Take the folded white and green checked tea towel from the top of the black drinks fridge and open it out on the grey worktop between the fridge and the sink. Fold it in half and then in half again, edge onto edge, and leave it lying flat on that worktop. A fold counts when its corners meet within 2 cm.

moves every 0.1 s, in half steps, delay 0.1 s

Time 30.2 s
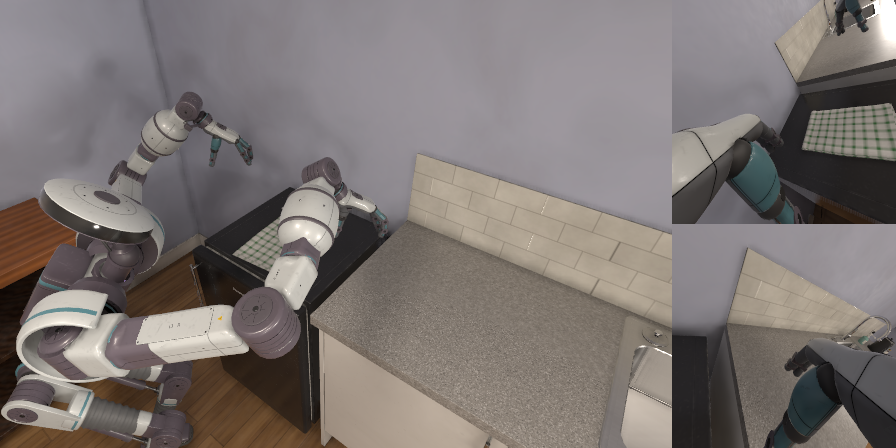C537 R521697501500600500599500515119t521486652i530630654m506630655e468668387 L401695606500600500401500486119t521514652i530370654m506370654e291717610

hold
R500496500 L500498500
R500488500e497490500 L500490500e511502503
R497478500e496480501 L499480499e517500506
R497468500e494470500 L499468499e518490505
R499462499e493462501 L497462500e517480506
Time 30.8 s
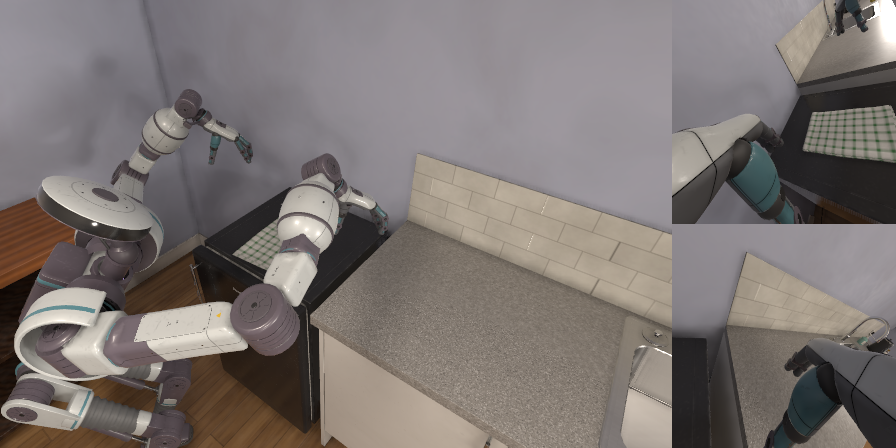C537 R521694501500600500599500515119t521486652i530630654m506630655e468666387 L400692606500600500401500486119t521514652i530370654m506370654e293716611

R500450500e491454503 L500452500e517470506
R500446500e491452503 L500448500500500500500e520466506
R500444500e491450503 L501446499e518464507
R500450500e491452503 L500450500e514462506
R500456500e493456501 L500456500e510464504
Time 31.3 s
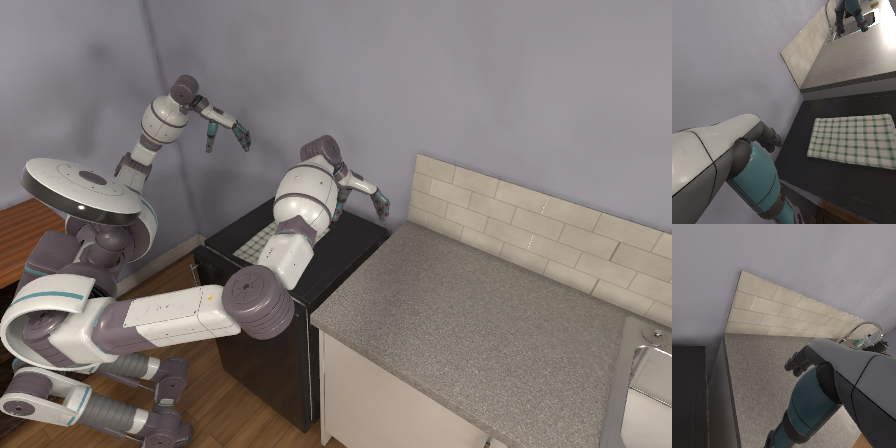C537 R521680501500600500599500515119t521486652i530630654m506630655e465654388 L400678606500600500401500486119t521514652i530370654m506370654e299709613

R500456500500500497500e493456501 L500458500e508466503
R500456500e493456501 L500456500e508464503
R500458500e493456501 L500458500e507464502
R500456500e493454501 L500458500e504464502
R500454500e493452501 L500456500e504462502
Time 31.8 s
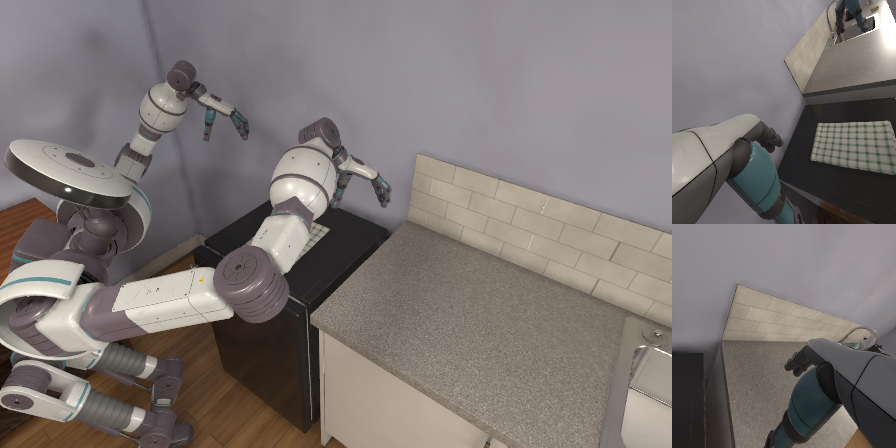C537 R521668501501600500599499515119t521486652i530630654m506630655e463642388 L400666606500600500401500486119t521514652i530370654m506370654e301699614

R500454500e491452503 L500454500e507460502
R500450500e490450501 L500450500e508458503
R500454500e490452501 L500454500e504460502
R499456499e490454501 L500456500500500497500e503462500
R499460499e492458500 L500460500e503468500
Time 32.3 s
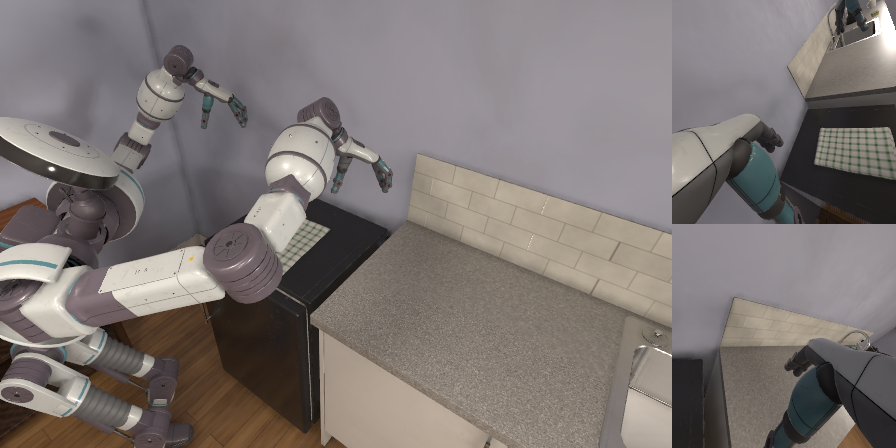C537 R521655501501600500599499515119t521486652i530630654m506630655e461628389 L400654606500600500401500486119t521514652i530370654m506370654e303687614

R500458500e490456501 L500460500500500500500e504466502
R500458500e489454503 L500460500e503462500
R500456500e487452501 L500456500e503460500
R500454500e486448503 L500454500e501458499
R499454501e483446502 L499454499e500456500
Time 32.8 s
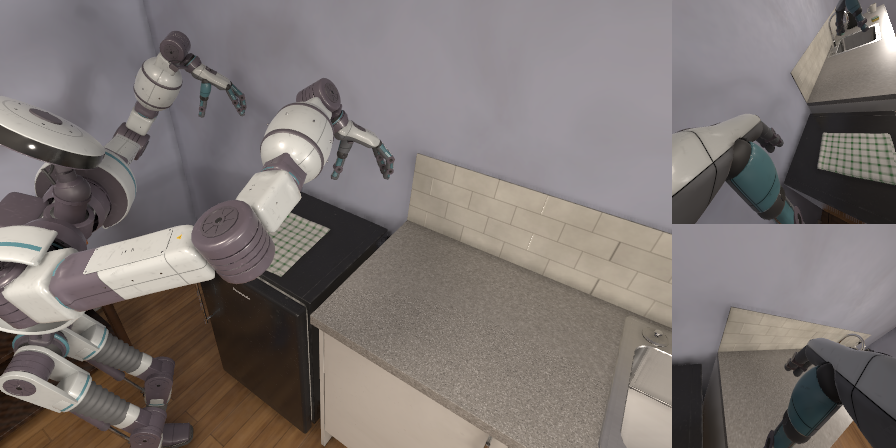C537 R521643501501600500599499515119t521486652i530630654m506630655e458616389 L400642606501600500401501486119t521514652i530370654m506370654e304677614

R499460501e483450502 L500458500e500460500
R500470500e484458504 L501466501e501466499
R503482500e484464504 L503478500e496472496
R504494502501500501500e489476503 L504488499e499482496
R504506502500500503500 L504500502500500503500e504496499
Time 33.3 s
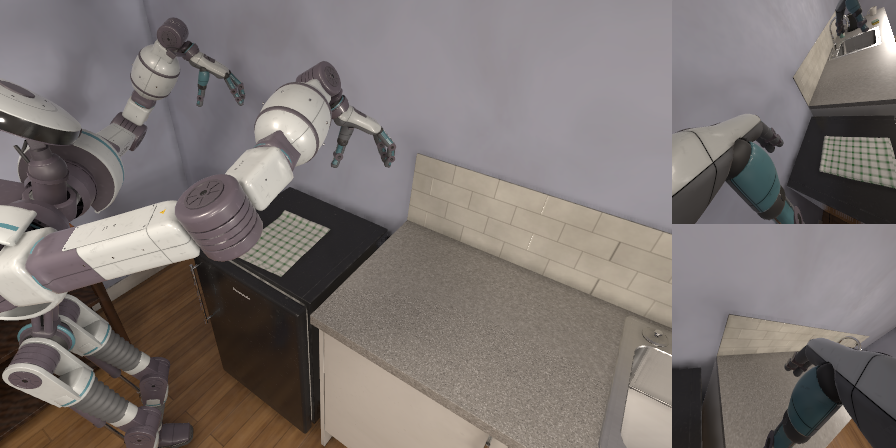C537 R521635501501600500599499515119t521486652i530630654m506630655e454604390 L400633606501600500401501486119t521514652i530370654m506370654e304667614

R504512499
L503498500
hold
R496492498
hold
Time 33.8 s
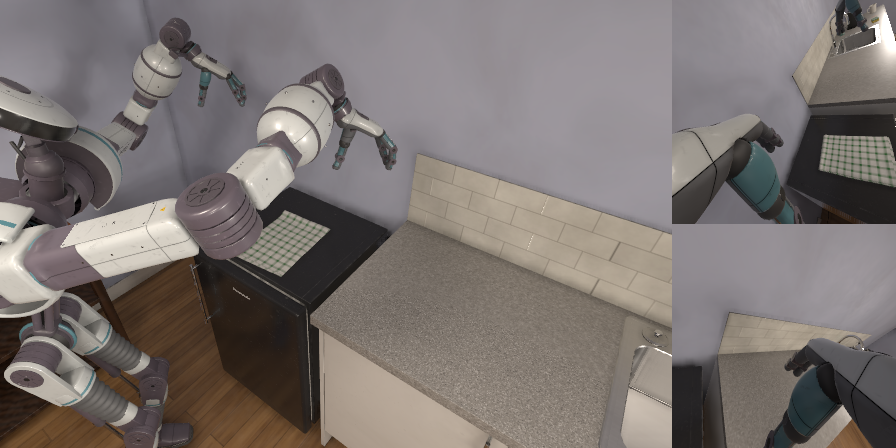C537 R522637501499600500599501515119t521486652i530630654m506630655e453603391 L401634606499600500401499486119t521514652i530370654m506370654e304667614

hold
R500500503501500501500
R497502506506500503500
R494502508507502504500
R491502508508502506500e500500497
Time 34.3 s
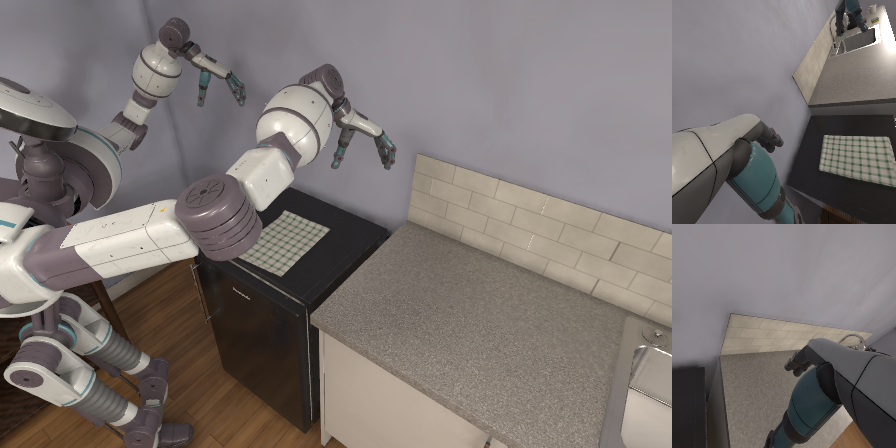C537 R521637502498600502599502515119t521486652i530630654m506630655e453603390 L401634606499600500401499486119t521514652i530370654m506370654e304667614

R488504511511502509500e499498493
R487508512514502512500e502500496
R487508515515504513500e500504492
R485506517518504516500e502504493
R483506519521504519500e503506494
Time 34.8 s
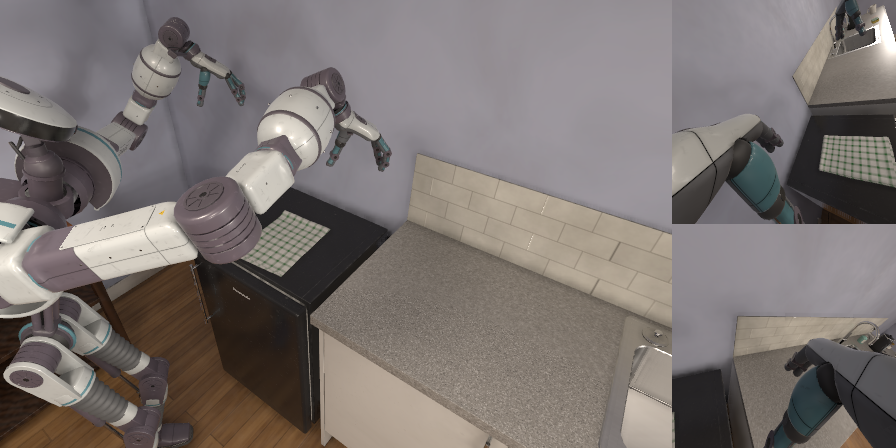C537 R517639506489598514599510512119t521486652i530630654m506630655e453604389 L401634606499600500401499486119t521514652i530370654m506370654e305667614

R480506522522506520500e502508490
R478502524524508522500e502508490
R475500523526508525500e502506487
R477496525528510529500e500506486
R477492525529512530500e500506486
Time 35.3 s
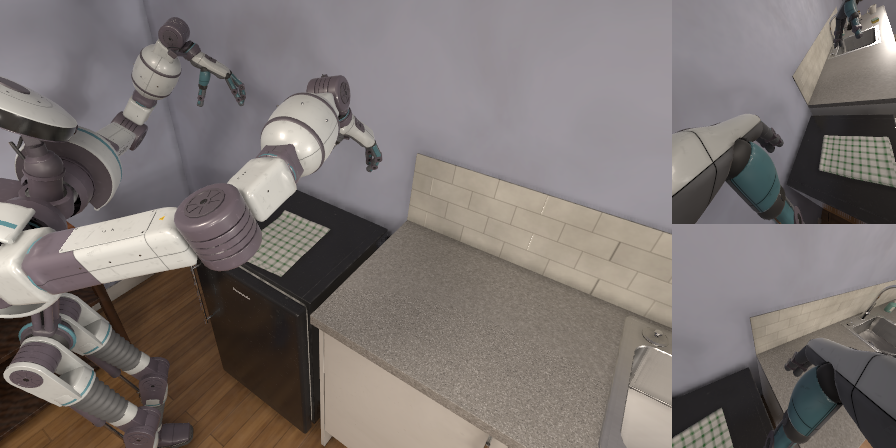C537 R510640513470589536596528510119t521486652i530630654m506630655e454606387 L401634606499600500401499486119t521514652i530370654m506370654e305667614

R477488528530514532500e502510487
R477482528533514535500e502510484
R478478526533516538500e503512486
R482472525534518542500e500512480
R485466522536520543500e502510482
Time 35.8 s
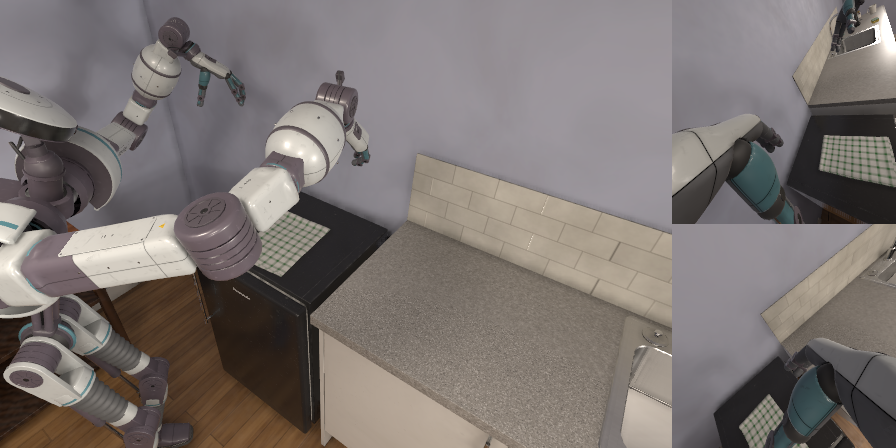C537 R503634522453561563584554509119t521486652i530630654m506630655e454608383 L401634606499600500401499486119t521514652i530370654m506370654e305667614

R491460520536522546500e500512480
R497456517536522549500e502514482
R504450513536524552500e502514482
R513448507537526556500e502516479
R520440503537526559500e500512480
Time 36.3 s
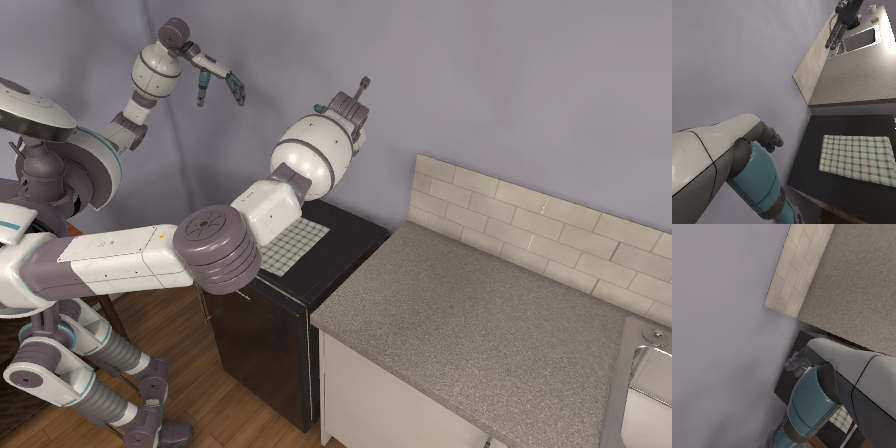C537 R502620528452514587555582517119t521486652i530630654m506630654e454611379 L401634606499600500401499486119t521514652i530370654m506370654e305667614

R530444496537526562500e500516480
R538444491535526563500e500518480
R547446483535526566500e501516477
R557450476535526569500e499518476
R567454469535528572500e499518476
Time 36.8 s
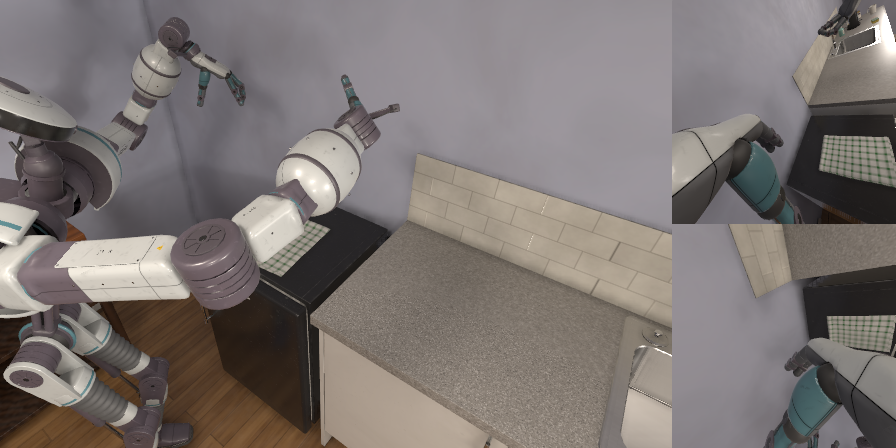C537 R514603526483463591508592538119t521486652i530630654m506630654e454614373 L401634606499600500401499486119t521514652i530370654m506370654e305667614

R572456462535526574500e498514477
R577474454535526577500e498518474
R585482447535526577500e499518476
R589492443534524579500e498518477
R588504438535522580500e498518477
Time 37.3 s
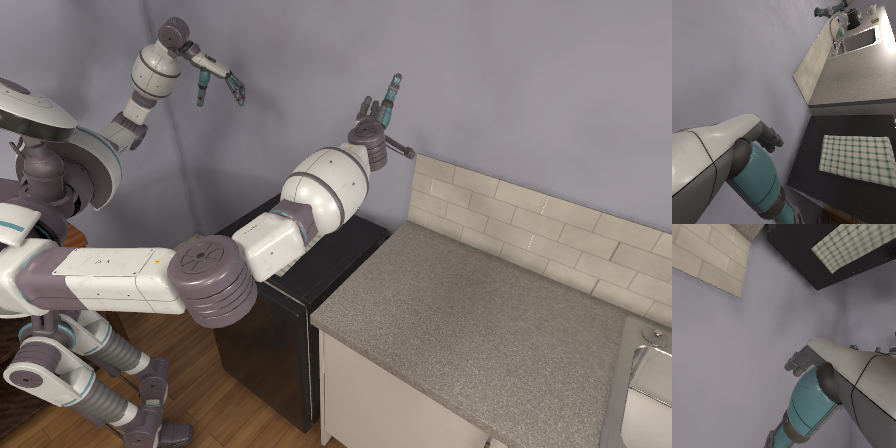C537 R537593513539444573464564568119t521486652i530630654m506630654e454618367 L400634606499600500401499486119t521514652i530370654m506370654e305667614

R586514434536522581500e496516476
R582526433536522581500e498518477
R571528438536518579500e498514480
R553528449536514576500e496510482
R538518461537510573500e495502486
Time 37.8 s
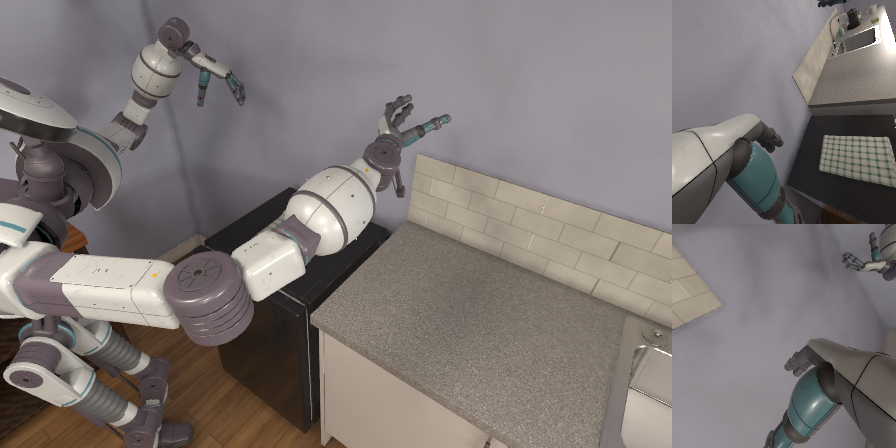C537 R560600495584472546453502588119t521486652i530630654m506630654e453622362 L401634606499600500401499486119t521514652i530370654m506370654e305667614

R526506467537506570500e496498487
R525492457538508569500e495492483
R533476433538514572500
R539448402539520573500
R535440375541524574500e480474456
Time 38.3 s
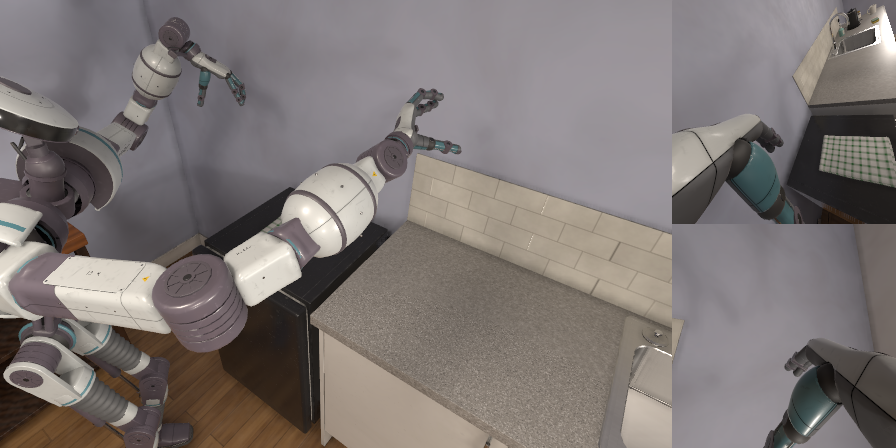C537 R570600480592519535480446582119t521486652i530630654m506630654e451620357 L401634606499600500401500486119t521514652i530370654m506370654e305667614

R523440365541524574500e476478451
R507442369539522573500
R490438380539518570500
R473452390538512569500
R457446403538508566500
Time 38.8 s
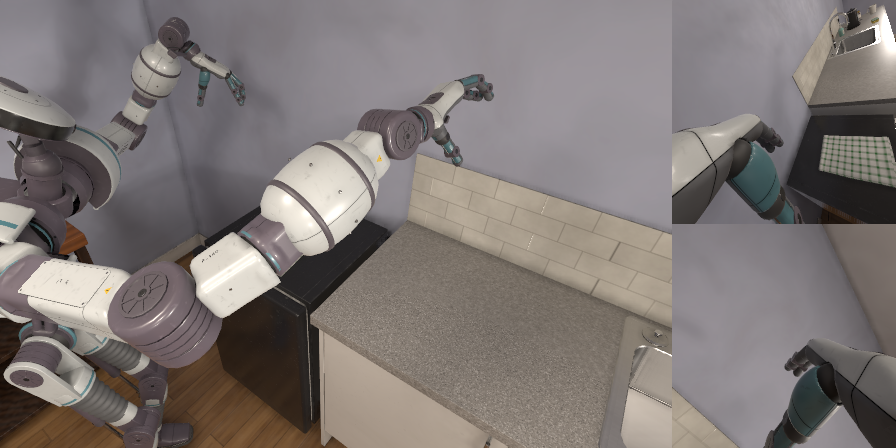C537 R571587447569564535540427555119t521486652i530630654m506630654e444612344 L401634606499600500401499486119t521514652i530370654m506370654e304666614

R447454413535504563500e470472457
R445474425531500562500e473476463
R453498442526498556500e477484470
R466520461520494550500e485488481
R481542471515492544500e493496490
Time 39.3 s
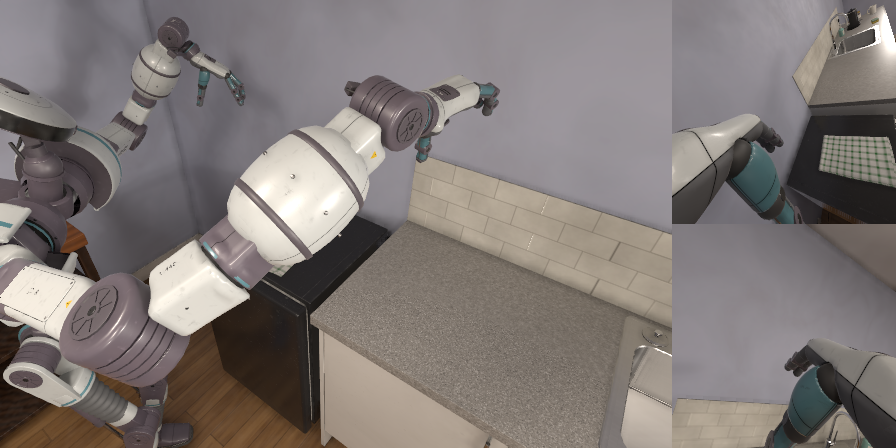C537 R556580428528578556577447535119t521486652i530630654m506630654e437606333 L400633606500600500401500486119t521514652i530370654m506370654e305667614

R489558477512492541500e497502494
R493558481510492537500e497502497 L501500501
R491548481511492531500e496496496
R489548480509492530500e501504499
R489540480511492529500e497504497
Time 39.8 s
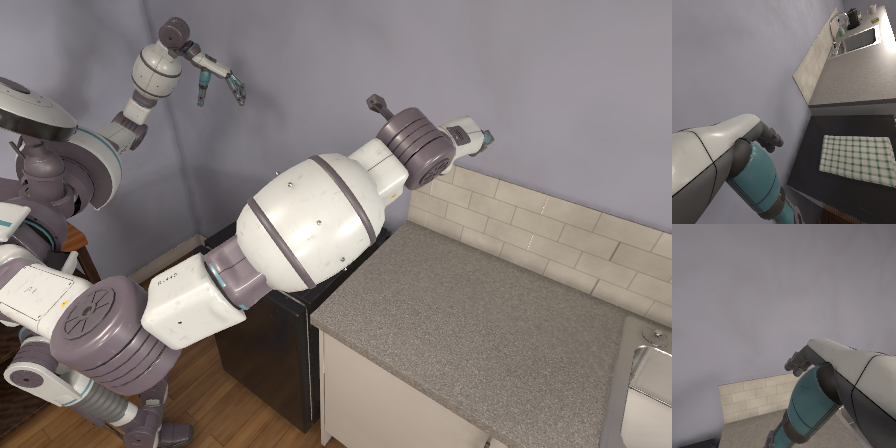C537 R551594422497575566589472536119t521486652i530630654m506630654e435606331 L401634606499600500401499486119t521514652i530370654m506370654e305666614

R491530481511494526500e497498497
R491526481511494523500e496500496
R491524481511494523500e499504499
R491518481511496520500e500502497
R492512483511496517500e500502497
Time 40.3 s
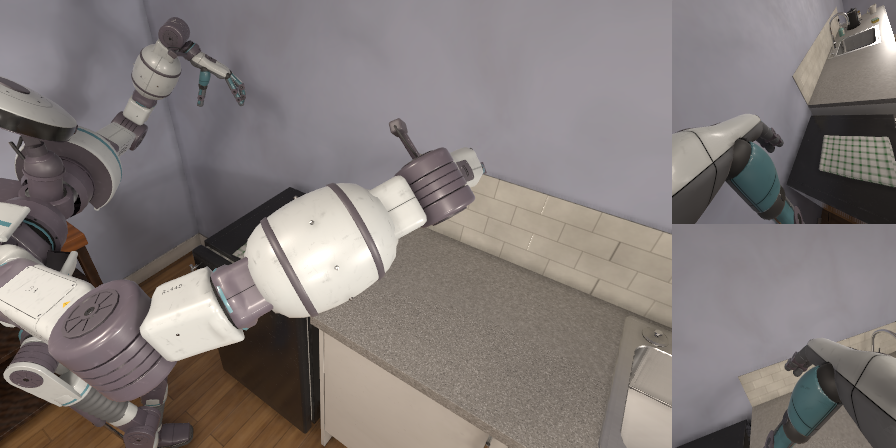C537 R547601418477565572591489539119t521486652i530630654m506630654e435607330 L401634606499600500401499486119t521514652i530370654m506370654e305667614

R493514484510496516500e501504499
R495510486508496514500
R495504486508496512500e500498500
R495504489507496510500e497498500
R495504491505498509500e499500499
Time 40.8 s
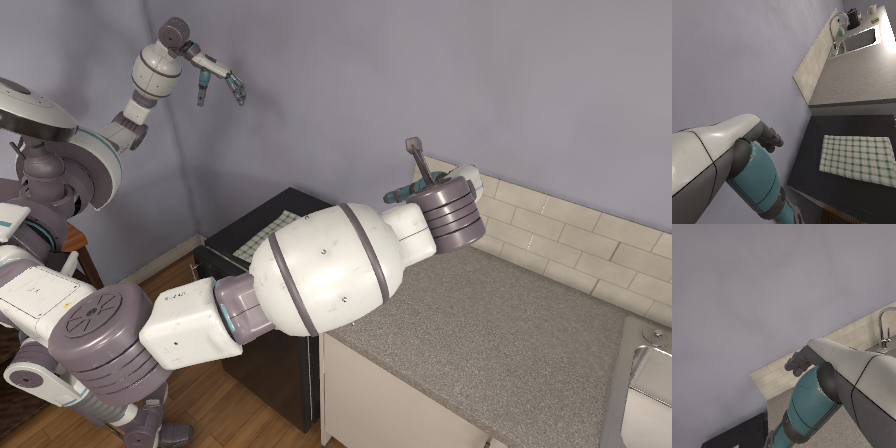C537 R545603414467555577591497542119t521486652i530630654m506630654e435608329 L401634606499600500401499486119t521514652i530370654m506370654e305667614

R497502491506498506500e500500500
R499502493504498504500
R499500496
R500504497500500503500
R499500499501500501500
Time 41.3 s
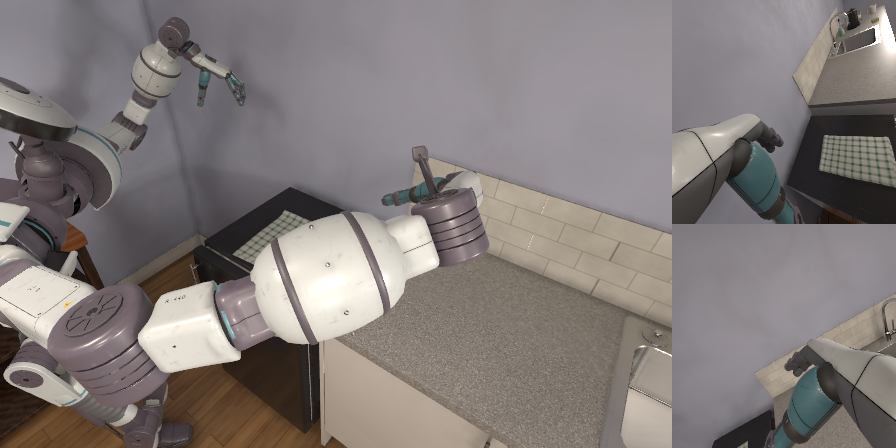C537 R544604412463551578590500543119t521486652i530630654m506630654e435608329 L401634606499600500401499486119t521514652i530370654m506370654e305666614

hold
hold
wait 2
L503502500
L507504496
L511506495
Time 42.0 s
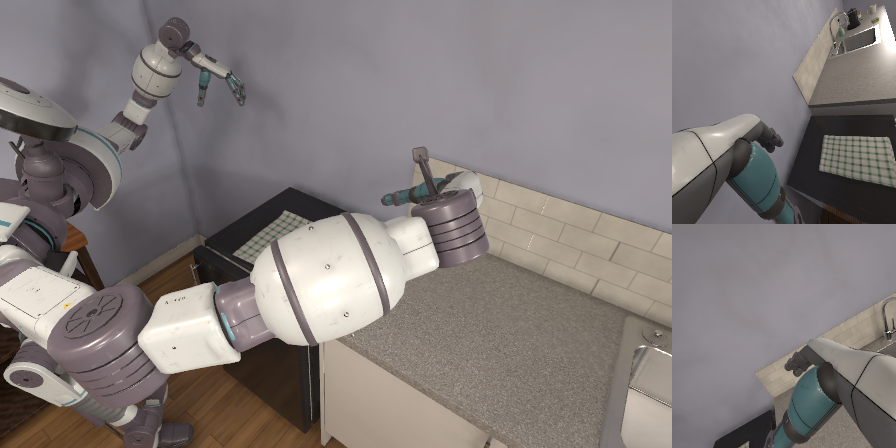C537 R544603412463550578590500543119t521486652i530630654m506630654e435608329 L401634606499600500401499486119t521514652i530370654m506370654e305666614

L517508495e507498502
L521510493500498500500e513502502
L526512489e513500502
L530514488503496500500e513498502
L531520487e513496502
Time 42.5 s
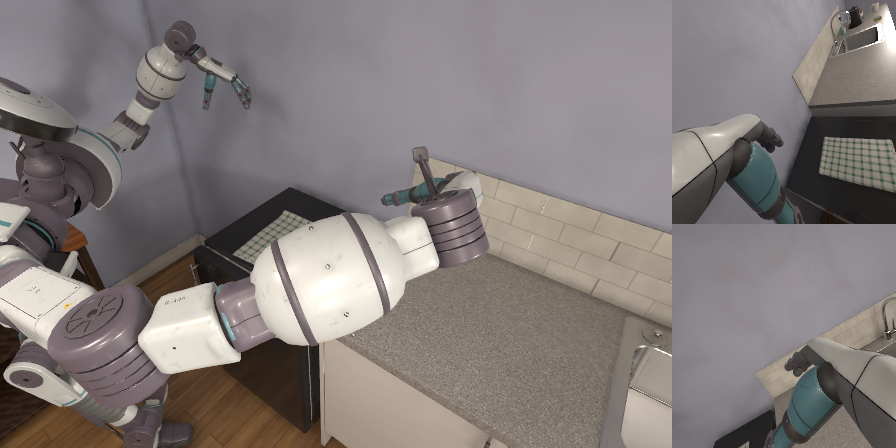C537 R544603412463550578590500543119t521486652i530630654m506630654e435608329 L406636604499600501401499485119t521514652i530370654m506370654e306666614

L536522485501498501500e511498503
L539524482501498501500e514496503
L541524480503496500500e517496503
L544526477e517496503
L544530477501496499500e518496502
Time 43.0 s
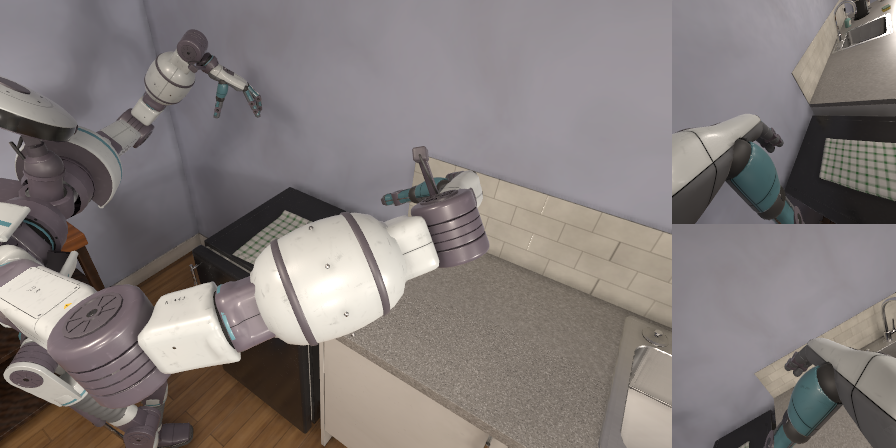C537 R544604412463550578590500543119t521486652i530630654m506630654e435608329 L416643599498600503402498482119t521514652i530370654m506370654e310664615

L546532476504496499500e518494502
L546536473504496499500e514494503
L545538471e518496502
L545540471504498499500e518496502
L545542468504496499500e517494503
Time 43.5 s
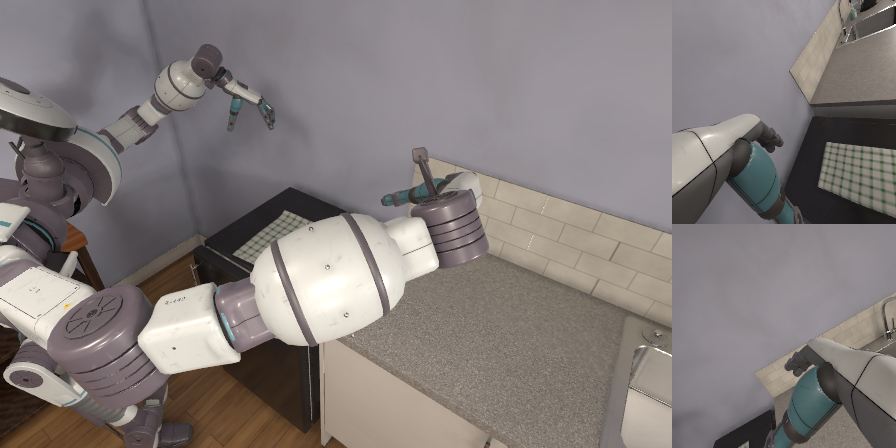C537 R544604412463550578590500543119t521486652i530630654m506630654e435608329 L428652592497600505402498479119t521514652i530370654m506370654e315662616

L543546467503496497500e518494502
L538548467503498497500e516496502
L536548468504498496500e514494500
L535552467504498496500e514494500
L530552465503500497500e514494500
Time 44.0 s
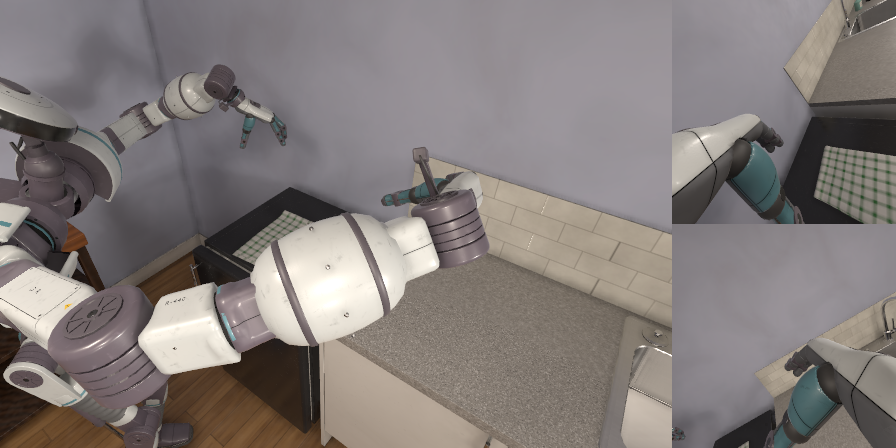C537 R544603412463550578590500543119t521486652i530630654m506630654e435608329 L439665584498600510403500476119t521514652i530370654m506370654e319658617

L526556467503500497500e510494502
L523556467503500497500e510492502
L521558467503500497500e510488502
L516556471503500497500e503482503
L509560472503500497500e500480503
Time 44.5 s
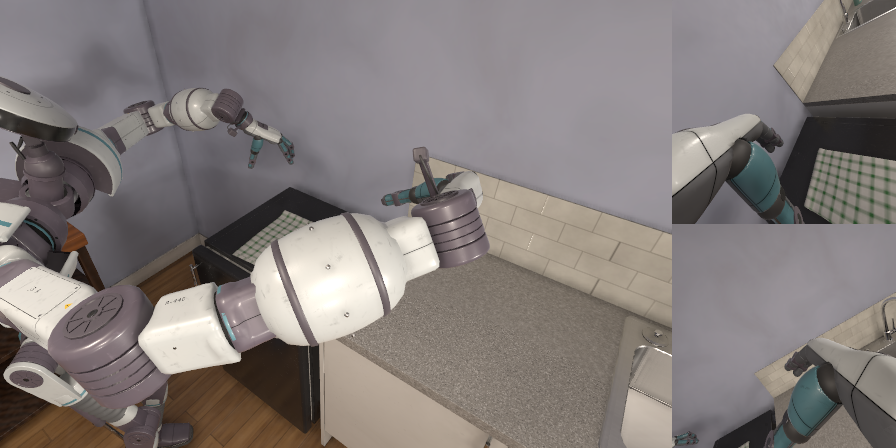C537 R544603412463550578590500543119t521486652i530630654m506630654e435608329 L445680576499599513403503475119t521514652i530370654m506370654e322655617

L505560470e500480503
L501560472500502497500e494480503
L498556474e496480501
L493558476499502499500e496484501
L491556476e494482503
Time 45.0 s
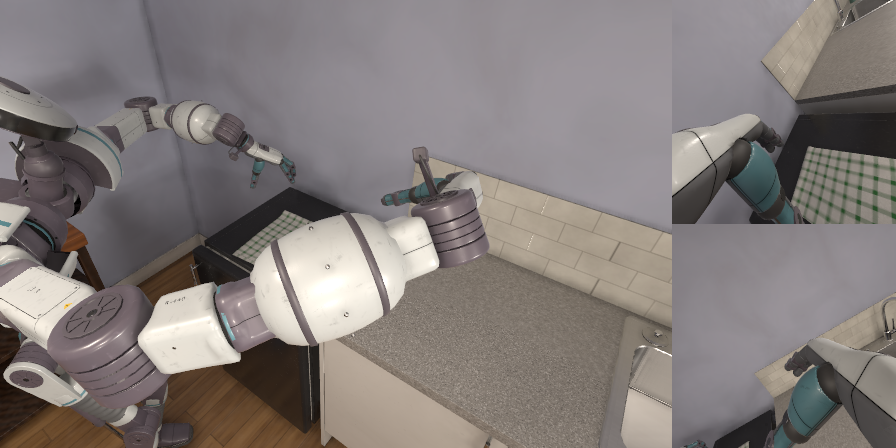C537 R544604412463550578590500543119t521486652i530630654m506630654e435608329 L446696568501599514403504476119t521514652i530370654m506370654e323651618

R500500500 L486556477496502498500e490484501
L482554478e492488500
L479554478497502500500e494490500
L479550478497502500500e493490501
L478546480494502500500e487490501
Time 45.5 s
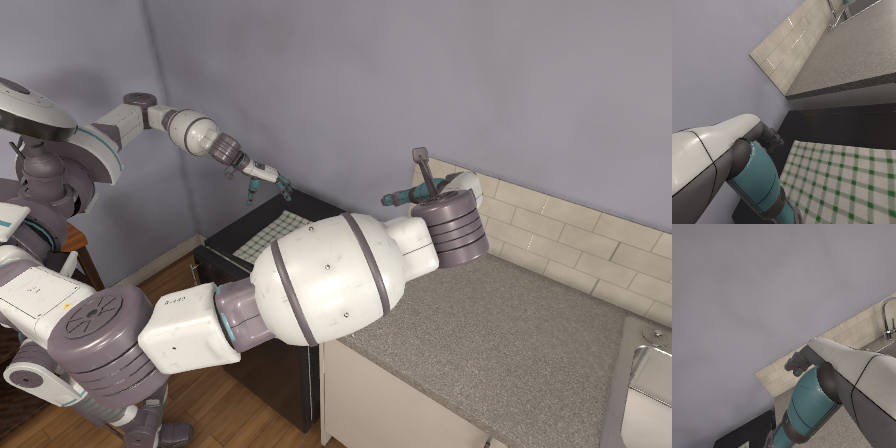C537 R544604412463550578590500543119t521486652i530630654m506630654e435608329 L441711562502599512403504477119t521514652i530370654m506370654e321648618

L475544482e489492500
L475542482496500501500e493492501
L475540482494500500500
L476536484493502501500
L475534485
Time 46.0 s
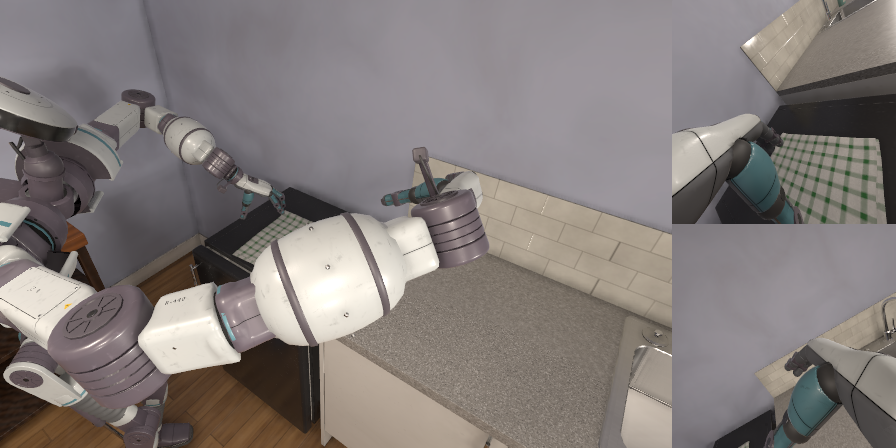C537 R544604412463550578590500543119t521486652i530630654m506630654e435608329 L435722557502600507403503478119t521514652i530370654m506370654e319646618

L476530484496500501500
L478528485494500500500
L480524488494500500500
L482520490496500501500
L483518491496500501500
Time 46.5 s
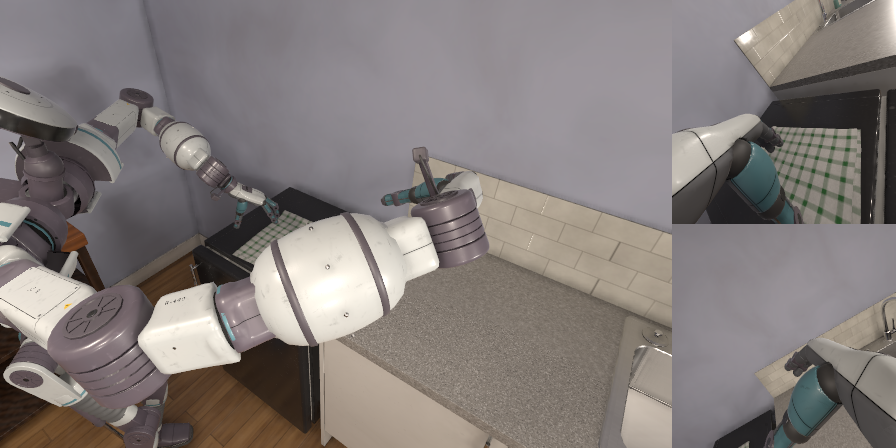C537 R544603412463550578590500543119t521486652i530630654m506630654e435608329 L429729553501600503402502478119t521514652i530370654m506370654e316645618

L486516491
L489512494499500501500
L492508494499500501500
L494506497
L496502498499500501500
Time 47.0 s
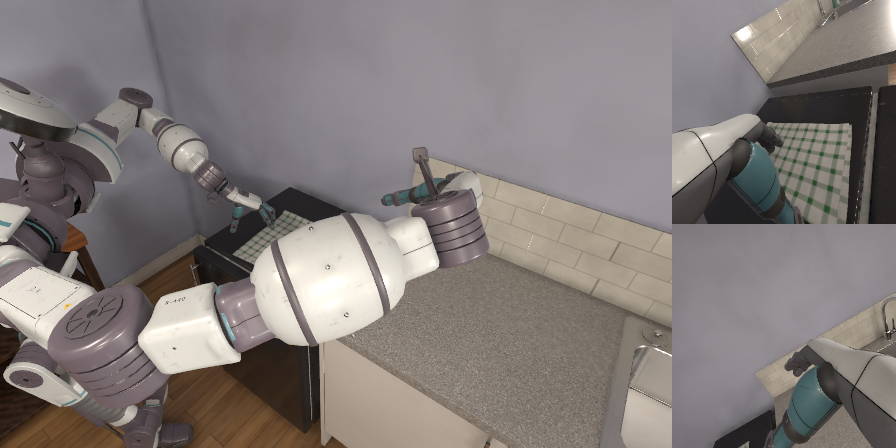C537 R544604412463550578590500543119t521486652i530630654m506630654e435608329 L425733551500600501402500478119t521514652i530370654m506370654e315645618

hold
hold
hold
L499504499t500497501i500503501m500503500
L497508497t500494501i500506501m500507500
L496512496t500491501i500509501m500510500
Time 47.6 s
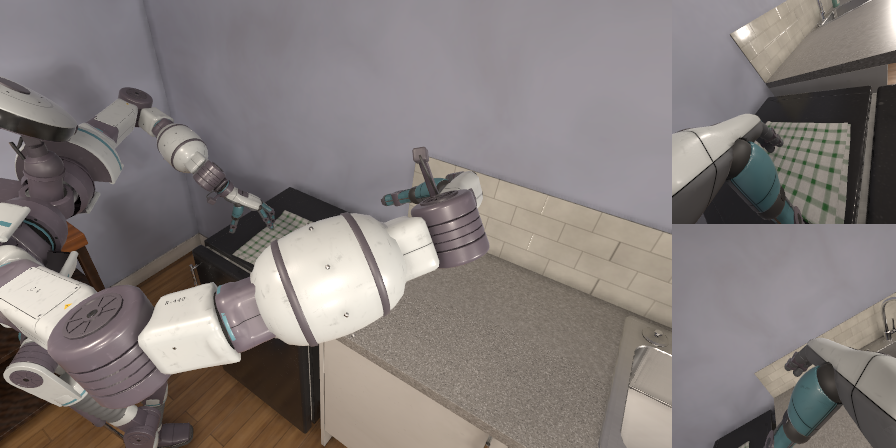C537 R544604412463550578590500543119t521486652i530630654m506630654e435608329 L425733551500600500402500478119t521513652i530371654m506370654e315645618

L494514494t500490500i500510500m500511500
L493516493t500490500i500510500m500511500
L492516491t500489500i500510500m500511500
L490516493t500489500i500510500m500511500
L492518494t500489500i500511500m500511500
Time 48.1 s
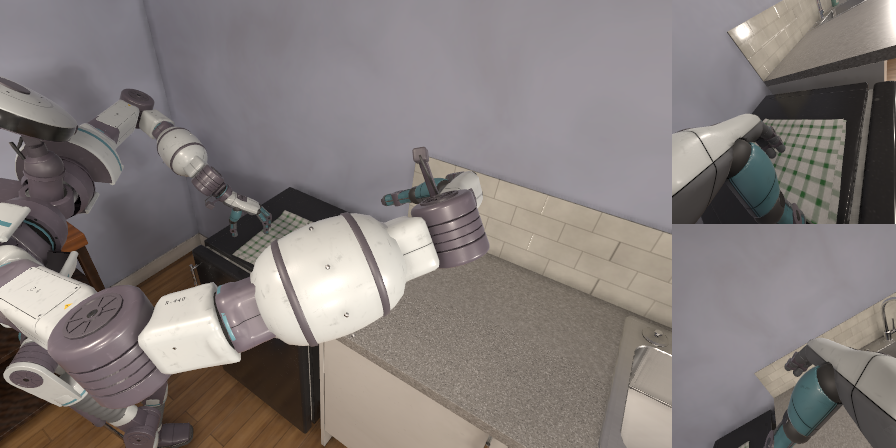C537 R544604412463550578590500543119t521486652i530630654m506630654e435608329 L423737549500600500402500478091t522498653i530387655m506387654e316646618

L493518493t500489500i500511500m500511500
L493516493t500489500i500511500m500511500
L493514493t500490500i500511500m500511500
L492516494t500491500i500505500m500505500
L492516494499502499500t500498500i500505500m500505500
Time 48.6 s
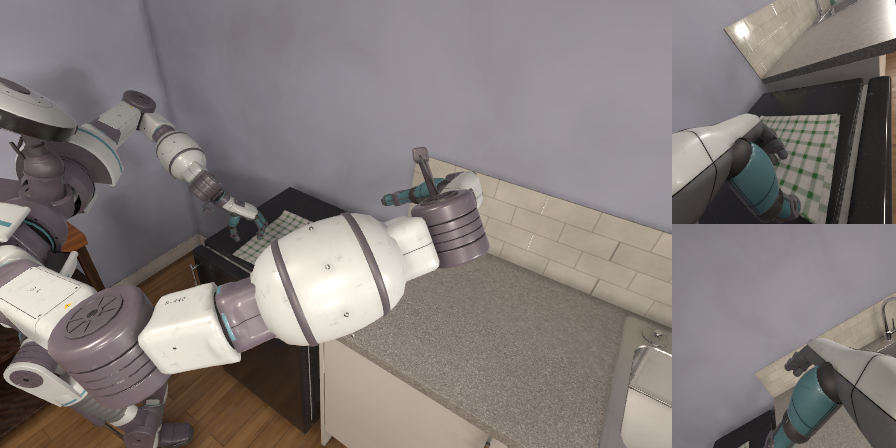C537 R544604412463550578590500543119t521486652i530630654m506630654e435608329 L421741547500600500402500478057t522481653i530404655m506404654e317648618

L492516494t500498500
L494512494500500500500t500502500i500501500m500501500
L496510496t500493499i500505499m500502499
Lt500499500i500501500m500501500
L500502500t500498500i500502500
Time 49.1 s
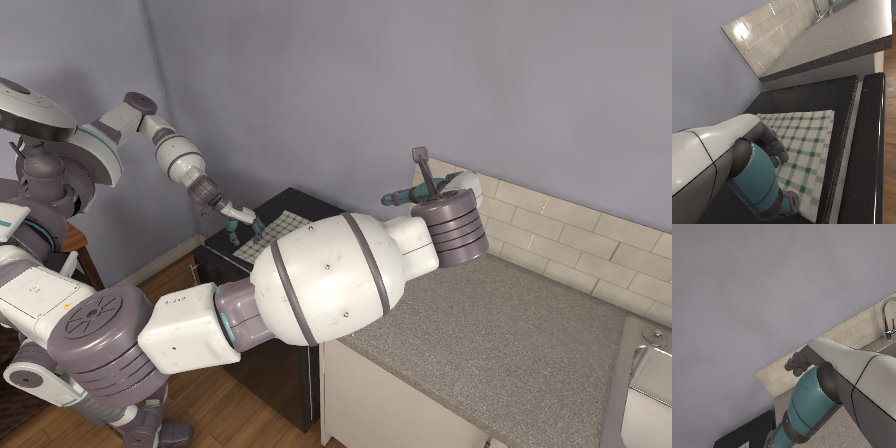C537 R544603412463550578590500543119t521486652i530630654m506630654e435608329 L419745546500600500402500479048t522477653i530409655m506409654e317649618

Li500498500
Li500499500
hold
L500504500
L499510499
L499512499
L497512500
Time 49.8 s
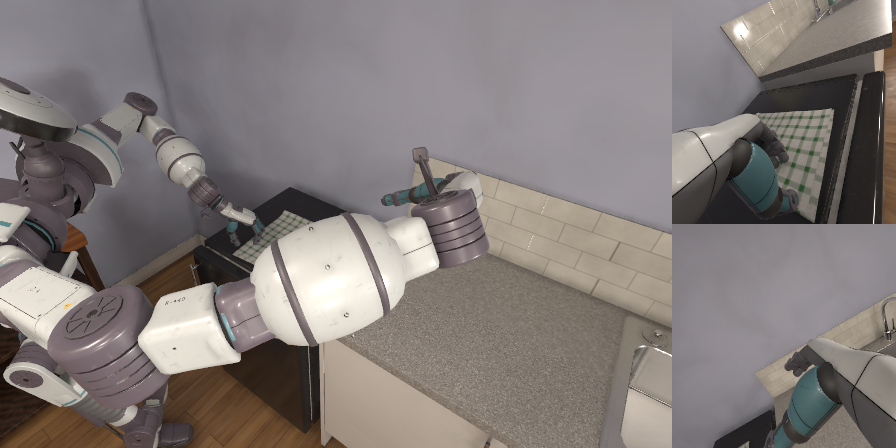C537 R544604412463550578590500543119t521486652i530630654m506630654e435608329 L419746546500600500402500479046t522475653i530409655m506410654e317650618

L497510500
L499510499
L499510499
L499512499
L499512499
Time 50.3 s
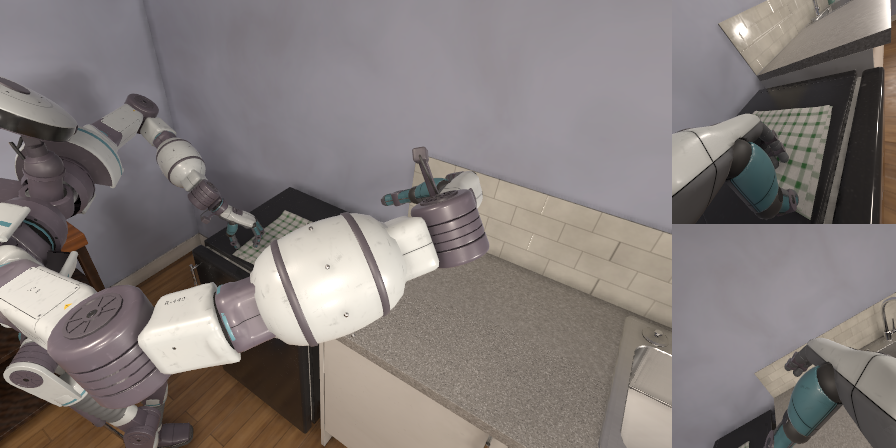C537 R544604412463550578590500543119t521486652i530630654m506630654e435608329 L419749546500600500402500479046t522475653i530409655m506410654e318651618

L500512500
L500510500
L500510500
L500512500
L500512500
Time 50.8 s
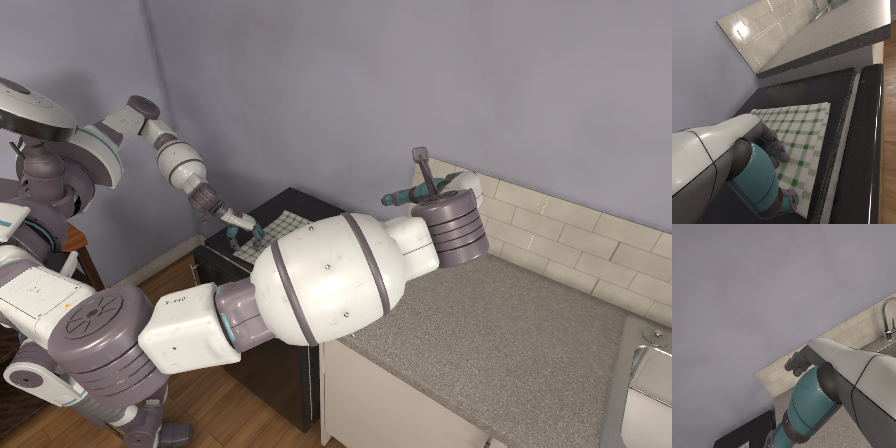C537 R544604412463550578590500543119t521486652i530630654m506630654e435608329 L419752545500600500402500479046t522475653i530409655m506410654e319653618

L500512500
L500510500
L500500500t500499500
Lm500499500
hold
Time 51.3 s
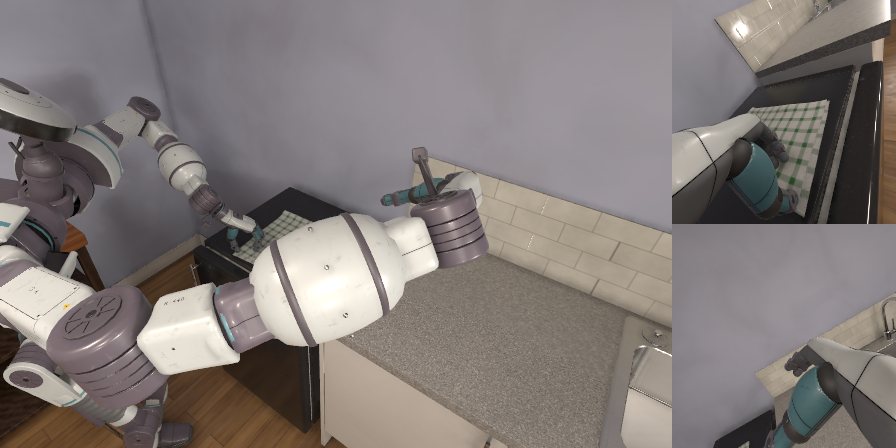C537 R544604412463550578590500543119t521486652i530630654m506630654e435608329 L418753545500600500402500479045t521475653i530409655m506410654e319653618

hold
hold
hold
Lt500498500i500503500m500502500
L501502501t500495500i500505500m500505500
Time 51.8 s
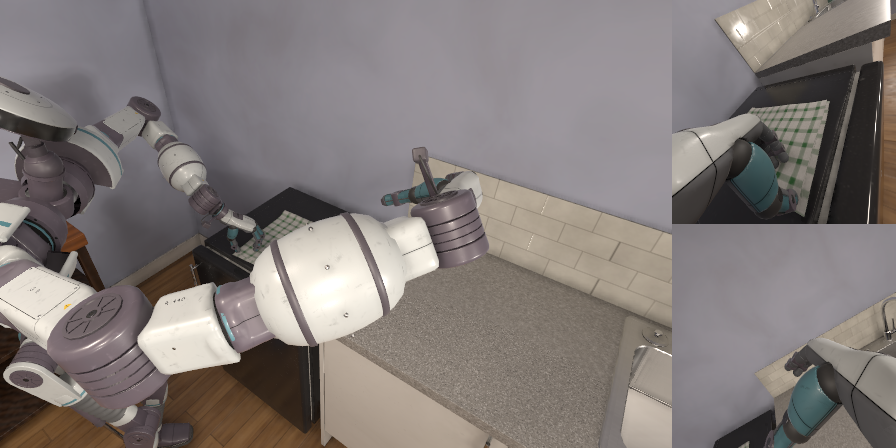C537 R544603412463550578590500543119t521486652i530630654m506630654e435608329 L419753545500600500402500479045t521475653i530409655m506409654e319654618

Li500505500
Li500506500m500505500
Lt500496500i500506500m500505500
Lt500496500i500506500m500505500
Lt500496500i500506500m500505500
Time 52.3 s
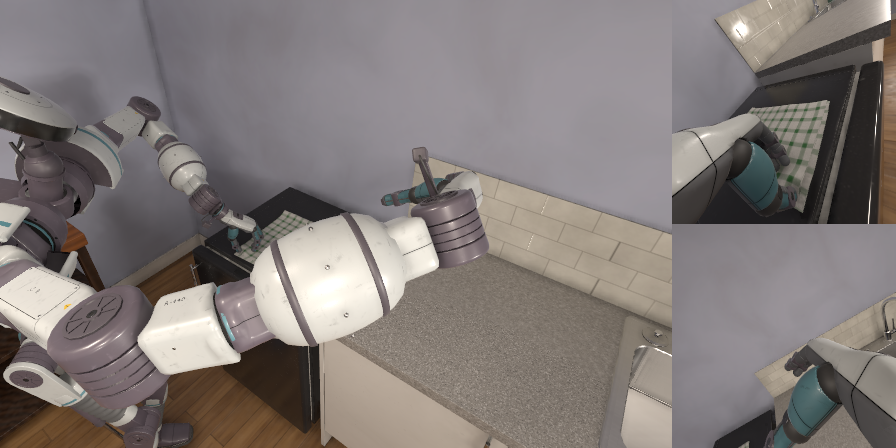C537 R544603412463550578590500543119t521486652i530630654m506630654e435608329 L419753545500600500402500479033t521470653i530418655m506416655e319654618

L500504500t500495500i500506500m500505500
Lt500495500i500506500m500505500
L500502500t500495500i500506500m500506500
Lt500495500i500506500m500506500
Lt500494500i500506500m500506500
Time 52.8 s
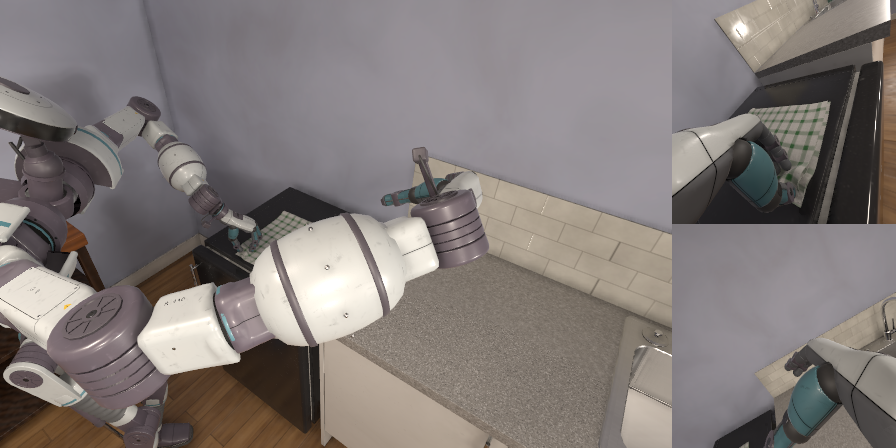C537 R544604412463550578590500543119t521486652i530630654m506630654e435608329 L419753545500600500402500479020t521465653i530427655m506423655e319654618

Lt500494500i500506500m500506500
Lt500494499i500507499m500506499
Lt500493499i500507499m500507499
Li500506499m500506499
Lt500495500i500505500m500506500
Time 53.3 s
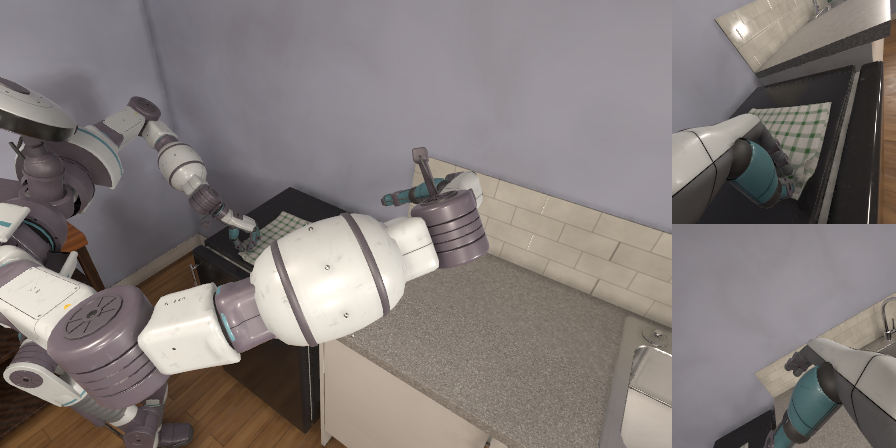C537 R544604412463550578590500543119t521486652i530630654m506630654e435608329 L419753545500600500402500479005t521459653i530436655m506431655e319654618

Lt500495500m500505500
Lt500494500m500506500
Lt500496499i500503499m500502499
Lt502483495i499511496m500506497
L500502503t503470489i499518492m501509495
Lt504463485i499523489m501512494
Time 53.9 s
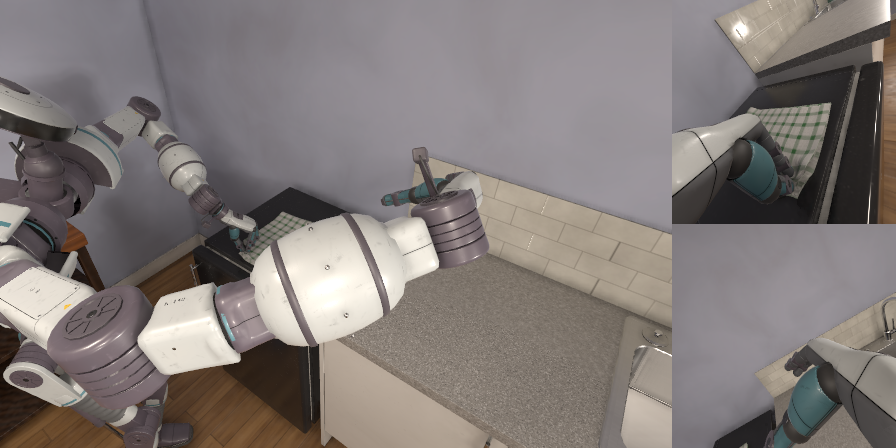C537 R544604412463550578590500543119t521486652i530630654m506630654e435608329 L419753545500600500402500479000t521457654i530439655m506437655e319654618

hold
L500502500
hold
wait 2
Rt500502501i500498501m500498500 L501492501
Rt500505501i500494501m500494500 L506480503
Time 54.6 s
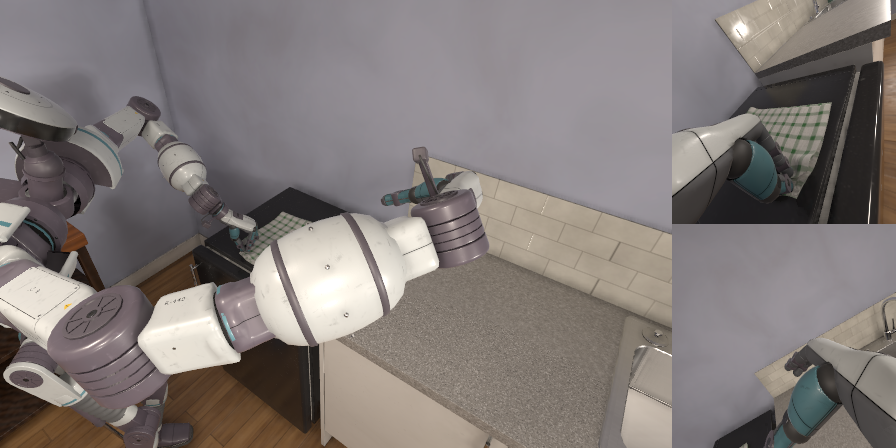C537 R544603412463550578590500543119t521486652i530630654m506630654e435608329 L419753546500600500402500479000t520456654i529439654m506440653e319653618

Rt500509501i500491501m500491500 L510466504
Rt500510501i500490500m500489500 L514454506501500499500
Rt500511500i500491500m500489500 L525444506503502497500
Rt500511500i500490500m500489500 L538440505502504496500
Rt500511500i500490500m500489500 L551438507503506494500
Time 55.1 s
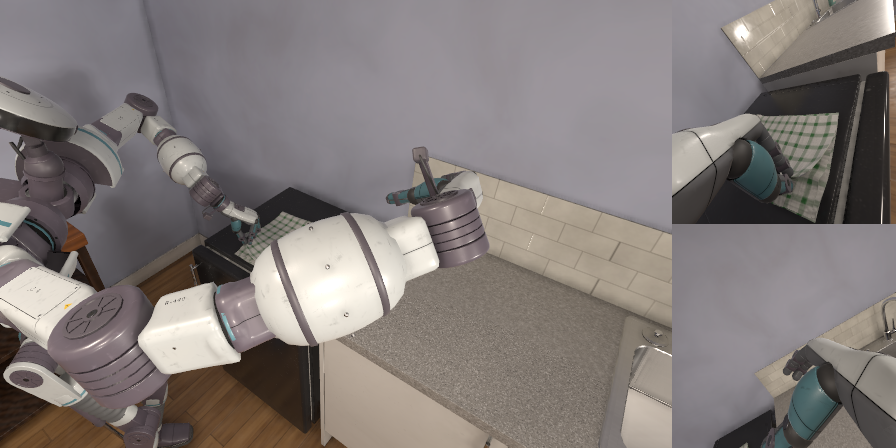C537 R544603412463550578590500543098t522499653i530617655m506618654e435608329 L422743547501600501402501479000t520456654i529439654m506440653e318650618

Rt500511500i500489500m500489500 L562436510503506492500
Rt500511500i500489500m500489500 L568434510503508492500
Rt500510500i500489500m500489500 L569432511503508492500
Rt500510500i500489500m500489500 L569430511504508490500
Rt500509500i500495500m500495500 L571432510504508490500
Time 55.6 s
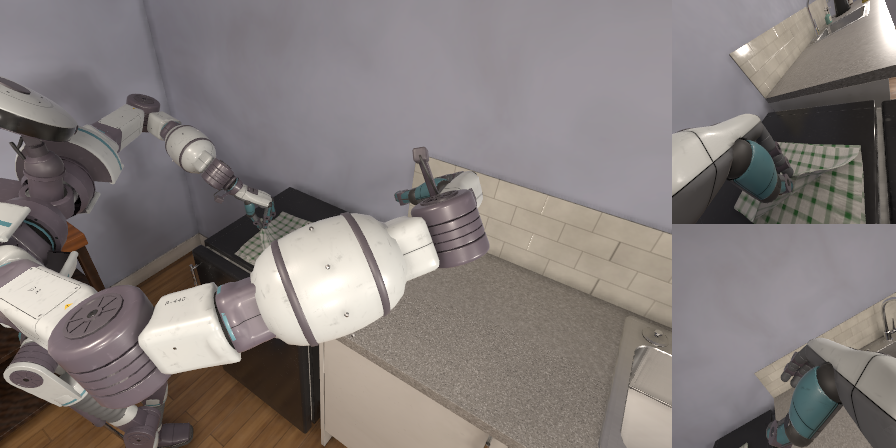C537 R544604412463550578590500543065t522515653i530600655m506600654e435608329 L439726549508600503401508486000t520456654i529439654m506440653e322650618

Rt500507500i500495500m500495500 L571432510503508492500
Rt500502500i500496500m500496500 L572432512503508492500
Rt500498500i500499500m499500500 L571432510504508490500
Rt500506499i500495499m500498499 L571432510504508490500e541504497
Rt500501500i500499500m500499500 L569432511504506490500
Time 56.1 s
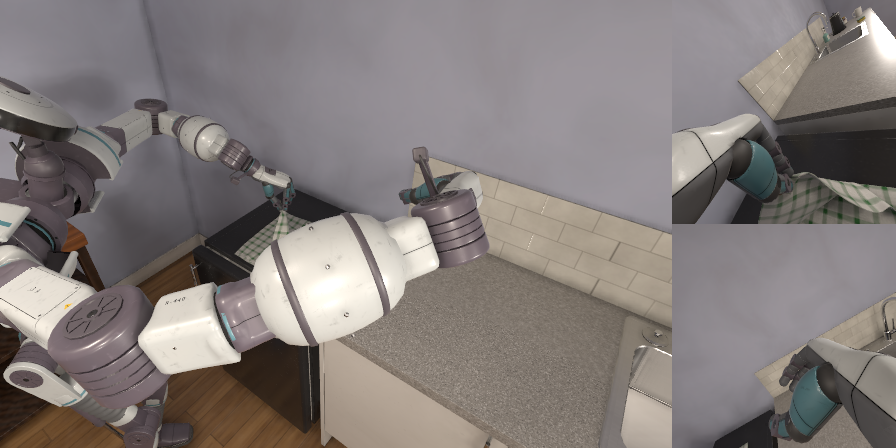C537 R544604412463550578590500543048t522523653i530591655m506592654e435608329 L458708552516599506402516494000t520456654i529439654m506440653e331654617

Rt500503500i500497500 L571432510504508490500
Rt500499500i500501500 L568432510504508490500
Ri500501500 L566426506503508489500
L561422500500508489500
L554418496499508490500
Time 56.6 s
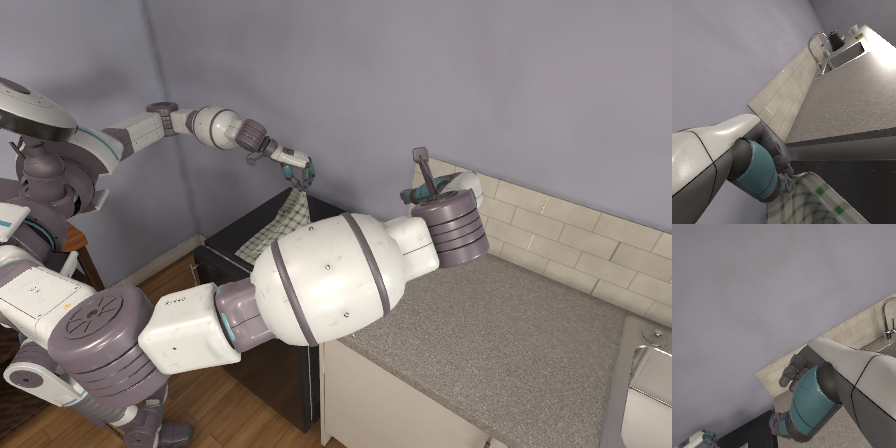C537 R544604412463550578590500543045t522526653i530590654m506591654e435608329 L477689555524597508403524501000t520455654i529439654m506440653e343655616

L548410490497508489500
L547406486496510487500e540488492
L544404483496510487500
L539410482496508487500
L524444491497506491500
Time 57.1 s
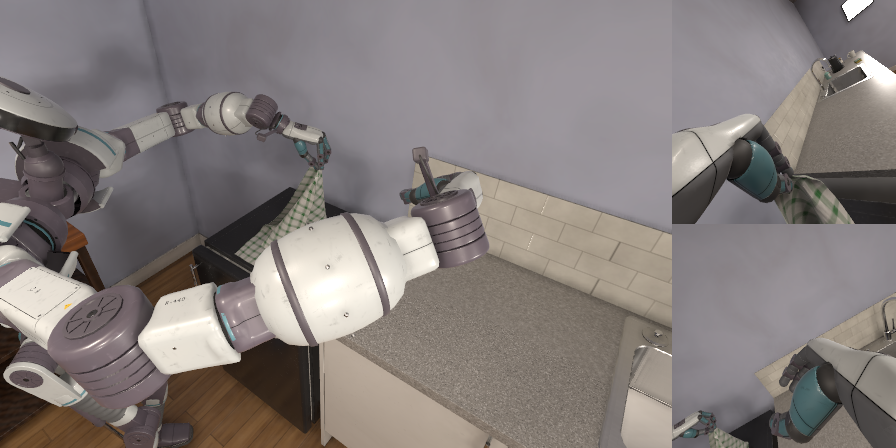C537 R544603412463550578590500543045t522525653i530590655m506591654e435608329 L491665552534594503406534509000t520455654i529440654m506440653e355654613

L509480497
hold
hold
hold
hold
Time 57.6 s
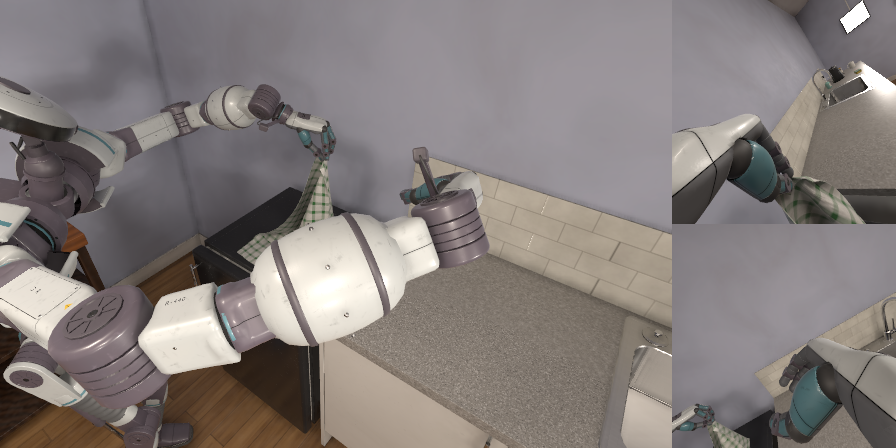C537 R544603412463550578590500543045t522525653i530590655m506591654e435608329 L494657550538593501408538511000t520455654i529440654m506440653e358653612

hold
L520460492499504496500
L536420485496508490500
L544402480495508489500e551482484
R501502499 L544404480495508489500
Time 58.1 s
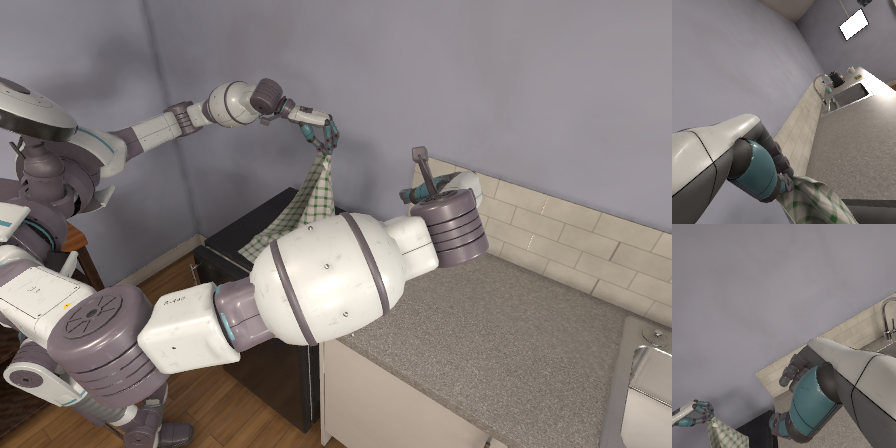C537 R544603412463550578590500543045t522525653i530590655m506591654e435608329 L498649549541591498410541513000t520455654i529440654m506440653e363653611

L544402483496510487500
L543402484496510487500
L543404484495510489500
L543404481496510487500e553474474
L543406481496508487500e552470473
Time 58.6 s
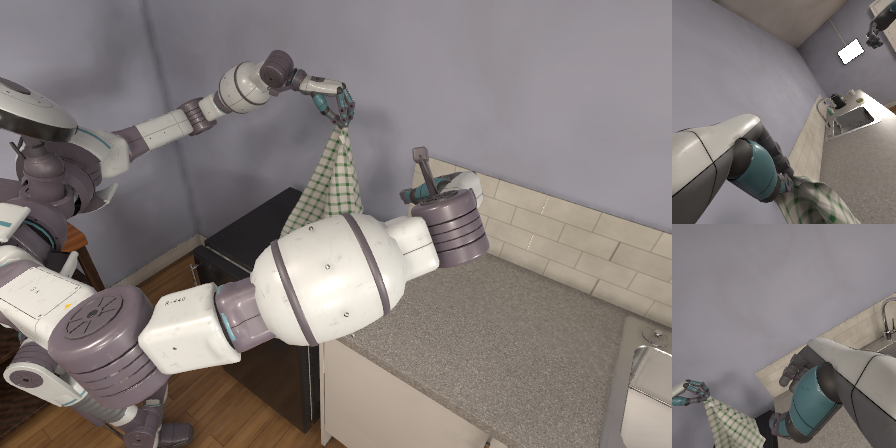C537 R544603412463550578590500543045t522525653i530590655m506591654e435608329 L510623544549586490416550519000t520455654i529440654m506440653e378648605

L543404481496508487500e554472470
L544406483496510487500e554472467
L544404483495510486500
L544402483495508486500
L543408481496508487500
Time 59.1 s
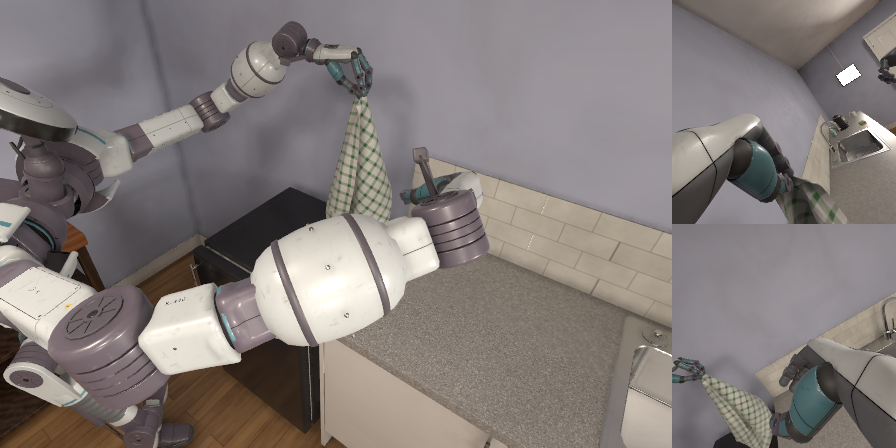C537 R544603412463550578590500543045t522525653i530590655m506591654e435608329 L523597538557580482424560524000t520455654i529441654m506440653e393639597

L543406481496508487500
L543404481496508487500e551452454
L543404481496510487500e548452452
L544404483495510486500e548452446
L544404483493508487500e548446440
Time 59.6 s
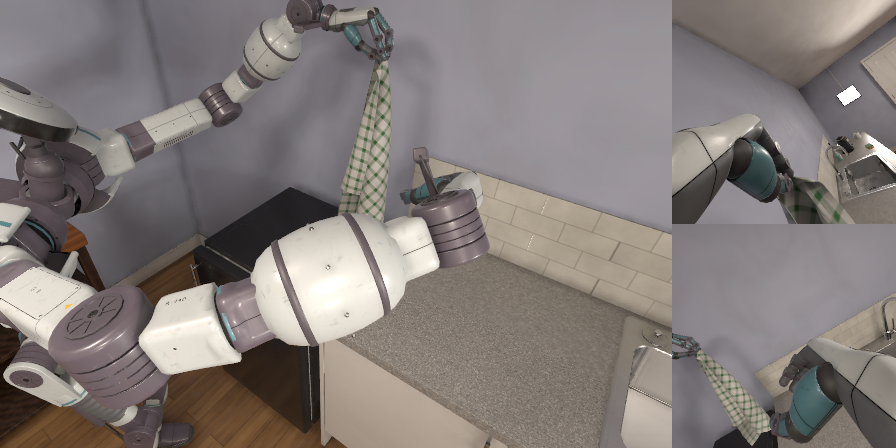C537 R544604412463550578590500543045t522525653i530590655m506591654e435608329 L535571533563573474433568527000t520455654i529441654m506440653e407628584

L544406483496508487500e542442437
L543408481496508487500
L543408481496508487500
L534424484496506490500
L526446489497502491500
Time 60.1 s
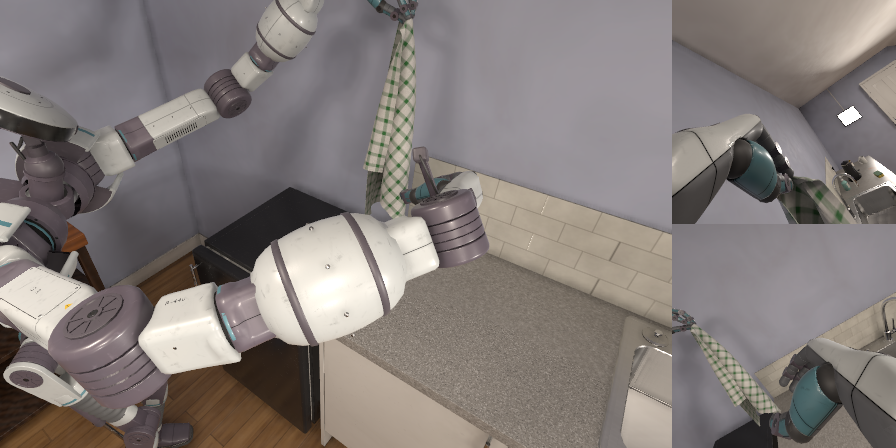C537 R544603412463550578590500543045t522525653i530590655m506591654e435608329 L547545528568565464443576530000t520455654i529441654m506440653e419611565

L513472499499500493500
L503490503
hold
hold
hold
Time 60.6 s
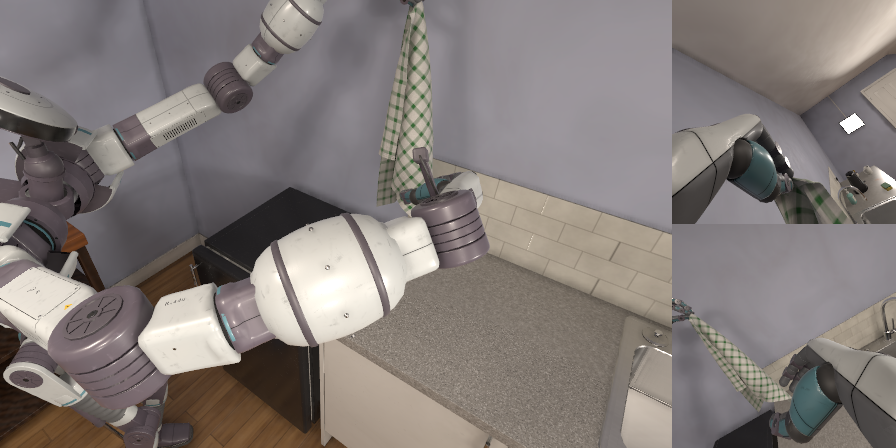C537 R544603412463550578590500543045t522525653i530590655m506591654e435608329 L550538527570561462446579530000t520455654i529441654m506440653e422605559

L500500497
hold
hold
hold
hold
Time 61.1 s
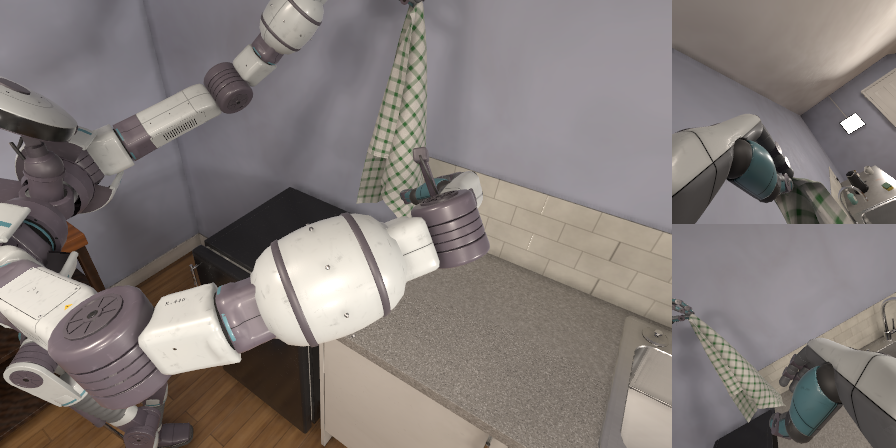C537 R544603412463550578590500543045t522525653i530590655m506591654e435608329 L551538527570561463447579529000t520455654i529441654m506440653e421606559

hold
hold
hold
hold
hold
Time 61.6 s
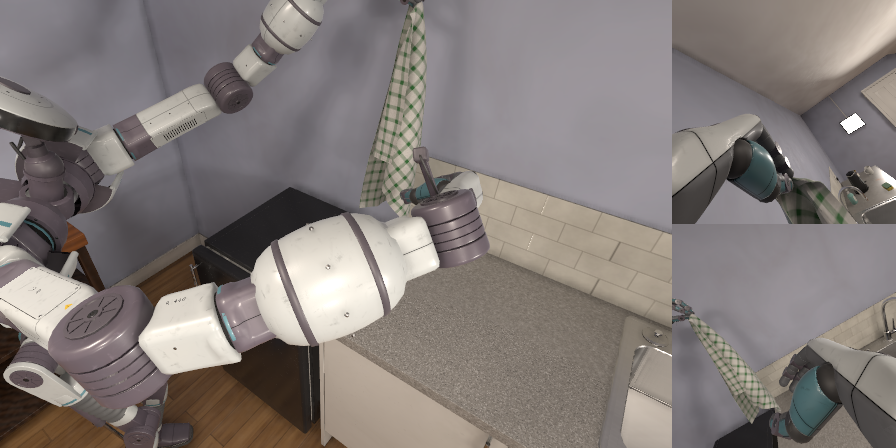C537 R544603412463550578590500543045t522525653i530590655m506591654e435608329 L551538527570561463446579529000t520455654i529441654m506440653e421606559

hold
hold
R500504500 L501502499
R503516500e509532497 L506514500500500503500e507512496
R506530500500500503500e517564495 L508530500e517534495
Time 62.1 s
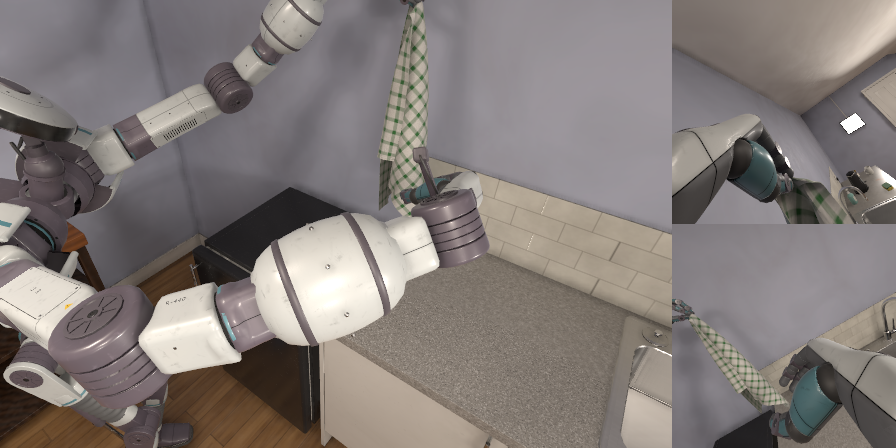C537 R544604412463550578590500543045t522525653i530590655m506591654e435608329 L551538527570561463446579529000t520455654i529441654m506440653e422606559

R507544499e521582493 L513544502e526554498
R507544499e521588491 L511546500e525562501
R504544499e520592492 L504546502500500500500e524564502
R499550499e520594495 L497548500e523570503
R494540500e516580496 L493540498e520562503
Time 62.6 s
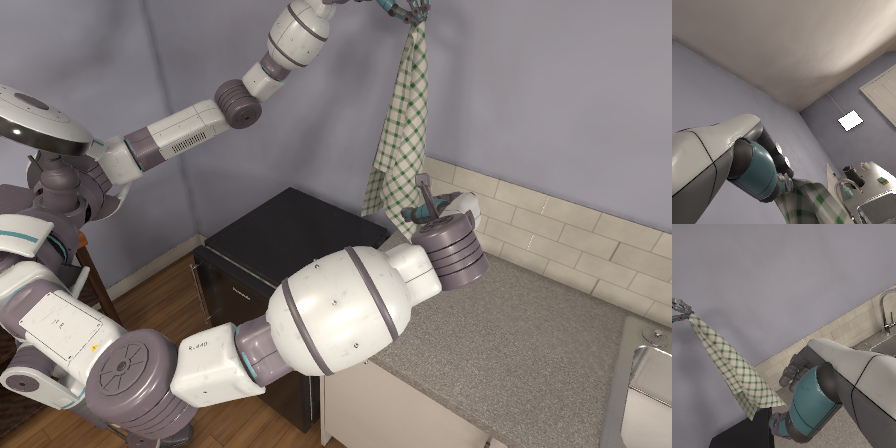C537 R546616412462550578590501543045t522525653i530590655m506591654e440629327 L553550527569562463445578529000t520455654i529441654m506440653e427620558

R496538501e514572497 L494536497e517554500
R499538501e514568500 L497538500e516552499
R500536500e513562502 L500536500e516548499
R500528500e510552502 L500530500e510538499
R497532500e510552502 L499530499e508538500
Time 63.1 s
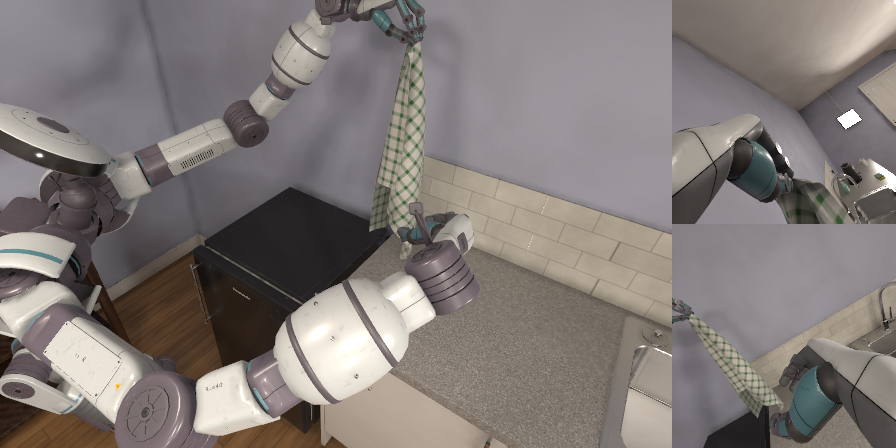C537 R545626412463550578591501542045t522525653i530590655m506591654e444649326 L553561527569562463445578529000t520455654i529441654m506440653e432635559

R497530500e510550502 L497528500e508538500
R499530501e510550502 L497530500e509538497
R500536500e511558503 L497538500e510546499
R500544500e511568503 L499542499e510554499
R500546500e510568504 L499542499e510554499
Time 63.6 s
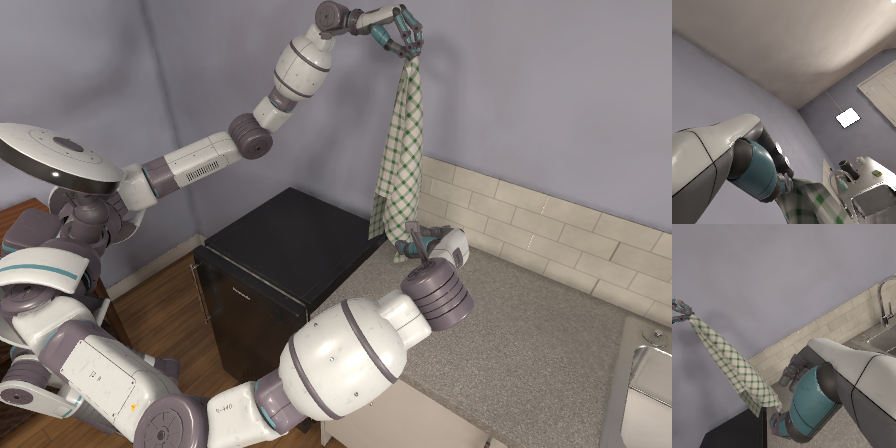C537 R545635412463550578590501543045t522525653i530590655m506591654e446663327 L552570527569562463445578529000t520455654i529441654m506440653e434646559

R499538501e510556504 L500538500e510546499
R497530500e508548503 L499532501e507540499
R497534500e510554504 L496534501e507544499
R497542500e511562506 L497542500e510550499
R501542501e511562506 L500540500e510550499
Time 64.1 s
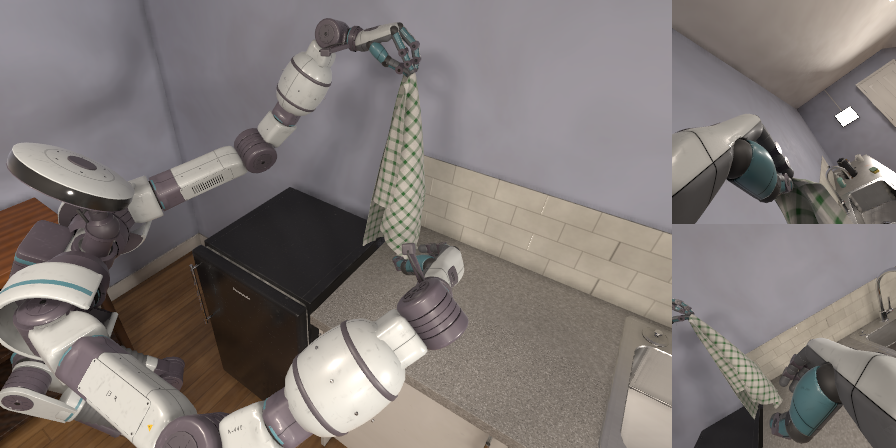C537 R544646412463550578590501543045t522525653i530590655m506591654e448679328 L552580527569562463445578529000t520455654i529441654m506440653e437659558

R501546499e510564507 L501544499e510552499
R500540500e510556507 L499538499e508546500
R499534499e510552507 L499536499e508544500
R497534500e511554509 L497534500e510544499
R499538501e511558509 L499536501e511546497
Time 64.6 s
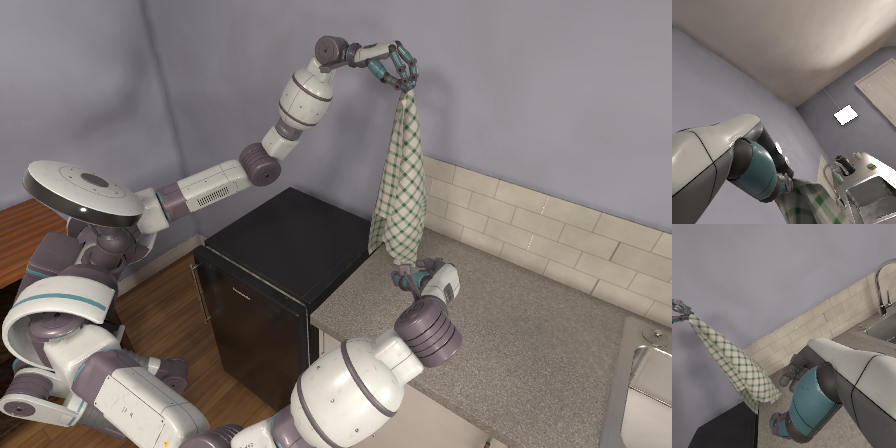C537 R544657412463550578590501543045t522525653i530590655m506591654e451695329 L551591527569562463445578529000t520455654i529441654m506440653e439672558

R501536501501500499500e514560512 L500534500e511544495
R500528500e517556515 L499528499500502500500e511538495
R499518499e515544516 L496516498e509528495
R496506498e512528516 L494506500500500497500e506516494
Re508510512
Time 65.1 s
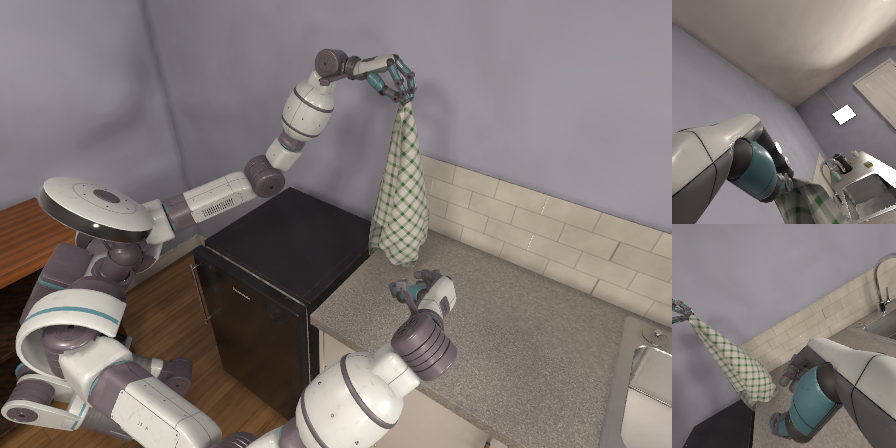C537 R544665412463550579591500542045t522525653i530590655m506591654e455710332 L551599527569562462446579530000t520455654i529441654m506440653e442682557

L497500500
hold
hold
hold
R500502500
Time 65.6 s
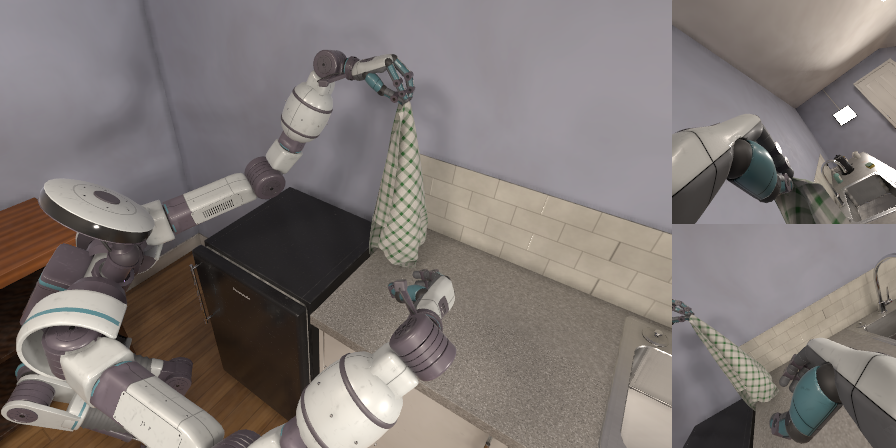C537 R544665412463550579590500543045t522525653i530590655m506591654e455711334 L550599527570561462447579529000t520455654i529441654m506440653e442683556

R499500501499500499500
R499502501 L499500499
R499508499 L495504486501500501500
R496516496 L489510469
R493522493501500501500 L484514449501500504500
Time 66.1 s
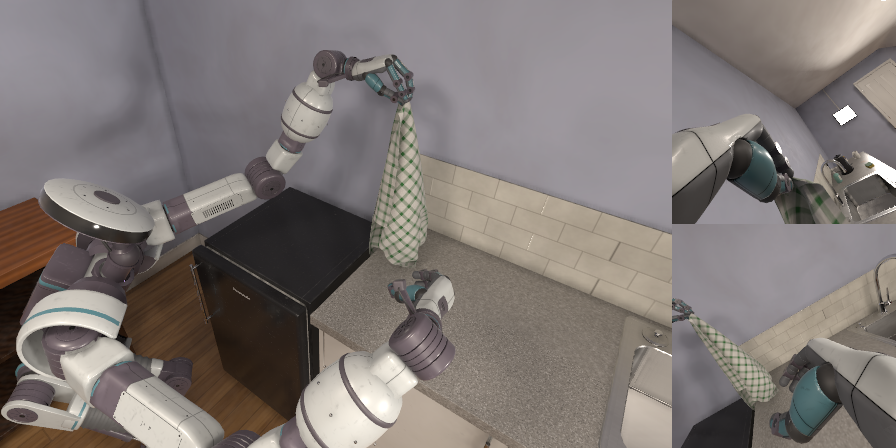C537 R544665412463550578590500543045t522525653i530590655m506591654e455711333 L550599526569561462446579530000t520455654i529441654m506440653e442683556

R492530491 L477516436503498506500
R489532491 L473516429503498506500
R487532493 L473516429501500504500
R489530494 L475516430501500504500
R492532494 L475518430503500506500
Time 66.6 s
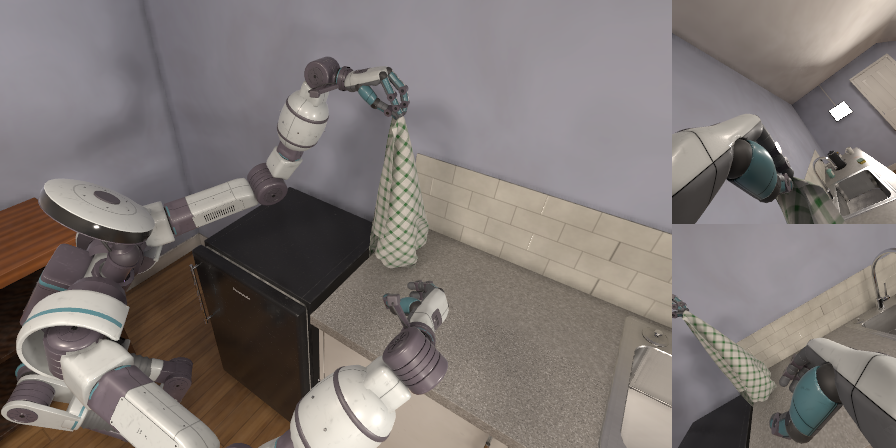C537 R541672410463550579591500542045t522525653i530590655m506591654e452717329 L544603509568565464443576530000t520455654i529441654m506440653e444688554

R490532493501498501500 L475518430503500506500
R489532491 L475516430503500506500
R490530493 L475516430503500506500
R490532493 L473518429503500506500
R490532493 L473518431503500506500
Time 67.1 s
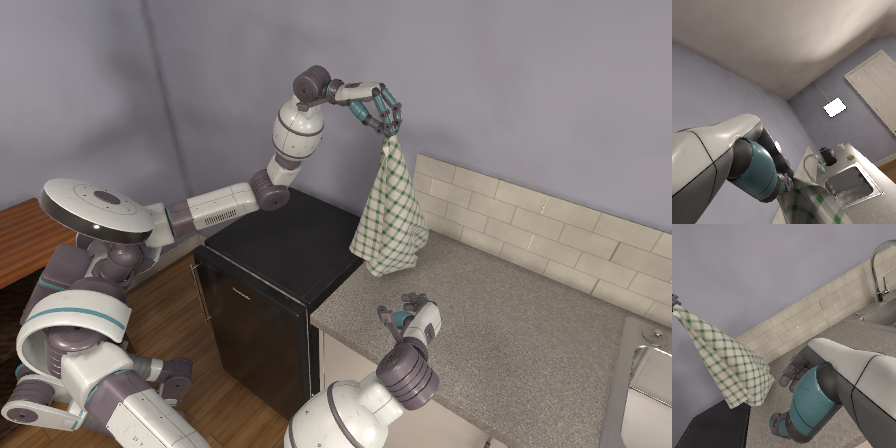C537 R538681408462549579590500543045t522525653i530590655m506591654e448724326 L537608491565569466439573532000t520455654i529441654m506440653e447691550

R489532494 L475516430
R489530494501500501500 L473516429501500504500t506465485
R489530491 L473516429503500506500
R489532491 L475516430503500506500
R490532493 L473516429503500506500
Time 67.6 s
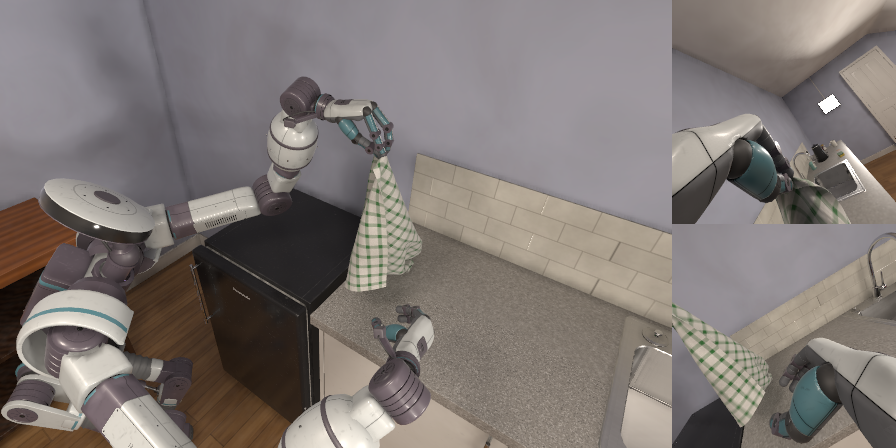C537 R535689406462548579590500543045t522525653i530590655m506591654e444729322 L530613472562572468436569533000t520455654i529441654m506440653e449692543

R490532493 L475518430503500506500
R489530494 L475516430503500506500e502480490
R490532493503500500500e481514483 L475516430503500506500e497470503
R489528494e479512484 L473514434e502474496
R490522493 L476512443503500503500e497474497
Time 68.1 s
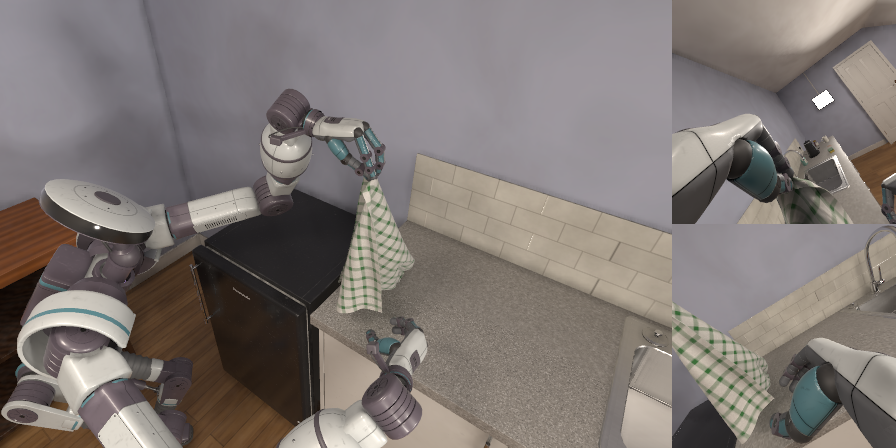C537 R533698404462548579590500543045t522525653i530590655m506591654e439734318 L523618453558576470432565534000t520455654i529441654m506440653e451688539

R493520496 L485512459e494472506
R499512499 L493506481500500503500e494480508
hold
hold
hold
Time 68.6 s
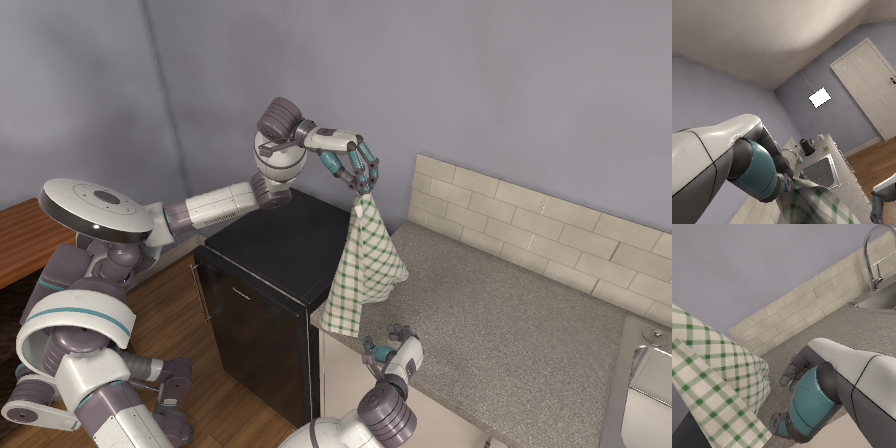C537 R531701403462547580590500543045t522525653i530590655m506591654e436736316 L519620444557577472431564535000t520455654i529441654m506440653e450683539

R500500500
hold
hold
hold
hold
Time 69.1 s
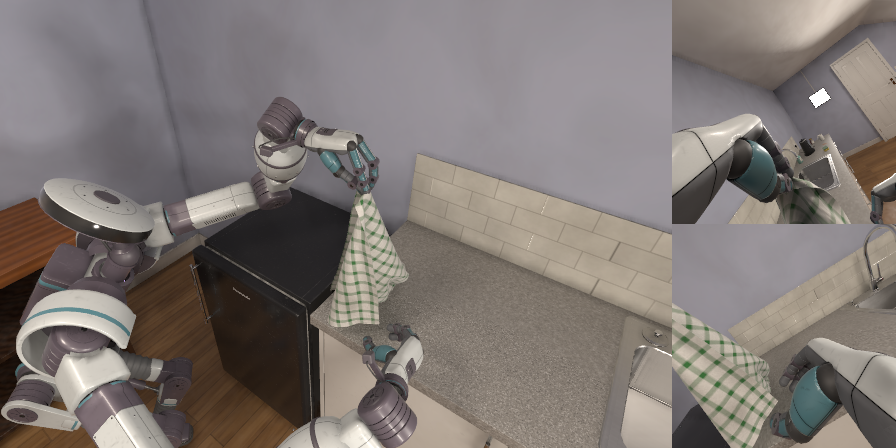C537 R531701403462547580590500543045t522525653i530590655m506591654e436736316 L519620444557577471431564535000t520455654i529441654m506440653e450683539

hold
hold
hold
hold
hold
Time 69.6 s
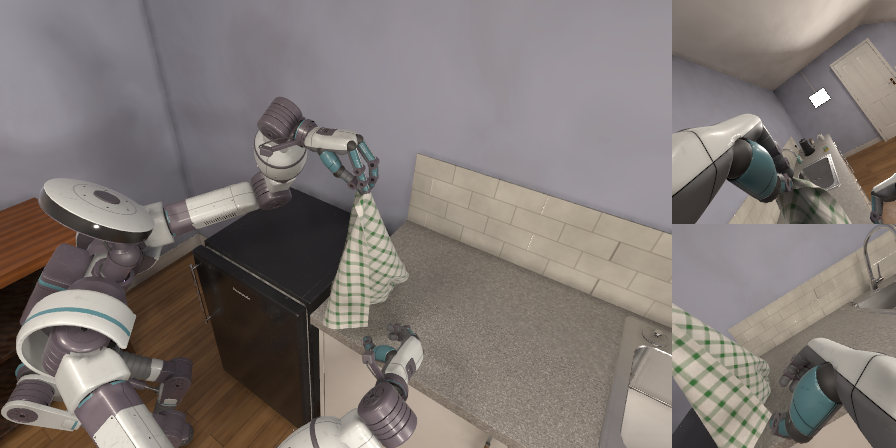C537 R531701403462547580590500543045t522525653i530590655m506591654e436736316 L519620444557577471431564535000t520455654i529441654m506440653e450683539

hold
hold
hold
hold
hold
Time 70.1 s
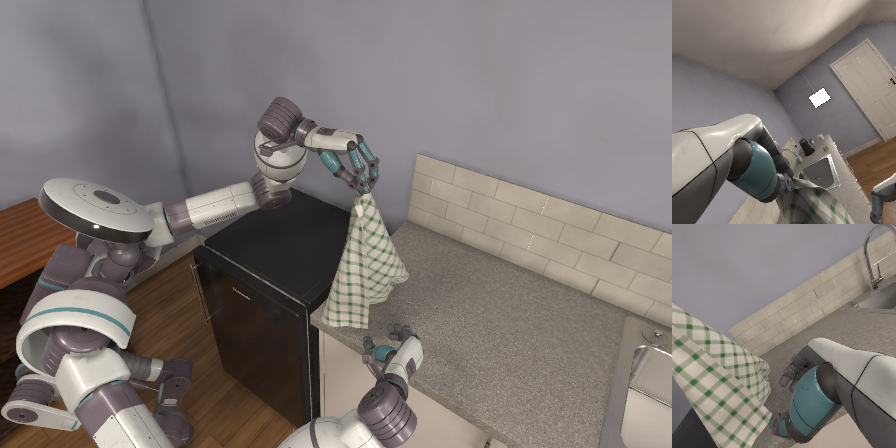C537 R531701403462547580590500543045t522525653i530590655m506591654e436736316 L519620444557577471431564535000t520455654i529441654m506440653e450683539

hold
hold
hold
hold
hold
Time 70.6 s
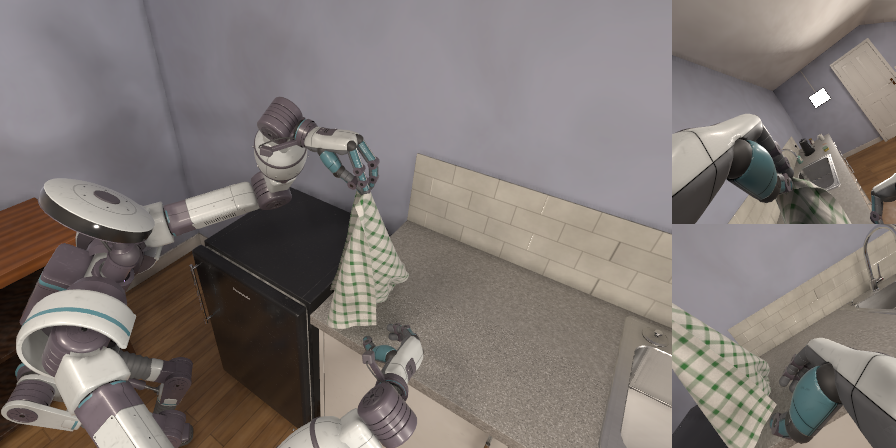C537 R531701403462547580590500543045t522525653i530590655m506591654e436736316 L519620444557577471431564535000t520455654i529441654m506440653e450683539

hold
hold
hold
hold
hold
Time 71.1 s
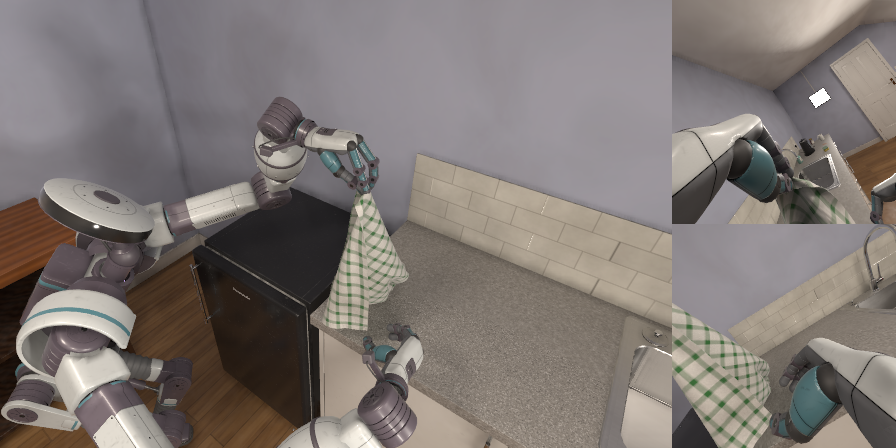C537 R531701403462547580590500543045t522525653i530590655m506591654e436736316 L519620444557577471431564535000t520455654i529441654m506440653e450683539

hold
hold
hold
hold
hold
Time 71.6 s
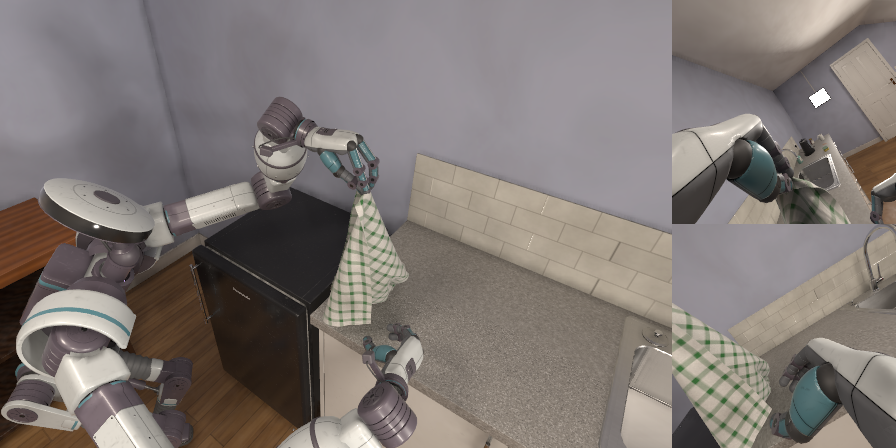C537 R531701403462547580590500543045t522525653i530590655m506591654e436736316 L519620444557577471431564535000t520455654i529441654m506440653e450683539

hold
hold
hold
hold
hold
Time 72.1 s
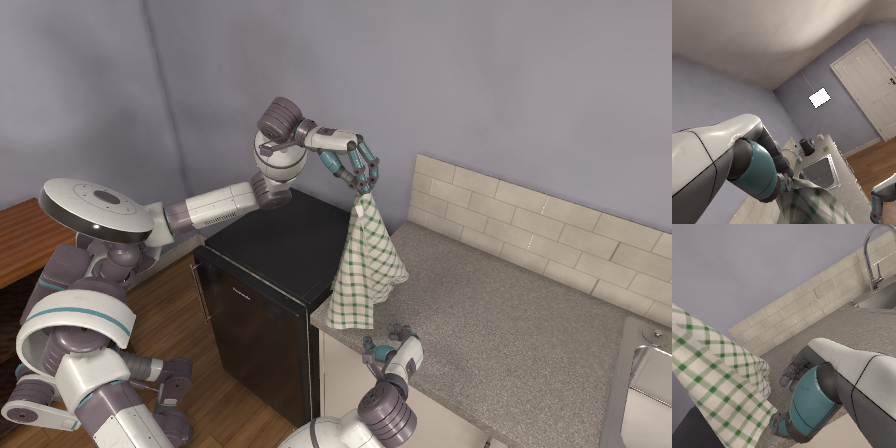C537 R531701403462547580590500543045t522525653i530590655m506591654e436736316 L519620444557577471431564535000t520455654i529441654m506440653e450683539

hold
hold
hold
hold
hold
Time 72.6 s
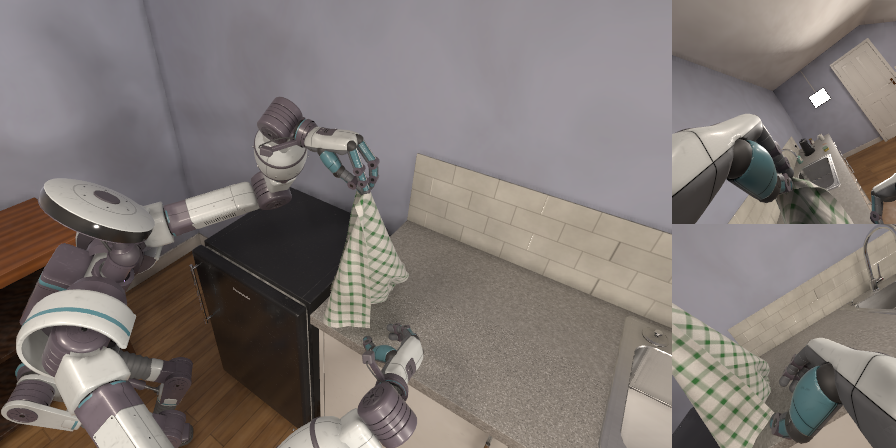C537 R531701403462547580590500543045t522525653i530590655m506591654e436736316 L519620444557577471431564535000t520455654i529441654m506440653e450683539

hold
hold
hold
R503498509500492500500
R507496519500484500500
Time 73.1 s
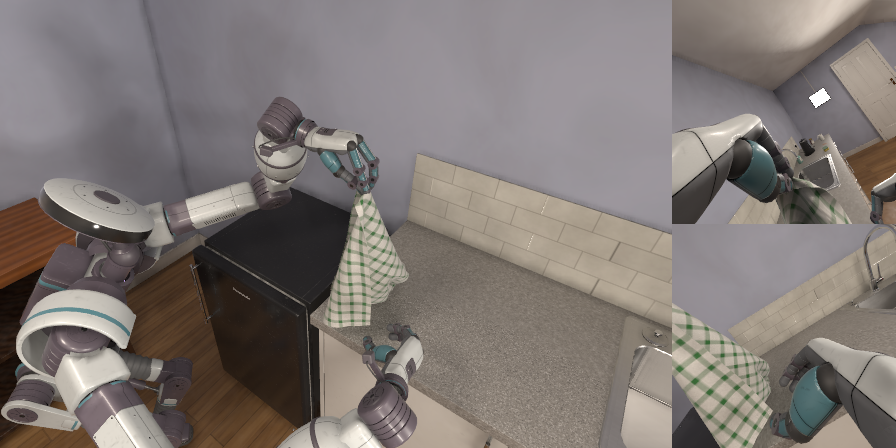C537 R531701403462547580590500543045t522525653i530590655m506591654e436736316 L519620444557577471431564535000t520455654i529441654m506440653e450683539

R509496533499476501500
R512494541499468501500
R513492546500464500500
R512492547500464500500
R510492545499466499500
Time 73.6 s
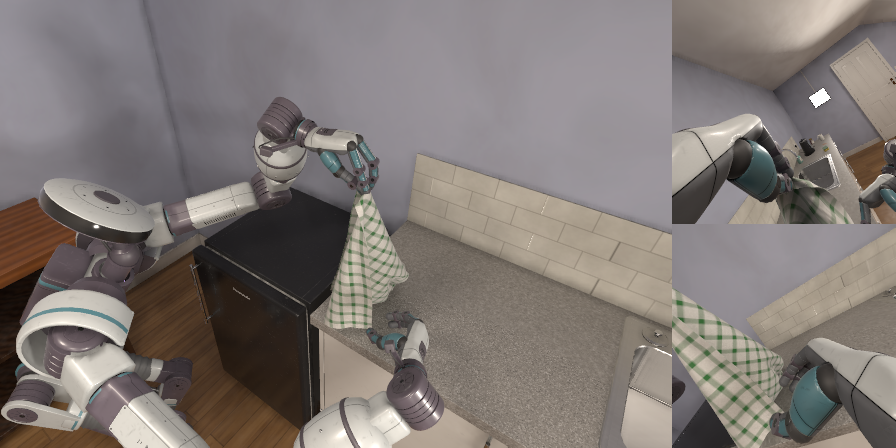C537 R533700411444547569578500563045t522525653i530590655m506591654e449733331 L519620444557577471431564535000t520455654i529441654m506440653e450683539

R510492545499466499500
R508492543500466500500
R502496540500466500500
R492498532499476499500
R484498524499488499500
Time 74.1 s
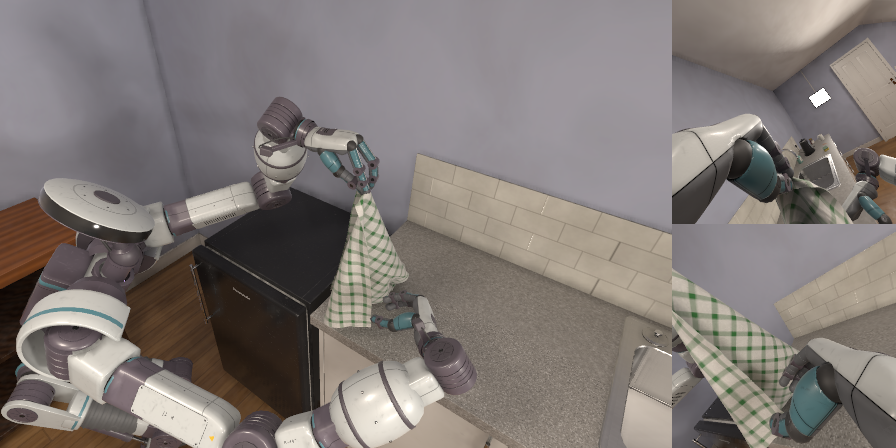C537 R534698422426547548554500584045t522525653i530590655m506591654e463723352 L519620444557577471431564535000t520455654i529441654m506440653e450683539

R476500515
R471504513 L499498496
R471508511
R474512511e486522477 L500500500
R477516511
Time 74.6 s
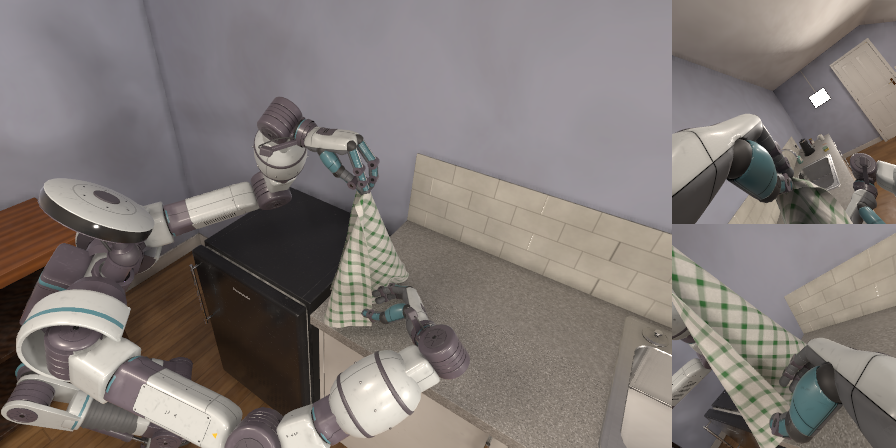C537 R528699427423548543549500587045t522525653i530590655m506591654e462727353 L519620444557577471431564535000t520455654i529441654m506440653e450683539

R480520514
R484524512
R490530510
R494532506
R497532503
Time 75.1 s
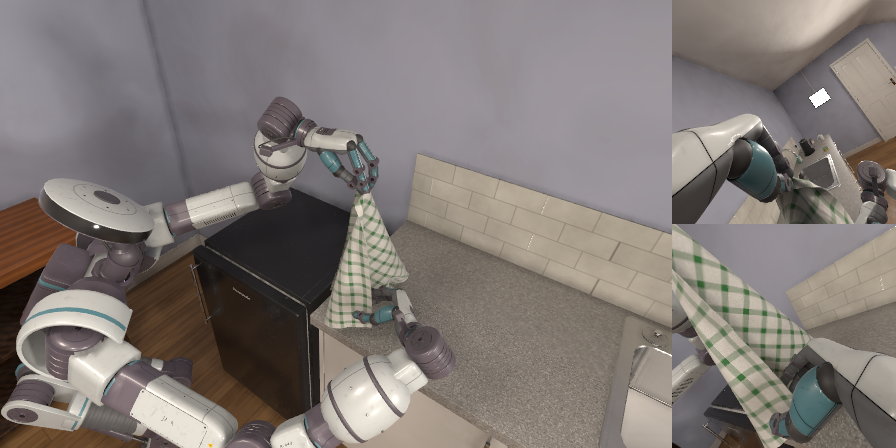C537 R523705430424548543549500587045t522525653i530590655m506591654e459733349 L519620444557577471431564535000t520455654i529441654m506440653e450683539

R500532500
R500532500
R500528500
R501520499
R501510499
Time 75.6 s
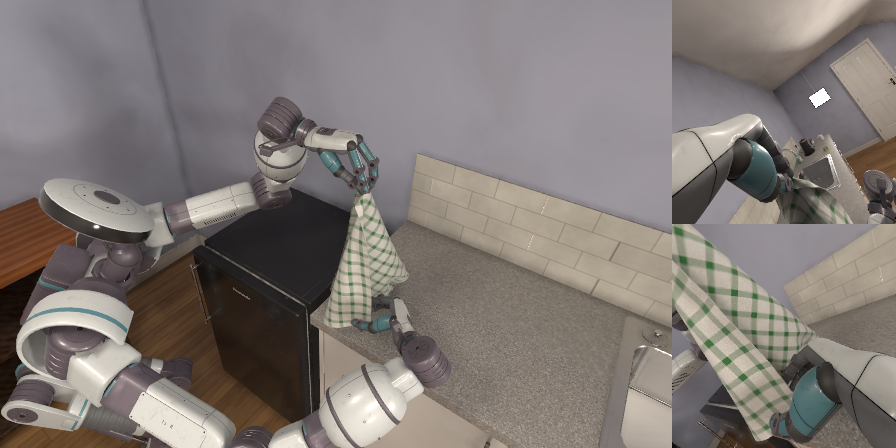C537 R523713430423547544549500587045t522525653i530590655m506591654e457738348 L519620444557577471431564535000t520455654i529441654m506440653e450683539

hold
hold
Rt500501500i500498500m500498500
Rt500504500i500495500m500495500
hold
Rt500504500i500495500m500495500
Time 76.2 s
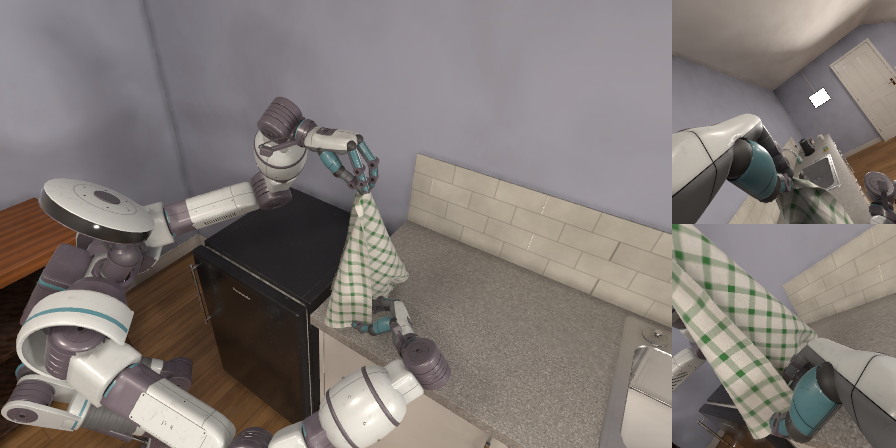C537 R523714430423547544549500587042t522526653i530588655m506589654e457738348 L519620444557577471431564535000t520455654i529441654m506440653e450683539

Rt500503500i500495500m500495500
Rt499503500i500495500m500495500
Rt499503500i500495500m500495500
Rt500504500i500495500m500495500
Rt500504500i500495500m500495500
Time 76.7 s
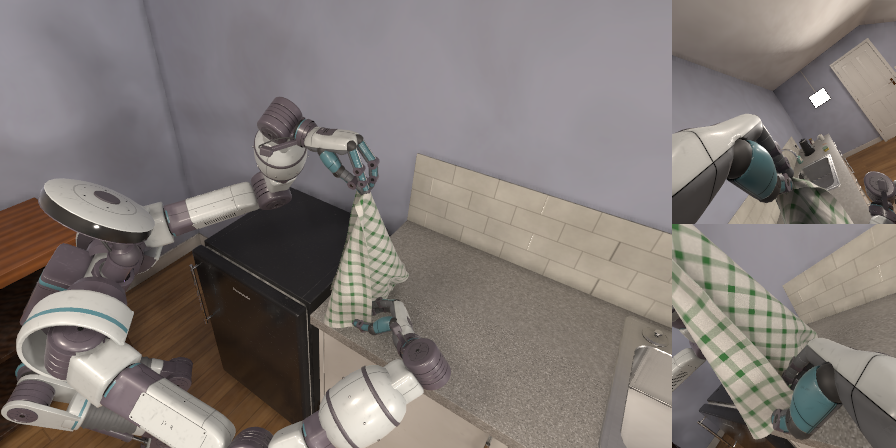C537 R523714430423547544549500587029t521531653i530581655m506581654e457738348 L519620444557577471431564535000t520455654i529441654m506440653e450683539

Rt500504500i500495500m500495500
Rt500504500i500495500m500495500
Rt500504500i500495500m500495500
Rt500504500i500494500m500495500
Rt500504500i500494500m500495500
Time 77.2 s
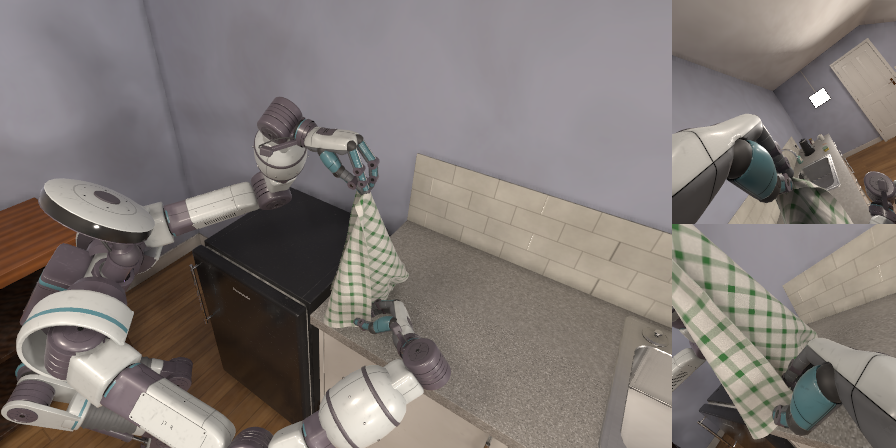C537 R523714430423547544549500587016t522537653i530573655m506573655e457738348 L519620444557577471431564535000t520455654i529441654m506440653e450683539

Rt500504500i500494500m500495500
Rt500505500i500495500m500495500
Rt500505500m500496500
Rt500505500m500497500
Rt500505500i500496499m500495500
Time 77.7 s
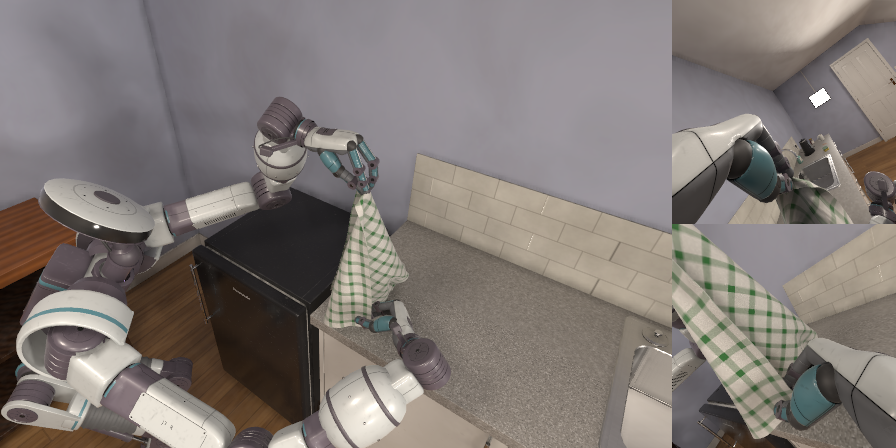C537 R523714430423547544549500587002t522544653i530565655m506566655e457738348 L519620444557577471431564535000t520455654i529441654m506440653e450683539

Rt500505500i500496499m500495500
Rt500506500
Rt500507500
Rt501514496i500490497m500496498
Rt502526489i499480492m501492495
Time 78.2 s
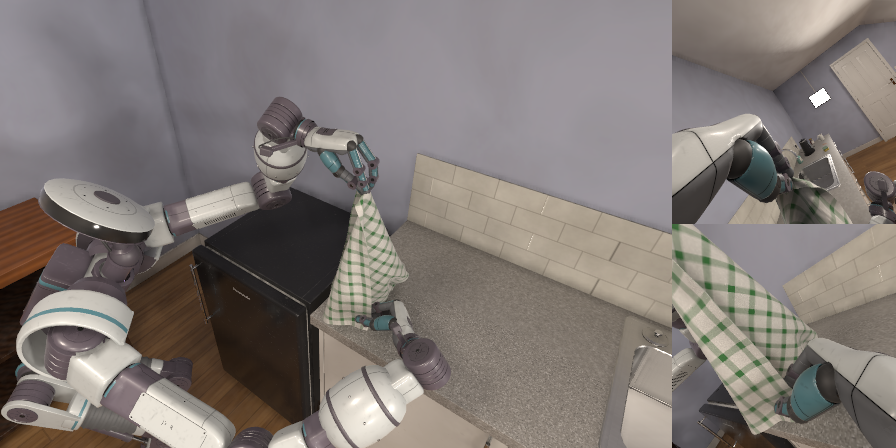C537 R523714430423547544549500587000t522547655i530565656m506561655e457738348 L519620444557577471431564535000t520455654i529441654m506440653e450683539

Rt504536483i498473488m501488493
hold
hold
hold
Rt504534485m503492496
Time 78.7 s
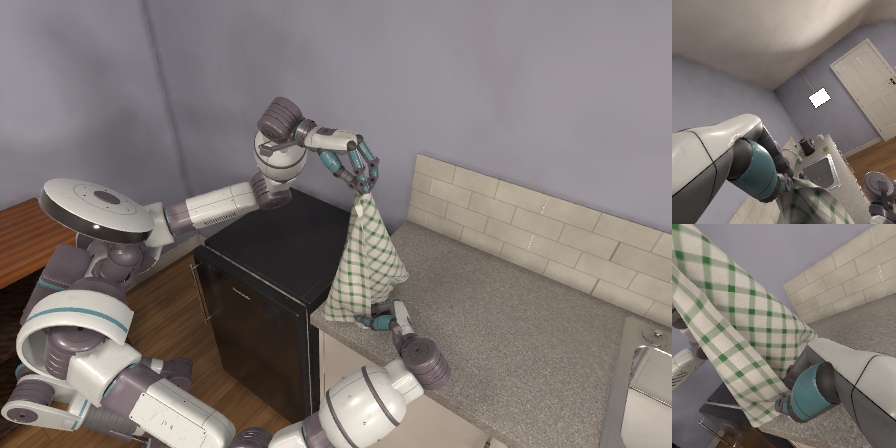C537 R523714430423547544549500587000t522549654i531564655m504558653e457738348 L519620444557577471431564535000t520455654i529441654m506440653e450683539

R500498500
R500480494497504497500m502492495 L494492500500498500500
R502456484496508493500 L486482497
R502422473496514487500e499458467 L473468495500496497500
R501400469495518483500e498444460 L465458492500494497500
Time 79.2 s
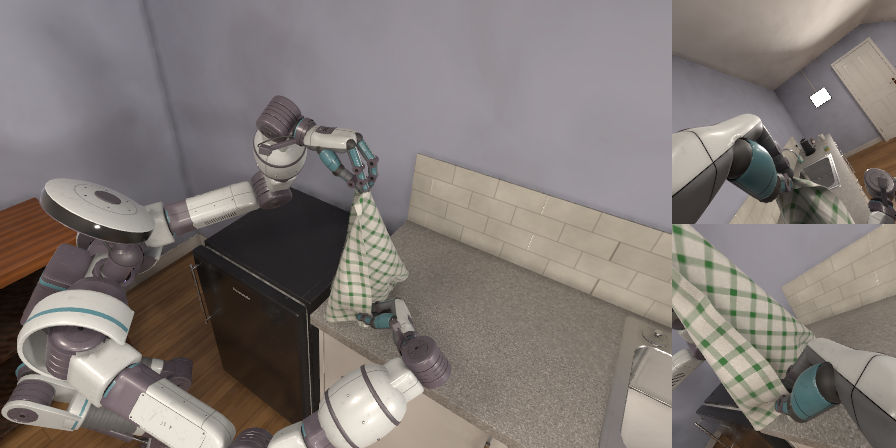C537 R523710429426550545552500586000t522549654i531564655m505558653e457736347 L518619444557577472431564534000t520455654i529441654m506440653e450682539

R501390463492520480500 L462454492499494499500
R502390465492520480500 L463454494500494500500
R504392466492522480500 L466458496500494500500
R504394466492522483500 L465458495500494497500e484448504
R502392465493520481500 L465456495500492497500e476438515
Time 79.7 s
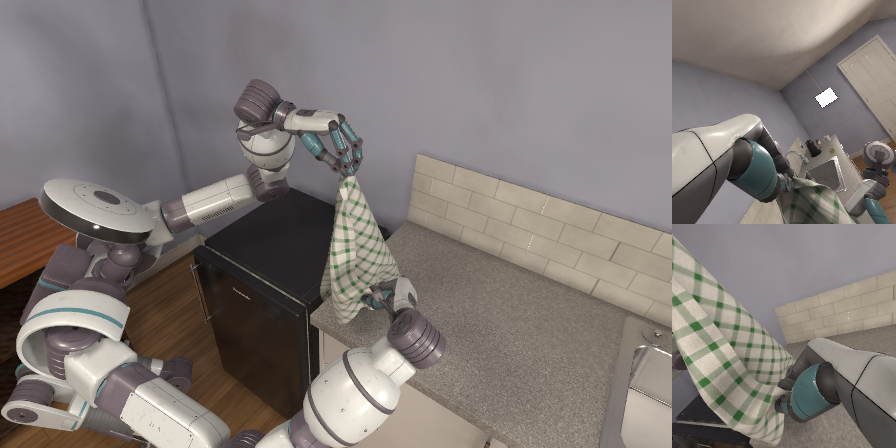C537 R525683420444564552566495575000t522549654i531564655m504558653e457720338 L509607442560576474430565530000t520455654i529441654m506440653e448672536

R501390466492520480500 L463452496e476438509
R501390466492520480500 L463456494500494500500e482450498
R504392466493520481500 L465458492499494499500
R506396466493520481500 L466460491499494499500
R508396465492522480500e490422490 L468460492500494500500
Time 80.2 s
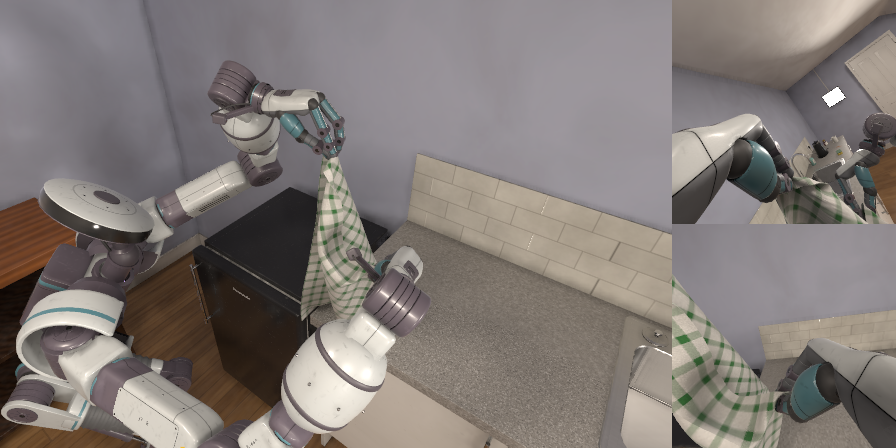C537 R527654411467576556577488563000t522549654i531564655m504557653e456701334 L499595441562575478429566525000t520455654i529441654m506440653e443657537

R511396462491518479500 L466464491500494500500
R514398459489514477500 L465468489500494497500
R521400458486512474500 L468474489500492497500
R526404458486512474500 L471478487500492497500
R528404457486512474500 L471480484500494497500
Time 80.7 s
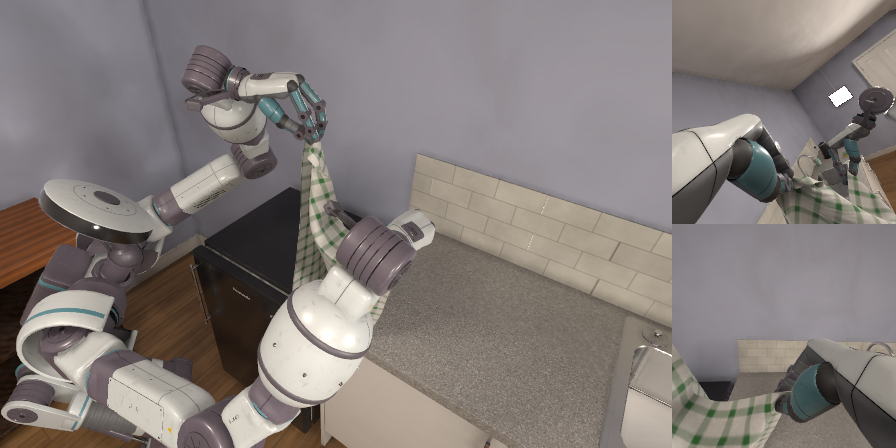C537 R532627400491585551582477552000t522549654i531564655m504557653e454679336 L491586439564574481429567521000t520455654i529441654m506440653e440648533

R526406455485512473500 L469480482500494497500
R525404457487512471500e481416521 L468480484499492499500
R528404457487512471500e477414522 L466478485499494499500
R528406457485512473500 L468478484500494497500
R529408458485512473500 L469480485500494497500
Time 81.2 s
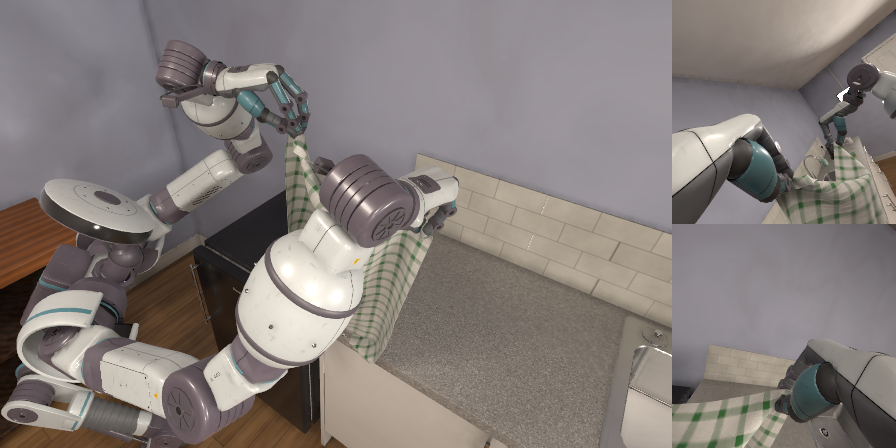C537 R540601388516590541580464548000t522549654i531564655m504557653e450656342 L483581434567573485429569516000t520455654i529441654m506440653e437641528

R528416460485512473500 L471488487500492497500
R526430464485512473500 L476496490499492499500
R526464475485508484500 L483516494501492501500
R527504488486504497500 L493540498501492504500e498504510
R530548505484500510500 L504568507501492507500e494506537
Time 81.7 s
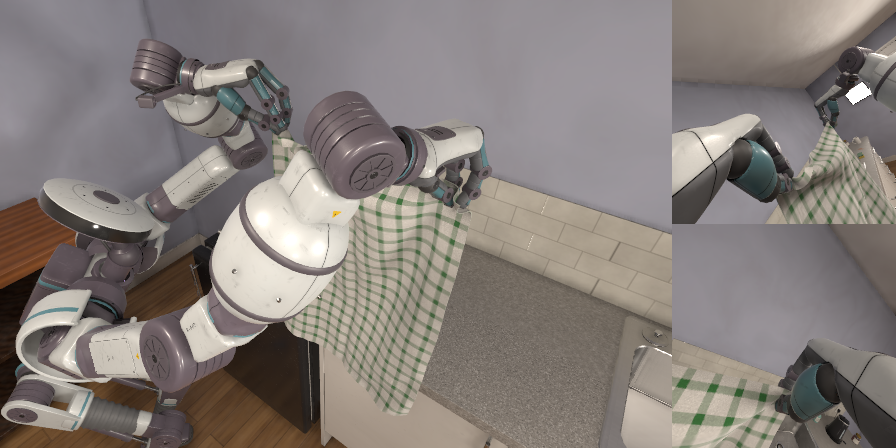C537 R547582377538589527576454546000t522549654i531564655m504557652e444636352 L475579432569572489429570511000t520455654i529441654m506440653e435636525

R529582516484498518500 L514588514500492508500e496514548
R524600519483498522500 L517600517501490510500e492512552
R518606516485498522500 L514606514501490513500e498520544
R514604514488498520500 L510604510501488516500e509528524
R511600512491498514500 L510598507501486518500e517530506
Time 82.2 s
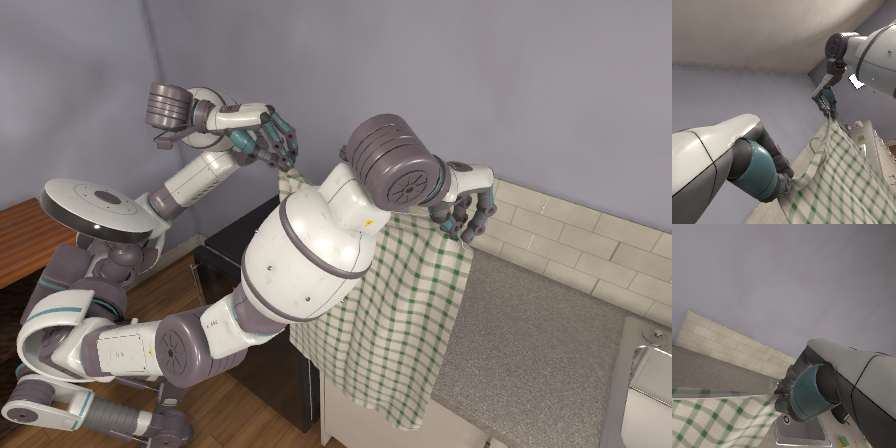C537 R553603379524596514581473553000t522550653i531564655m504557652e449643354 L478603435564576495424565505000t520455654i529441654m506440653e434639536

R508568506496498510500 L507564504501490513500
R503526503
L496500501500500503500
hold
hold
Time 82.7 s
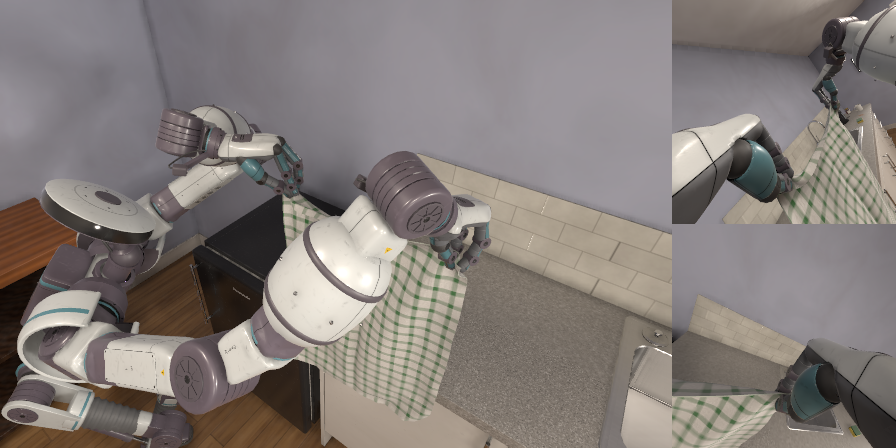C537 R554617381516598510582481554000t522550653i531564655m504557652e452652350 L479617436558582500418558500000t520455654i529441654m506440653e436644537

hold
R506506497 L507502499
R504504499 L504502499
R501500499 L500500500
R500498500
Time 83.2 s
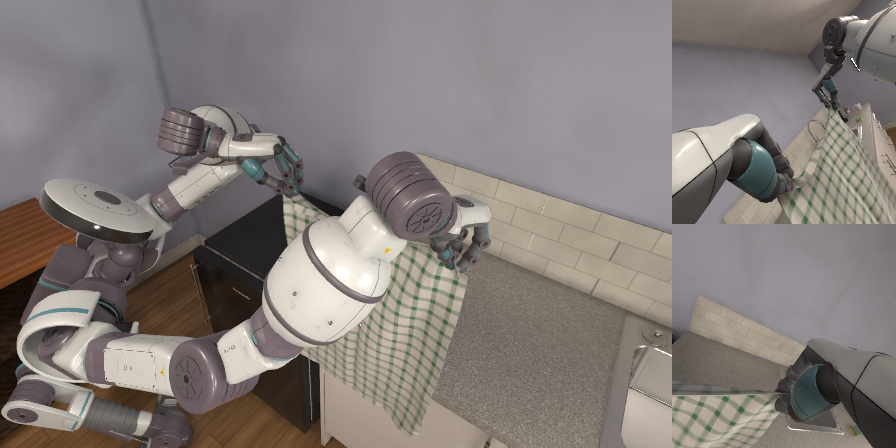C537 R554617381516598510582481554000t522550653i531564655m504557652e452652350 L479618436557582500418557500000t520455654i529441654m506440653e437644536

hold
hold
hold
R500508500499502501500 L500506500
R503544506496502504500 L503542503498494507500
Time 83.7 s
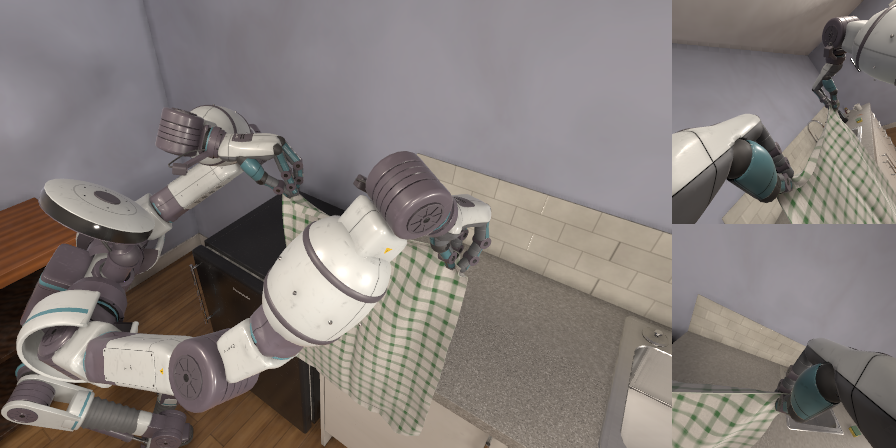C537 R554617381516598510582481554000t522550653i531564655m504557652e452652350 L479618436557582499418557500000t520455654i529441654m506440653e437644536

R510582510493500510500e512552475 L510582507500488514500e504516510
R519604515493500513500e513556479 L520600512501484518500e495504524
R522600523493500513500e514552489 L525596520501486518500e482492534
R523590536493502507500e517552495 L525586532500488514500e489510538
R527580546494502500500e516552499 L527578543497490511500e500532541
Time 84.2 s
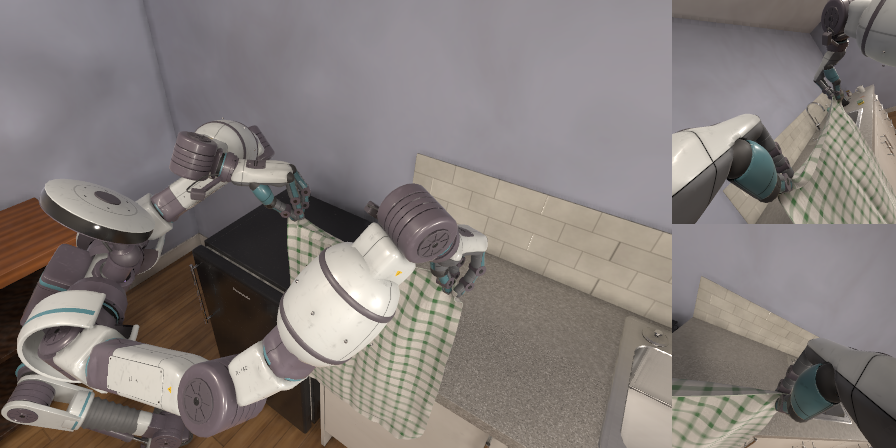C537 R557637383509600505583490555000t522550653i531564655m504557652e455664345 L482638439547588505412548492000t520455654i529441654m506440653e436646541

R534576553494504497500e517548503 L536578552497492511500e503546547
R541578555494504497500e517542512 L544578555498494510500e486526555
R543578556494504497500 L544576555498494510500e483524555
R540574556494504497500 L541570555498492510500e492536546
R537570556496504496500 L541572555498492507500e499548540
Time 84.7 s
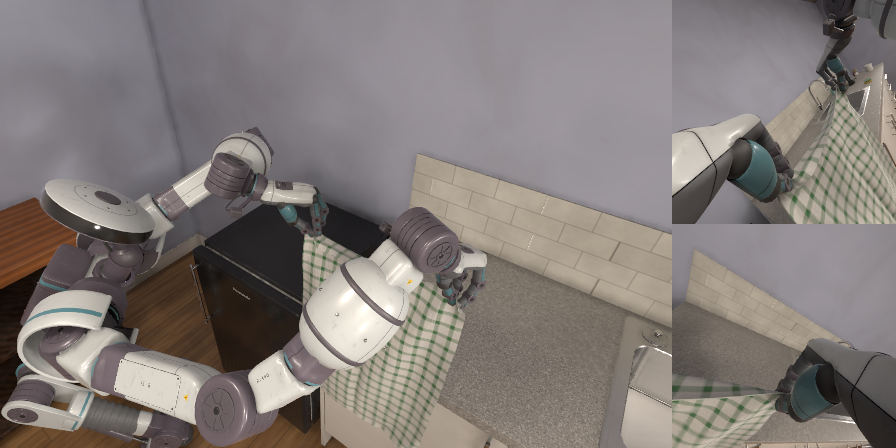C537 R567659397510599498585492552000t522550653i531564656m504557652e460677347 L492659452539592506409539484000t520454654i529441654m506440653e434654554

R540576556494504494500 L543574556498492507500e498550541
R543576556493504496500 L544576555498494510500e496550540
R541578558494504497500 L544574555498494510500e495550538
R540574556496504496500 L543572556498492507500e492548538
R538572557494504494500 L541572555498492507500e492546532
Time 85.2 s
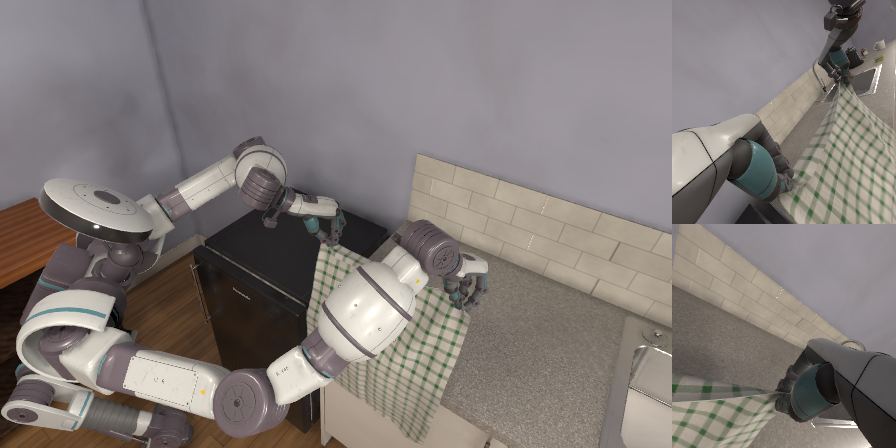C537 R577679412513599493587492549000t522550653i531564656m504557652e465685354 L503679467530595507408531478000t520454654i529441654m506440653e433667564

R541568558494504494500 L543568556498492507500e491542531
R543562559499504493500 L545562559500492506500
R543556559506504489500 L545558562500494500500
R543556559512504486500 L542554562502494496500
R544548560513504485500 L544548563503492494500
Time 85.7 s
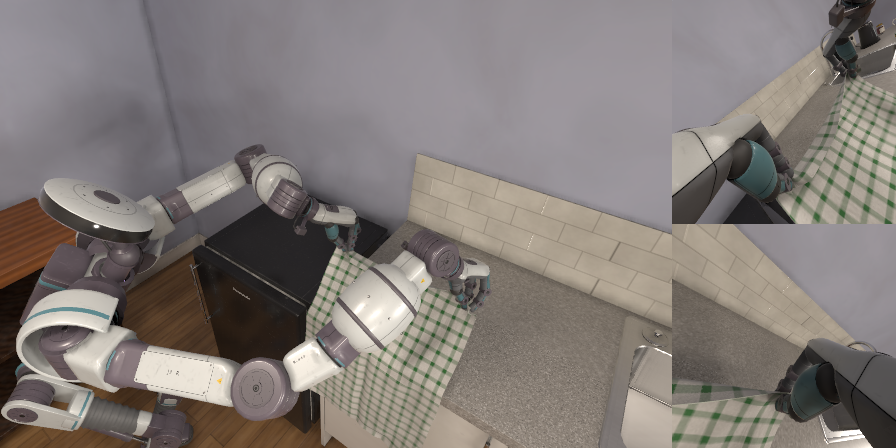C537 R589697427518598491588488546000t522550653i531564656m504557652e469693365 L514697482525597508408526471000t520454654i529441654m506440653e431679573

R545548562513504485500 L547546563503492494500e482526528
R544546563512504483500 L548546565503494492500e482532528
R545548562512504483500 L547546566503494492500e485544525
R545546562513502485500 L547546563503492494500
R545546562513504485500 L547546563503492494500
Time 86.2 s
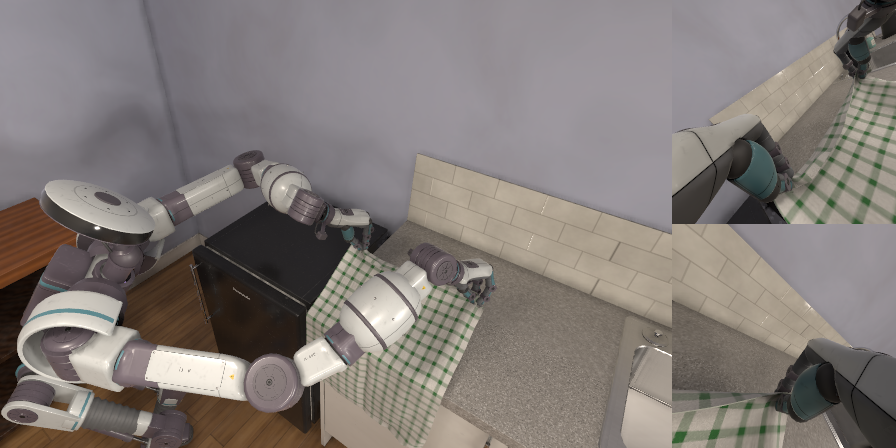C537 R601709444531595501587471541000t522550653i531564655m504557652e472703375 L527710500529595512412532466000t520454654i529441654m506440653e427689580

R544548563512504483500 L545548562502494493500
R544548563512504483500 L547548566502494493500
R547548563513504485500 L547546566502492493500e487526515
R547548563513504485500 L547546563503492494500e490522513
R545548562513504482500e500514572 L547546563504494493500e493522510
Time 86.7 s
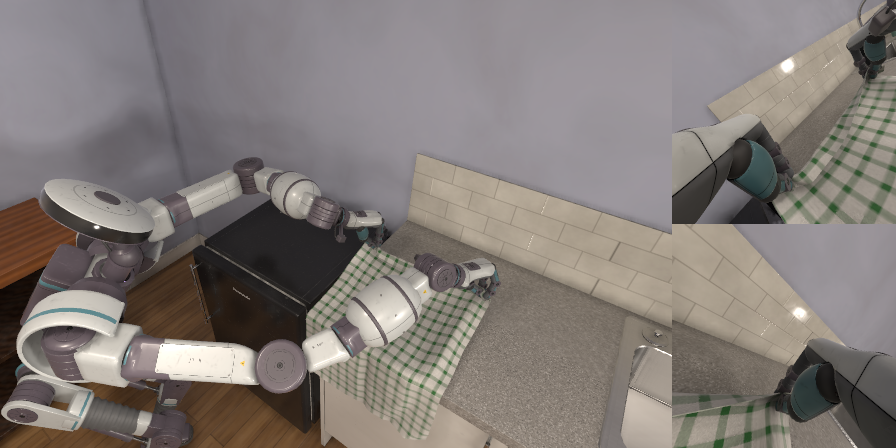C537 R614722462543590510583456534000t522550653i531564655m505557652e473710391 L540722517533593516416536461000t520454654i529441654m506440653e424697584

R543546559512504483500 L545546562504494493500e493524507
R536534549509504486500 L537534550502494493500e494518506
R526528536507504490500 L525526537
R517512517 L512514519500498497500
hold
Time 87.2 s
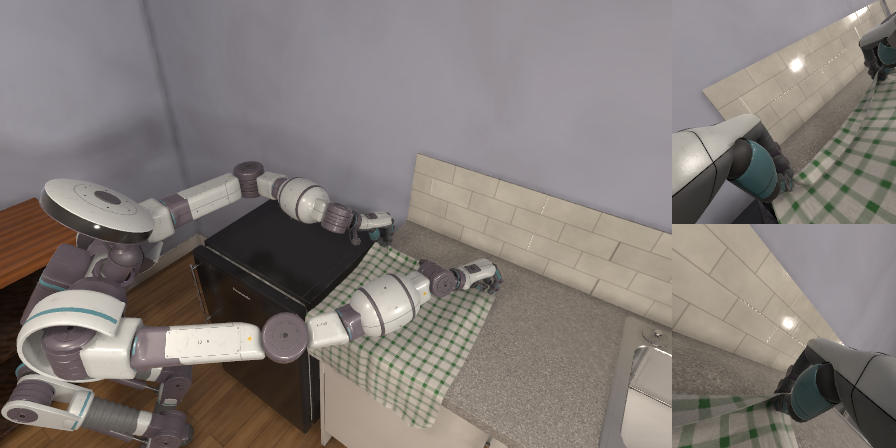C537 R624733476553583517579444527000t522550653i531564655m505557652e472711411 L550732532536591519419541457000t520454654i529441654m506440653e422702586

R501498499500500497500
hold
hold
R500500500 L501502501
L500500500
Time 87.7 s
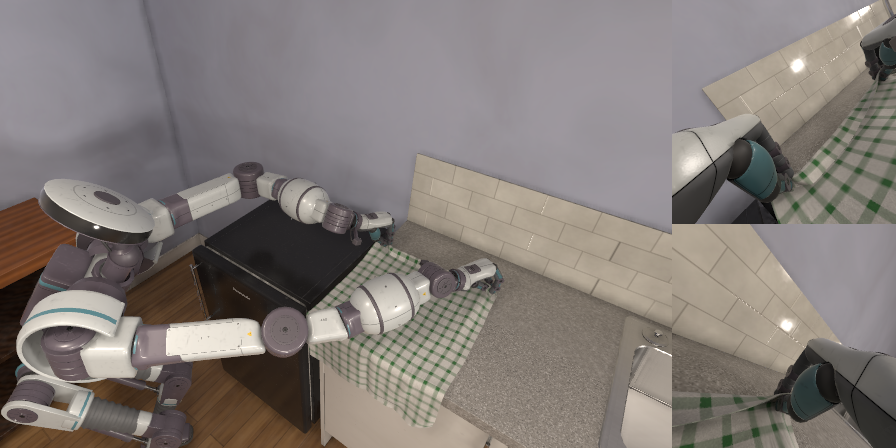C537 R625733477555582517578443526000t522550653i531564655m505557652e472711414 L551733532537591519420542457000t520454654i529441654m506440653e422703586

L497498500
L496496501
hold
L500500500
hold
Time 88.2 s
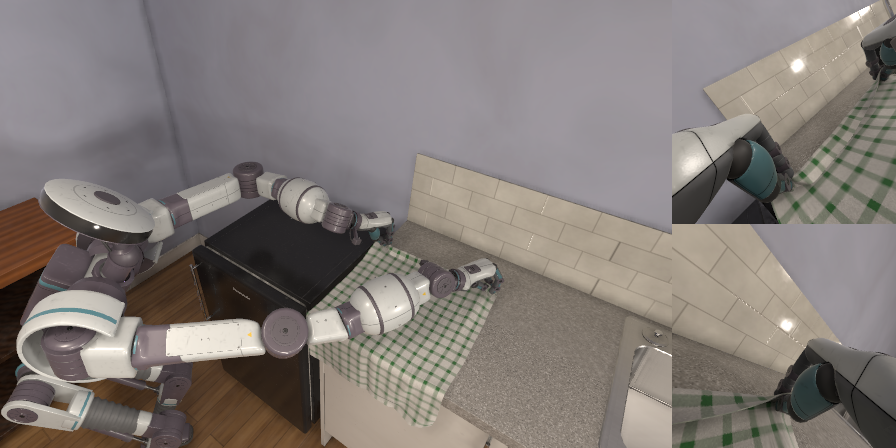C537 R625733477555582517578443526000t522550653i531564655m505557652e472711413 L550732532537591519420542457000t520454654i529441654m506440653e422703586

hold
hold
hold
hold
hold
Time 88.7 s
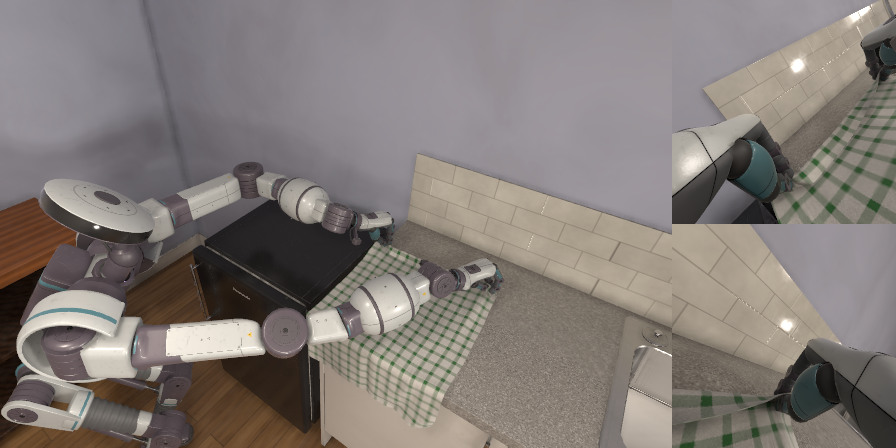C537 R625733477555582517578443526000t522550653i531564655m505557652e472711413 L550733532537591519420542457000t520454654i529441654m506440653e422703586

hold
hold
hold
hold
hold
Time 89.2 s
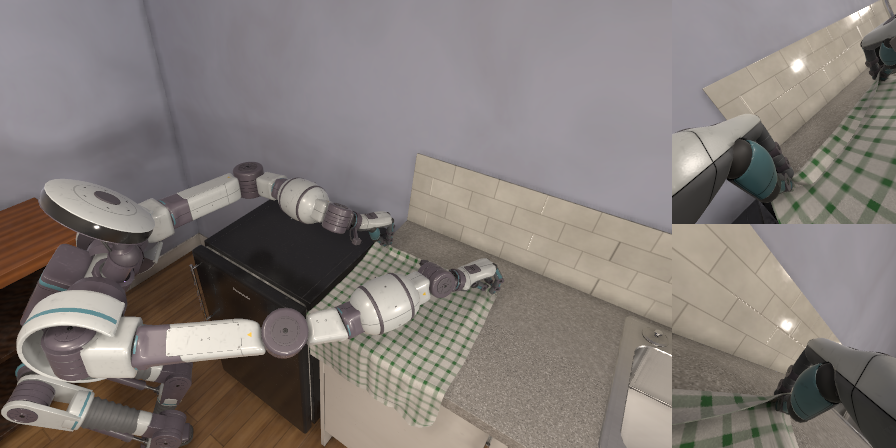C537 R625733477555582517578443526000t522550653i531564655m505557652e472711413 L550733532537591519420542457000t520454654i529441654m506440653e422703586

Rt503528488i498479491m502496498
Rt501511495i499494497m501506500
Rt500493499i499506498m501517502
Rt500488500i500514500m500516501
Rt500485500i500518500m501519502
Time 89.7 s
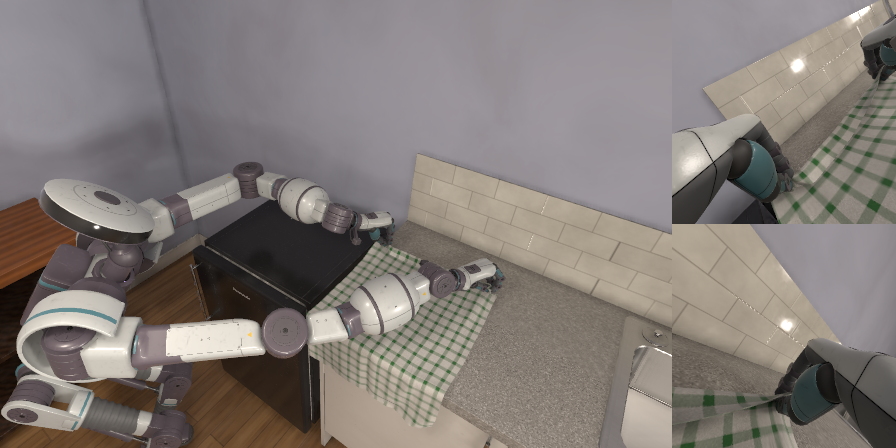C537 R625733477555582517578443526000t521548652i530567654m506567653e472711413 L550733532537591519420542457000t520454654i529441654m506440653e422703586

Rt500490501i500511500m500510501
Rt500497500i500502499m500504501
hold
Ri500498500
Rt500501500
hold
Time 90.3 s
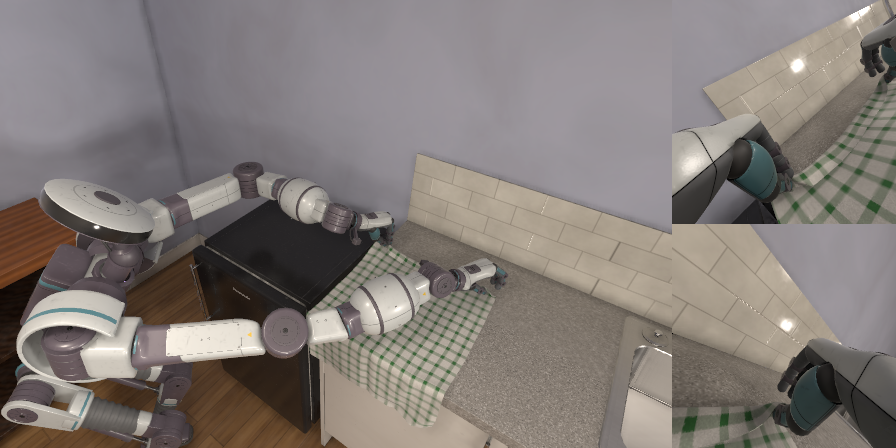C537 R625733477555582517578443526021t521537653i530579654m506578655e472711413 L550733532537591519420542457000t520454654i529441654m506440653e422703586

hold
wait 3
R499498501
R496496501
hold
hold
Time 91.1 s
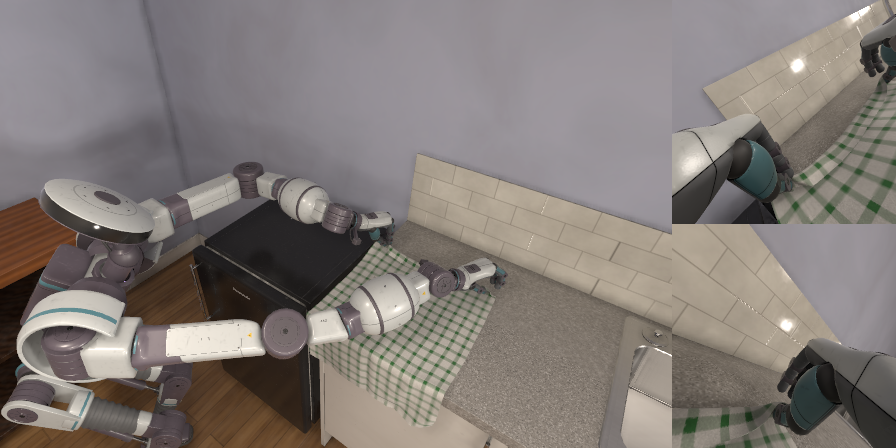C537 R625732477555582517578443526021t521538653i530578654m506578655e472711412 L550733532537591519420542457000t520454654i529441654m506440653e422703586

hold
R494492497501500499500
R489482494502500496500
R479472487503500494500
R472468485503500492500
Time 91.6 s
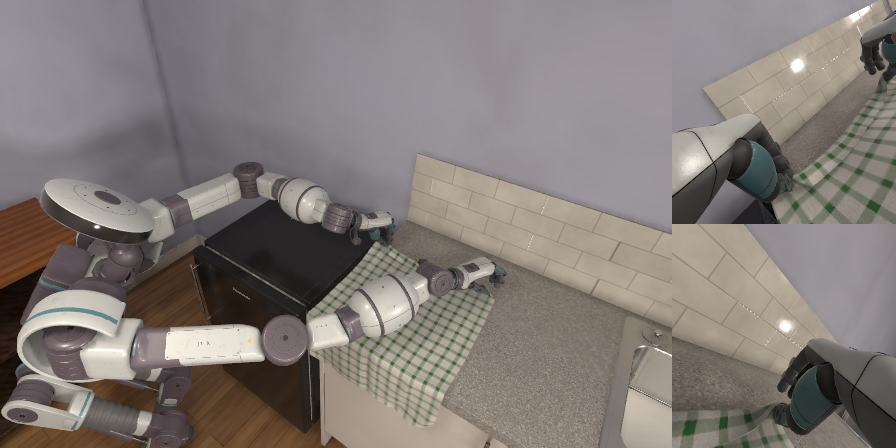C537 R624730476556581518577441526021t521538653i530578654m506578655e472713408 L550733532537591519420541457000t520454654i529441654m506440653e422703586

R464470477504500490500
R455478474504498490500
R447490465503498492500e487548408
R440500460503500494500e481548408
R433508456503500494500e477550406
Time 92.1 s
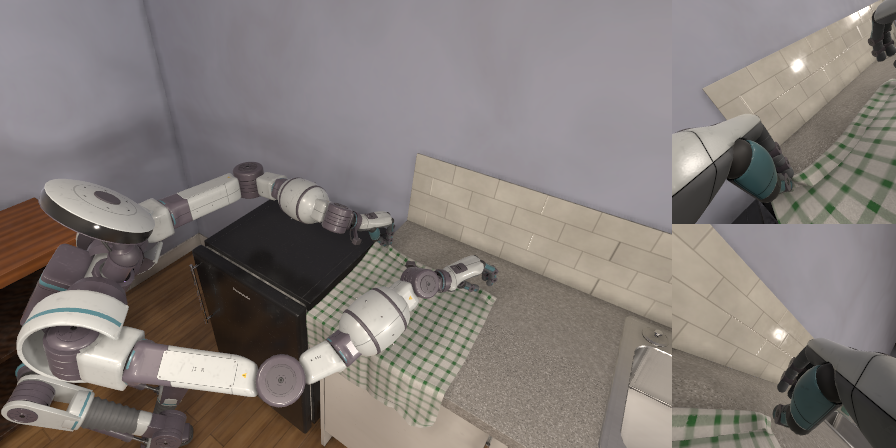C537 R613723470563575520571434524021t521538653i530578654m506578655e471724386 L550733532537591519420541457000t520454654i529441654m506440653e422703586

R430512453502498496500e471552409
R435518455502498496500e468550420
R443520461502500496500e469544433
R455528471502500496500e473538448
R468534478e477532464
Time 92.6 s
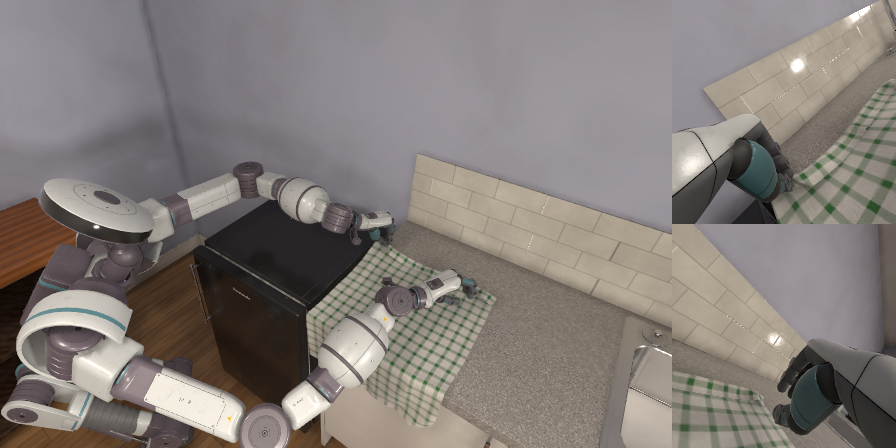C537 R596726458567571521568430523021t521538653i530578654m506578655e463738363 L550732532537591519420542457000t520454654i529441654m506440653e422703586

R483532488
R494528497
R500518500
hold
hold
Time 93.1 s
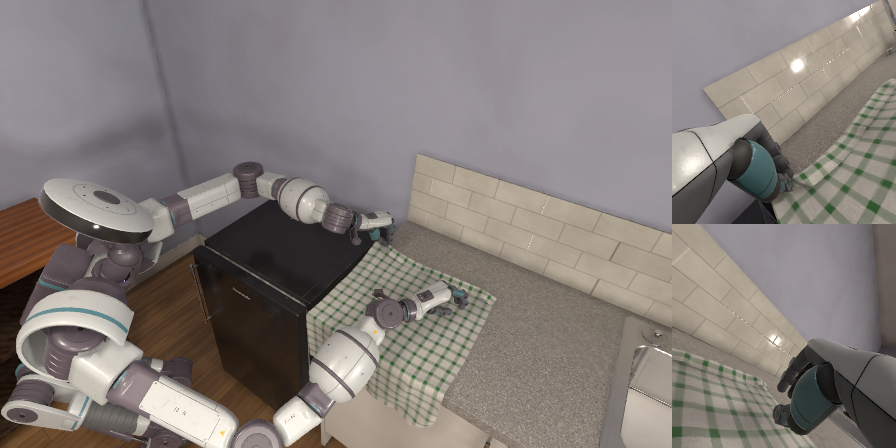C537 R591733455567571522567429522021t521538653i530578654m506578655e459744358 L550733532537591519420542457000t520454654i529441654m506440653e422703586

R500500500
hold
R500506500 L500500500
R500510500
R500512500
R500510500
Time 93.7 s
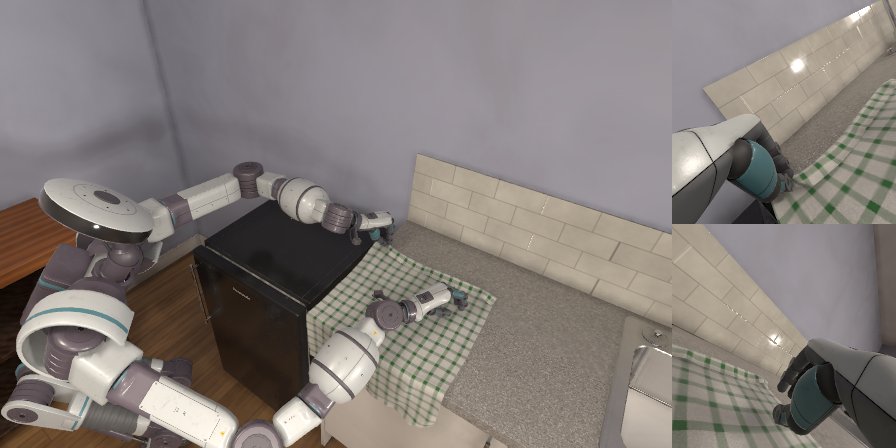C537 R591735455567571522567429523021t521538653i530578654m506578655e459744359 L550733532537591519420542457000t520454654i529441654m506440653e422703586

R500510500
R500512500
R500512500
R501512501
R501512501
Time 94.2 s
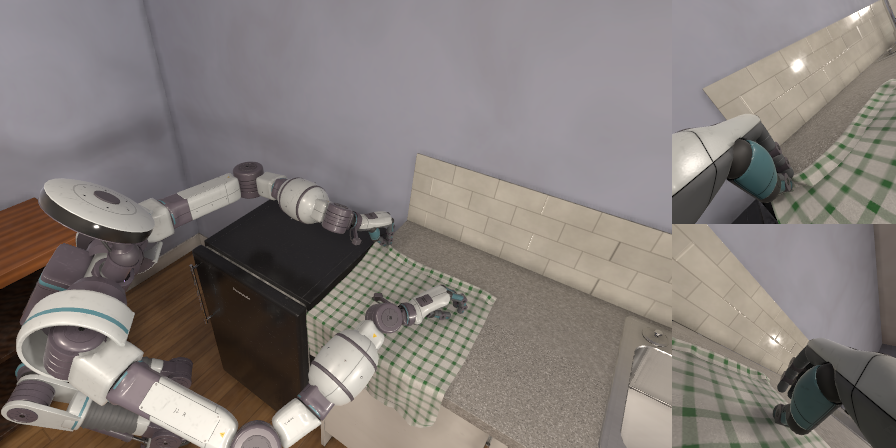C537 R591737455567571522567429522020t521539653i530578654m506578655e458746359 L550733532537591519420542457000t520454654i529441654m506440653e422703586

R500500500t500498501
hold
Rt500496501
hold
hold
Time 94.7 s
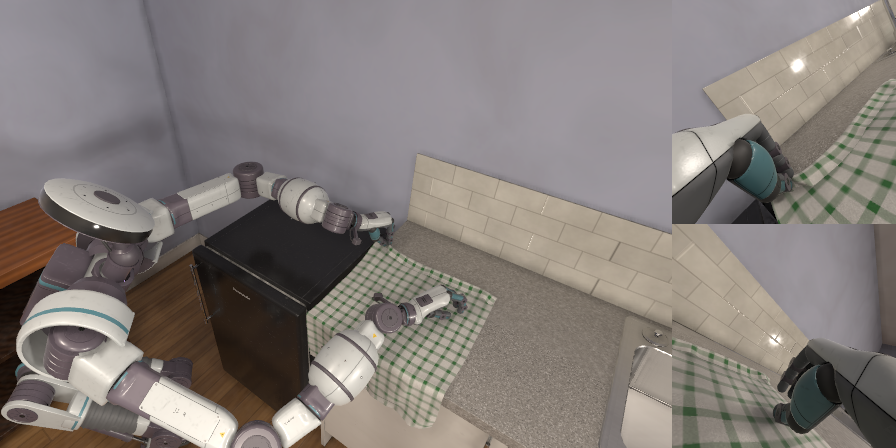C537 R591737455567571522567429523019t521539653i530578654m506578655e458746359 L550733532537591519420542457000t520454654i529441654m506440653e422703586

hold
hold
hold
R508502509t500497501 L507500507501500499500
R517502517 L514502517502500496500
R525502532t500497501 L522506529503500494500
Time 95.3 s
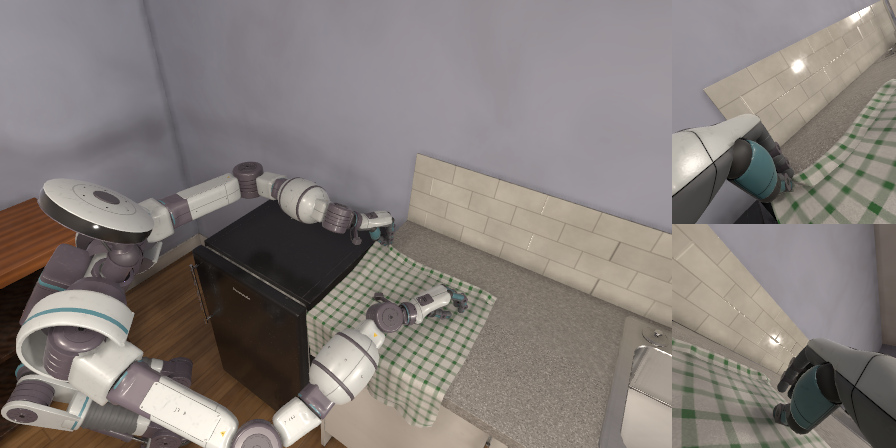C537 R592737456567571522567429522020t521538653i530578654m506578655e459746360 L551732533538590520420543457000t520454654i529441654m506440653e422703586

R532504539 L529508536504500493500
R534504542 L532506539504500490500
R536502540t500496500 L532506539504500490500
R534504542 L532506539504500490500e497504503
R534504542 L532506539504500490500e499502501
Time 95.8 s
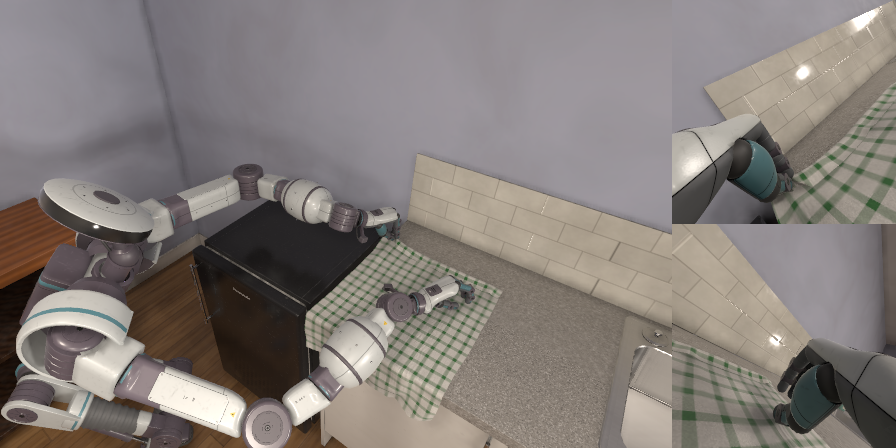C537 R601737466567571522567430523020t521538653i530578654m506578655e463744372 L559733542544587523424550459000t520454654i529441654m506440653e421705587

R536504540t501497501 L530506537504500490500
R534506542 L532506539504500490500
R536510546t501502500 L536510540506500492500
R539516546 L537514542506500492500
R539518546 L539514540504500490500
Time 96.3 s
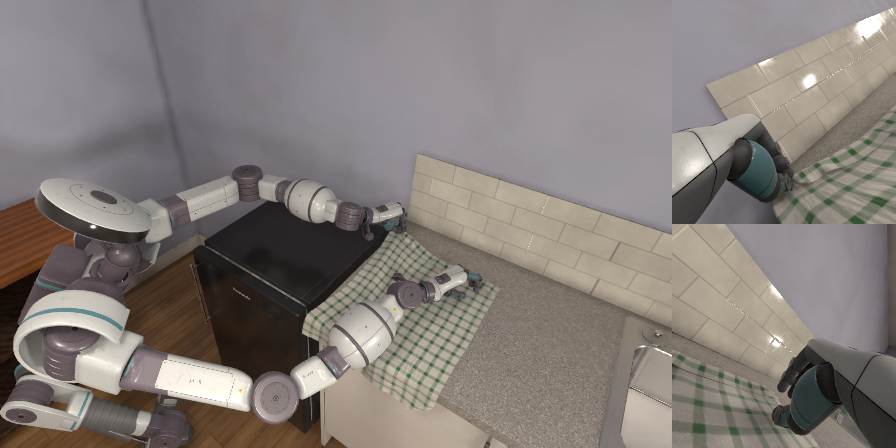C537 R609735476568570522567429522022t522536654i530578654m506578655e467738387 L567733552551582527428557461000t520454654i529441654m506440653e421707587

R510512499t500501500 L506510497500500503500
hold
R508512500 L499504490
hold
L507508502
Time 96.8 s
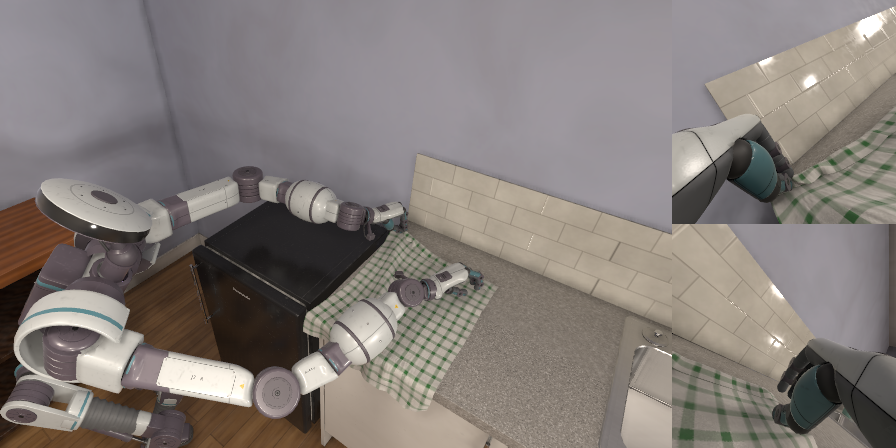C537 R609735477568570522567429522021t522537653i530578654m506578655e468737389 L567734553551582527428558461000t520454654i529441654m506440653e421708586

hold
hold
hold
hold
hold
hold
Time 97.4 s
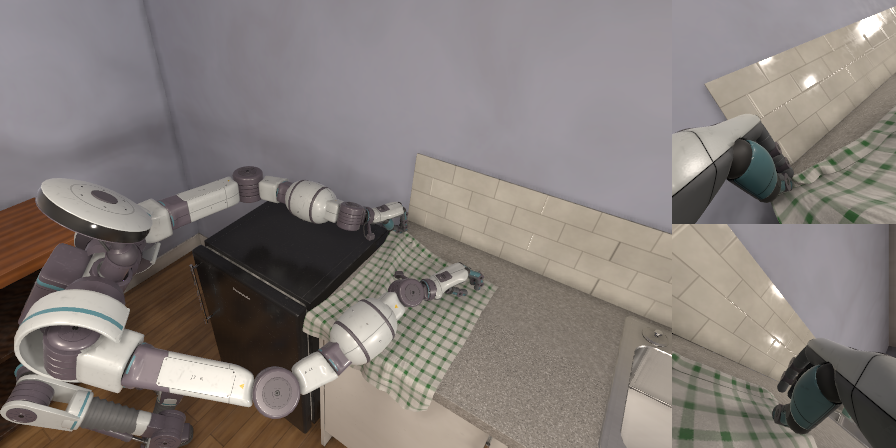C537 R609735477568570522567429522021t522537653i530578654m506578655e467737389 L567734553551582527428558461000t520454654i529441654m506440653e421708586

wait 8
Re505482487
Re509464478
Re509456475
Re510452479
R499490501t499496501e509452483
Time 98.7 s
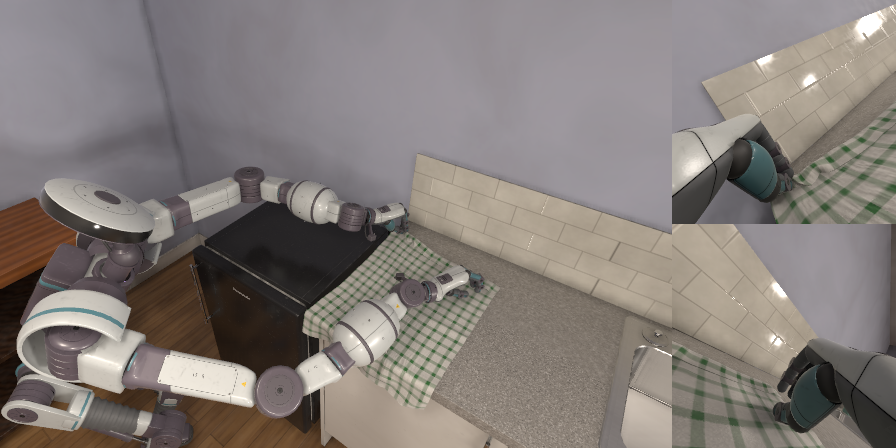C537 R610738477567571521567430522017t522541653i530578654m506578655e469732386 L568735553550582527428557461000t520454654i529441654m506440653e421708587

Re509450483
Rt499497500e509452486
Rt500499500e504464490
hold
R500498500
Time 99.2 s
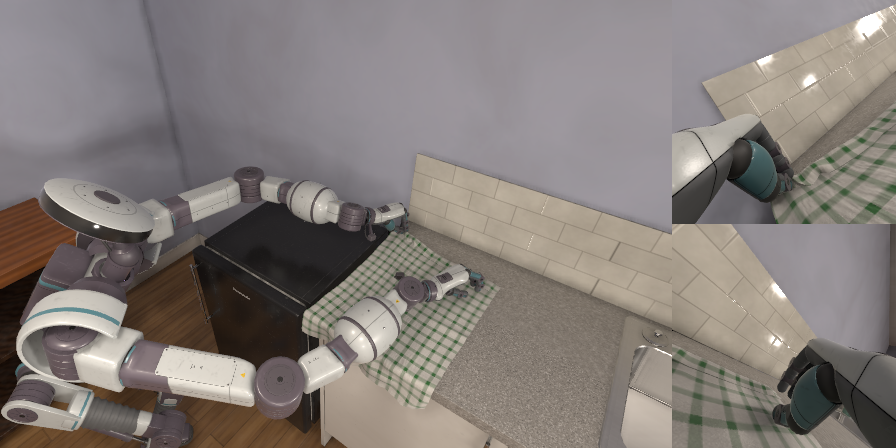C537 R610737477567571522567429522021t521537653i530578654m506578655e471721382 L568735553550582527428557461000t520454654i529441654m506440653e421708587

Rt500501500
hold
hold
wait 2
R499500499
R493494493500500503500
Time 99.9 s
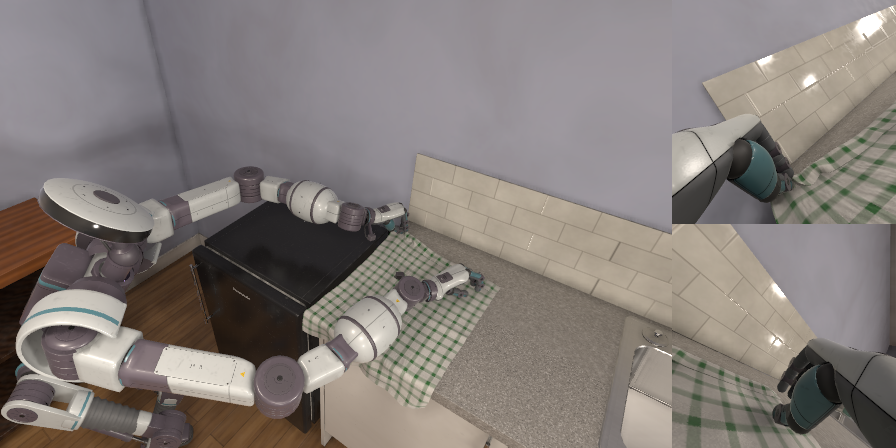C537 R610736477567571522567429522020t522538653i530578654m506578655e471720382 L568735553550582527428557461000t520454654i529441654m506440653e421708586

R485488484500500506500
R472478477498498507500e498470455
R465476470497498508500e496464443
R461482462498500507500e490474438
R460490461500500506500
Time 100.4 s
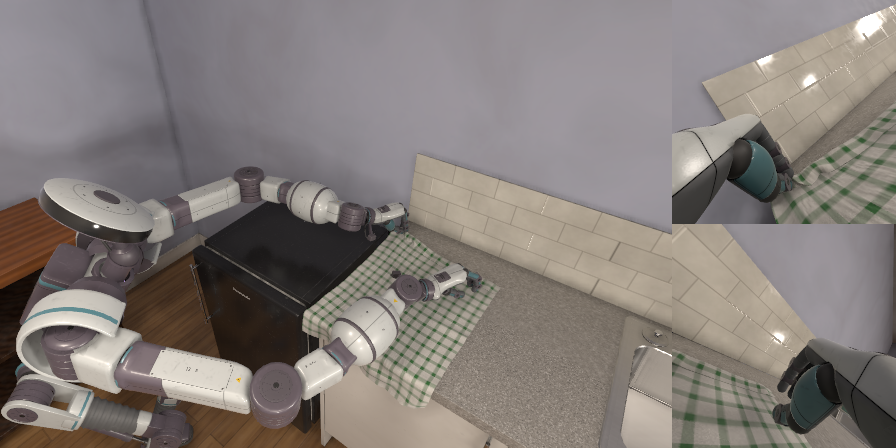C537 R605733472564574521570433524020t522538653i530578654m506578655e470715373 L568735553550582527428557461000t520454654i529441654m506440653e421708587

R460500458
R461506460
R468508467
R478504477
R489504488
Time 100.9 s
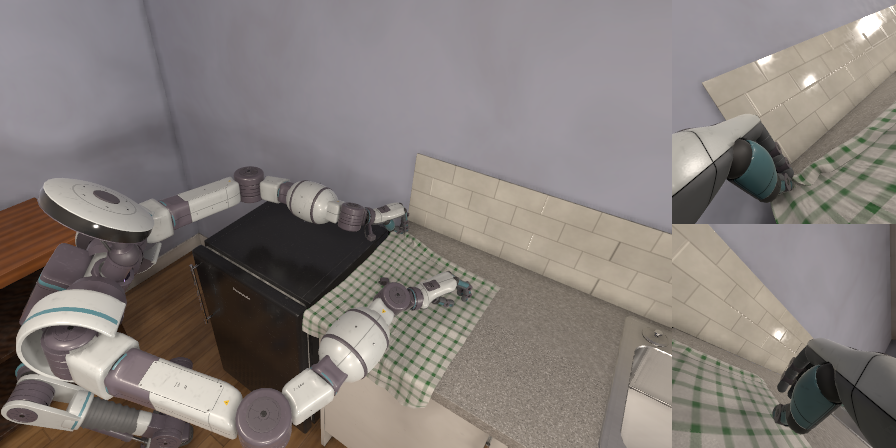C537 R595732462562575521571434524020t522538653i530578654m506578655e466716357 L568735553550582527428557461000t520454654i529441654m506440653e421708586

R497502494
hold
hold
hold
R499504501
R500510500
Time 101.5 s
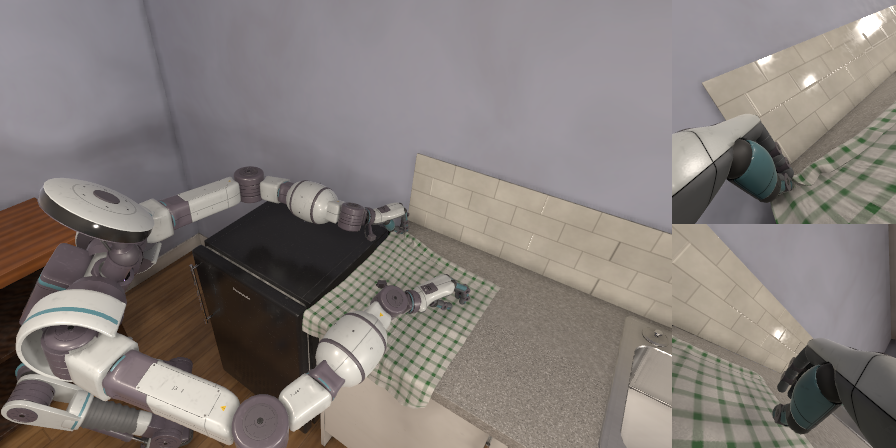C537 R593732460562575521572434524020t522538653i530578654m506578655e465716355 L568735553550582527428557461000t520454654i529441654m506440653e421708586

R500512500
R501512501
R501510501
R500510500
R499510499e500498497
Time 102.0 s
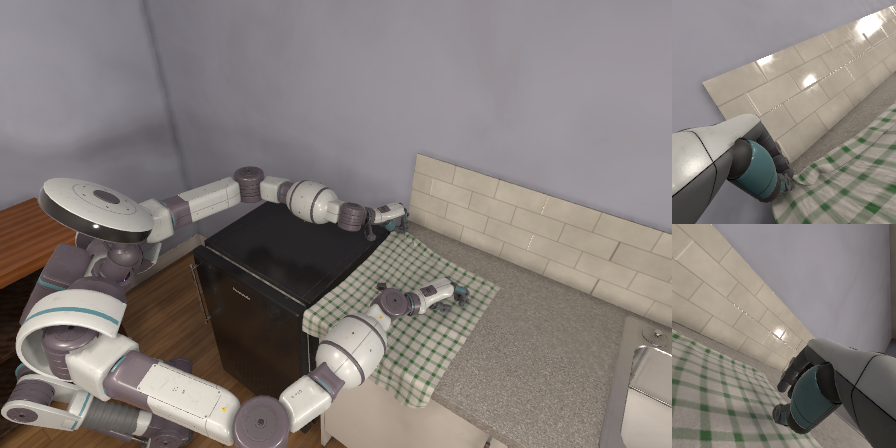C537 R593735460562575521572434524020t522538653i530578654m506578655e465718355 L568735553550582527428557461000t520454654i529441654m506440653e421708586

R500510500
R500510500
R500512500
R500512500
R500498500
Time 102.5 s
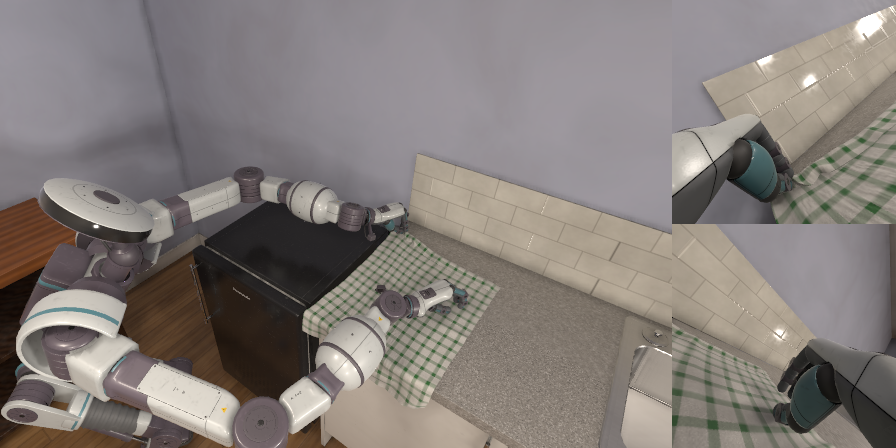C537 R593738460562575521572434524018t522540653i530578654m506578655e465719355 L568735553550582527428557461000t520454654i529441654m506440653e421708586

Rt499496500
hold
Rt500499500
hold
hold
R510502507 L503500503
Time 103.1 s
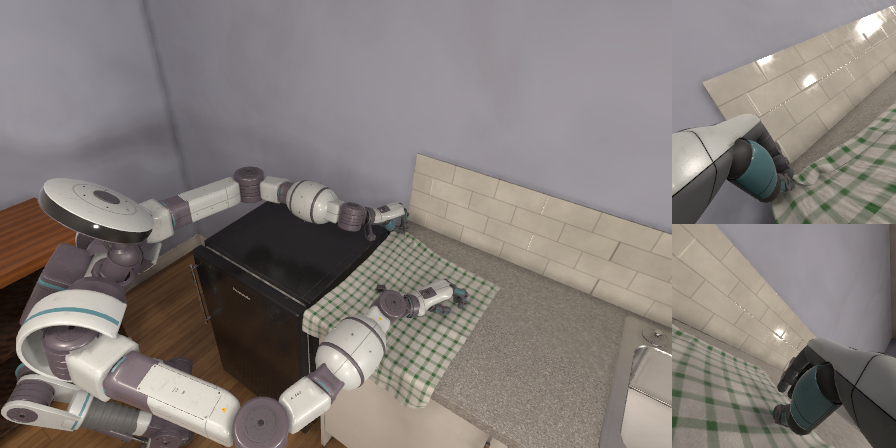C537 R593737460562575521572434524020t521538653i530578654m506578655e465719355 L568735553550582527428557461000t520454654i529441654m506440653e421708586

R517502515t500499501 L507502507501500499500
R525500526 L510502513502500496500
R532500530 L512504516502500496500
R535502533 L514504517502500496500
R536502532t501499500 L514504514502500496500
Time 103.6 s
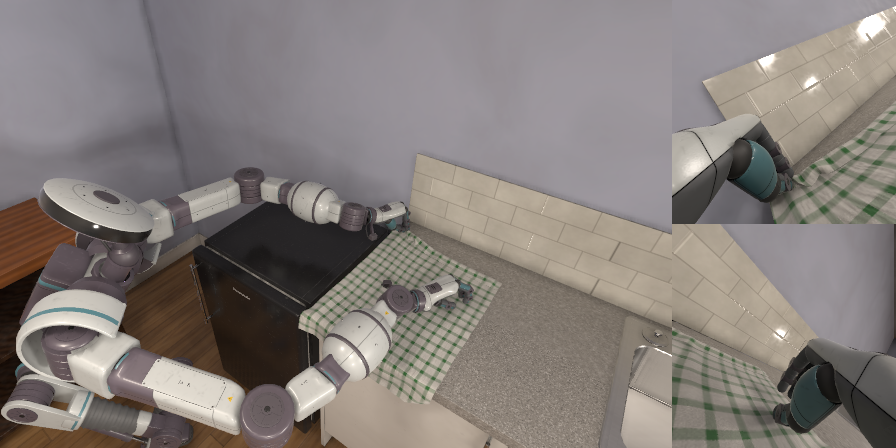C537 R599737466562576521572435524020t521538654i530578654m506578655e467718362 L570735556552580528429559462000t520454654i529441654m506440653e421709586

R535502533e514488553 L514504514502500496500
R535502533 L514504517504500496500
R535502533 L514504517504500496500
R535502533t500498500 L514504514502500496500
R535502533 L514502514502500496500
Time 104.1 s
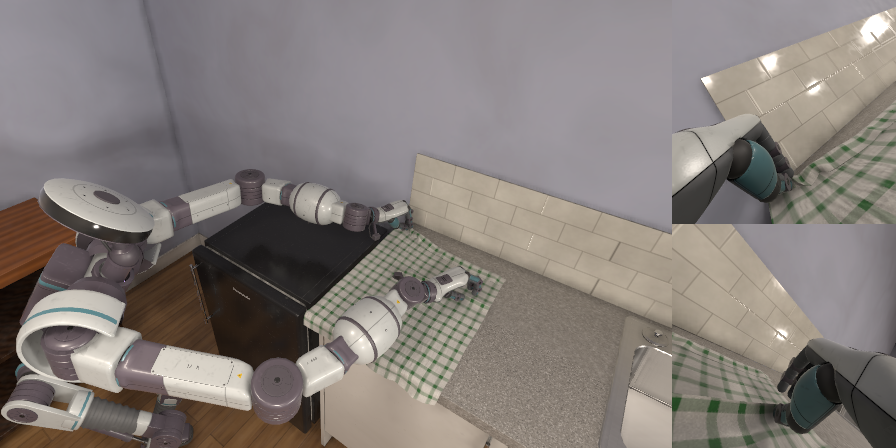C537 R608737475562576521572435524020t522538653i530578654m506578655e471716377 L574736560555578530431563463000t520454654i529441654m506440653e422711586

R535502533 L514502517503500494500
R535502533 L514502517
R533502532 L512504516502500496500e501498499
R528502526 L511502512502500496500
R521502519 L508502509
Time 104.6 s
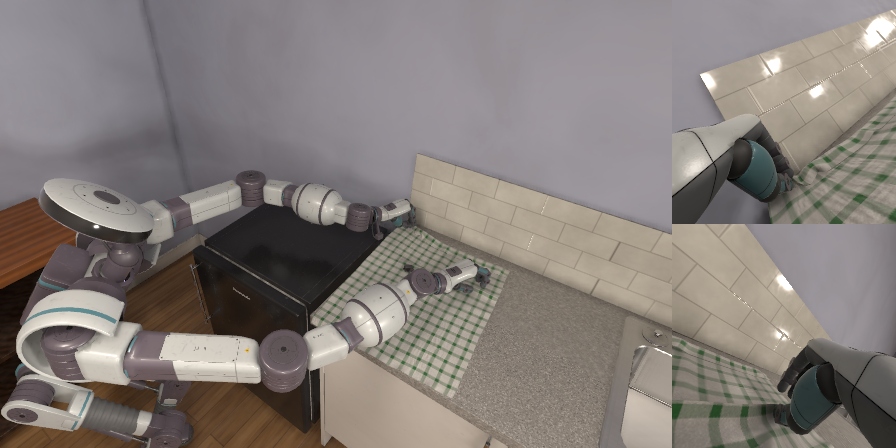C537 R617737483562576521572435524020t522538653i530578654m506578655e473713395 L578736564558575531434566464000t520454654i529441654m506440653e423712585

R513502510 L504500504501500499500
L501500501
hold
Rt500498501
Lt505467486i499519491
Rt500497501 L499498499t504477491i500508496m501501497
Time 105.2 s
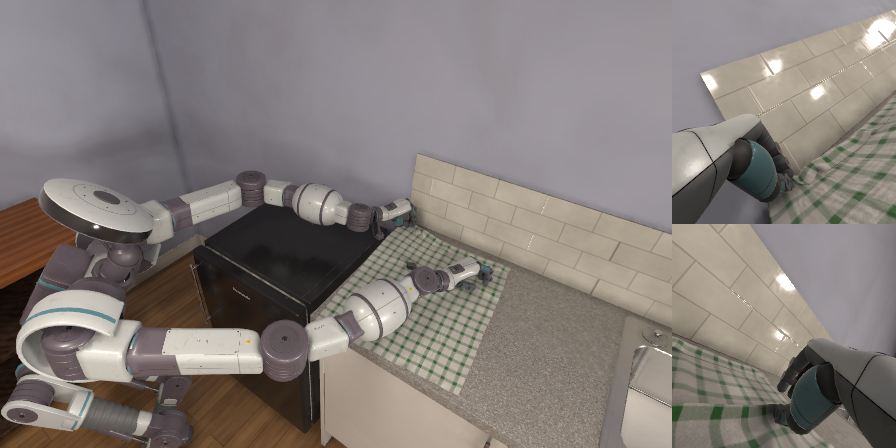C537 R619737485562575521572434524020t522538653i530578654m506578655e473712402 L579736565559574532434567465000t520454654i529441654m506440653e423712585

L496496496t502499498i500489501m500487500
L494496497t501514500i500477501m500479501
L494496497t501518501i500481501m500480501
L494496497t500515501i500484501m500487501
Rt499497500 L496496496t500505500m500495500
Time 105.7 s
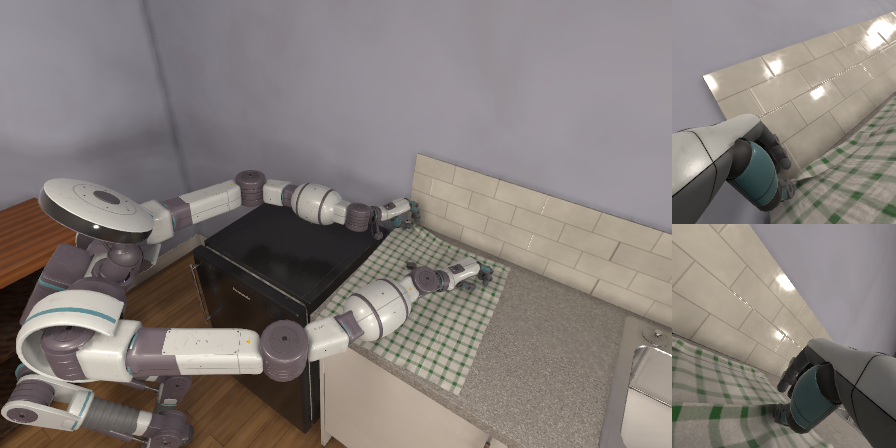C537 R619737485562575521572434524020t522538653i530578654m506578655e473712401 L577735564559574532435567465025t521465653i530422655m506419654e422711585

L496496496m500499501
L496494496
L499482493500504497500m500501500
L504466490503510494500
Rt499497501 L512456486503514494500e494484506
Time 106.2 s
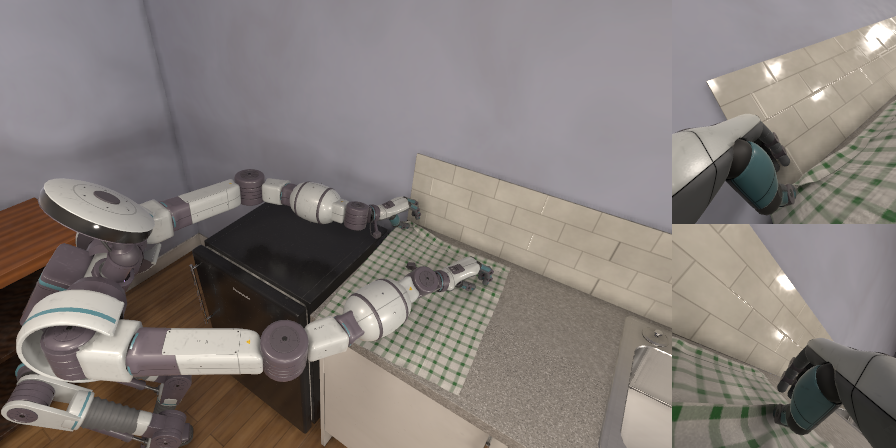C537 R619737485562575521572434524020t522538653i530578654m506578655e473712401 L576732563560573531435568466030t521467653i530417655m506417655e421711586

L517456481503516494500e497478503
L526462472502518496500
L532470464502520496500
L536482454500518494500
L538496450502514496500
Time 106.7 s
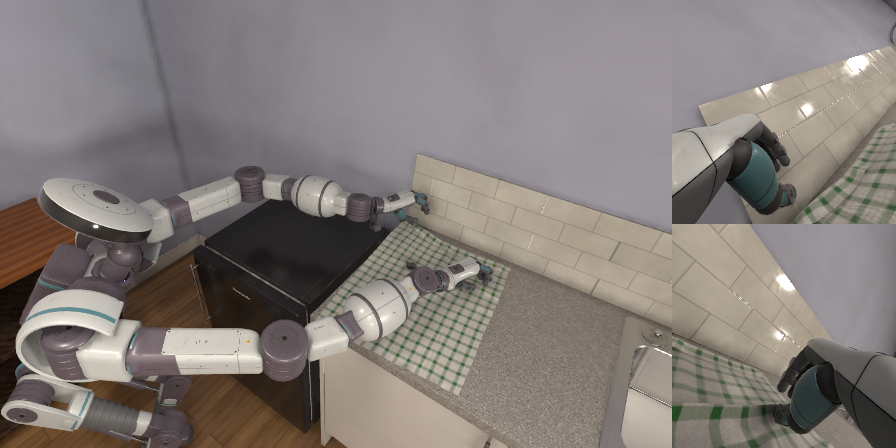C537 R619737485562575521572434524020t521538653i530578654m506578655e473712402 L583721555568570522434572479030t521467653i530417655m506417654e423707585

L541506444502512496500e529504467
L541510442502512496500e532506464
L534512448500510497500e529506467
L523512464500508497500
L512504483
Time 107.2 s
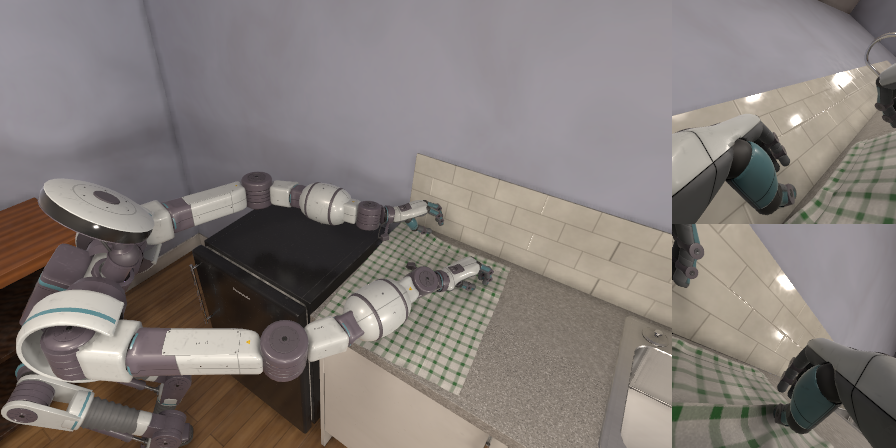C537 R619737485562575521572434524020t521538653i530578654m506578655e473713401 L593723541572568516434574486030t521467653i530417655m506417654e430708577

L504504496
R501502501
L501500499
Li500499500
Lt518494501i501484501m500494502
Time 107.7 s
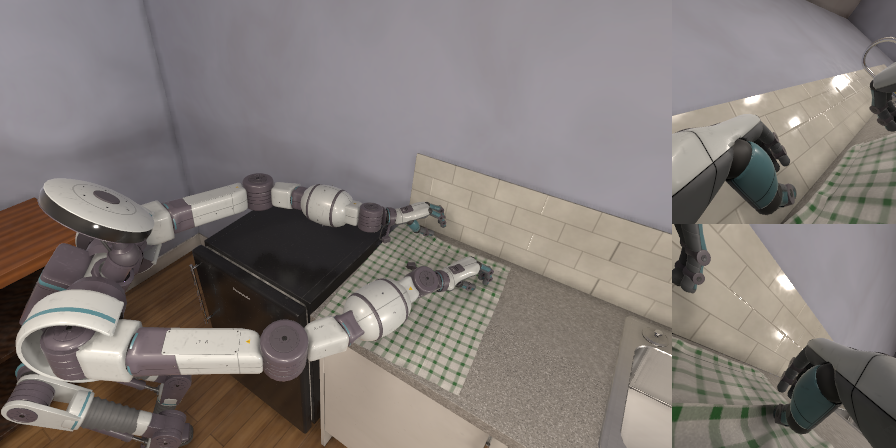C537 R619737485562575521572434524020t521538653i530578654m506578655e473712402 L594723539573567515434574487030t521467653i530417655m506417654e432709575

R500504500 Lt549470491i503456497m499473506
Rt500496500 Lt562447472i506424479m500434499
Lt545430452i507428468m500416481
Lt505429445i505452470m501432473
Lt488454462i502480482m501464478
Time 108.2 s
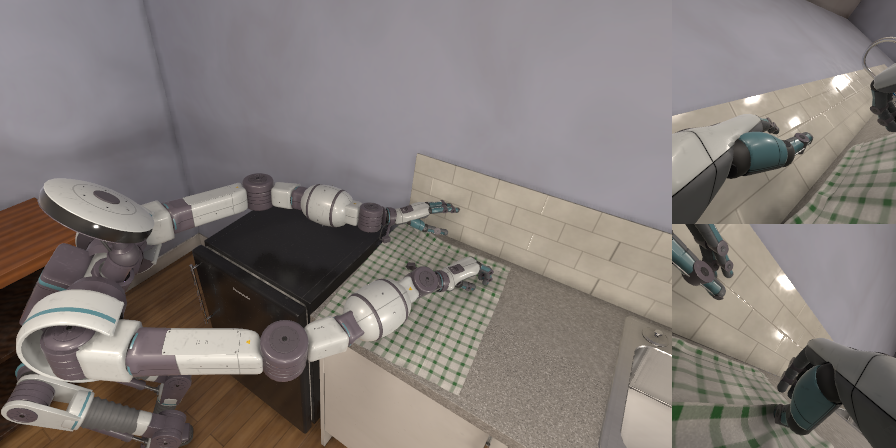C537 R619737485562575521572434524020t521538653i530578654m506578655e473713401 L594723539573567515434574487049t590407619i536336633m505340649e432709575

Rt500496501 Lt486479484i500497496m501486489
Lt493499502i495515514m500501501
Lt496516512i489547529m499546521
Lt488534516i490584529m500605506
Lt474549510i495592514m502615463
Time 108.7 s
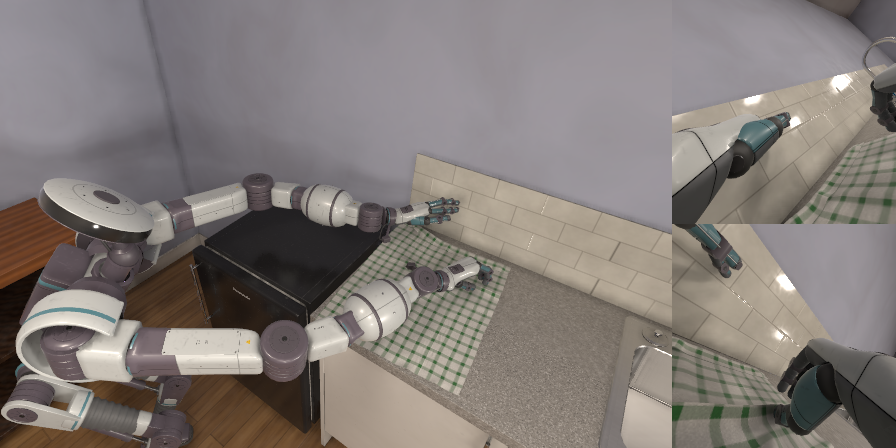C537 R619737485562575521572434524020t521538653i530578654m506578655e473713401 L594723539573567515434574487010t573383602i529359649m506346650e432709575

Lt461555498i499560500m503576439
Rt500496502 Lt470537493i500526496
Lt481522493i500505499
Lt488508495i499497500m500501495
R501502499t501494501i500502500m500502500 Li499496500
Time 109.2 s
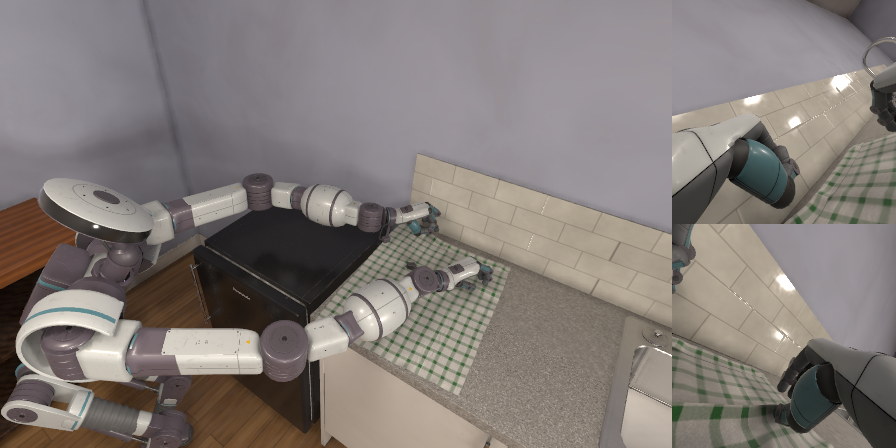C537 R619737485562575521572434524020t521538654i530578654m506578655e473713401 L594723539573567515434574487000t544435606i527447651m508445594e432709575

R497494497t501489500i500505500m500505500 Lt488511496i499494500
R492484494t500484500i500508500m500508500 Lt489509497i498489502
R482468481t500481499i500510500m500510500e501482452 L501500499t487513499i497486504
R474454464499498501500t500482499i500510500m500510500 L503500497500498500500t493505499i498490502
R469444447497494506500t500496499m500507500 L507502493500496500500t497504498i498495502
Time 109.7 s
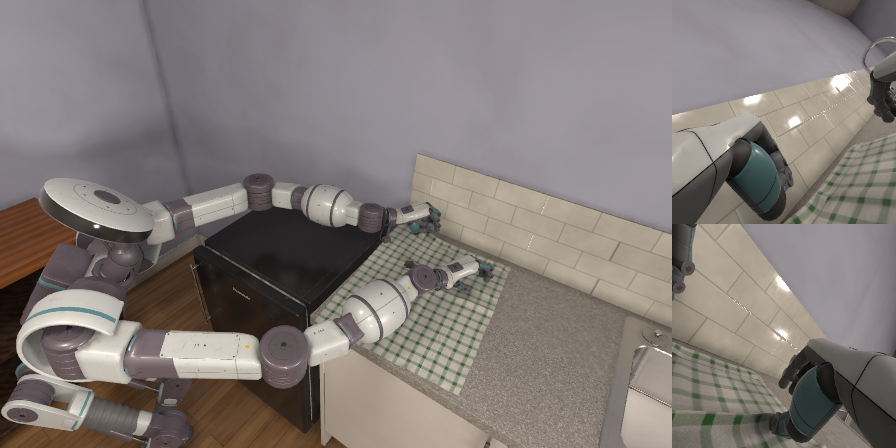C537 R616733482562575521572434524047t522521654i530588654m506588655e473711396 L594723539573567515434574487000t532445604i526442650m508445593e432709575

R467444437497490508500t500503500 L510504493500494503500t499501497i499499501
R466448427497490511500t500507500 L513506493500492503500t499500497i499496502
R464452419497488511500e484442399 L514506492499490501500i500503500
R464460410497486508500e477448398 L514508489499490501500i500503500
R465470406497486506500e470456399 L514508489500488503500i500504500
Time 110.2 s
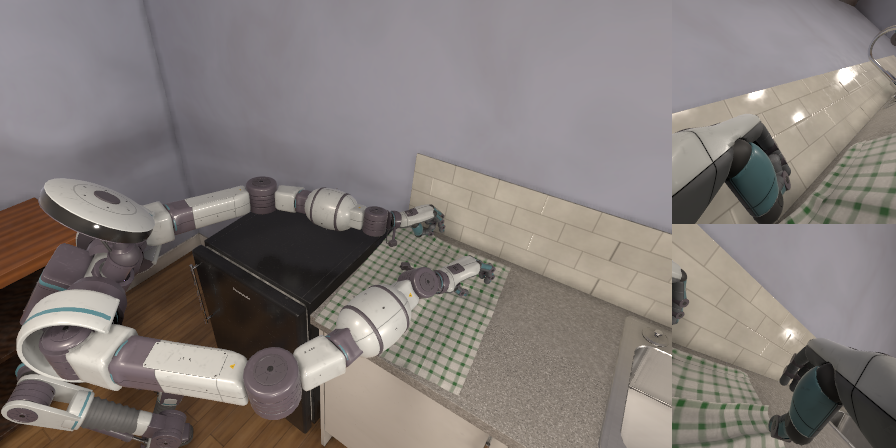C537 R607719464555580523574440532051t522522653i530593654m506593655e471699372 L597725538570569519434573482000t530446601i526437653m508445593e435709570

R467476404498486504500 L517506486500486503500t500499499i499497502
R468486400498484504500 L517514486498486504500i500498502
R470490399498484504500 L519512488498486504500i500500501
R470488399498484504500 L517512489498486504500i500503499
R470490399500484506500 L516510488500486503500i500503499
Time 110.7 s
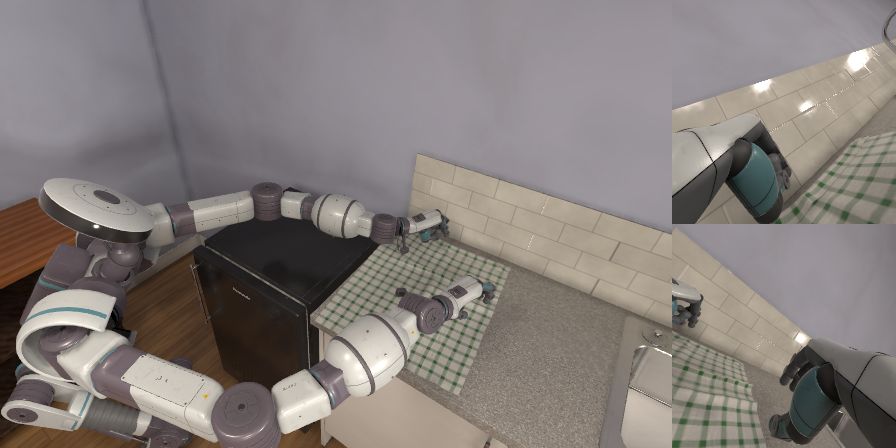C537 R598715438550582528570443542050t522523653i530593654m506593655e462692346 L602727535565571526434570473000t530445600i526438654m508445593e442710560

R470488399500484506500 L516510488500486503500
R467496402498486504500e462526434 L516512488498486504500i500501500
R464504404500486503500e460528435 L514514489498486504500
R457512408501484501500e459534437 L513512490500488503500
R452522413501484499500 L510512490500490503500
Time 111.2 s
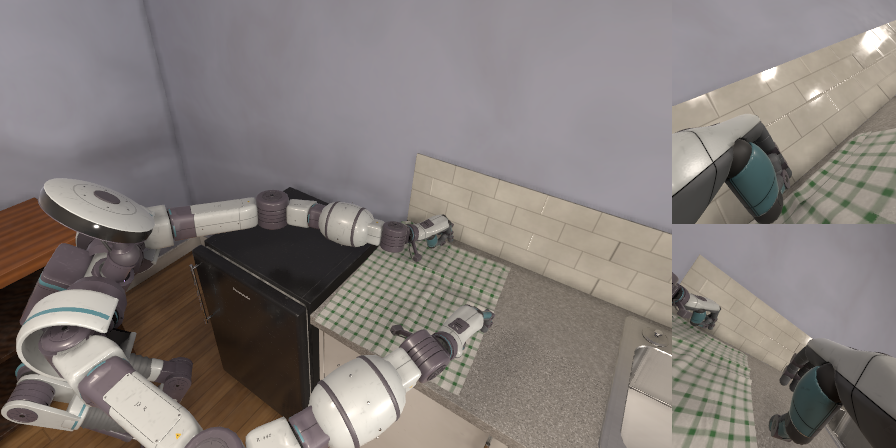C537 R589714413543584534566445552050t522523653i530593654m506593655e452697327 L606731532559574533436568464000t530445600i526440654m508445593e448710548

R450530415501486499500 L510510490499492501500
R447538418503486500500 L507512490499492501500
R447540418503486500500 L509512492499492501500
R447540421501486499500 L510512493500492503500
R456532437501488499500e458524462 L507512493500494503500
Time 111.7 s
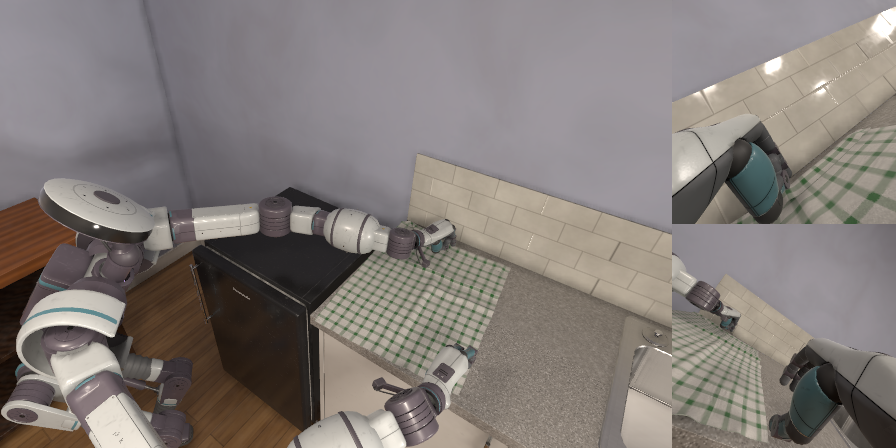C537 R574723391540582540558443559050t522523653i530593654m506593655e438709311 L608734530555575536438566458000t530446600i526440654m508445593e451711538

R470524454503492500500 L503508494500496500500
R484510477501496501500
L500502503500498500500
R500502500
R501502499
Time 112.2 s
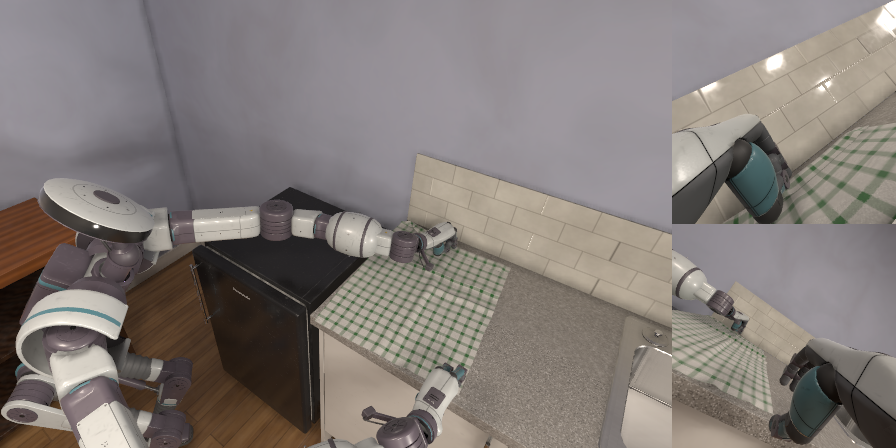C537 R568727383539582543554442561050t522523653i530593654m506593655e431713305 L609735529553576538438565456000t530446600i526440654m508445593e453711533

L501500499
hold
L500504500
L501508499
L502510496
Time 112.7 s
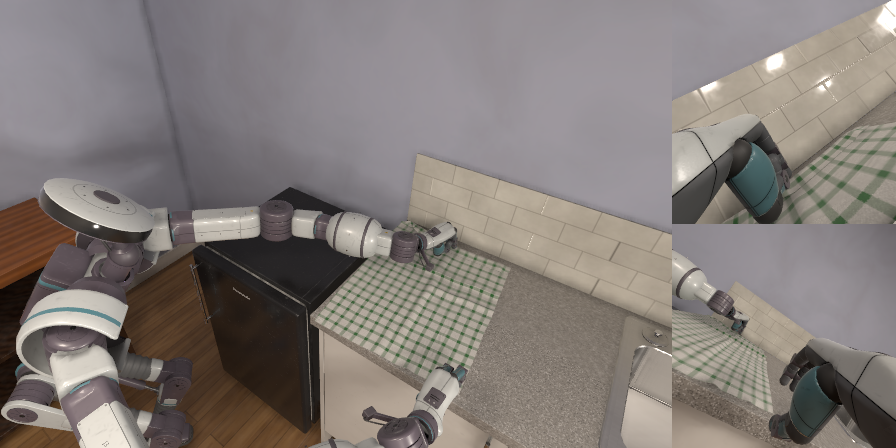C537 R569727383538582543554443561050t522523653i530593654m506593655e431713305 L609736529553576538438565456000t530446600i526440654m508445593e453711533

L502510496
L501512499
L500512500
L500510500e500498500
L500510500
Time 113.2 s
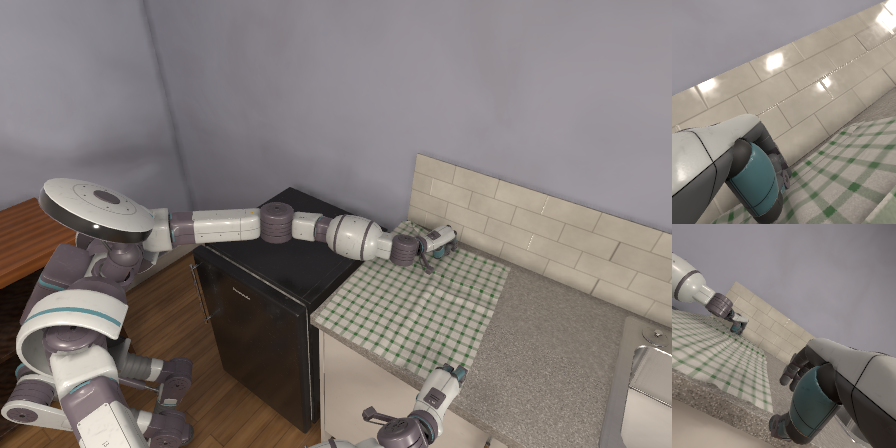C537 R569727383538582543554443561050t522523653i530593654m506593655e431713305 L609739529553576538438565456000t530446600i526440654m508445593e453713532

L500510500
L500512500
L500512500
L500512500
L500498500
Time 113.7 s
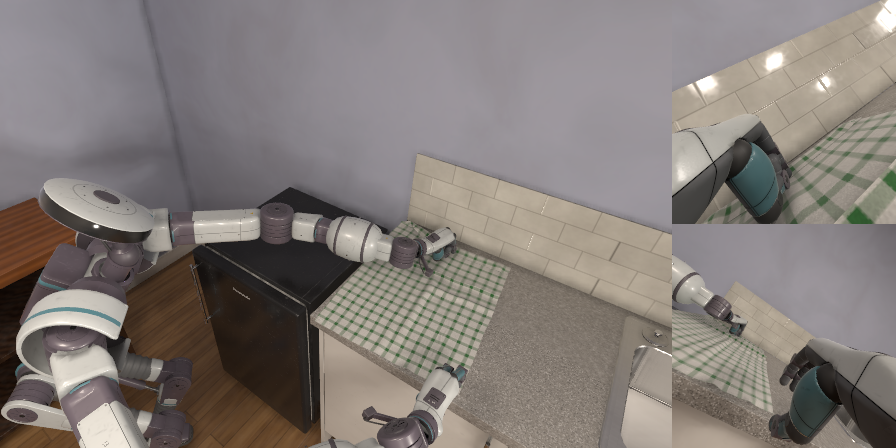C537 R568727383538582543554443561050t522523653i530593654m506593655e431713305 L609741529553575538438566456000t530446600i526439654m508445593e453713532

hold
hold
hold
L500500500
hold
hold
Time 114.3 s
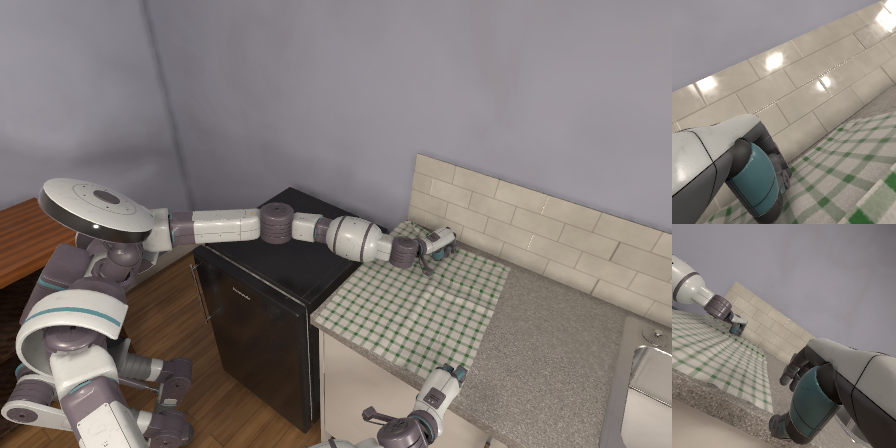C537 R568727383538582543554443561050t522523653i530593654m506593655e431713305 L609741529553576538438565456000t530446600i526439654m508445593e453713532

L501500504
L503500511
L508500517i500502499
L514500520
L517500520
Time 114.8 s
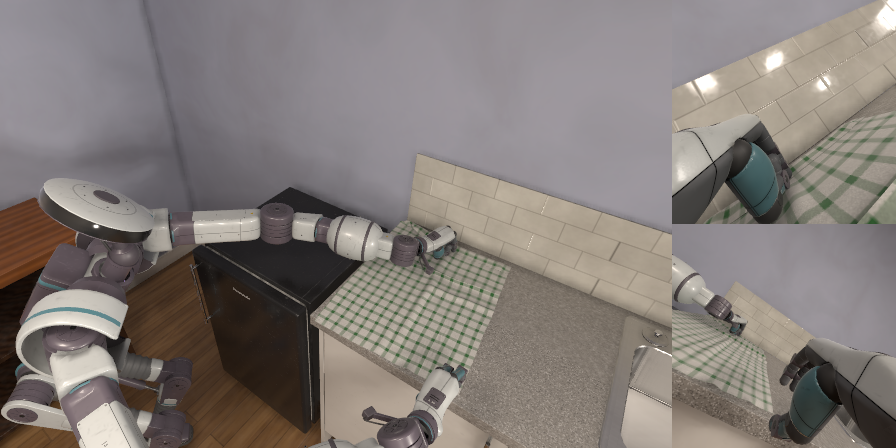C537 R569727383538582543554443561050t522523653i530593654m506593655e431713305 L610740531553576538438565456000t530445600i526441653m508445593e453713531

L516502523i500501500
L516502526i500502500
L516502523i500501500
L516502523
L514502517
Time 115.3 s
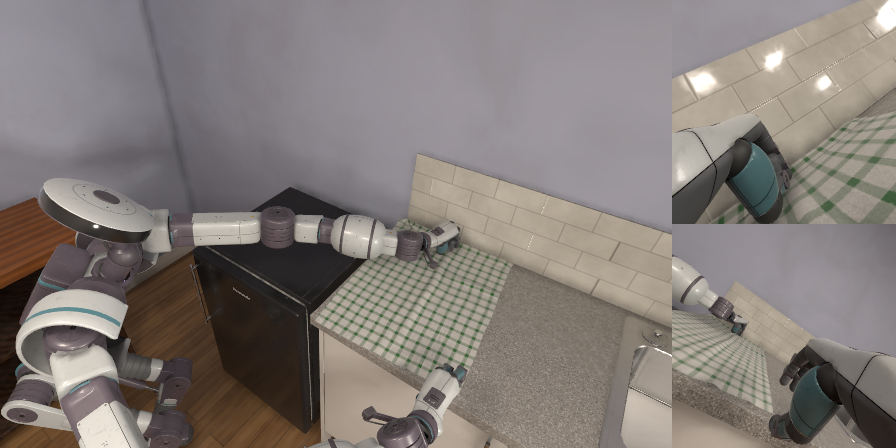C537 R568727383538582543554443561050t522523653i530593654m506593655e431713305 L615740537553576538438565456000t530446600i526441653m508445593e455712524

L511502514i500500499
L507498510i500501500
L503490506
L500478500i500499501
L494462497i500502500
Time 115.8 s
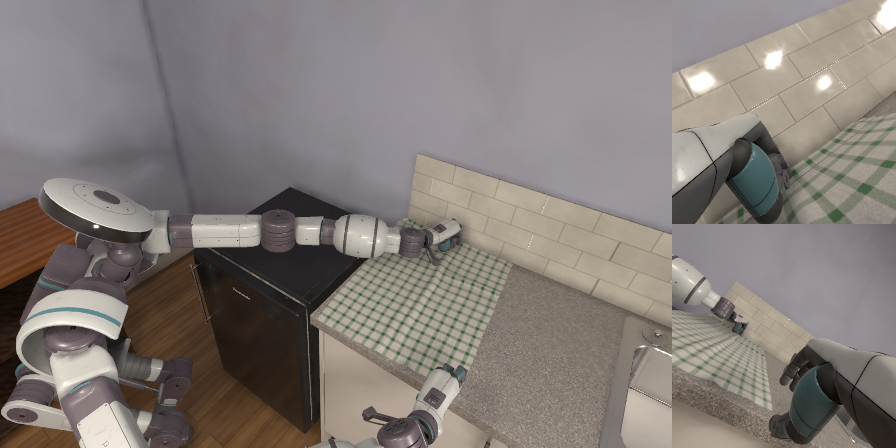C537 R569727383538582543555443561050t522523653i530593654m506593655e431713305 L617739540553576538438565456000t530445600i526441653m508445593e456711518

L487448493i500499500
L476440487
L468440478i500499501e484474570
L462450475
L465464478
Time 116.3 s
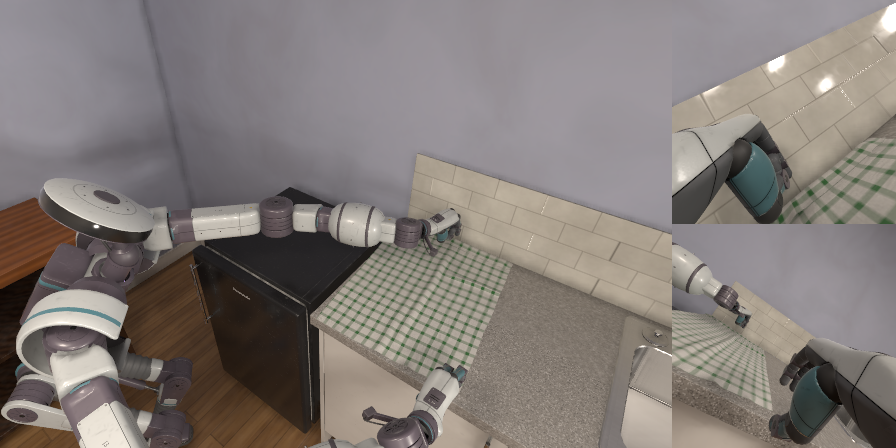C537 R569727383538582543554443561050t522523653i530593654m506593655e431713305 L611725536554575538439566456000t530445600i526440654m508445593e454706531

L479484487
hold
hold
L501502499
hold
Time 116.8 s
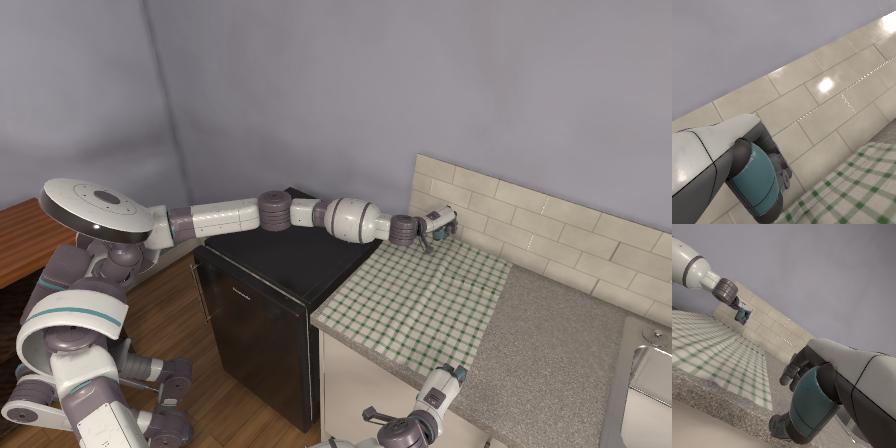C537 R569727383538582543555443561050t522523653i530593654m506593655e431713305 L607722534553576538438566456000t530445600i526441653m508445593e452704538

hold
L486494494500504500500
L468488487499510501500
L441478479497516503500
R499498501 L419470470497520506500e450492604
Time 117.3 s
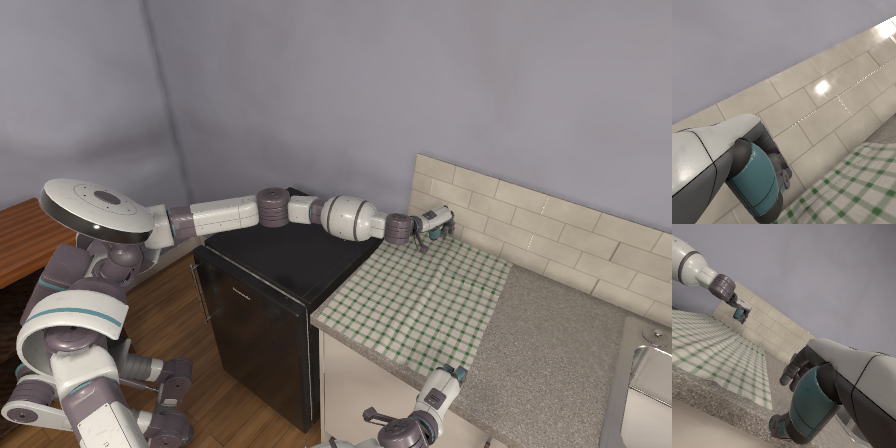C537 R569727383538582543555443561050t522523653i530593654m506593655e431713305 L603720532555576535436565459000t530445600i526441653m508445593e450705544

L407468464497524506500e447486603
L405468461497526506500e444490595
L405478461497526506500e446494585
L405480461498526507500e447490575
L402488464497524508500e448492570
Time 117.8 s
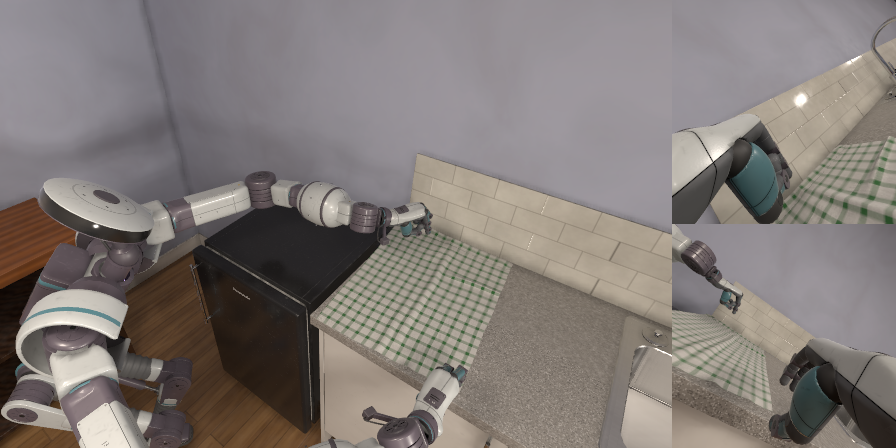C537 R569727383538582543554443561050t522523653i530593654m506593655e431713305 L578713521558578522427562473000t530445600i526441653m508445593e436703569

L400488462498524507500e448492564
L400492462498526507500e446494560
L402492461498526507500e446494554
L400492462498526507500e448492550
L400494462498526507500e451492544
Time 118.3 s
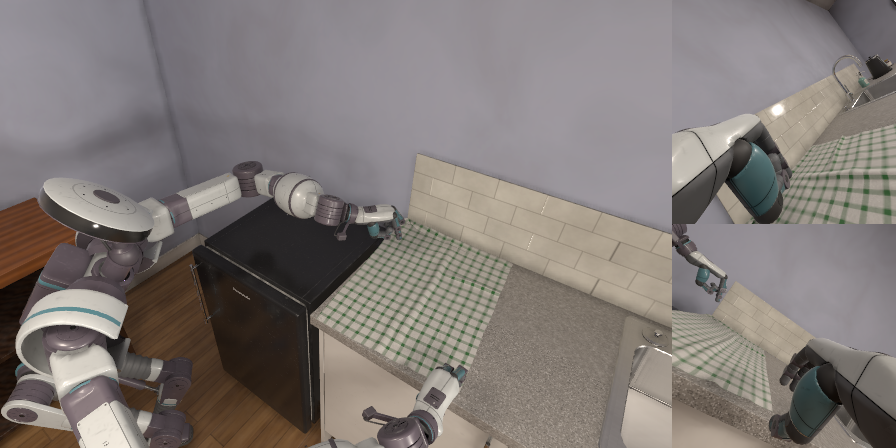C537 R569727383538582543554442561050t522523653i530593654m506593655e431713305 L552710510558581508420559490000t530445600i526441653m508445593e422701586

L400494462498524507500e449494546
L402492461498526507500e451490541
L403498460498526507500e454492536
L408500455498526507500e460488527
L412510448500526506500
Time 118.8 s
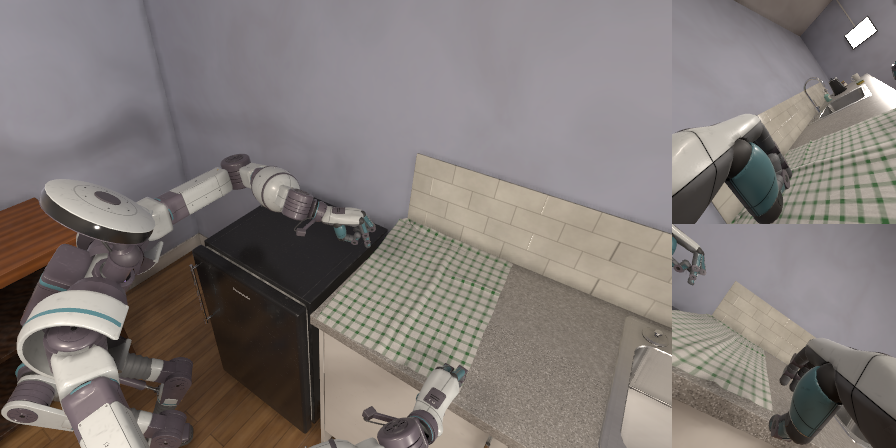C537 R569727383538582543554443561050t522523653i530593654m506593655e431713305 L525709500555584495417555509000t530445600i526441653m508445593e409700597

L418520443499526501500
L424532437497528500500
L429536432497528500500e487514507
L429538429499528499500
L429538429499526499500
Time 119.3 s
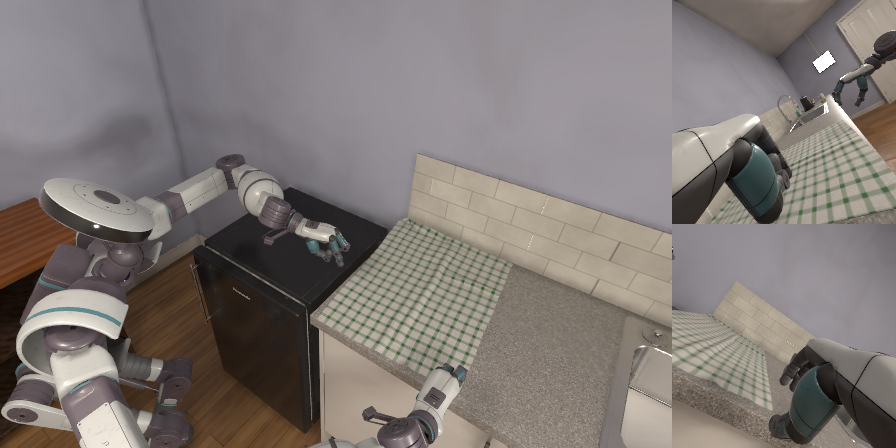C537 R569727383538582543554443561050t522523653i530593654m506593655e431713305 L504716483552583482421555528000t530445600i526441653m508445593e403703602

L431540431499526499500
L432540429499528499500e503522497
L443534441499524499500e503516497
L456524454499518499500e504514496
L474514473
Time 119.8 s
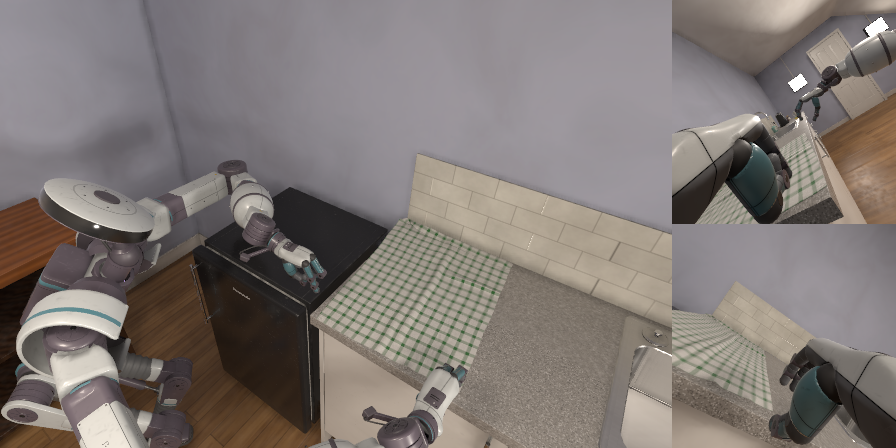C537 R569727383538582543554443561050t522523653i530593654m506593655e431713305 L487725465549582470431557544000t530445600i526441653m508445593e403709601

L490506490499504501500
hold
hold
hold
Lt499499504i499494502m500500502
Lt498503524i498474505m499498518
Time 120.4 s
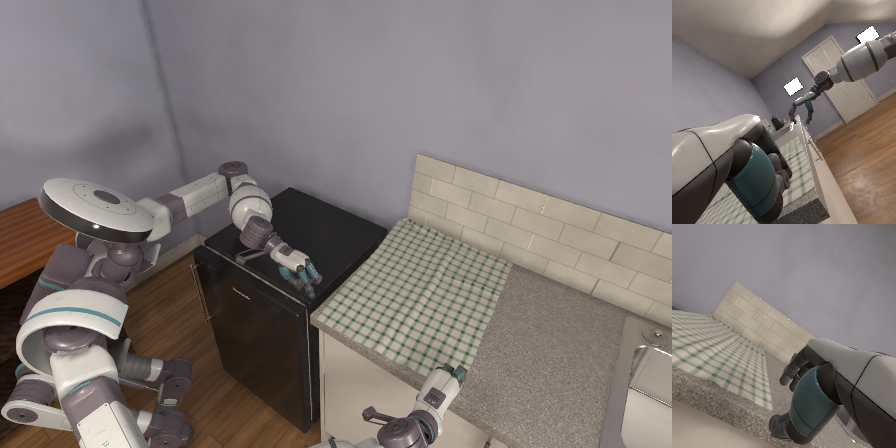C537 R569727383538582543554443561050t522523653i530593654m506593655e431713305 L485726463547582468432557546000t530445600i526441653m508445593e403710601

Lt495527548i500457505m498477547
Lt493556548i502447500m498448557
Lt494560528i505451495m499436540
Lt496543505m499452515
Lt499521497m500473501
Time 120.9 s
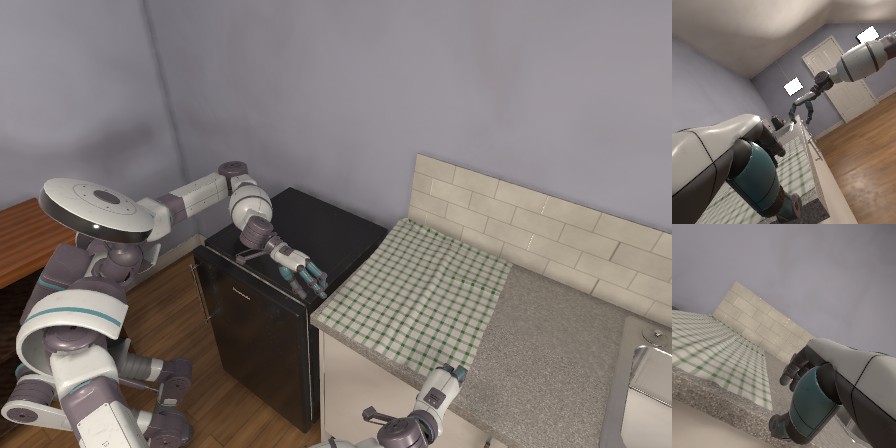C537 R569727383538582543554443561050t522523653i530593654m506593655e431713305 L485726463547582468432557546080t523493655i527384657m506400653e403710601

Lt499509498m500485500
hold
Lm500496500
R501504501t500496500i500504500m500504500 L500506500t500497501i501500500m500506500
R503514506t500493500i500507500m500507500 L501516499t500494502i500504500m500510500
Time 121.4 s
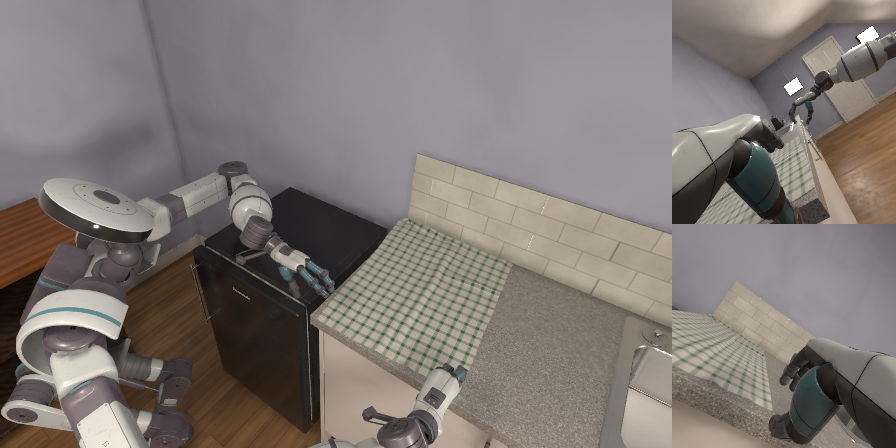C537 R569727383538582543554443561050t522523653i530593654m506593655e431713305 L485726463547582468432557546119t521513652i529375655m506370655e403710601

R505526511t500490500i500510500m500510500 L503528497t500491501i500507499m500512500
R508538517t500490500i500510500m500510500 L504540496t500489501i500506499m500511500
R508544520 L506548494t500489500m500511500
R509546521 L509548495t500490500i500504499m500511500e503526494
R511540520 L512542492t500490500i500507500m500505500
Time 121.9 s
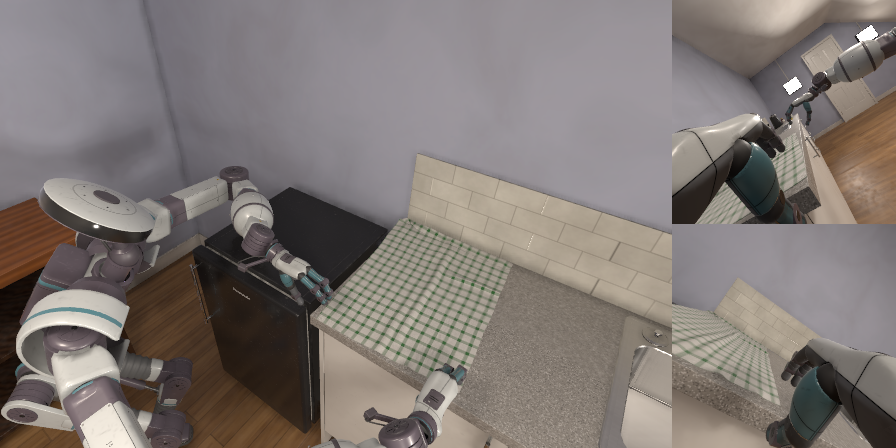C537 R570735387538582543555443561074t522511653i530605654m506605655e432716307 L485734462547582468432557546095t522500654i530384655m506386654e403716600

R512534521 L513534490t500497500i500509500m500504500
R512526521e514506514 L513528490t500498500i500504500
R511516517 L513516490t500498500i500503500
R507508510 L510508493
L504504496t500501500i501500500m500501500
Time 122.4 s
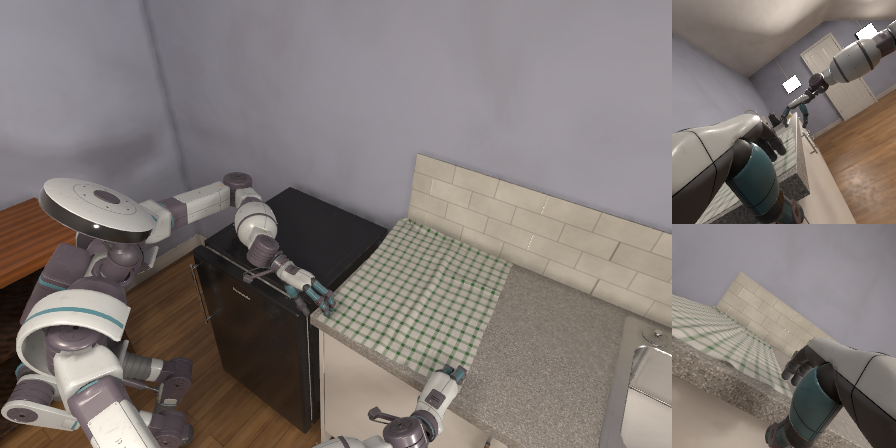C537 R573743392538582543554443561076t522510653i530606654m506606655e436720311 L489743459547582468432557546079t522492654i530392655m506393654e406721597

R501500501 Lt500493500i500505500m500504500
Lt500499500i500501500m499500500
Lt500495500i500503500m500501500
R501500501 Lt500502500i500498500m500498500
R504500504
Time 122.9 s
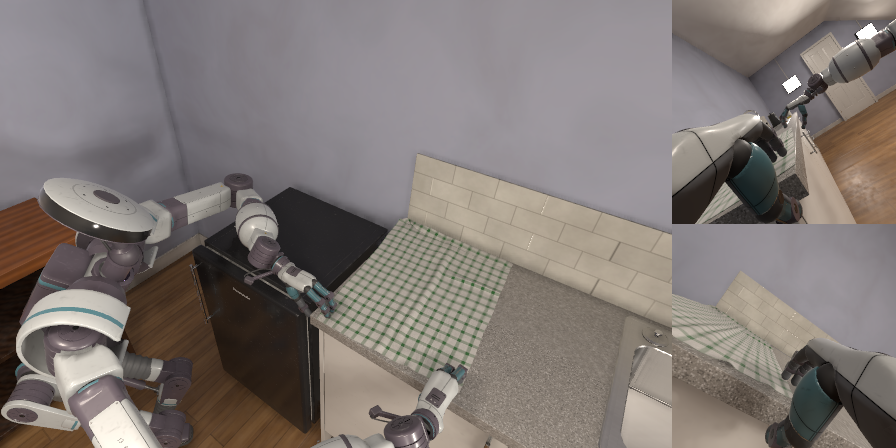C537 R574743393538582543554443561076t522510653i530606654m506606655e436720311 L489743459547582468432557546072t522488654i530396655m506395655e406722597

R505500509
R505500509
R505500509
R505500509
R507500510
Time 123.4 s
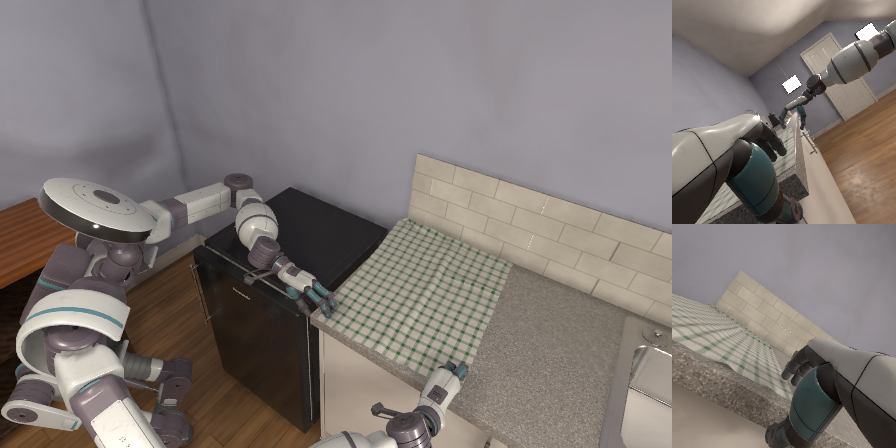C537 R575743395538582543554443561076t522510653i530606654m506606655e438720313 L489743459547582468432557546075t522490654i530394655m506394655e406722597

R507500510
R507500510
R507500507
R500500500
hold
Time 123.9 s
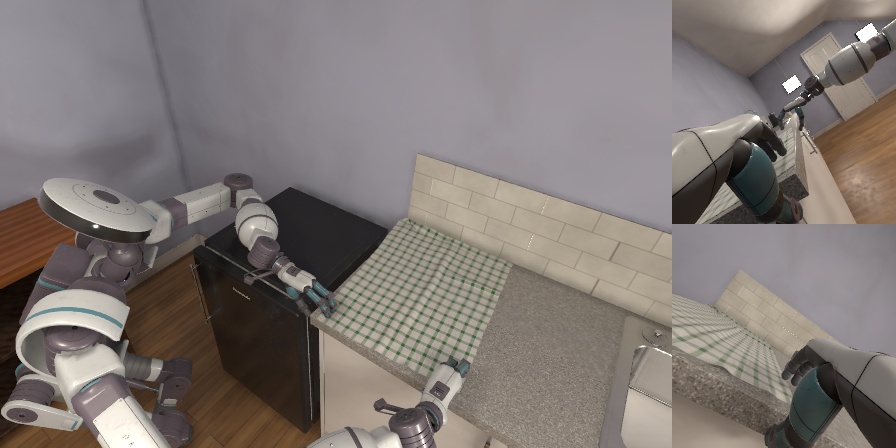C537 R577743397538582543555443561079t522507653i530606654m506606655e439720315 L489743459547582468432557546076t522490654i530394655m506394655e406722597

Rt500503501
R500500500
hold
Rt500503500
hold
R500502497
R497504494
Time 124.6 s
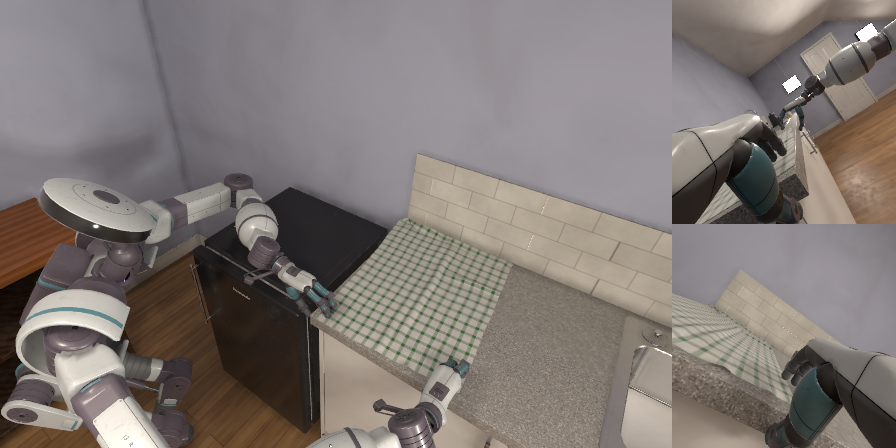C537 R576743396538582543555443561077t521509654i530606654m506606655e439720314 L489743459547582468432557546076t522490654i530394655m506394655e406722597

R497506494
R497508497
R499510499t500499500
R500510500
R500510500
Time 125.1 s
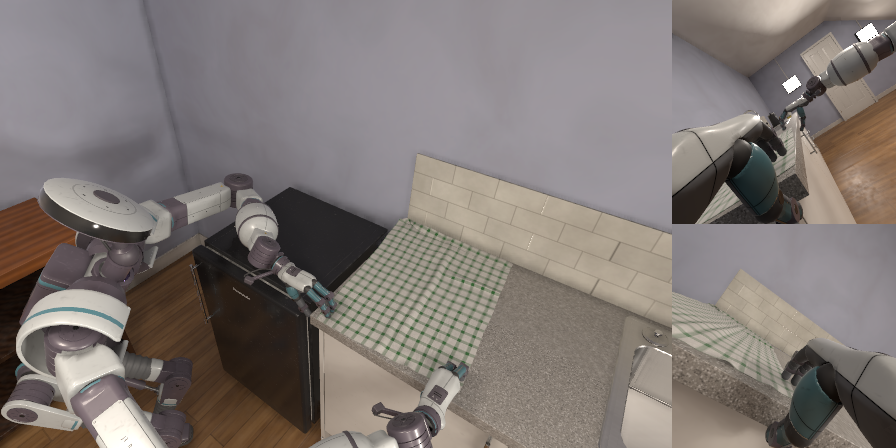C537 R576745395538582543554443561075t522511653i530606654m506606655e438721314 L489743459547582468432557546076t522490654i530394655m506394655e406722597

R500512500
R500512500
R500510500t500499500
R500510500
R500512500
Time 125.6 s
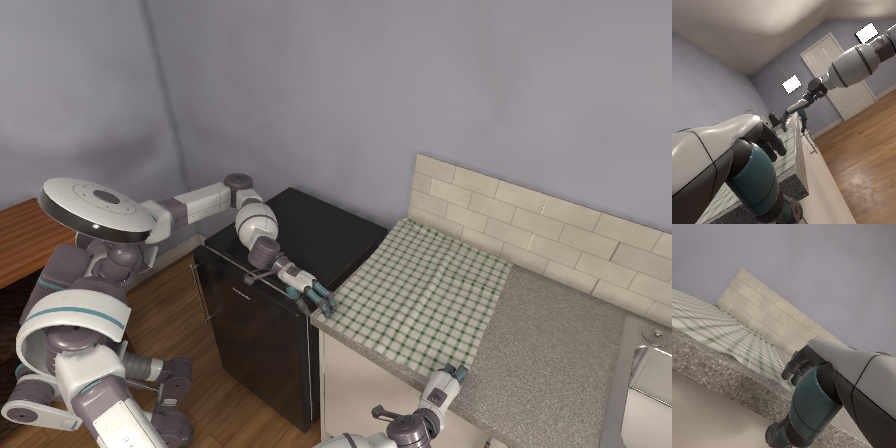C537 R576748395538582543554442561076t521510653i530606654m506607654e438723314 L489743459547582468432557546076t522490654i530394655m506394655e406722597

R500500500m500499500
Rm500498500
hold
hold
hold
hold
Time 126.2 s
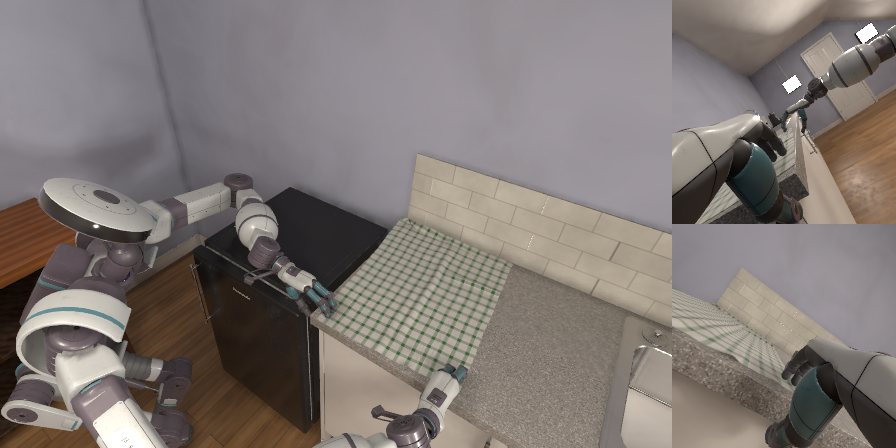C537 R575748395539582543554442561077t521510654i530607654m506607654e438723314 L489743459547582468432557546076t522490654i530394655m506394655e406722597

hold
L503500497
L509500495
L510500493
Rm501498500 L510500493
L509500492
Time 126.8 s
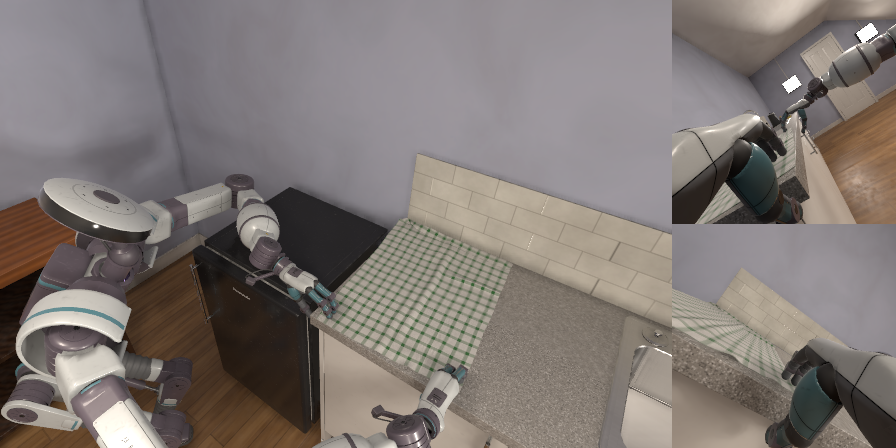C537 R575748395538582543554442561077t521510654i530607654m506607654e438723314 L491743458547582468432557546076t522490654i530394655m506394655e407722596

L510500493
L510500493
L509500495
Rm500498500 L509500495
R500500500 L499502501
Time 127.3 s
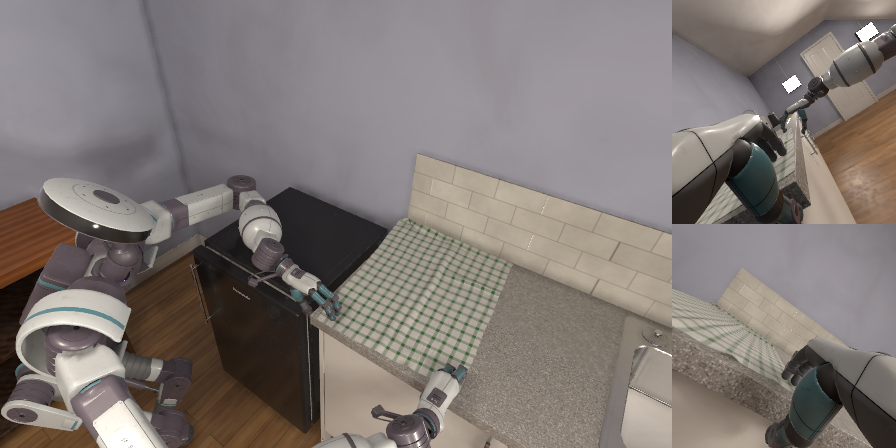C537 R575747395539582543554442561077t521510654i530607654m506606654e438723314 L493743456547582468432557546078t521492654i530394655m506394655e410722594

Rm499499500 Lt500497500
L499502501t500497499
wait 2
Lt500498500
L499500501
L494500503
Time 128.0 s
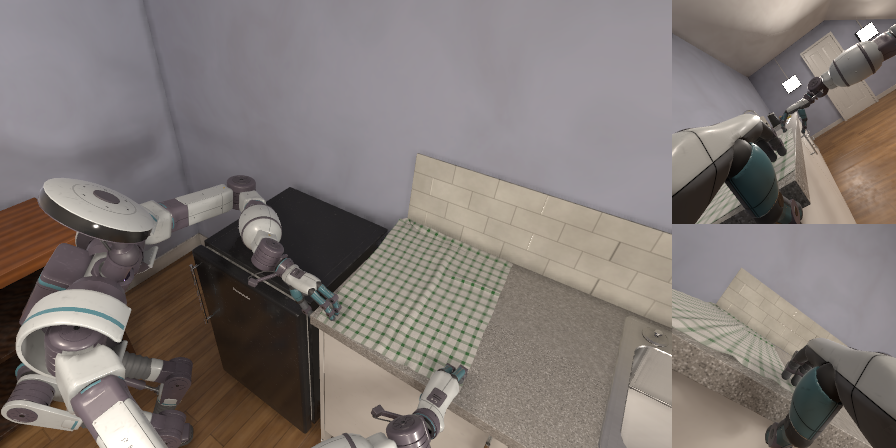C537 R575747395538582543554442561076t521510654i530607654m505606654e438723314 L493743456547582468432557546077t521491653i530394655m506394655e409722594

L491500505
L493502507
L493502507t500501501
L494504506
Rm501500500 L494506503t500501500
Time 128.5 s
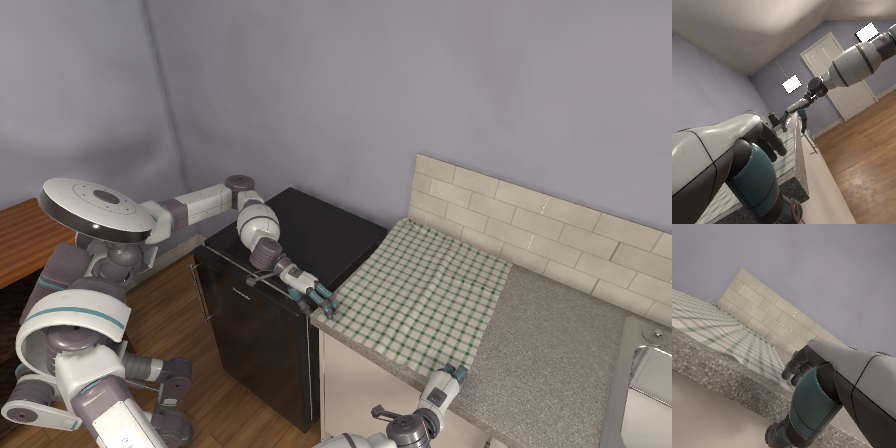C537 R575747395538582543554442561076t521510654i530607654m505606654e438723314 L491744458547582468432557546075t522489653i530394655m506394655e408723596

L497510500
L500512500
L500512500
L500510500
L500510500
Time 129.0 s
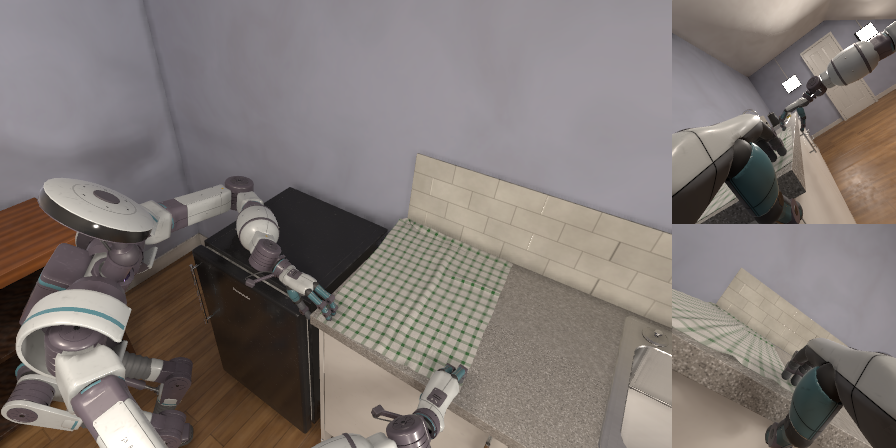C537 R575747395538582543554442561076t521510654i530607654m506606654e438723314 L490746458547582468432557546076t522490653i530394655m506394655e407725596

L500512500
Rm499500500 L501512501
L500498500
L501498499i500502500
Lm500501500
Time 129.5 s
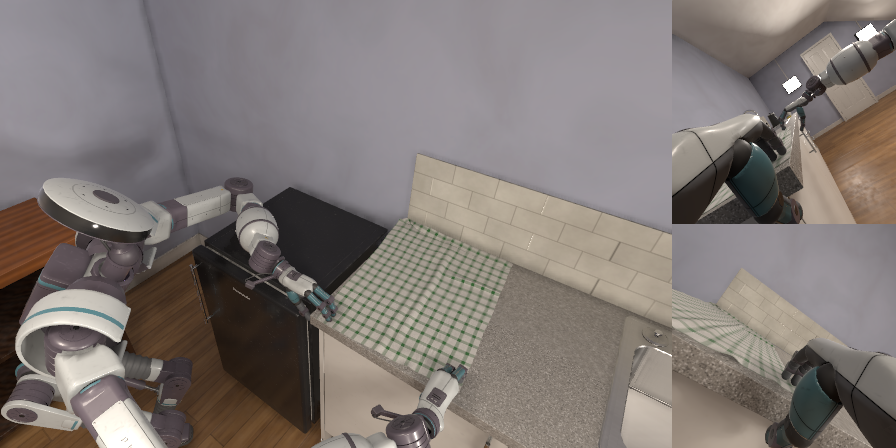C537 R575747395538582543554442561076t521510654i530607654m506606654e438723314 L490747458548582468432558546077t521490653i530393655m506393654e406726596

hold
hold
hold
R493498498t500502500i500496500m500497500 L497498503t500496500i500503500m500503500
R487496498t500504500i500494500m500495500 L494498506t500495500i500504500m500505500
R484496498i500494500 L493496504t500495500i500504500m500505500
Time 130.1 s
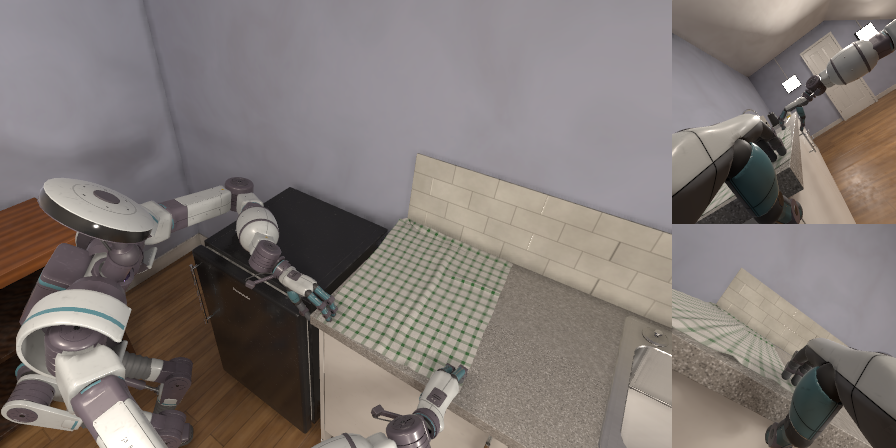C537 R575747395538582543554443561076t521510654i530606654m505606654e437723313 L490747458547582468432557546076t522490653i530394655m506394655e406726596

R486496500t500504500i500495500m500495500 L494496503t500495500i500505500m500505500
R489498500t500504500i500495500m500495500 L494496503t500496500i500505500m500505500
R489496500i500495500m500495500 L494496503t500496500i500505500m500505500
R489496500t500504500i500495500m500495500 L497496503t500496500i500505500m500505500
R492496500t500504500i500495500m500495500 L497496503i500505500m500505500
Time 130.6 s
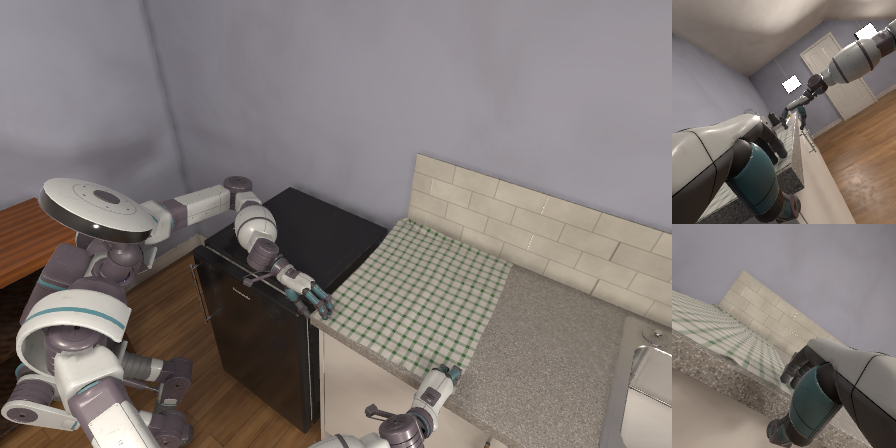C537 R571746395538582543554443561062t522516654i530597654m505599655e435722310 L488746459547582468432557546061t522483653i530401655m506401655e405725597

R492498500t500504500i500496500m500495500 L497496503t500496500i500505500m500505500
R492496500t500504500i500496500m500495500 L496496501i500505500m500505500
R492496500t500504500i500496500m500495500 L496496501t499496500i500505500m500506500
R492496500t500505500i500496500m500495500 Lt499496500i500506500m500506500
R492496500t500505500i500496500m500495500 L499498501t500496500i500506500m500506500
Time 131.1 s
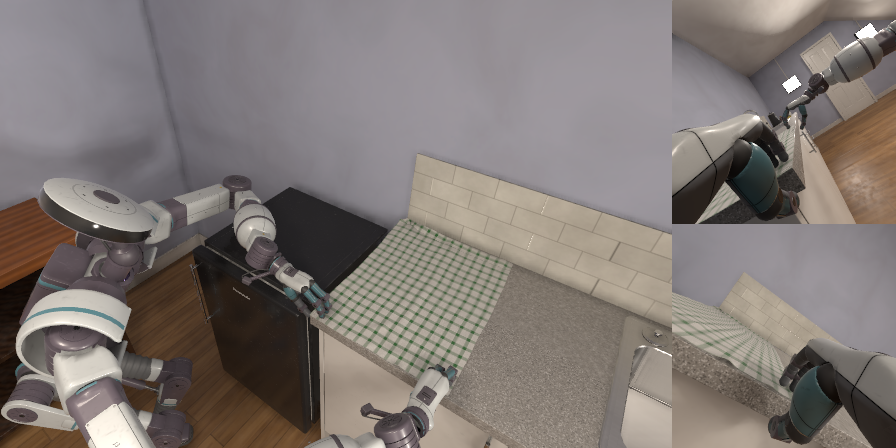C537 R569745395538582543554442561050t522521654i530590654m505592655e433721309 L487745460547582468432557546049t522478653i530408655m506408655e404724598

R492496500t500505500i500496500m500494500 L496496501t500496500i500506500m500506500
R493496501t499505500i500496501m500494500 Lt500496500i500506500m500506499
R493496501t499505500i500496501m500494500 L497498500t500496500i500506500m500506499
R493498501t500505500i500495500m500494500 L499498501t500496500i500506500m500506500
R493498501t500505500i500493500m500494500 L497496503t500496500i500507500m500505500
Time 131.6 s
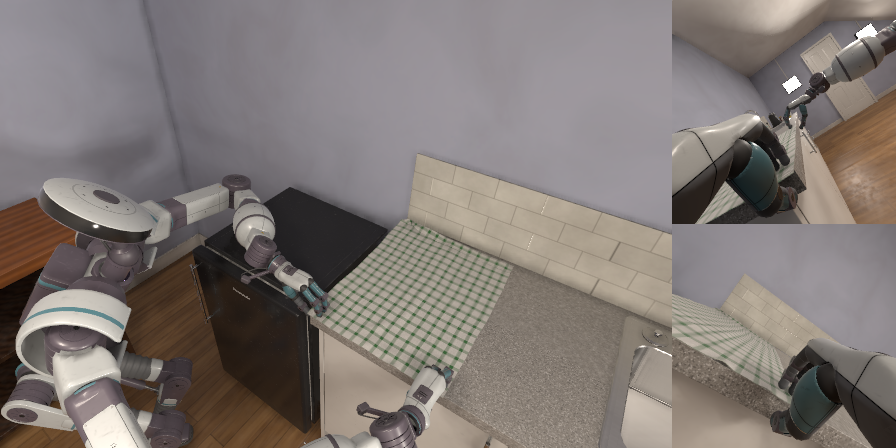C537 R567744395538582543554443561036t521529654i530585655m505584655e432720307 L486744460548582468432557546036t521472653i530416655m506416655e404724598

R493498501t500506499i500493499m500493499 Lt500496500i500507500m500506500
R493498501t500506500i500494500m500493499 L497498500t500495500i500507499m500506499
R493498498t500505500i500494500m501493499 L497498500t500495500i500508499m500506499
R493498498t500504500i500495500m501494499 L499498501t500495500i500508499m500506500
R494498500t500505500i500493500m500494500 L499498501t500495500m500505500
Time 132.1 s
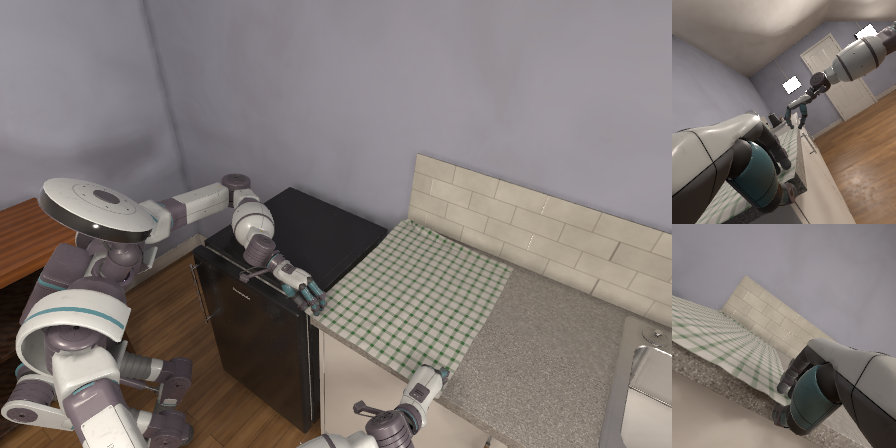C537 R565743395538582543554442561020t522537653i530575655m505577655e430720306 L486742460548582468432557546021t522466653i530425655m506423655e403723599

R494498503t500505500i500493500m500494500 L499498501t500495500i500507500m500505500
R494498503t500505500i500493500m500494500 L499498501t500495500i500507500m500506500
R494498500t500505500i500492499m500493499 L499498501t500495500i500507500m500506500
R494498500t500505500i500491499m500493499 L499498501t500495500i500509499m500506500
R494498500t500505500m500494500 L500498503t499495500i500508498m500507499
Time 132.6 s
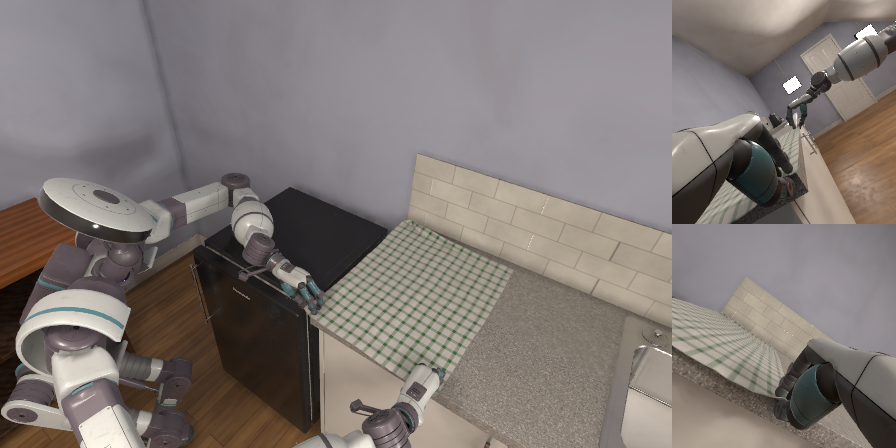C537 R563742395539582543554442561005t522543653i530567656m506569655e429719305 L485741461548582468432557546006t522458653i530432656m506431655e403722599

R497498500t500506499m500494499 L501498501t499495500m500507499
R500498500t500504499m500498499e501490499 L501498501t500494500
R500498500t501516495i499489496m501494497 L500498500t501493498i500506498m500503498
R500498500t503528490i499481492m501491495 L500498500t502480493i499514495m501508496
Rt504536485i498475489m501488494 L500496500t504468487i498521491m501512494
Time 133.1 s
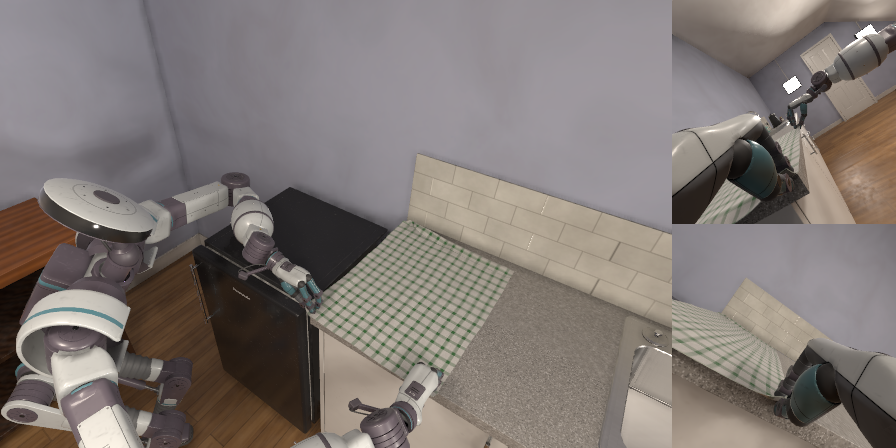C537 R562741395538582543555443561000t522544654i530563655m506565655e429717304 L485740461547582468432557546000t521455654i530437655m506436656e403722599

Lt504464485i498523489m501513494
R501500499
Rt505536485 Lt504467485
Lm502509495
Ri497479490
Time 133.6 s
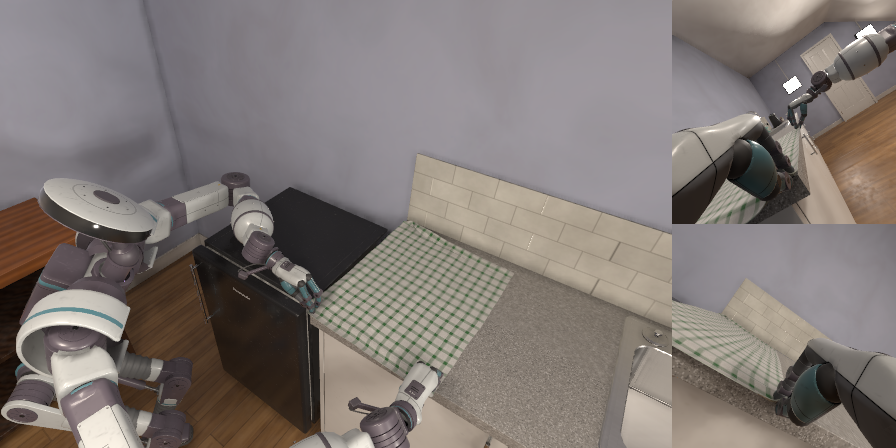C537 R562740396538582543554443561000t520545654i531560654m506562654e429717304 L485740461547582468432557546000t521452653i531438655m505440654e403721599

hold
hold
Rt506535485
hold
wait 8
R501486499 L497488500e501484501
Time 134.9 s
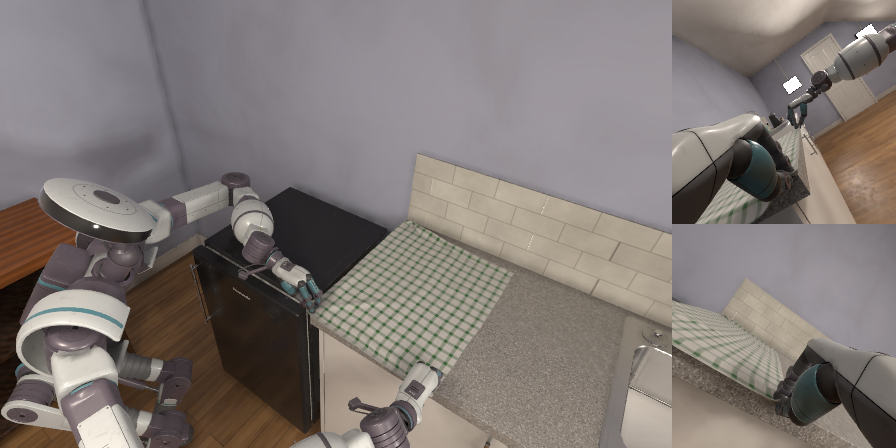C537 R562740396538582543555443561000t519546654i531560654m506562654e429717304 L485740461547582468432557546000t521452653i531438655m506440654e403722599

R503470500 L497470497e506474500
R501450501 L494450494e510466499
R500438503 L490438493e511460500
R500430503 L489432491e514456497
R501428501 L490430490e514456497
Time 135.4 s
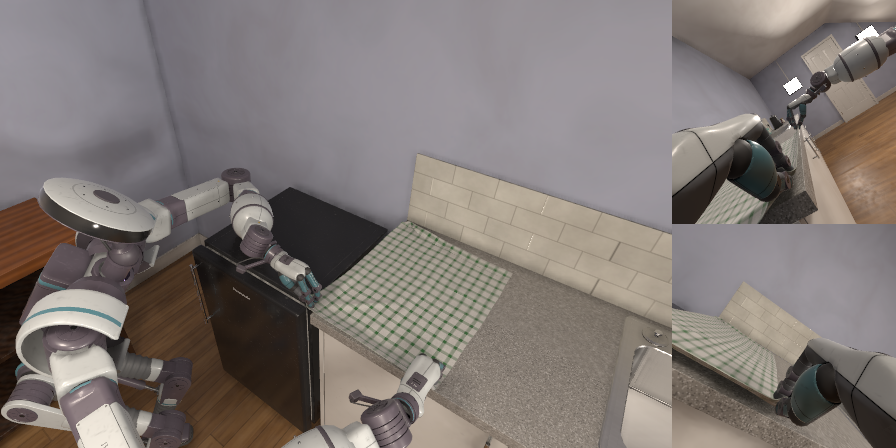C537 R562731396538582543555443561000t519546654i531560654m506562654e429713304 L484731460548582468432557546000t521451653i531438655m506439654e405715599

R503426503 L493428490e514454495
R503422503 L495424491e514450492
R503416500499502499500 L496416493494498503500e511454495
R503410497499506499500 L497410494487496504500e507458496
R503402497499508499500 L500404494483496505500e507458493
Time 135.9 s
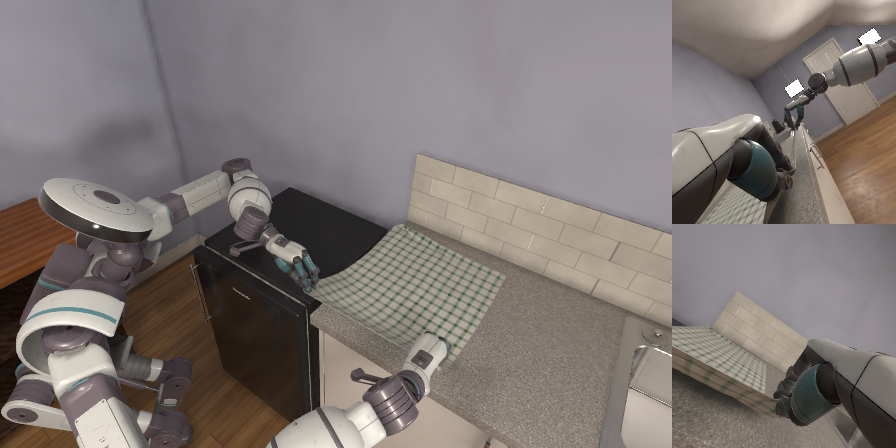C537 R563711397539582542555443561000t519546654i531560654m506562654e432705305 L483711457547582467431557544000t521451653i531438655m506439654e409703597

R503398497497508497500 L502398496481496507500e506456494
R506394494499508496500 L504396496481494507500e509462495
R504396493499508496500 L506396497480494505500e509460489
R504396493497508497500 L506396497479494507500
R504396496497510497500 L503394497480494508500
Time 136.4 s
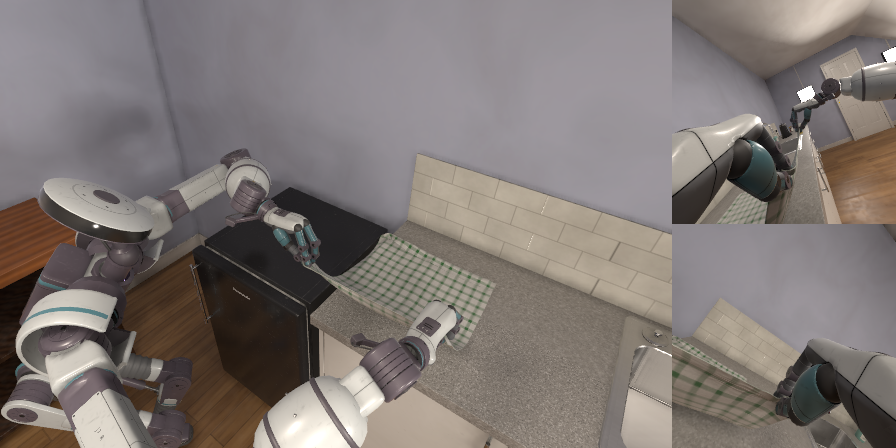C537 R564684395543581538558442558000t519546654i531560654m506562654e434693307 L484685456544578456426560531000t521451653i531438655m506439654e411692595

R504394496497510497500e512450519 L504396496480494508500e513460485
R504396496499508496500e511448520 L506396497480494505500e510458485
R504394493499508496500e511448523 L506396497480494505500e513458482
R504396496497510497500e512448527 L504398496480494505500e515462481
R504396496497510497500e512446530 L504398496480494505500e515462481
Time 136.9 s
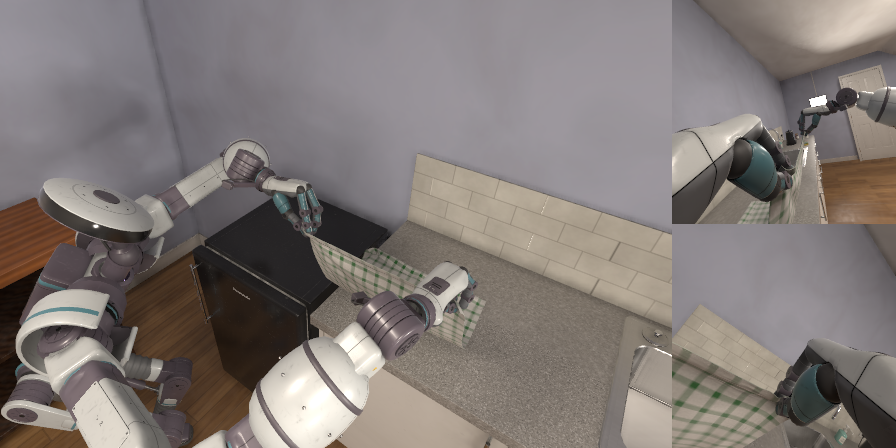C537 R565656394548581534561442554000t519546654i531560654m506562654e437680313 L485657454542572445421559516000t522451653i531437655m506439654e414682591

R503398497499508496500e511448529 L503398497481494507500e512460478
R499398493500510492500e505454523 L500398497481494507500e512458478
R496398490503512489500e498458516 L497400494482496504500e509458475
R495400491505512485500e494462511 L495400491483496502500e509460478
R493402493506512483500e493466510 L494400494483496502500e509458475
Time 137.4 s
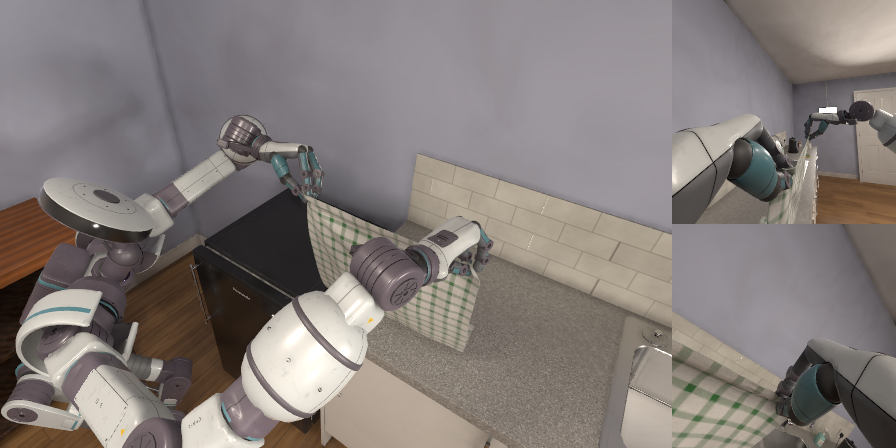C537 R566628392555578529562439549000t519546654i531560654m506562654e439667320 L486630453541564435417555502000t522451653i531437655m506439655e418670584

R490404493506512483500e493466510 L493402496483496502500e509458475
R490404493506512483500e501476516 L493402496484496501500e508456473
R492402494506512483500e508480520 L492400494484496501500e506454469
R493404493506512483500e508478523 L493402493483496502500e506456469
R493404493506512483500e512480527 L494402494483496502500e505454468
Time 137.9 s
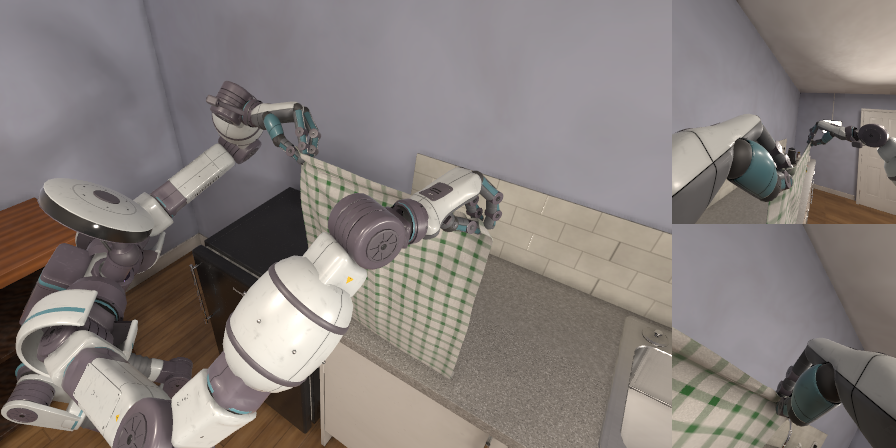C537 R564602390568568527557428539000t519546654i531560654m506562654e439659324 L485603451541555428415552492000t522450652i531437655m506439655e420659577

R493408493506512483500e511478529 L493404496483496502500e504456469
R494422494507512485500e505480520 L494420497484496501500e502464473
R494442497506512486500e504492513 L496442498484496501500e502476482
R501474501503508489500e510506507 L501472504
R508506509e511518503 L507504507
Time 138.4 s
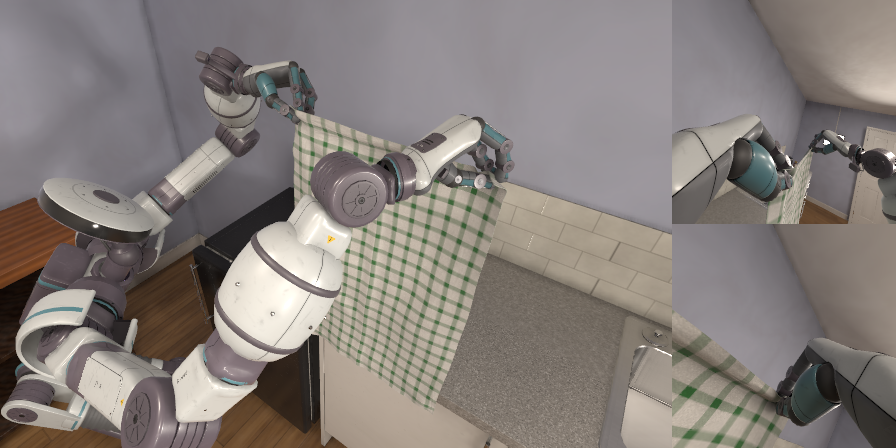C537 R563579388579557523550418528000t519546653i531560654m506562654e441654330 L483580449542546422414548482000t522450652i531437655m506439655e421648569

R514536512 L511532512
R515552513 L511550514
R514560512 L511556517
R511560514 L510556516e497538528
R512558516 L511556517e492538532
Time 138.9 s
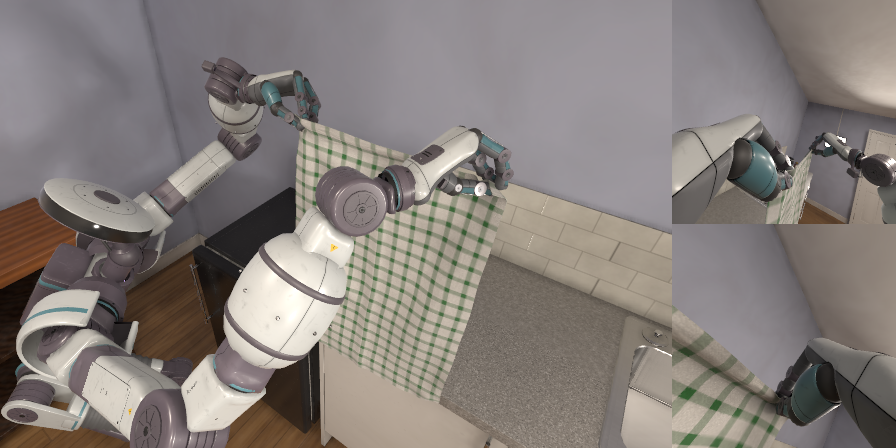C537 R565586391581554522548417527000t519546653i531560654m506562654e443661328 L486588452543544421414548480000t522450652i531437655m506439655e421655573

R517556520 L515554522e494542531
R521556525500500503500 L518552527499500501500e494542528
R525554529 L522550532e488538531
R525548532499500501500 L523546533500500500500e488540531
R526544533499500501500 L523544536e487538529
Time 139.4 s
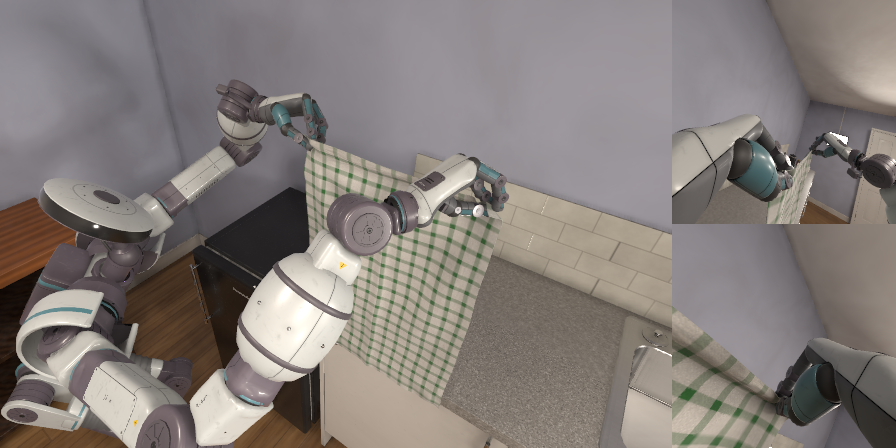C537 R569600397581555522549417527000t519546653i531560654m506562654e445668326 L490601457543544421414547480000t522450652i531437655m506439655e419665581

R529540536 L526540539e487536527
R530534540499500501500 L529530542
R521522527 L521518527
R510510510 L508508512
hold
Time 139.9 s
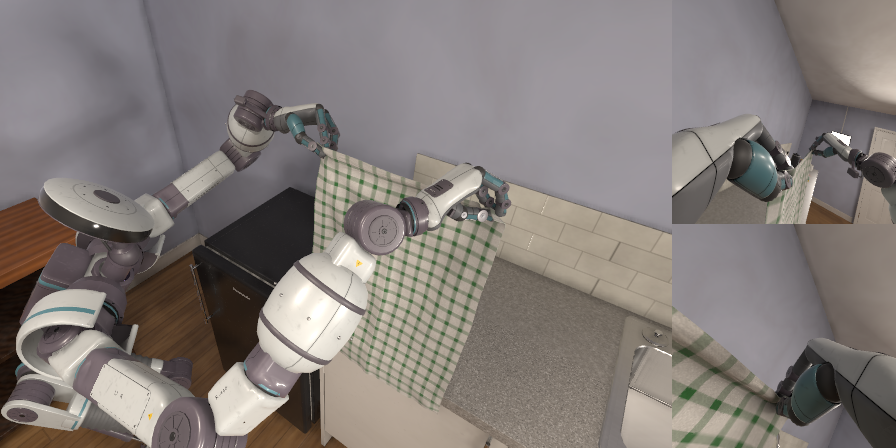C537 R576609406580556521550418528000t519546653i531560654m506562654e448670330 L496610466543544421414548480000t522450652i531437655m506439655e417673586

R499500496
L499500501
hold
R515508519 L514504520
R532510539 L529508542
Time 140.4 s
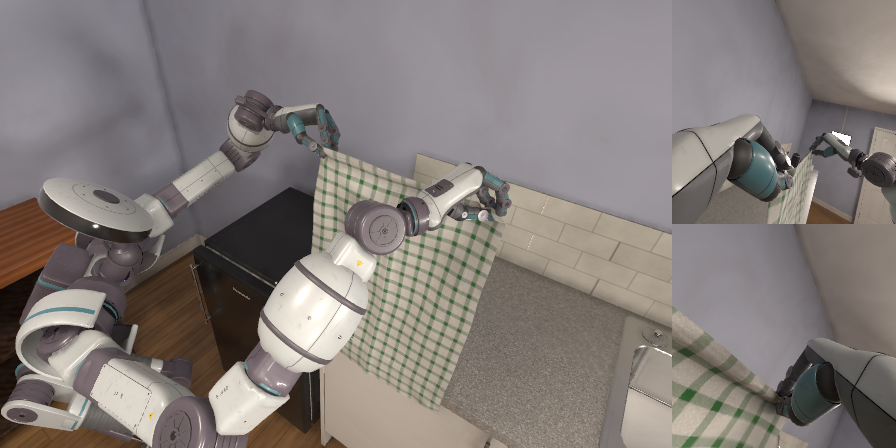C537 R576609406580556521550418528000t519546653i531560654m506562654e449670330 L496610466543544421414548480000t522450652i531437655m506439655e417673586

R545510559 L541508560
R549508566e527482557 L548506568
R548504565e527482560 L548504568e484518515
R544500558 L545502565e487516515
R544504558 L542506562e490516513
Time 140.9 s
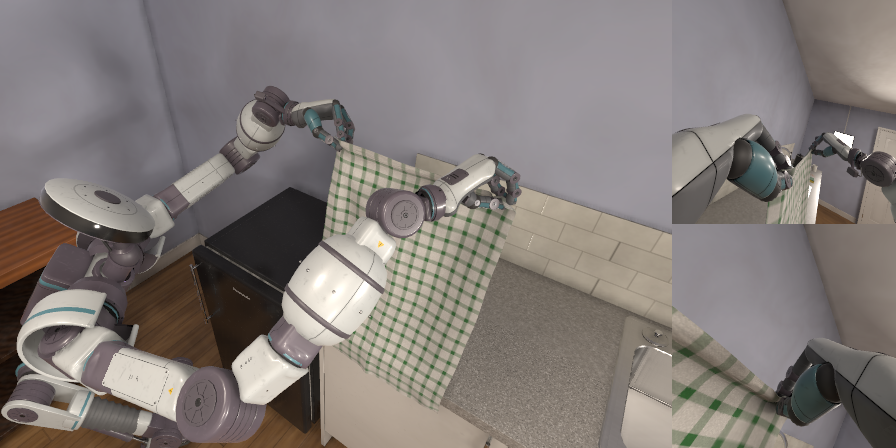C537 R587611420580556521550418528000t519546653i531560654m506562654e456667344 L507612480543544421414547480000t522450652i531437655m506439655e414678590

R544516558 L544516563e488520514
R544528558500500500500 L544528560504498499500
R543542553499500501500 L540542556511494495500
R539552546497500503500 L534554547516492493500
R534564542498502504500e515518533 L532564545517490492500
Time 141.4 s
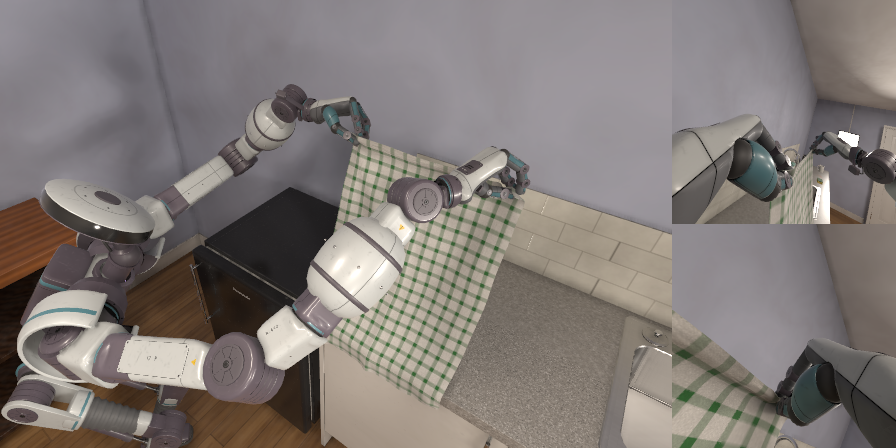C537 R598616435579557521551419529000t519546653i531560654m506562654e462667360 L518617495545546423415550480000t522450652i531437655m506439655e412683593

R533570543498502504500e515518530 L530572543517490492500
R534574545498500504500 L530574543517490492500
R534574545498500504500 L532576545519490493500
R536576543498502504500 L533578543519490493500
R534572545498500504500 L532574542519490493500
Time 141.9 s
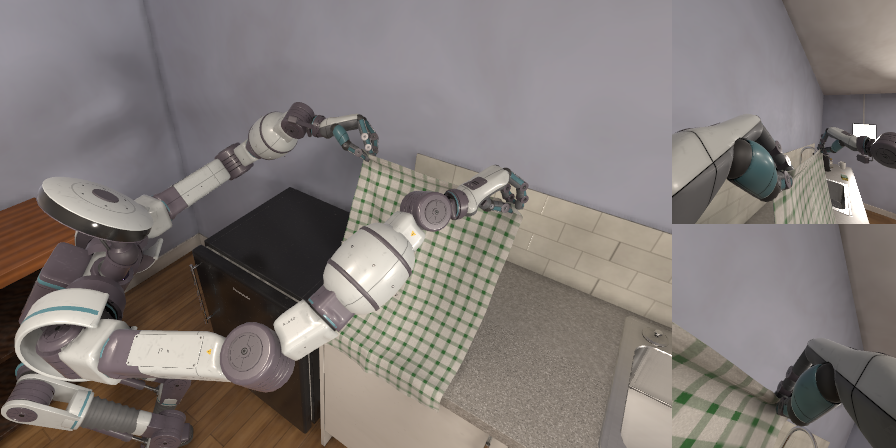C537 R607635447577561520555422530000t519546653i531560654m506562654e467673369 L527635507555554436421558482000t522450652i531437655m506439655e406690598

R532570545497500506500 L530574543519492493500
R533568543 L529572542517492492500e483528514
R533572543498502504500e512516550 L529572545516490493500e478522515
R534574545498502504500 L532574542517490495500
R533566543498500504500 L530570540519490493500
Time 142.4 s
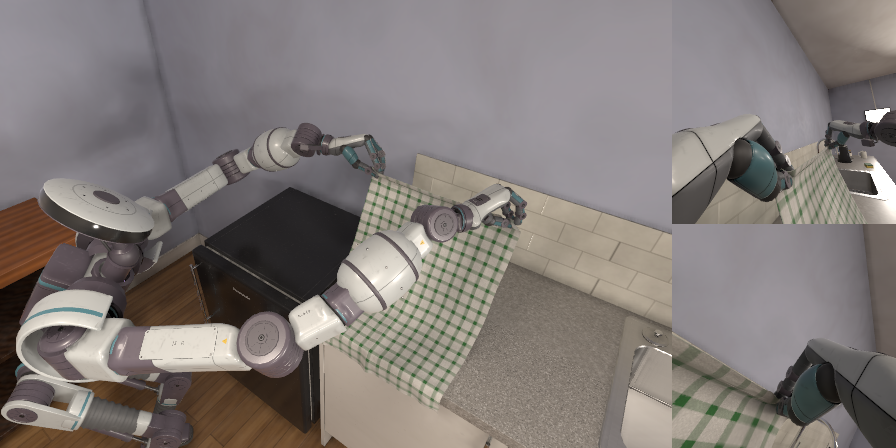C537 R616655459574565519559425531000t519546653i531560654m506562654e470680382 L535655519563559450427566485000t522450652i531437655m506439654e402698602

R527572537497500506500 L525572535517490492500
R522568529 L519568526517492492500
R508562509498498504500 L506564506516496496500
R495558486498492507500 L490556487514502500500e487512507
R477550458498488510500 L474550464513506502500e486506508
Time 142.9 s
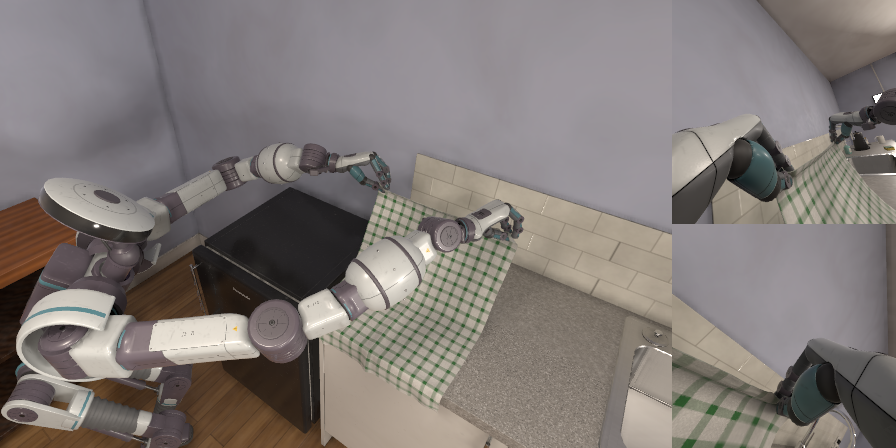C537 R622673467571568518561428532000t519547653i531560654m506562654e472685393 L542674527570562464432572491000t521450652i531437655m506439654e399706604

R462546443498488510500 L462546448513508502500
R456546434498486510500e488530392 L456546437514510503500
R456546434498486510500e484522396 L455544435513512505500
R455546432500486511500 L455544438511512506500
R453546434500484511500 L455546438511510506500
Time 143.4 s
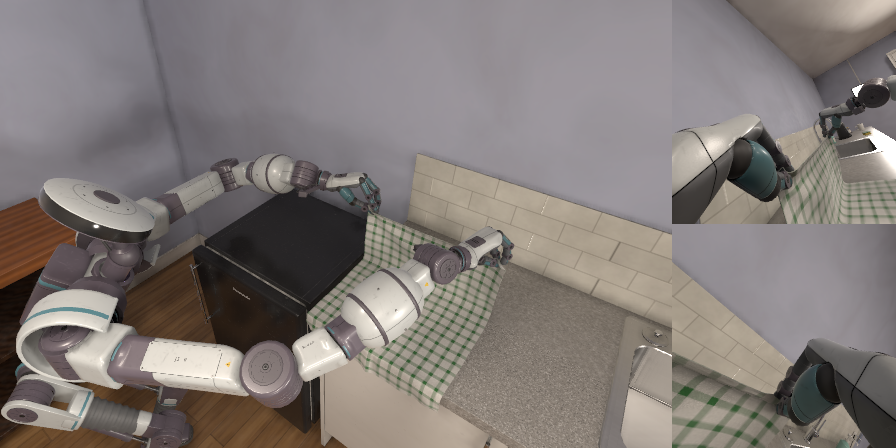C537 R612686454563574524563434540000t519547653i531560654m506562654e470693370 L532687514566567466430572505000t521450652i531437655m506439654e396709605

R453544434498484510500 L456544437513510505500
R456548434498486510500 L456544437513510505500e503500497
R458546438500486511500 L457544441513512505500
R460546441498484510500 L459546445513512505500
R462550445500486508500 L463550450510512504500
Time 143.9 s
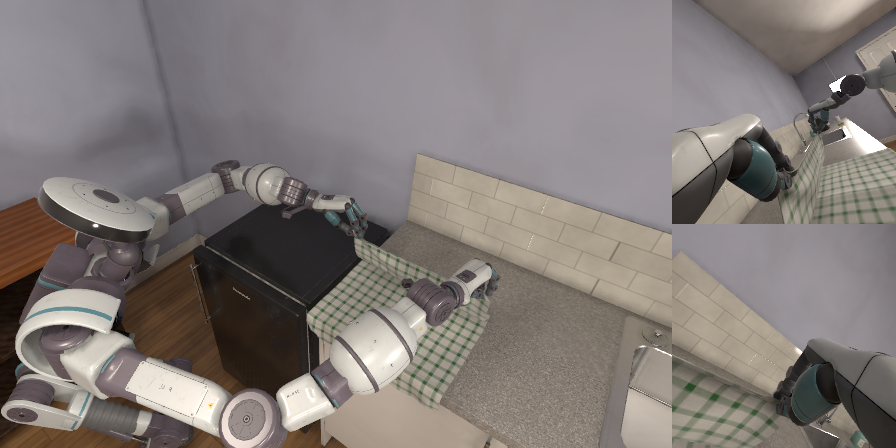C537 R600699438553579530563439549000t519547653i531559654m506562654e463701349 L520699498561573468429568519000t521450652i531437655m506439654e397710605

R467548451503488506500 L468548455507512504500
R470548454501488504500 L471548458507512504500
R473546457501488504500 L471546461508512506500e506500497
R473546457501488504500 L471546461508514506500e507498496
R471550458501488504500 L473546463507514504500e506502497
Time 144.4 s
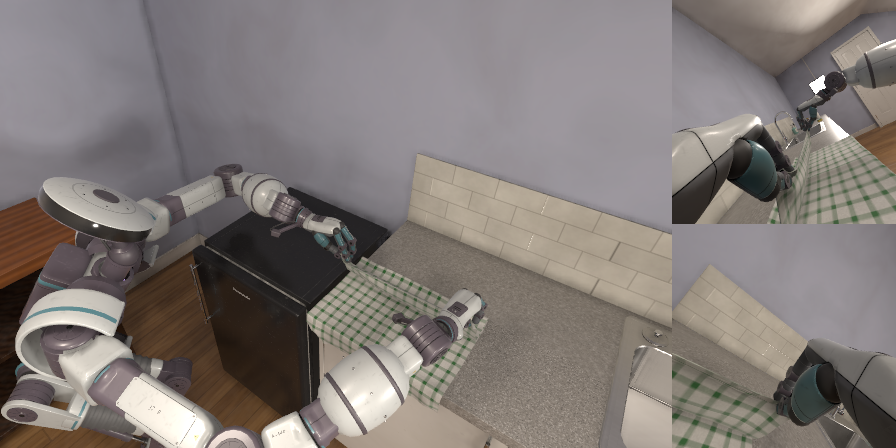C537 R591712425546581536560442555000t519547653i531559654m506562654e457711336 L511713485555577468429563532000t521450652i531437655m506439655e398714603

R473548457503488503500e475530465 L473546463507512504500
R473548457503488503500 L473546463508512503500
R475538463500488503500 L477538467508512503500
R481532471500492503500 L481532474506508503500
R490516484501496501500 L488518487503506503500
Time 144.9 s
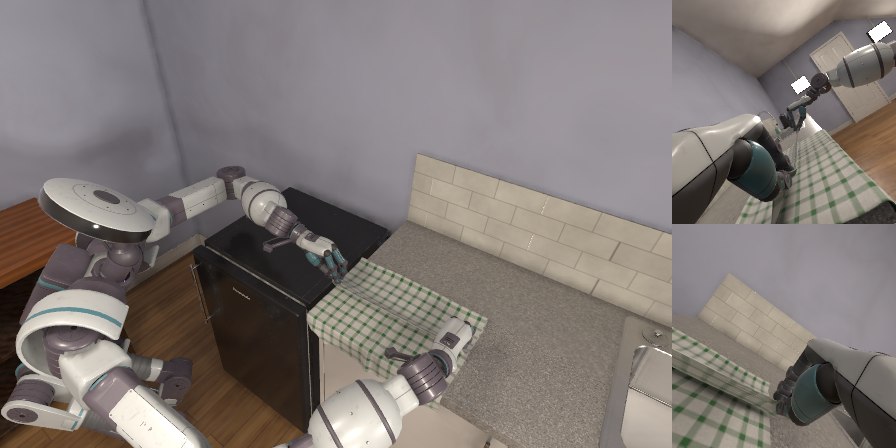C537 R583725415540582542555442560000t519547653i531559654m506562654e450720328 L504725475549581468432559544000t521450652i531437655m506438655e401716602

hold
R500500497 L500498503
R500498497
hold
hold
R501482501 L503484506496498501500
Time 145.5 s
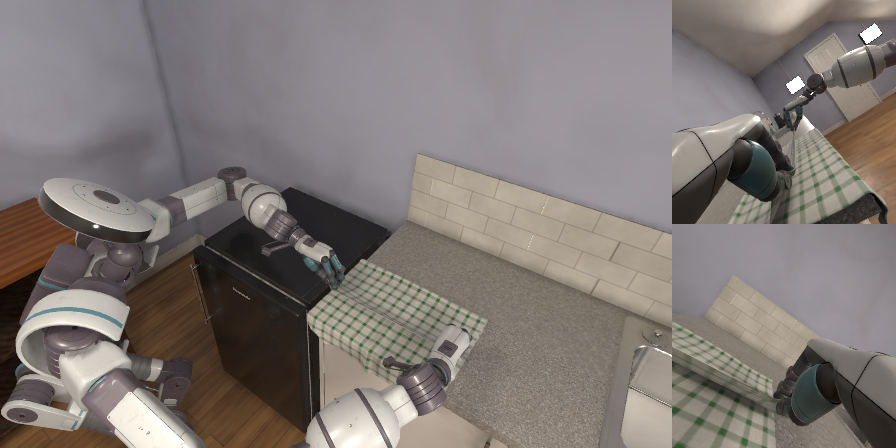C537 R582727413538582543555442561000t519547653i531559654m506562654e449721327 L502727473548582468432557546000t521450652i531437655m506438655e401716601

R506460506500504497500 L505462509491496503500
R511432512500508494500 L510434516486494505500
R512408516499510493500e511448506 L515410522479492507500e496466507
R514394517499512493500e514438509 L518396524474492508500e497462506
R515390519500514492500e514438512 L518392524474490508500e500466503
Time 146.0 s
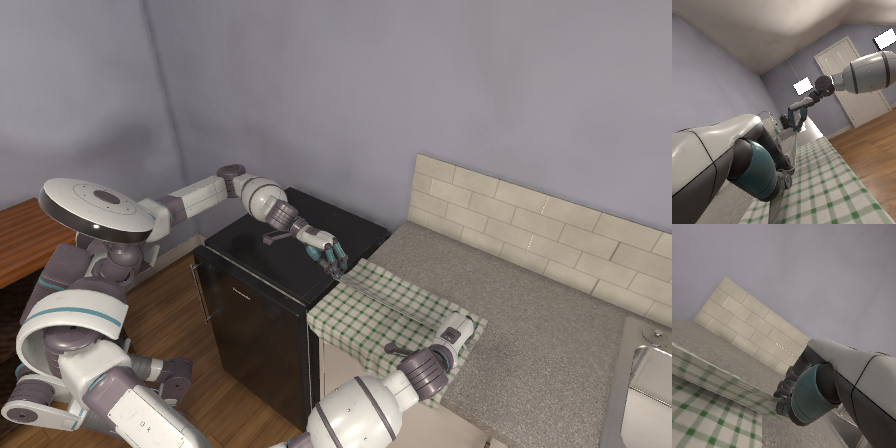C537 R584715416543581541556441558000t519547653i531559654m506562654e451715328 L504715475546580461428559537000t521450652i531437655m506438655e401712602

R515394519500514492500e515442516 L516394523474490508500e501470501
R515394519499512493500e515444519 L518394524474490508500e501468499
R514396517499512493500e515444522 L516394523474490508500e506472497
R512396516500514492500e514444523 L515392522476490507500e510474496
R508394512502514490500e508450517 L511392517474492505500e510472493
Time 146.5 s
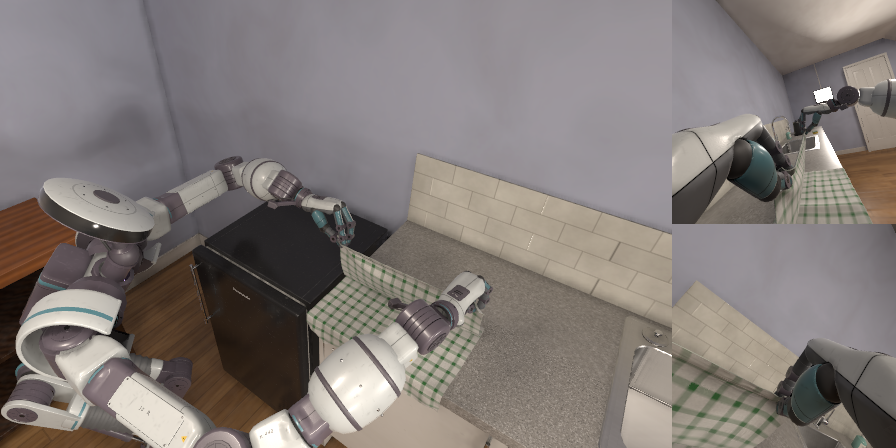C537 R589686420552578535559438552000t519547653i531559654m506562654e455699333 L509688480544573448421559517000t521450652i531437655m506438655e402704602

R504394507503514486500e504454513 L507390513474494505500e512468492
R500396503505516485500e497458508 L501390507473494506500e516474490
R497396500505516485500e501460507 L500390503473496506500e516470488
R496396498505514485500e500464508 L499392501474496505500e517468486
R496396498506514483500e501466510 L497390503474496505500e519470485
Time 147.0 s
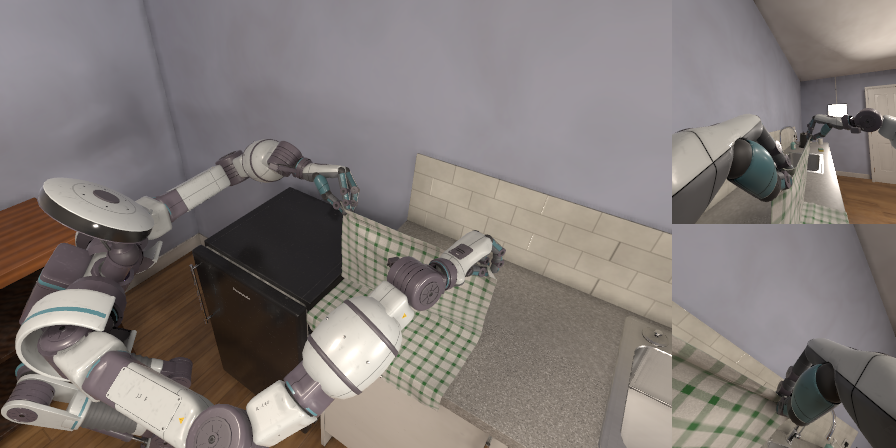C537 R590658422565570530558430542000t519547653i531559654m506562654e456687336 L511659482543562434417556499000t521450652i531437655m506439655e406696599

R494396497506516483500e501464510 L496390501473496504500e520472483
R496398498505516485500 L497394503473494504500e519468482
R497402500505514485500 L497396503476496504500e520468481
R499408501503512486500 L500402506479496504500e517464481
R503422503503508492500e509470533 L500414506486498503500
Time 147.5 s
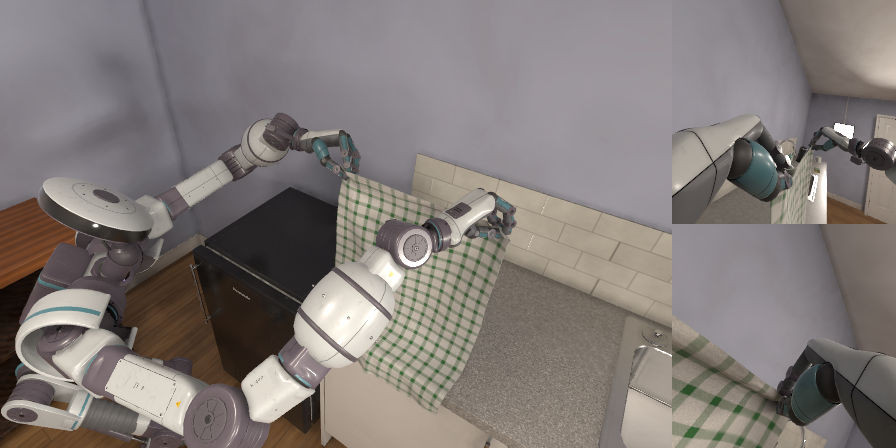C537 R590629421577559523552420531000t519547653i531559654m506562654e457677340 L510631482543548424415550484000t521450652i531437655m506439655e411688595

R506422506502504496500e510464540 L501418507e512460480
R510442507e508466540 L505432511
R508434512 L507426513
R510454513 L509444519497498500500
R515462522 L512454524
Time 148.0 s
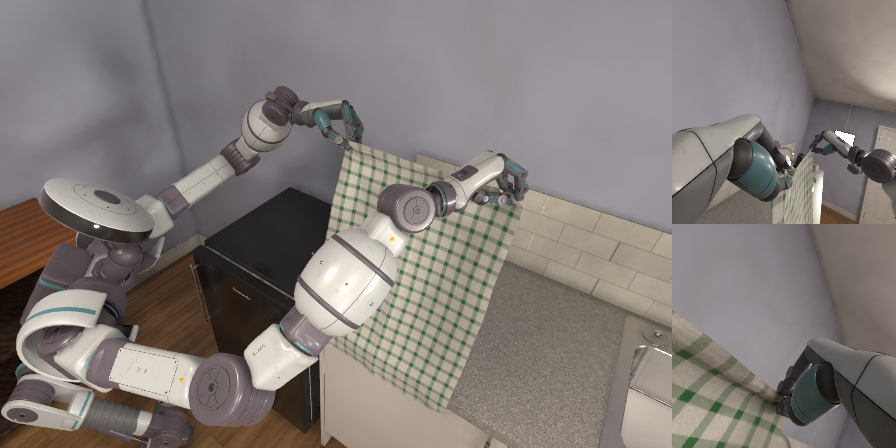C537 R591610423580557521550418528000t519547653i531559654m506561654e458667350 L512612483542545421414548481000t522450652i531437655m506439655e415679589

R525486529 L520480533
R530506537 L527502540
R533528540 L533524546503496497500e487514515
R536546543499502501500 L531538547511494495500
R533556543 L530552546514492495500
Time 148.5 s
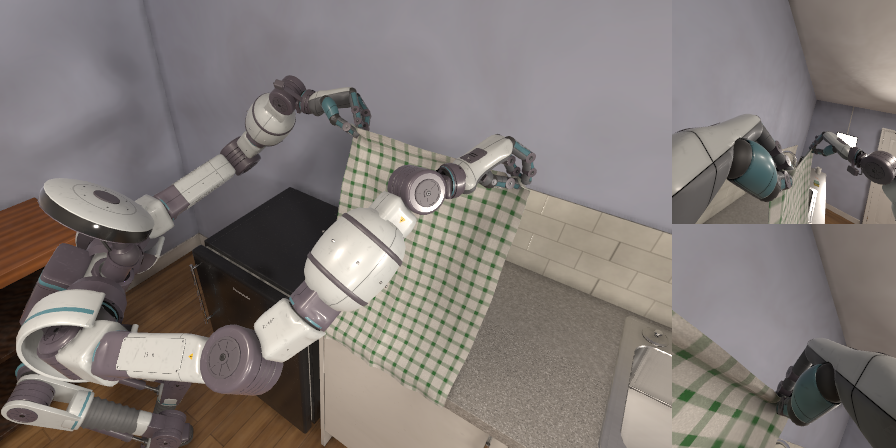C537 R597607431580556521550418528000t519547653i531559654m506561654e461663361 L517609491544545422415548480000t522450652i531437655m506439655e415678589

R533562543500502503500 L530560546513492493500
R536570543498502504500e512522530 L531566547514492492500
R536568546e511520531 L532568545516492493500e475530521
R525548532499502501500 L520546533510494496500e484518515
R510520513 L507516516e493508507
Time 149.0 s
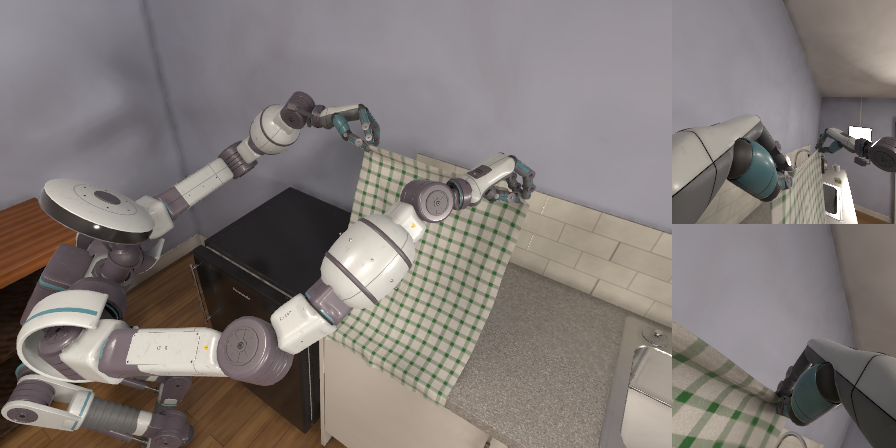C537 R606624443578559520553420528000t519547653i531559654m506561654e466668370 L526626503552552432419556481000t521450652i531437655m506439655e411686595

Le499500501
R496498496 L494496497
hold
L503500503
L500500503
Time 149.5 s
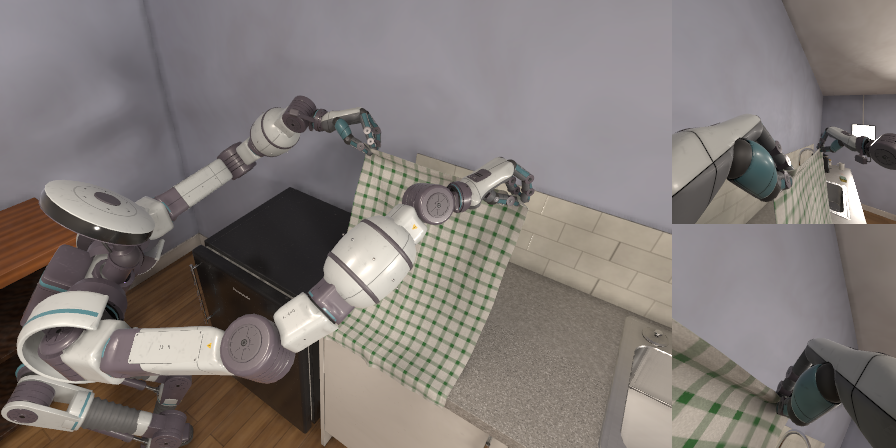C537 R607627445578559519554420528000t519547653i531559654m506561654e466669372 L527628505553553434420557481000t521450652i531437655m506439655e410687595

R507514507 L504514510504498499500
R519540526500500503500 L516540526510494496500
R533564543498502504500 L530562543513492493500
R540572550 L536570549513492493500
R538572549497502503500 L533570546514492495500e478528518
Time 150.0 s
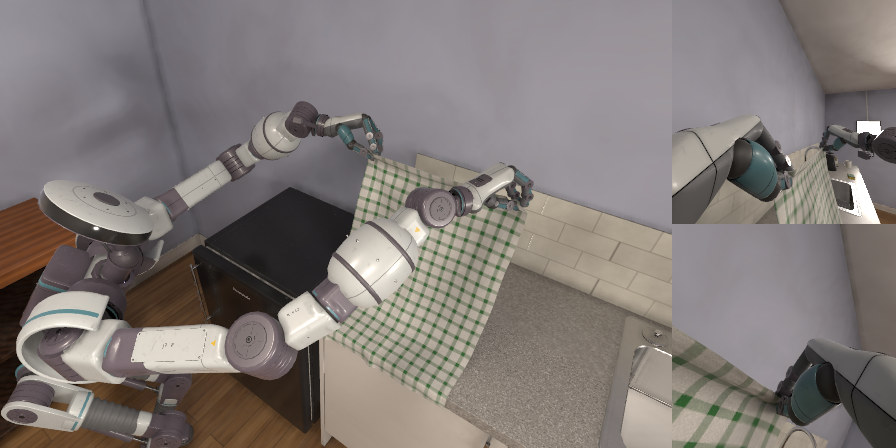C537 R610634449577561519555421528000t519547653i531559654m506561654e468672376 L531635510557555439422560482000t521450652i531437655m506439655e408691597

R533568543498502504500 L529566542514492495500e481522515
R529564542 L527564540516492493500e484524512
R533568543500502503500 L529566542516492493500e486526511
R536568546 L532570545516492493500e487526510
R536572546497502503500 L532572545514492495500e488528508
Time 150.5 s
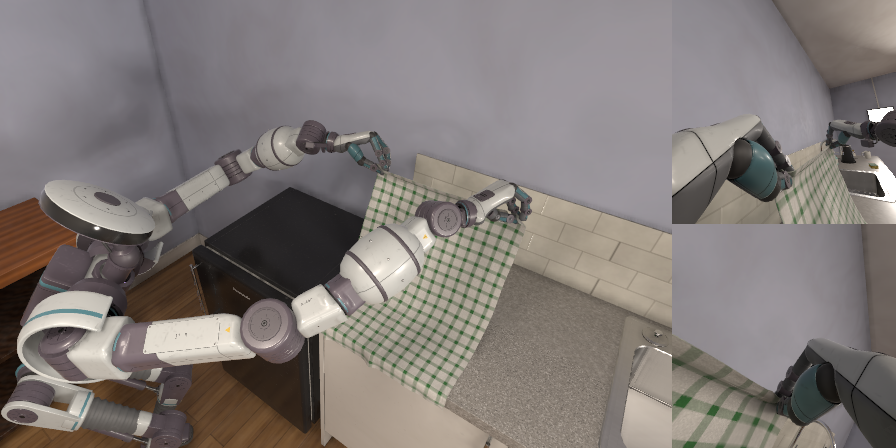C537 R619653461576563517558423528000t519547653i531559654m506561654e471678391 L540654522564559451427567485000t521450652i531437655m506439655e404698601

R532568539497502503500 L529568539514492495500e490528507
R522566532498502504500 L521566530514492495500e491528505
R514566517498502504500 L511566517513494496500e487530507
R504562502498502504500 L501566501511498497500e487526507
R492560483497498506500 L489560483510502499500
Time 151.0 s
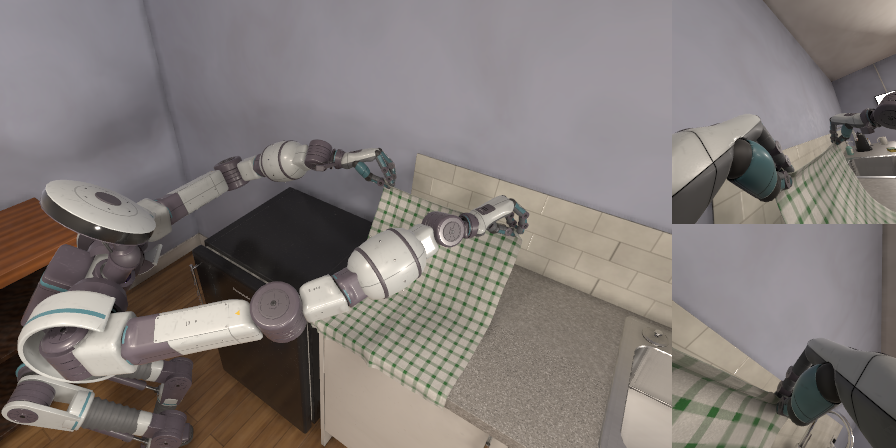C537 R626672471573566515561426529000t519547653i531559654m506561654e471683406 L546673531570561463431572489000t521450652i531437655m506439655e401706603

R478556463497492508500 L477554464510506502500
R466548447498486510500 L466546450513508505500
R458542435500482511500e496528380 L456542440513510505500
R452540430500482511500e489522378 L452540435513512505500
R451538428498482513500e486522389 L452538435513512505500
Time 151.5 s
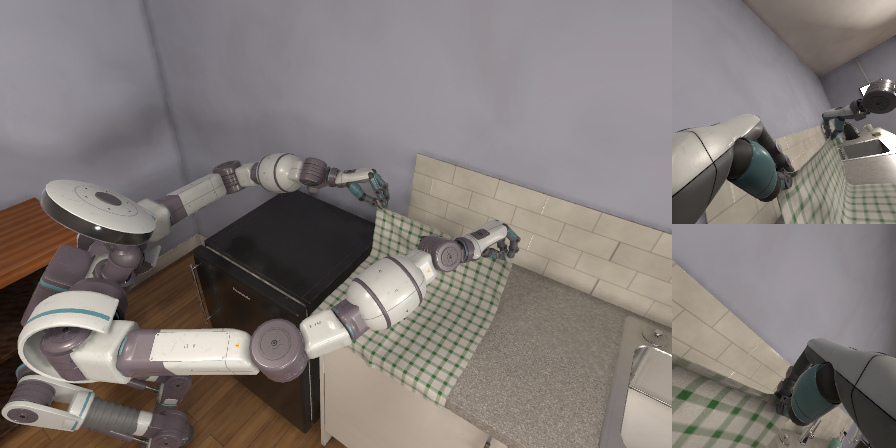C537 R620686462567572519563431535000t519547653i531559654m506562654e472693384 L540687521567566466430572500000t521450652i531437655m506439655e398711604

R452542430498480513500e478530399 L453538434513512505500
R452540430498480513500e478526408 L452540432514512506500
R453540431500480511500e475528416 L453540434514512506500
R455542432498480513500 L455542438513512505500
R459542440500482511500 L459542445513512505500
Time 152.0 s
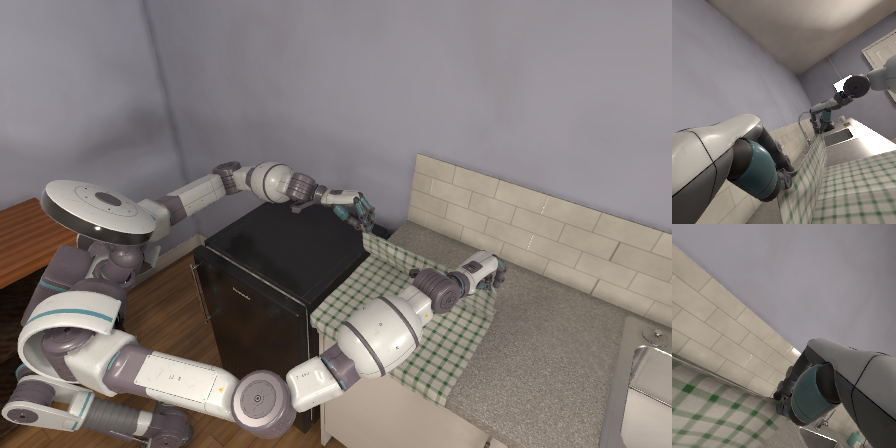C537 R607698444556578528563438546000t519547653i531559654m506562654e467700358 L526698504562572468429568516000t521450652i531437655m506439655e398712604

R463548447501484507500 L464548451510512504500
R469550453503486506500 L468548455508514506500e501500499
R471550455501486504500 L473550460508514506500e501498499
R473548460501486504500 L473548463508514503500e503502497
R473552460501488504500 L471552464507514504500e504506496
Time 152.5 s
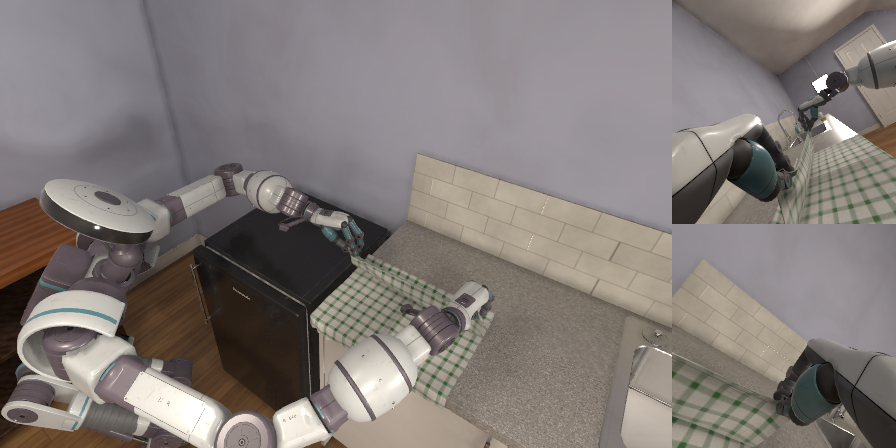C537 R597710430547581535560441554000t519547653i531559654m506562654e461710343 L517711490556577468429564530000t521450652i531437655m506438655e399713603

R474552458501488504500 L474552464508514506500e506506497
R474552458501486504500 L475552463508514506500e507504496
R477544461503488503500 L477546467507512504500
R482532470503492503500 L481534474506510503500
R488520481500494503500 L486522486
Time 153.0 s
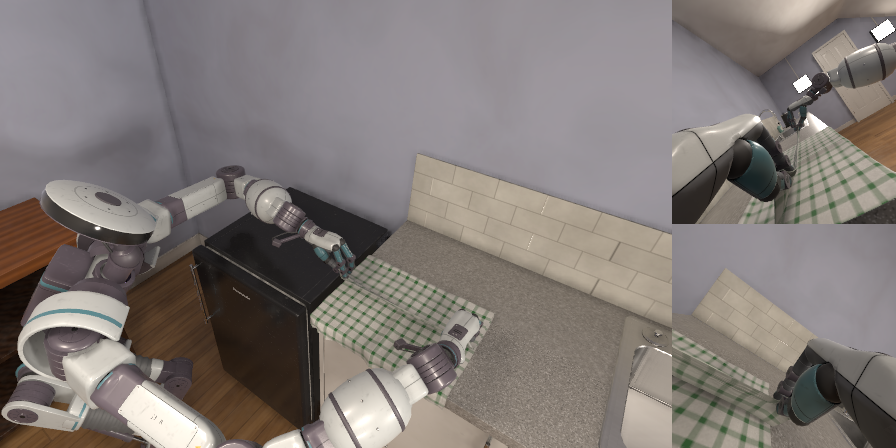C537 R590724421541581541556442560000t519547653i531559654m506562654e456721335 L510724481549581468431559543000t521450652i531437655m506438655e400716602

R495508491 L493508496501502501500
L499500501501502501500
hold
R501496499
hold
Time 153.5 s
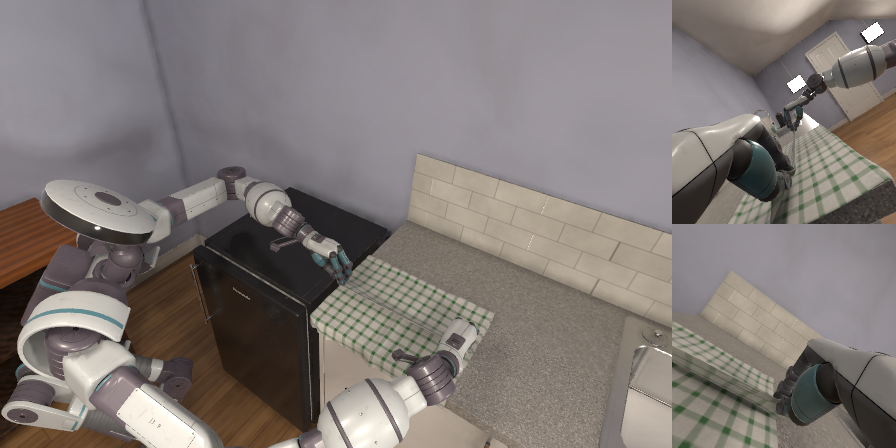C537 R588727418538582542555443561000t519547653i531559654m506562654e454723334 L508727478548582468432557546000t520450652i531437655m506438655e401716602

L500498503
R500484497501502499500 L499486501497498500500
R499462496500504497500 L499466501491496503500
R496434496500506494500e500460486 L499436501486496505500
R494406497499510493500 L497408503481494507500
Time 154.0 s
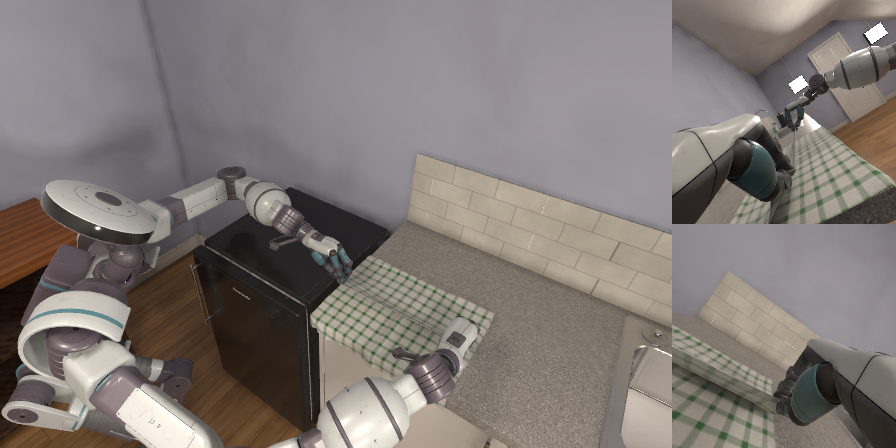C537 R588724418540582542555442560000t519547653i531559654m506562654e454721334 L508724478547581466431558543000t520450652i531437655m506438655e401716602

R493388496500512492500 L496392501477492508500e506466500
R493384496500512492500 L496390501474490508500e506466500
R494388494500512492500 L497388500474490508500e509468497
R494386497500512492500 L497390500474490508500e511470495
R493386496502514493500 L494388500474490508500e511470495
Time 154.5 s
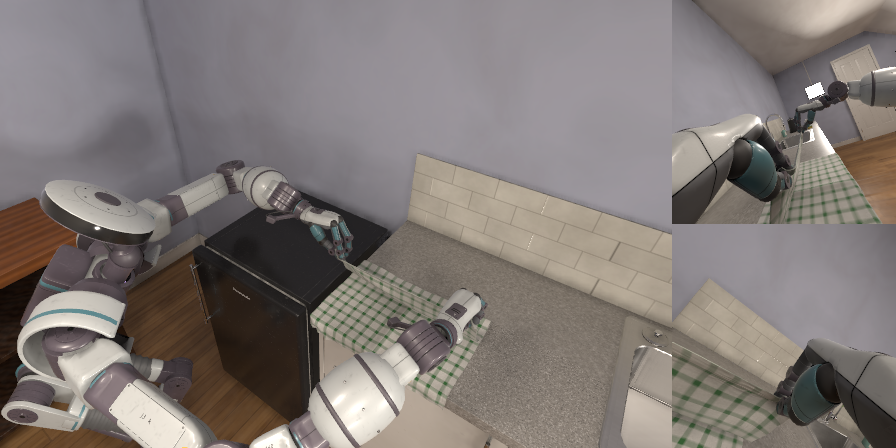C537 R587698417549579537557439554000t519547653i531559654m506562654e454707330 L507698478545577454424560526000t521450652i531437655m506438655e403708601

R492386494500514494500 L493388498474490508500e516470490
R487388490500512492500 L492388494476492507500e519468488
R486394486502512487500 L490392490476494507500e519468488
R485396481503514486500 L486392486476496504500e520466483
R482396478505514487500 L483392483477496505500e525464479
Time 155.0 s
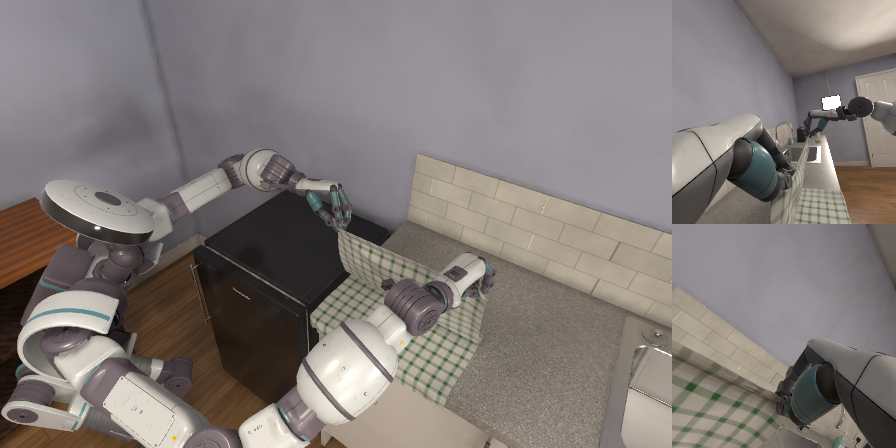C537 R585668415559575532559434547000t519547653i531559654m506562654e453694329 L505670476543568441419558507000t521450652i531437655m506438655e407700598

R478396477505512487500 L481392480477496505500e525462479
R479398475505512487500 L479392478476496504500e526460475
R479398475503512486500 L482392478477496502500e525462477
R481398477503512486500 L482392478479496504500e528456471
R481398477506514486500 L479394478477496505500e525454471
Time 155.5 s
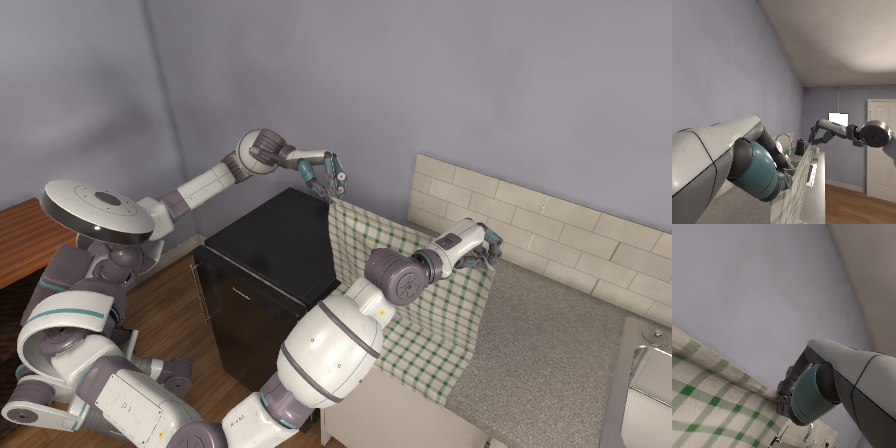C537 R580640409570566527555426537000t519547653i531559654m506562654e450684327 L501641469543557430416554493000t521450652i531437655m506438655e414690593

R481400477506514486500 L479394478477496505500
R479400478505512487500 L481396480479498504500
R483406480502508490500 L482400481483498502500e519450468
R488412481502506493500 L485406481490498501500e515446469
R488414481 L485408484e512440466
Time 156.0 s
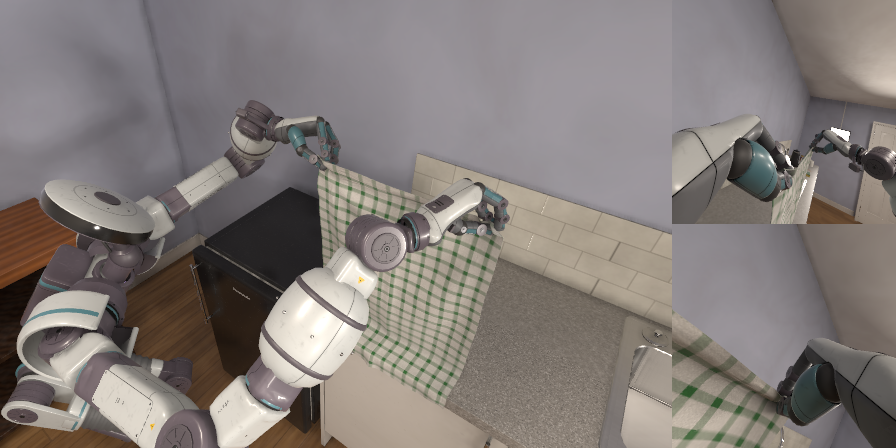C537 R575613403579557522550419529000t519547653i531559654m506561654e449675329 L496614463543546422414548481000t521450652i531437655m506438655e420678584

R486416480 L485410484497500500500e509440466
R486418483 L483412485e509446466
R488420484500500497500 L485414487e506446466
R489422486 L486416486e501440466
R492430486 L488424487
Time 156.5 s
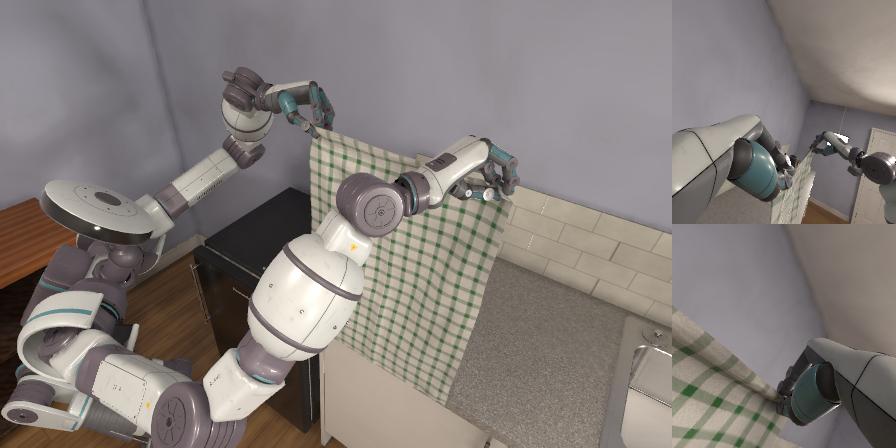C537 R572590398581555521549418528000t519547653i531559654m506561654e448662335 L493592459543545421414547480000t521450652i531437655m506438655e423662575

R493444487501502499500 L490440490
R496466493 L493460496
R500486497 L497482500
hold
hold
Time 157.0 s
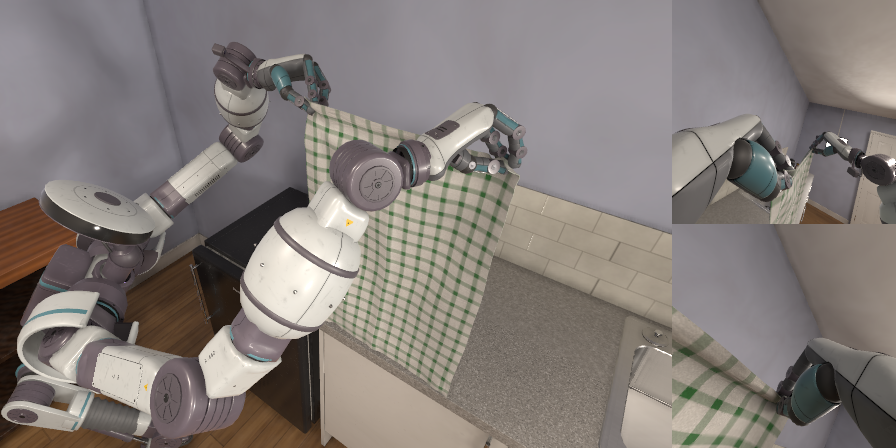C537 R570577395581555522549417527000t519547653i531559654m506561654e448655340 L490579456543545421414547480000t521450652i531437655m506438655e423653569

L499496501
hold
hold
hold
hold
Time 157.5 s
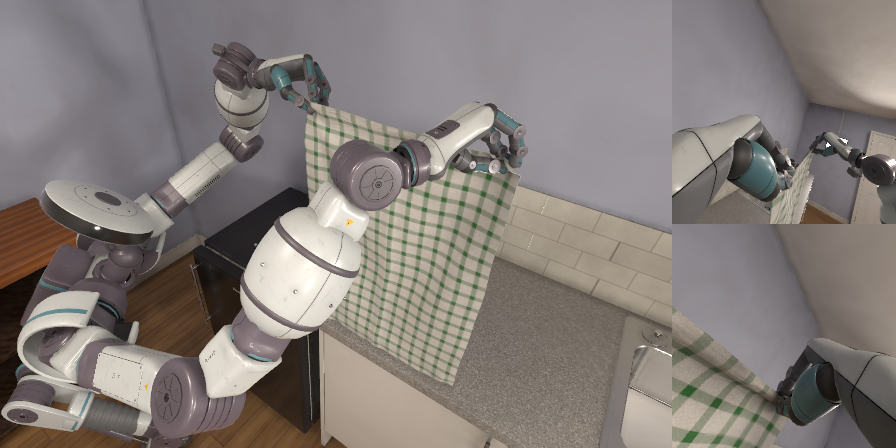C537 R570577395581554521549417527000t519547653i531559654m506561654e448655340 L491579456543544421414548480000t521450652i531437655m506438655e424653569

hold
hold
hold
hold
hold
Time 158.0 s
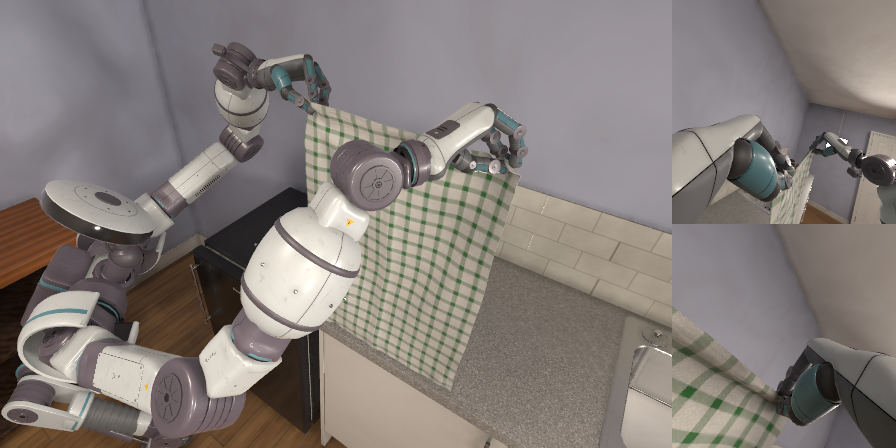C537 R570577395581554521549417527000t519547653i531559654m506561654e448655340 L491579456543544421414548480000t521450652i531437655m506438655e424653569

hold
hold
hold
hold
hold
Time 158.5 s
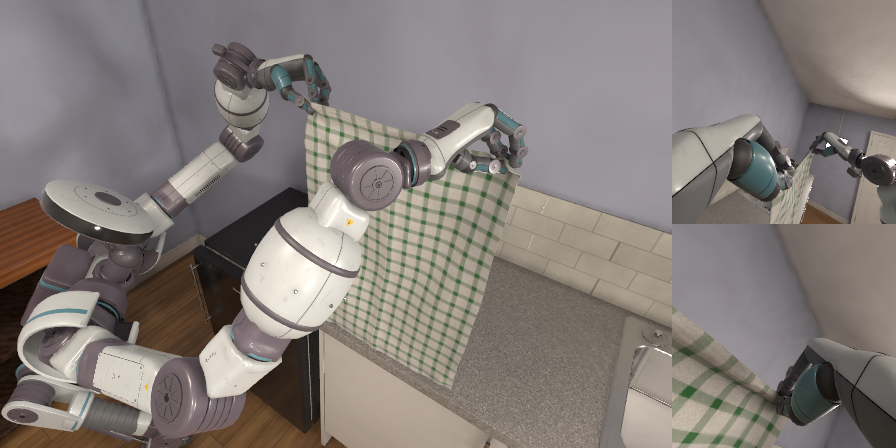C537 R570577395581554521549417527000t519547653i531559654m506561654e448655340 L491579456543544421414548480000t521450652i531437655m506438655e424653569

hold
hold
hold
hold
hold
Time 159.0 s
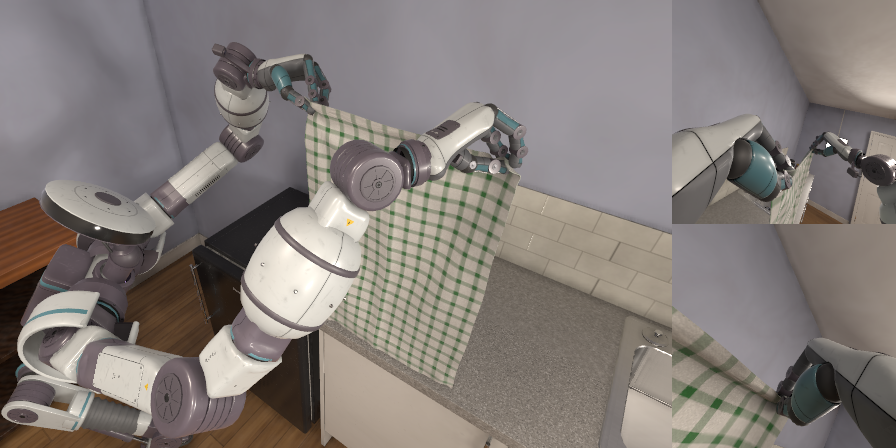C537 R570577395581554521549417527000t519547653i531559654m506561654e448655340 L491579456543544421414548480000t521450652i531437655m506438655e424653569

hold
R501508501 L500506503
R504516504 L503516506
R510524507e500510492 L505526511
R512528513e500512492 L508532514
R512530516e502514493 L512536519
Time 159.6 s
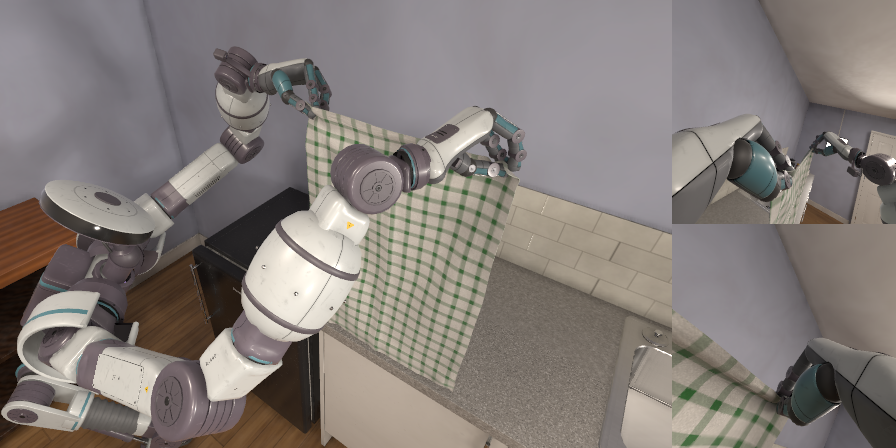C537 R571580396581555521549417527000t519547653i531559654m506561654e448656339 L491582457543544421414548480000t521450652i531437655m506438655e424656571

R515532519 L512534521
R519534523 L516534526
R522534529 L521532530
R526536533 L523532536e489528527
R528536535 L525530537
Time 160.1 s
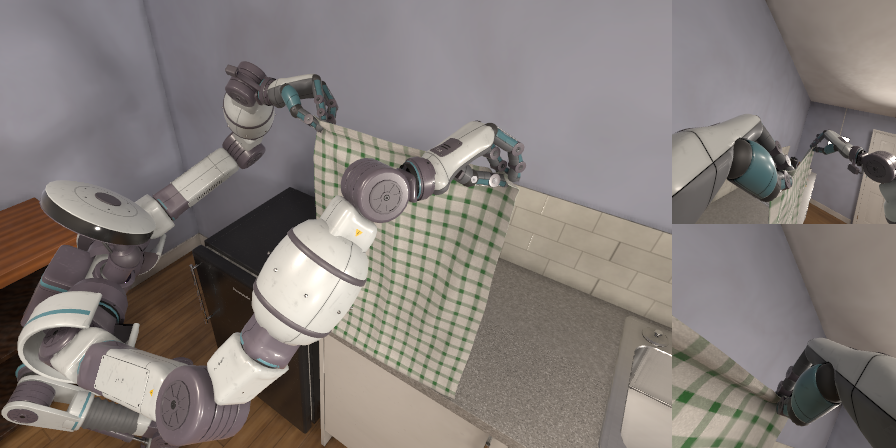C537 R575588402581555521549417527000t519547653i531559654m506561654e450660339 L495592462543544421414548480000t521450652i531437655m506438655e423664576

R527534537499500501500 L525530540
R527536537 L526532539
R530534537 L529530542
R532534539499500501500 L529528542
R532528542 L529522542
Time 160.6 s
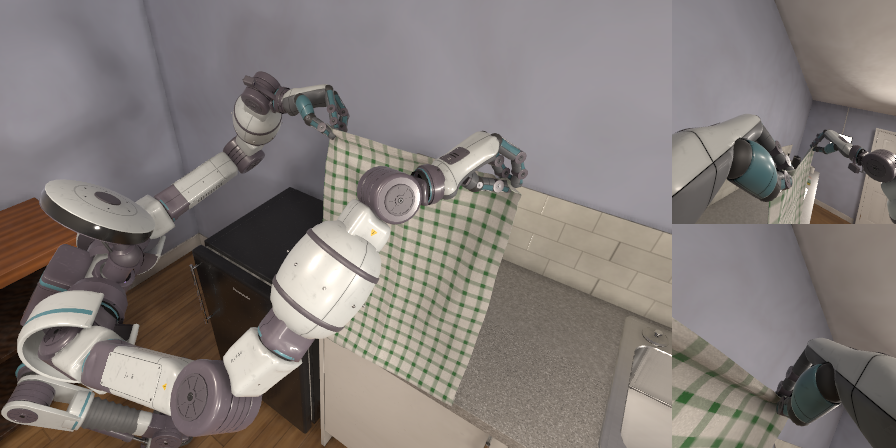C537 R582596411581555521550418527000t519547653i531559654m506561654e454663344 L502601472543544421414547480000t521450652i531437655m506438655e421673582

R532522542 L529518545
R532514545 L530512546e488518517
R533510543 L531508547e487510515
R533508543 L533504549
R533506543 L533502549
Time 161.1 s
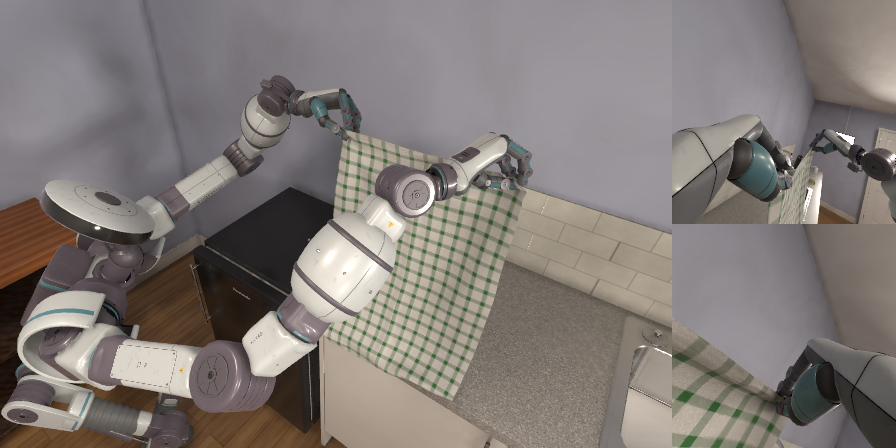C537 R590602422580556521550418528000t519547653i531559654m506561654e459663354 L510606482543544421414547480000t521450652i531437655m506438655e419678586

R533508543e513488548 L533506549
R534512545e509490547 L533510549
R533522543 L531520547503498497500
R533536543 L530532546507496496500
R533550540499502501500 L530546546510494496500
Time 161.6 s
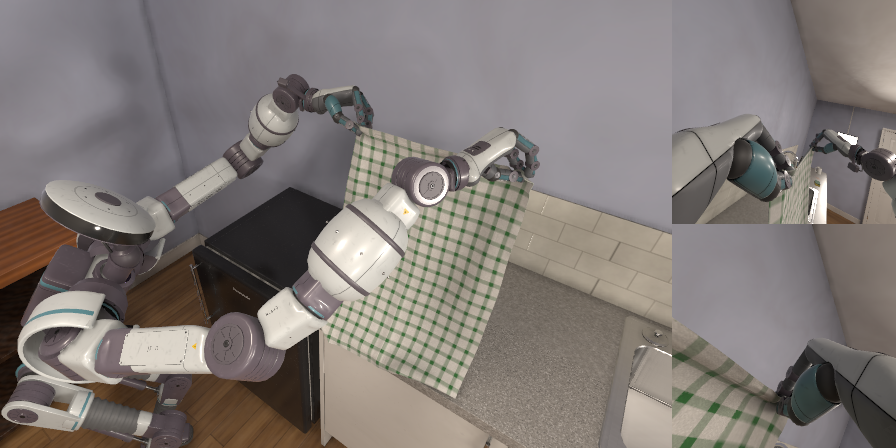C537 R599605434580556521550418528000t519547653i531559654m506561654e462661367 L519609494543545422415548480000t521450652i531437655m506438655e418682588

R533562540498502504500 L530558543513492493500
R533568540498502504500 L529564545514490492500e478526524
R533570543500502503500 L530568543516490493500e474526525
R532570542500502503500 L527568543516492493500
R532570542 L527570540516492493500
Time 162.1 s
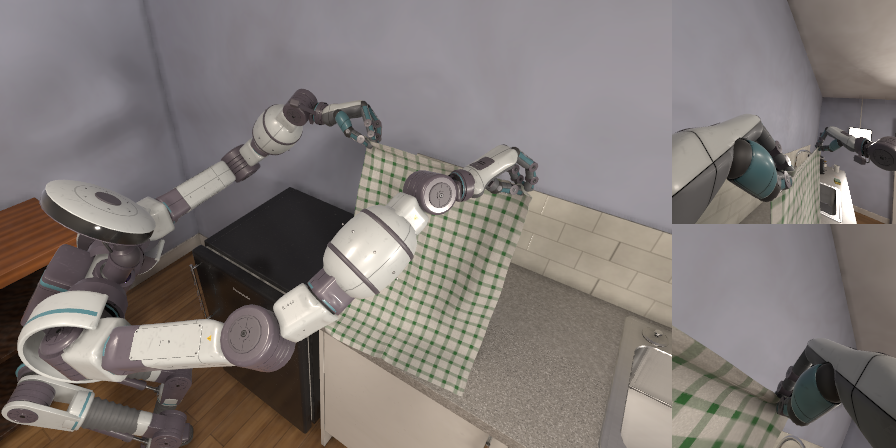C537 R607621445578559519553420528000t519547653i531559654m506561654e466667376 L528624506551551431419555481000t521450652i531437655m506438655e413689593

R533576540497502503500 L530570543516490493500
R532568539498502504500 L530564540514492495500
R519542526 L516542526510496496500
hold
hold
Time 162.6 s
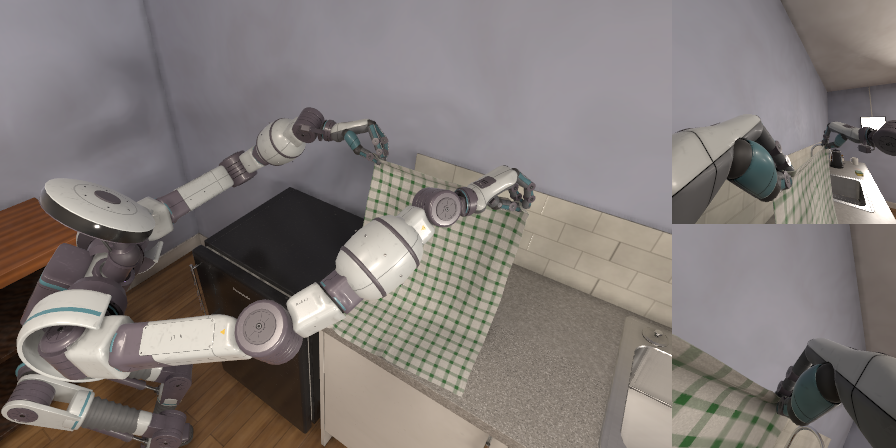C537 R615639455577561518556422528000t519547653i531559654m506561654e469673384 L535641516558556441423562483000t521450652i531437655m506438655e409697597

R497496494 L496494496
hold
R504506502 L503504503
R514526514499500501500 L510524516504496499500
R523550530499502501500 L519550529511492495500e483516514
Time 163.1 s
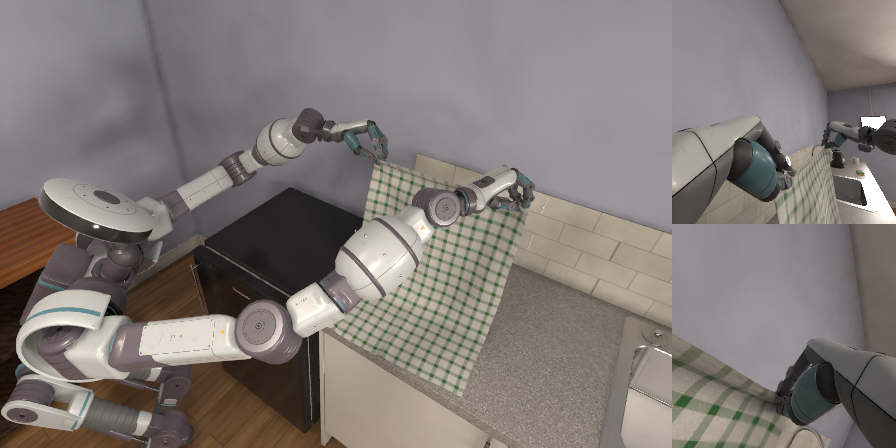C537 R615638455577561518556422528000t519547653i531559654m506561654e469673385 L535641516558557442423562483000t521450652i531437655m506438655e409697597

R530568543497502503500e506516550 L527568540516492493500e484510512
R534574545498502504500 L533572546516492493500e484528512
R534568542500502503500 L530570543516492493500e487532510
R530572540498502504500 L527572537516492493500e488530508
R526568536 L525568535516492493500e484528510
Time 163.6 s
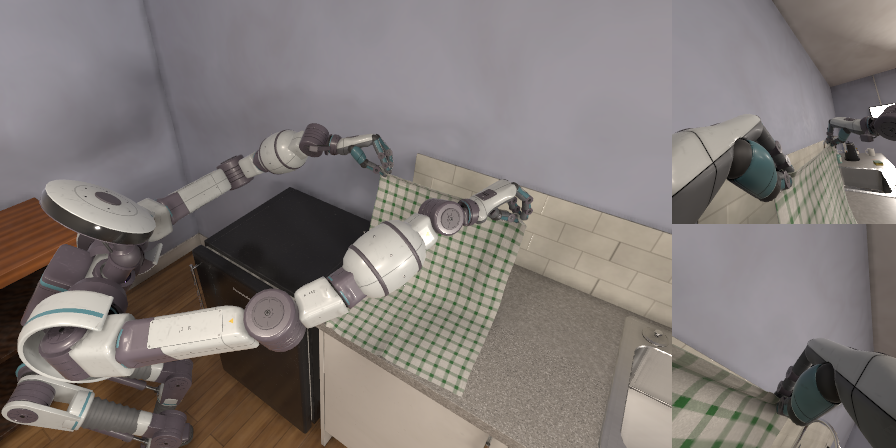C537 R622655465575564517559424528000t519547653i531559654m506561654e471678398 L542658525565560454428568486000t521450652i531437655m506438655e405703600

R522570529498502504500 L519570529514492495500e486530508
R515570519498502504500 L512568516513494496500e487530507
R507566507498500504500 L504566504510498499500e489526505
R495564486497498506500 L492560488508502500500e483524508
R482556470497494506500 L482556473510504502500e483520508
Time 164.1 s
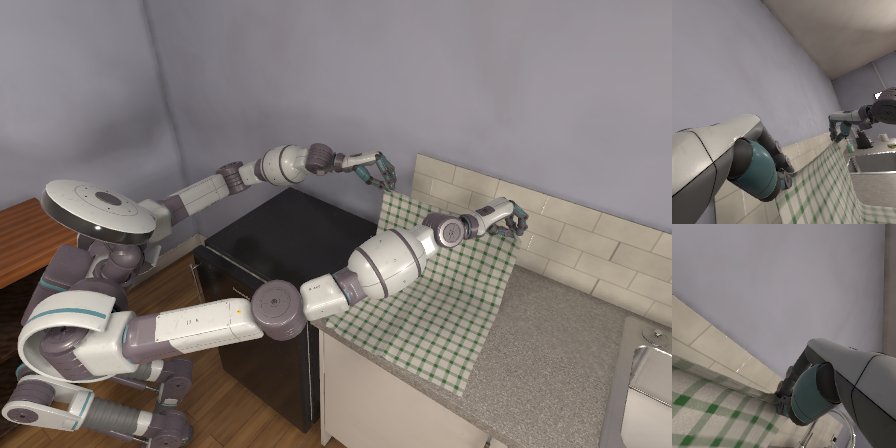C537 R627674472573567515562427529000t519547653i531559654m506561654e471684407 L547676532570562464432572491000t521450652i531437655m506438655e402711602

R470552454498488510500 L470550457511506503500e486512508
R462548443500484511500 L460546444513510505500
R456544434498480513500 L455540438515512505500
R453542431498480513500 L453538437515514505500
R452542430498480513500 L452540435514514506500
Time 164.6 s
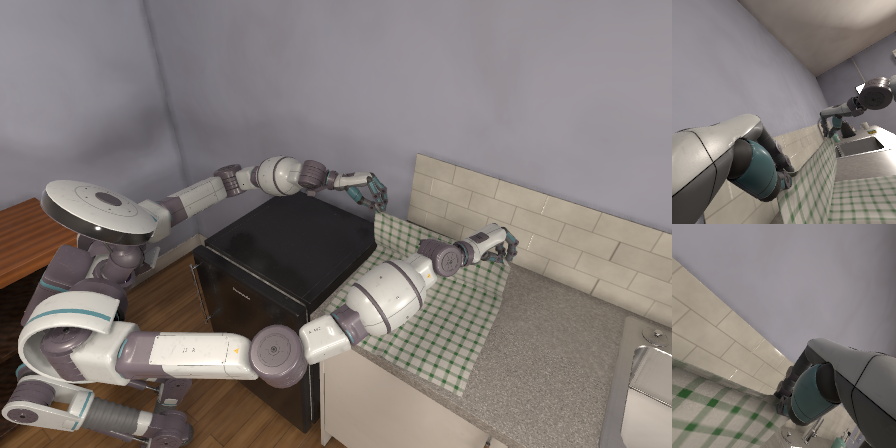C537 R619688460565573521564432537000t519547653i531559654m506562654e472695382 L538690520567567467430571503000t521450652i531437655m506438655e398714604

R452542430500478514500e481526408 L452542435514512506500
R455542432500478514500e481522419 L455544438514512506500
R459544437498480513500 L457544441513514505500
R463548444498482510500 L462546448511514506500
R467548448501484507500 L467546454510514504500e500498500
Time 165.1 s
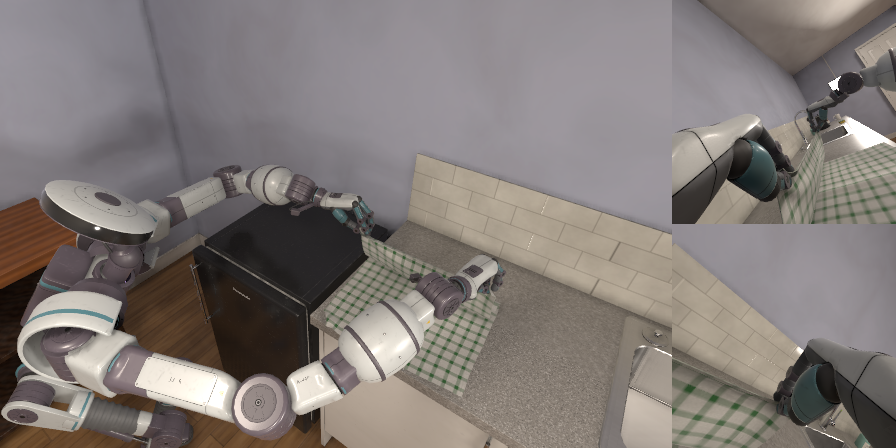C537 R606700443553580530563440549000t519547653i531559654m506562654e467703358 L526701503560573469429567520000t521450652i531437655m506438655e398716604

R470552454503486506500 L471548458510514504500e499498501
R473550457501488504500 L473550463508514506500e500502500
R473550460501488504500 L474550464508514506500e501504499
R473552460501486504500 L475550465507512504500e501506499
R474552458503486503500 L474548464507512504500
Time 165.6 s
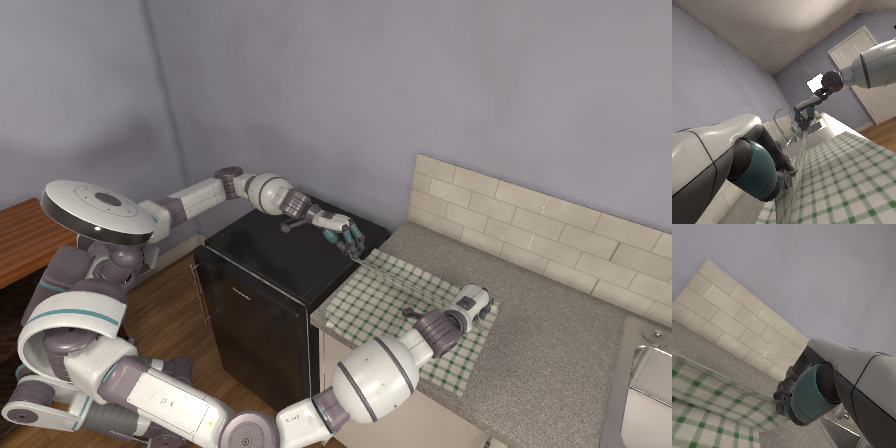C537 R598714432545581537559442556000t519547653i531559654m506562654e462713346 L517715492554578468430562534000t520450652i531437655m506438655e398717603

R475550460503488503500 L474550464508514506500
R480542467501490504500 L479542470507512504500
R484530474500492503500 L484532477506508503500
R492516486501494501500 L489518488503506503500
R497504491
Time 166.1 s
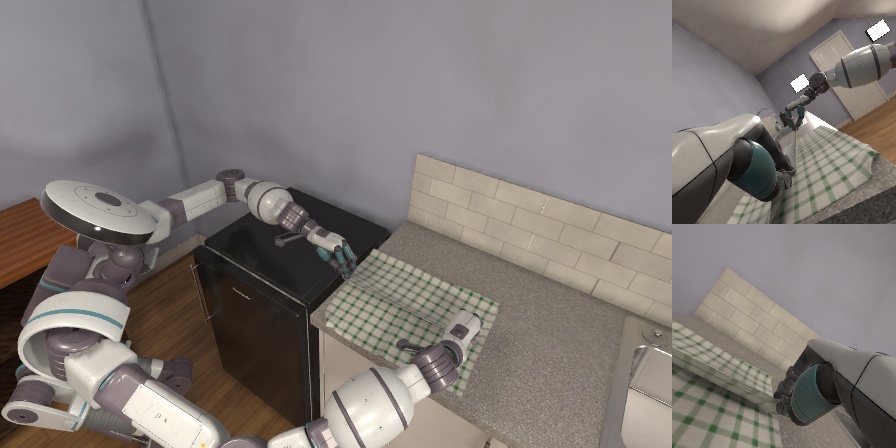C537 R591726423539582542555443560000t519547653i531559654m506562654e457723339 L511726483548582468432558545000t520450652i531437655m506438655e399719602

R500500497
L499498501500500500500
R501496499
hold
R500496497
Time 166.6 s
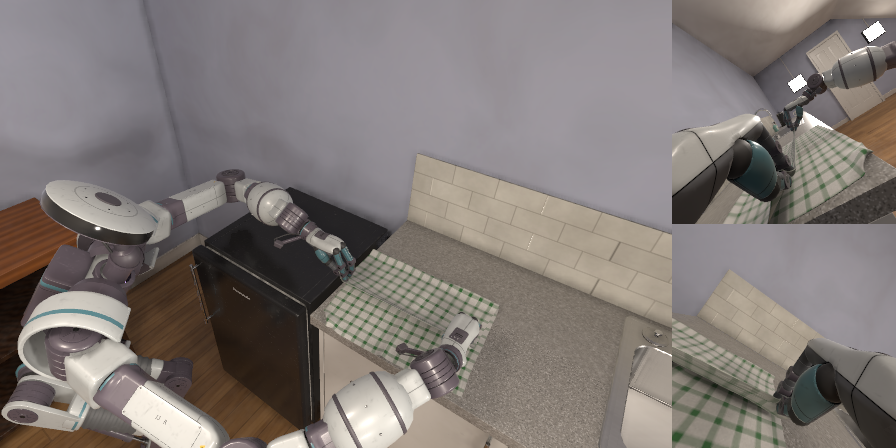C537 R591727423538582543555442561000t519547653i531559654m506562654e457724339 L510727483548582468432557546000t520450652i531437655m506438655e399719602

L501500501
hold
R501484499499502499500 L500486503499500501500
R500464497500504497500e500476492 L500464503493498501500
R497434497500506494500e499464487 L500436503487496504500
R496408496500508494500e499454487 L497412503481492507500
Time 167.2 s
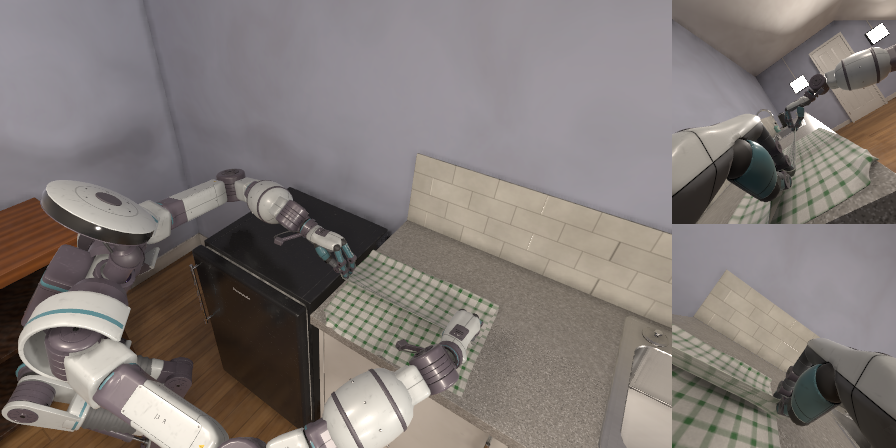C537 R591723422540581542556442560000t519547653i531559654m506562654e457722338 L511723483547581466431558543000t520450652i531437655m506438655e400719602

R496392498499510493500e500446489 L497396503477492508500
R496388498499512493500e502442490 L497392503476492507500
R496388498500512492500e500442492 L500390503476492507500
R497390497500512492500e502442496 L500390503476490509500
R496388496502512493500e503442500 L499388501476490509500
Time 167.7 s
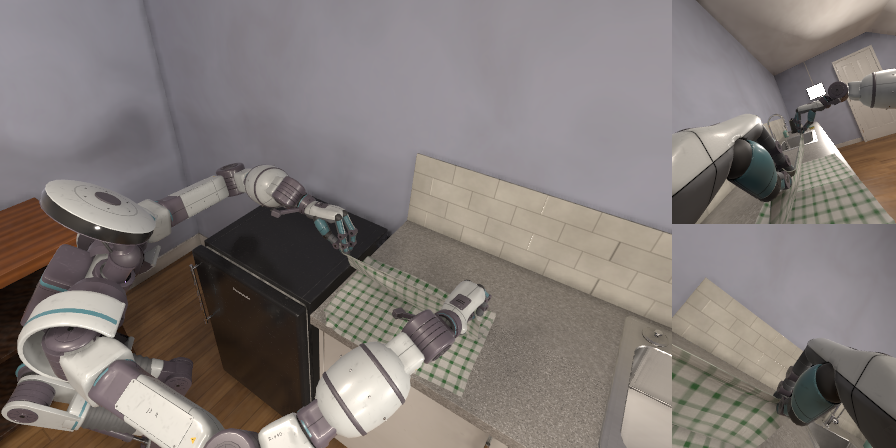C537 R590695422549579537558439554000t519547653i531559654m506562654e457708336 L510696482545576453424560525000t521450652i531437655m506438655e402712602

R494390497500512494500e500446503 L497392503476492507500
R496390498500514492500e503446506 L497390503476492507500
R496392498500514489500e498452504 L497390503476492507500e519464488
R494396497502514487500e498454504 L497392500474494505500e516468490
R494394494505514487500e498456504 L496390498474496505500e517466486
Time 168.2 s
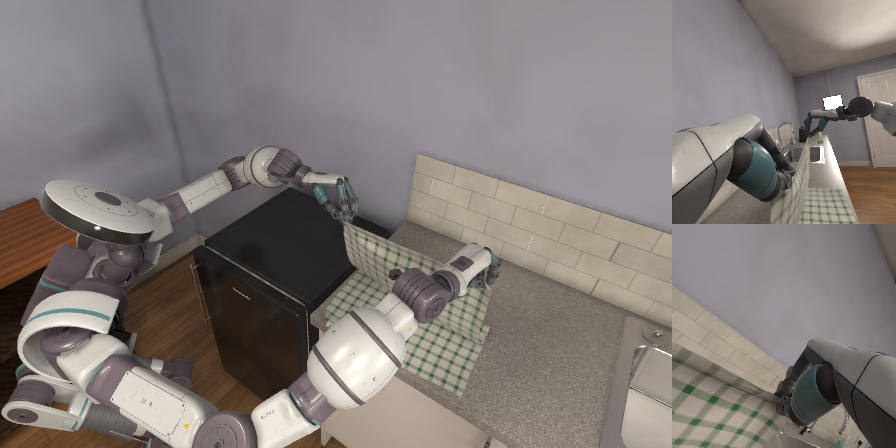C537 R590666421559575531559434547000t519547653i531559654m506562654e457694336 L510667482544568441419558507000t521450652i531437655m506438655e407703599

R493396496506514486500e500458506 L497392500474496505500e522466482
R494394497506514483500e500460508 L497390500474496505500e522466482
R494398497505514485500e503460511 L494390500476496504500e522468482
R494396497505514485500 L494390500476496504500e523464478
R494398497505514485500 L496392498474496505500e520460478
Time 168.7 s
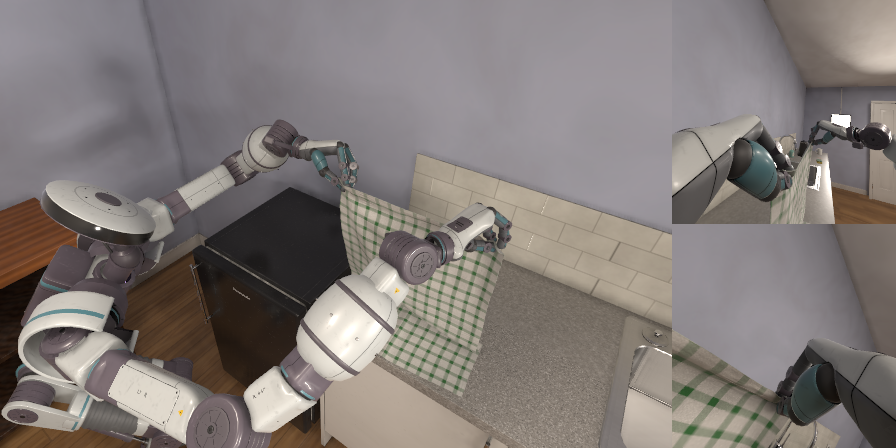C537 R589638420571565527555425536000t519547653i531559654m506561654e457683339 L509639481543556429416554492000t521450652i531437655m506438655e412694595

R494400497505514485500 L497394500474496505500
R496408498503512486500 L496402501479496504500
R500420500503508492500 L497412503486498503500
R503424500502506496500 L503418503490500501500
R504432502 L501424504e509458480
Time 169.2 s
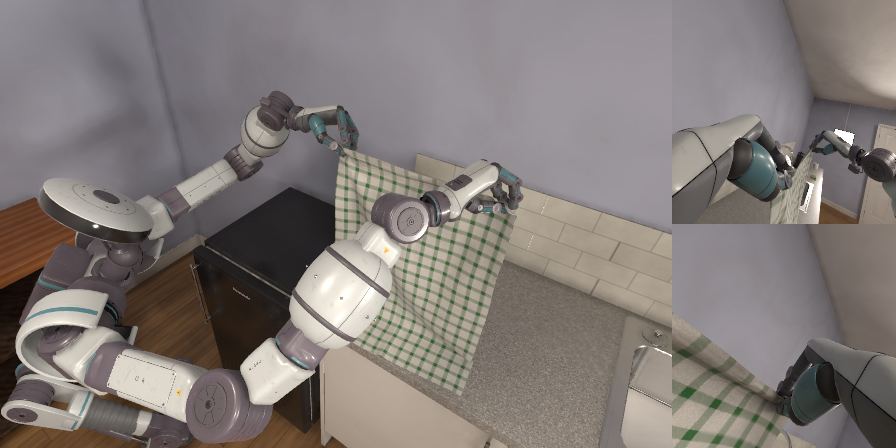C537 R588612420579557522551418528000t519547653i531559654m506561654e457672344 L508614480542545421414548481000t521450652i531437655m506438655e418684588

R504438504 L501434507e505458485
R505446509 L503440511
R510458513 L507454516
R515470519 L514464520
R519484523 L518478527
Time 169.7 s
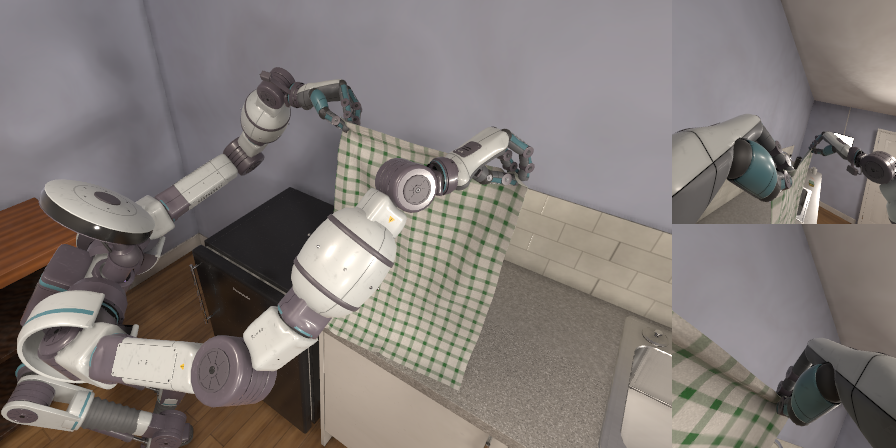C537 R590598422580557521551418528000t519547653i531559654m506561654e459662355 L510600482542544421414548481000t521450652i531437655m506438655e420675584

R521490525500500497500 L521486530
R519498523 L516494529
R517502520 L514496523
R511502512 L508498514
L503496509
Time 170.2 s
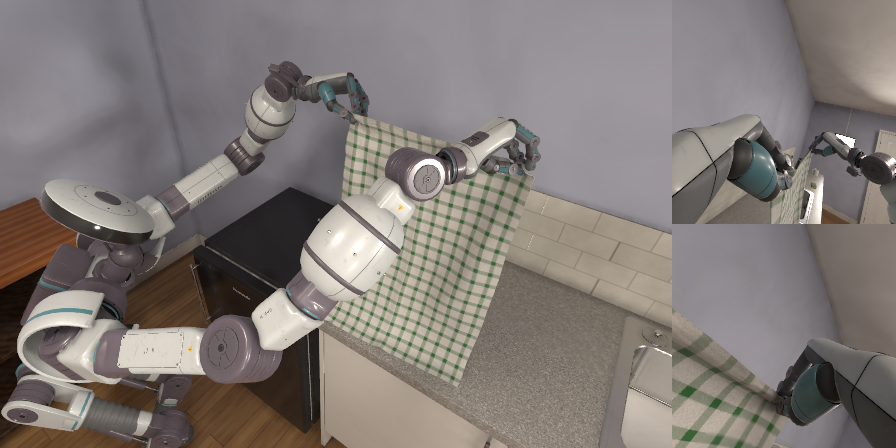C537 R594596428580556521550418528000t519547653i531559654m506561654e461659364 L515598488542544421414548481000t521450652i531437655m506438655e421675583

L498496504
hold
hold
hold
hold
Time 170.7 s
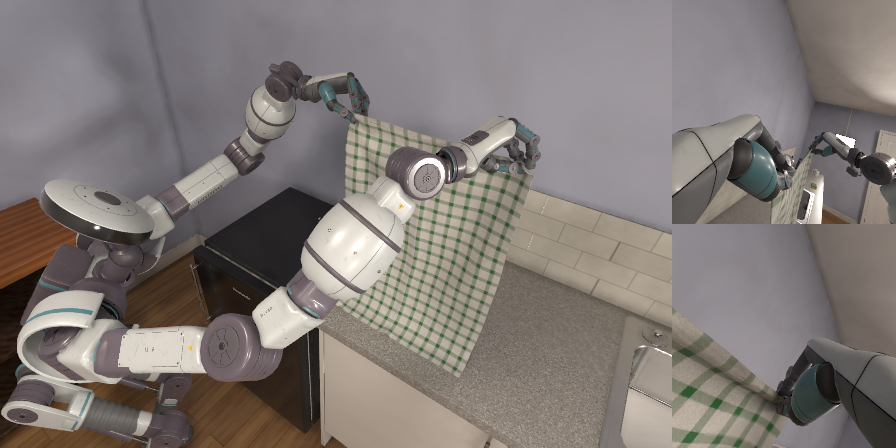C537 R594596428580556521550418528000t519547653i531559654m506561654e461659365 L515598488543544421414548480000t521450652i531437655m506438655e421675583

hold
hold
hold
hold
hold
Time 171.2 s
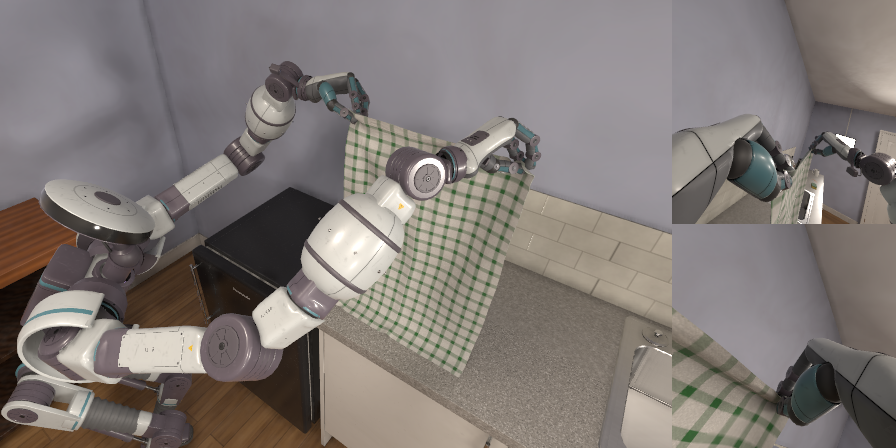C537 R594596428580556521550418528000t519547653i531559654m506561654e461659365 L515598488543544421414548480000t521450652i531437655m506438655e421675583

hold
hold
hold
hold
hold
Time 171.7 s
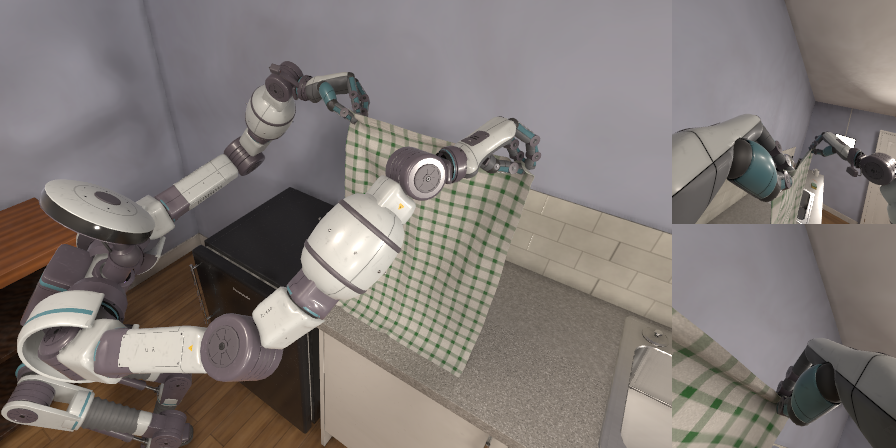C537 R594596428580556521550418528000t519547653i531559654m506561654e461659365 L515598488543544421414548480000t521450652i531437655m506438655e421675583

hold
hold
hold
hold
hold
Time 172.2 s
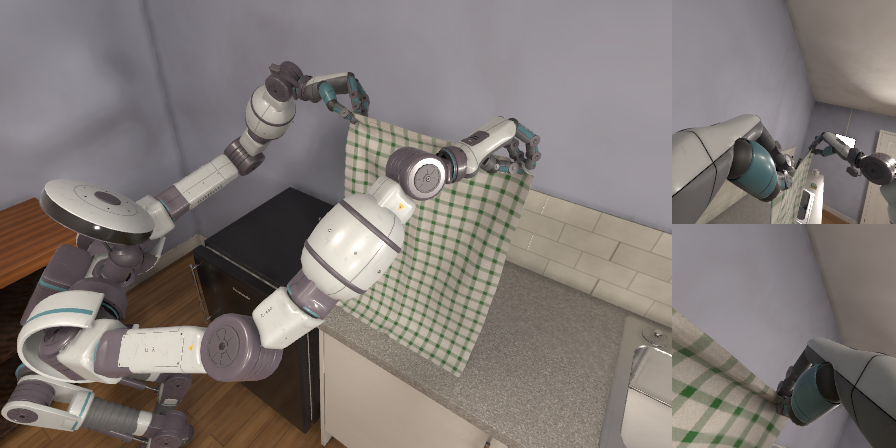C537 R594596428580556521550418528000t519547653i531559654m506561654e461659365 L515598488543544421414548480000t521450652i531437655m506438655e421675583

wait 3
R492500497 L491496503
R482502495e492500474 L480496500
R470500492 L468496498
R462498489 L459496495e478492518
R458498493 L455496496e478492518
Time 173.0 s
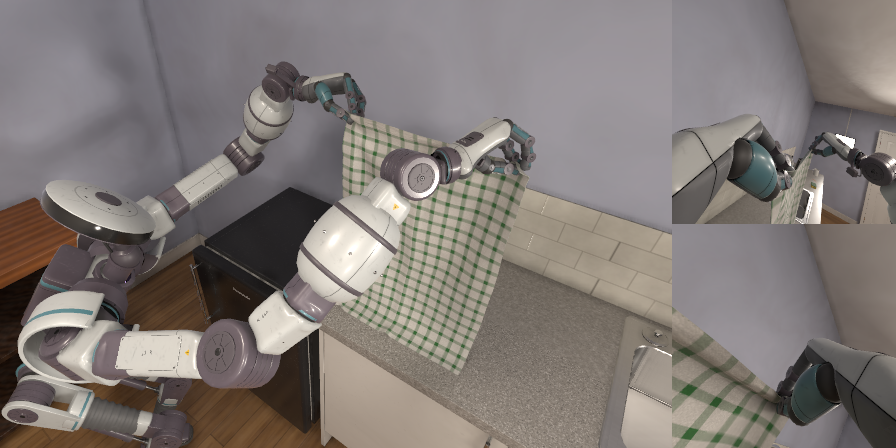C537 R591597428580556521550418528000t519547653i531559654m506561654e459659360 L511598488543544421414548480000t521450652i531437655m506438655e420676584

R458502493 L453496498500500500500
R459502495 L458498499
R459504495 L458498499
R459504498 L456498500
R460502499 L456498503
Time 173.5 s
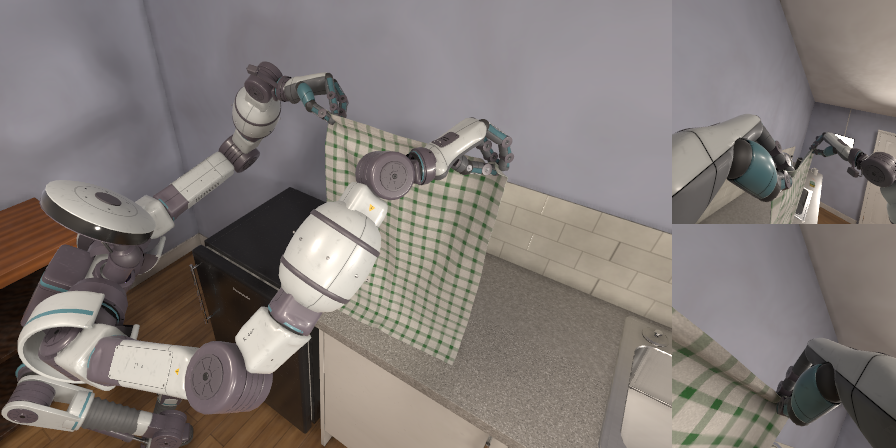C537 R580596426581555521549418528000t519547653i531559654m506561654e457662351 L500598486543544421415548480000t521450652i531437655m506438655e415675589

R466502502 L465498503
R475502499 L474498502
hold
L496500501
hold
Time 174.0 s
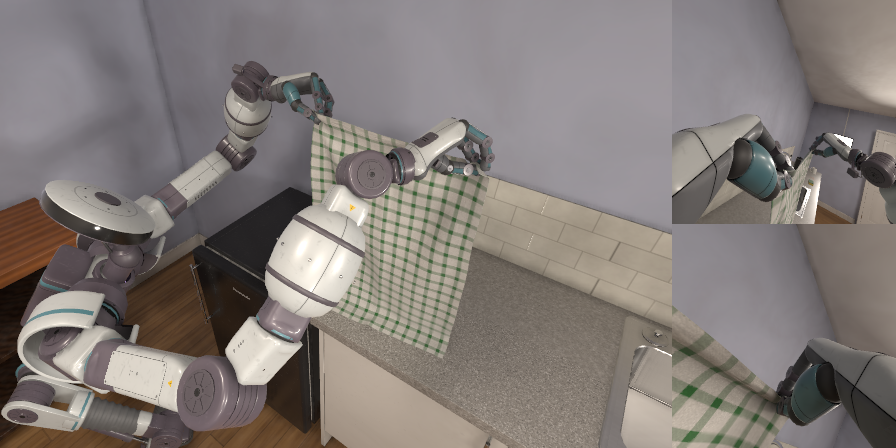C537 R572597426581555521550418528000t519547653i531559654m506561654e455664346 L492598487543544421415548480000t521450652i531437655m506438655e412675591

hold
hold
hold
R500500497
hold
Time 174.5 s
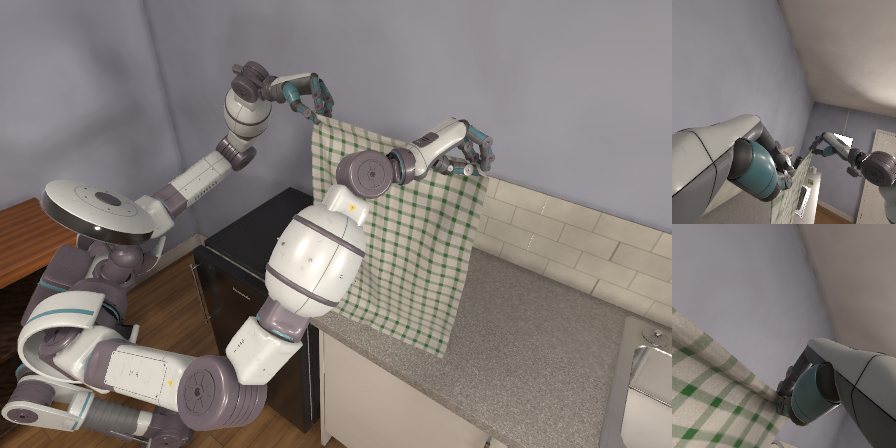C537 R572597426580556521550418528000t519547653i531559654m506561654e455663346 L492598487543544421414548480000t521450652i531437655m506438655e412675591

hold
hold
hold
hold
hold
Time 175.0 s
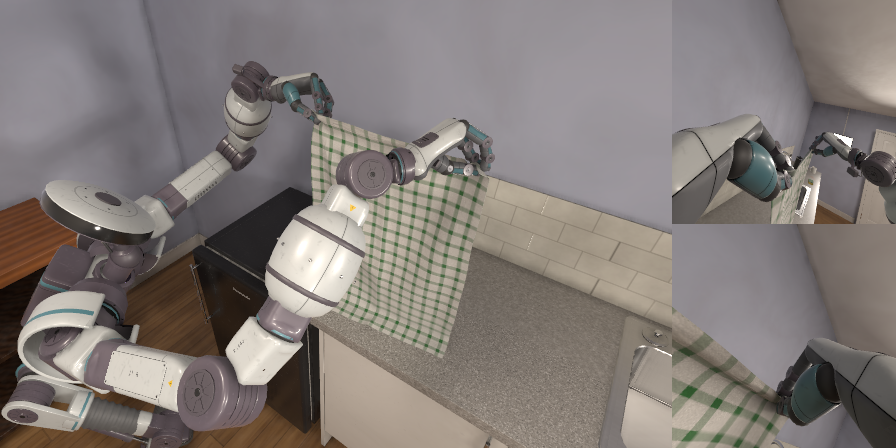C537 R572597426580556521550418528000t519547653i531559654m506561654e455663346 L492598487543544421414548480000t521450652i531437655m506438655e412675591

hold
R507500496 L506498497
R514500489e497492500 L513496493
R523502484 L523498489e509496492
R530502479 L529498484e514494486
R533502480 L530498482e517494483
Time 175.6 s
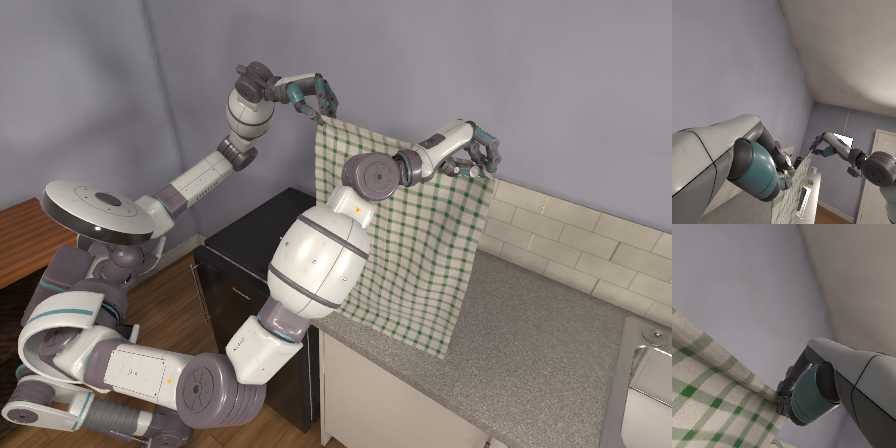C537 R575597424580556521550418528000t519547653i531559654m506561654e455662346 L496598485543544421414548480000t521450652i531437655m506438655e413674590

R533502480 L532500481
R533502482 L533500485
R534502484 L533498485
R536502488 L533498491
R534502492 L533498494
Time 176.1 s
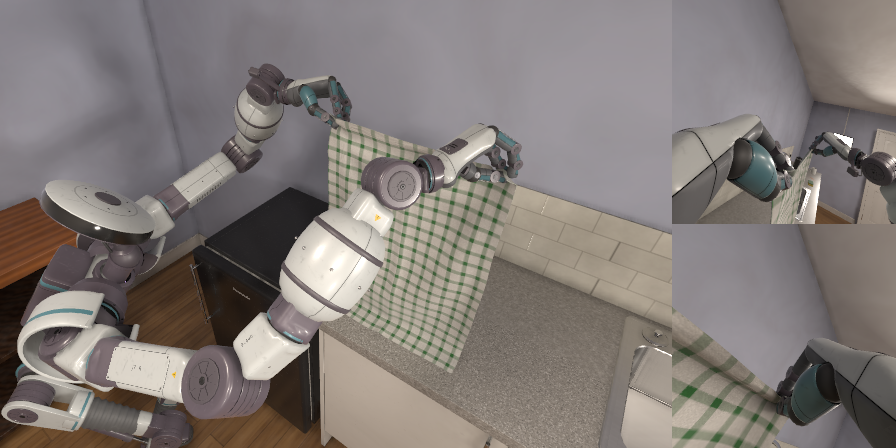C537 R584597420580556521550418528000t519547653i531559654m506561654e456662349 L504598480543544421414548480000t521450652i531437655m506438655e418673585

R528500498 L528500501
R521500499 L521500505
R510500502 L510500504
R503500500
hold
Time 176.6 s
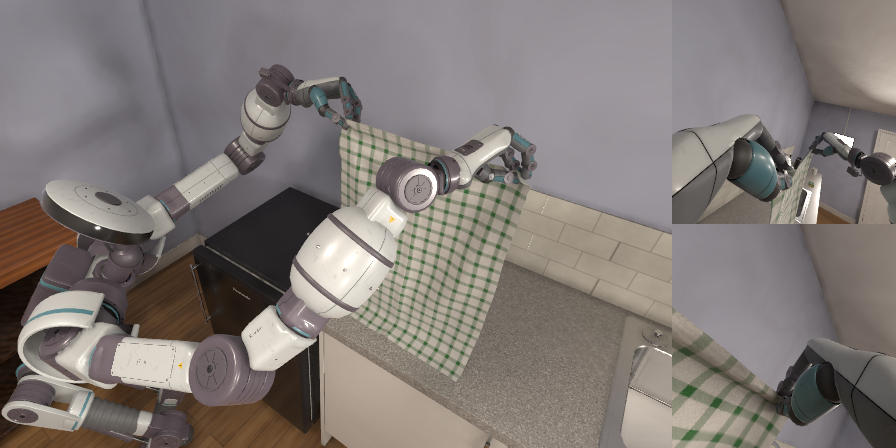C537 R589597420580556521550418528000t519547653i531559654m506561654e458661354 L510598480543544421414548480000t521450652i531437655m506438655e421673582

hold
hold
L501498501
hold
hold
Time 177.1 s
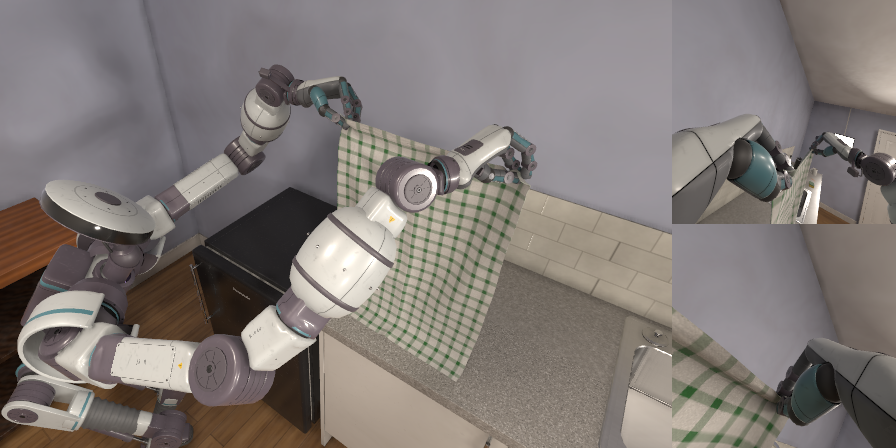C537 R589597420580556521550418528000t519547653i531559654m506561654e458661354 L510598480543544421414548480000t521450652i531437655m506438655e421674582

hold
hold
hold
hold
hold
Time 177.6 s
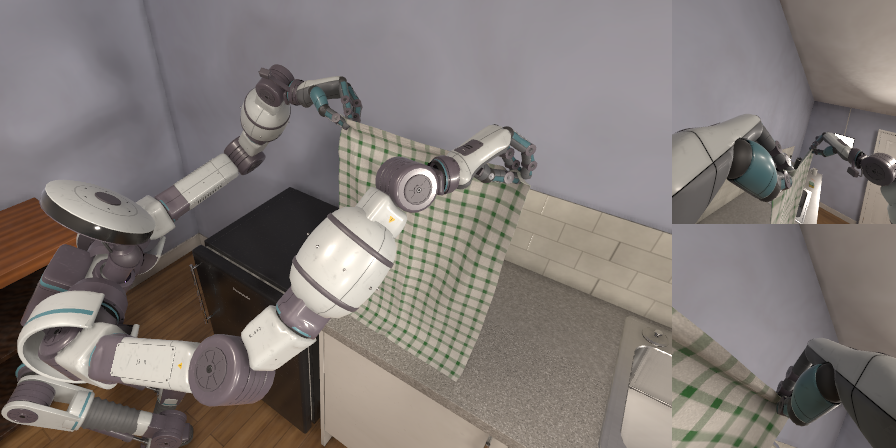C537 R589597419580556521550418528000t519547653i531559654m506561654e458661354 L510598480543544421414548480000t521450652i531437655m506438655e421674582

hold
R503500500 L500498503
R505500509 L504498510
R511500517 L511498520
R518502530 L518498533e490500510
R525504540 L523500542e491508511
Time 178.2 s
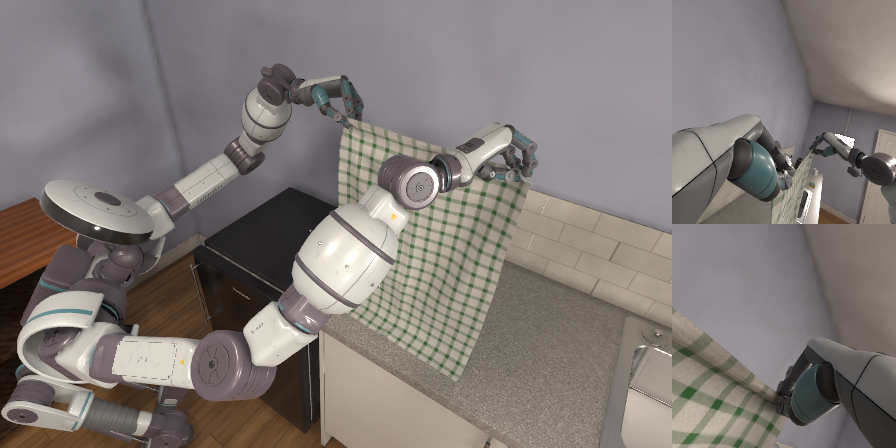C537 R591597422580556521550418528000t519547653i531559654m506561654e459660357 L511598482543544421414548480000t521450652i531437655m506438655e421674582

R527510546 L526508547e496516510
R530518543 L529520547e495522513
R532538542499502501500 L530534546504498499500e487524518
R533546543e512514533 L532544545509494495500
R536562543500502503500 L531558547511492495500
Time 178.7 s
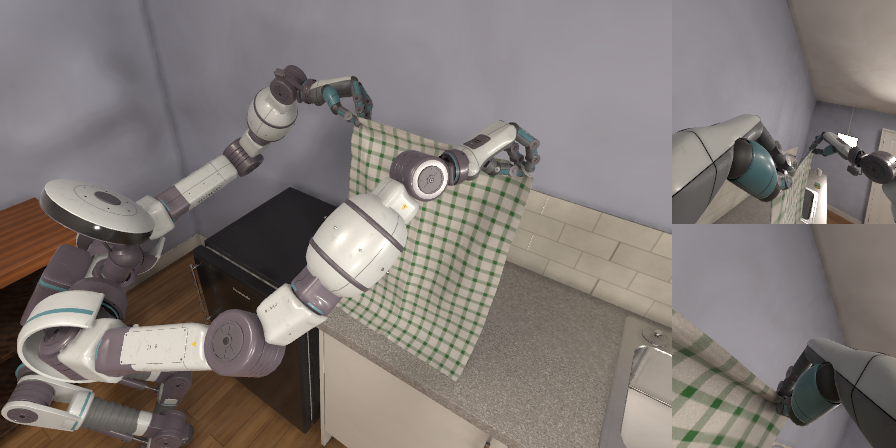C537 R598603433580557521551419528000t519547653i531559654m506561654e462659367 L518603494544546423415549480000t521450652i531437655m506438655e419677585

R533558543 L532558545513492493500
R532572542499502501500 L529570545514492495500
R533572543497502503500 L530570543516492493500
R534572545498502504500 L533572543516492493500
R534572545500504503500 L533572546516492493500
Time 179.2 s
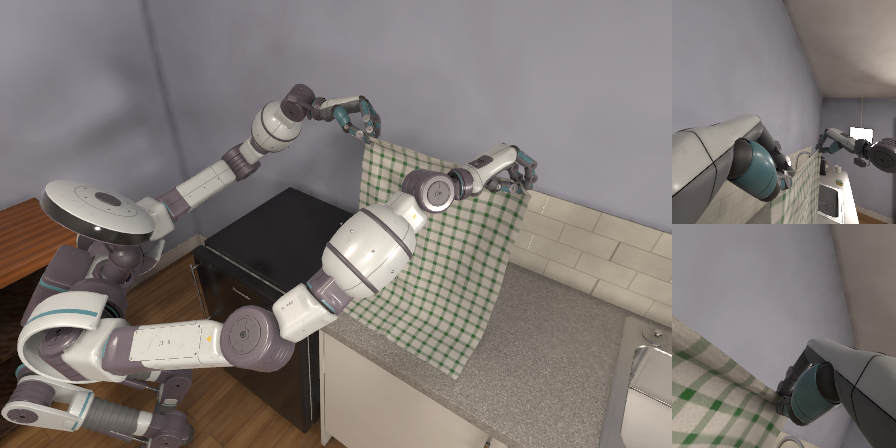C537 R607620445579559519553420528000t519547653i531559654m506561654e466666375 L527621505552552433420556481000t521450652i531437655m506438655e415687591

R534572545 L532570545514492495500e477530522
R533572543500502503500 L530570543514492495500e474528522
R533570543498502504500 L530570543516492493500
R533568543 L530572543516492493500
R534574545499502501500 L532574545514492495500
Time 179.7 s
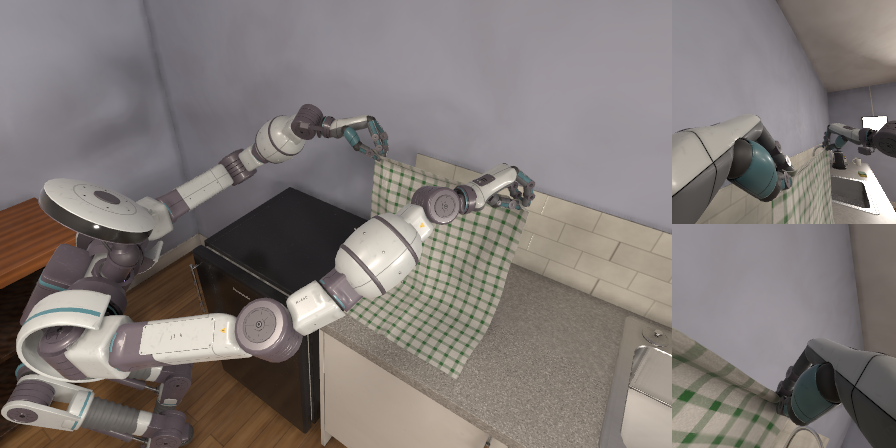C537 R615639457577561517556422527000t519547653i531559654m506561654e469673386 L535640517560557445425564484000t521450652i531437655m506438655e409695597

R534572545500502503500 L533572543514492495500
R534570542498502504500 L532570542516490493500e483526514
R532570542e500512569 L529568542516490493500e483524514
R527568540499504501500 L525570537516492493500e483530511
R526566533499504501500 L522570532514494495500e486530508
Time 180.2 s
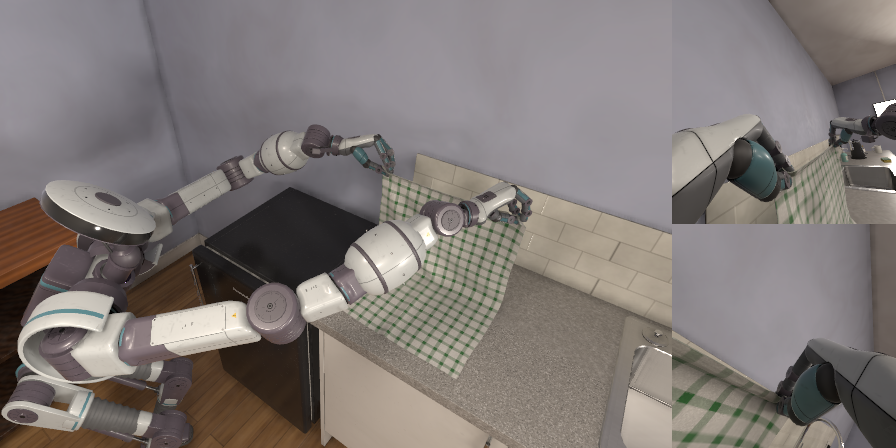C537 R624659468576564516558424527000t519547653i531559654m506561654e471679402 L544659529568560458430570487000t521450652i531438655m506438655e405703600

R519572526498502504500 L516572523511496497500e486528508
R512572513497500506500 L510572513509498497500e486528508
R500566494498500507500 L499566496507500499500e487526507
R489562480497498508500 L486562480508502500500e483524508
R477556461497492508500 L474556464511506503500
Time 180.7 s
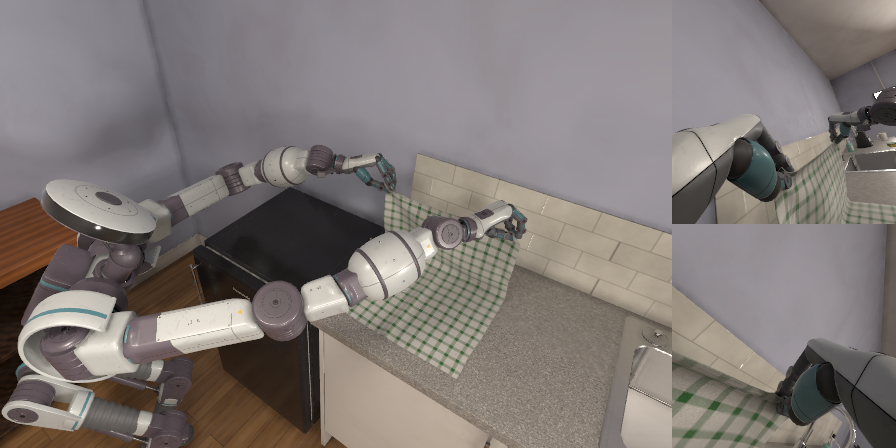C537 R627677472573567514562427528000t519547653i531559654m506561654e471685409 L547678532570562465432573492000t521450652i531438655m506438655e402711602

R466552450497484511500 L466552453514510503500
R459552437500478514500 L460550444515512505500
R458548433500476514500 L456548437517514506500
R455548430500478514500 L455546435515514507500
R453546431500478514500 L453546437514514506500
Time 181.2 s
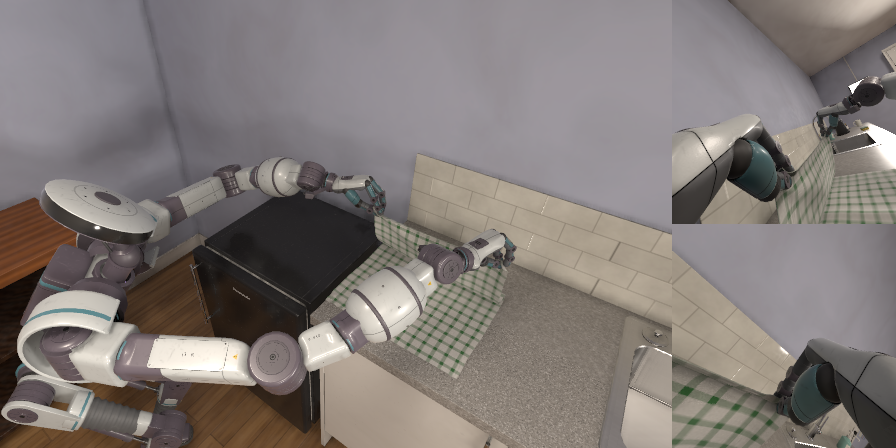C537 R617692458563575523564434539000t519547653i531559654m506562654e472696381 L537692518565568467430571508000t520450652i531438655m506438655e398715604

R456548434500478514500 L455548438514514506500e497496503
R458548438498478513500 L459548442514514506500e497494503
R462548443498480510500 L463548450513514505500e500498500
R466548447501484507500 L464548454510514504500e497504500
R469550453503486506500 L467552457508514506500e500504500
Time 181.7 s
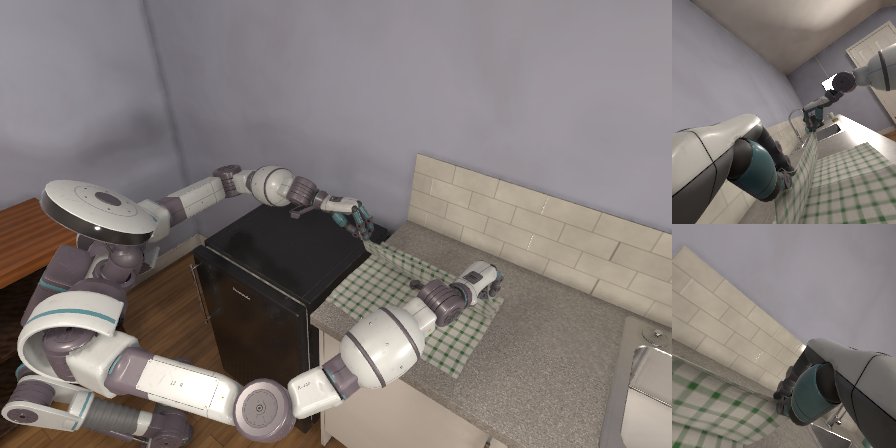C537 R605705443550580532562441551000t519548653i531559654m506562654e468706360 L525705503558575468429566525000t520450652i531437655m506438655e397715604

R471548455501486504500 L471550461508514506500
R471554455501486504500 L471550461508514506500
R471548455501486504500e480532461 L473548460510514504500
R471550455501486504500 L471550458508514503500
R471546455503486503500 L473548463507512504500
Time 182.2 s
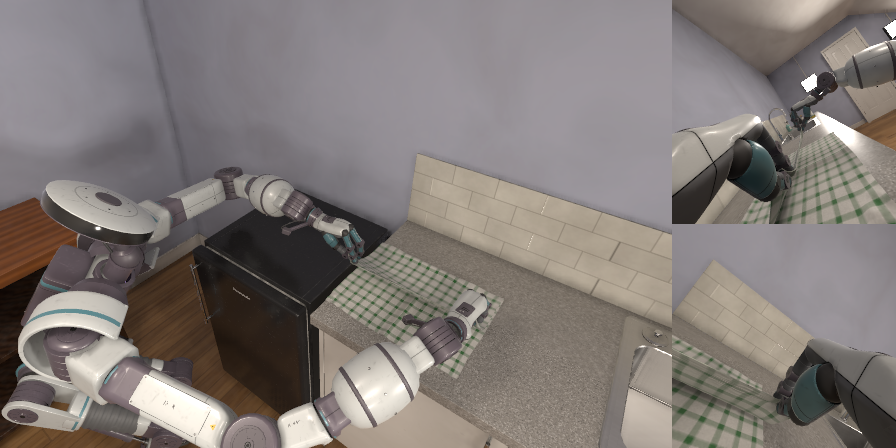C537 R597719432543582538558442557000t519548653i531559654m506562654e462717348 L517719491552579468431561539000t520450652i531437655m506438655e397717604

R477544464503488503500 L477540470506510506500t505470487
R485530473501490501500 L484528477504508504500
R492514486 L490516490
L496504498501502501500
hold
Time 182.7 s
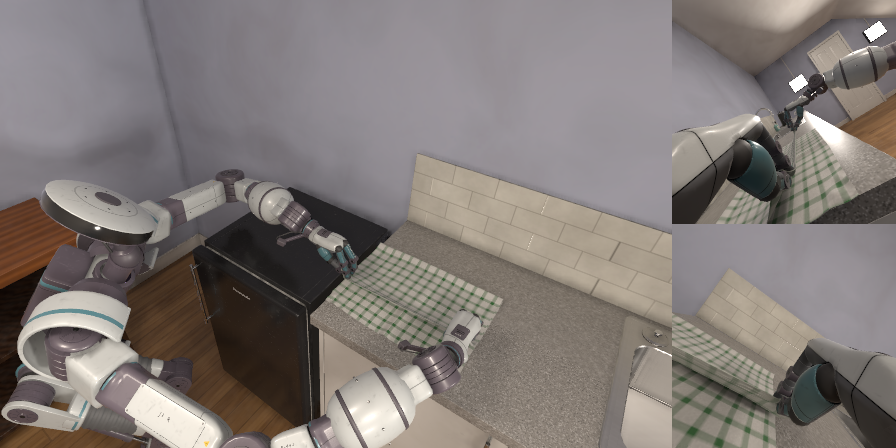C537 R592727425539582543554442561000t518548653i531559654m506562654e458724342 L512727485548582468432558545000t520450652i531437655m506437655e398720603

hold
R497500491 L496504496
R490504484 L490508490
R484510474500500500500 L485510481
R481514468 L481512474
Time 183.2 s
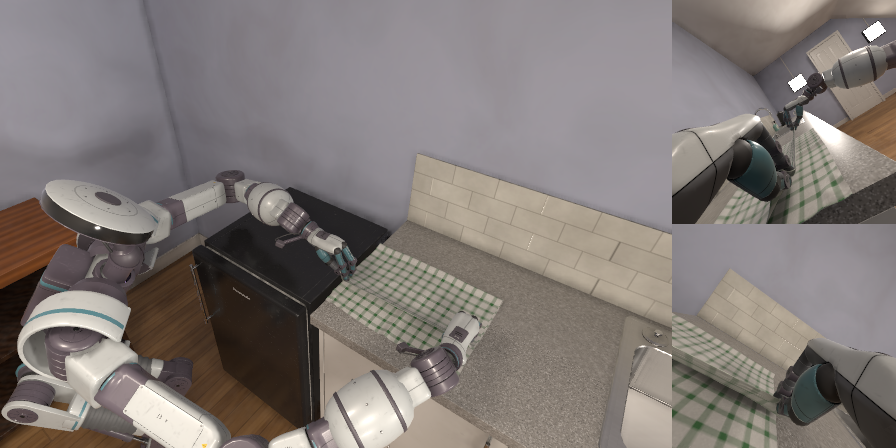C537 R591728424539582543555442561000t518548653i531559654m506562654e458725341 L511729484547582468432557545000t520450652i531437655m506437655e399720603

R480516467 L479516470
R480516467e478506466 L479518473
R478516468 L479518473
R477514467 L479518473
R482512473 L484514477
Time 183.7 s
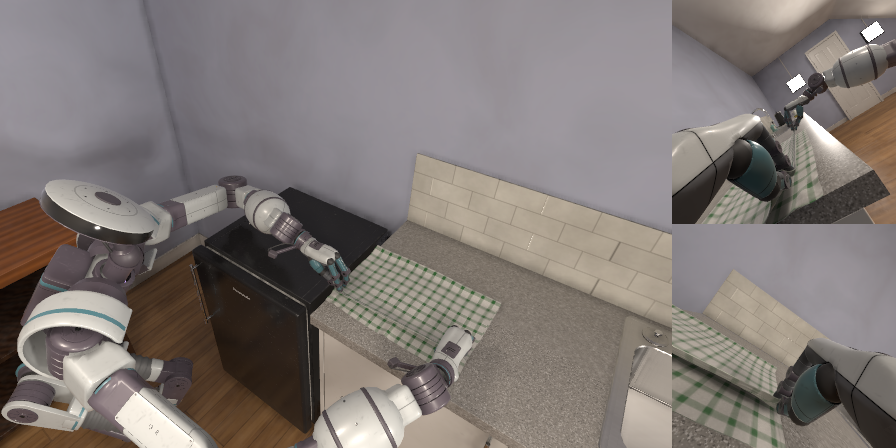C537 R585733416539582543555442561000t518548653i531559654m506562654e452728332 L505733476547582468432557546000t520450652i531437655m506437655e400725600

R486508480 L488508484e504504496
R493504490 L494504494e501496501
L497500500
hold
hold
R500496497
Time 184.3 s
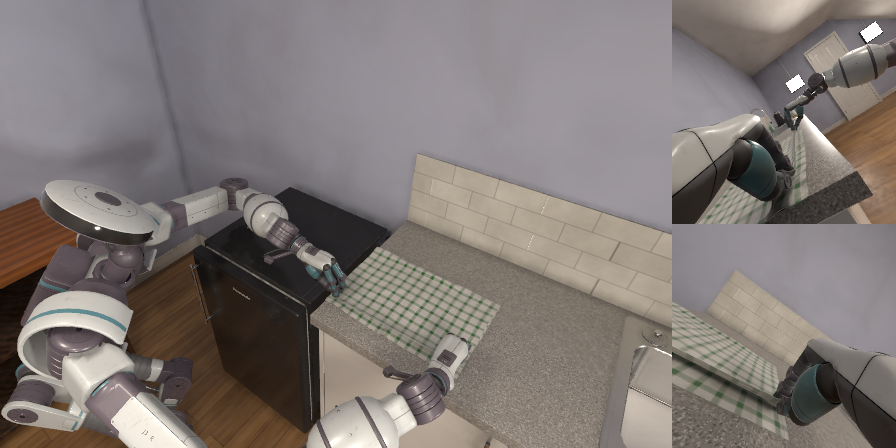C537 R583735412538582543555442561000t518548653i531559654m506562654e449729328 L503735473548582468432557546000t520450652i531437655m506437655e401727599

hold
R501496499t506524491i498489495m501496497 L503498500t504479491i498515493m500506495
R504494502t504506497i499505499m500507499 L504496499t502497498i499499498m500495498
R506492503t503494500i500515502m500513501 L506494497t501509501i499488500m500487500
R504490504t504491501i500517502m500513501 L506494497t501512502i499484501m500487500
Rt504489501i500514500m500509501 Lt501513502i499489500m500490501
R501496504t501495501i500505499m500503500 L504498499t501506500i500496499m500497500
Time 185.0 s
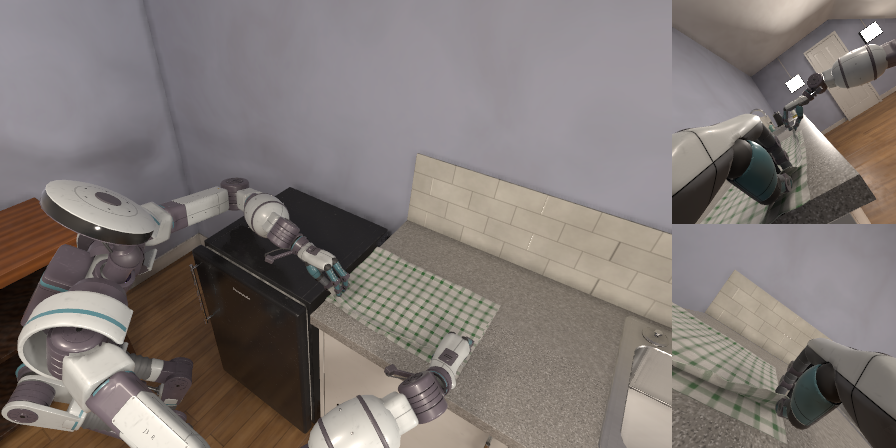C537 R584734413539582543555442561009t521544653i530572655m506574655e450729329 L504734472547582468432557546008t521456653i530427655m506426654e403727599

Rt500499500i500500499 L503498500t500501500i500501499
R500500500t499501500 Li500502500
R493500493 L493500504
R488498487 L484498510
R481498480 L477498516
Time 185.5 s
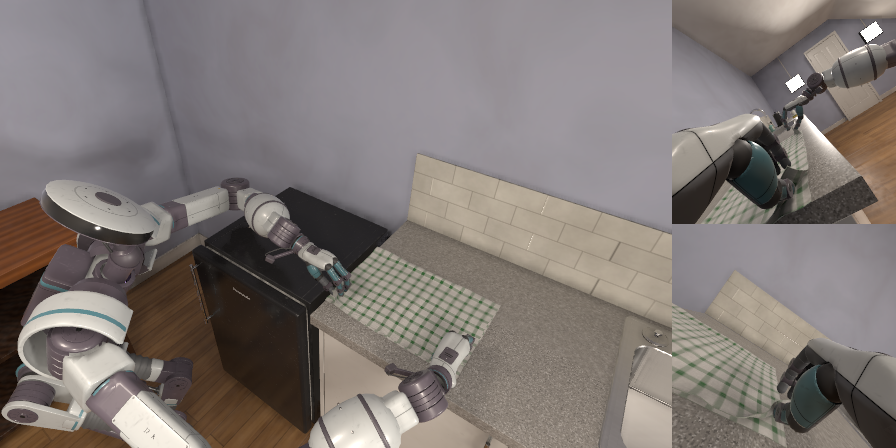C537 R583734413539582543555442561017t521540653i530577655m506577655e449729329 L504734472547582468432557546017t521461653i530423655m506423654e402727599

R477496475 L471496519
R475492471 L470492521
R477486473 L471486519
R483484480 L480484514
R490484490e495486489 L488484508
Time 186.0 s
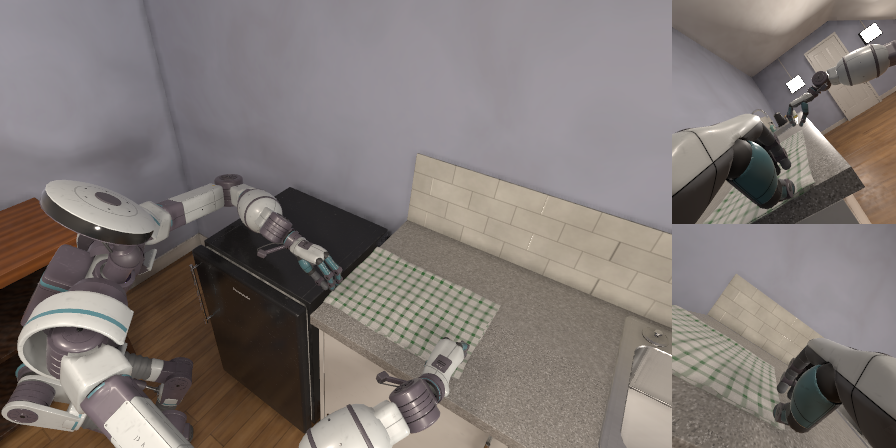C537 R578732406539582543554442561017t521540653i530577655m506577655e444729322 L497732477548582468432557546017t521461653i529424655m506423654e395725604

R497490497 L494490503
hold
R500502500
hold
R497498500t500498500i500502500m500502500 L501498501t500501500i500498500m500499500
R486484508500502500500t500495500i500505500m500505500 L501488510500494497500t500505500i500495500m500495500
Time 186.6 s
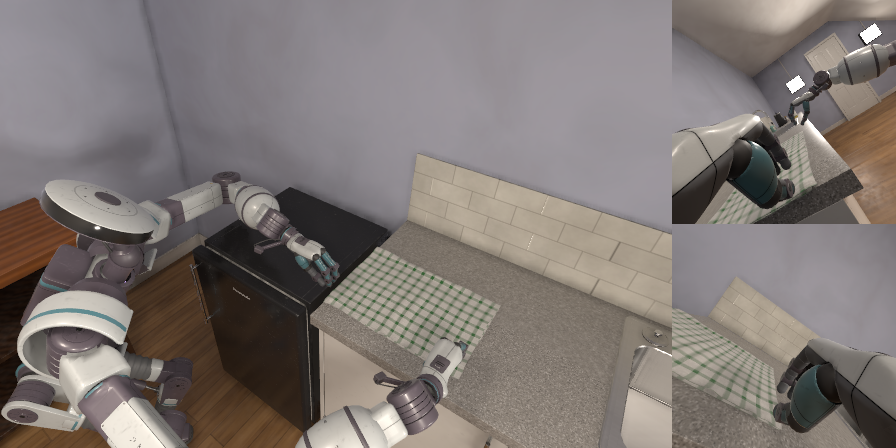C537 R576730405539582543555442561017t521540653i530577655m506577655e443727320 L495730478547582468432557546017t521461653i529424655m506423654e394723605

R469470516500508500500t500491500i500508500m500508500 L502476520497486494500t500508500i500491500m500492500
R448452527501512499500t500489500i500510500m500510500 L504464533495478491500t500511500i500490500m500490500
R433444537503516497500t500489500i500511500m500511500 L508458543495472489500t500511500i500489500m500489500e487504507
R424450545503518497500t500491500i500509500m500509500 L516464551496476490500t500509500i500491500m500491500
R421462551503518497500 L526474556496486493500
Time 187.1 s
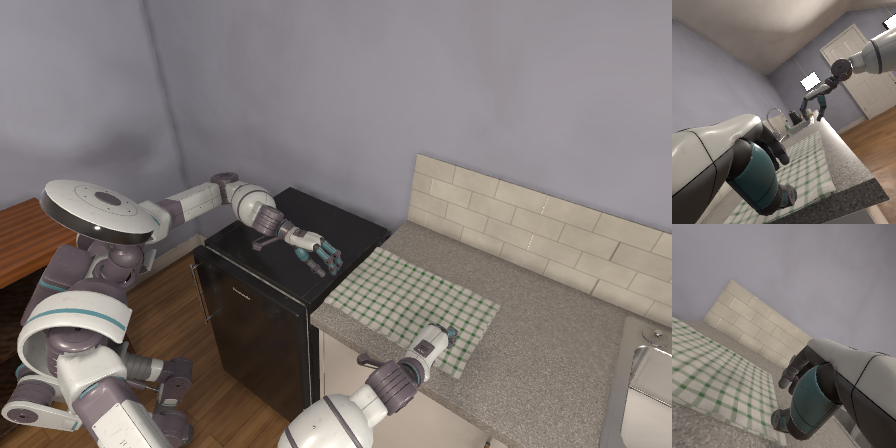C537 R567721410543581540559441555040t521528653i530588655m506588655e438721313 L497723485556578473429562534039t521472653i530412655m506412654e391724606

R419478558503520497500 L535488563497494494500
R419488563503520497500 L541500566500496494500
R418492565503520497500 L542504567499498496500
R418494565503520494500 L544504569499500496500
R418494565503522494500e514528520 L545504570499500496500e473486515
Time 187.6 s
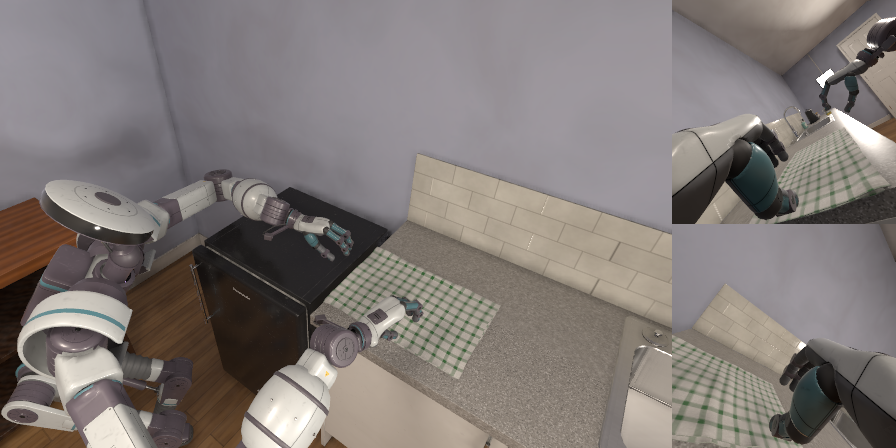C537 R545714425552579533566438542050t521523653i530593655m506593655e433722308 L506720501562575476431567527049t521477653i530407655m506407654e384723609

R418494565503522494500 L544506569499500496500e477486511
R418496565502522496500 L541506566497500494500e480492508
R419500566503520497500 L540508562
R422508569503520497500 L537510556499500496500
R425516569500520497500 L533510549
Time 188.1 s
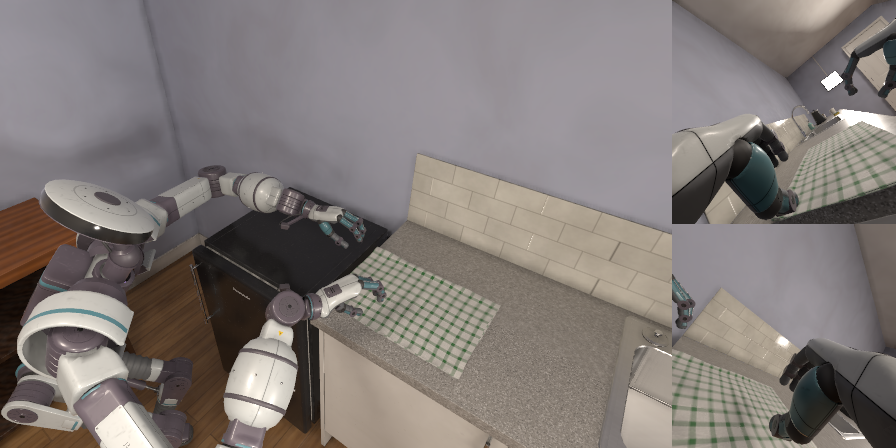C537 R523712442562575524570433527050t521523653i530593655m506593655e440730317 L518721519565572474433570526050t521477653i530407655m506407654e378720612

R428526572497520497500e557532592 L526512539
R429532573499522499500e560530603 L522512532
R430536575499522499500e558534616 L521514527
R430536575497520497500e551534623 L519514526
R432538573497520497500e545532628 L518514524
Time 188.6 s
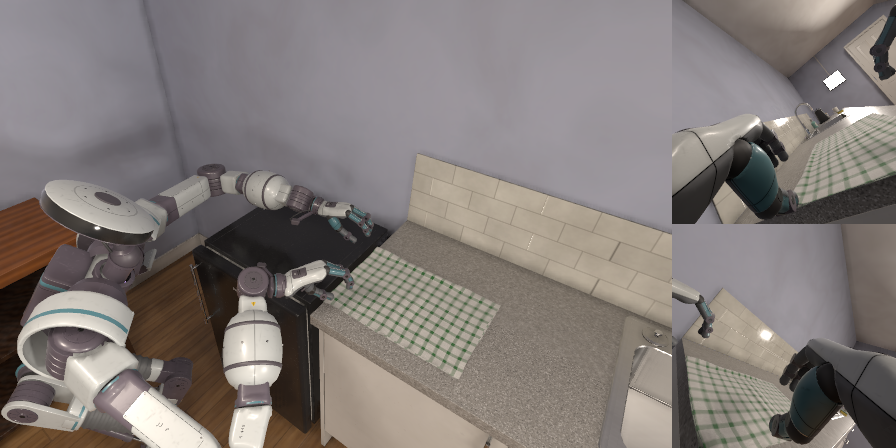C537 R503718460568572514571431512050t521523653i530593655m506593655e454739341 L525724529565571474434571526050t521477653i530407655m506407654e378719613

R433536572499520499500e539528631 L516514523
R445532561497516500500e530520612 L514512520
R461524546497512500500e519510584 L511506514
R481514524
hold
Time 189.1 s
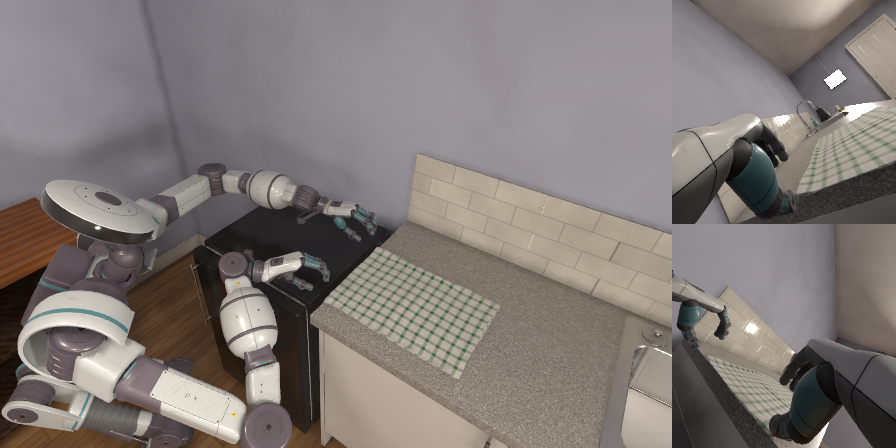C537 R488726476571570503570429501050t521523653i530593655m506593655e462746370 L529727535565571474434571526050t521477653i530407655m506407654e378718613

R500502500 L499500499
hold
hold
R501500501 L500500500
hold
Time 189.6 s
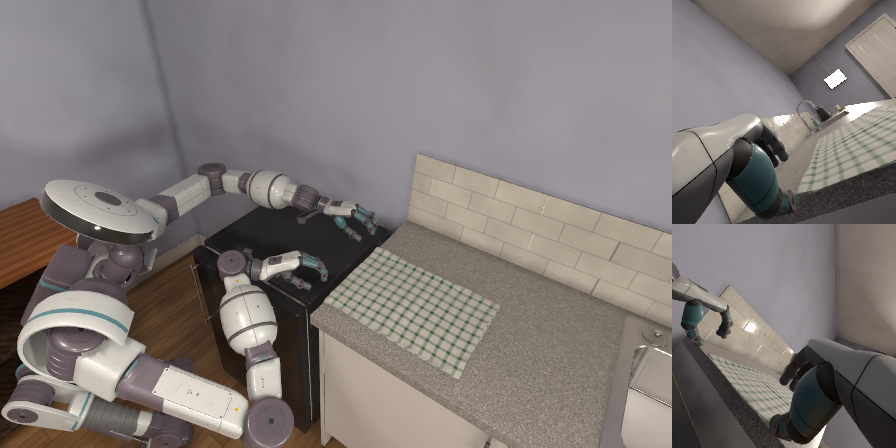C537 R487727477571570502570429501050t521523653i530593655m506593655e463746372 L529727536566571474434571526050t521477653i530407655m506407654e378718613

R503500500
hold
hold
hold
R503510497t500497500i500502500m500502500 L504510496t500503500i500498500m500498500
R507522493i500503500m500503500 L510522493i500497500m500497500
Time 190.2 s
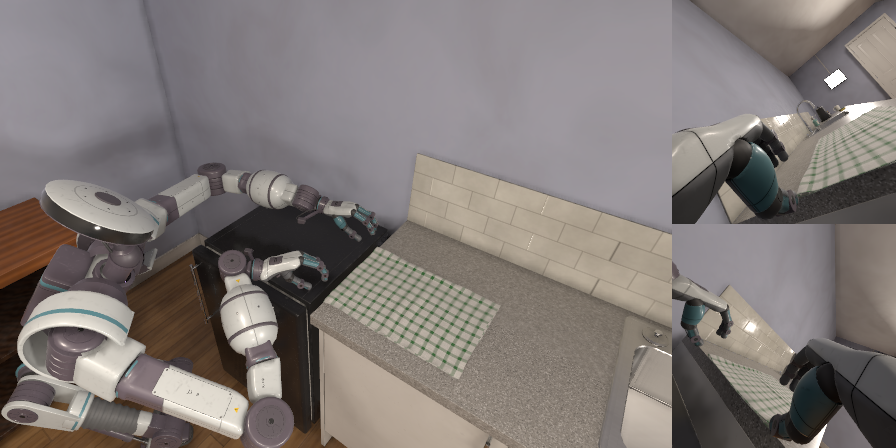C537 R488727477571571502571429501050t521523653i530593655m506593655e463746372 L529727535566571474434571526050t521477653i530407655m506407654e378718613

R513536490 L514536489
R519542488 L517544486
R520546486e485514467 L519546485
R520542486 L520542483
R519536485 L520536483
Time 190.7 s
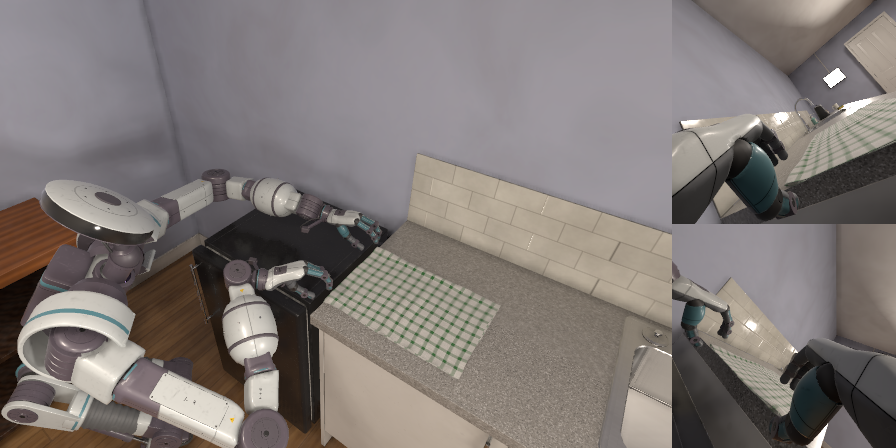C537 R491736475571571502571429501056t521520653i530596655m506596655e459751366 L533736532565571474434571526055t521479653i530404655m506404654e382725610

R519530485 L520530483
R517520486 L519520488
R513510490 L514510489
R507504496 L506504494
hold
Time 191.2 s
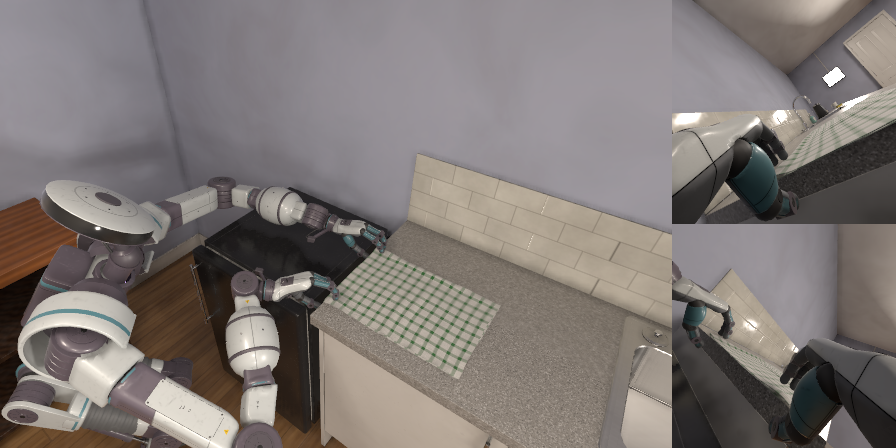C537 R496743471571571502571429501056t521520653i530596655m506596655e456753359 L538743528566571474434571526055t521479653i530404655m506404654e387731607

R500500500
hold
hold
L500500500
R497500500
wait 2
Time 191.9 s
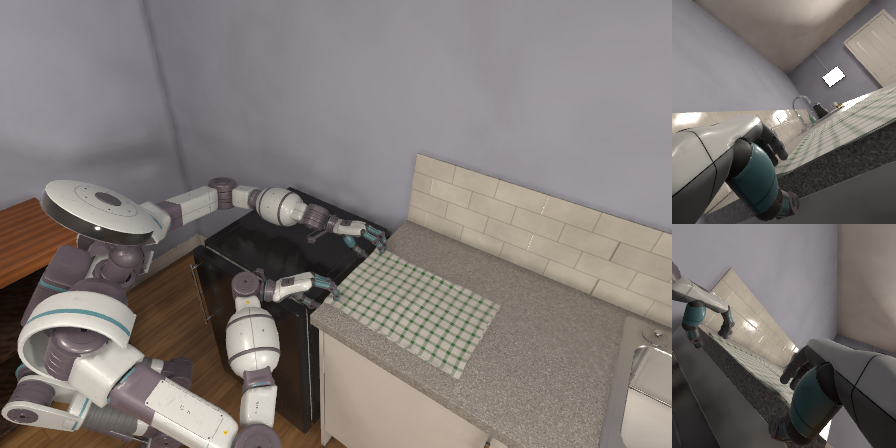C537 R496743471571571502571429501056t521520653i530596655m506596655e456753359 L538743528566571474434571526055t521479653i530404655m506404654e387731606

hold
R500502500
R500506500
R500510500e499498499
R500512500
R500512500
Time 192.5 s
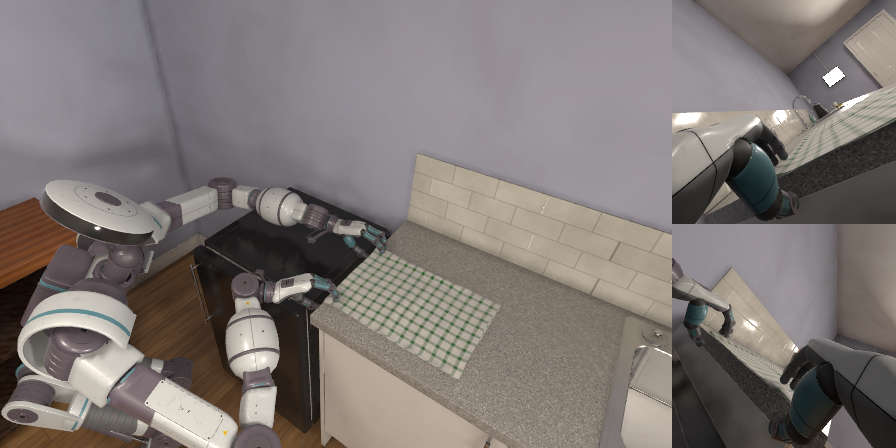C537 R496744471571571502571429501056t521520653i530596655m506596655e455754358 L538743528566571474434571526055t521479653i530404655m506404654e387731606

R500512500
R500510500
R500510500
R500510500
R500500500
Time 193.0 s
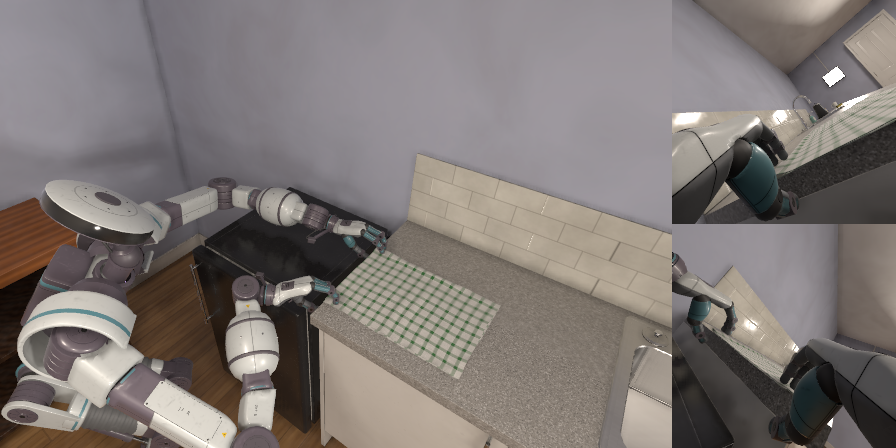C537 R496747471571570502570429501057t521520653i530596655m506597655e454755358 L538743528566571474434571526055t521479653i530404655m506404654e387731606

hold
Ri500499500m500498500
Rm500499500
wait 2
Rm500499500
L500504500
L500508500
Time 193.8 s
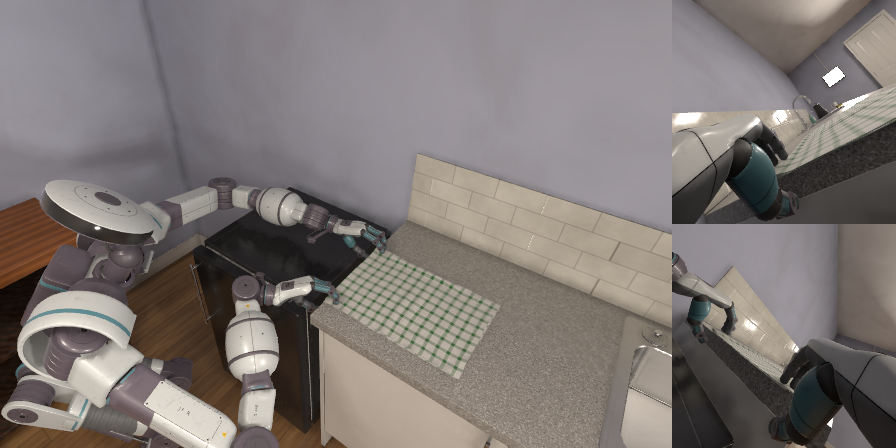C537 R496747471571570502570429501057t521520653i530596655m506597655e454755358 L538743528566571474434571526055t521479653i530404655m506404654e387731606

L500510500
Rm500498500 L500510500
L500510500
L500510500
Rm500498499 L500512500
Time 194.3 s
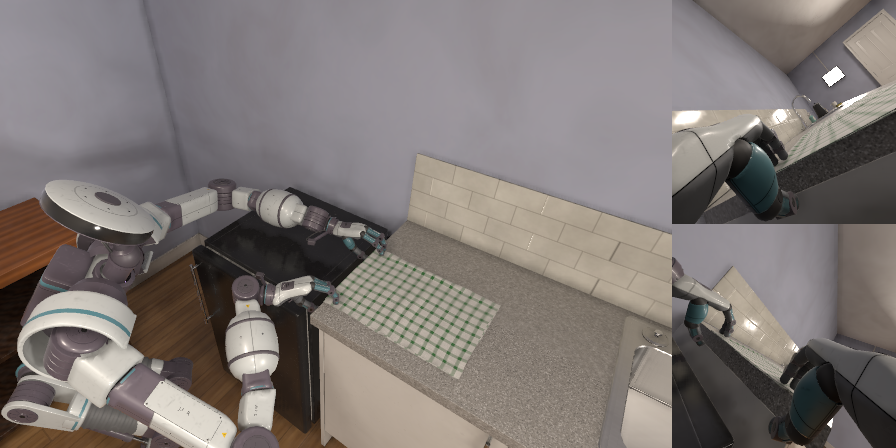C537 R496747471571570502570429501056t521520653i530596655m506596655e454755358 L538746528566571474434571526055t521479653i530404655m506404654e387733606

L500512500
L500512500
L501500499
Li500502500
hold
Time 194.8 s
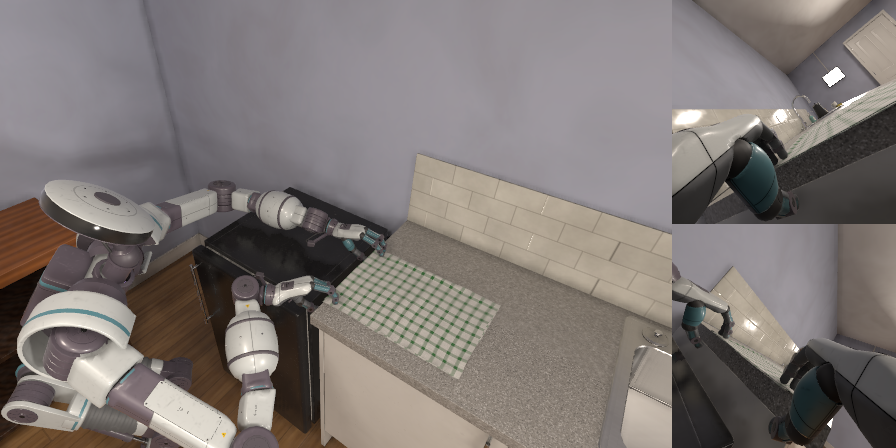C537 R496747471571570502570429501056t521520653i530596655m506596654e454755358 L538747528566570474435571526056t521479653i530403655m506403654e386734606

R500500500m500499500
Rm500500501
hold
Rt500503500i500497500m500498500 L499500501t501497500i500503500m500503500
R498498504t500505500i500495500m500495500 L497498503t501495500i500505500m500505500
R497496506499500501500i500495500 L497496506i500505500m500505500
R498496507t500504500i500495500m500495500 L497496506t500495500i500506500m500505500
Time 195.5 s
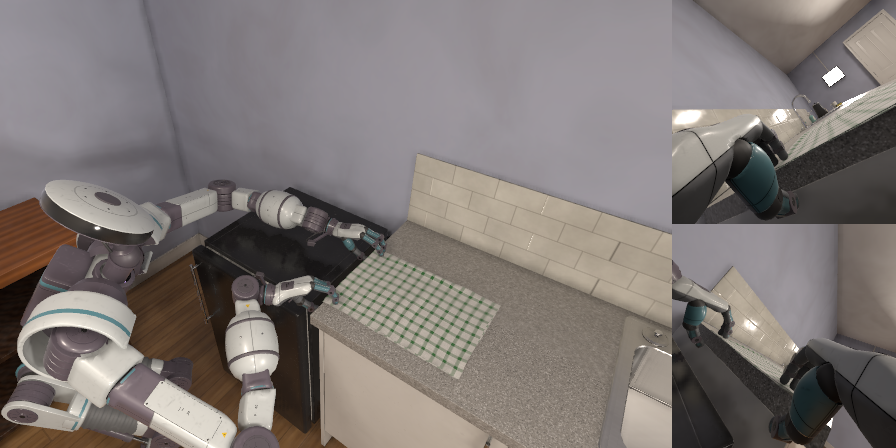C537 R495747471571570502570429501052t521522653i530594655m506595655e454755358 L538747528566571474434571526052t521478653i530405655m506405655e386734606

R498496507t500504500i500495500m500494500 L498496504t500496500i500506500m500505500
R497496506t500504500i500495500m500494500 L498496504t500496500i500506500m500505500
R498496504t500504500i500494500m500494500 L498496504t500496500i500506500m500505500
R498496504t500504500i500494500m500494500 L497496503t500496500i500507500m500505500
R500496506t500504500i500494500m500494499 L497496503t500496500i500507500m500505500
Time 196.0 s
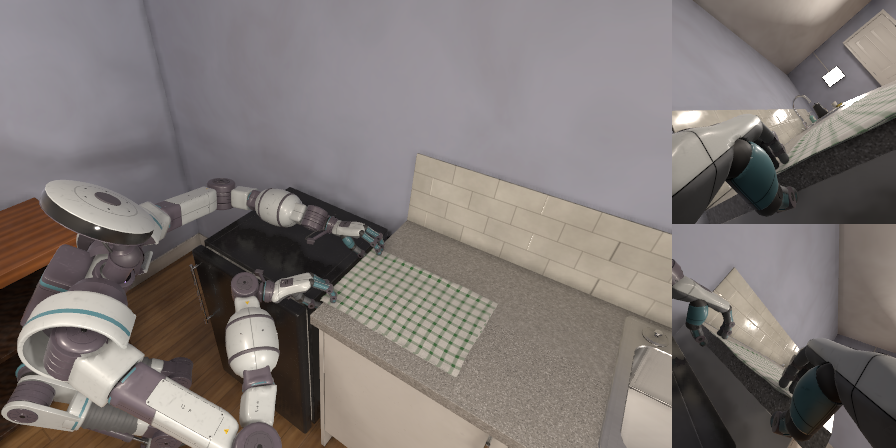C537 R495745472571571502571429502040t521528653i530587655m506588655e455755360 L537745529566571474434571526039t522471653i530412655m506412655e386732607

R500496506t500504500i500494500m500493499 L498496504t500495500i500508500m500505500
R500496506t500505500i500494500m500494500 L500496503t500495500i500508499m500506500
R500496503t500505500i500494500m500495500 L500496503t500495500i500509499m500506500
R500496503t500505500i500493500m500494500 Lt499495500i500509499m500506500
R500496503t500505500i500493500m500494500 L500498503t499495500m500506500
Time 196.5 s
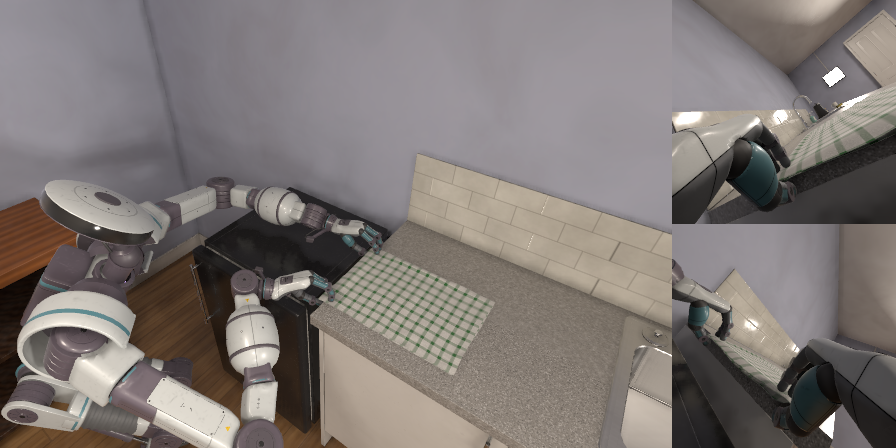C537 R495744474571571502571429502025t521534653i530579655m506580655e456755362 L537744530566571474434571526024t522465654i530421655m506420655e385731607

R501498504t500505500i500493500m500494500 L500498503t500495499i500503499m500506499
R501498504t500505500i500492499m500493499 L499498501t500495499i500501499m500506499
R500498506t500505500i500492499m500493499 L500498500t500495500m500506500
R500498506t500505500i500492499m500493499 L501496501m500505500
R500498503t500505500i500493500m500494500 L500496503t500497500m500506499
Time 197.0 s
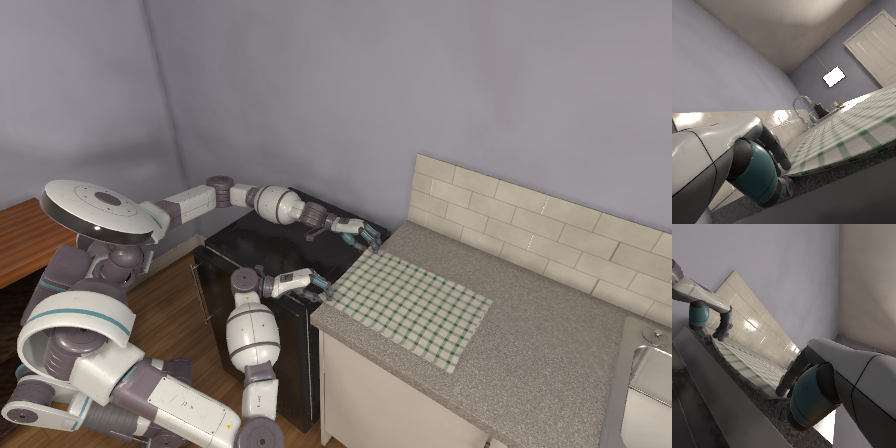C537 R495743475571571502571429502009t522542653i530569655m506572655e457754364 L536743531566571474434571526010t521457653i530425654m506428655e385730608

R500498503t500505499i500494499m500493499 L500496503t500495500m500506499
R500496506t500506500i500494499m500493499 L499496501t500495500m500506499
R500496503t500507500m500492499 L500496500t500495500m500506500
Rt500512497i499491497m501495498e503492500 L501496501t500494499m500506499
R500498500t502526491i499481493m501490495 L500496500t500494499
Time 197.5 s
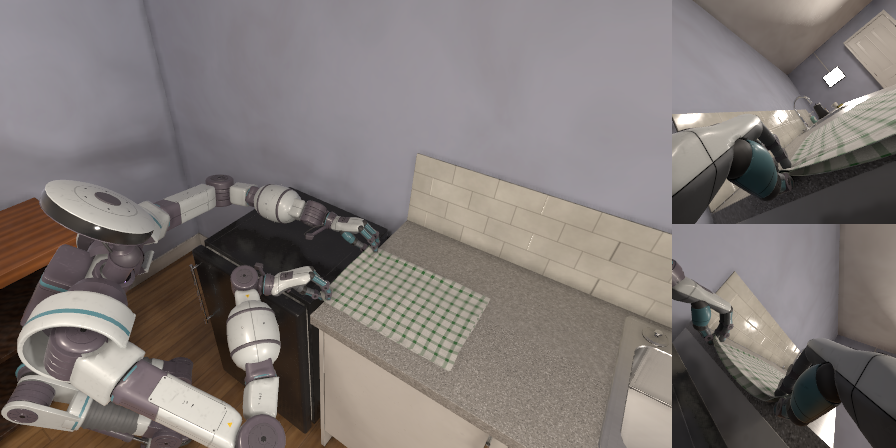C537 R495741475571571502571429502001t522544655i530565656m505566656e457754365 L536742531566571474434571526003t522453654i530425654m506434655e385729608

R500496500t504537484i498474488m502485492 L500496500t500493499m500502499
Rt504537484i497474488 Lt500490497i500505499m501505498
Lt502478491i500514495m501510495
Rt505537484 Lt503467485i499521492m501515493
hold
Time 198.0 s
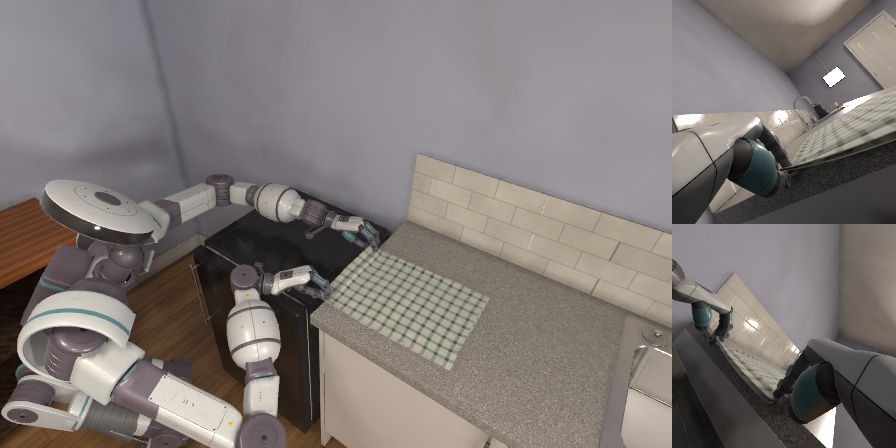C537 R494740475571571502571429502000t520546654i532563655m507564655e458753365 L536741531566571474434571526000t522450654i530428654m506434656e385728608

Lt503468485m502515492
hold
hold
hold
hold
R500490500 L500488500
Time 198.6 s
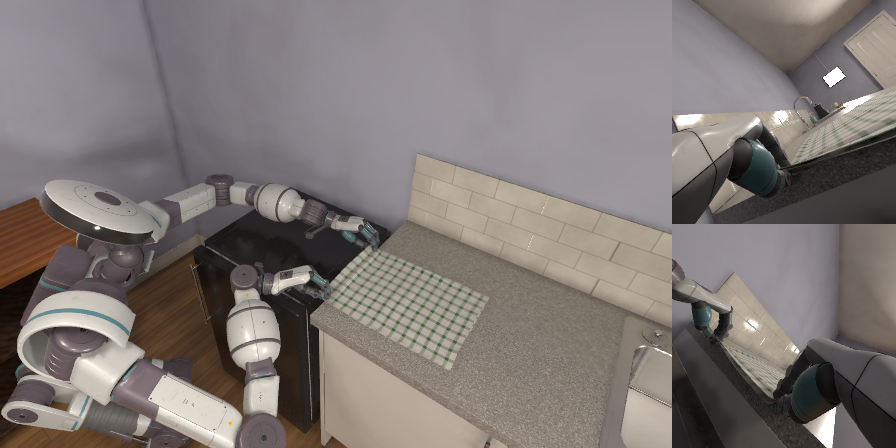C537 R494740475571571502571429502000t520547654i532562655m507564655e458753365 L536741531566571474434571526000t522448653i529429653m505436656e385728608

R500474500 L500474500
R499456501 L499456501
R496444501e518470516 L496444504
R494440503e521464519 L494438503
R496438504e519466520 L494438503
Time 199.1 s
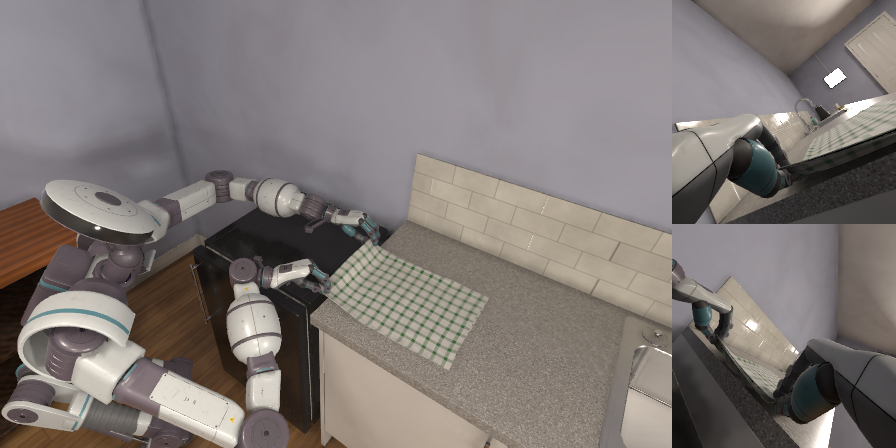C537 R494732476570571502571430502000t520547654i532562655m507564655e460749367 L536732531566571474434571526000t522448653i529429653m505436656e385723609

R497438503e518468522 L497436503
R497434503e518464522 L498434504
R498430504e519460523 L498432504
R498424507500500497500e519456526 L497424506
R498420507e519454529 L498420507499500499500
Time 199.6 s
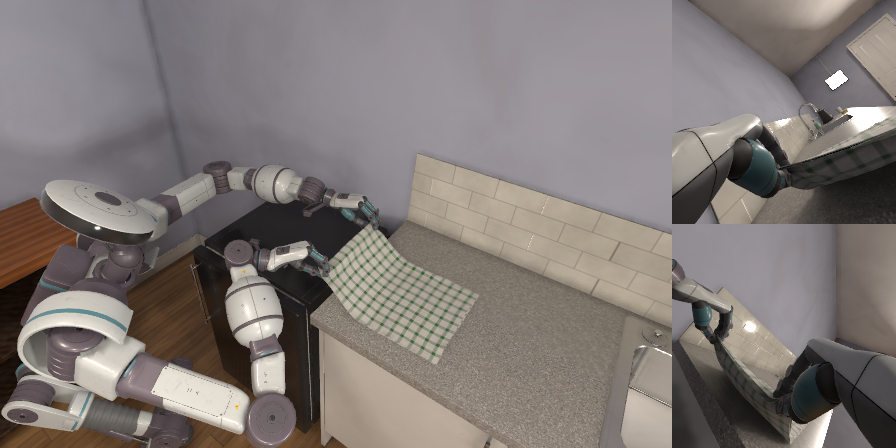C537 R494715477570571502571430502000t520547654i532562655m507564655e465739373 L535715532566571474434571526000t522448653i529429653m505436656e385713610

R500418508500500497500e518458533 L500416508
R500414511500500497500e507510565 L501414510500500497500
R500414508e493560600 L501414510500500497500
R503416509500502497500e488562611 L501414510
R504416507e489534604 L501414510499500499500
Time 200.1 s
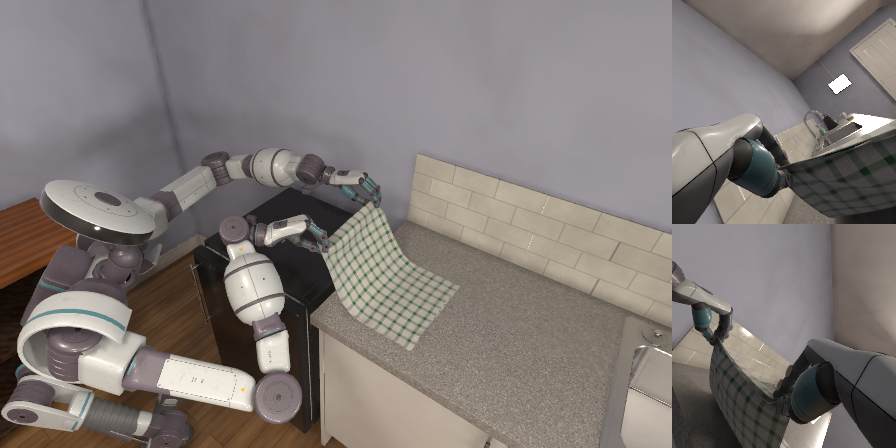C537 R493692479571570502570428502000t519547654i532562655m507564655e468738388 L535693534567570474435572526000t522448653i529429653m505436656e387704610

R501414507500502494500e494508595 L500412508499500496500
R498416507e498490585 L500412508
R500414508499500496500e500474575 L500412508
R501414510500500494500e500462569 L501414510499498499500
R500414508e503454558 L500414508497500497500
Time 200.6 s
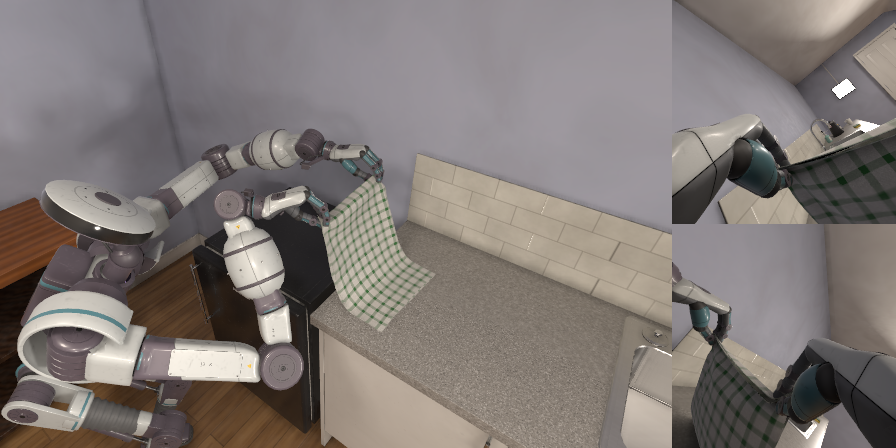C537 R494669481573569502568427502000t519547654i532562655m507564655e466739413 L535669537568568473437573526000t522448653i529429653m505436656e390695609

R500414508e505446551 L500414508499500496500
R501412510499500496500e505438543 L501412510
R500414508 L503414509
R501414507500500494500 L501414507499500496500
R501414507e507424516 L500416508e517464483
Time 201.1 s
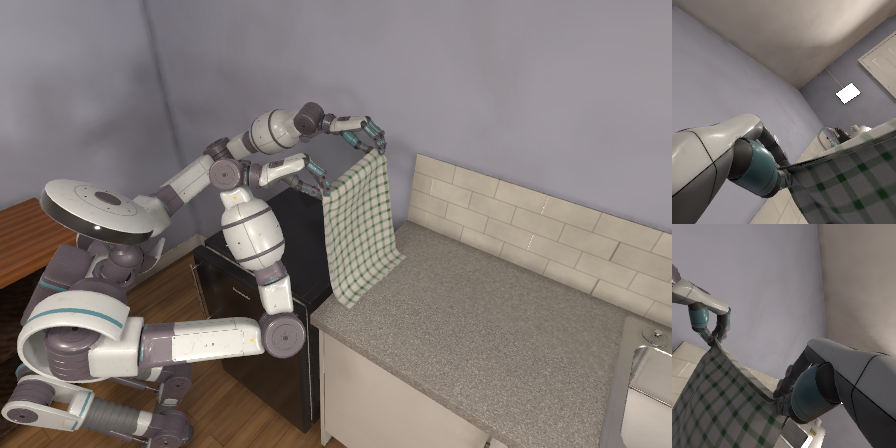C537 R494646484574567502567425502000t519547654i532562655m507564655e467723427 L536646539569567472438574525000t522448653i529429653m505436656e395687605

R500416508e508416503 L501416510e517460483
R500416508500500497500e509410492 L500416508500498497500e520462481
R500430506e506422483 L500430506e517470481
R498452504502500496500e505442479 L501452504499500499500e512478486
R501476504e503468483 L500474503499500499500
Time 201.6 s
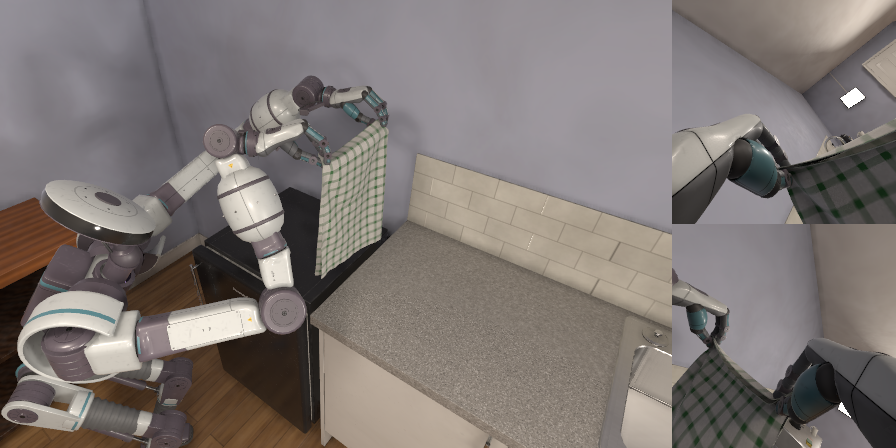C537 R495624486576565501565424502000t519547654i532562655m507564655e469701428 L536625542571565472440576524000t522448653i529429653m505436656e400677600

hold
R501500501
L501500501
hold
hold
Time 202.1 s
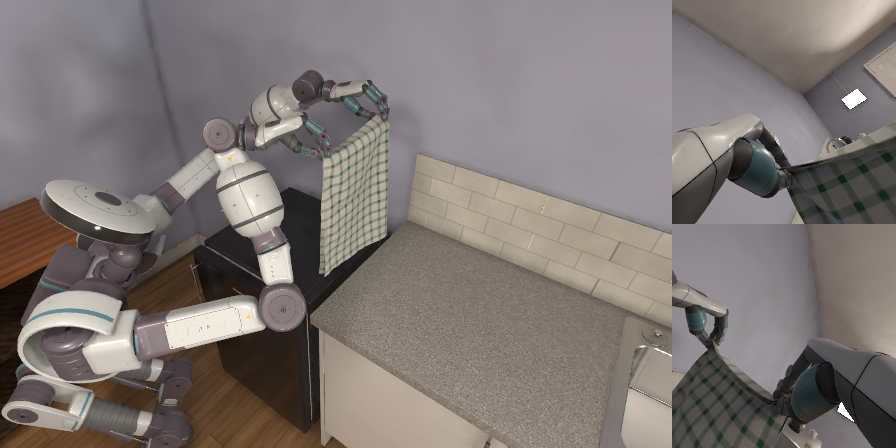C537 R495621486577564502564423501000t519547654i532562655m507564655e470697425 L536621542571565472440576524000t522448653i529429653m505436656e400676600

hold
hold
hold
hold
hold
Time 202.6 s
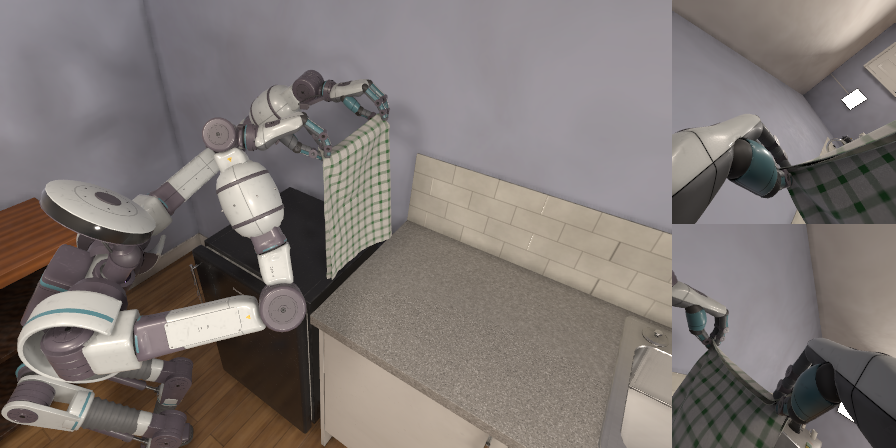C537 R495621486577564502564423501000t519547654i532562655m507564655e470697425 L536621542571564472440576524000t522448653i529429653m505436656e400676600

hold
hold
hold
hold
hold
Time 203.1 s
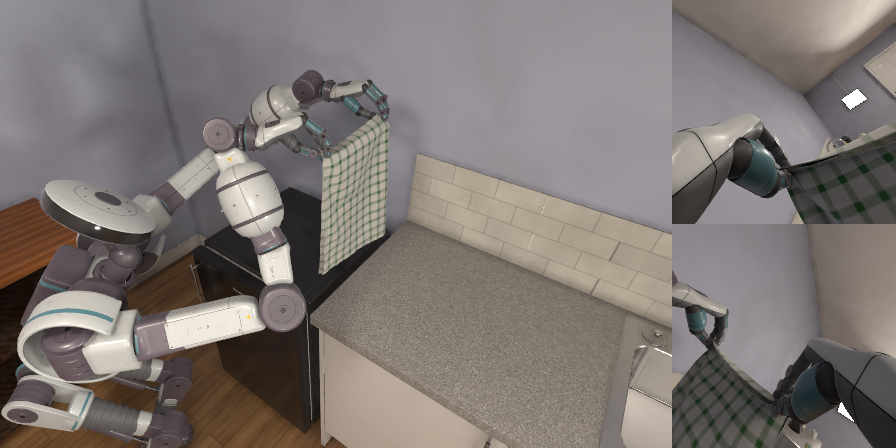C537 R495621486577564502564423501000t519547654i532562655m507564655e470697425 L536621542571564472440576524000t522448653i529429653m505436656e400676600

hold
hold
hold
hold
hold
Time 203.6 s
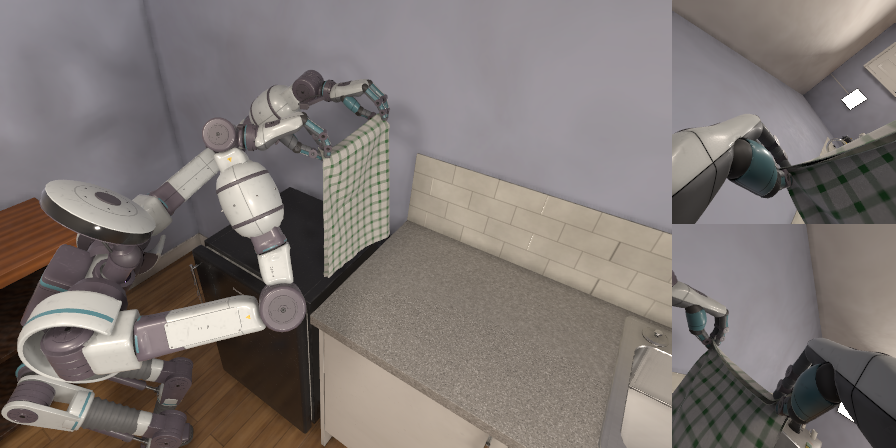C537 R495621486577564502564423501000t519547654i532562655m507564655e470697425 L536621542571564472440576524000t522448653i529429653m505436656e400676600

hold
hold
hold
hold
hold
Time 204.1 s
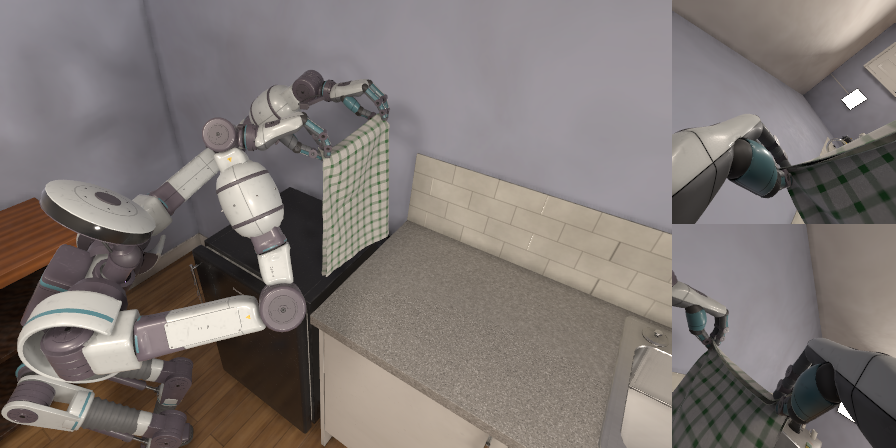C537 R495621486577564502564423501000t519547654i532562655m507564655e470697425 L536621542571564472440576524000t522448653i529429653m505436656e400676600

hold
hold
hold
hold
hold
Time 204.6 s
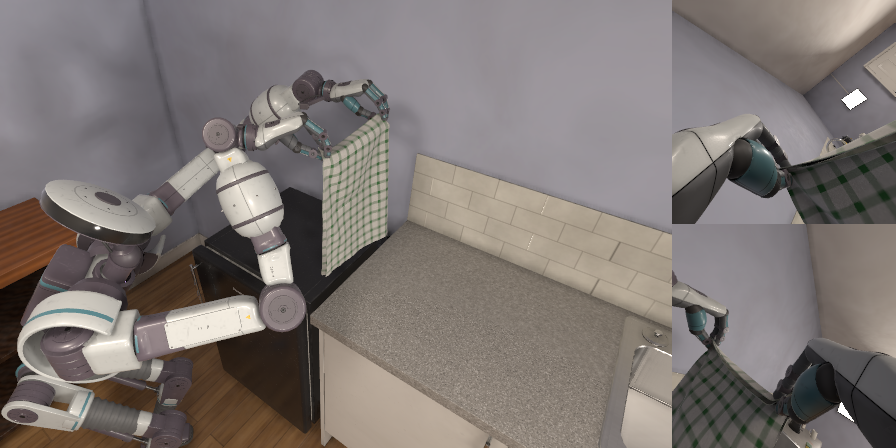C537 R495621486577564502564423501000t519547654i532562655m507564655e470697425 L536621542571564472440576524000t522448653i529429653m505436656e400676600

hold
hold
hold
hold
hold
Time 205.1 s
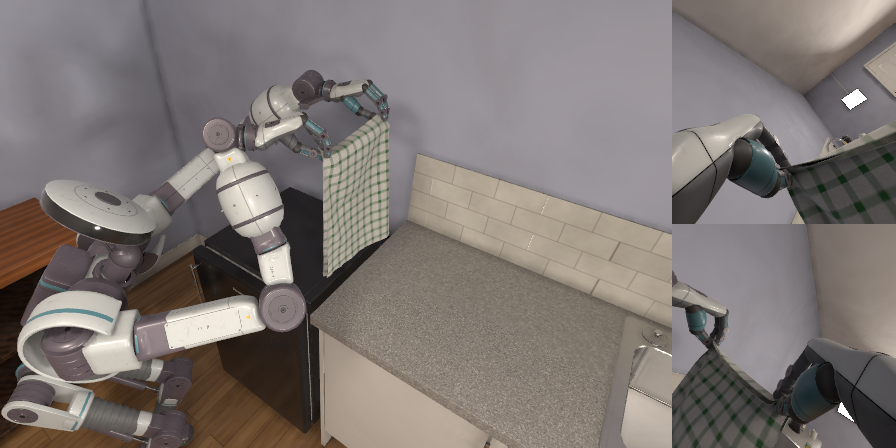C537 R495621486577564502564423501000t519547654i532562655m507564655e470697425 L536621542571564472440576524000t522448653i529429653m505436656e400676600

hold
hold
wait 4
R496502501 L491504505
R493506504500498500500e503496489 L483508511
R488512508500496497500e505498479 L473510521
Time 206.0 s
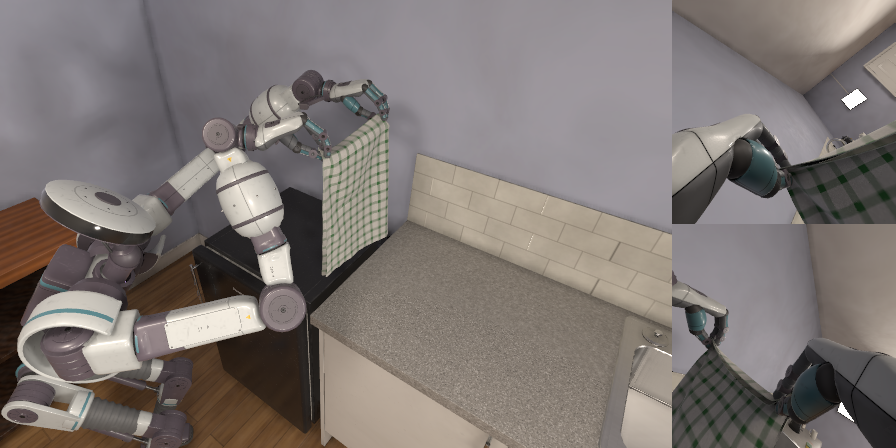C537 R495621486577564502564423501000t519547654i532562655m507564655e470698425 L536622542571565472440576524000t522448653i529429653m505436656e399676600

R487516507500496497500e506506478 L468514522
R489522505500496497500e505516485 L470520521
R490528507500498497500e503524492 L477530516
R494534506 L486536511
R498542504 L493542507
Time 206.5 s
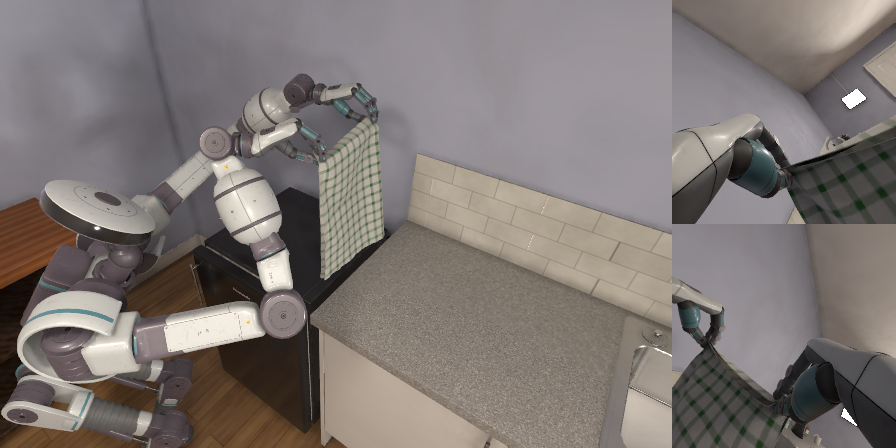C537 R492626488579562504561421503000t519547654i532562655m507564655e471700421 L528626547571564472440577524000t522448653i529429653m505436656e392680605

R500546500 L499544501
R503546497 L503546497
R507542493 L510544493
R513540490 L517540489
R520534486500500503500e503530475 L524534482
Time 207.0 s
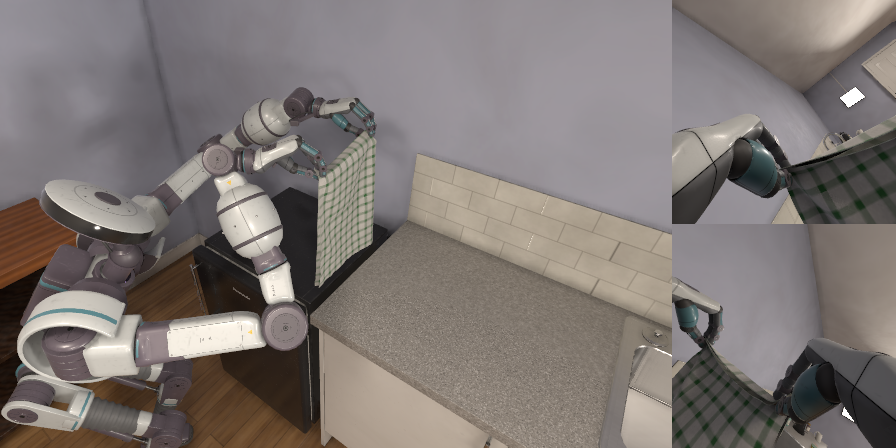C537 R492638488579561504561421503000t519547654i532562655m507564655e471710419 L528638547571564472440577524000t522448653i529429653m505436656e388686608

R527530482500502503500 L532530475e521504491
R532524475500502503500 L539524471e526498486
R533522474500502503500 L542522471e530500482
R536522474500502503500 L543522470e533500482
R536522474500502503500 L543522467
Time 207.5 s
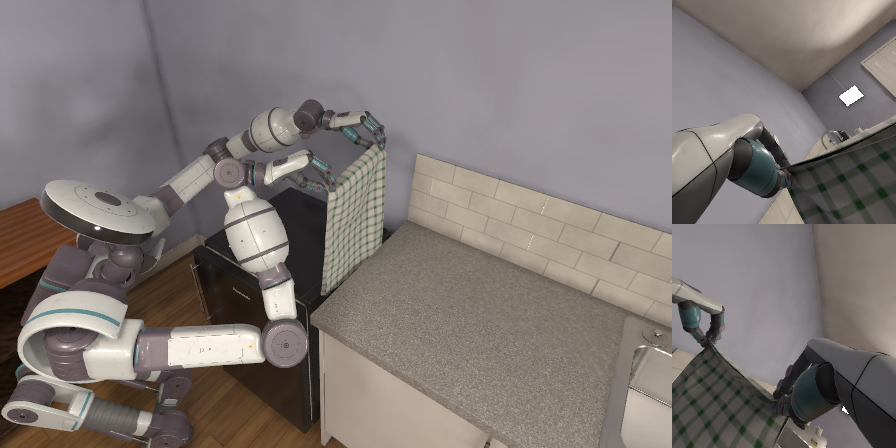C537 R499646483577563503563422503000t519547654i532562655m507564655e471718412 L537646541571565472440576524000t522448653i529429653m505436656e394687606

R539520471 L545520466
R543516467500502500500 L547518466
R547510466500502500500 L550512463499502499500
R549508464e500512459 L553510463
R552506462500500503500e503492436 L555506459499500496500
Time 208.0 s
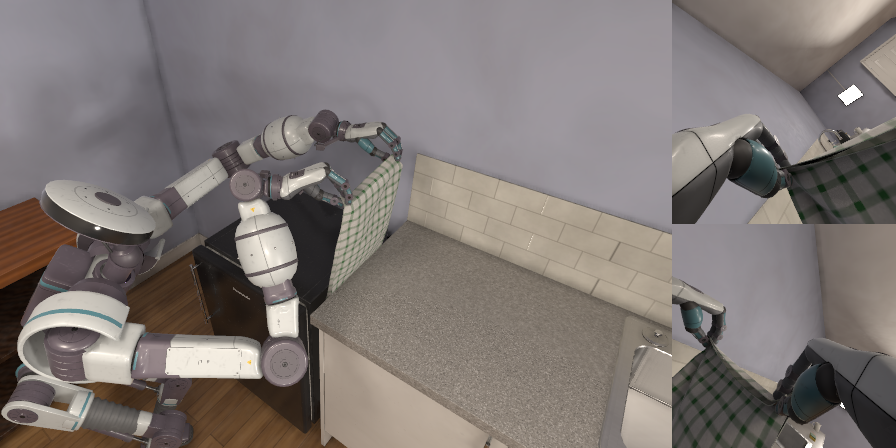C537 R510650475577564502564423502000t519547654i532562655m507564655e471724404 L549651532571564471440576524000t522448653i529429653m505436656e405688599

R553504457e503488428 L555504456500500494500
R552502456e498506455 L555502456499502496500
R553502460e495522477 L556504460
R555504464 L556506463499502496500
R556504460500500500500 L556506460
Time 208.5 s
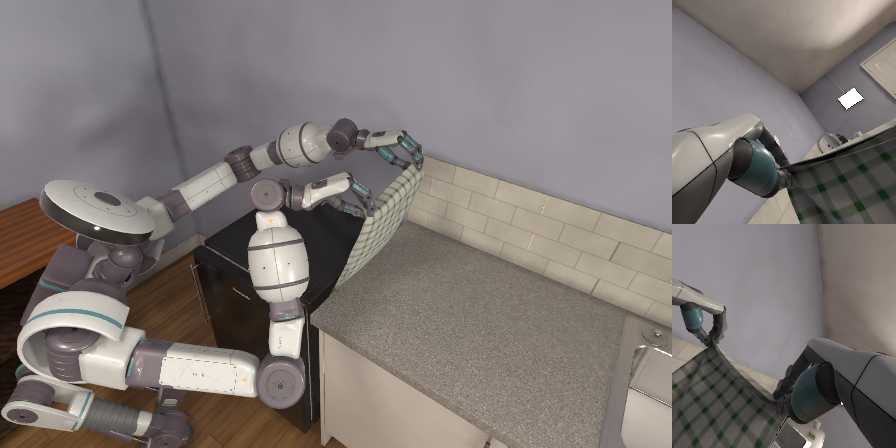C537 R524652464576565502565424502000t519547654i532562655m507564655e471725391 L564652521572562469442578524000t522448653i529429653m505436656e418687589

R553504457 L556504457499500496500
R552502456500500500500 L555502456499500496500e546494450
R552502459 L555504459499502496500e541496450
R553502460501500501500 L556504460
R553504460 L558506459499500496500
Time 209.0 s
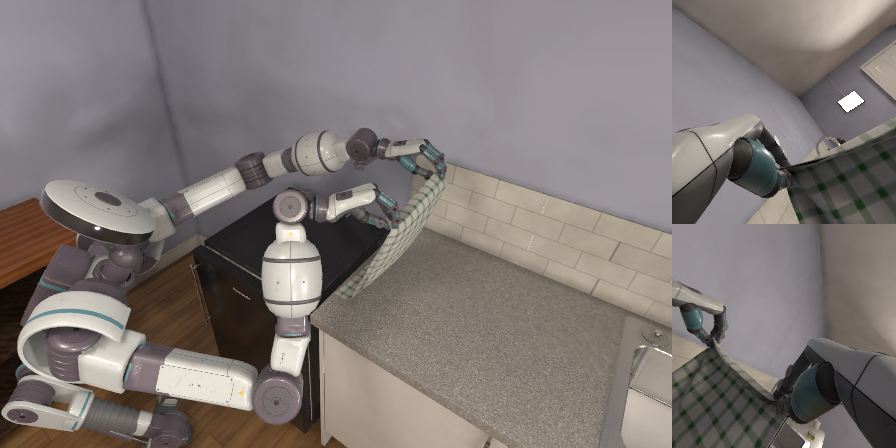C537 R539653453575566501566425502000t519547654i532562655m507564655e470728383 L579653510573560467445580524000t522448653i529429653m505436656e431687575

R553506460 L556504460499500496500
R543502467500500500500 L545502468
R529500478 L530502477499500499500
R513500490 L513500490
L504498499
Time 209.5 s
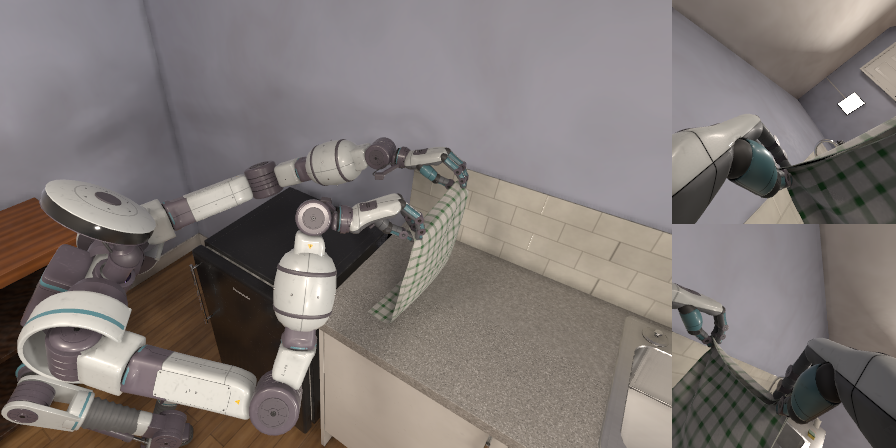C537 R551654444574567502567426501000t519547654i532562655m507564655e469729378 L592654500574558466447581524000t523448653i529429653m505436656e441688561

hold
hold
hold
R500498500
hold
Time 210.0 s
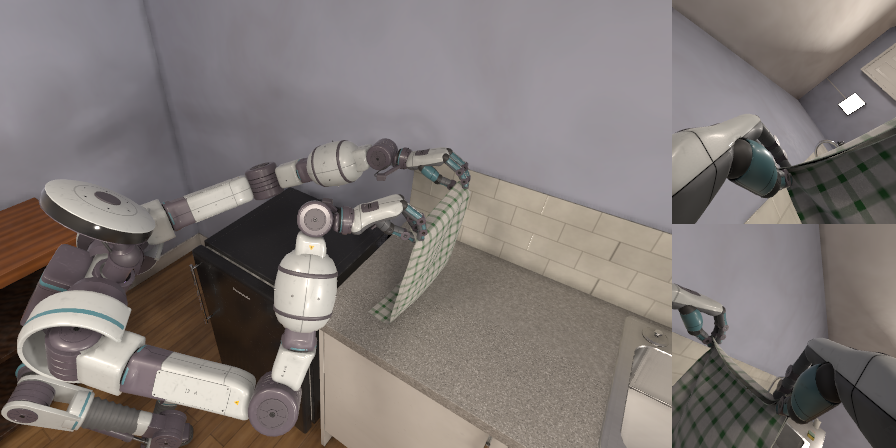C537 R552654444574567502567426501000t519547654i532562655m507564655e469729378 L593654500574558466447581524000t523448653i529429653m505436656e441688560

hold
hold
hold
hold
hold
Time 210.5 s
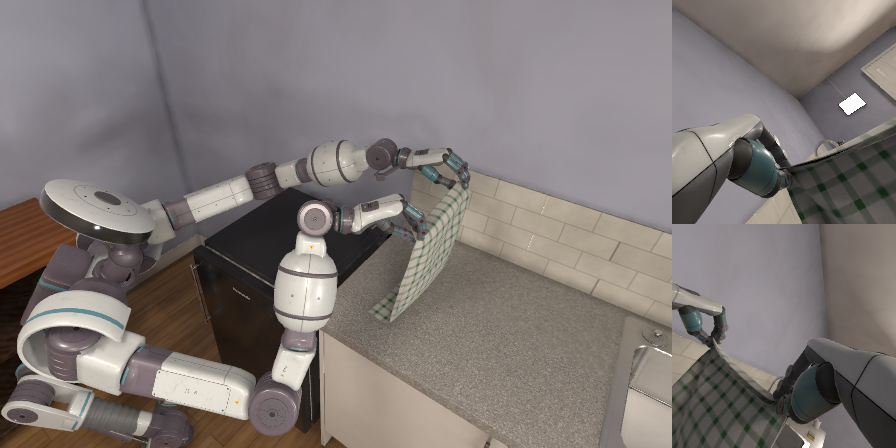C537 R552654444574567502567426501000t519547654i532562655m507564655e469729378 L593654500574558466447582524000t523448653i529429653m505436656e441688560

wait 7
R507512493 L509512492
R514526486499500501500e495516480 L517526483501498501500
R526544475e491526473 L530544471503496503500e515504475
R533556471500500503500e487534471 L538554467501496504500e519504465
R535560470 L540558464501496504500e519508459
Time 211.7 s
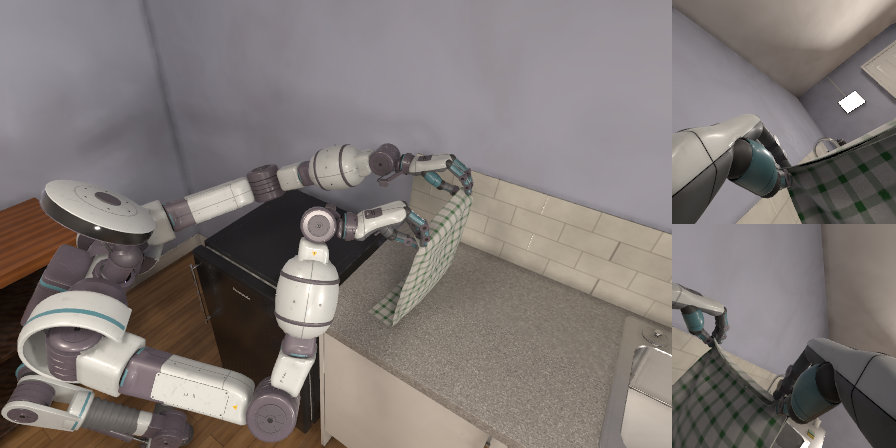C537 R554659441574567501567426502000t519547654i532562655m507564655e468732375 L596659497574559467446581524000t523448653i529429653m505436656e443689557

R535558470 L540558467501494504500
R533558471501500501500 L540558464501494504500
R533560468500500503500 L540560464503494503500
R533558468500500503500 L540560464503494503500
R535558470 L540558464501494504500
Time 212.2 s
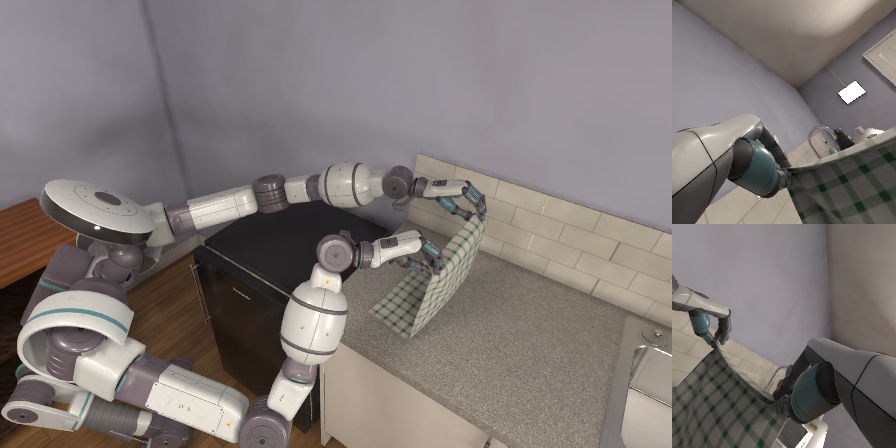C537 R564675433573569502569427502000t519547654i532562655m507564655e463742368 L607675487573562471442578522000t523448653i529429653m505436656e449692544

R533558471 L539558466503494506500
R532558470500500503500e482526473 L539558466
R527558474e484522477 L535554470503494503500
R519554482e483524483 L526554478501494504500
R503552497 L509548495501498504500
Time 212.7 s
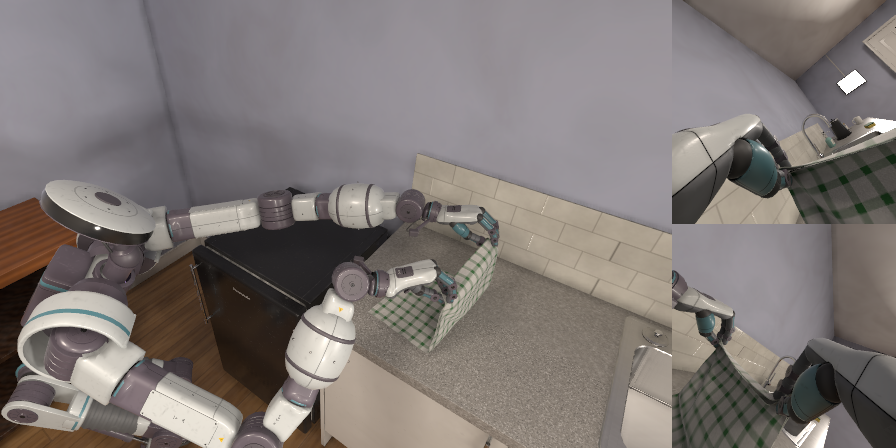C537 R572690426571570502570429502000t519547654i532562655m507564655e458750362 L617691478571566476438575521000t523448653i529429653m505436656e455696527

R487546512500500503500 L491548511
R470542529 L472542529501502501500e486520572
R458538540 L458538540503504503500e474518594
R451540544 L449538546501506504500e471522597
R450538543499502501500 L447538545500506503500
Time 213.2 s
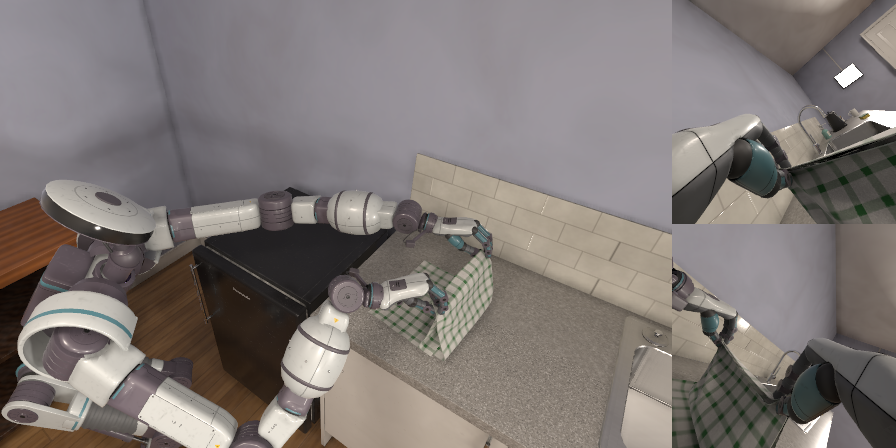C537 R568703430570571502571430502000t519547654i532562655m507564655e454758362 L614703482569568477436573523000t523448653i529429653m505436656e453701536

R451540541 L448540544500506503500
R454538541500500503500 L452538543500506503500
R457536539500500503500 L455536540500506503500
R460536536e488524511 L457534536
R461538534500502503500e487522510 L460536533500504503500
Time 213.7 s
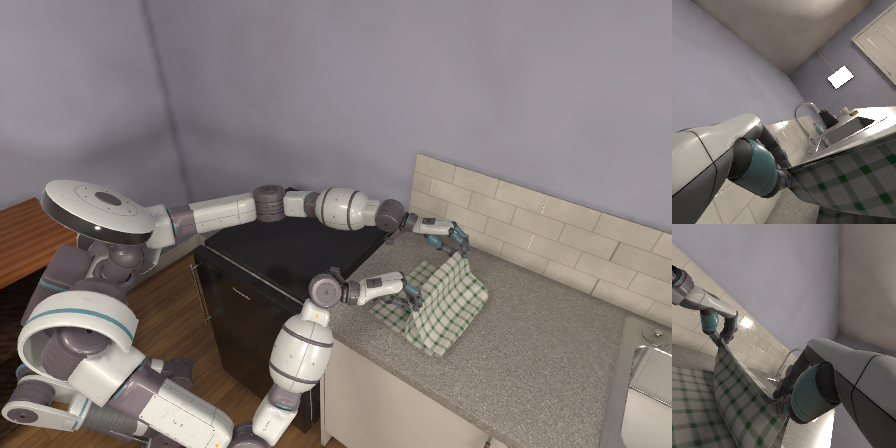C537 R555713441570572502572430501000t519547654i532562655m507564655e450768366 L601713493567570474435572526000t523448653i529429653m505436656e444709557

R464540532498502504500 L462538533500504503500
R464536532 L462538533
R465536530 L462538533500504503500
R471530525 L470528526
R478520518501502501500 L480518519
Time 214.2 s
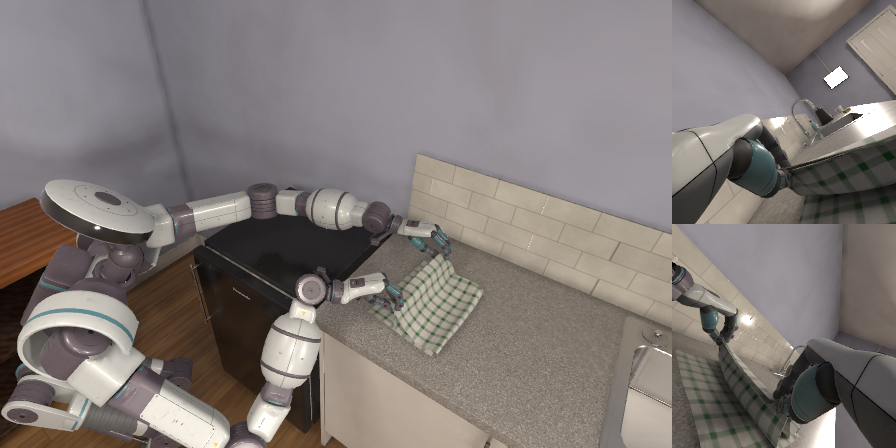C537 R545723449568573501573432501000t519547654i532562655m507564655e446774369 L590724502565571472435571528000t523448653i529429653m505436656e435715570

R490512510 L488510508
hold
L500500500
hold
hold
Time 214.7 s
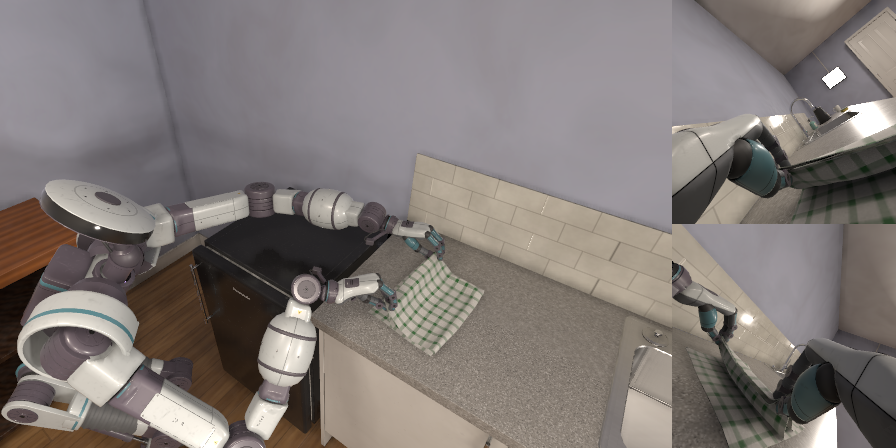C537 R542726452568573500573432500000t519547654i532562655m507564655e444777371 L588726504565571472435570528000t523448653i529429653m505436656e433716573

L500500500
hold
hold
R499500499
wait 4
R496506504 L496506504
R488512508 L493512507
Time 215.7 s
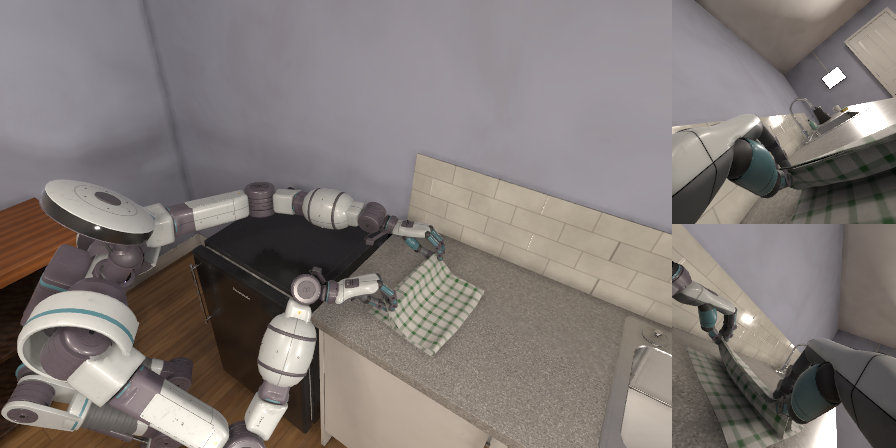C537 R542726452568573500573432500000t519547654i532562655m507564655e444777371 L588726504564571472435570528000t523448653i529429653m505436656e433716573

R483520514 L488520511
R478524518 L484526512
R477528519 L483530517
R477526519e489514500 L483528514
R480522514e490510498 L486522511
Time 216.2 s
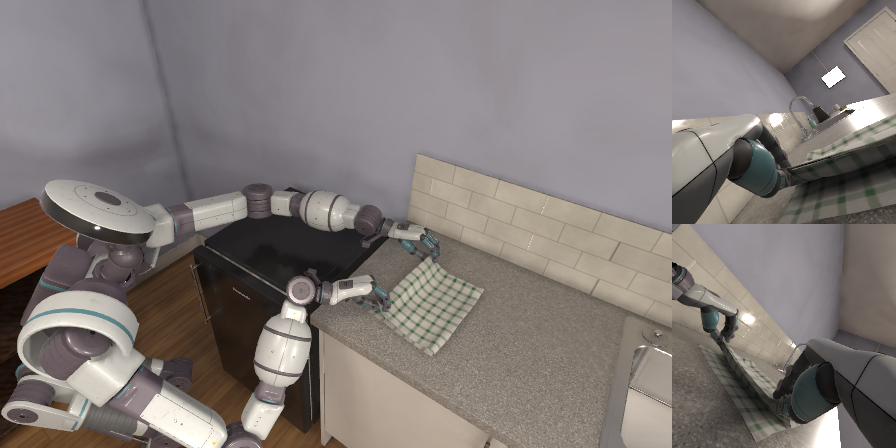C537 R537732455568573500573432500000t519547654i532562655m507564655e441781373 L584732507565571472435570528000t523448653i529429653m505436656e429720576

R484516510e492510500 L491516508
R491508505e496506501
Re499502501
L500500500
hold
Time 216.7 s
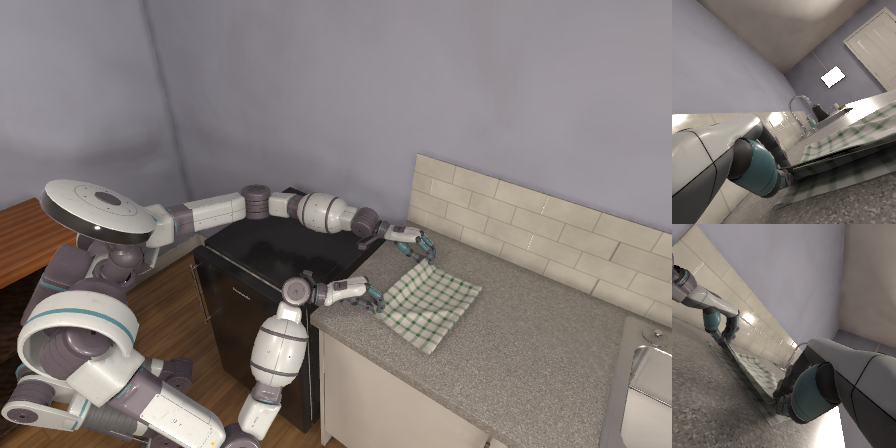C537 R534735458568573500573432500000t519547654i532562655m507564655e440782373 L582735509565571472435570528000t523448653i529429653m505436656e427723578

R500500500
R497502506 L500502503
R494504508 L500504506
R493502507
L500500503
hold
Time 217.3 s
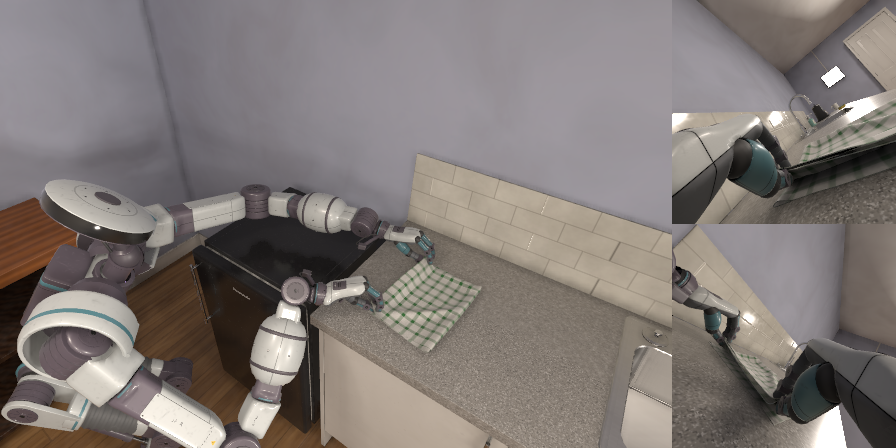C537 R534736459568573500573432500000t519547654i532562655m507564655e439783374 L582736509564571472435570528000t523448653i529429653m505436656e427722579

hold
hold
R503498500 L501498499
R504496499t505529488i497483492m499492495 L504496499t502476489i501514495m501510494
R504494499t503511495i498499498m499502498 L504494499t500493496i501505499m501499497
R504494499t502496499i499513501m499511499 L504494499t499509500i501497501m500489499
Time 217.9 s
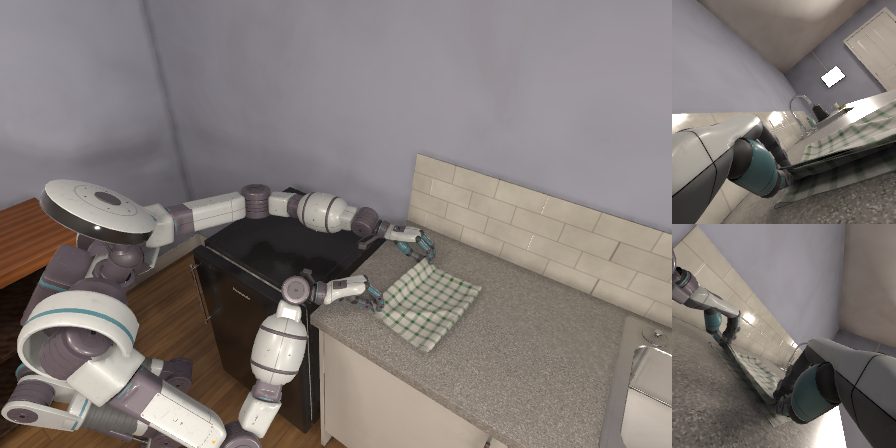C537 R534735459568573500573432500000t519547654i532562655m506564655e440783374 L582735509564571472435570528000t523449653i530429653m505435656e427722578

R503496500t503492500i498512500m500512500 L504496499t498512500i500494501m500488499
R503498500t503490501i499514500m500511501 L503496497t498514501m500489500
Rt501494501i499506500m500505501 Lt499507501m500496500
Ri500502500m500501500 Lt500502500
R492500500m500499500 L493500504t500499500m500501500
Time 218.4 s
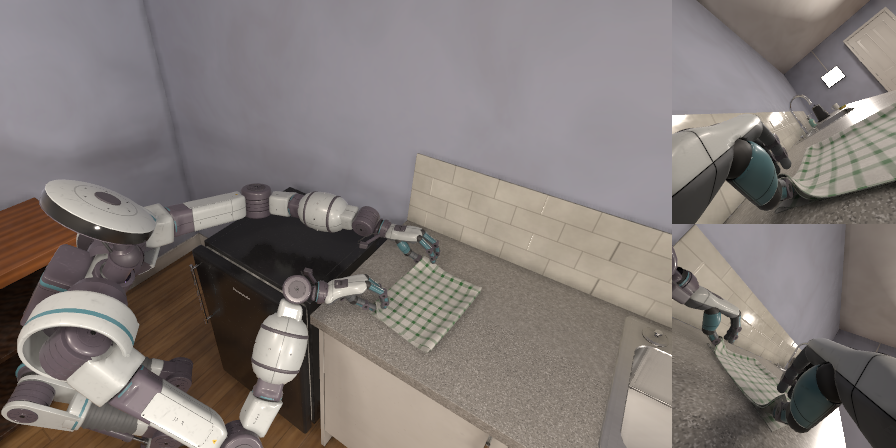C537 R535734459568573500573432500018t522539654i529578655m506578655e441782375 L583734509564571472435570528018t521462653i530423654m506422654e428721578

R483500500t500501500 L484500507i500501500m500501500
R473498501 L474498511
R466496499 L469496513
R463492499e497502494 L466494516
R465488501 L467486515
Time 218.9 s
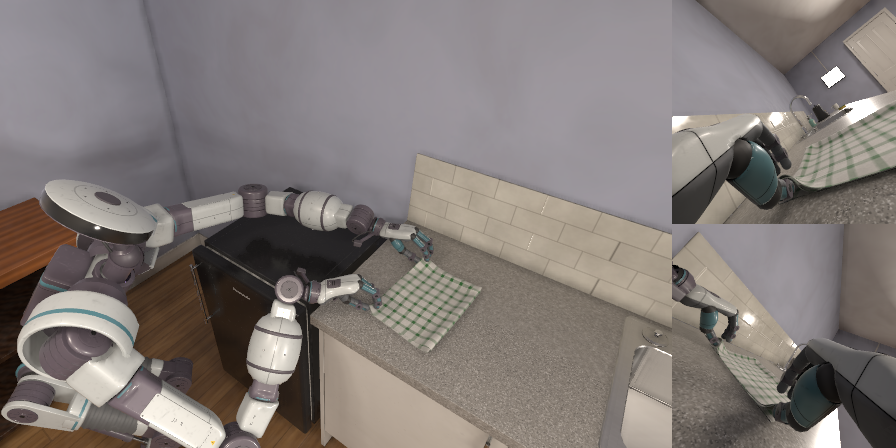C537 R528734459568573501573432500017t522540654i530577655m506577655e439784374 L577734512565571472435570528016t521461653i530424654m506423654e424723582

R473482501 L477484511
R484484501 L486484505
R494490500 Le494486508
hold
hold
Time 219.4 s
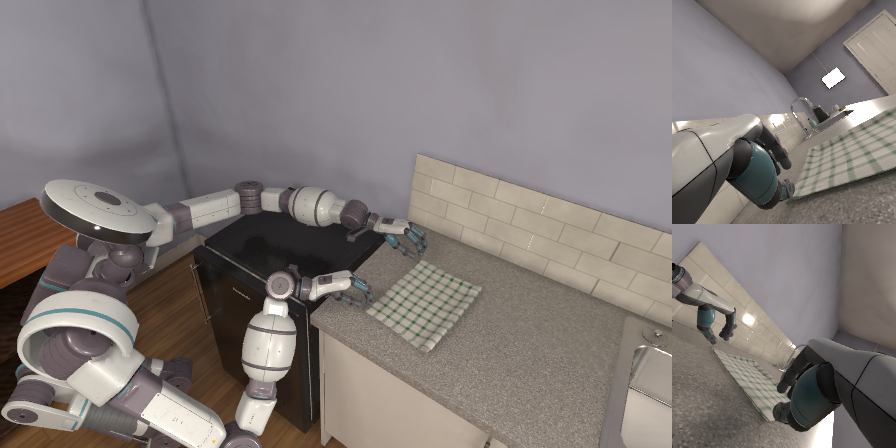C537 R523730459568573500573432500017t522540654i530577655m506577655e440783375 L573730514565571472435570528016t521461653i530424654m506423654e420723586

hold
R499482493499496499500t500499500i500501500m500501500 L487484501t500502500i500497500m500498500
R496464484499490499500t500495500i500504500m500504500 L473466506501500501500t500506500i500494500m500494500
R489442474501486499500t500492500i500508500m500508500 L454444513503498503500t500509500i500491500m500491500
R487430469501482499500t500490500i500510500m500510500e518468461 L443430516501498504500t500511500i500489500m500489500
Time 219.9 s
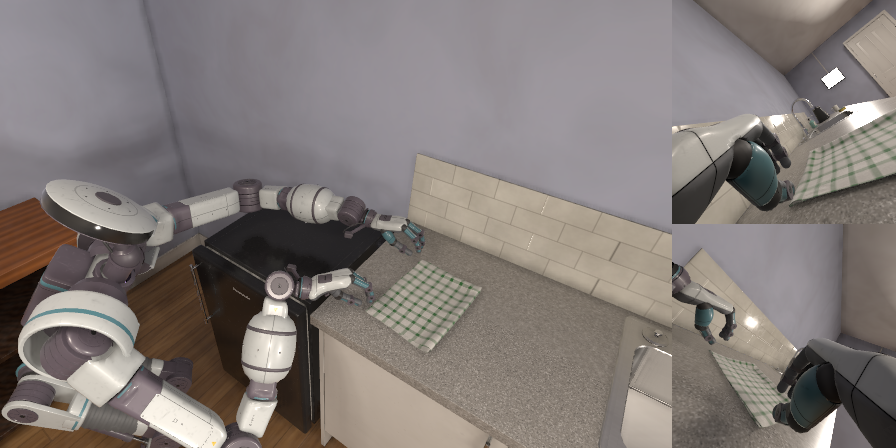C537 R523725457568573503573432504022t522537654i530579655m506579655e441781373 L569726515564572472434570529024t521464653i530420654m506420654e418722588

R487422466500480497500t500489500i500511500m500511500e522460454 L437426516501498504500t500511500i500489500m500489500
R488422464501480499500t500489500i500511500m500511500e521458455 L437426516501500504500t500511500i500489500m500489500
R488424464501480499500t500488500i500511500m500511500 L437428516503500506500t500510500i500490500m500491500
R488422464501480499500 L439424517503498506500m500494500
R488422464501480499500 L437426516500498506500e465456528
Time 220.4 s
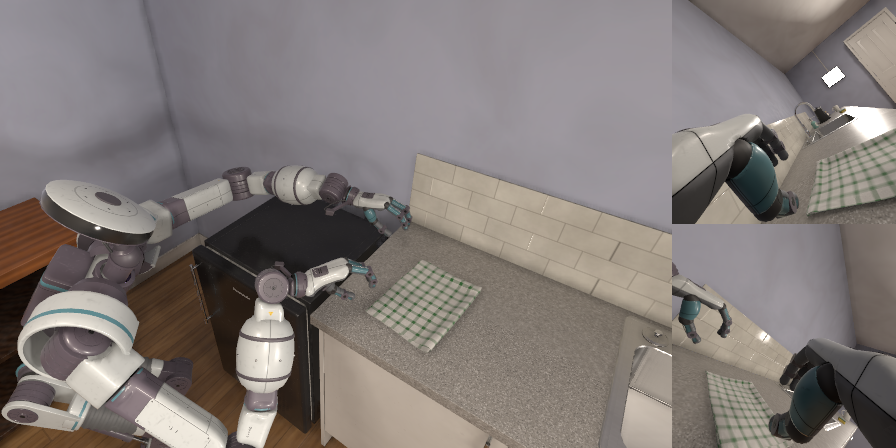C537 R520705449568572516570430516055t522521654i530596655m506596655e446772362 L552707519562575475431567529056t521480653i530404654m506404654e408714597

R489426466501482499500 L440428516500500506500
R492440474499484499500 L450442514501500504500
R495458483499488499500 L466460511
R499478490 L484482507500500503500
R502494496 L496494501
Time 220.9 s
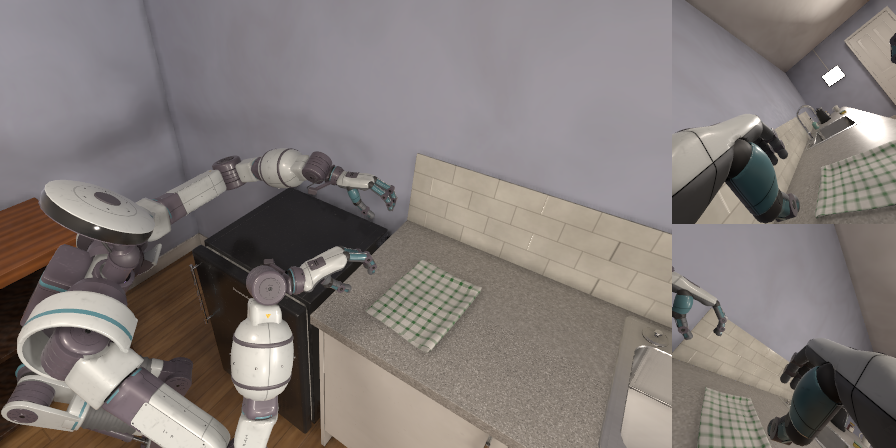C537 R517689442566571525566429526060t521518654i530598655m506598655e449761354 L539691523560576476429565528060t521482653i530402654m506402654e399705604

hold
hold
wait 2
R500500503
hold
hold
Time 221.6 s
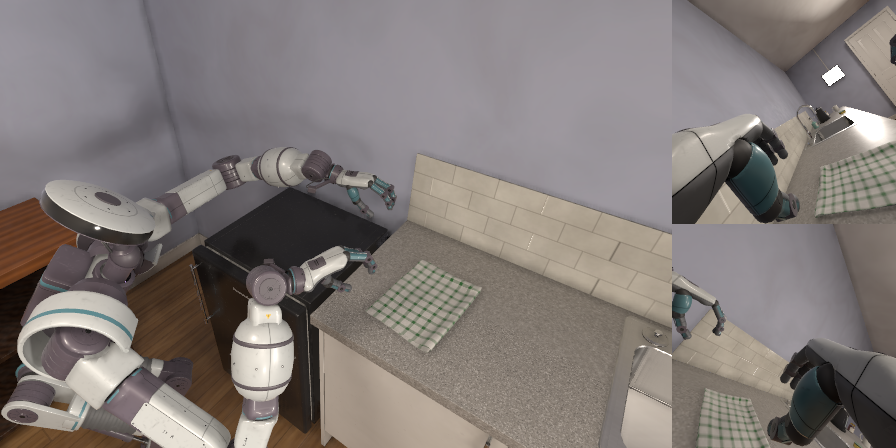C537 R517689442566571525566429526060t521518654i530598655m506598655e450761354 L539691523559577476429564528060t521482653i530402654m506402654e399705604

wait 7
R500502500
hold
hold
hold
hold
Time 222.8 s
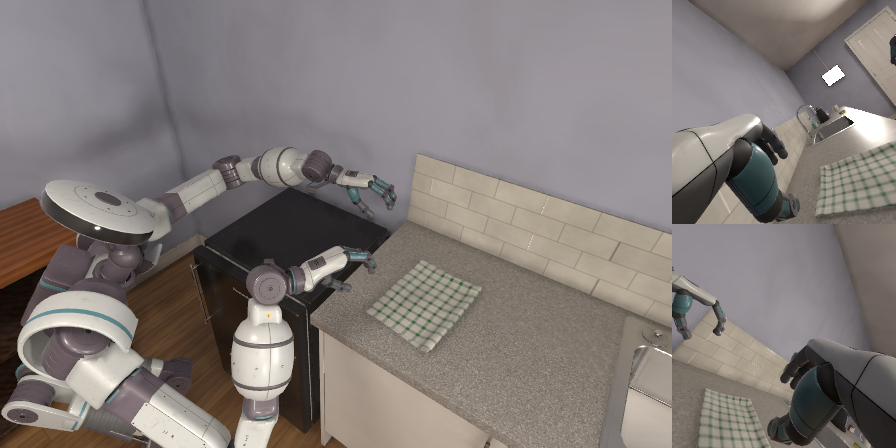C537 R517689442566571525566429526060t521518654i530598655m506598655e450761354 L539691523559577476429564528060t521482653i530402654m506402654e399705604

hold
hold
hold
hold
hold
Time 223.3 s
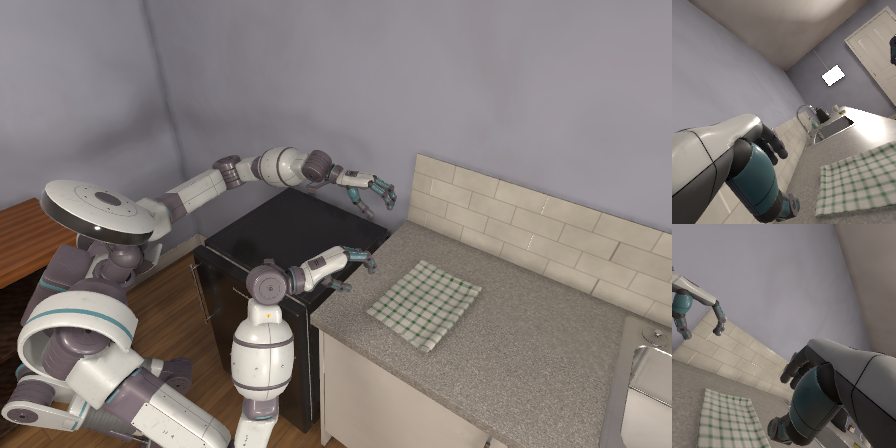C537 R517689442566571525566429526060t521518654i530598655m506598655e450761354 L539691523559577476429564528060t521482653i530402654m506402654e399705604

done
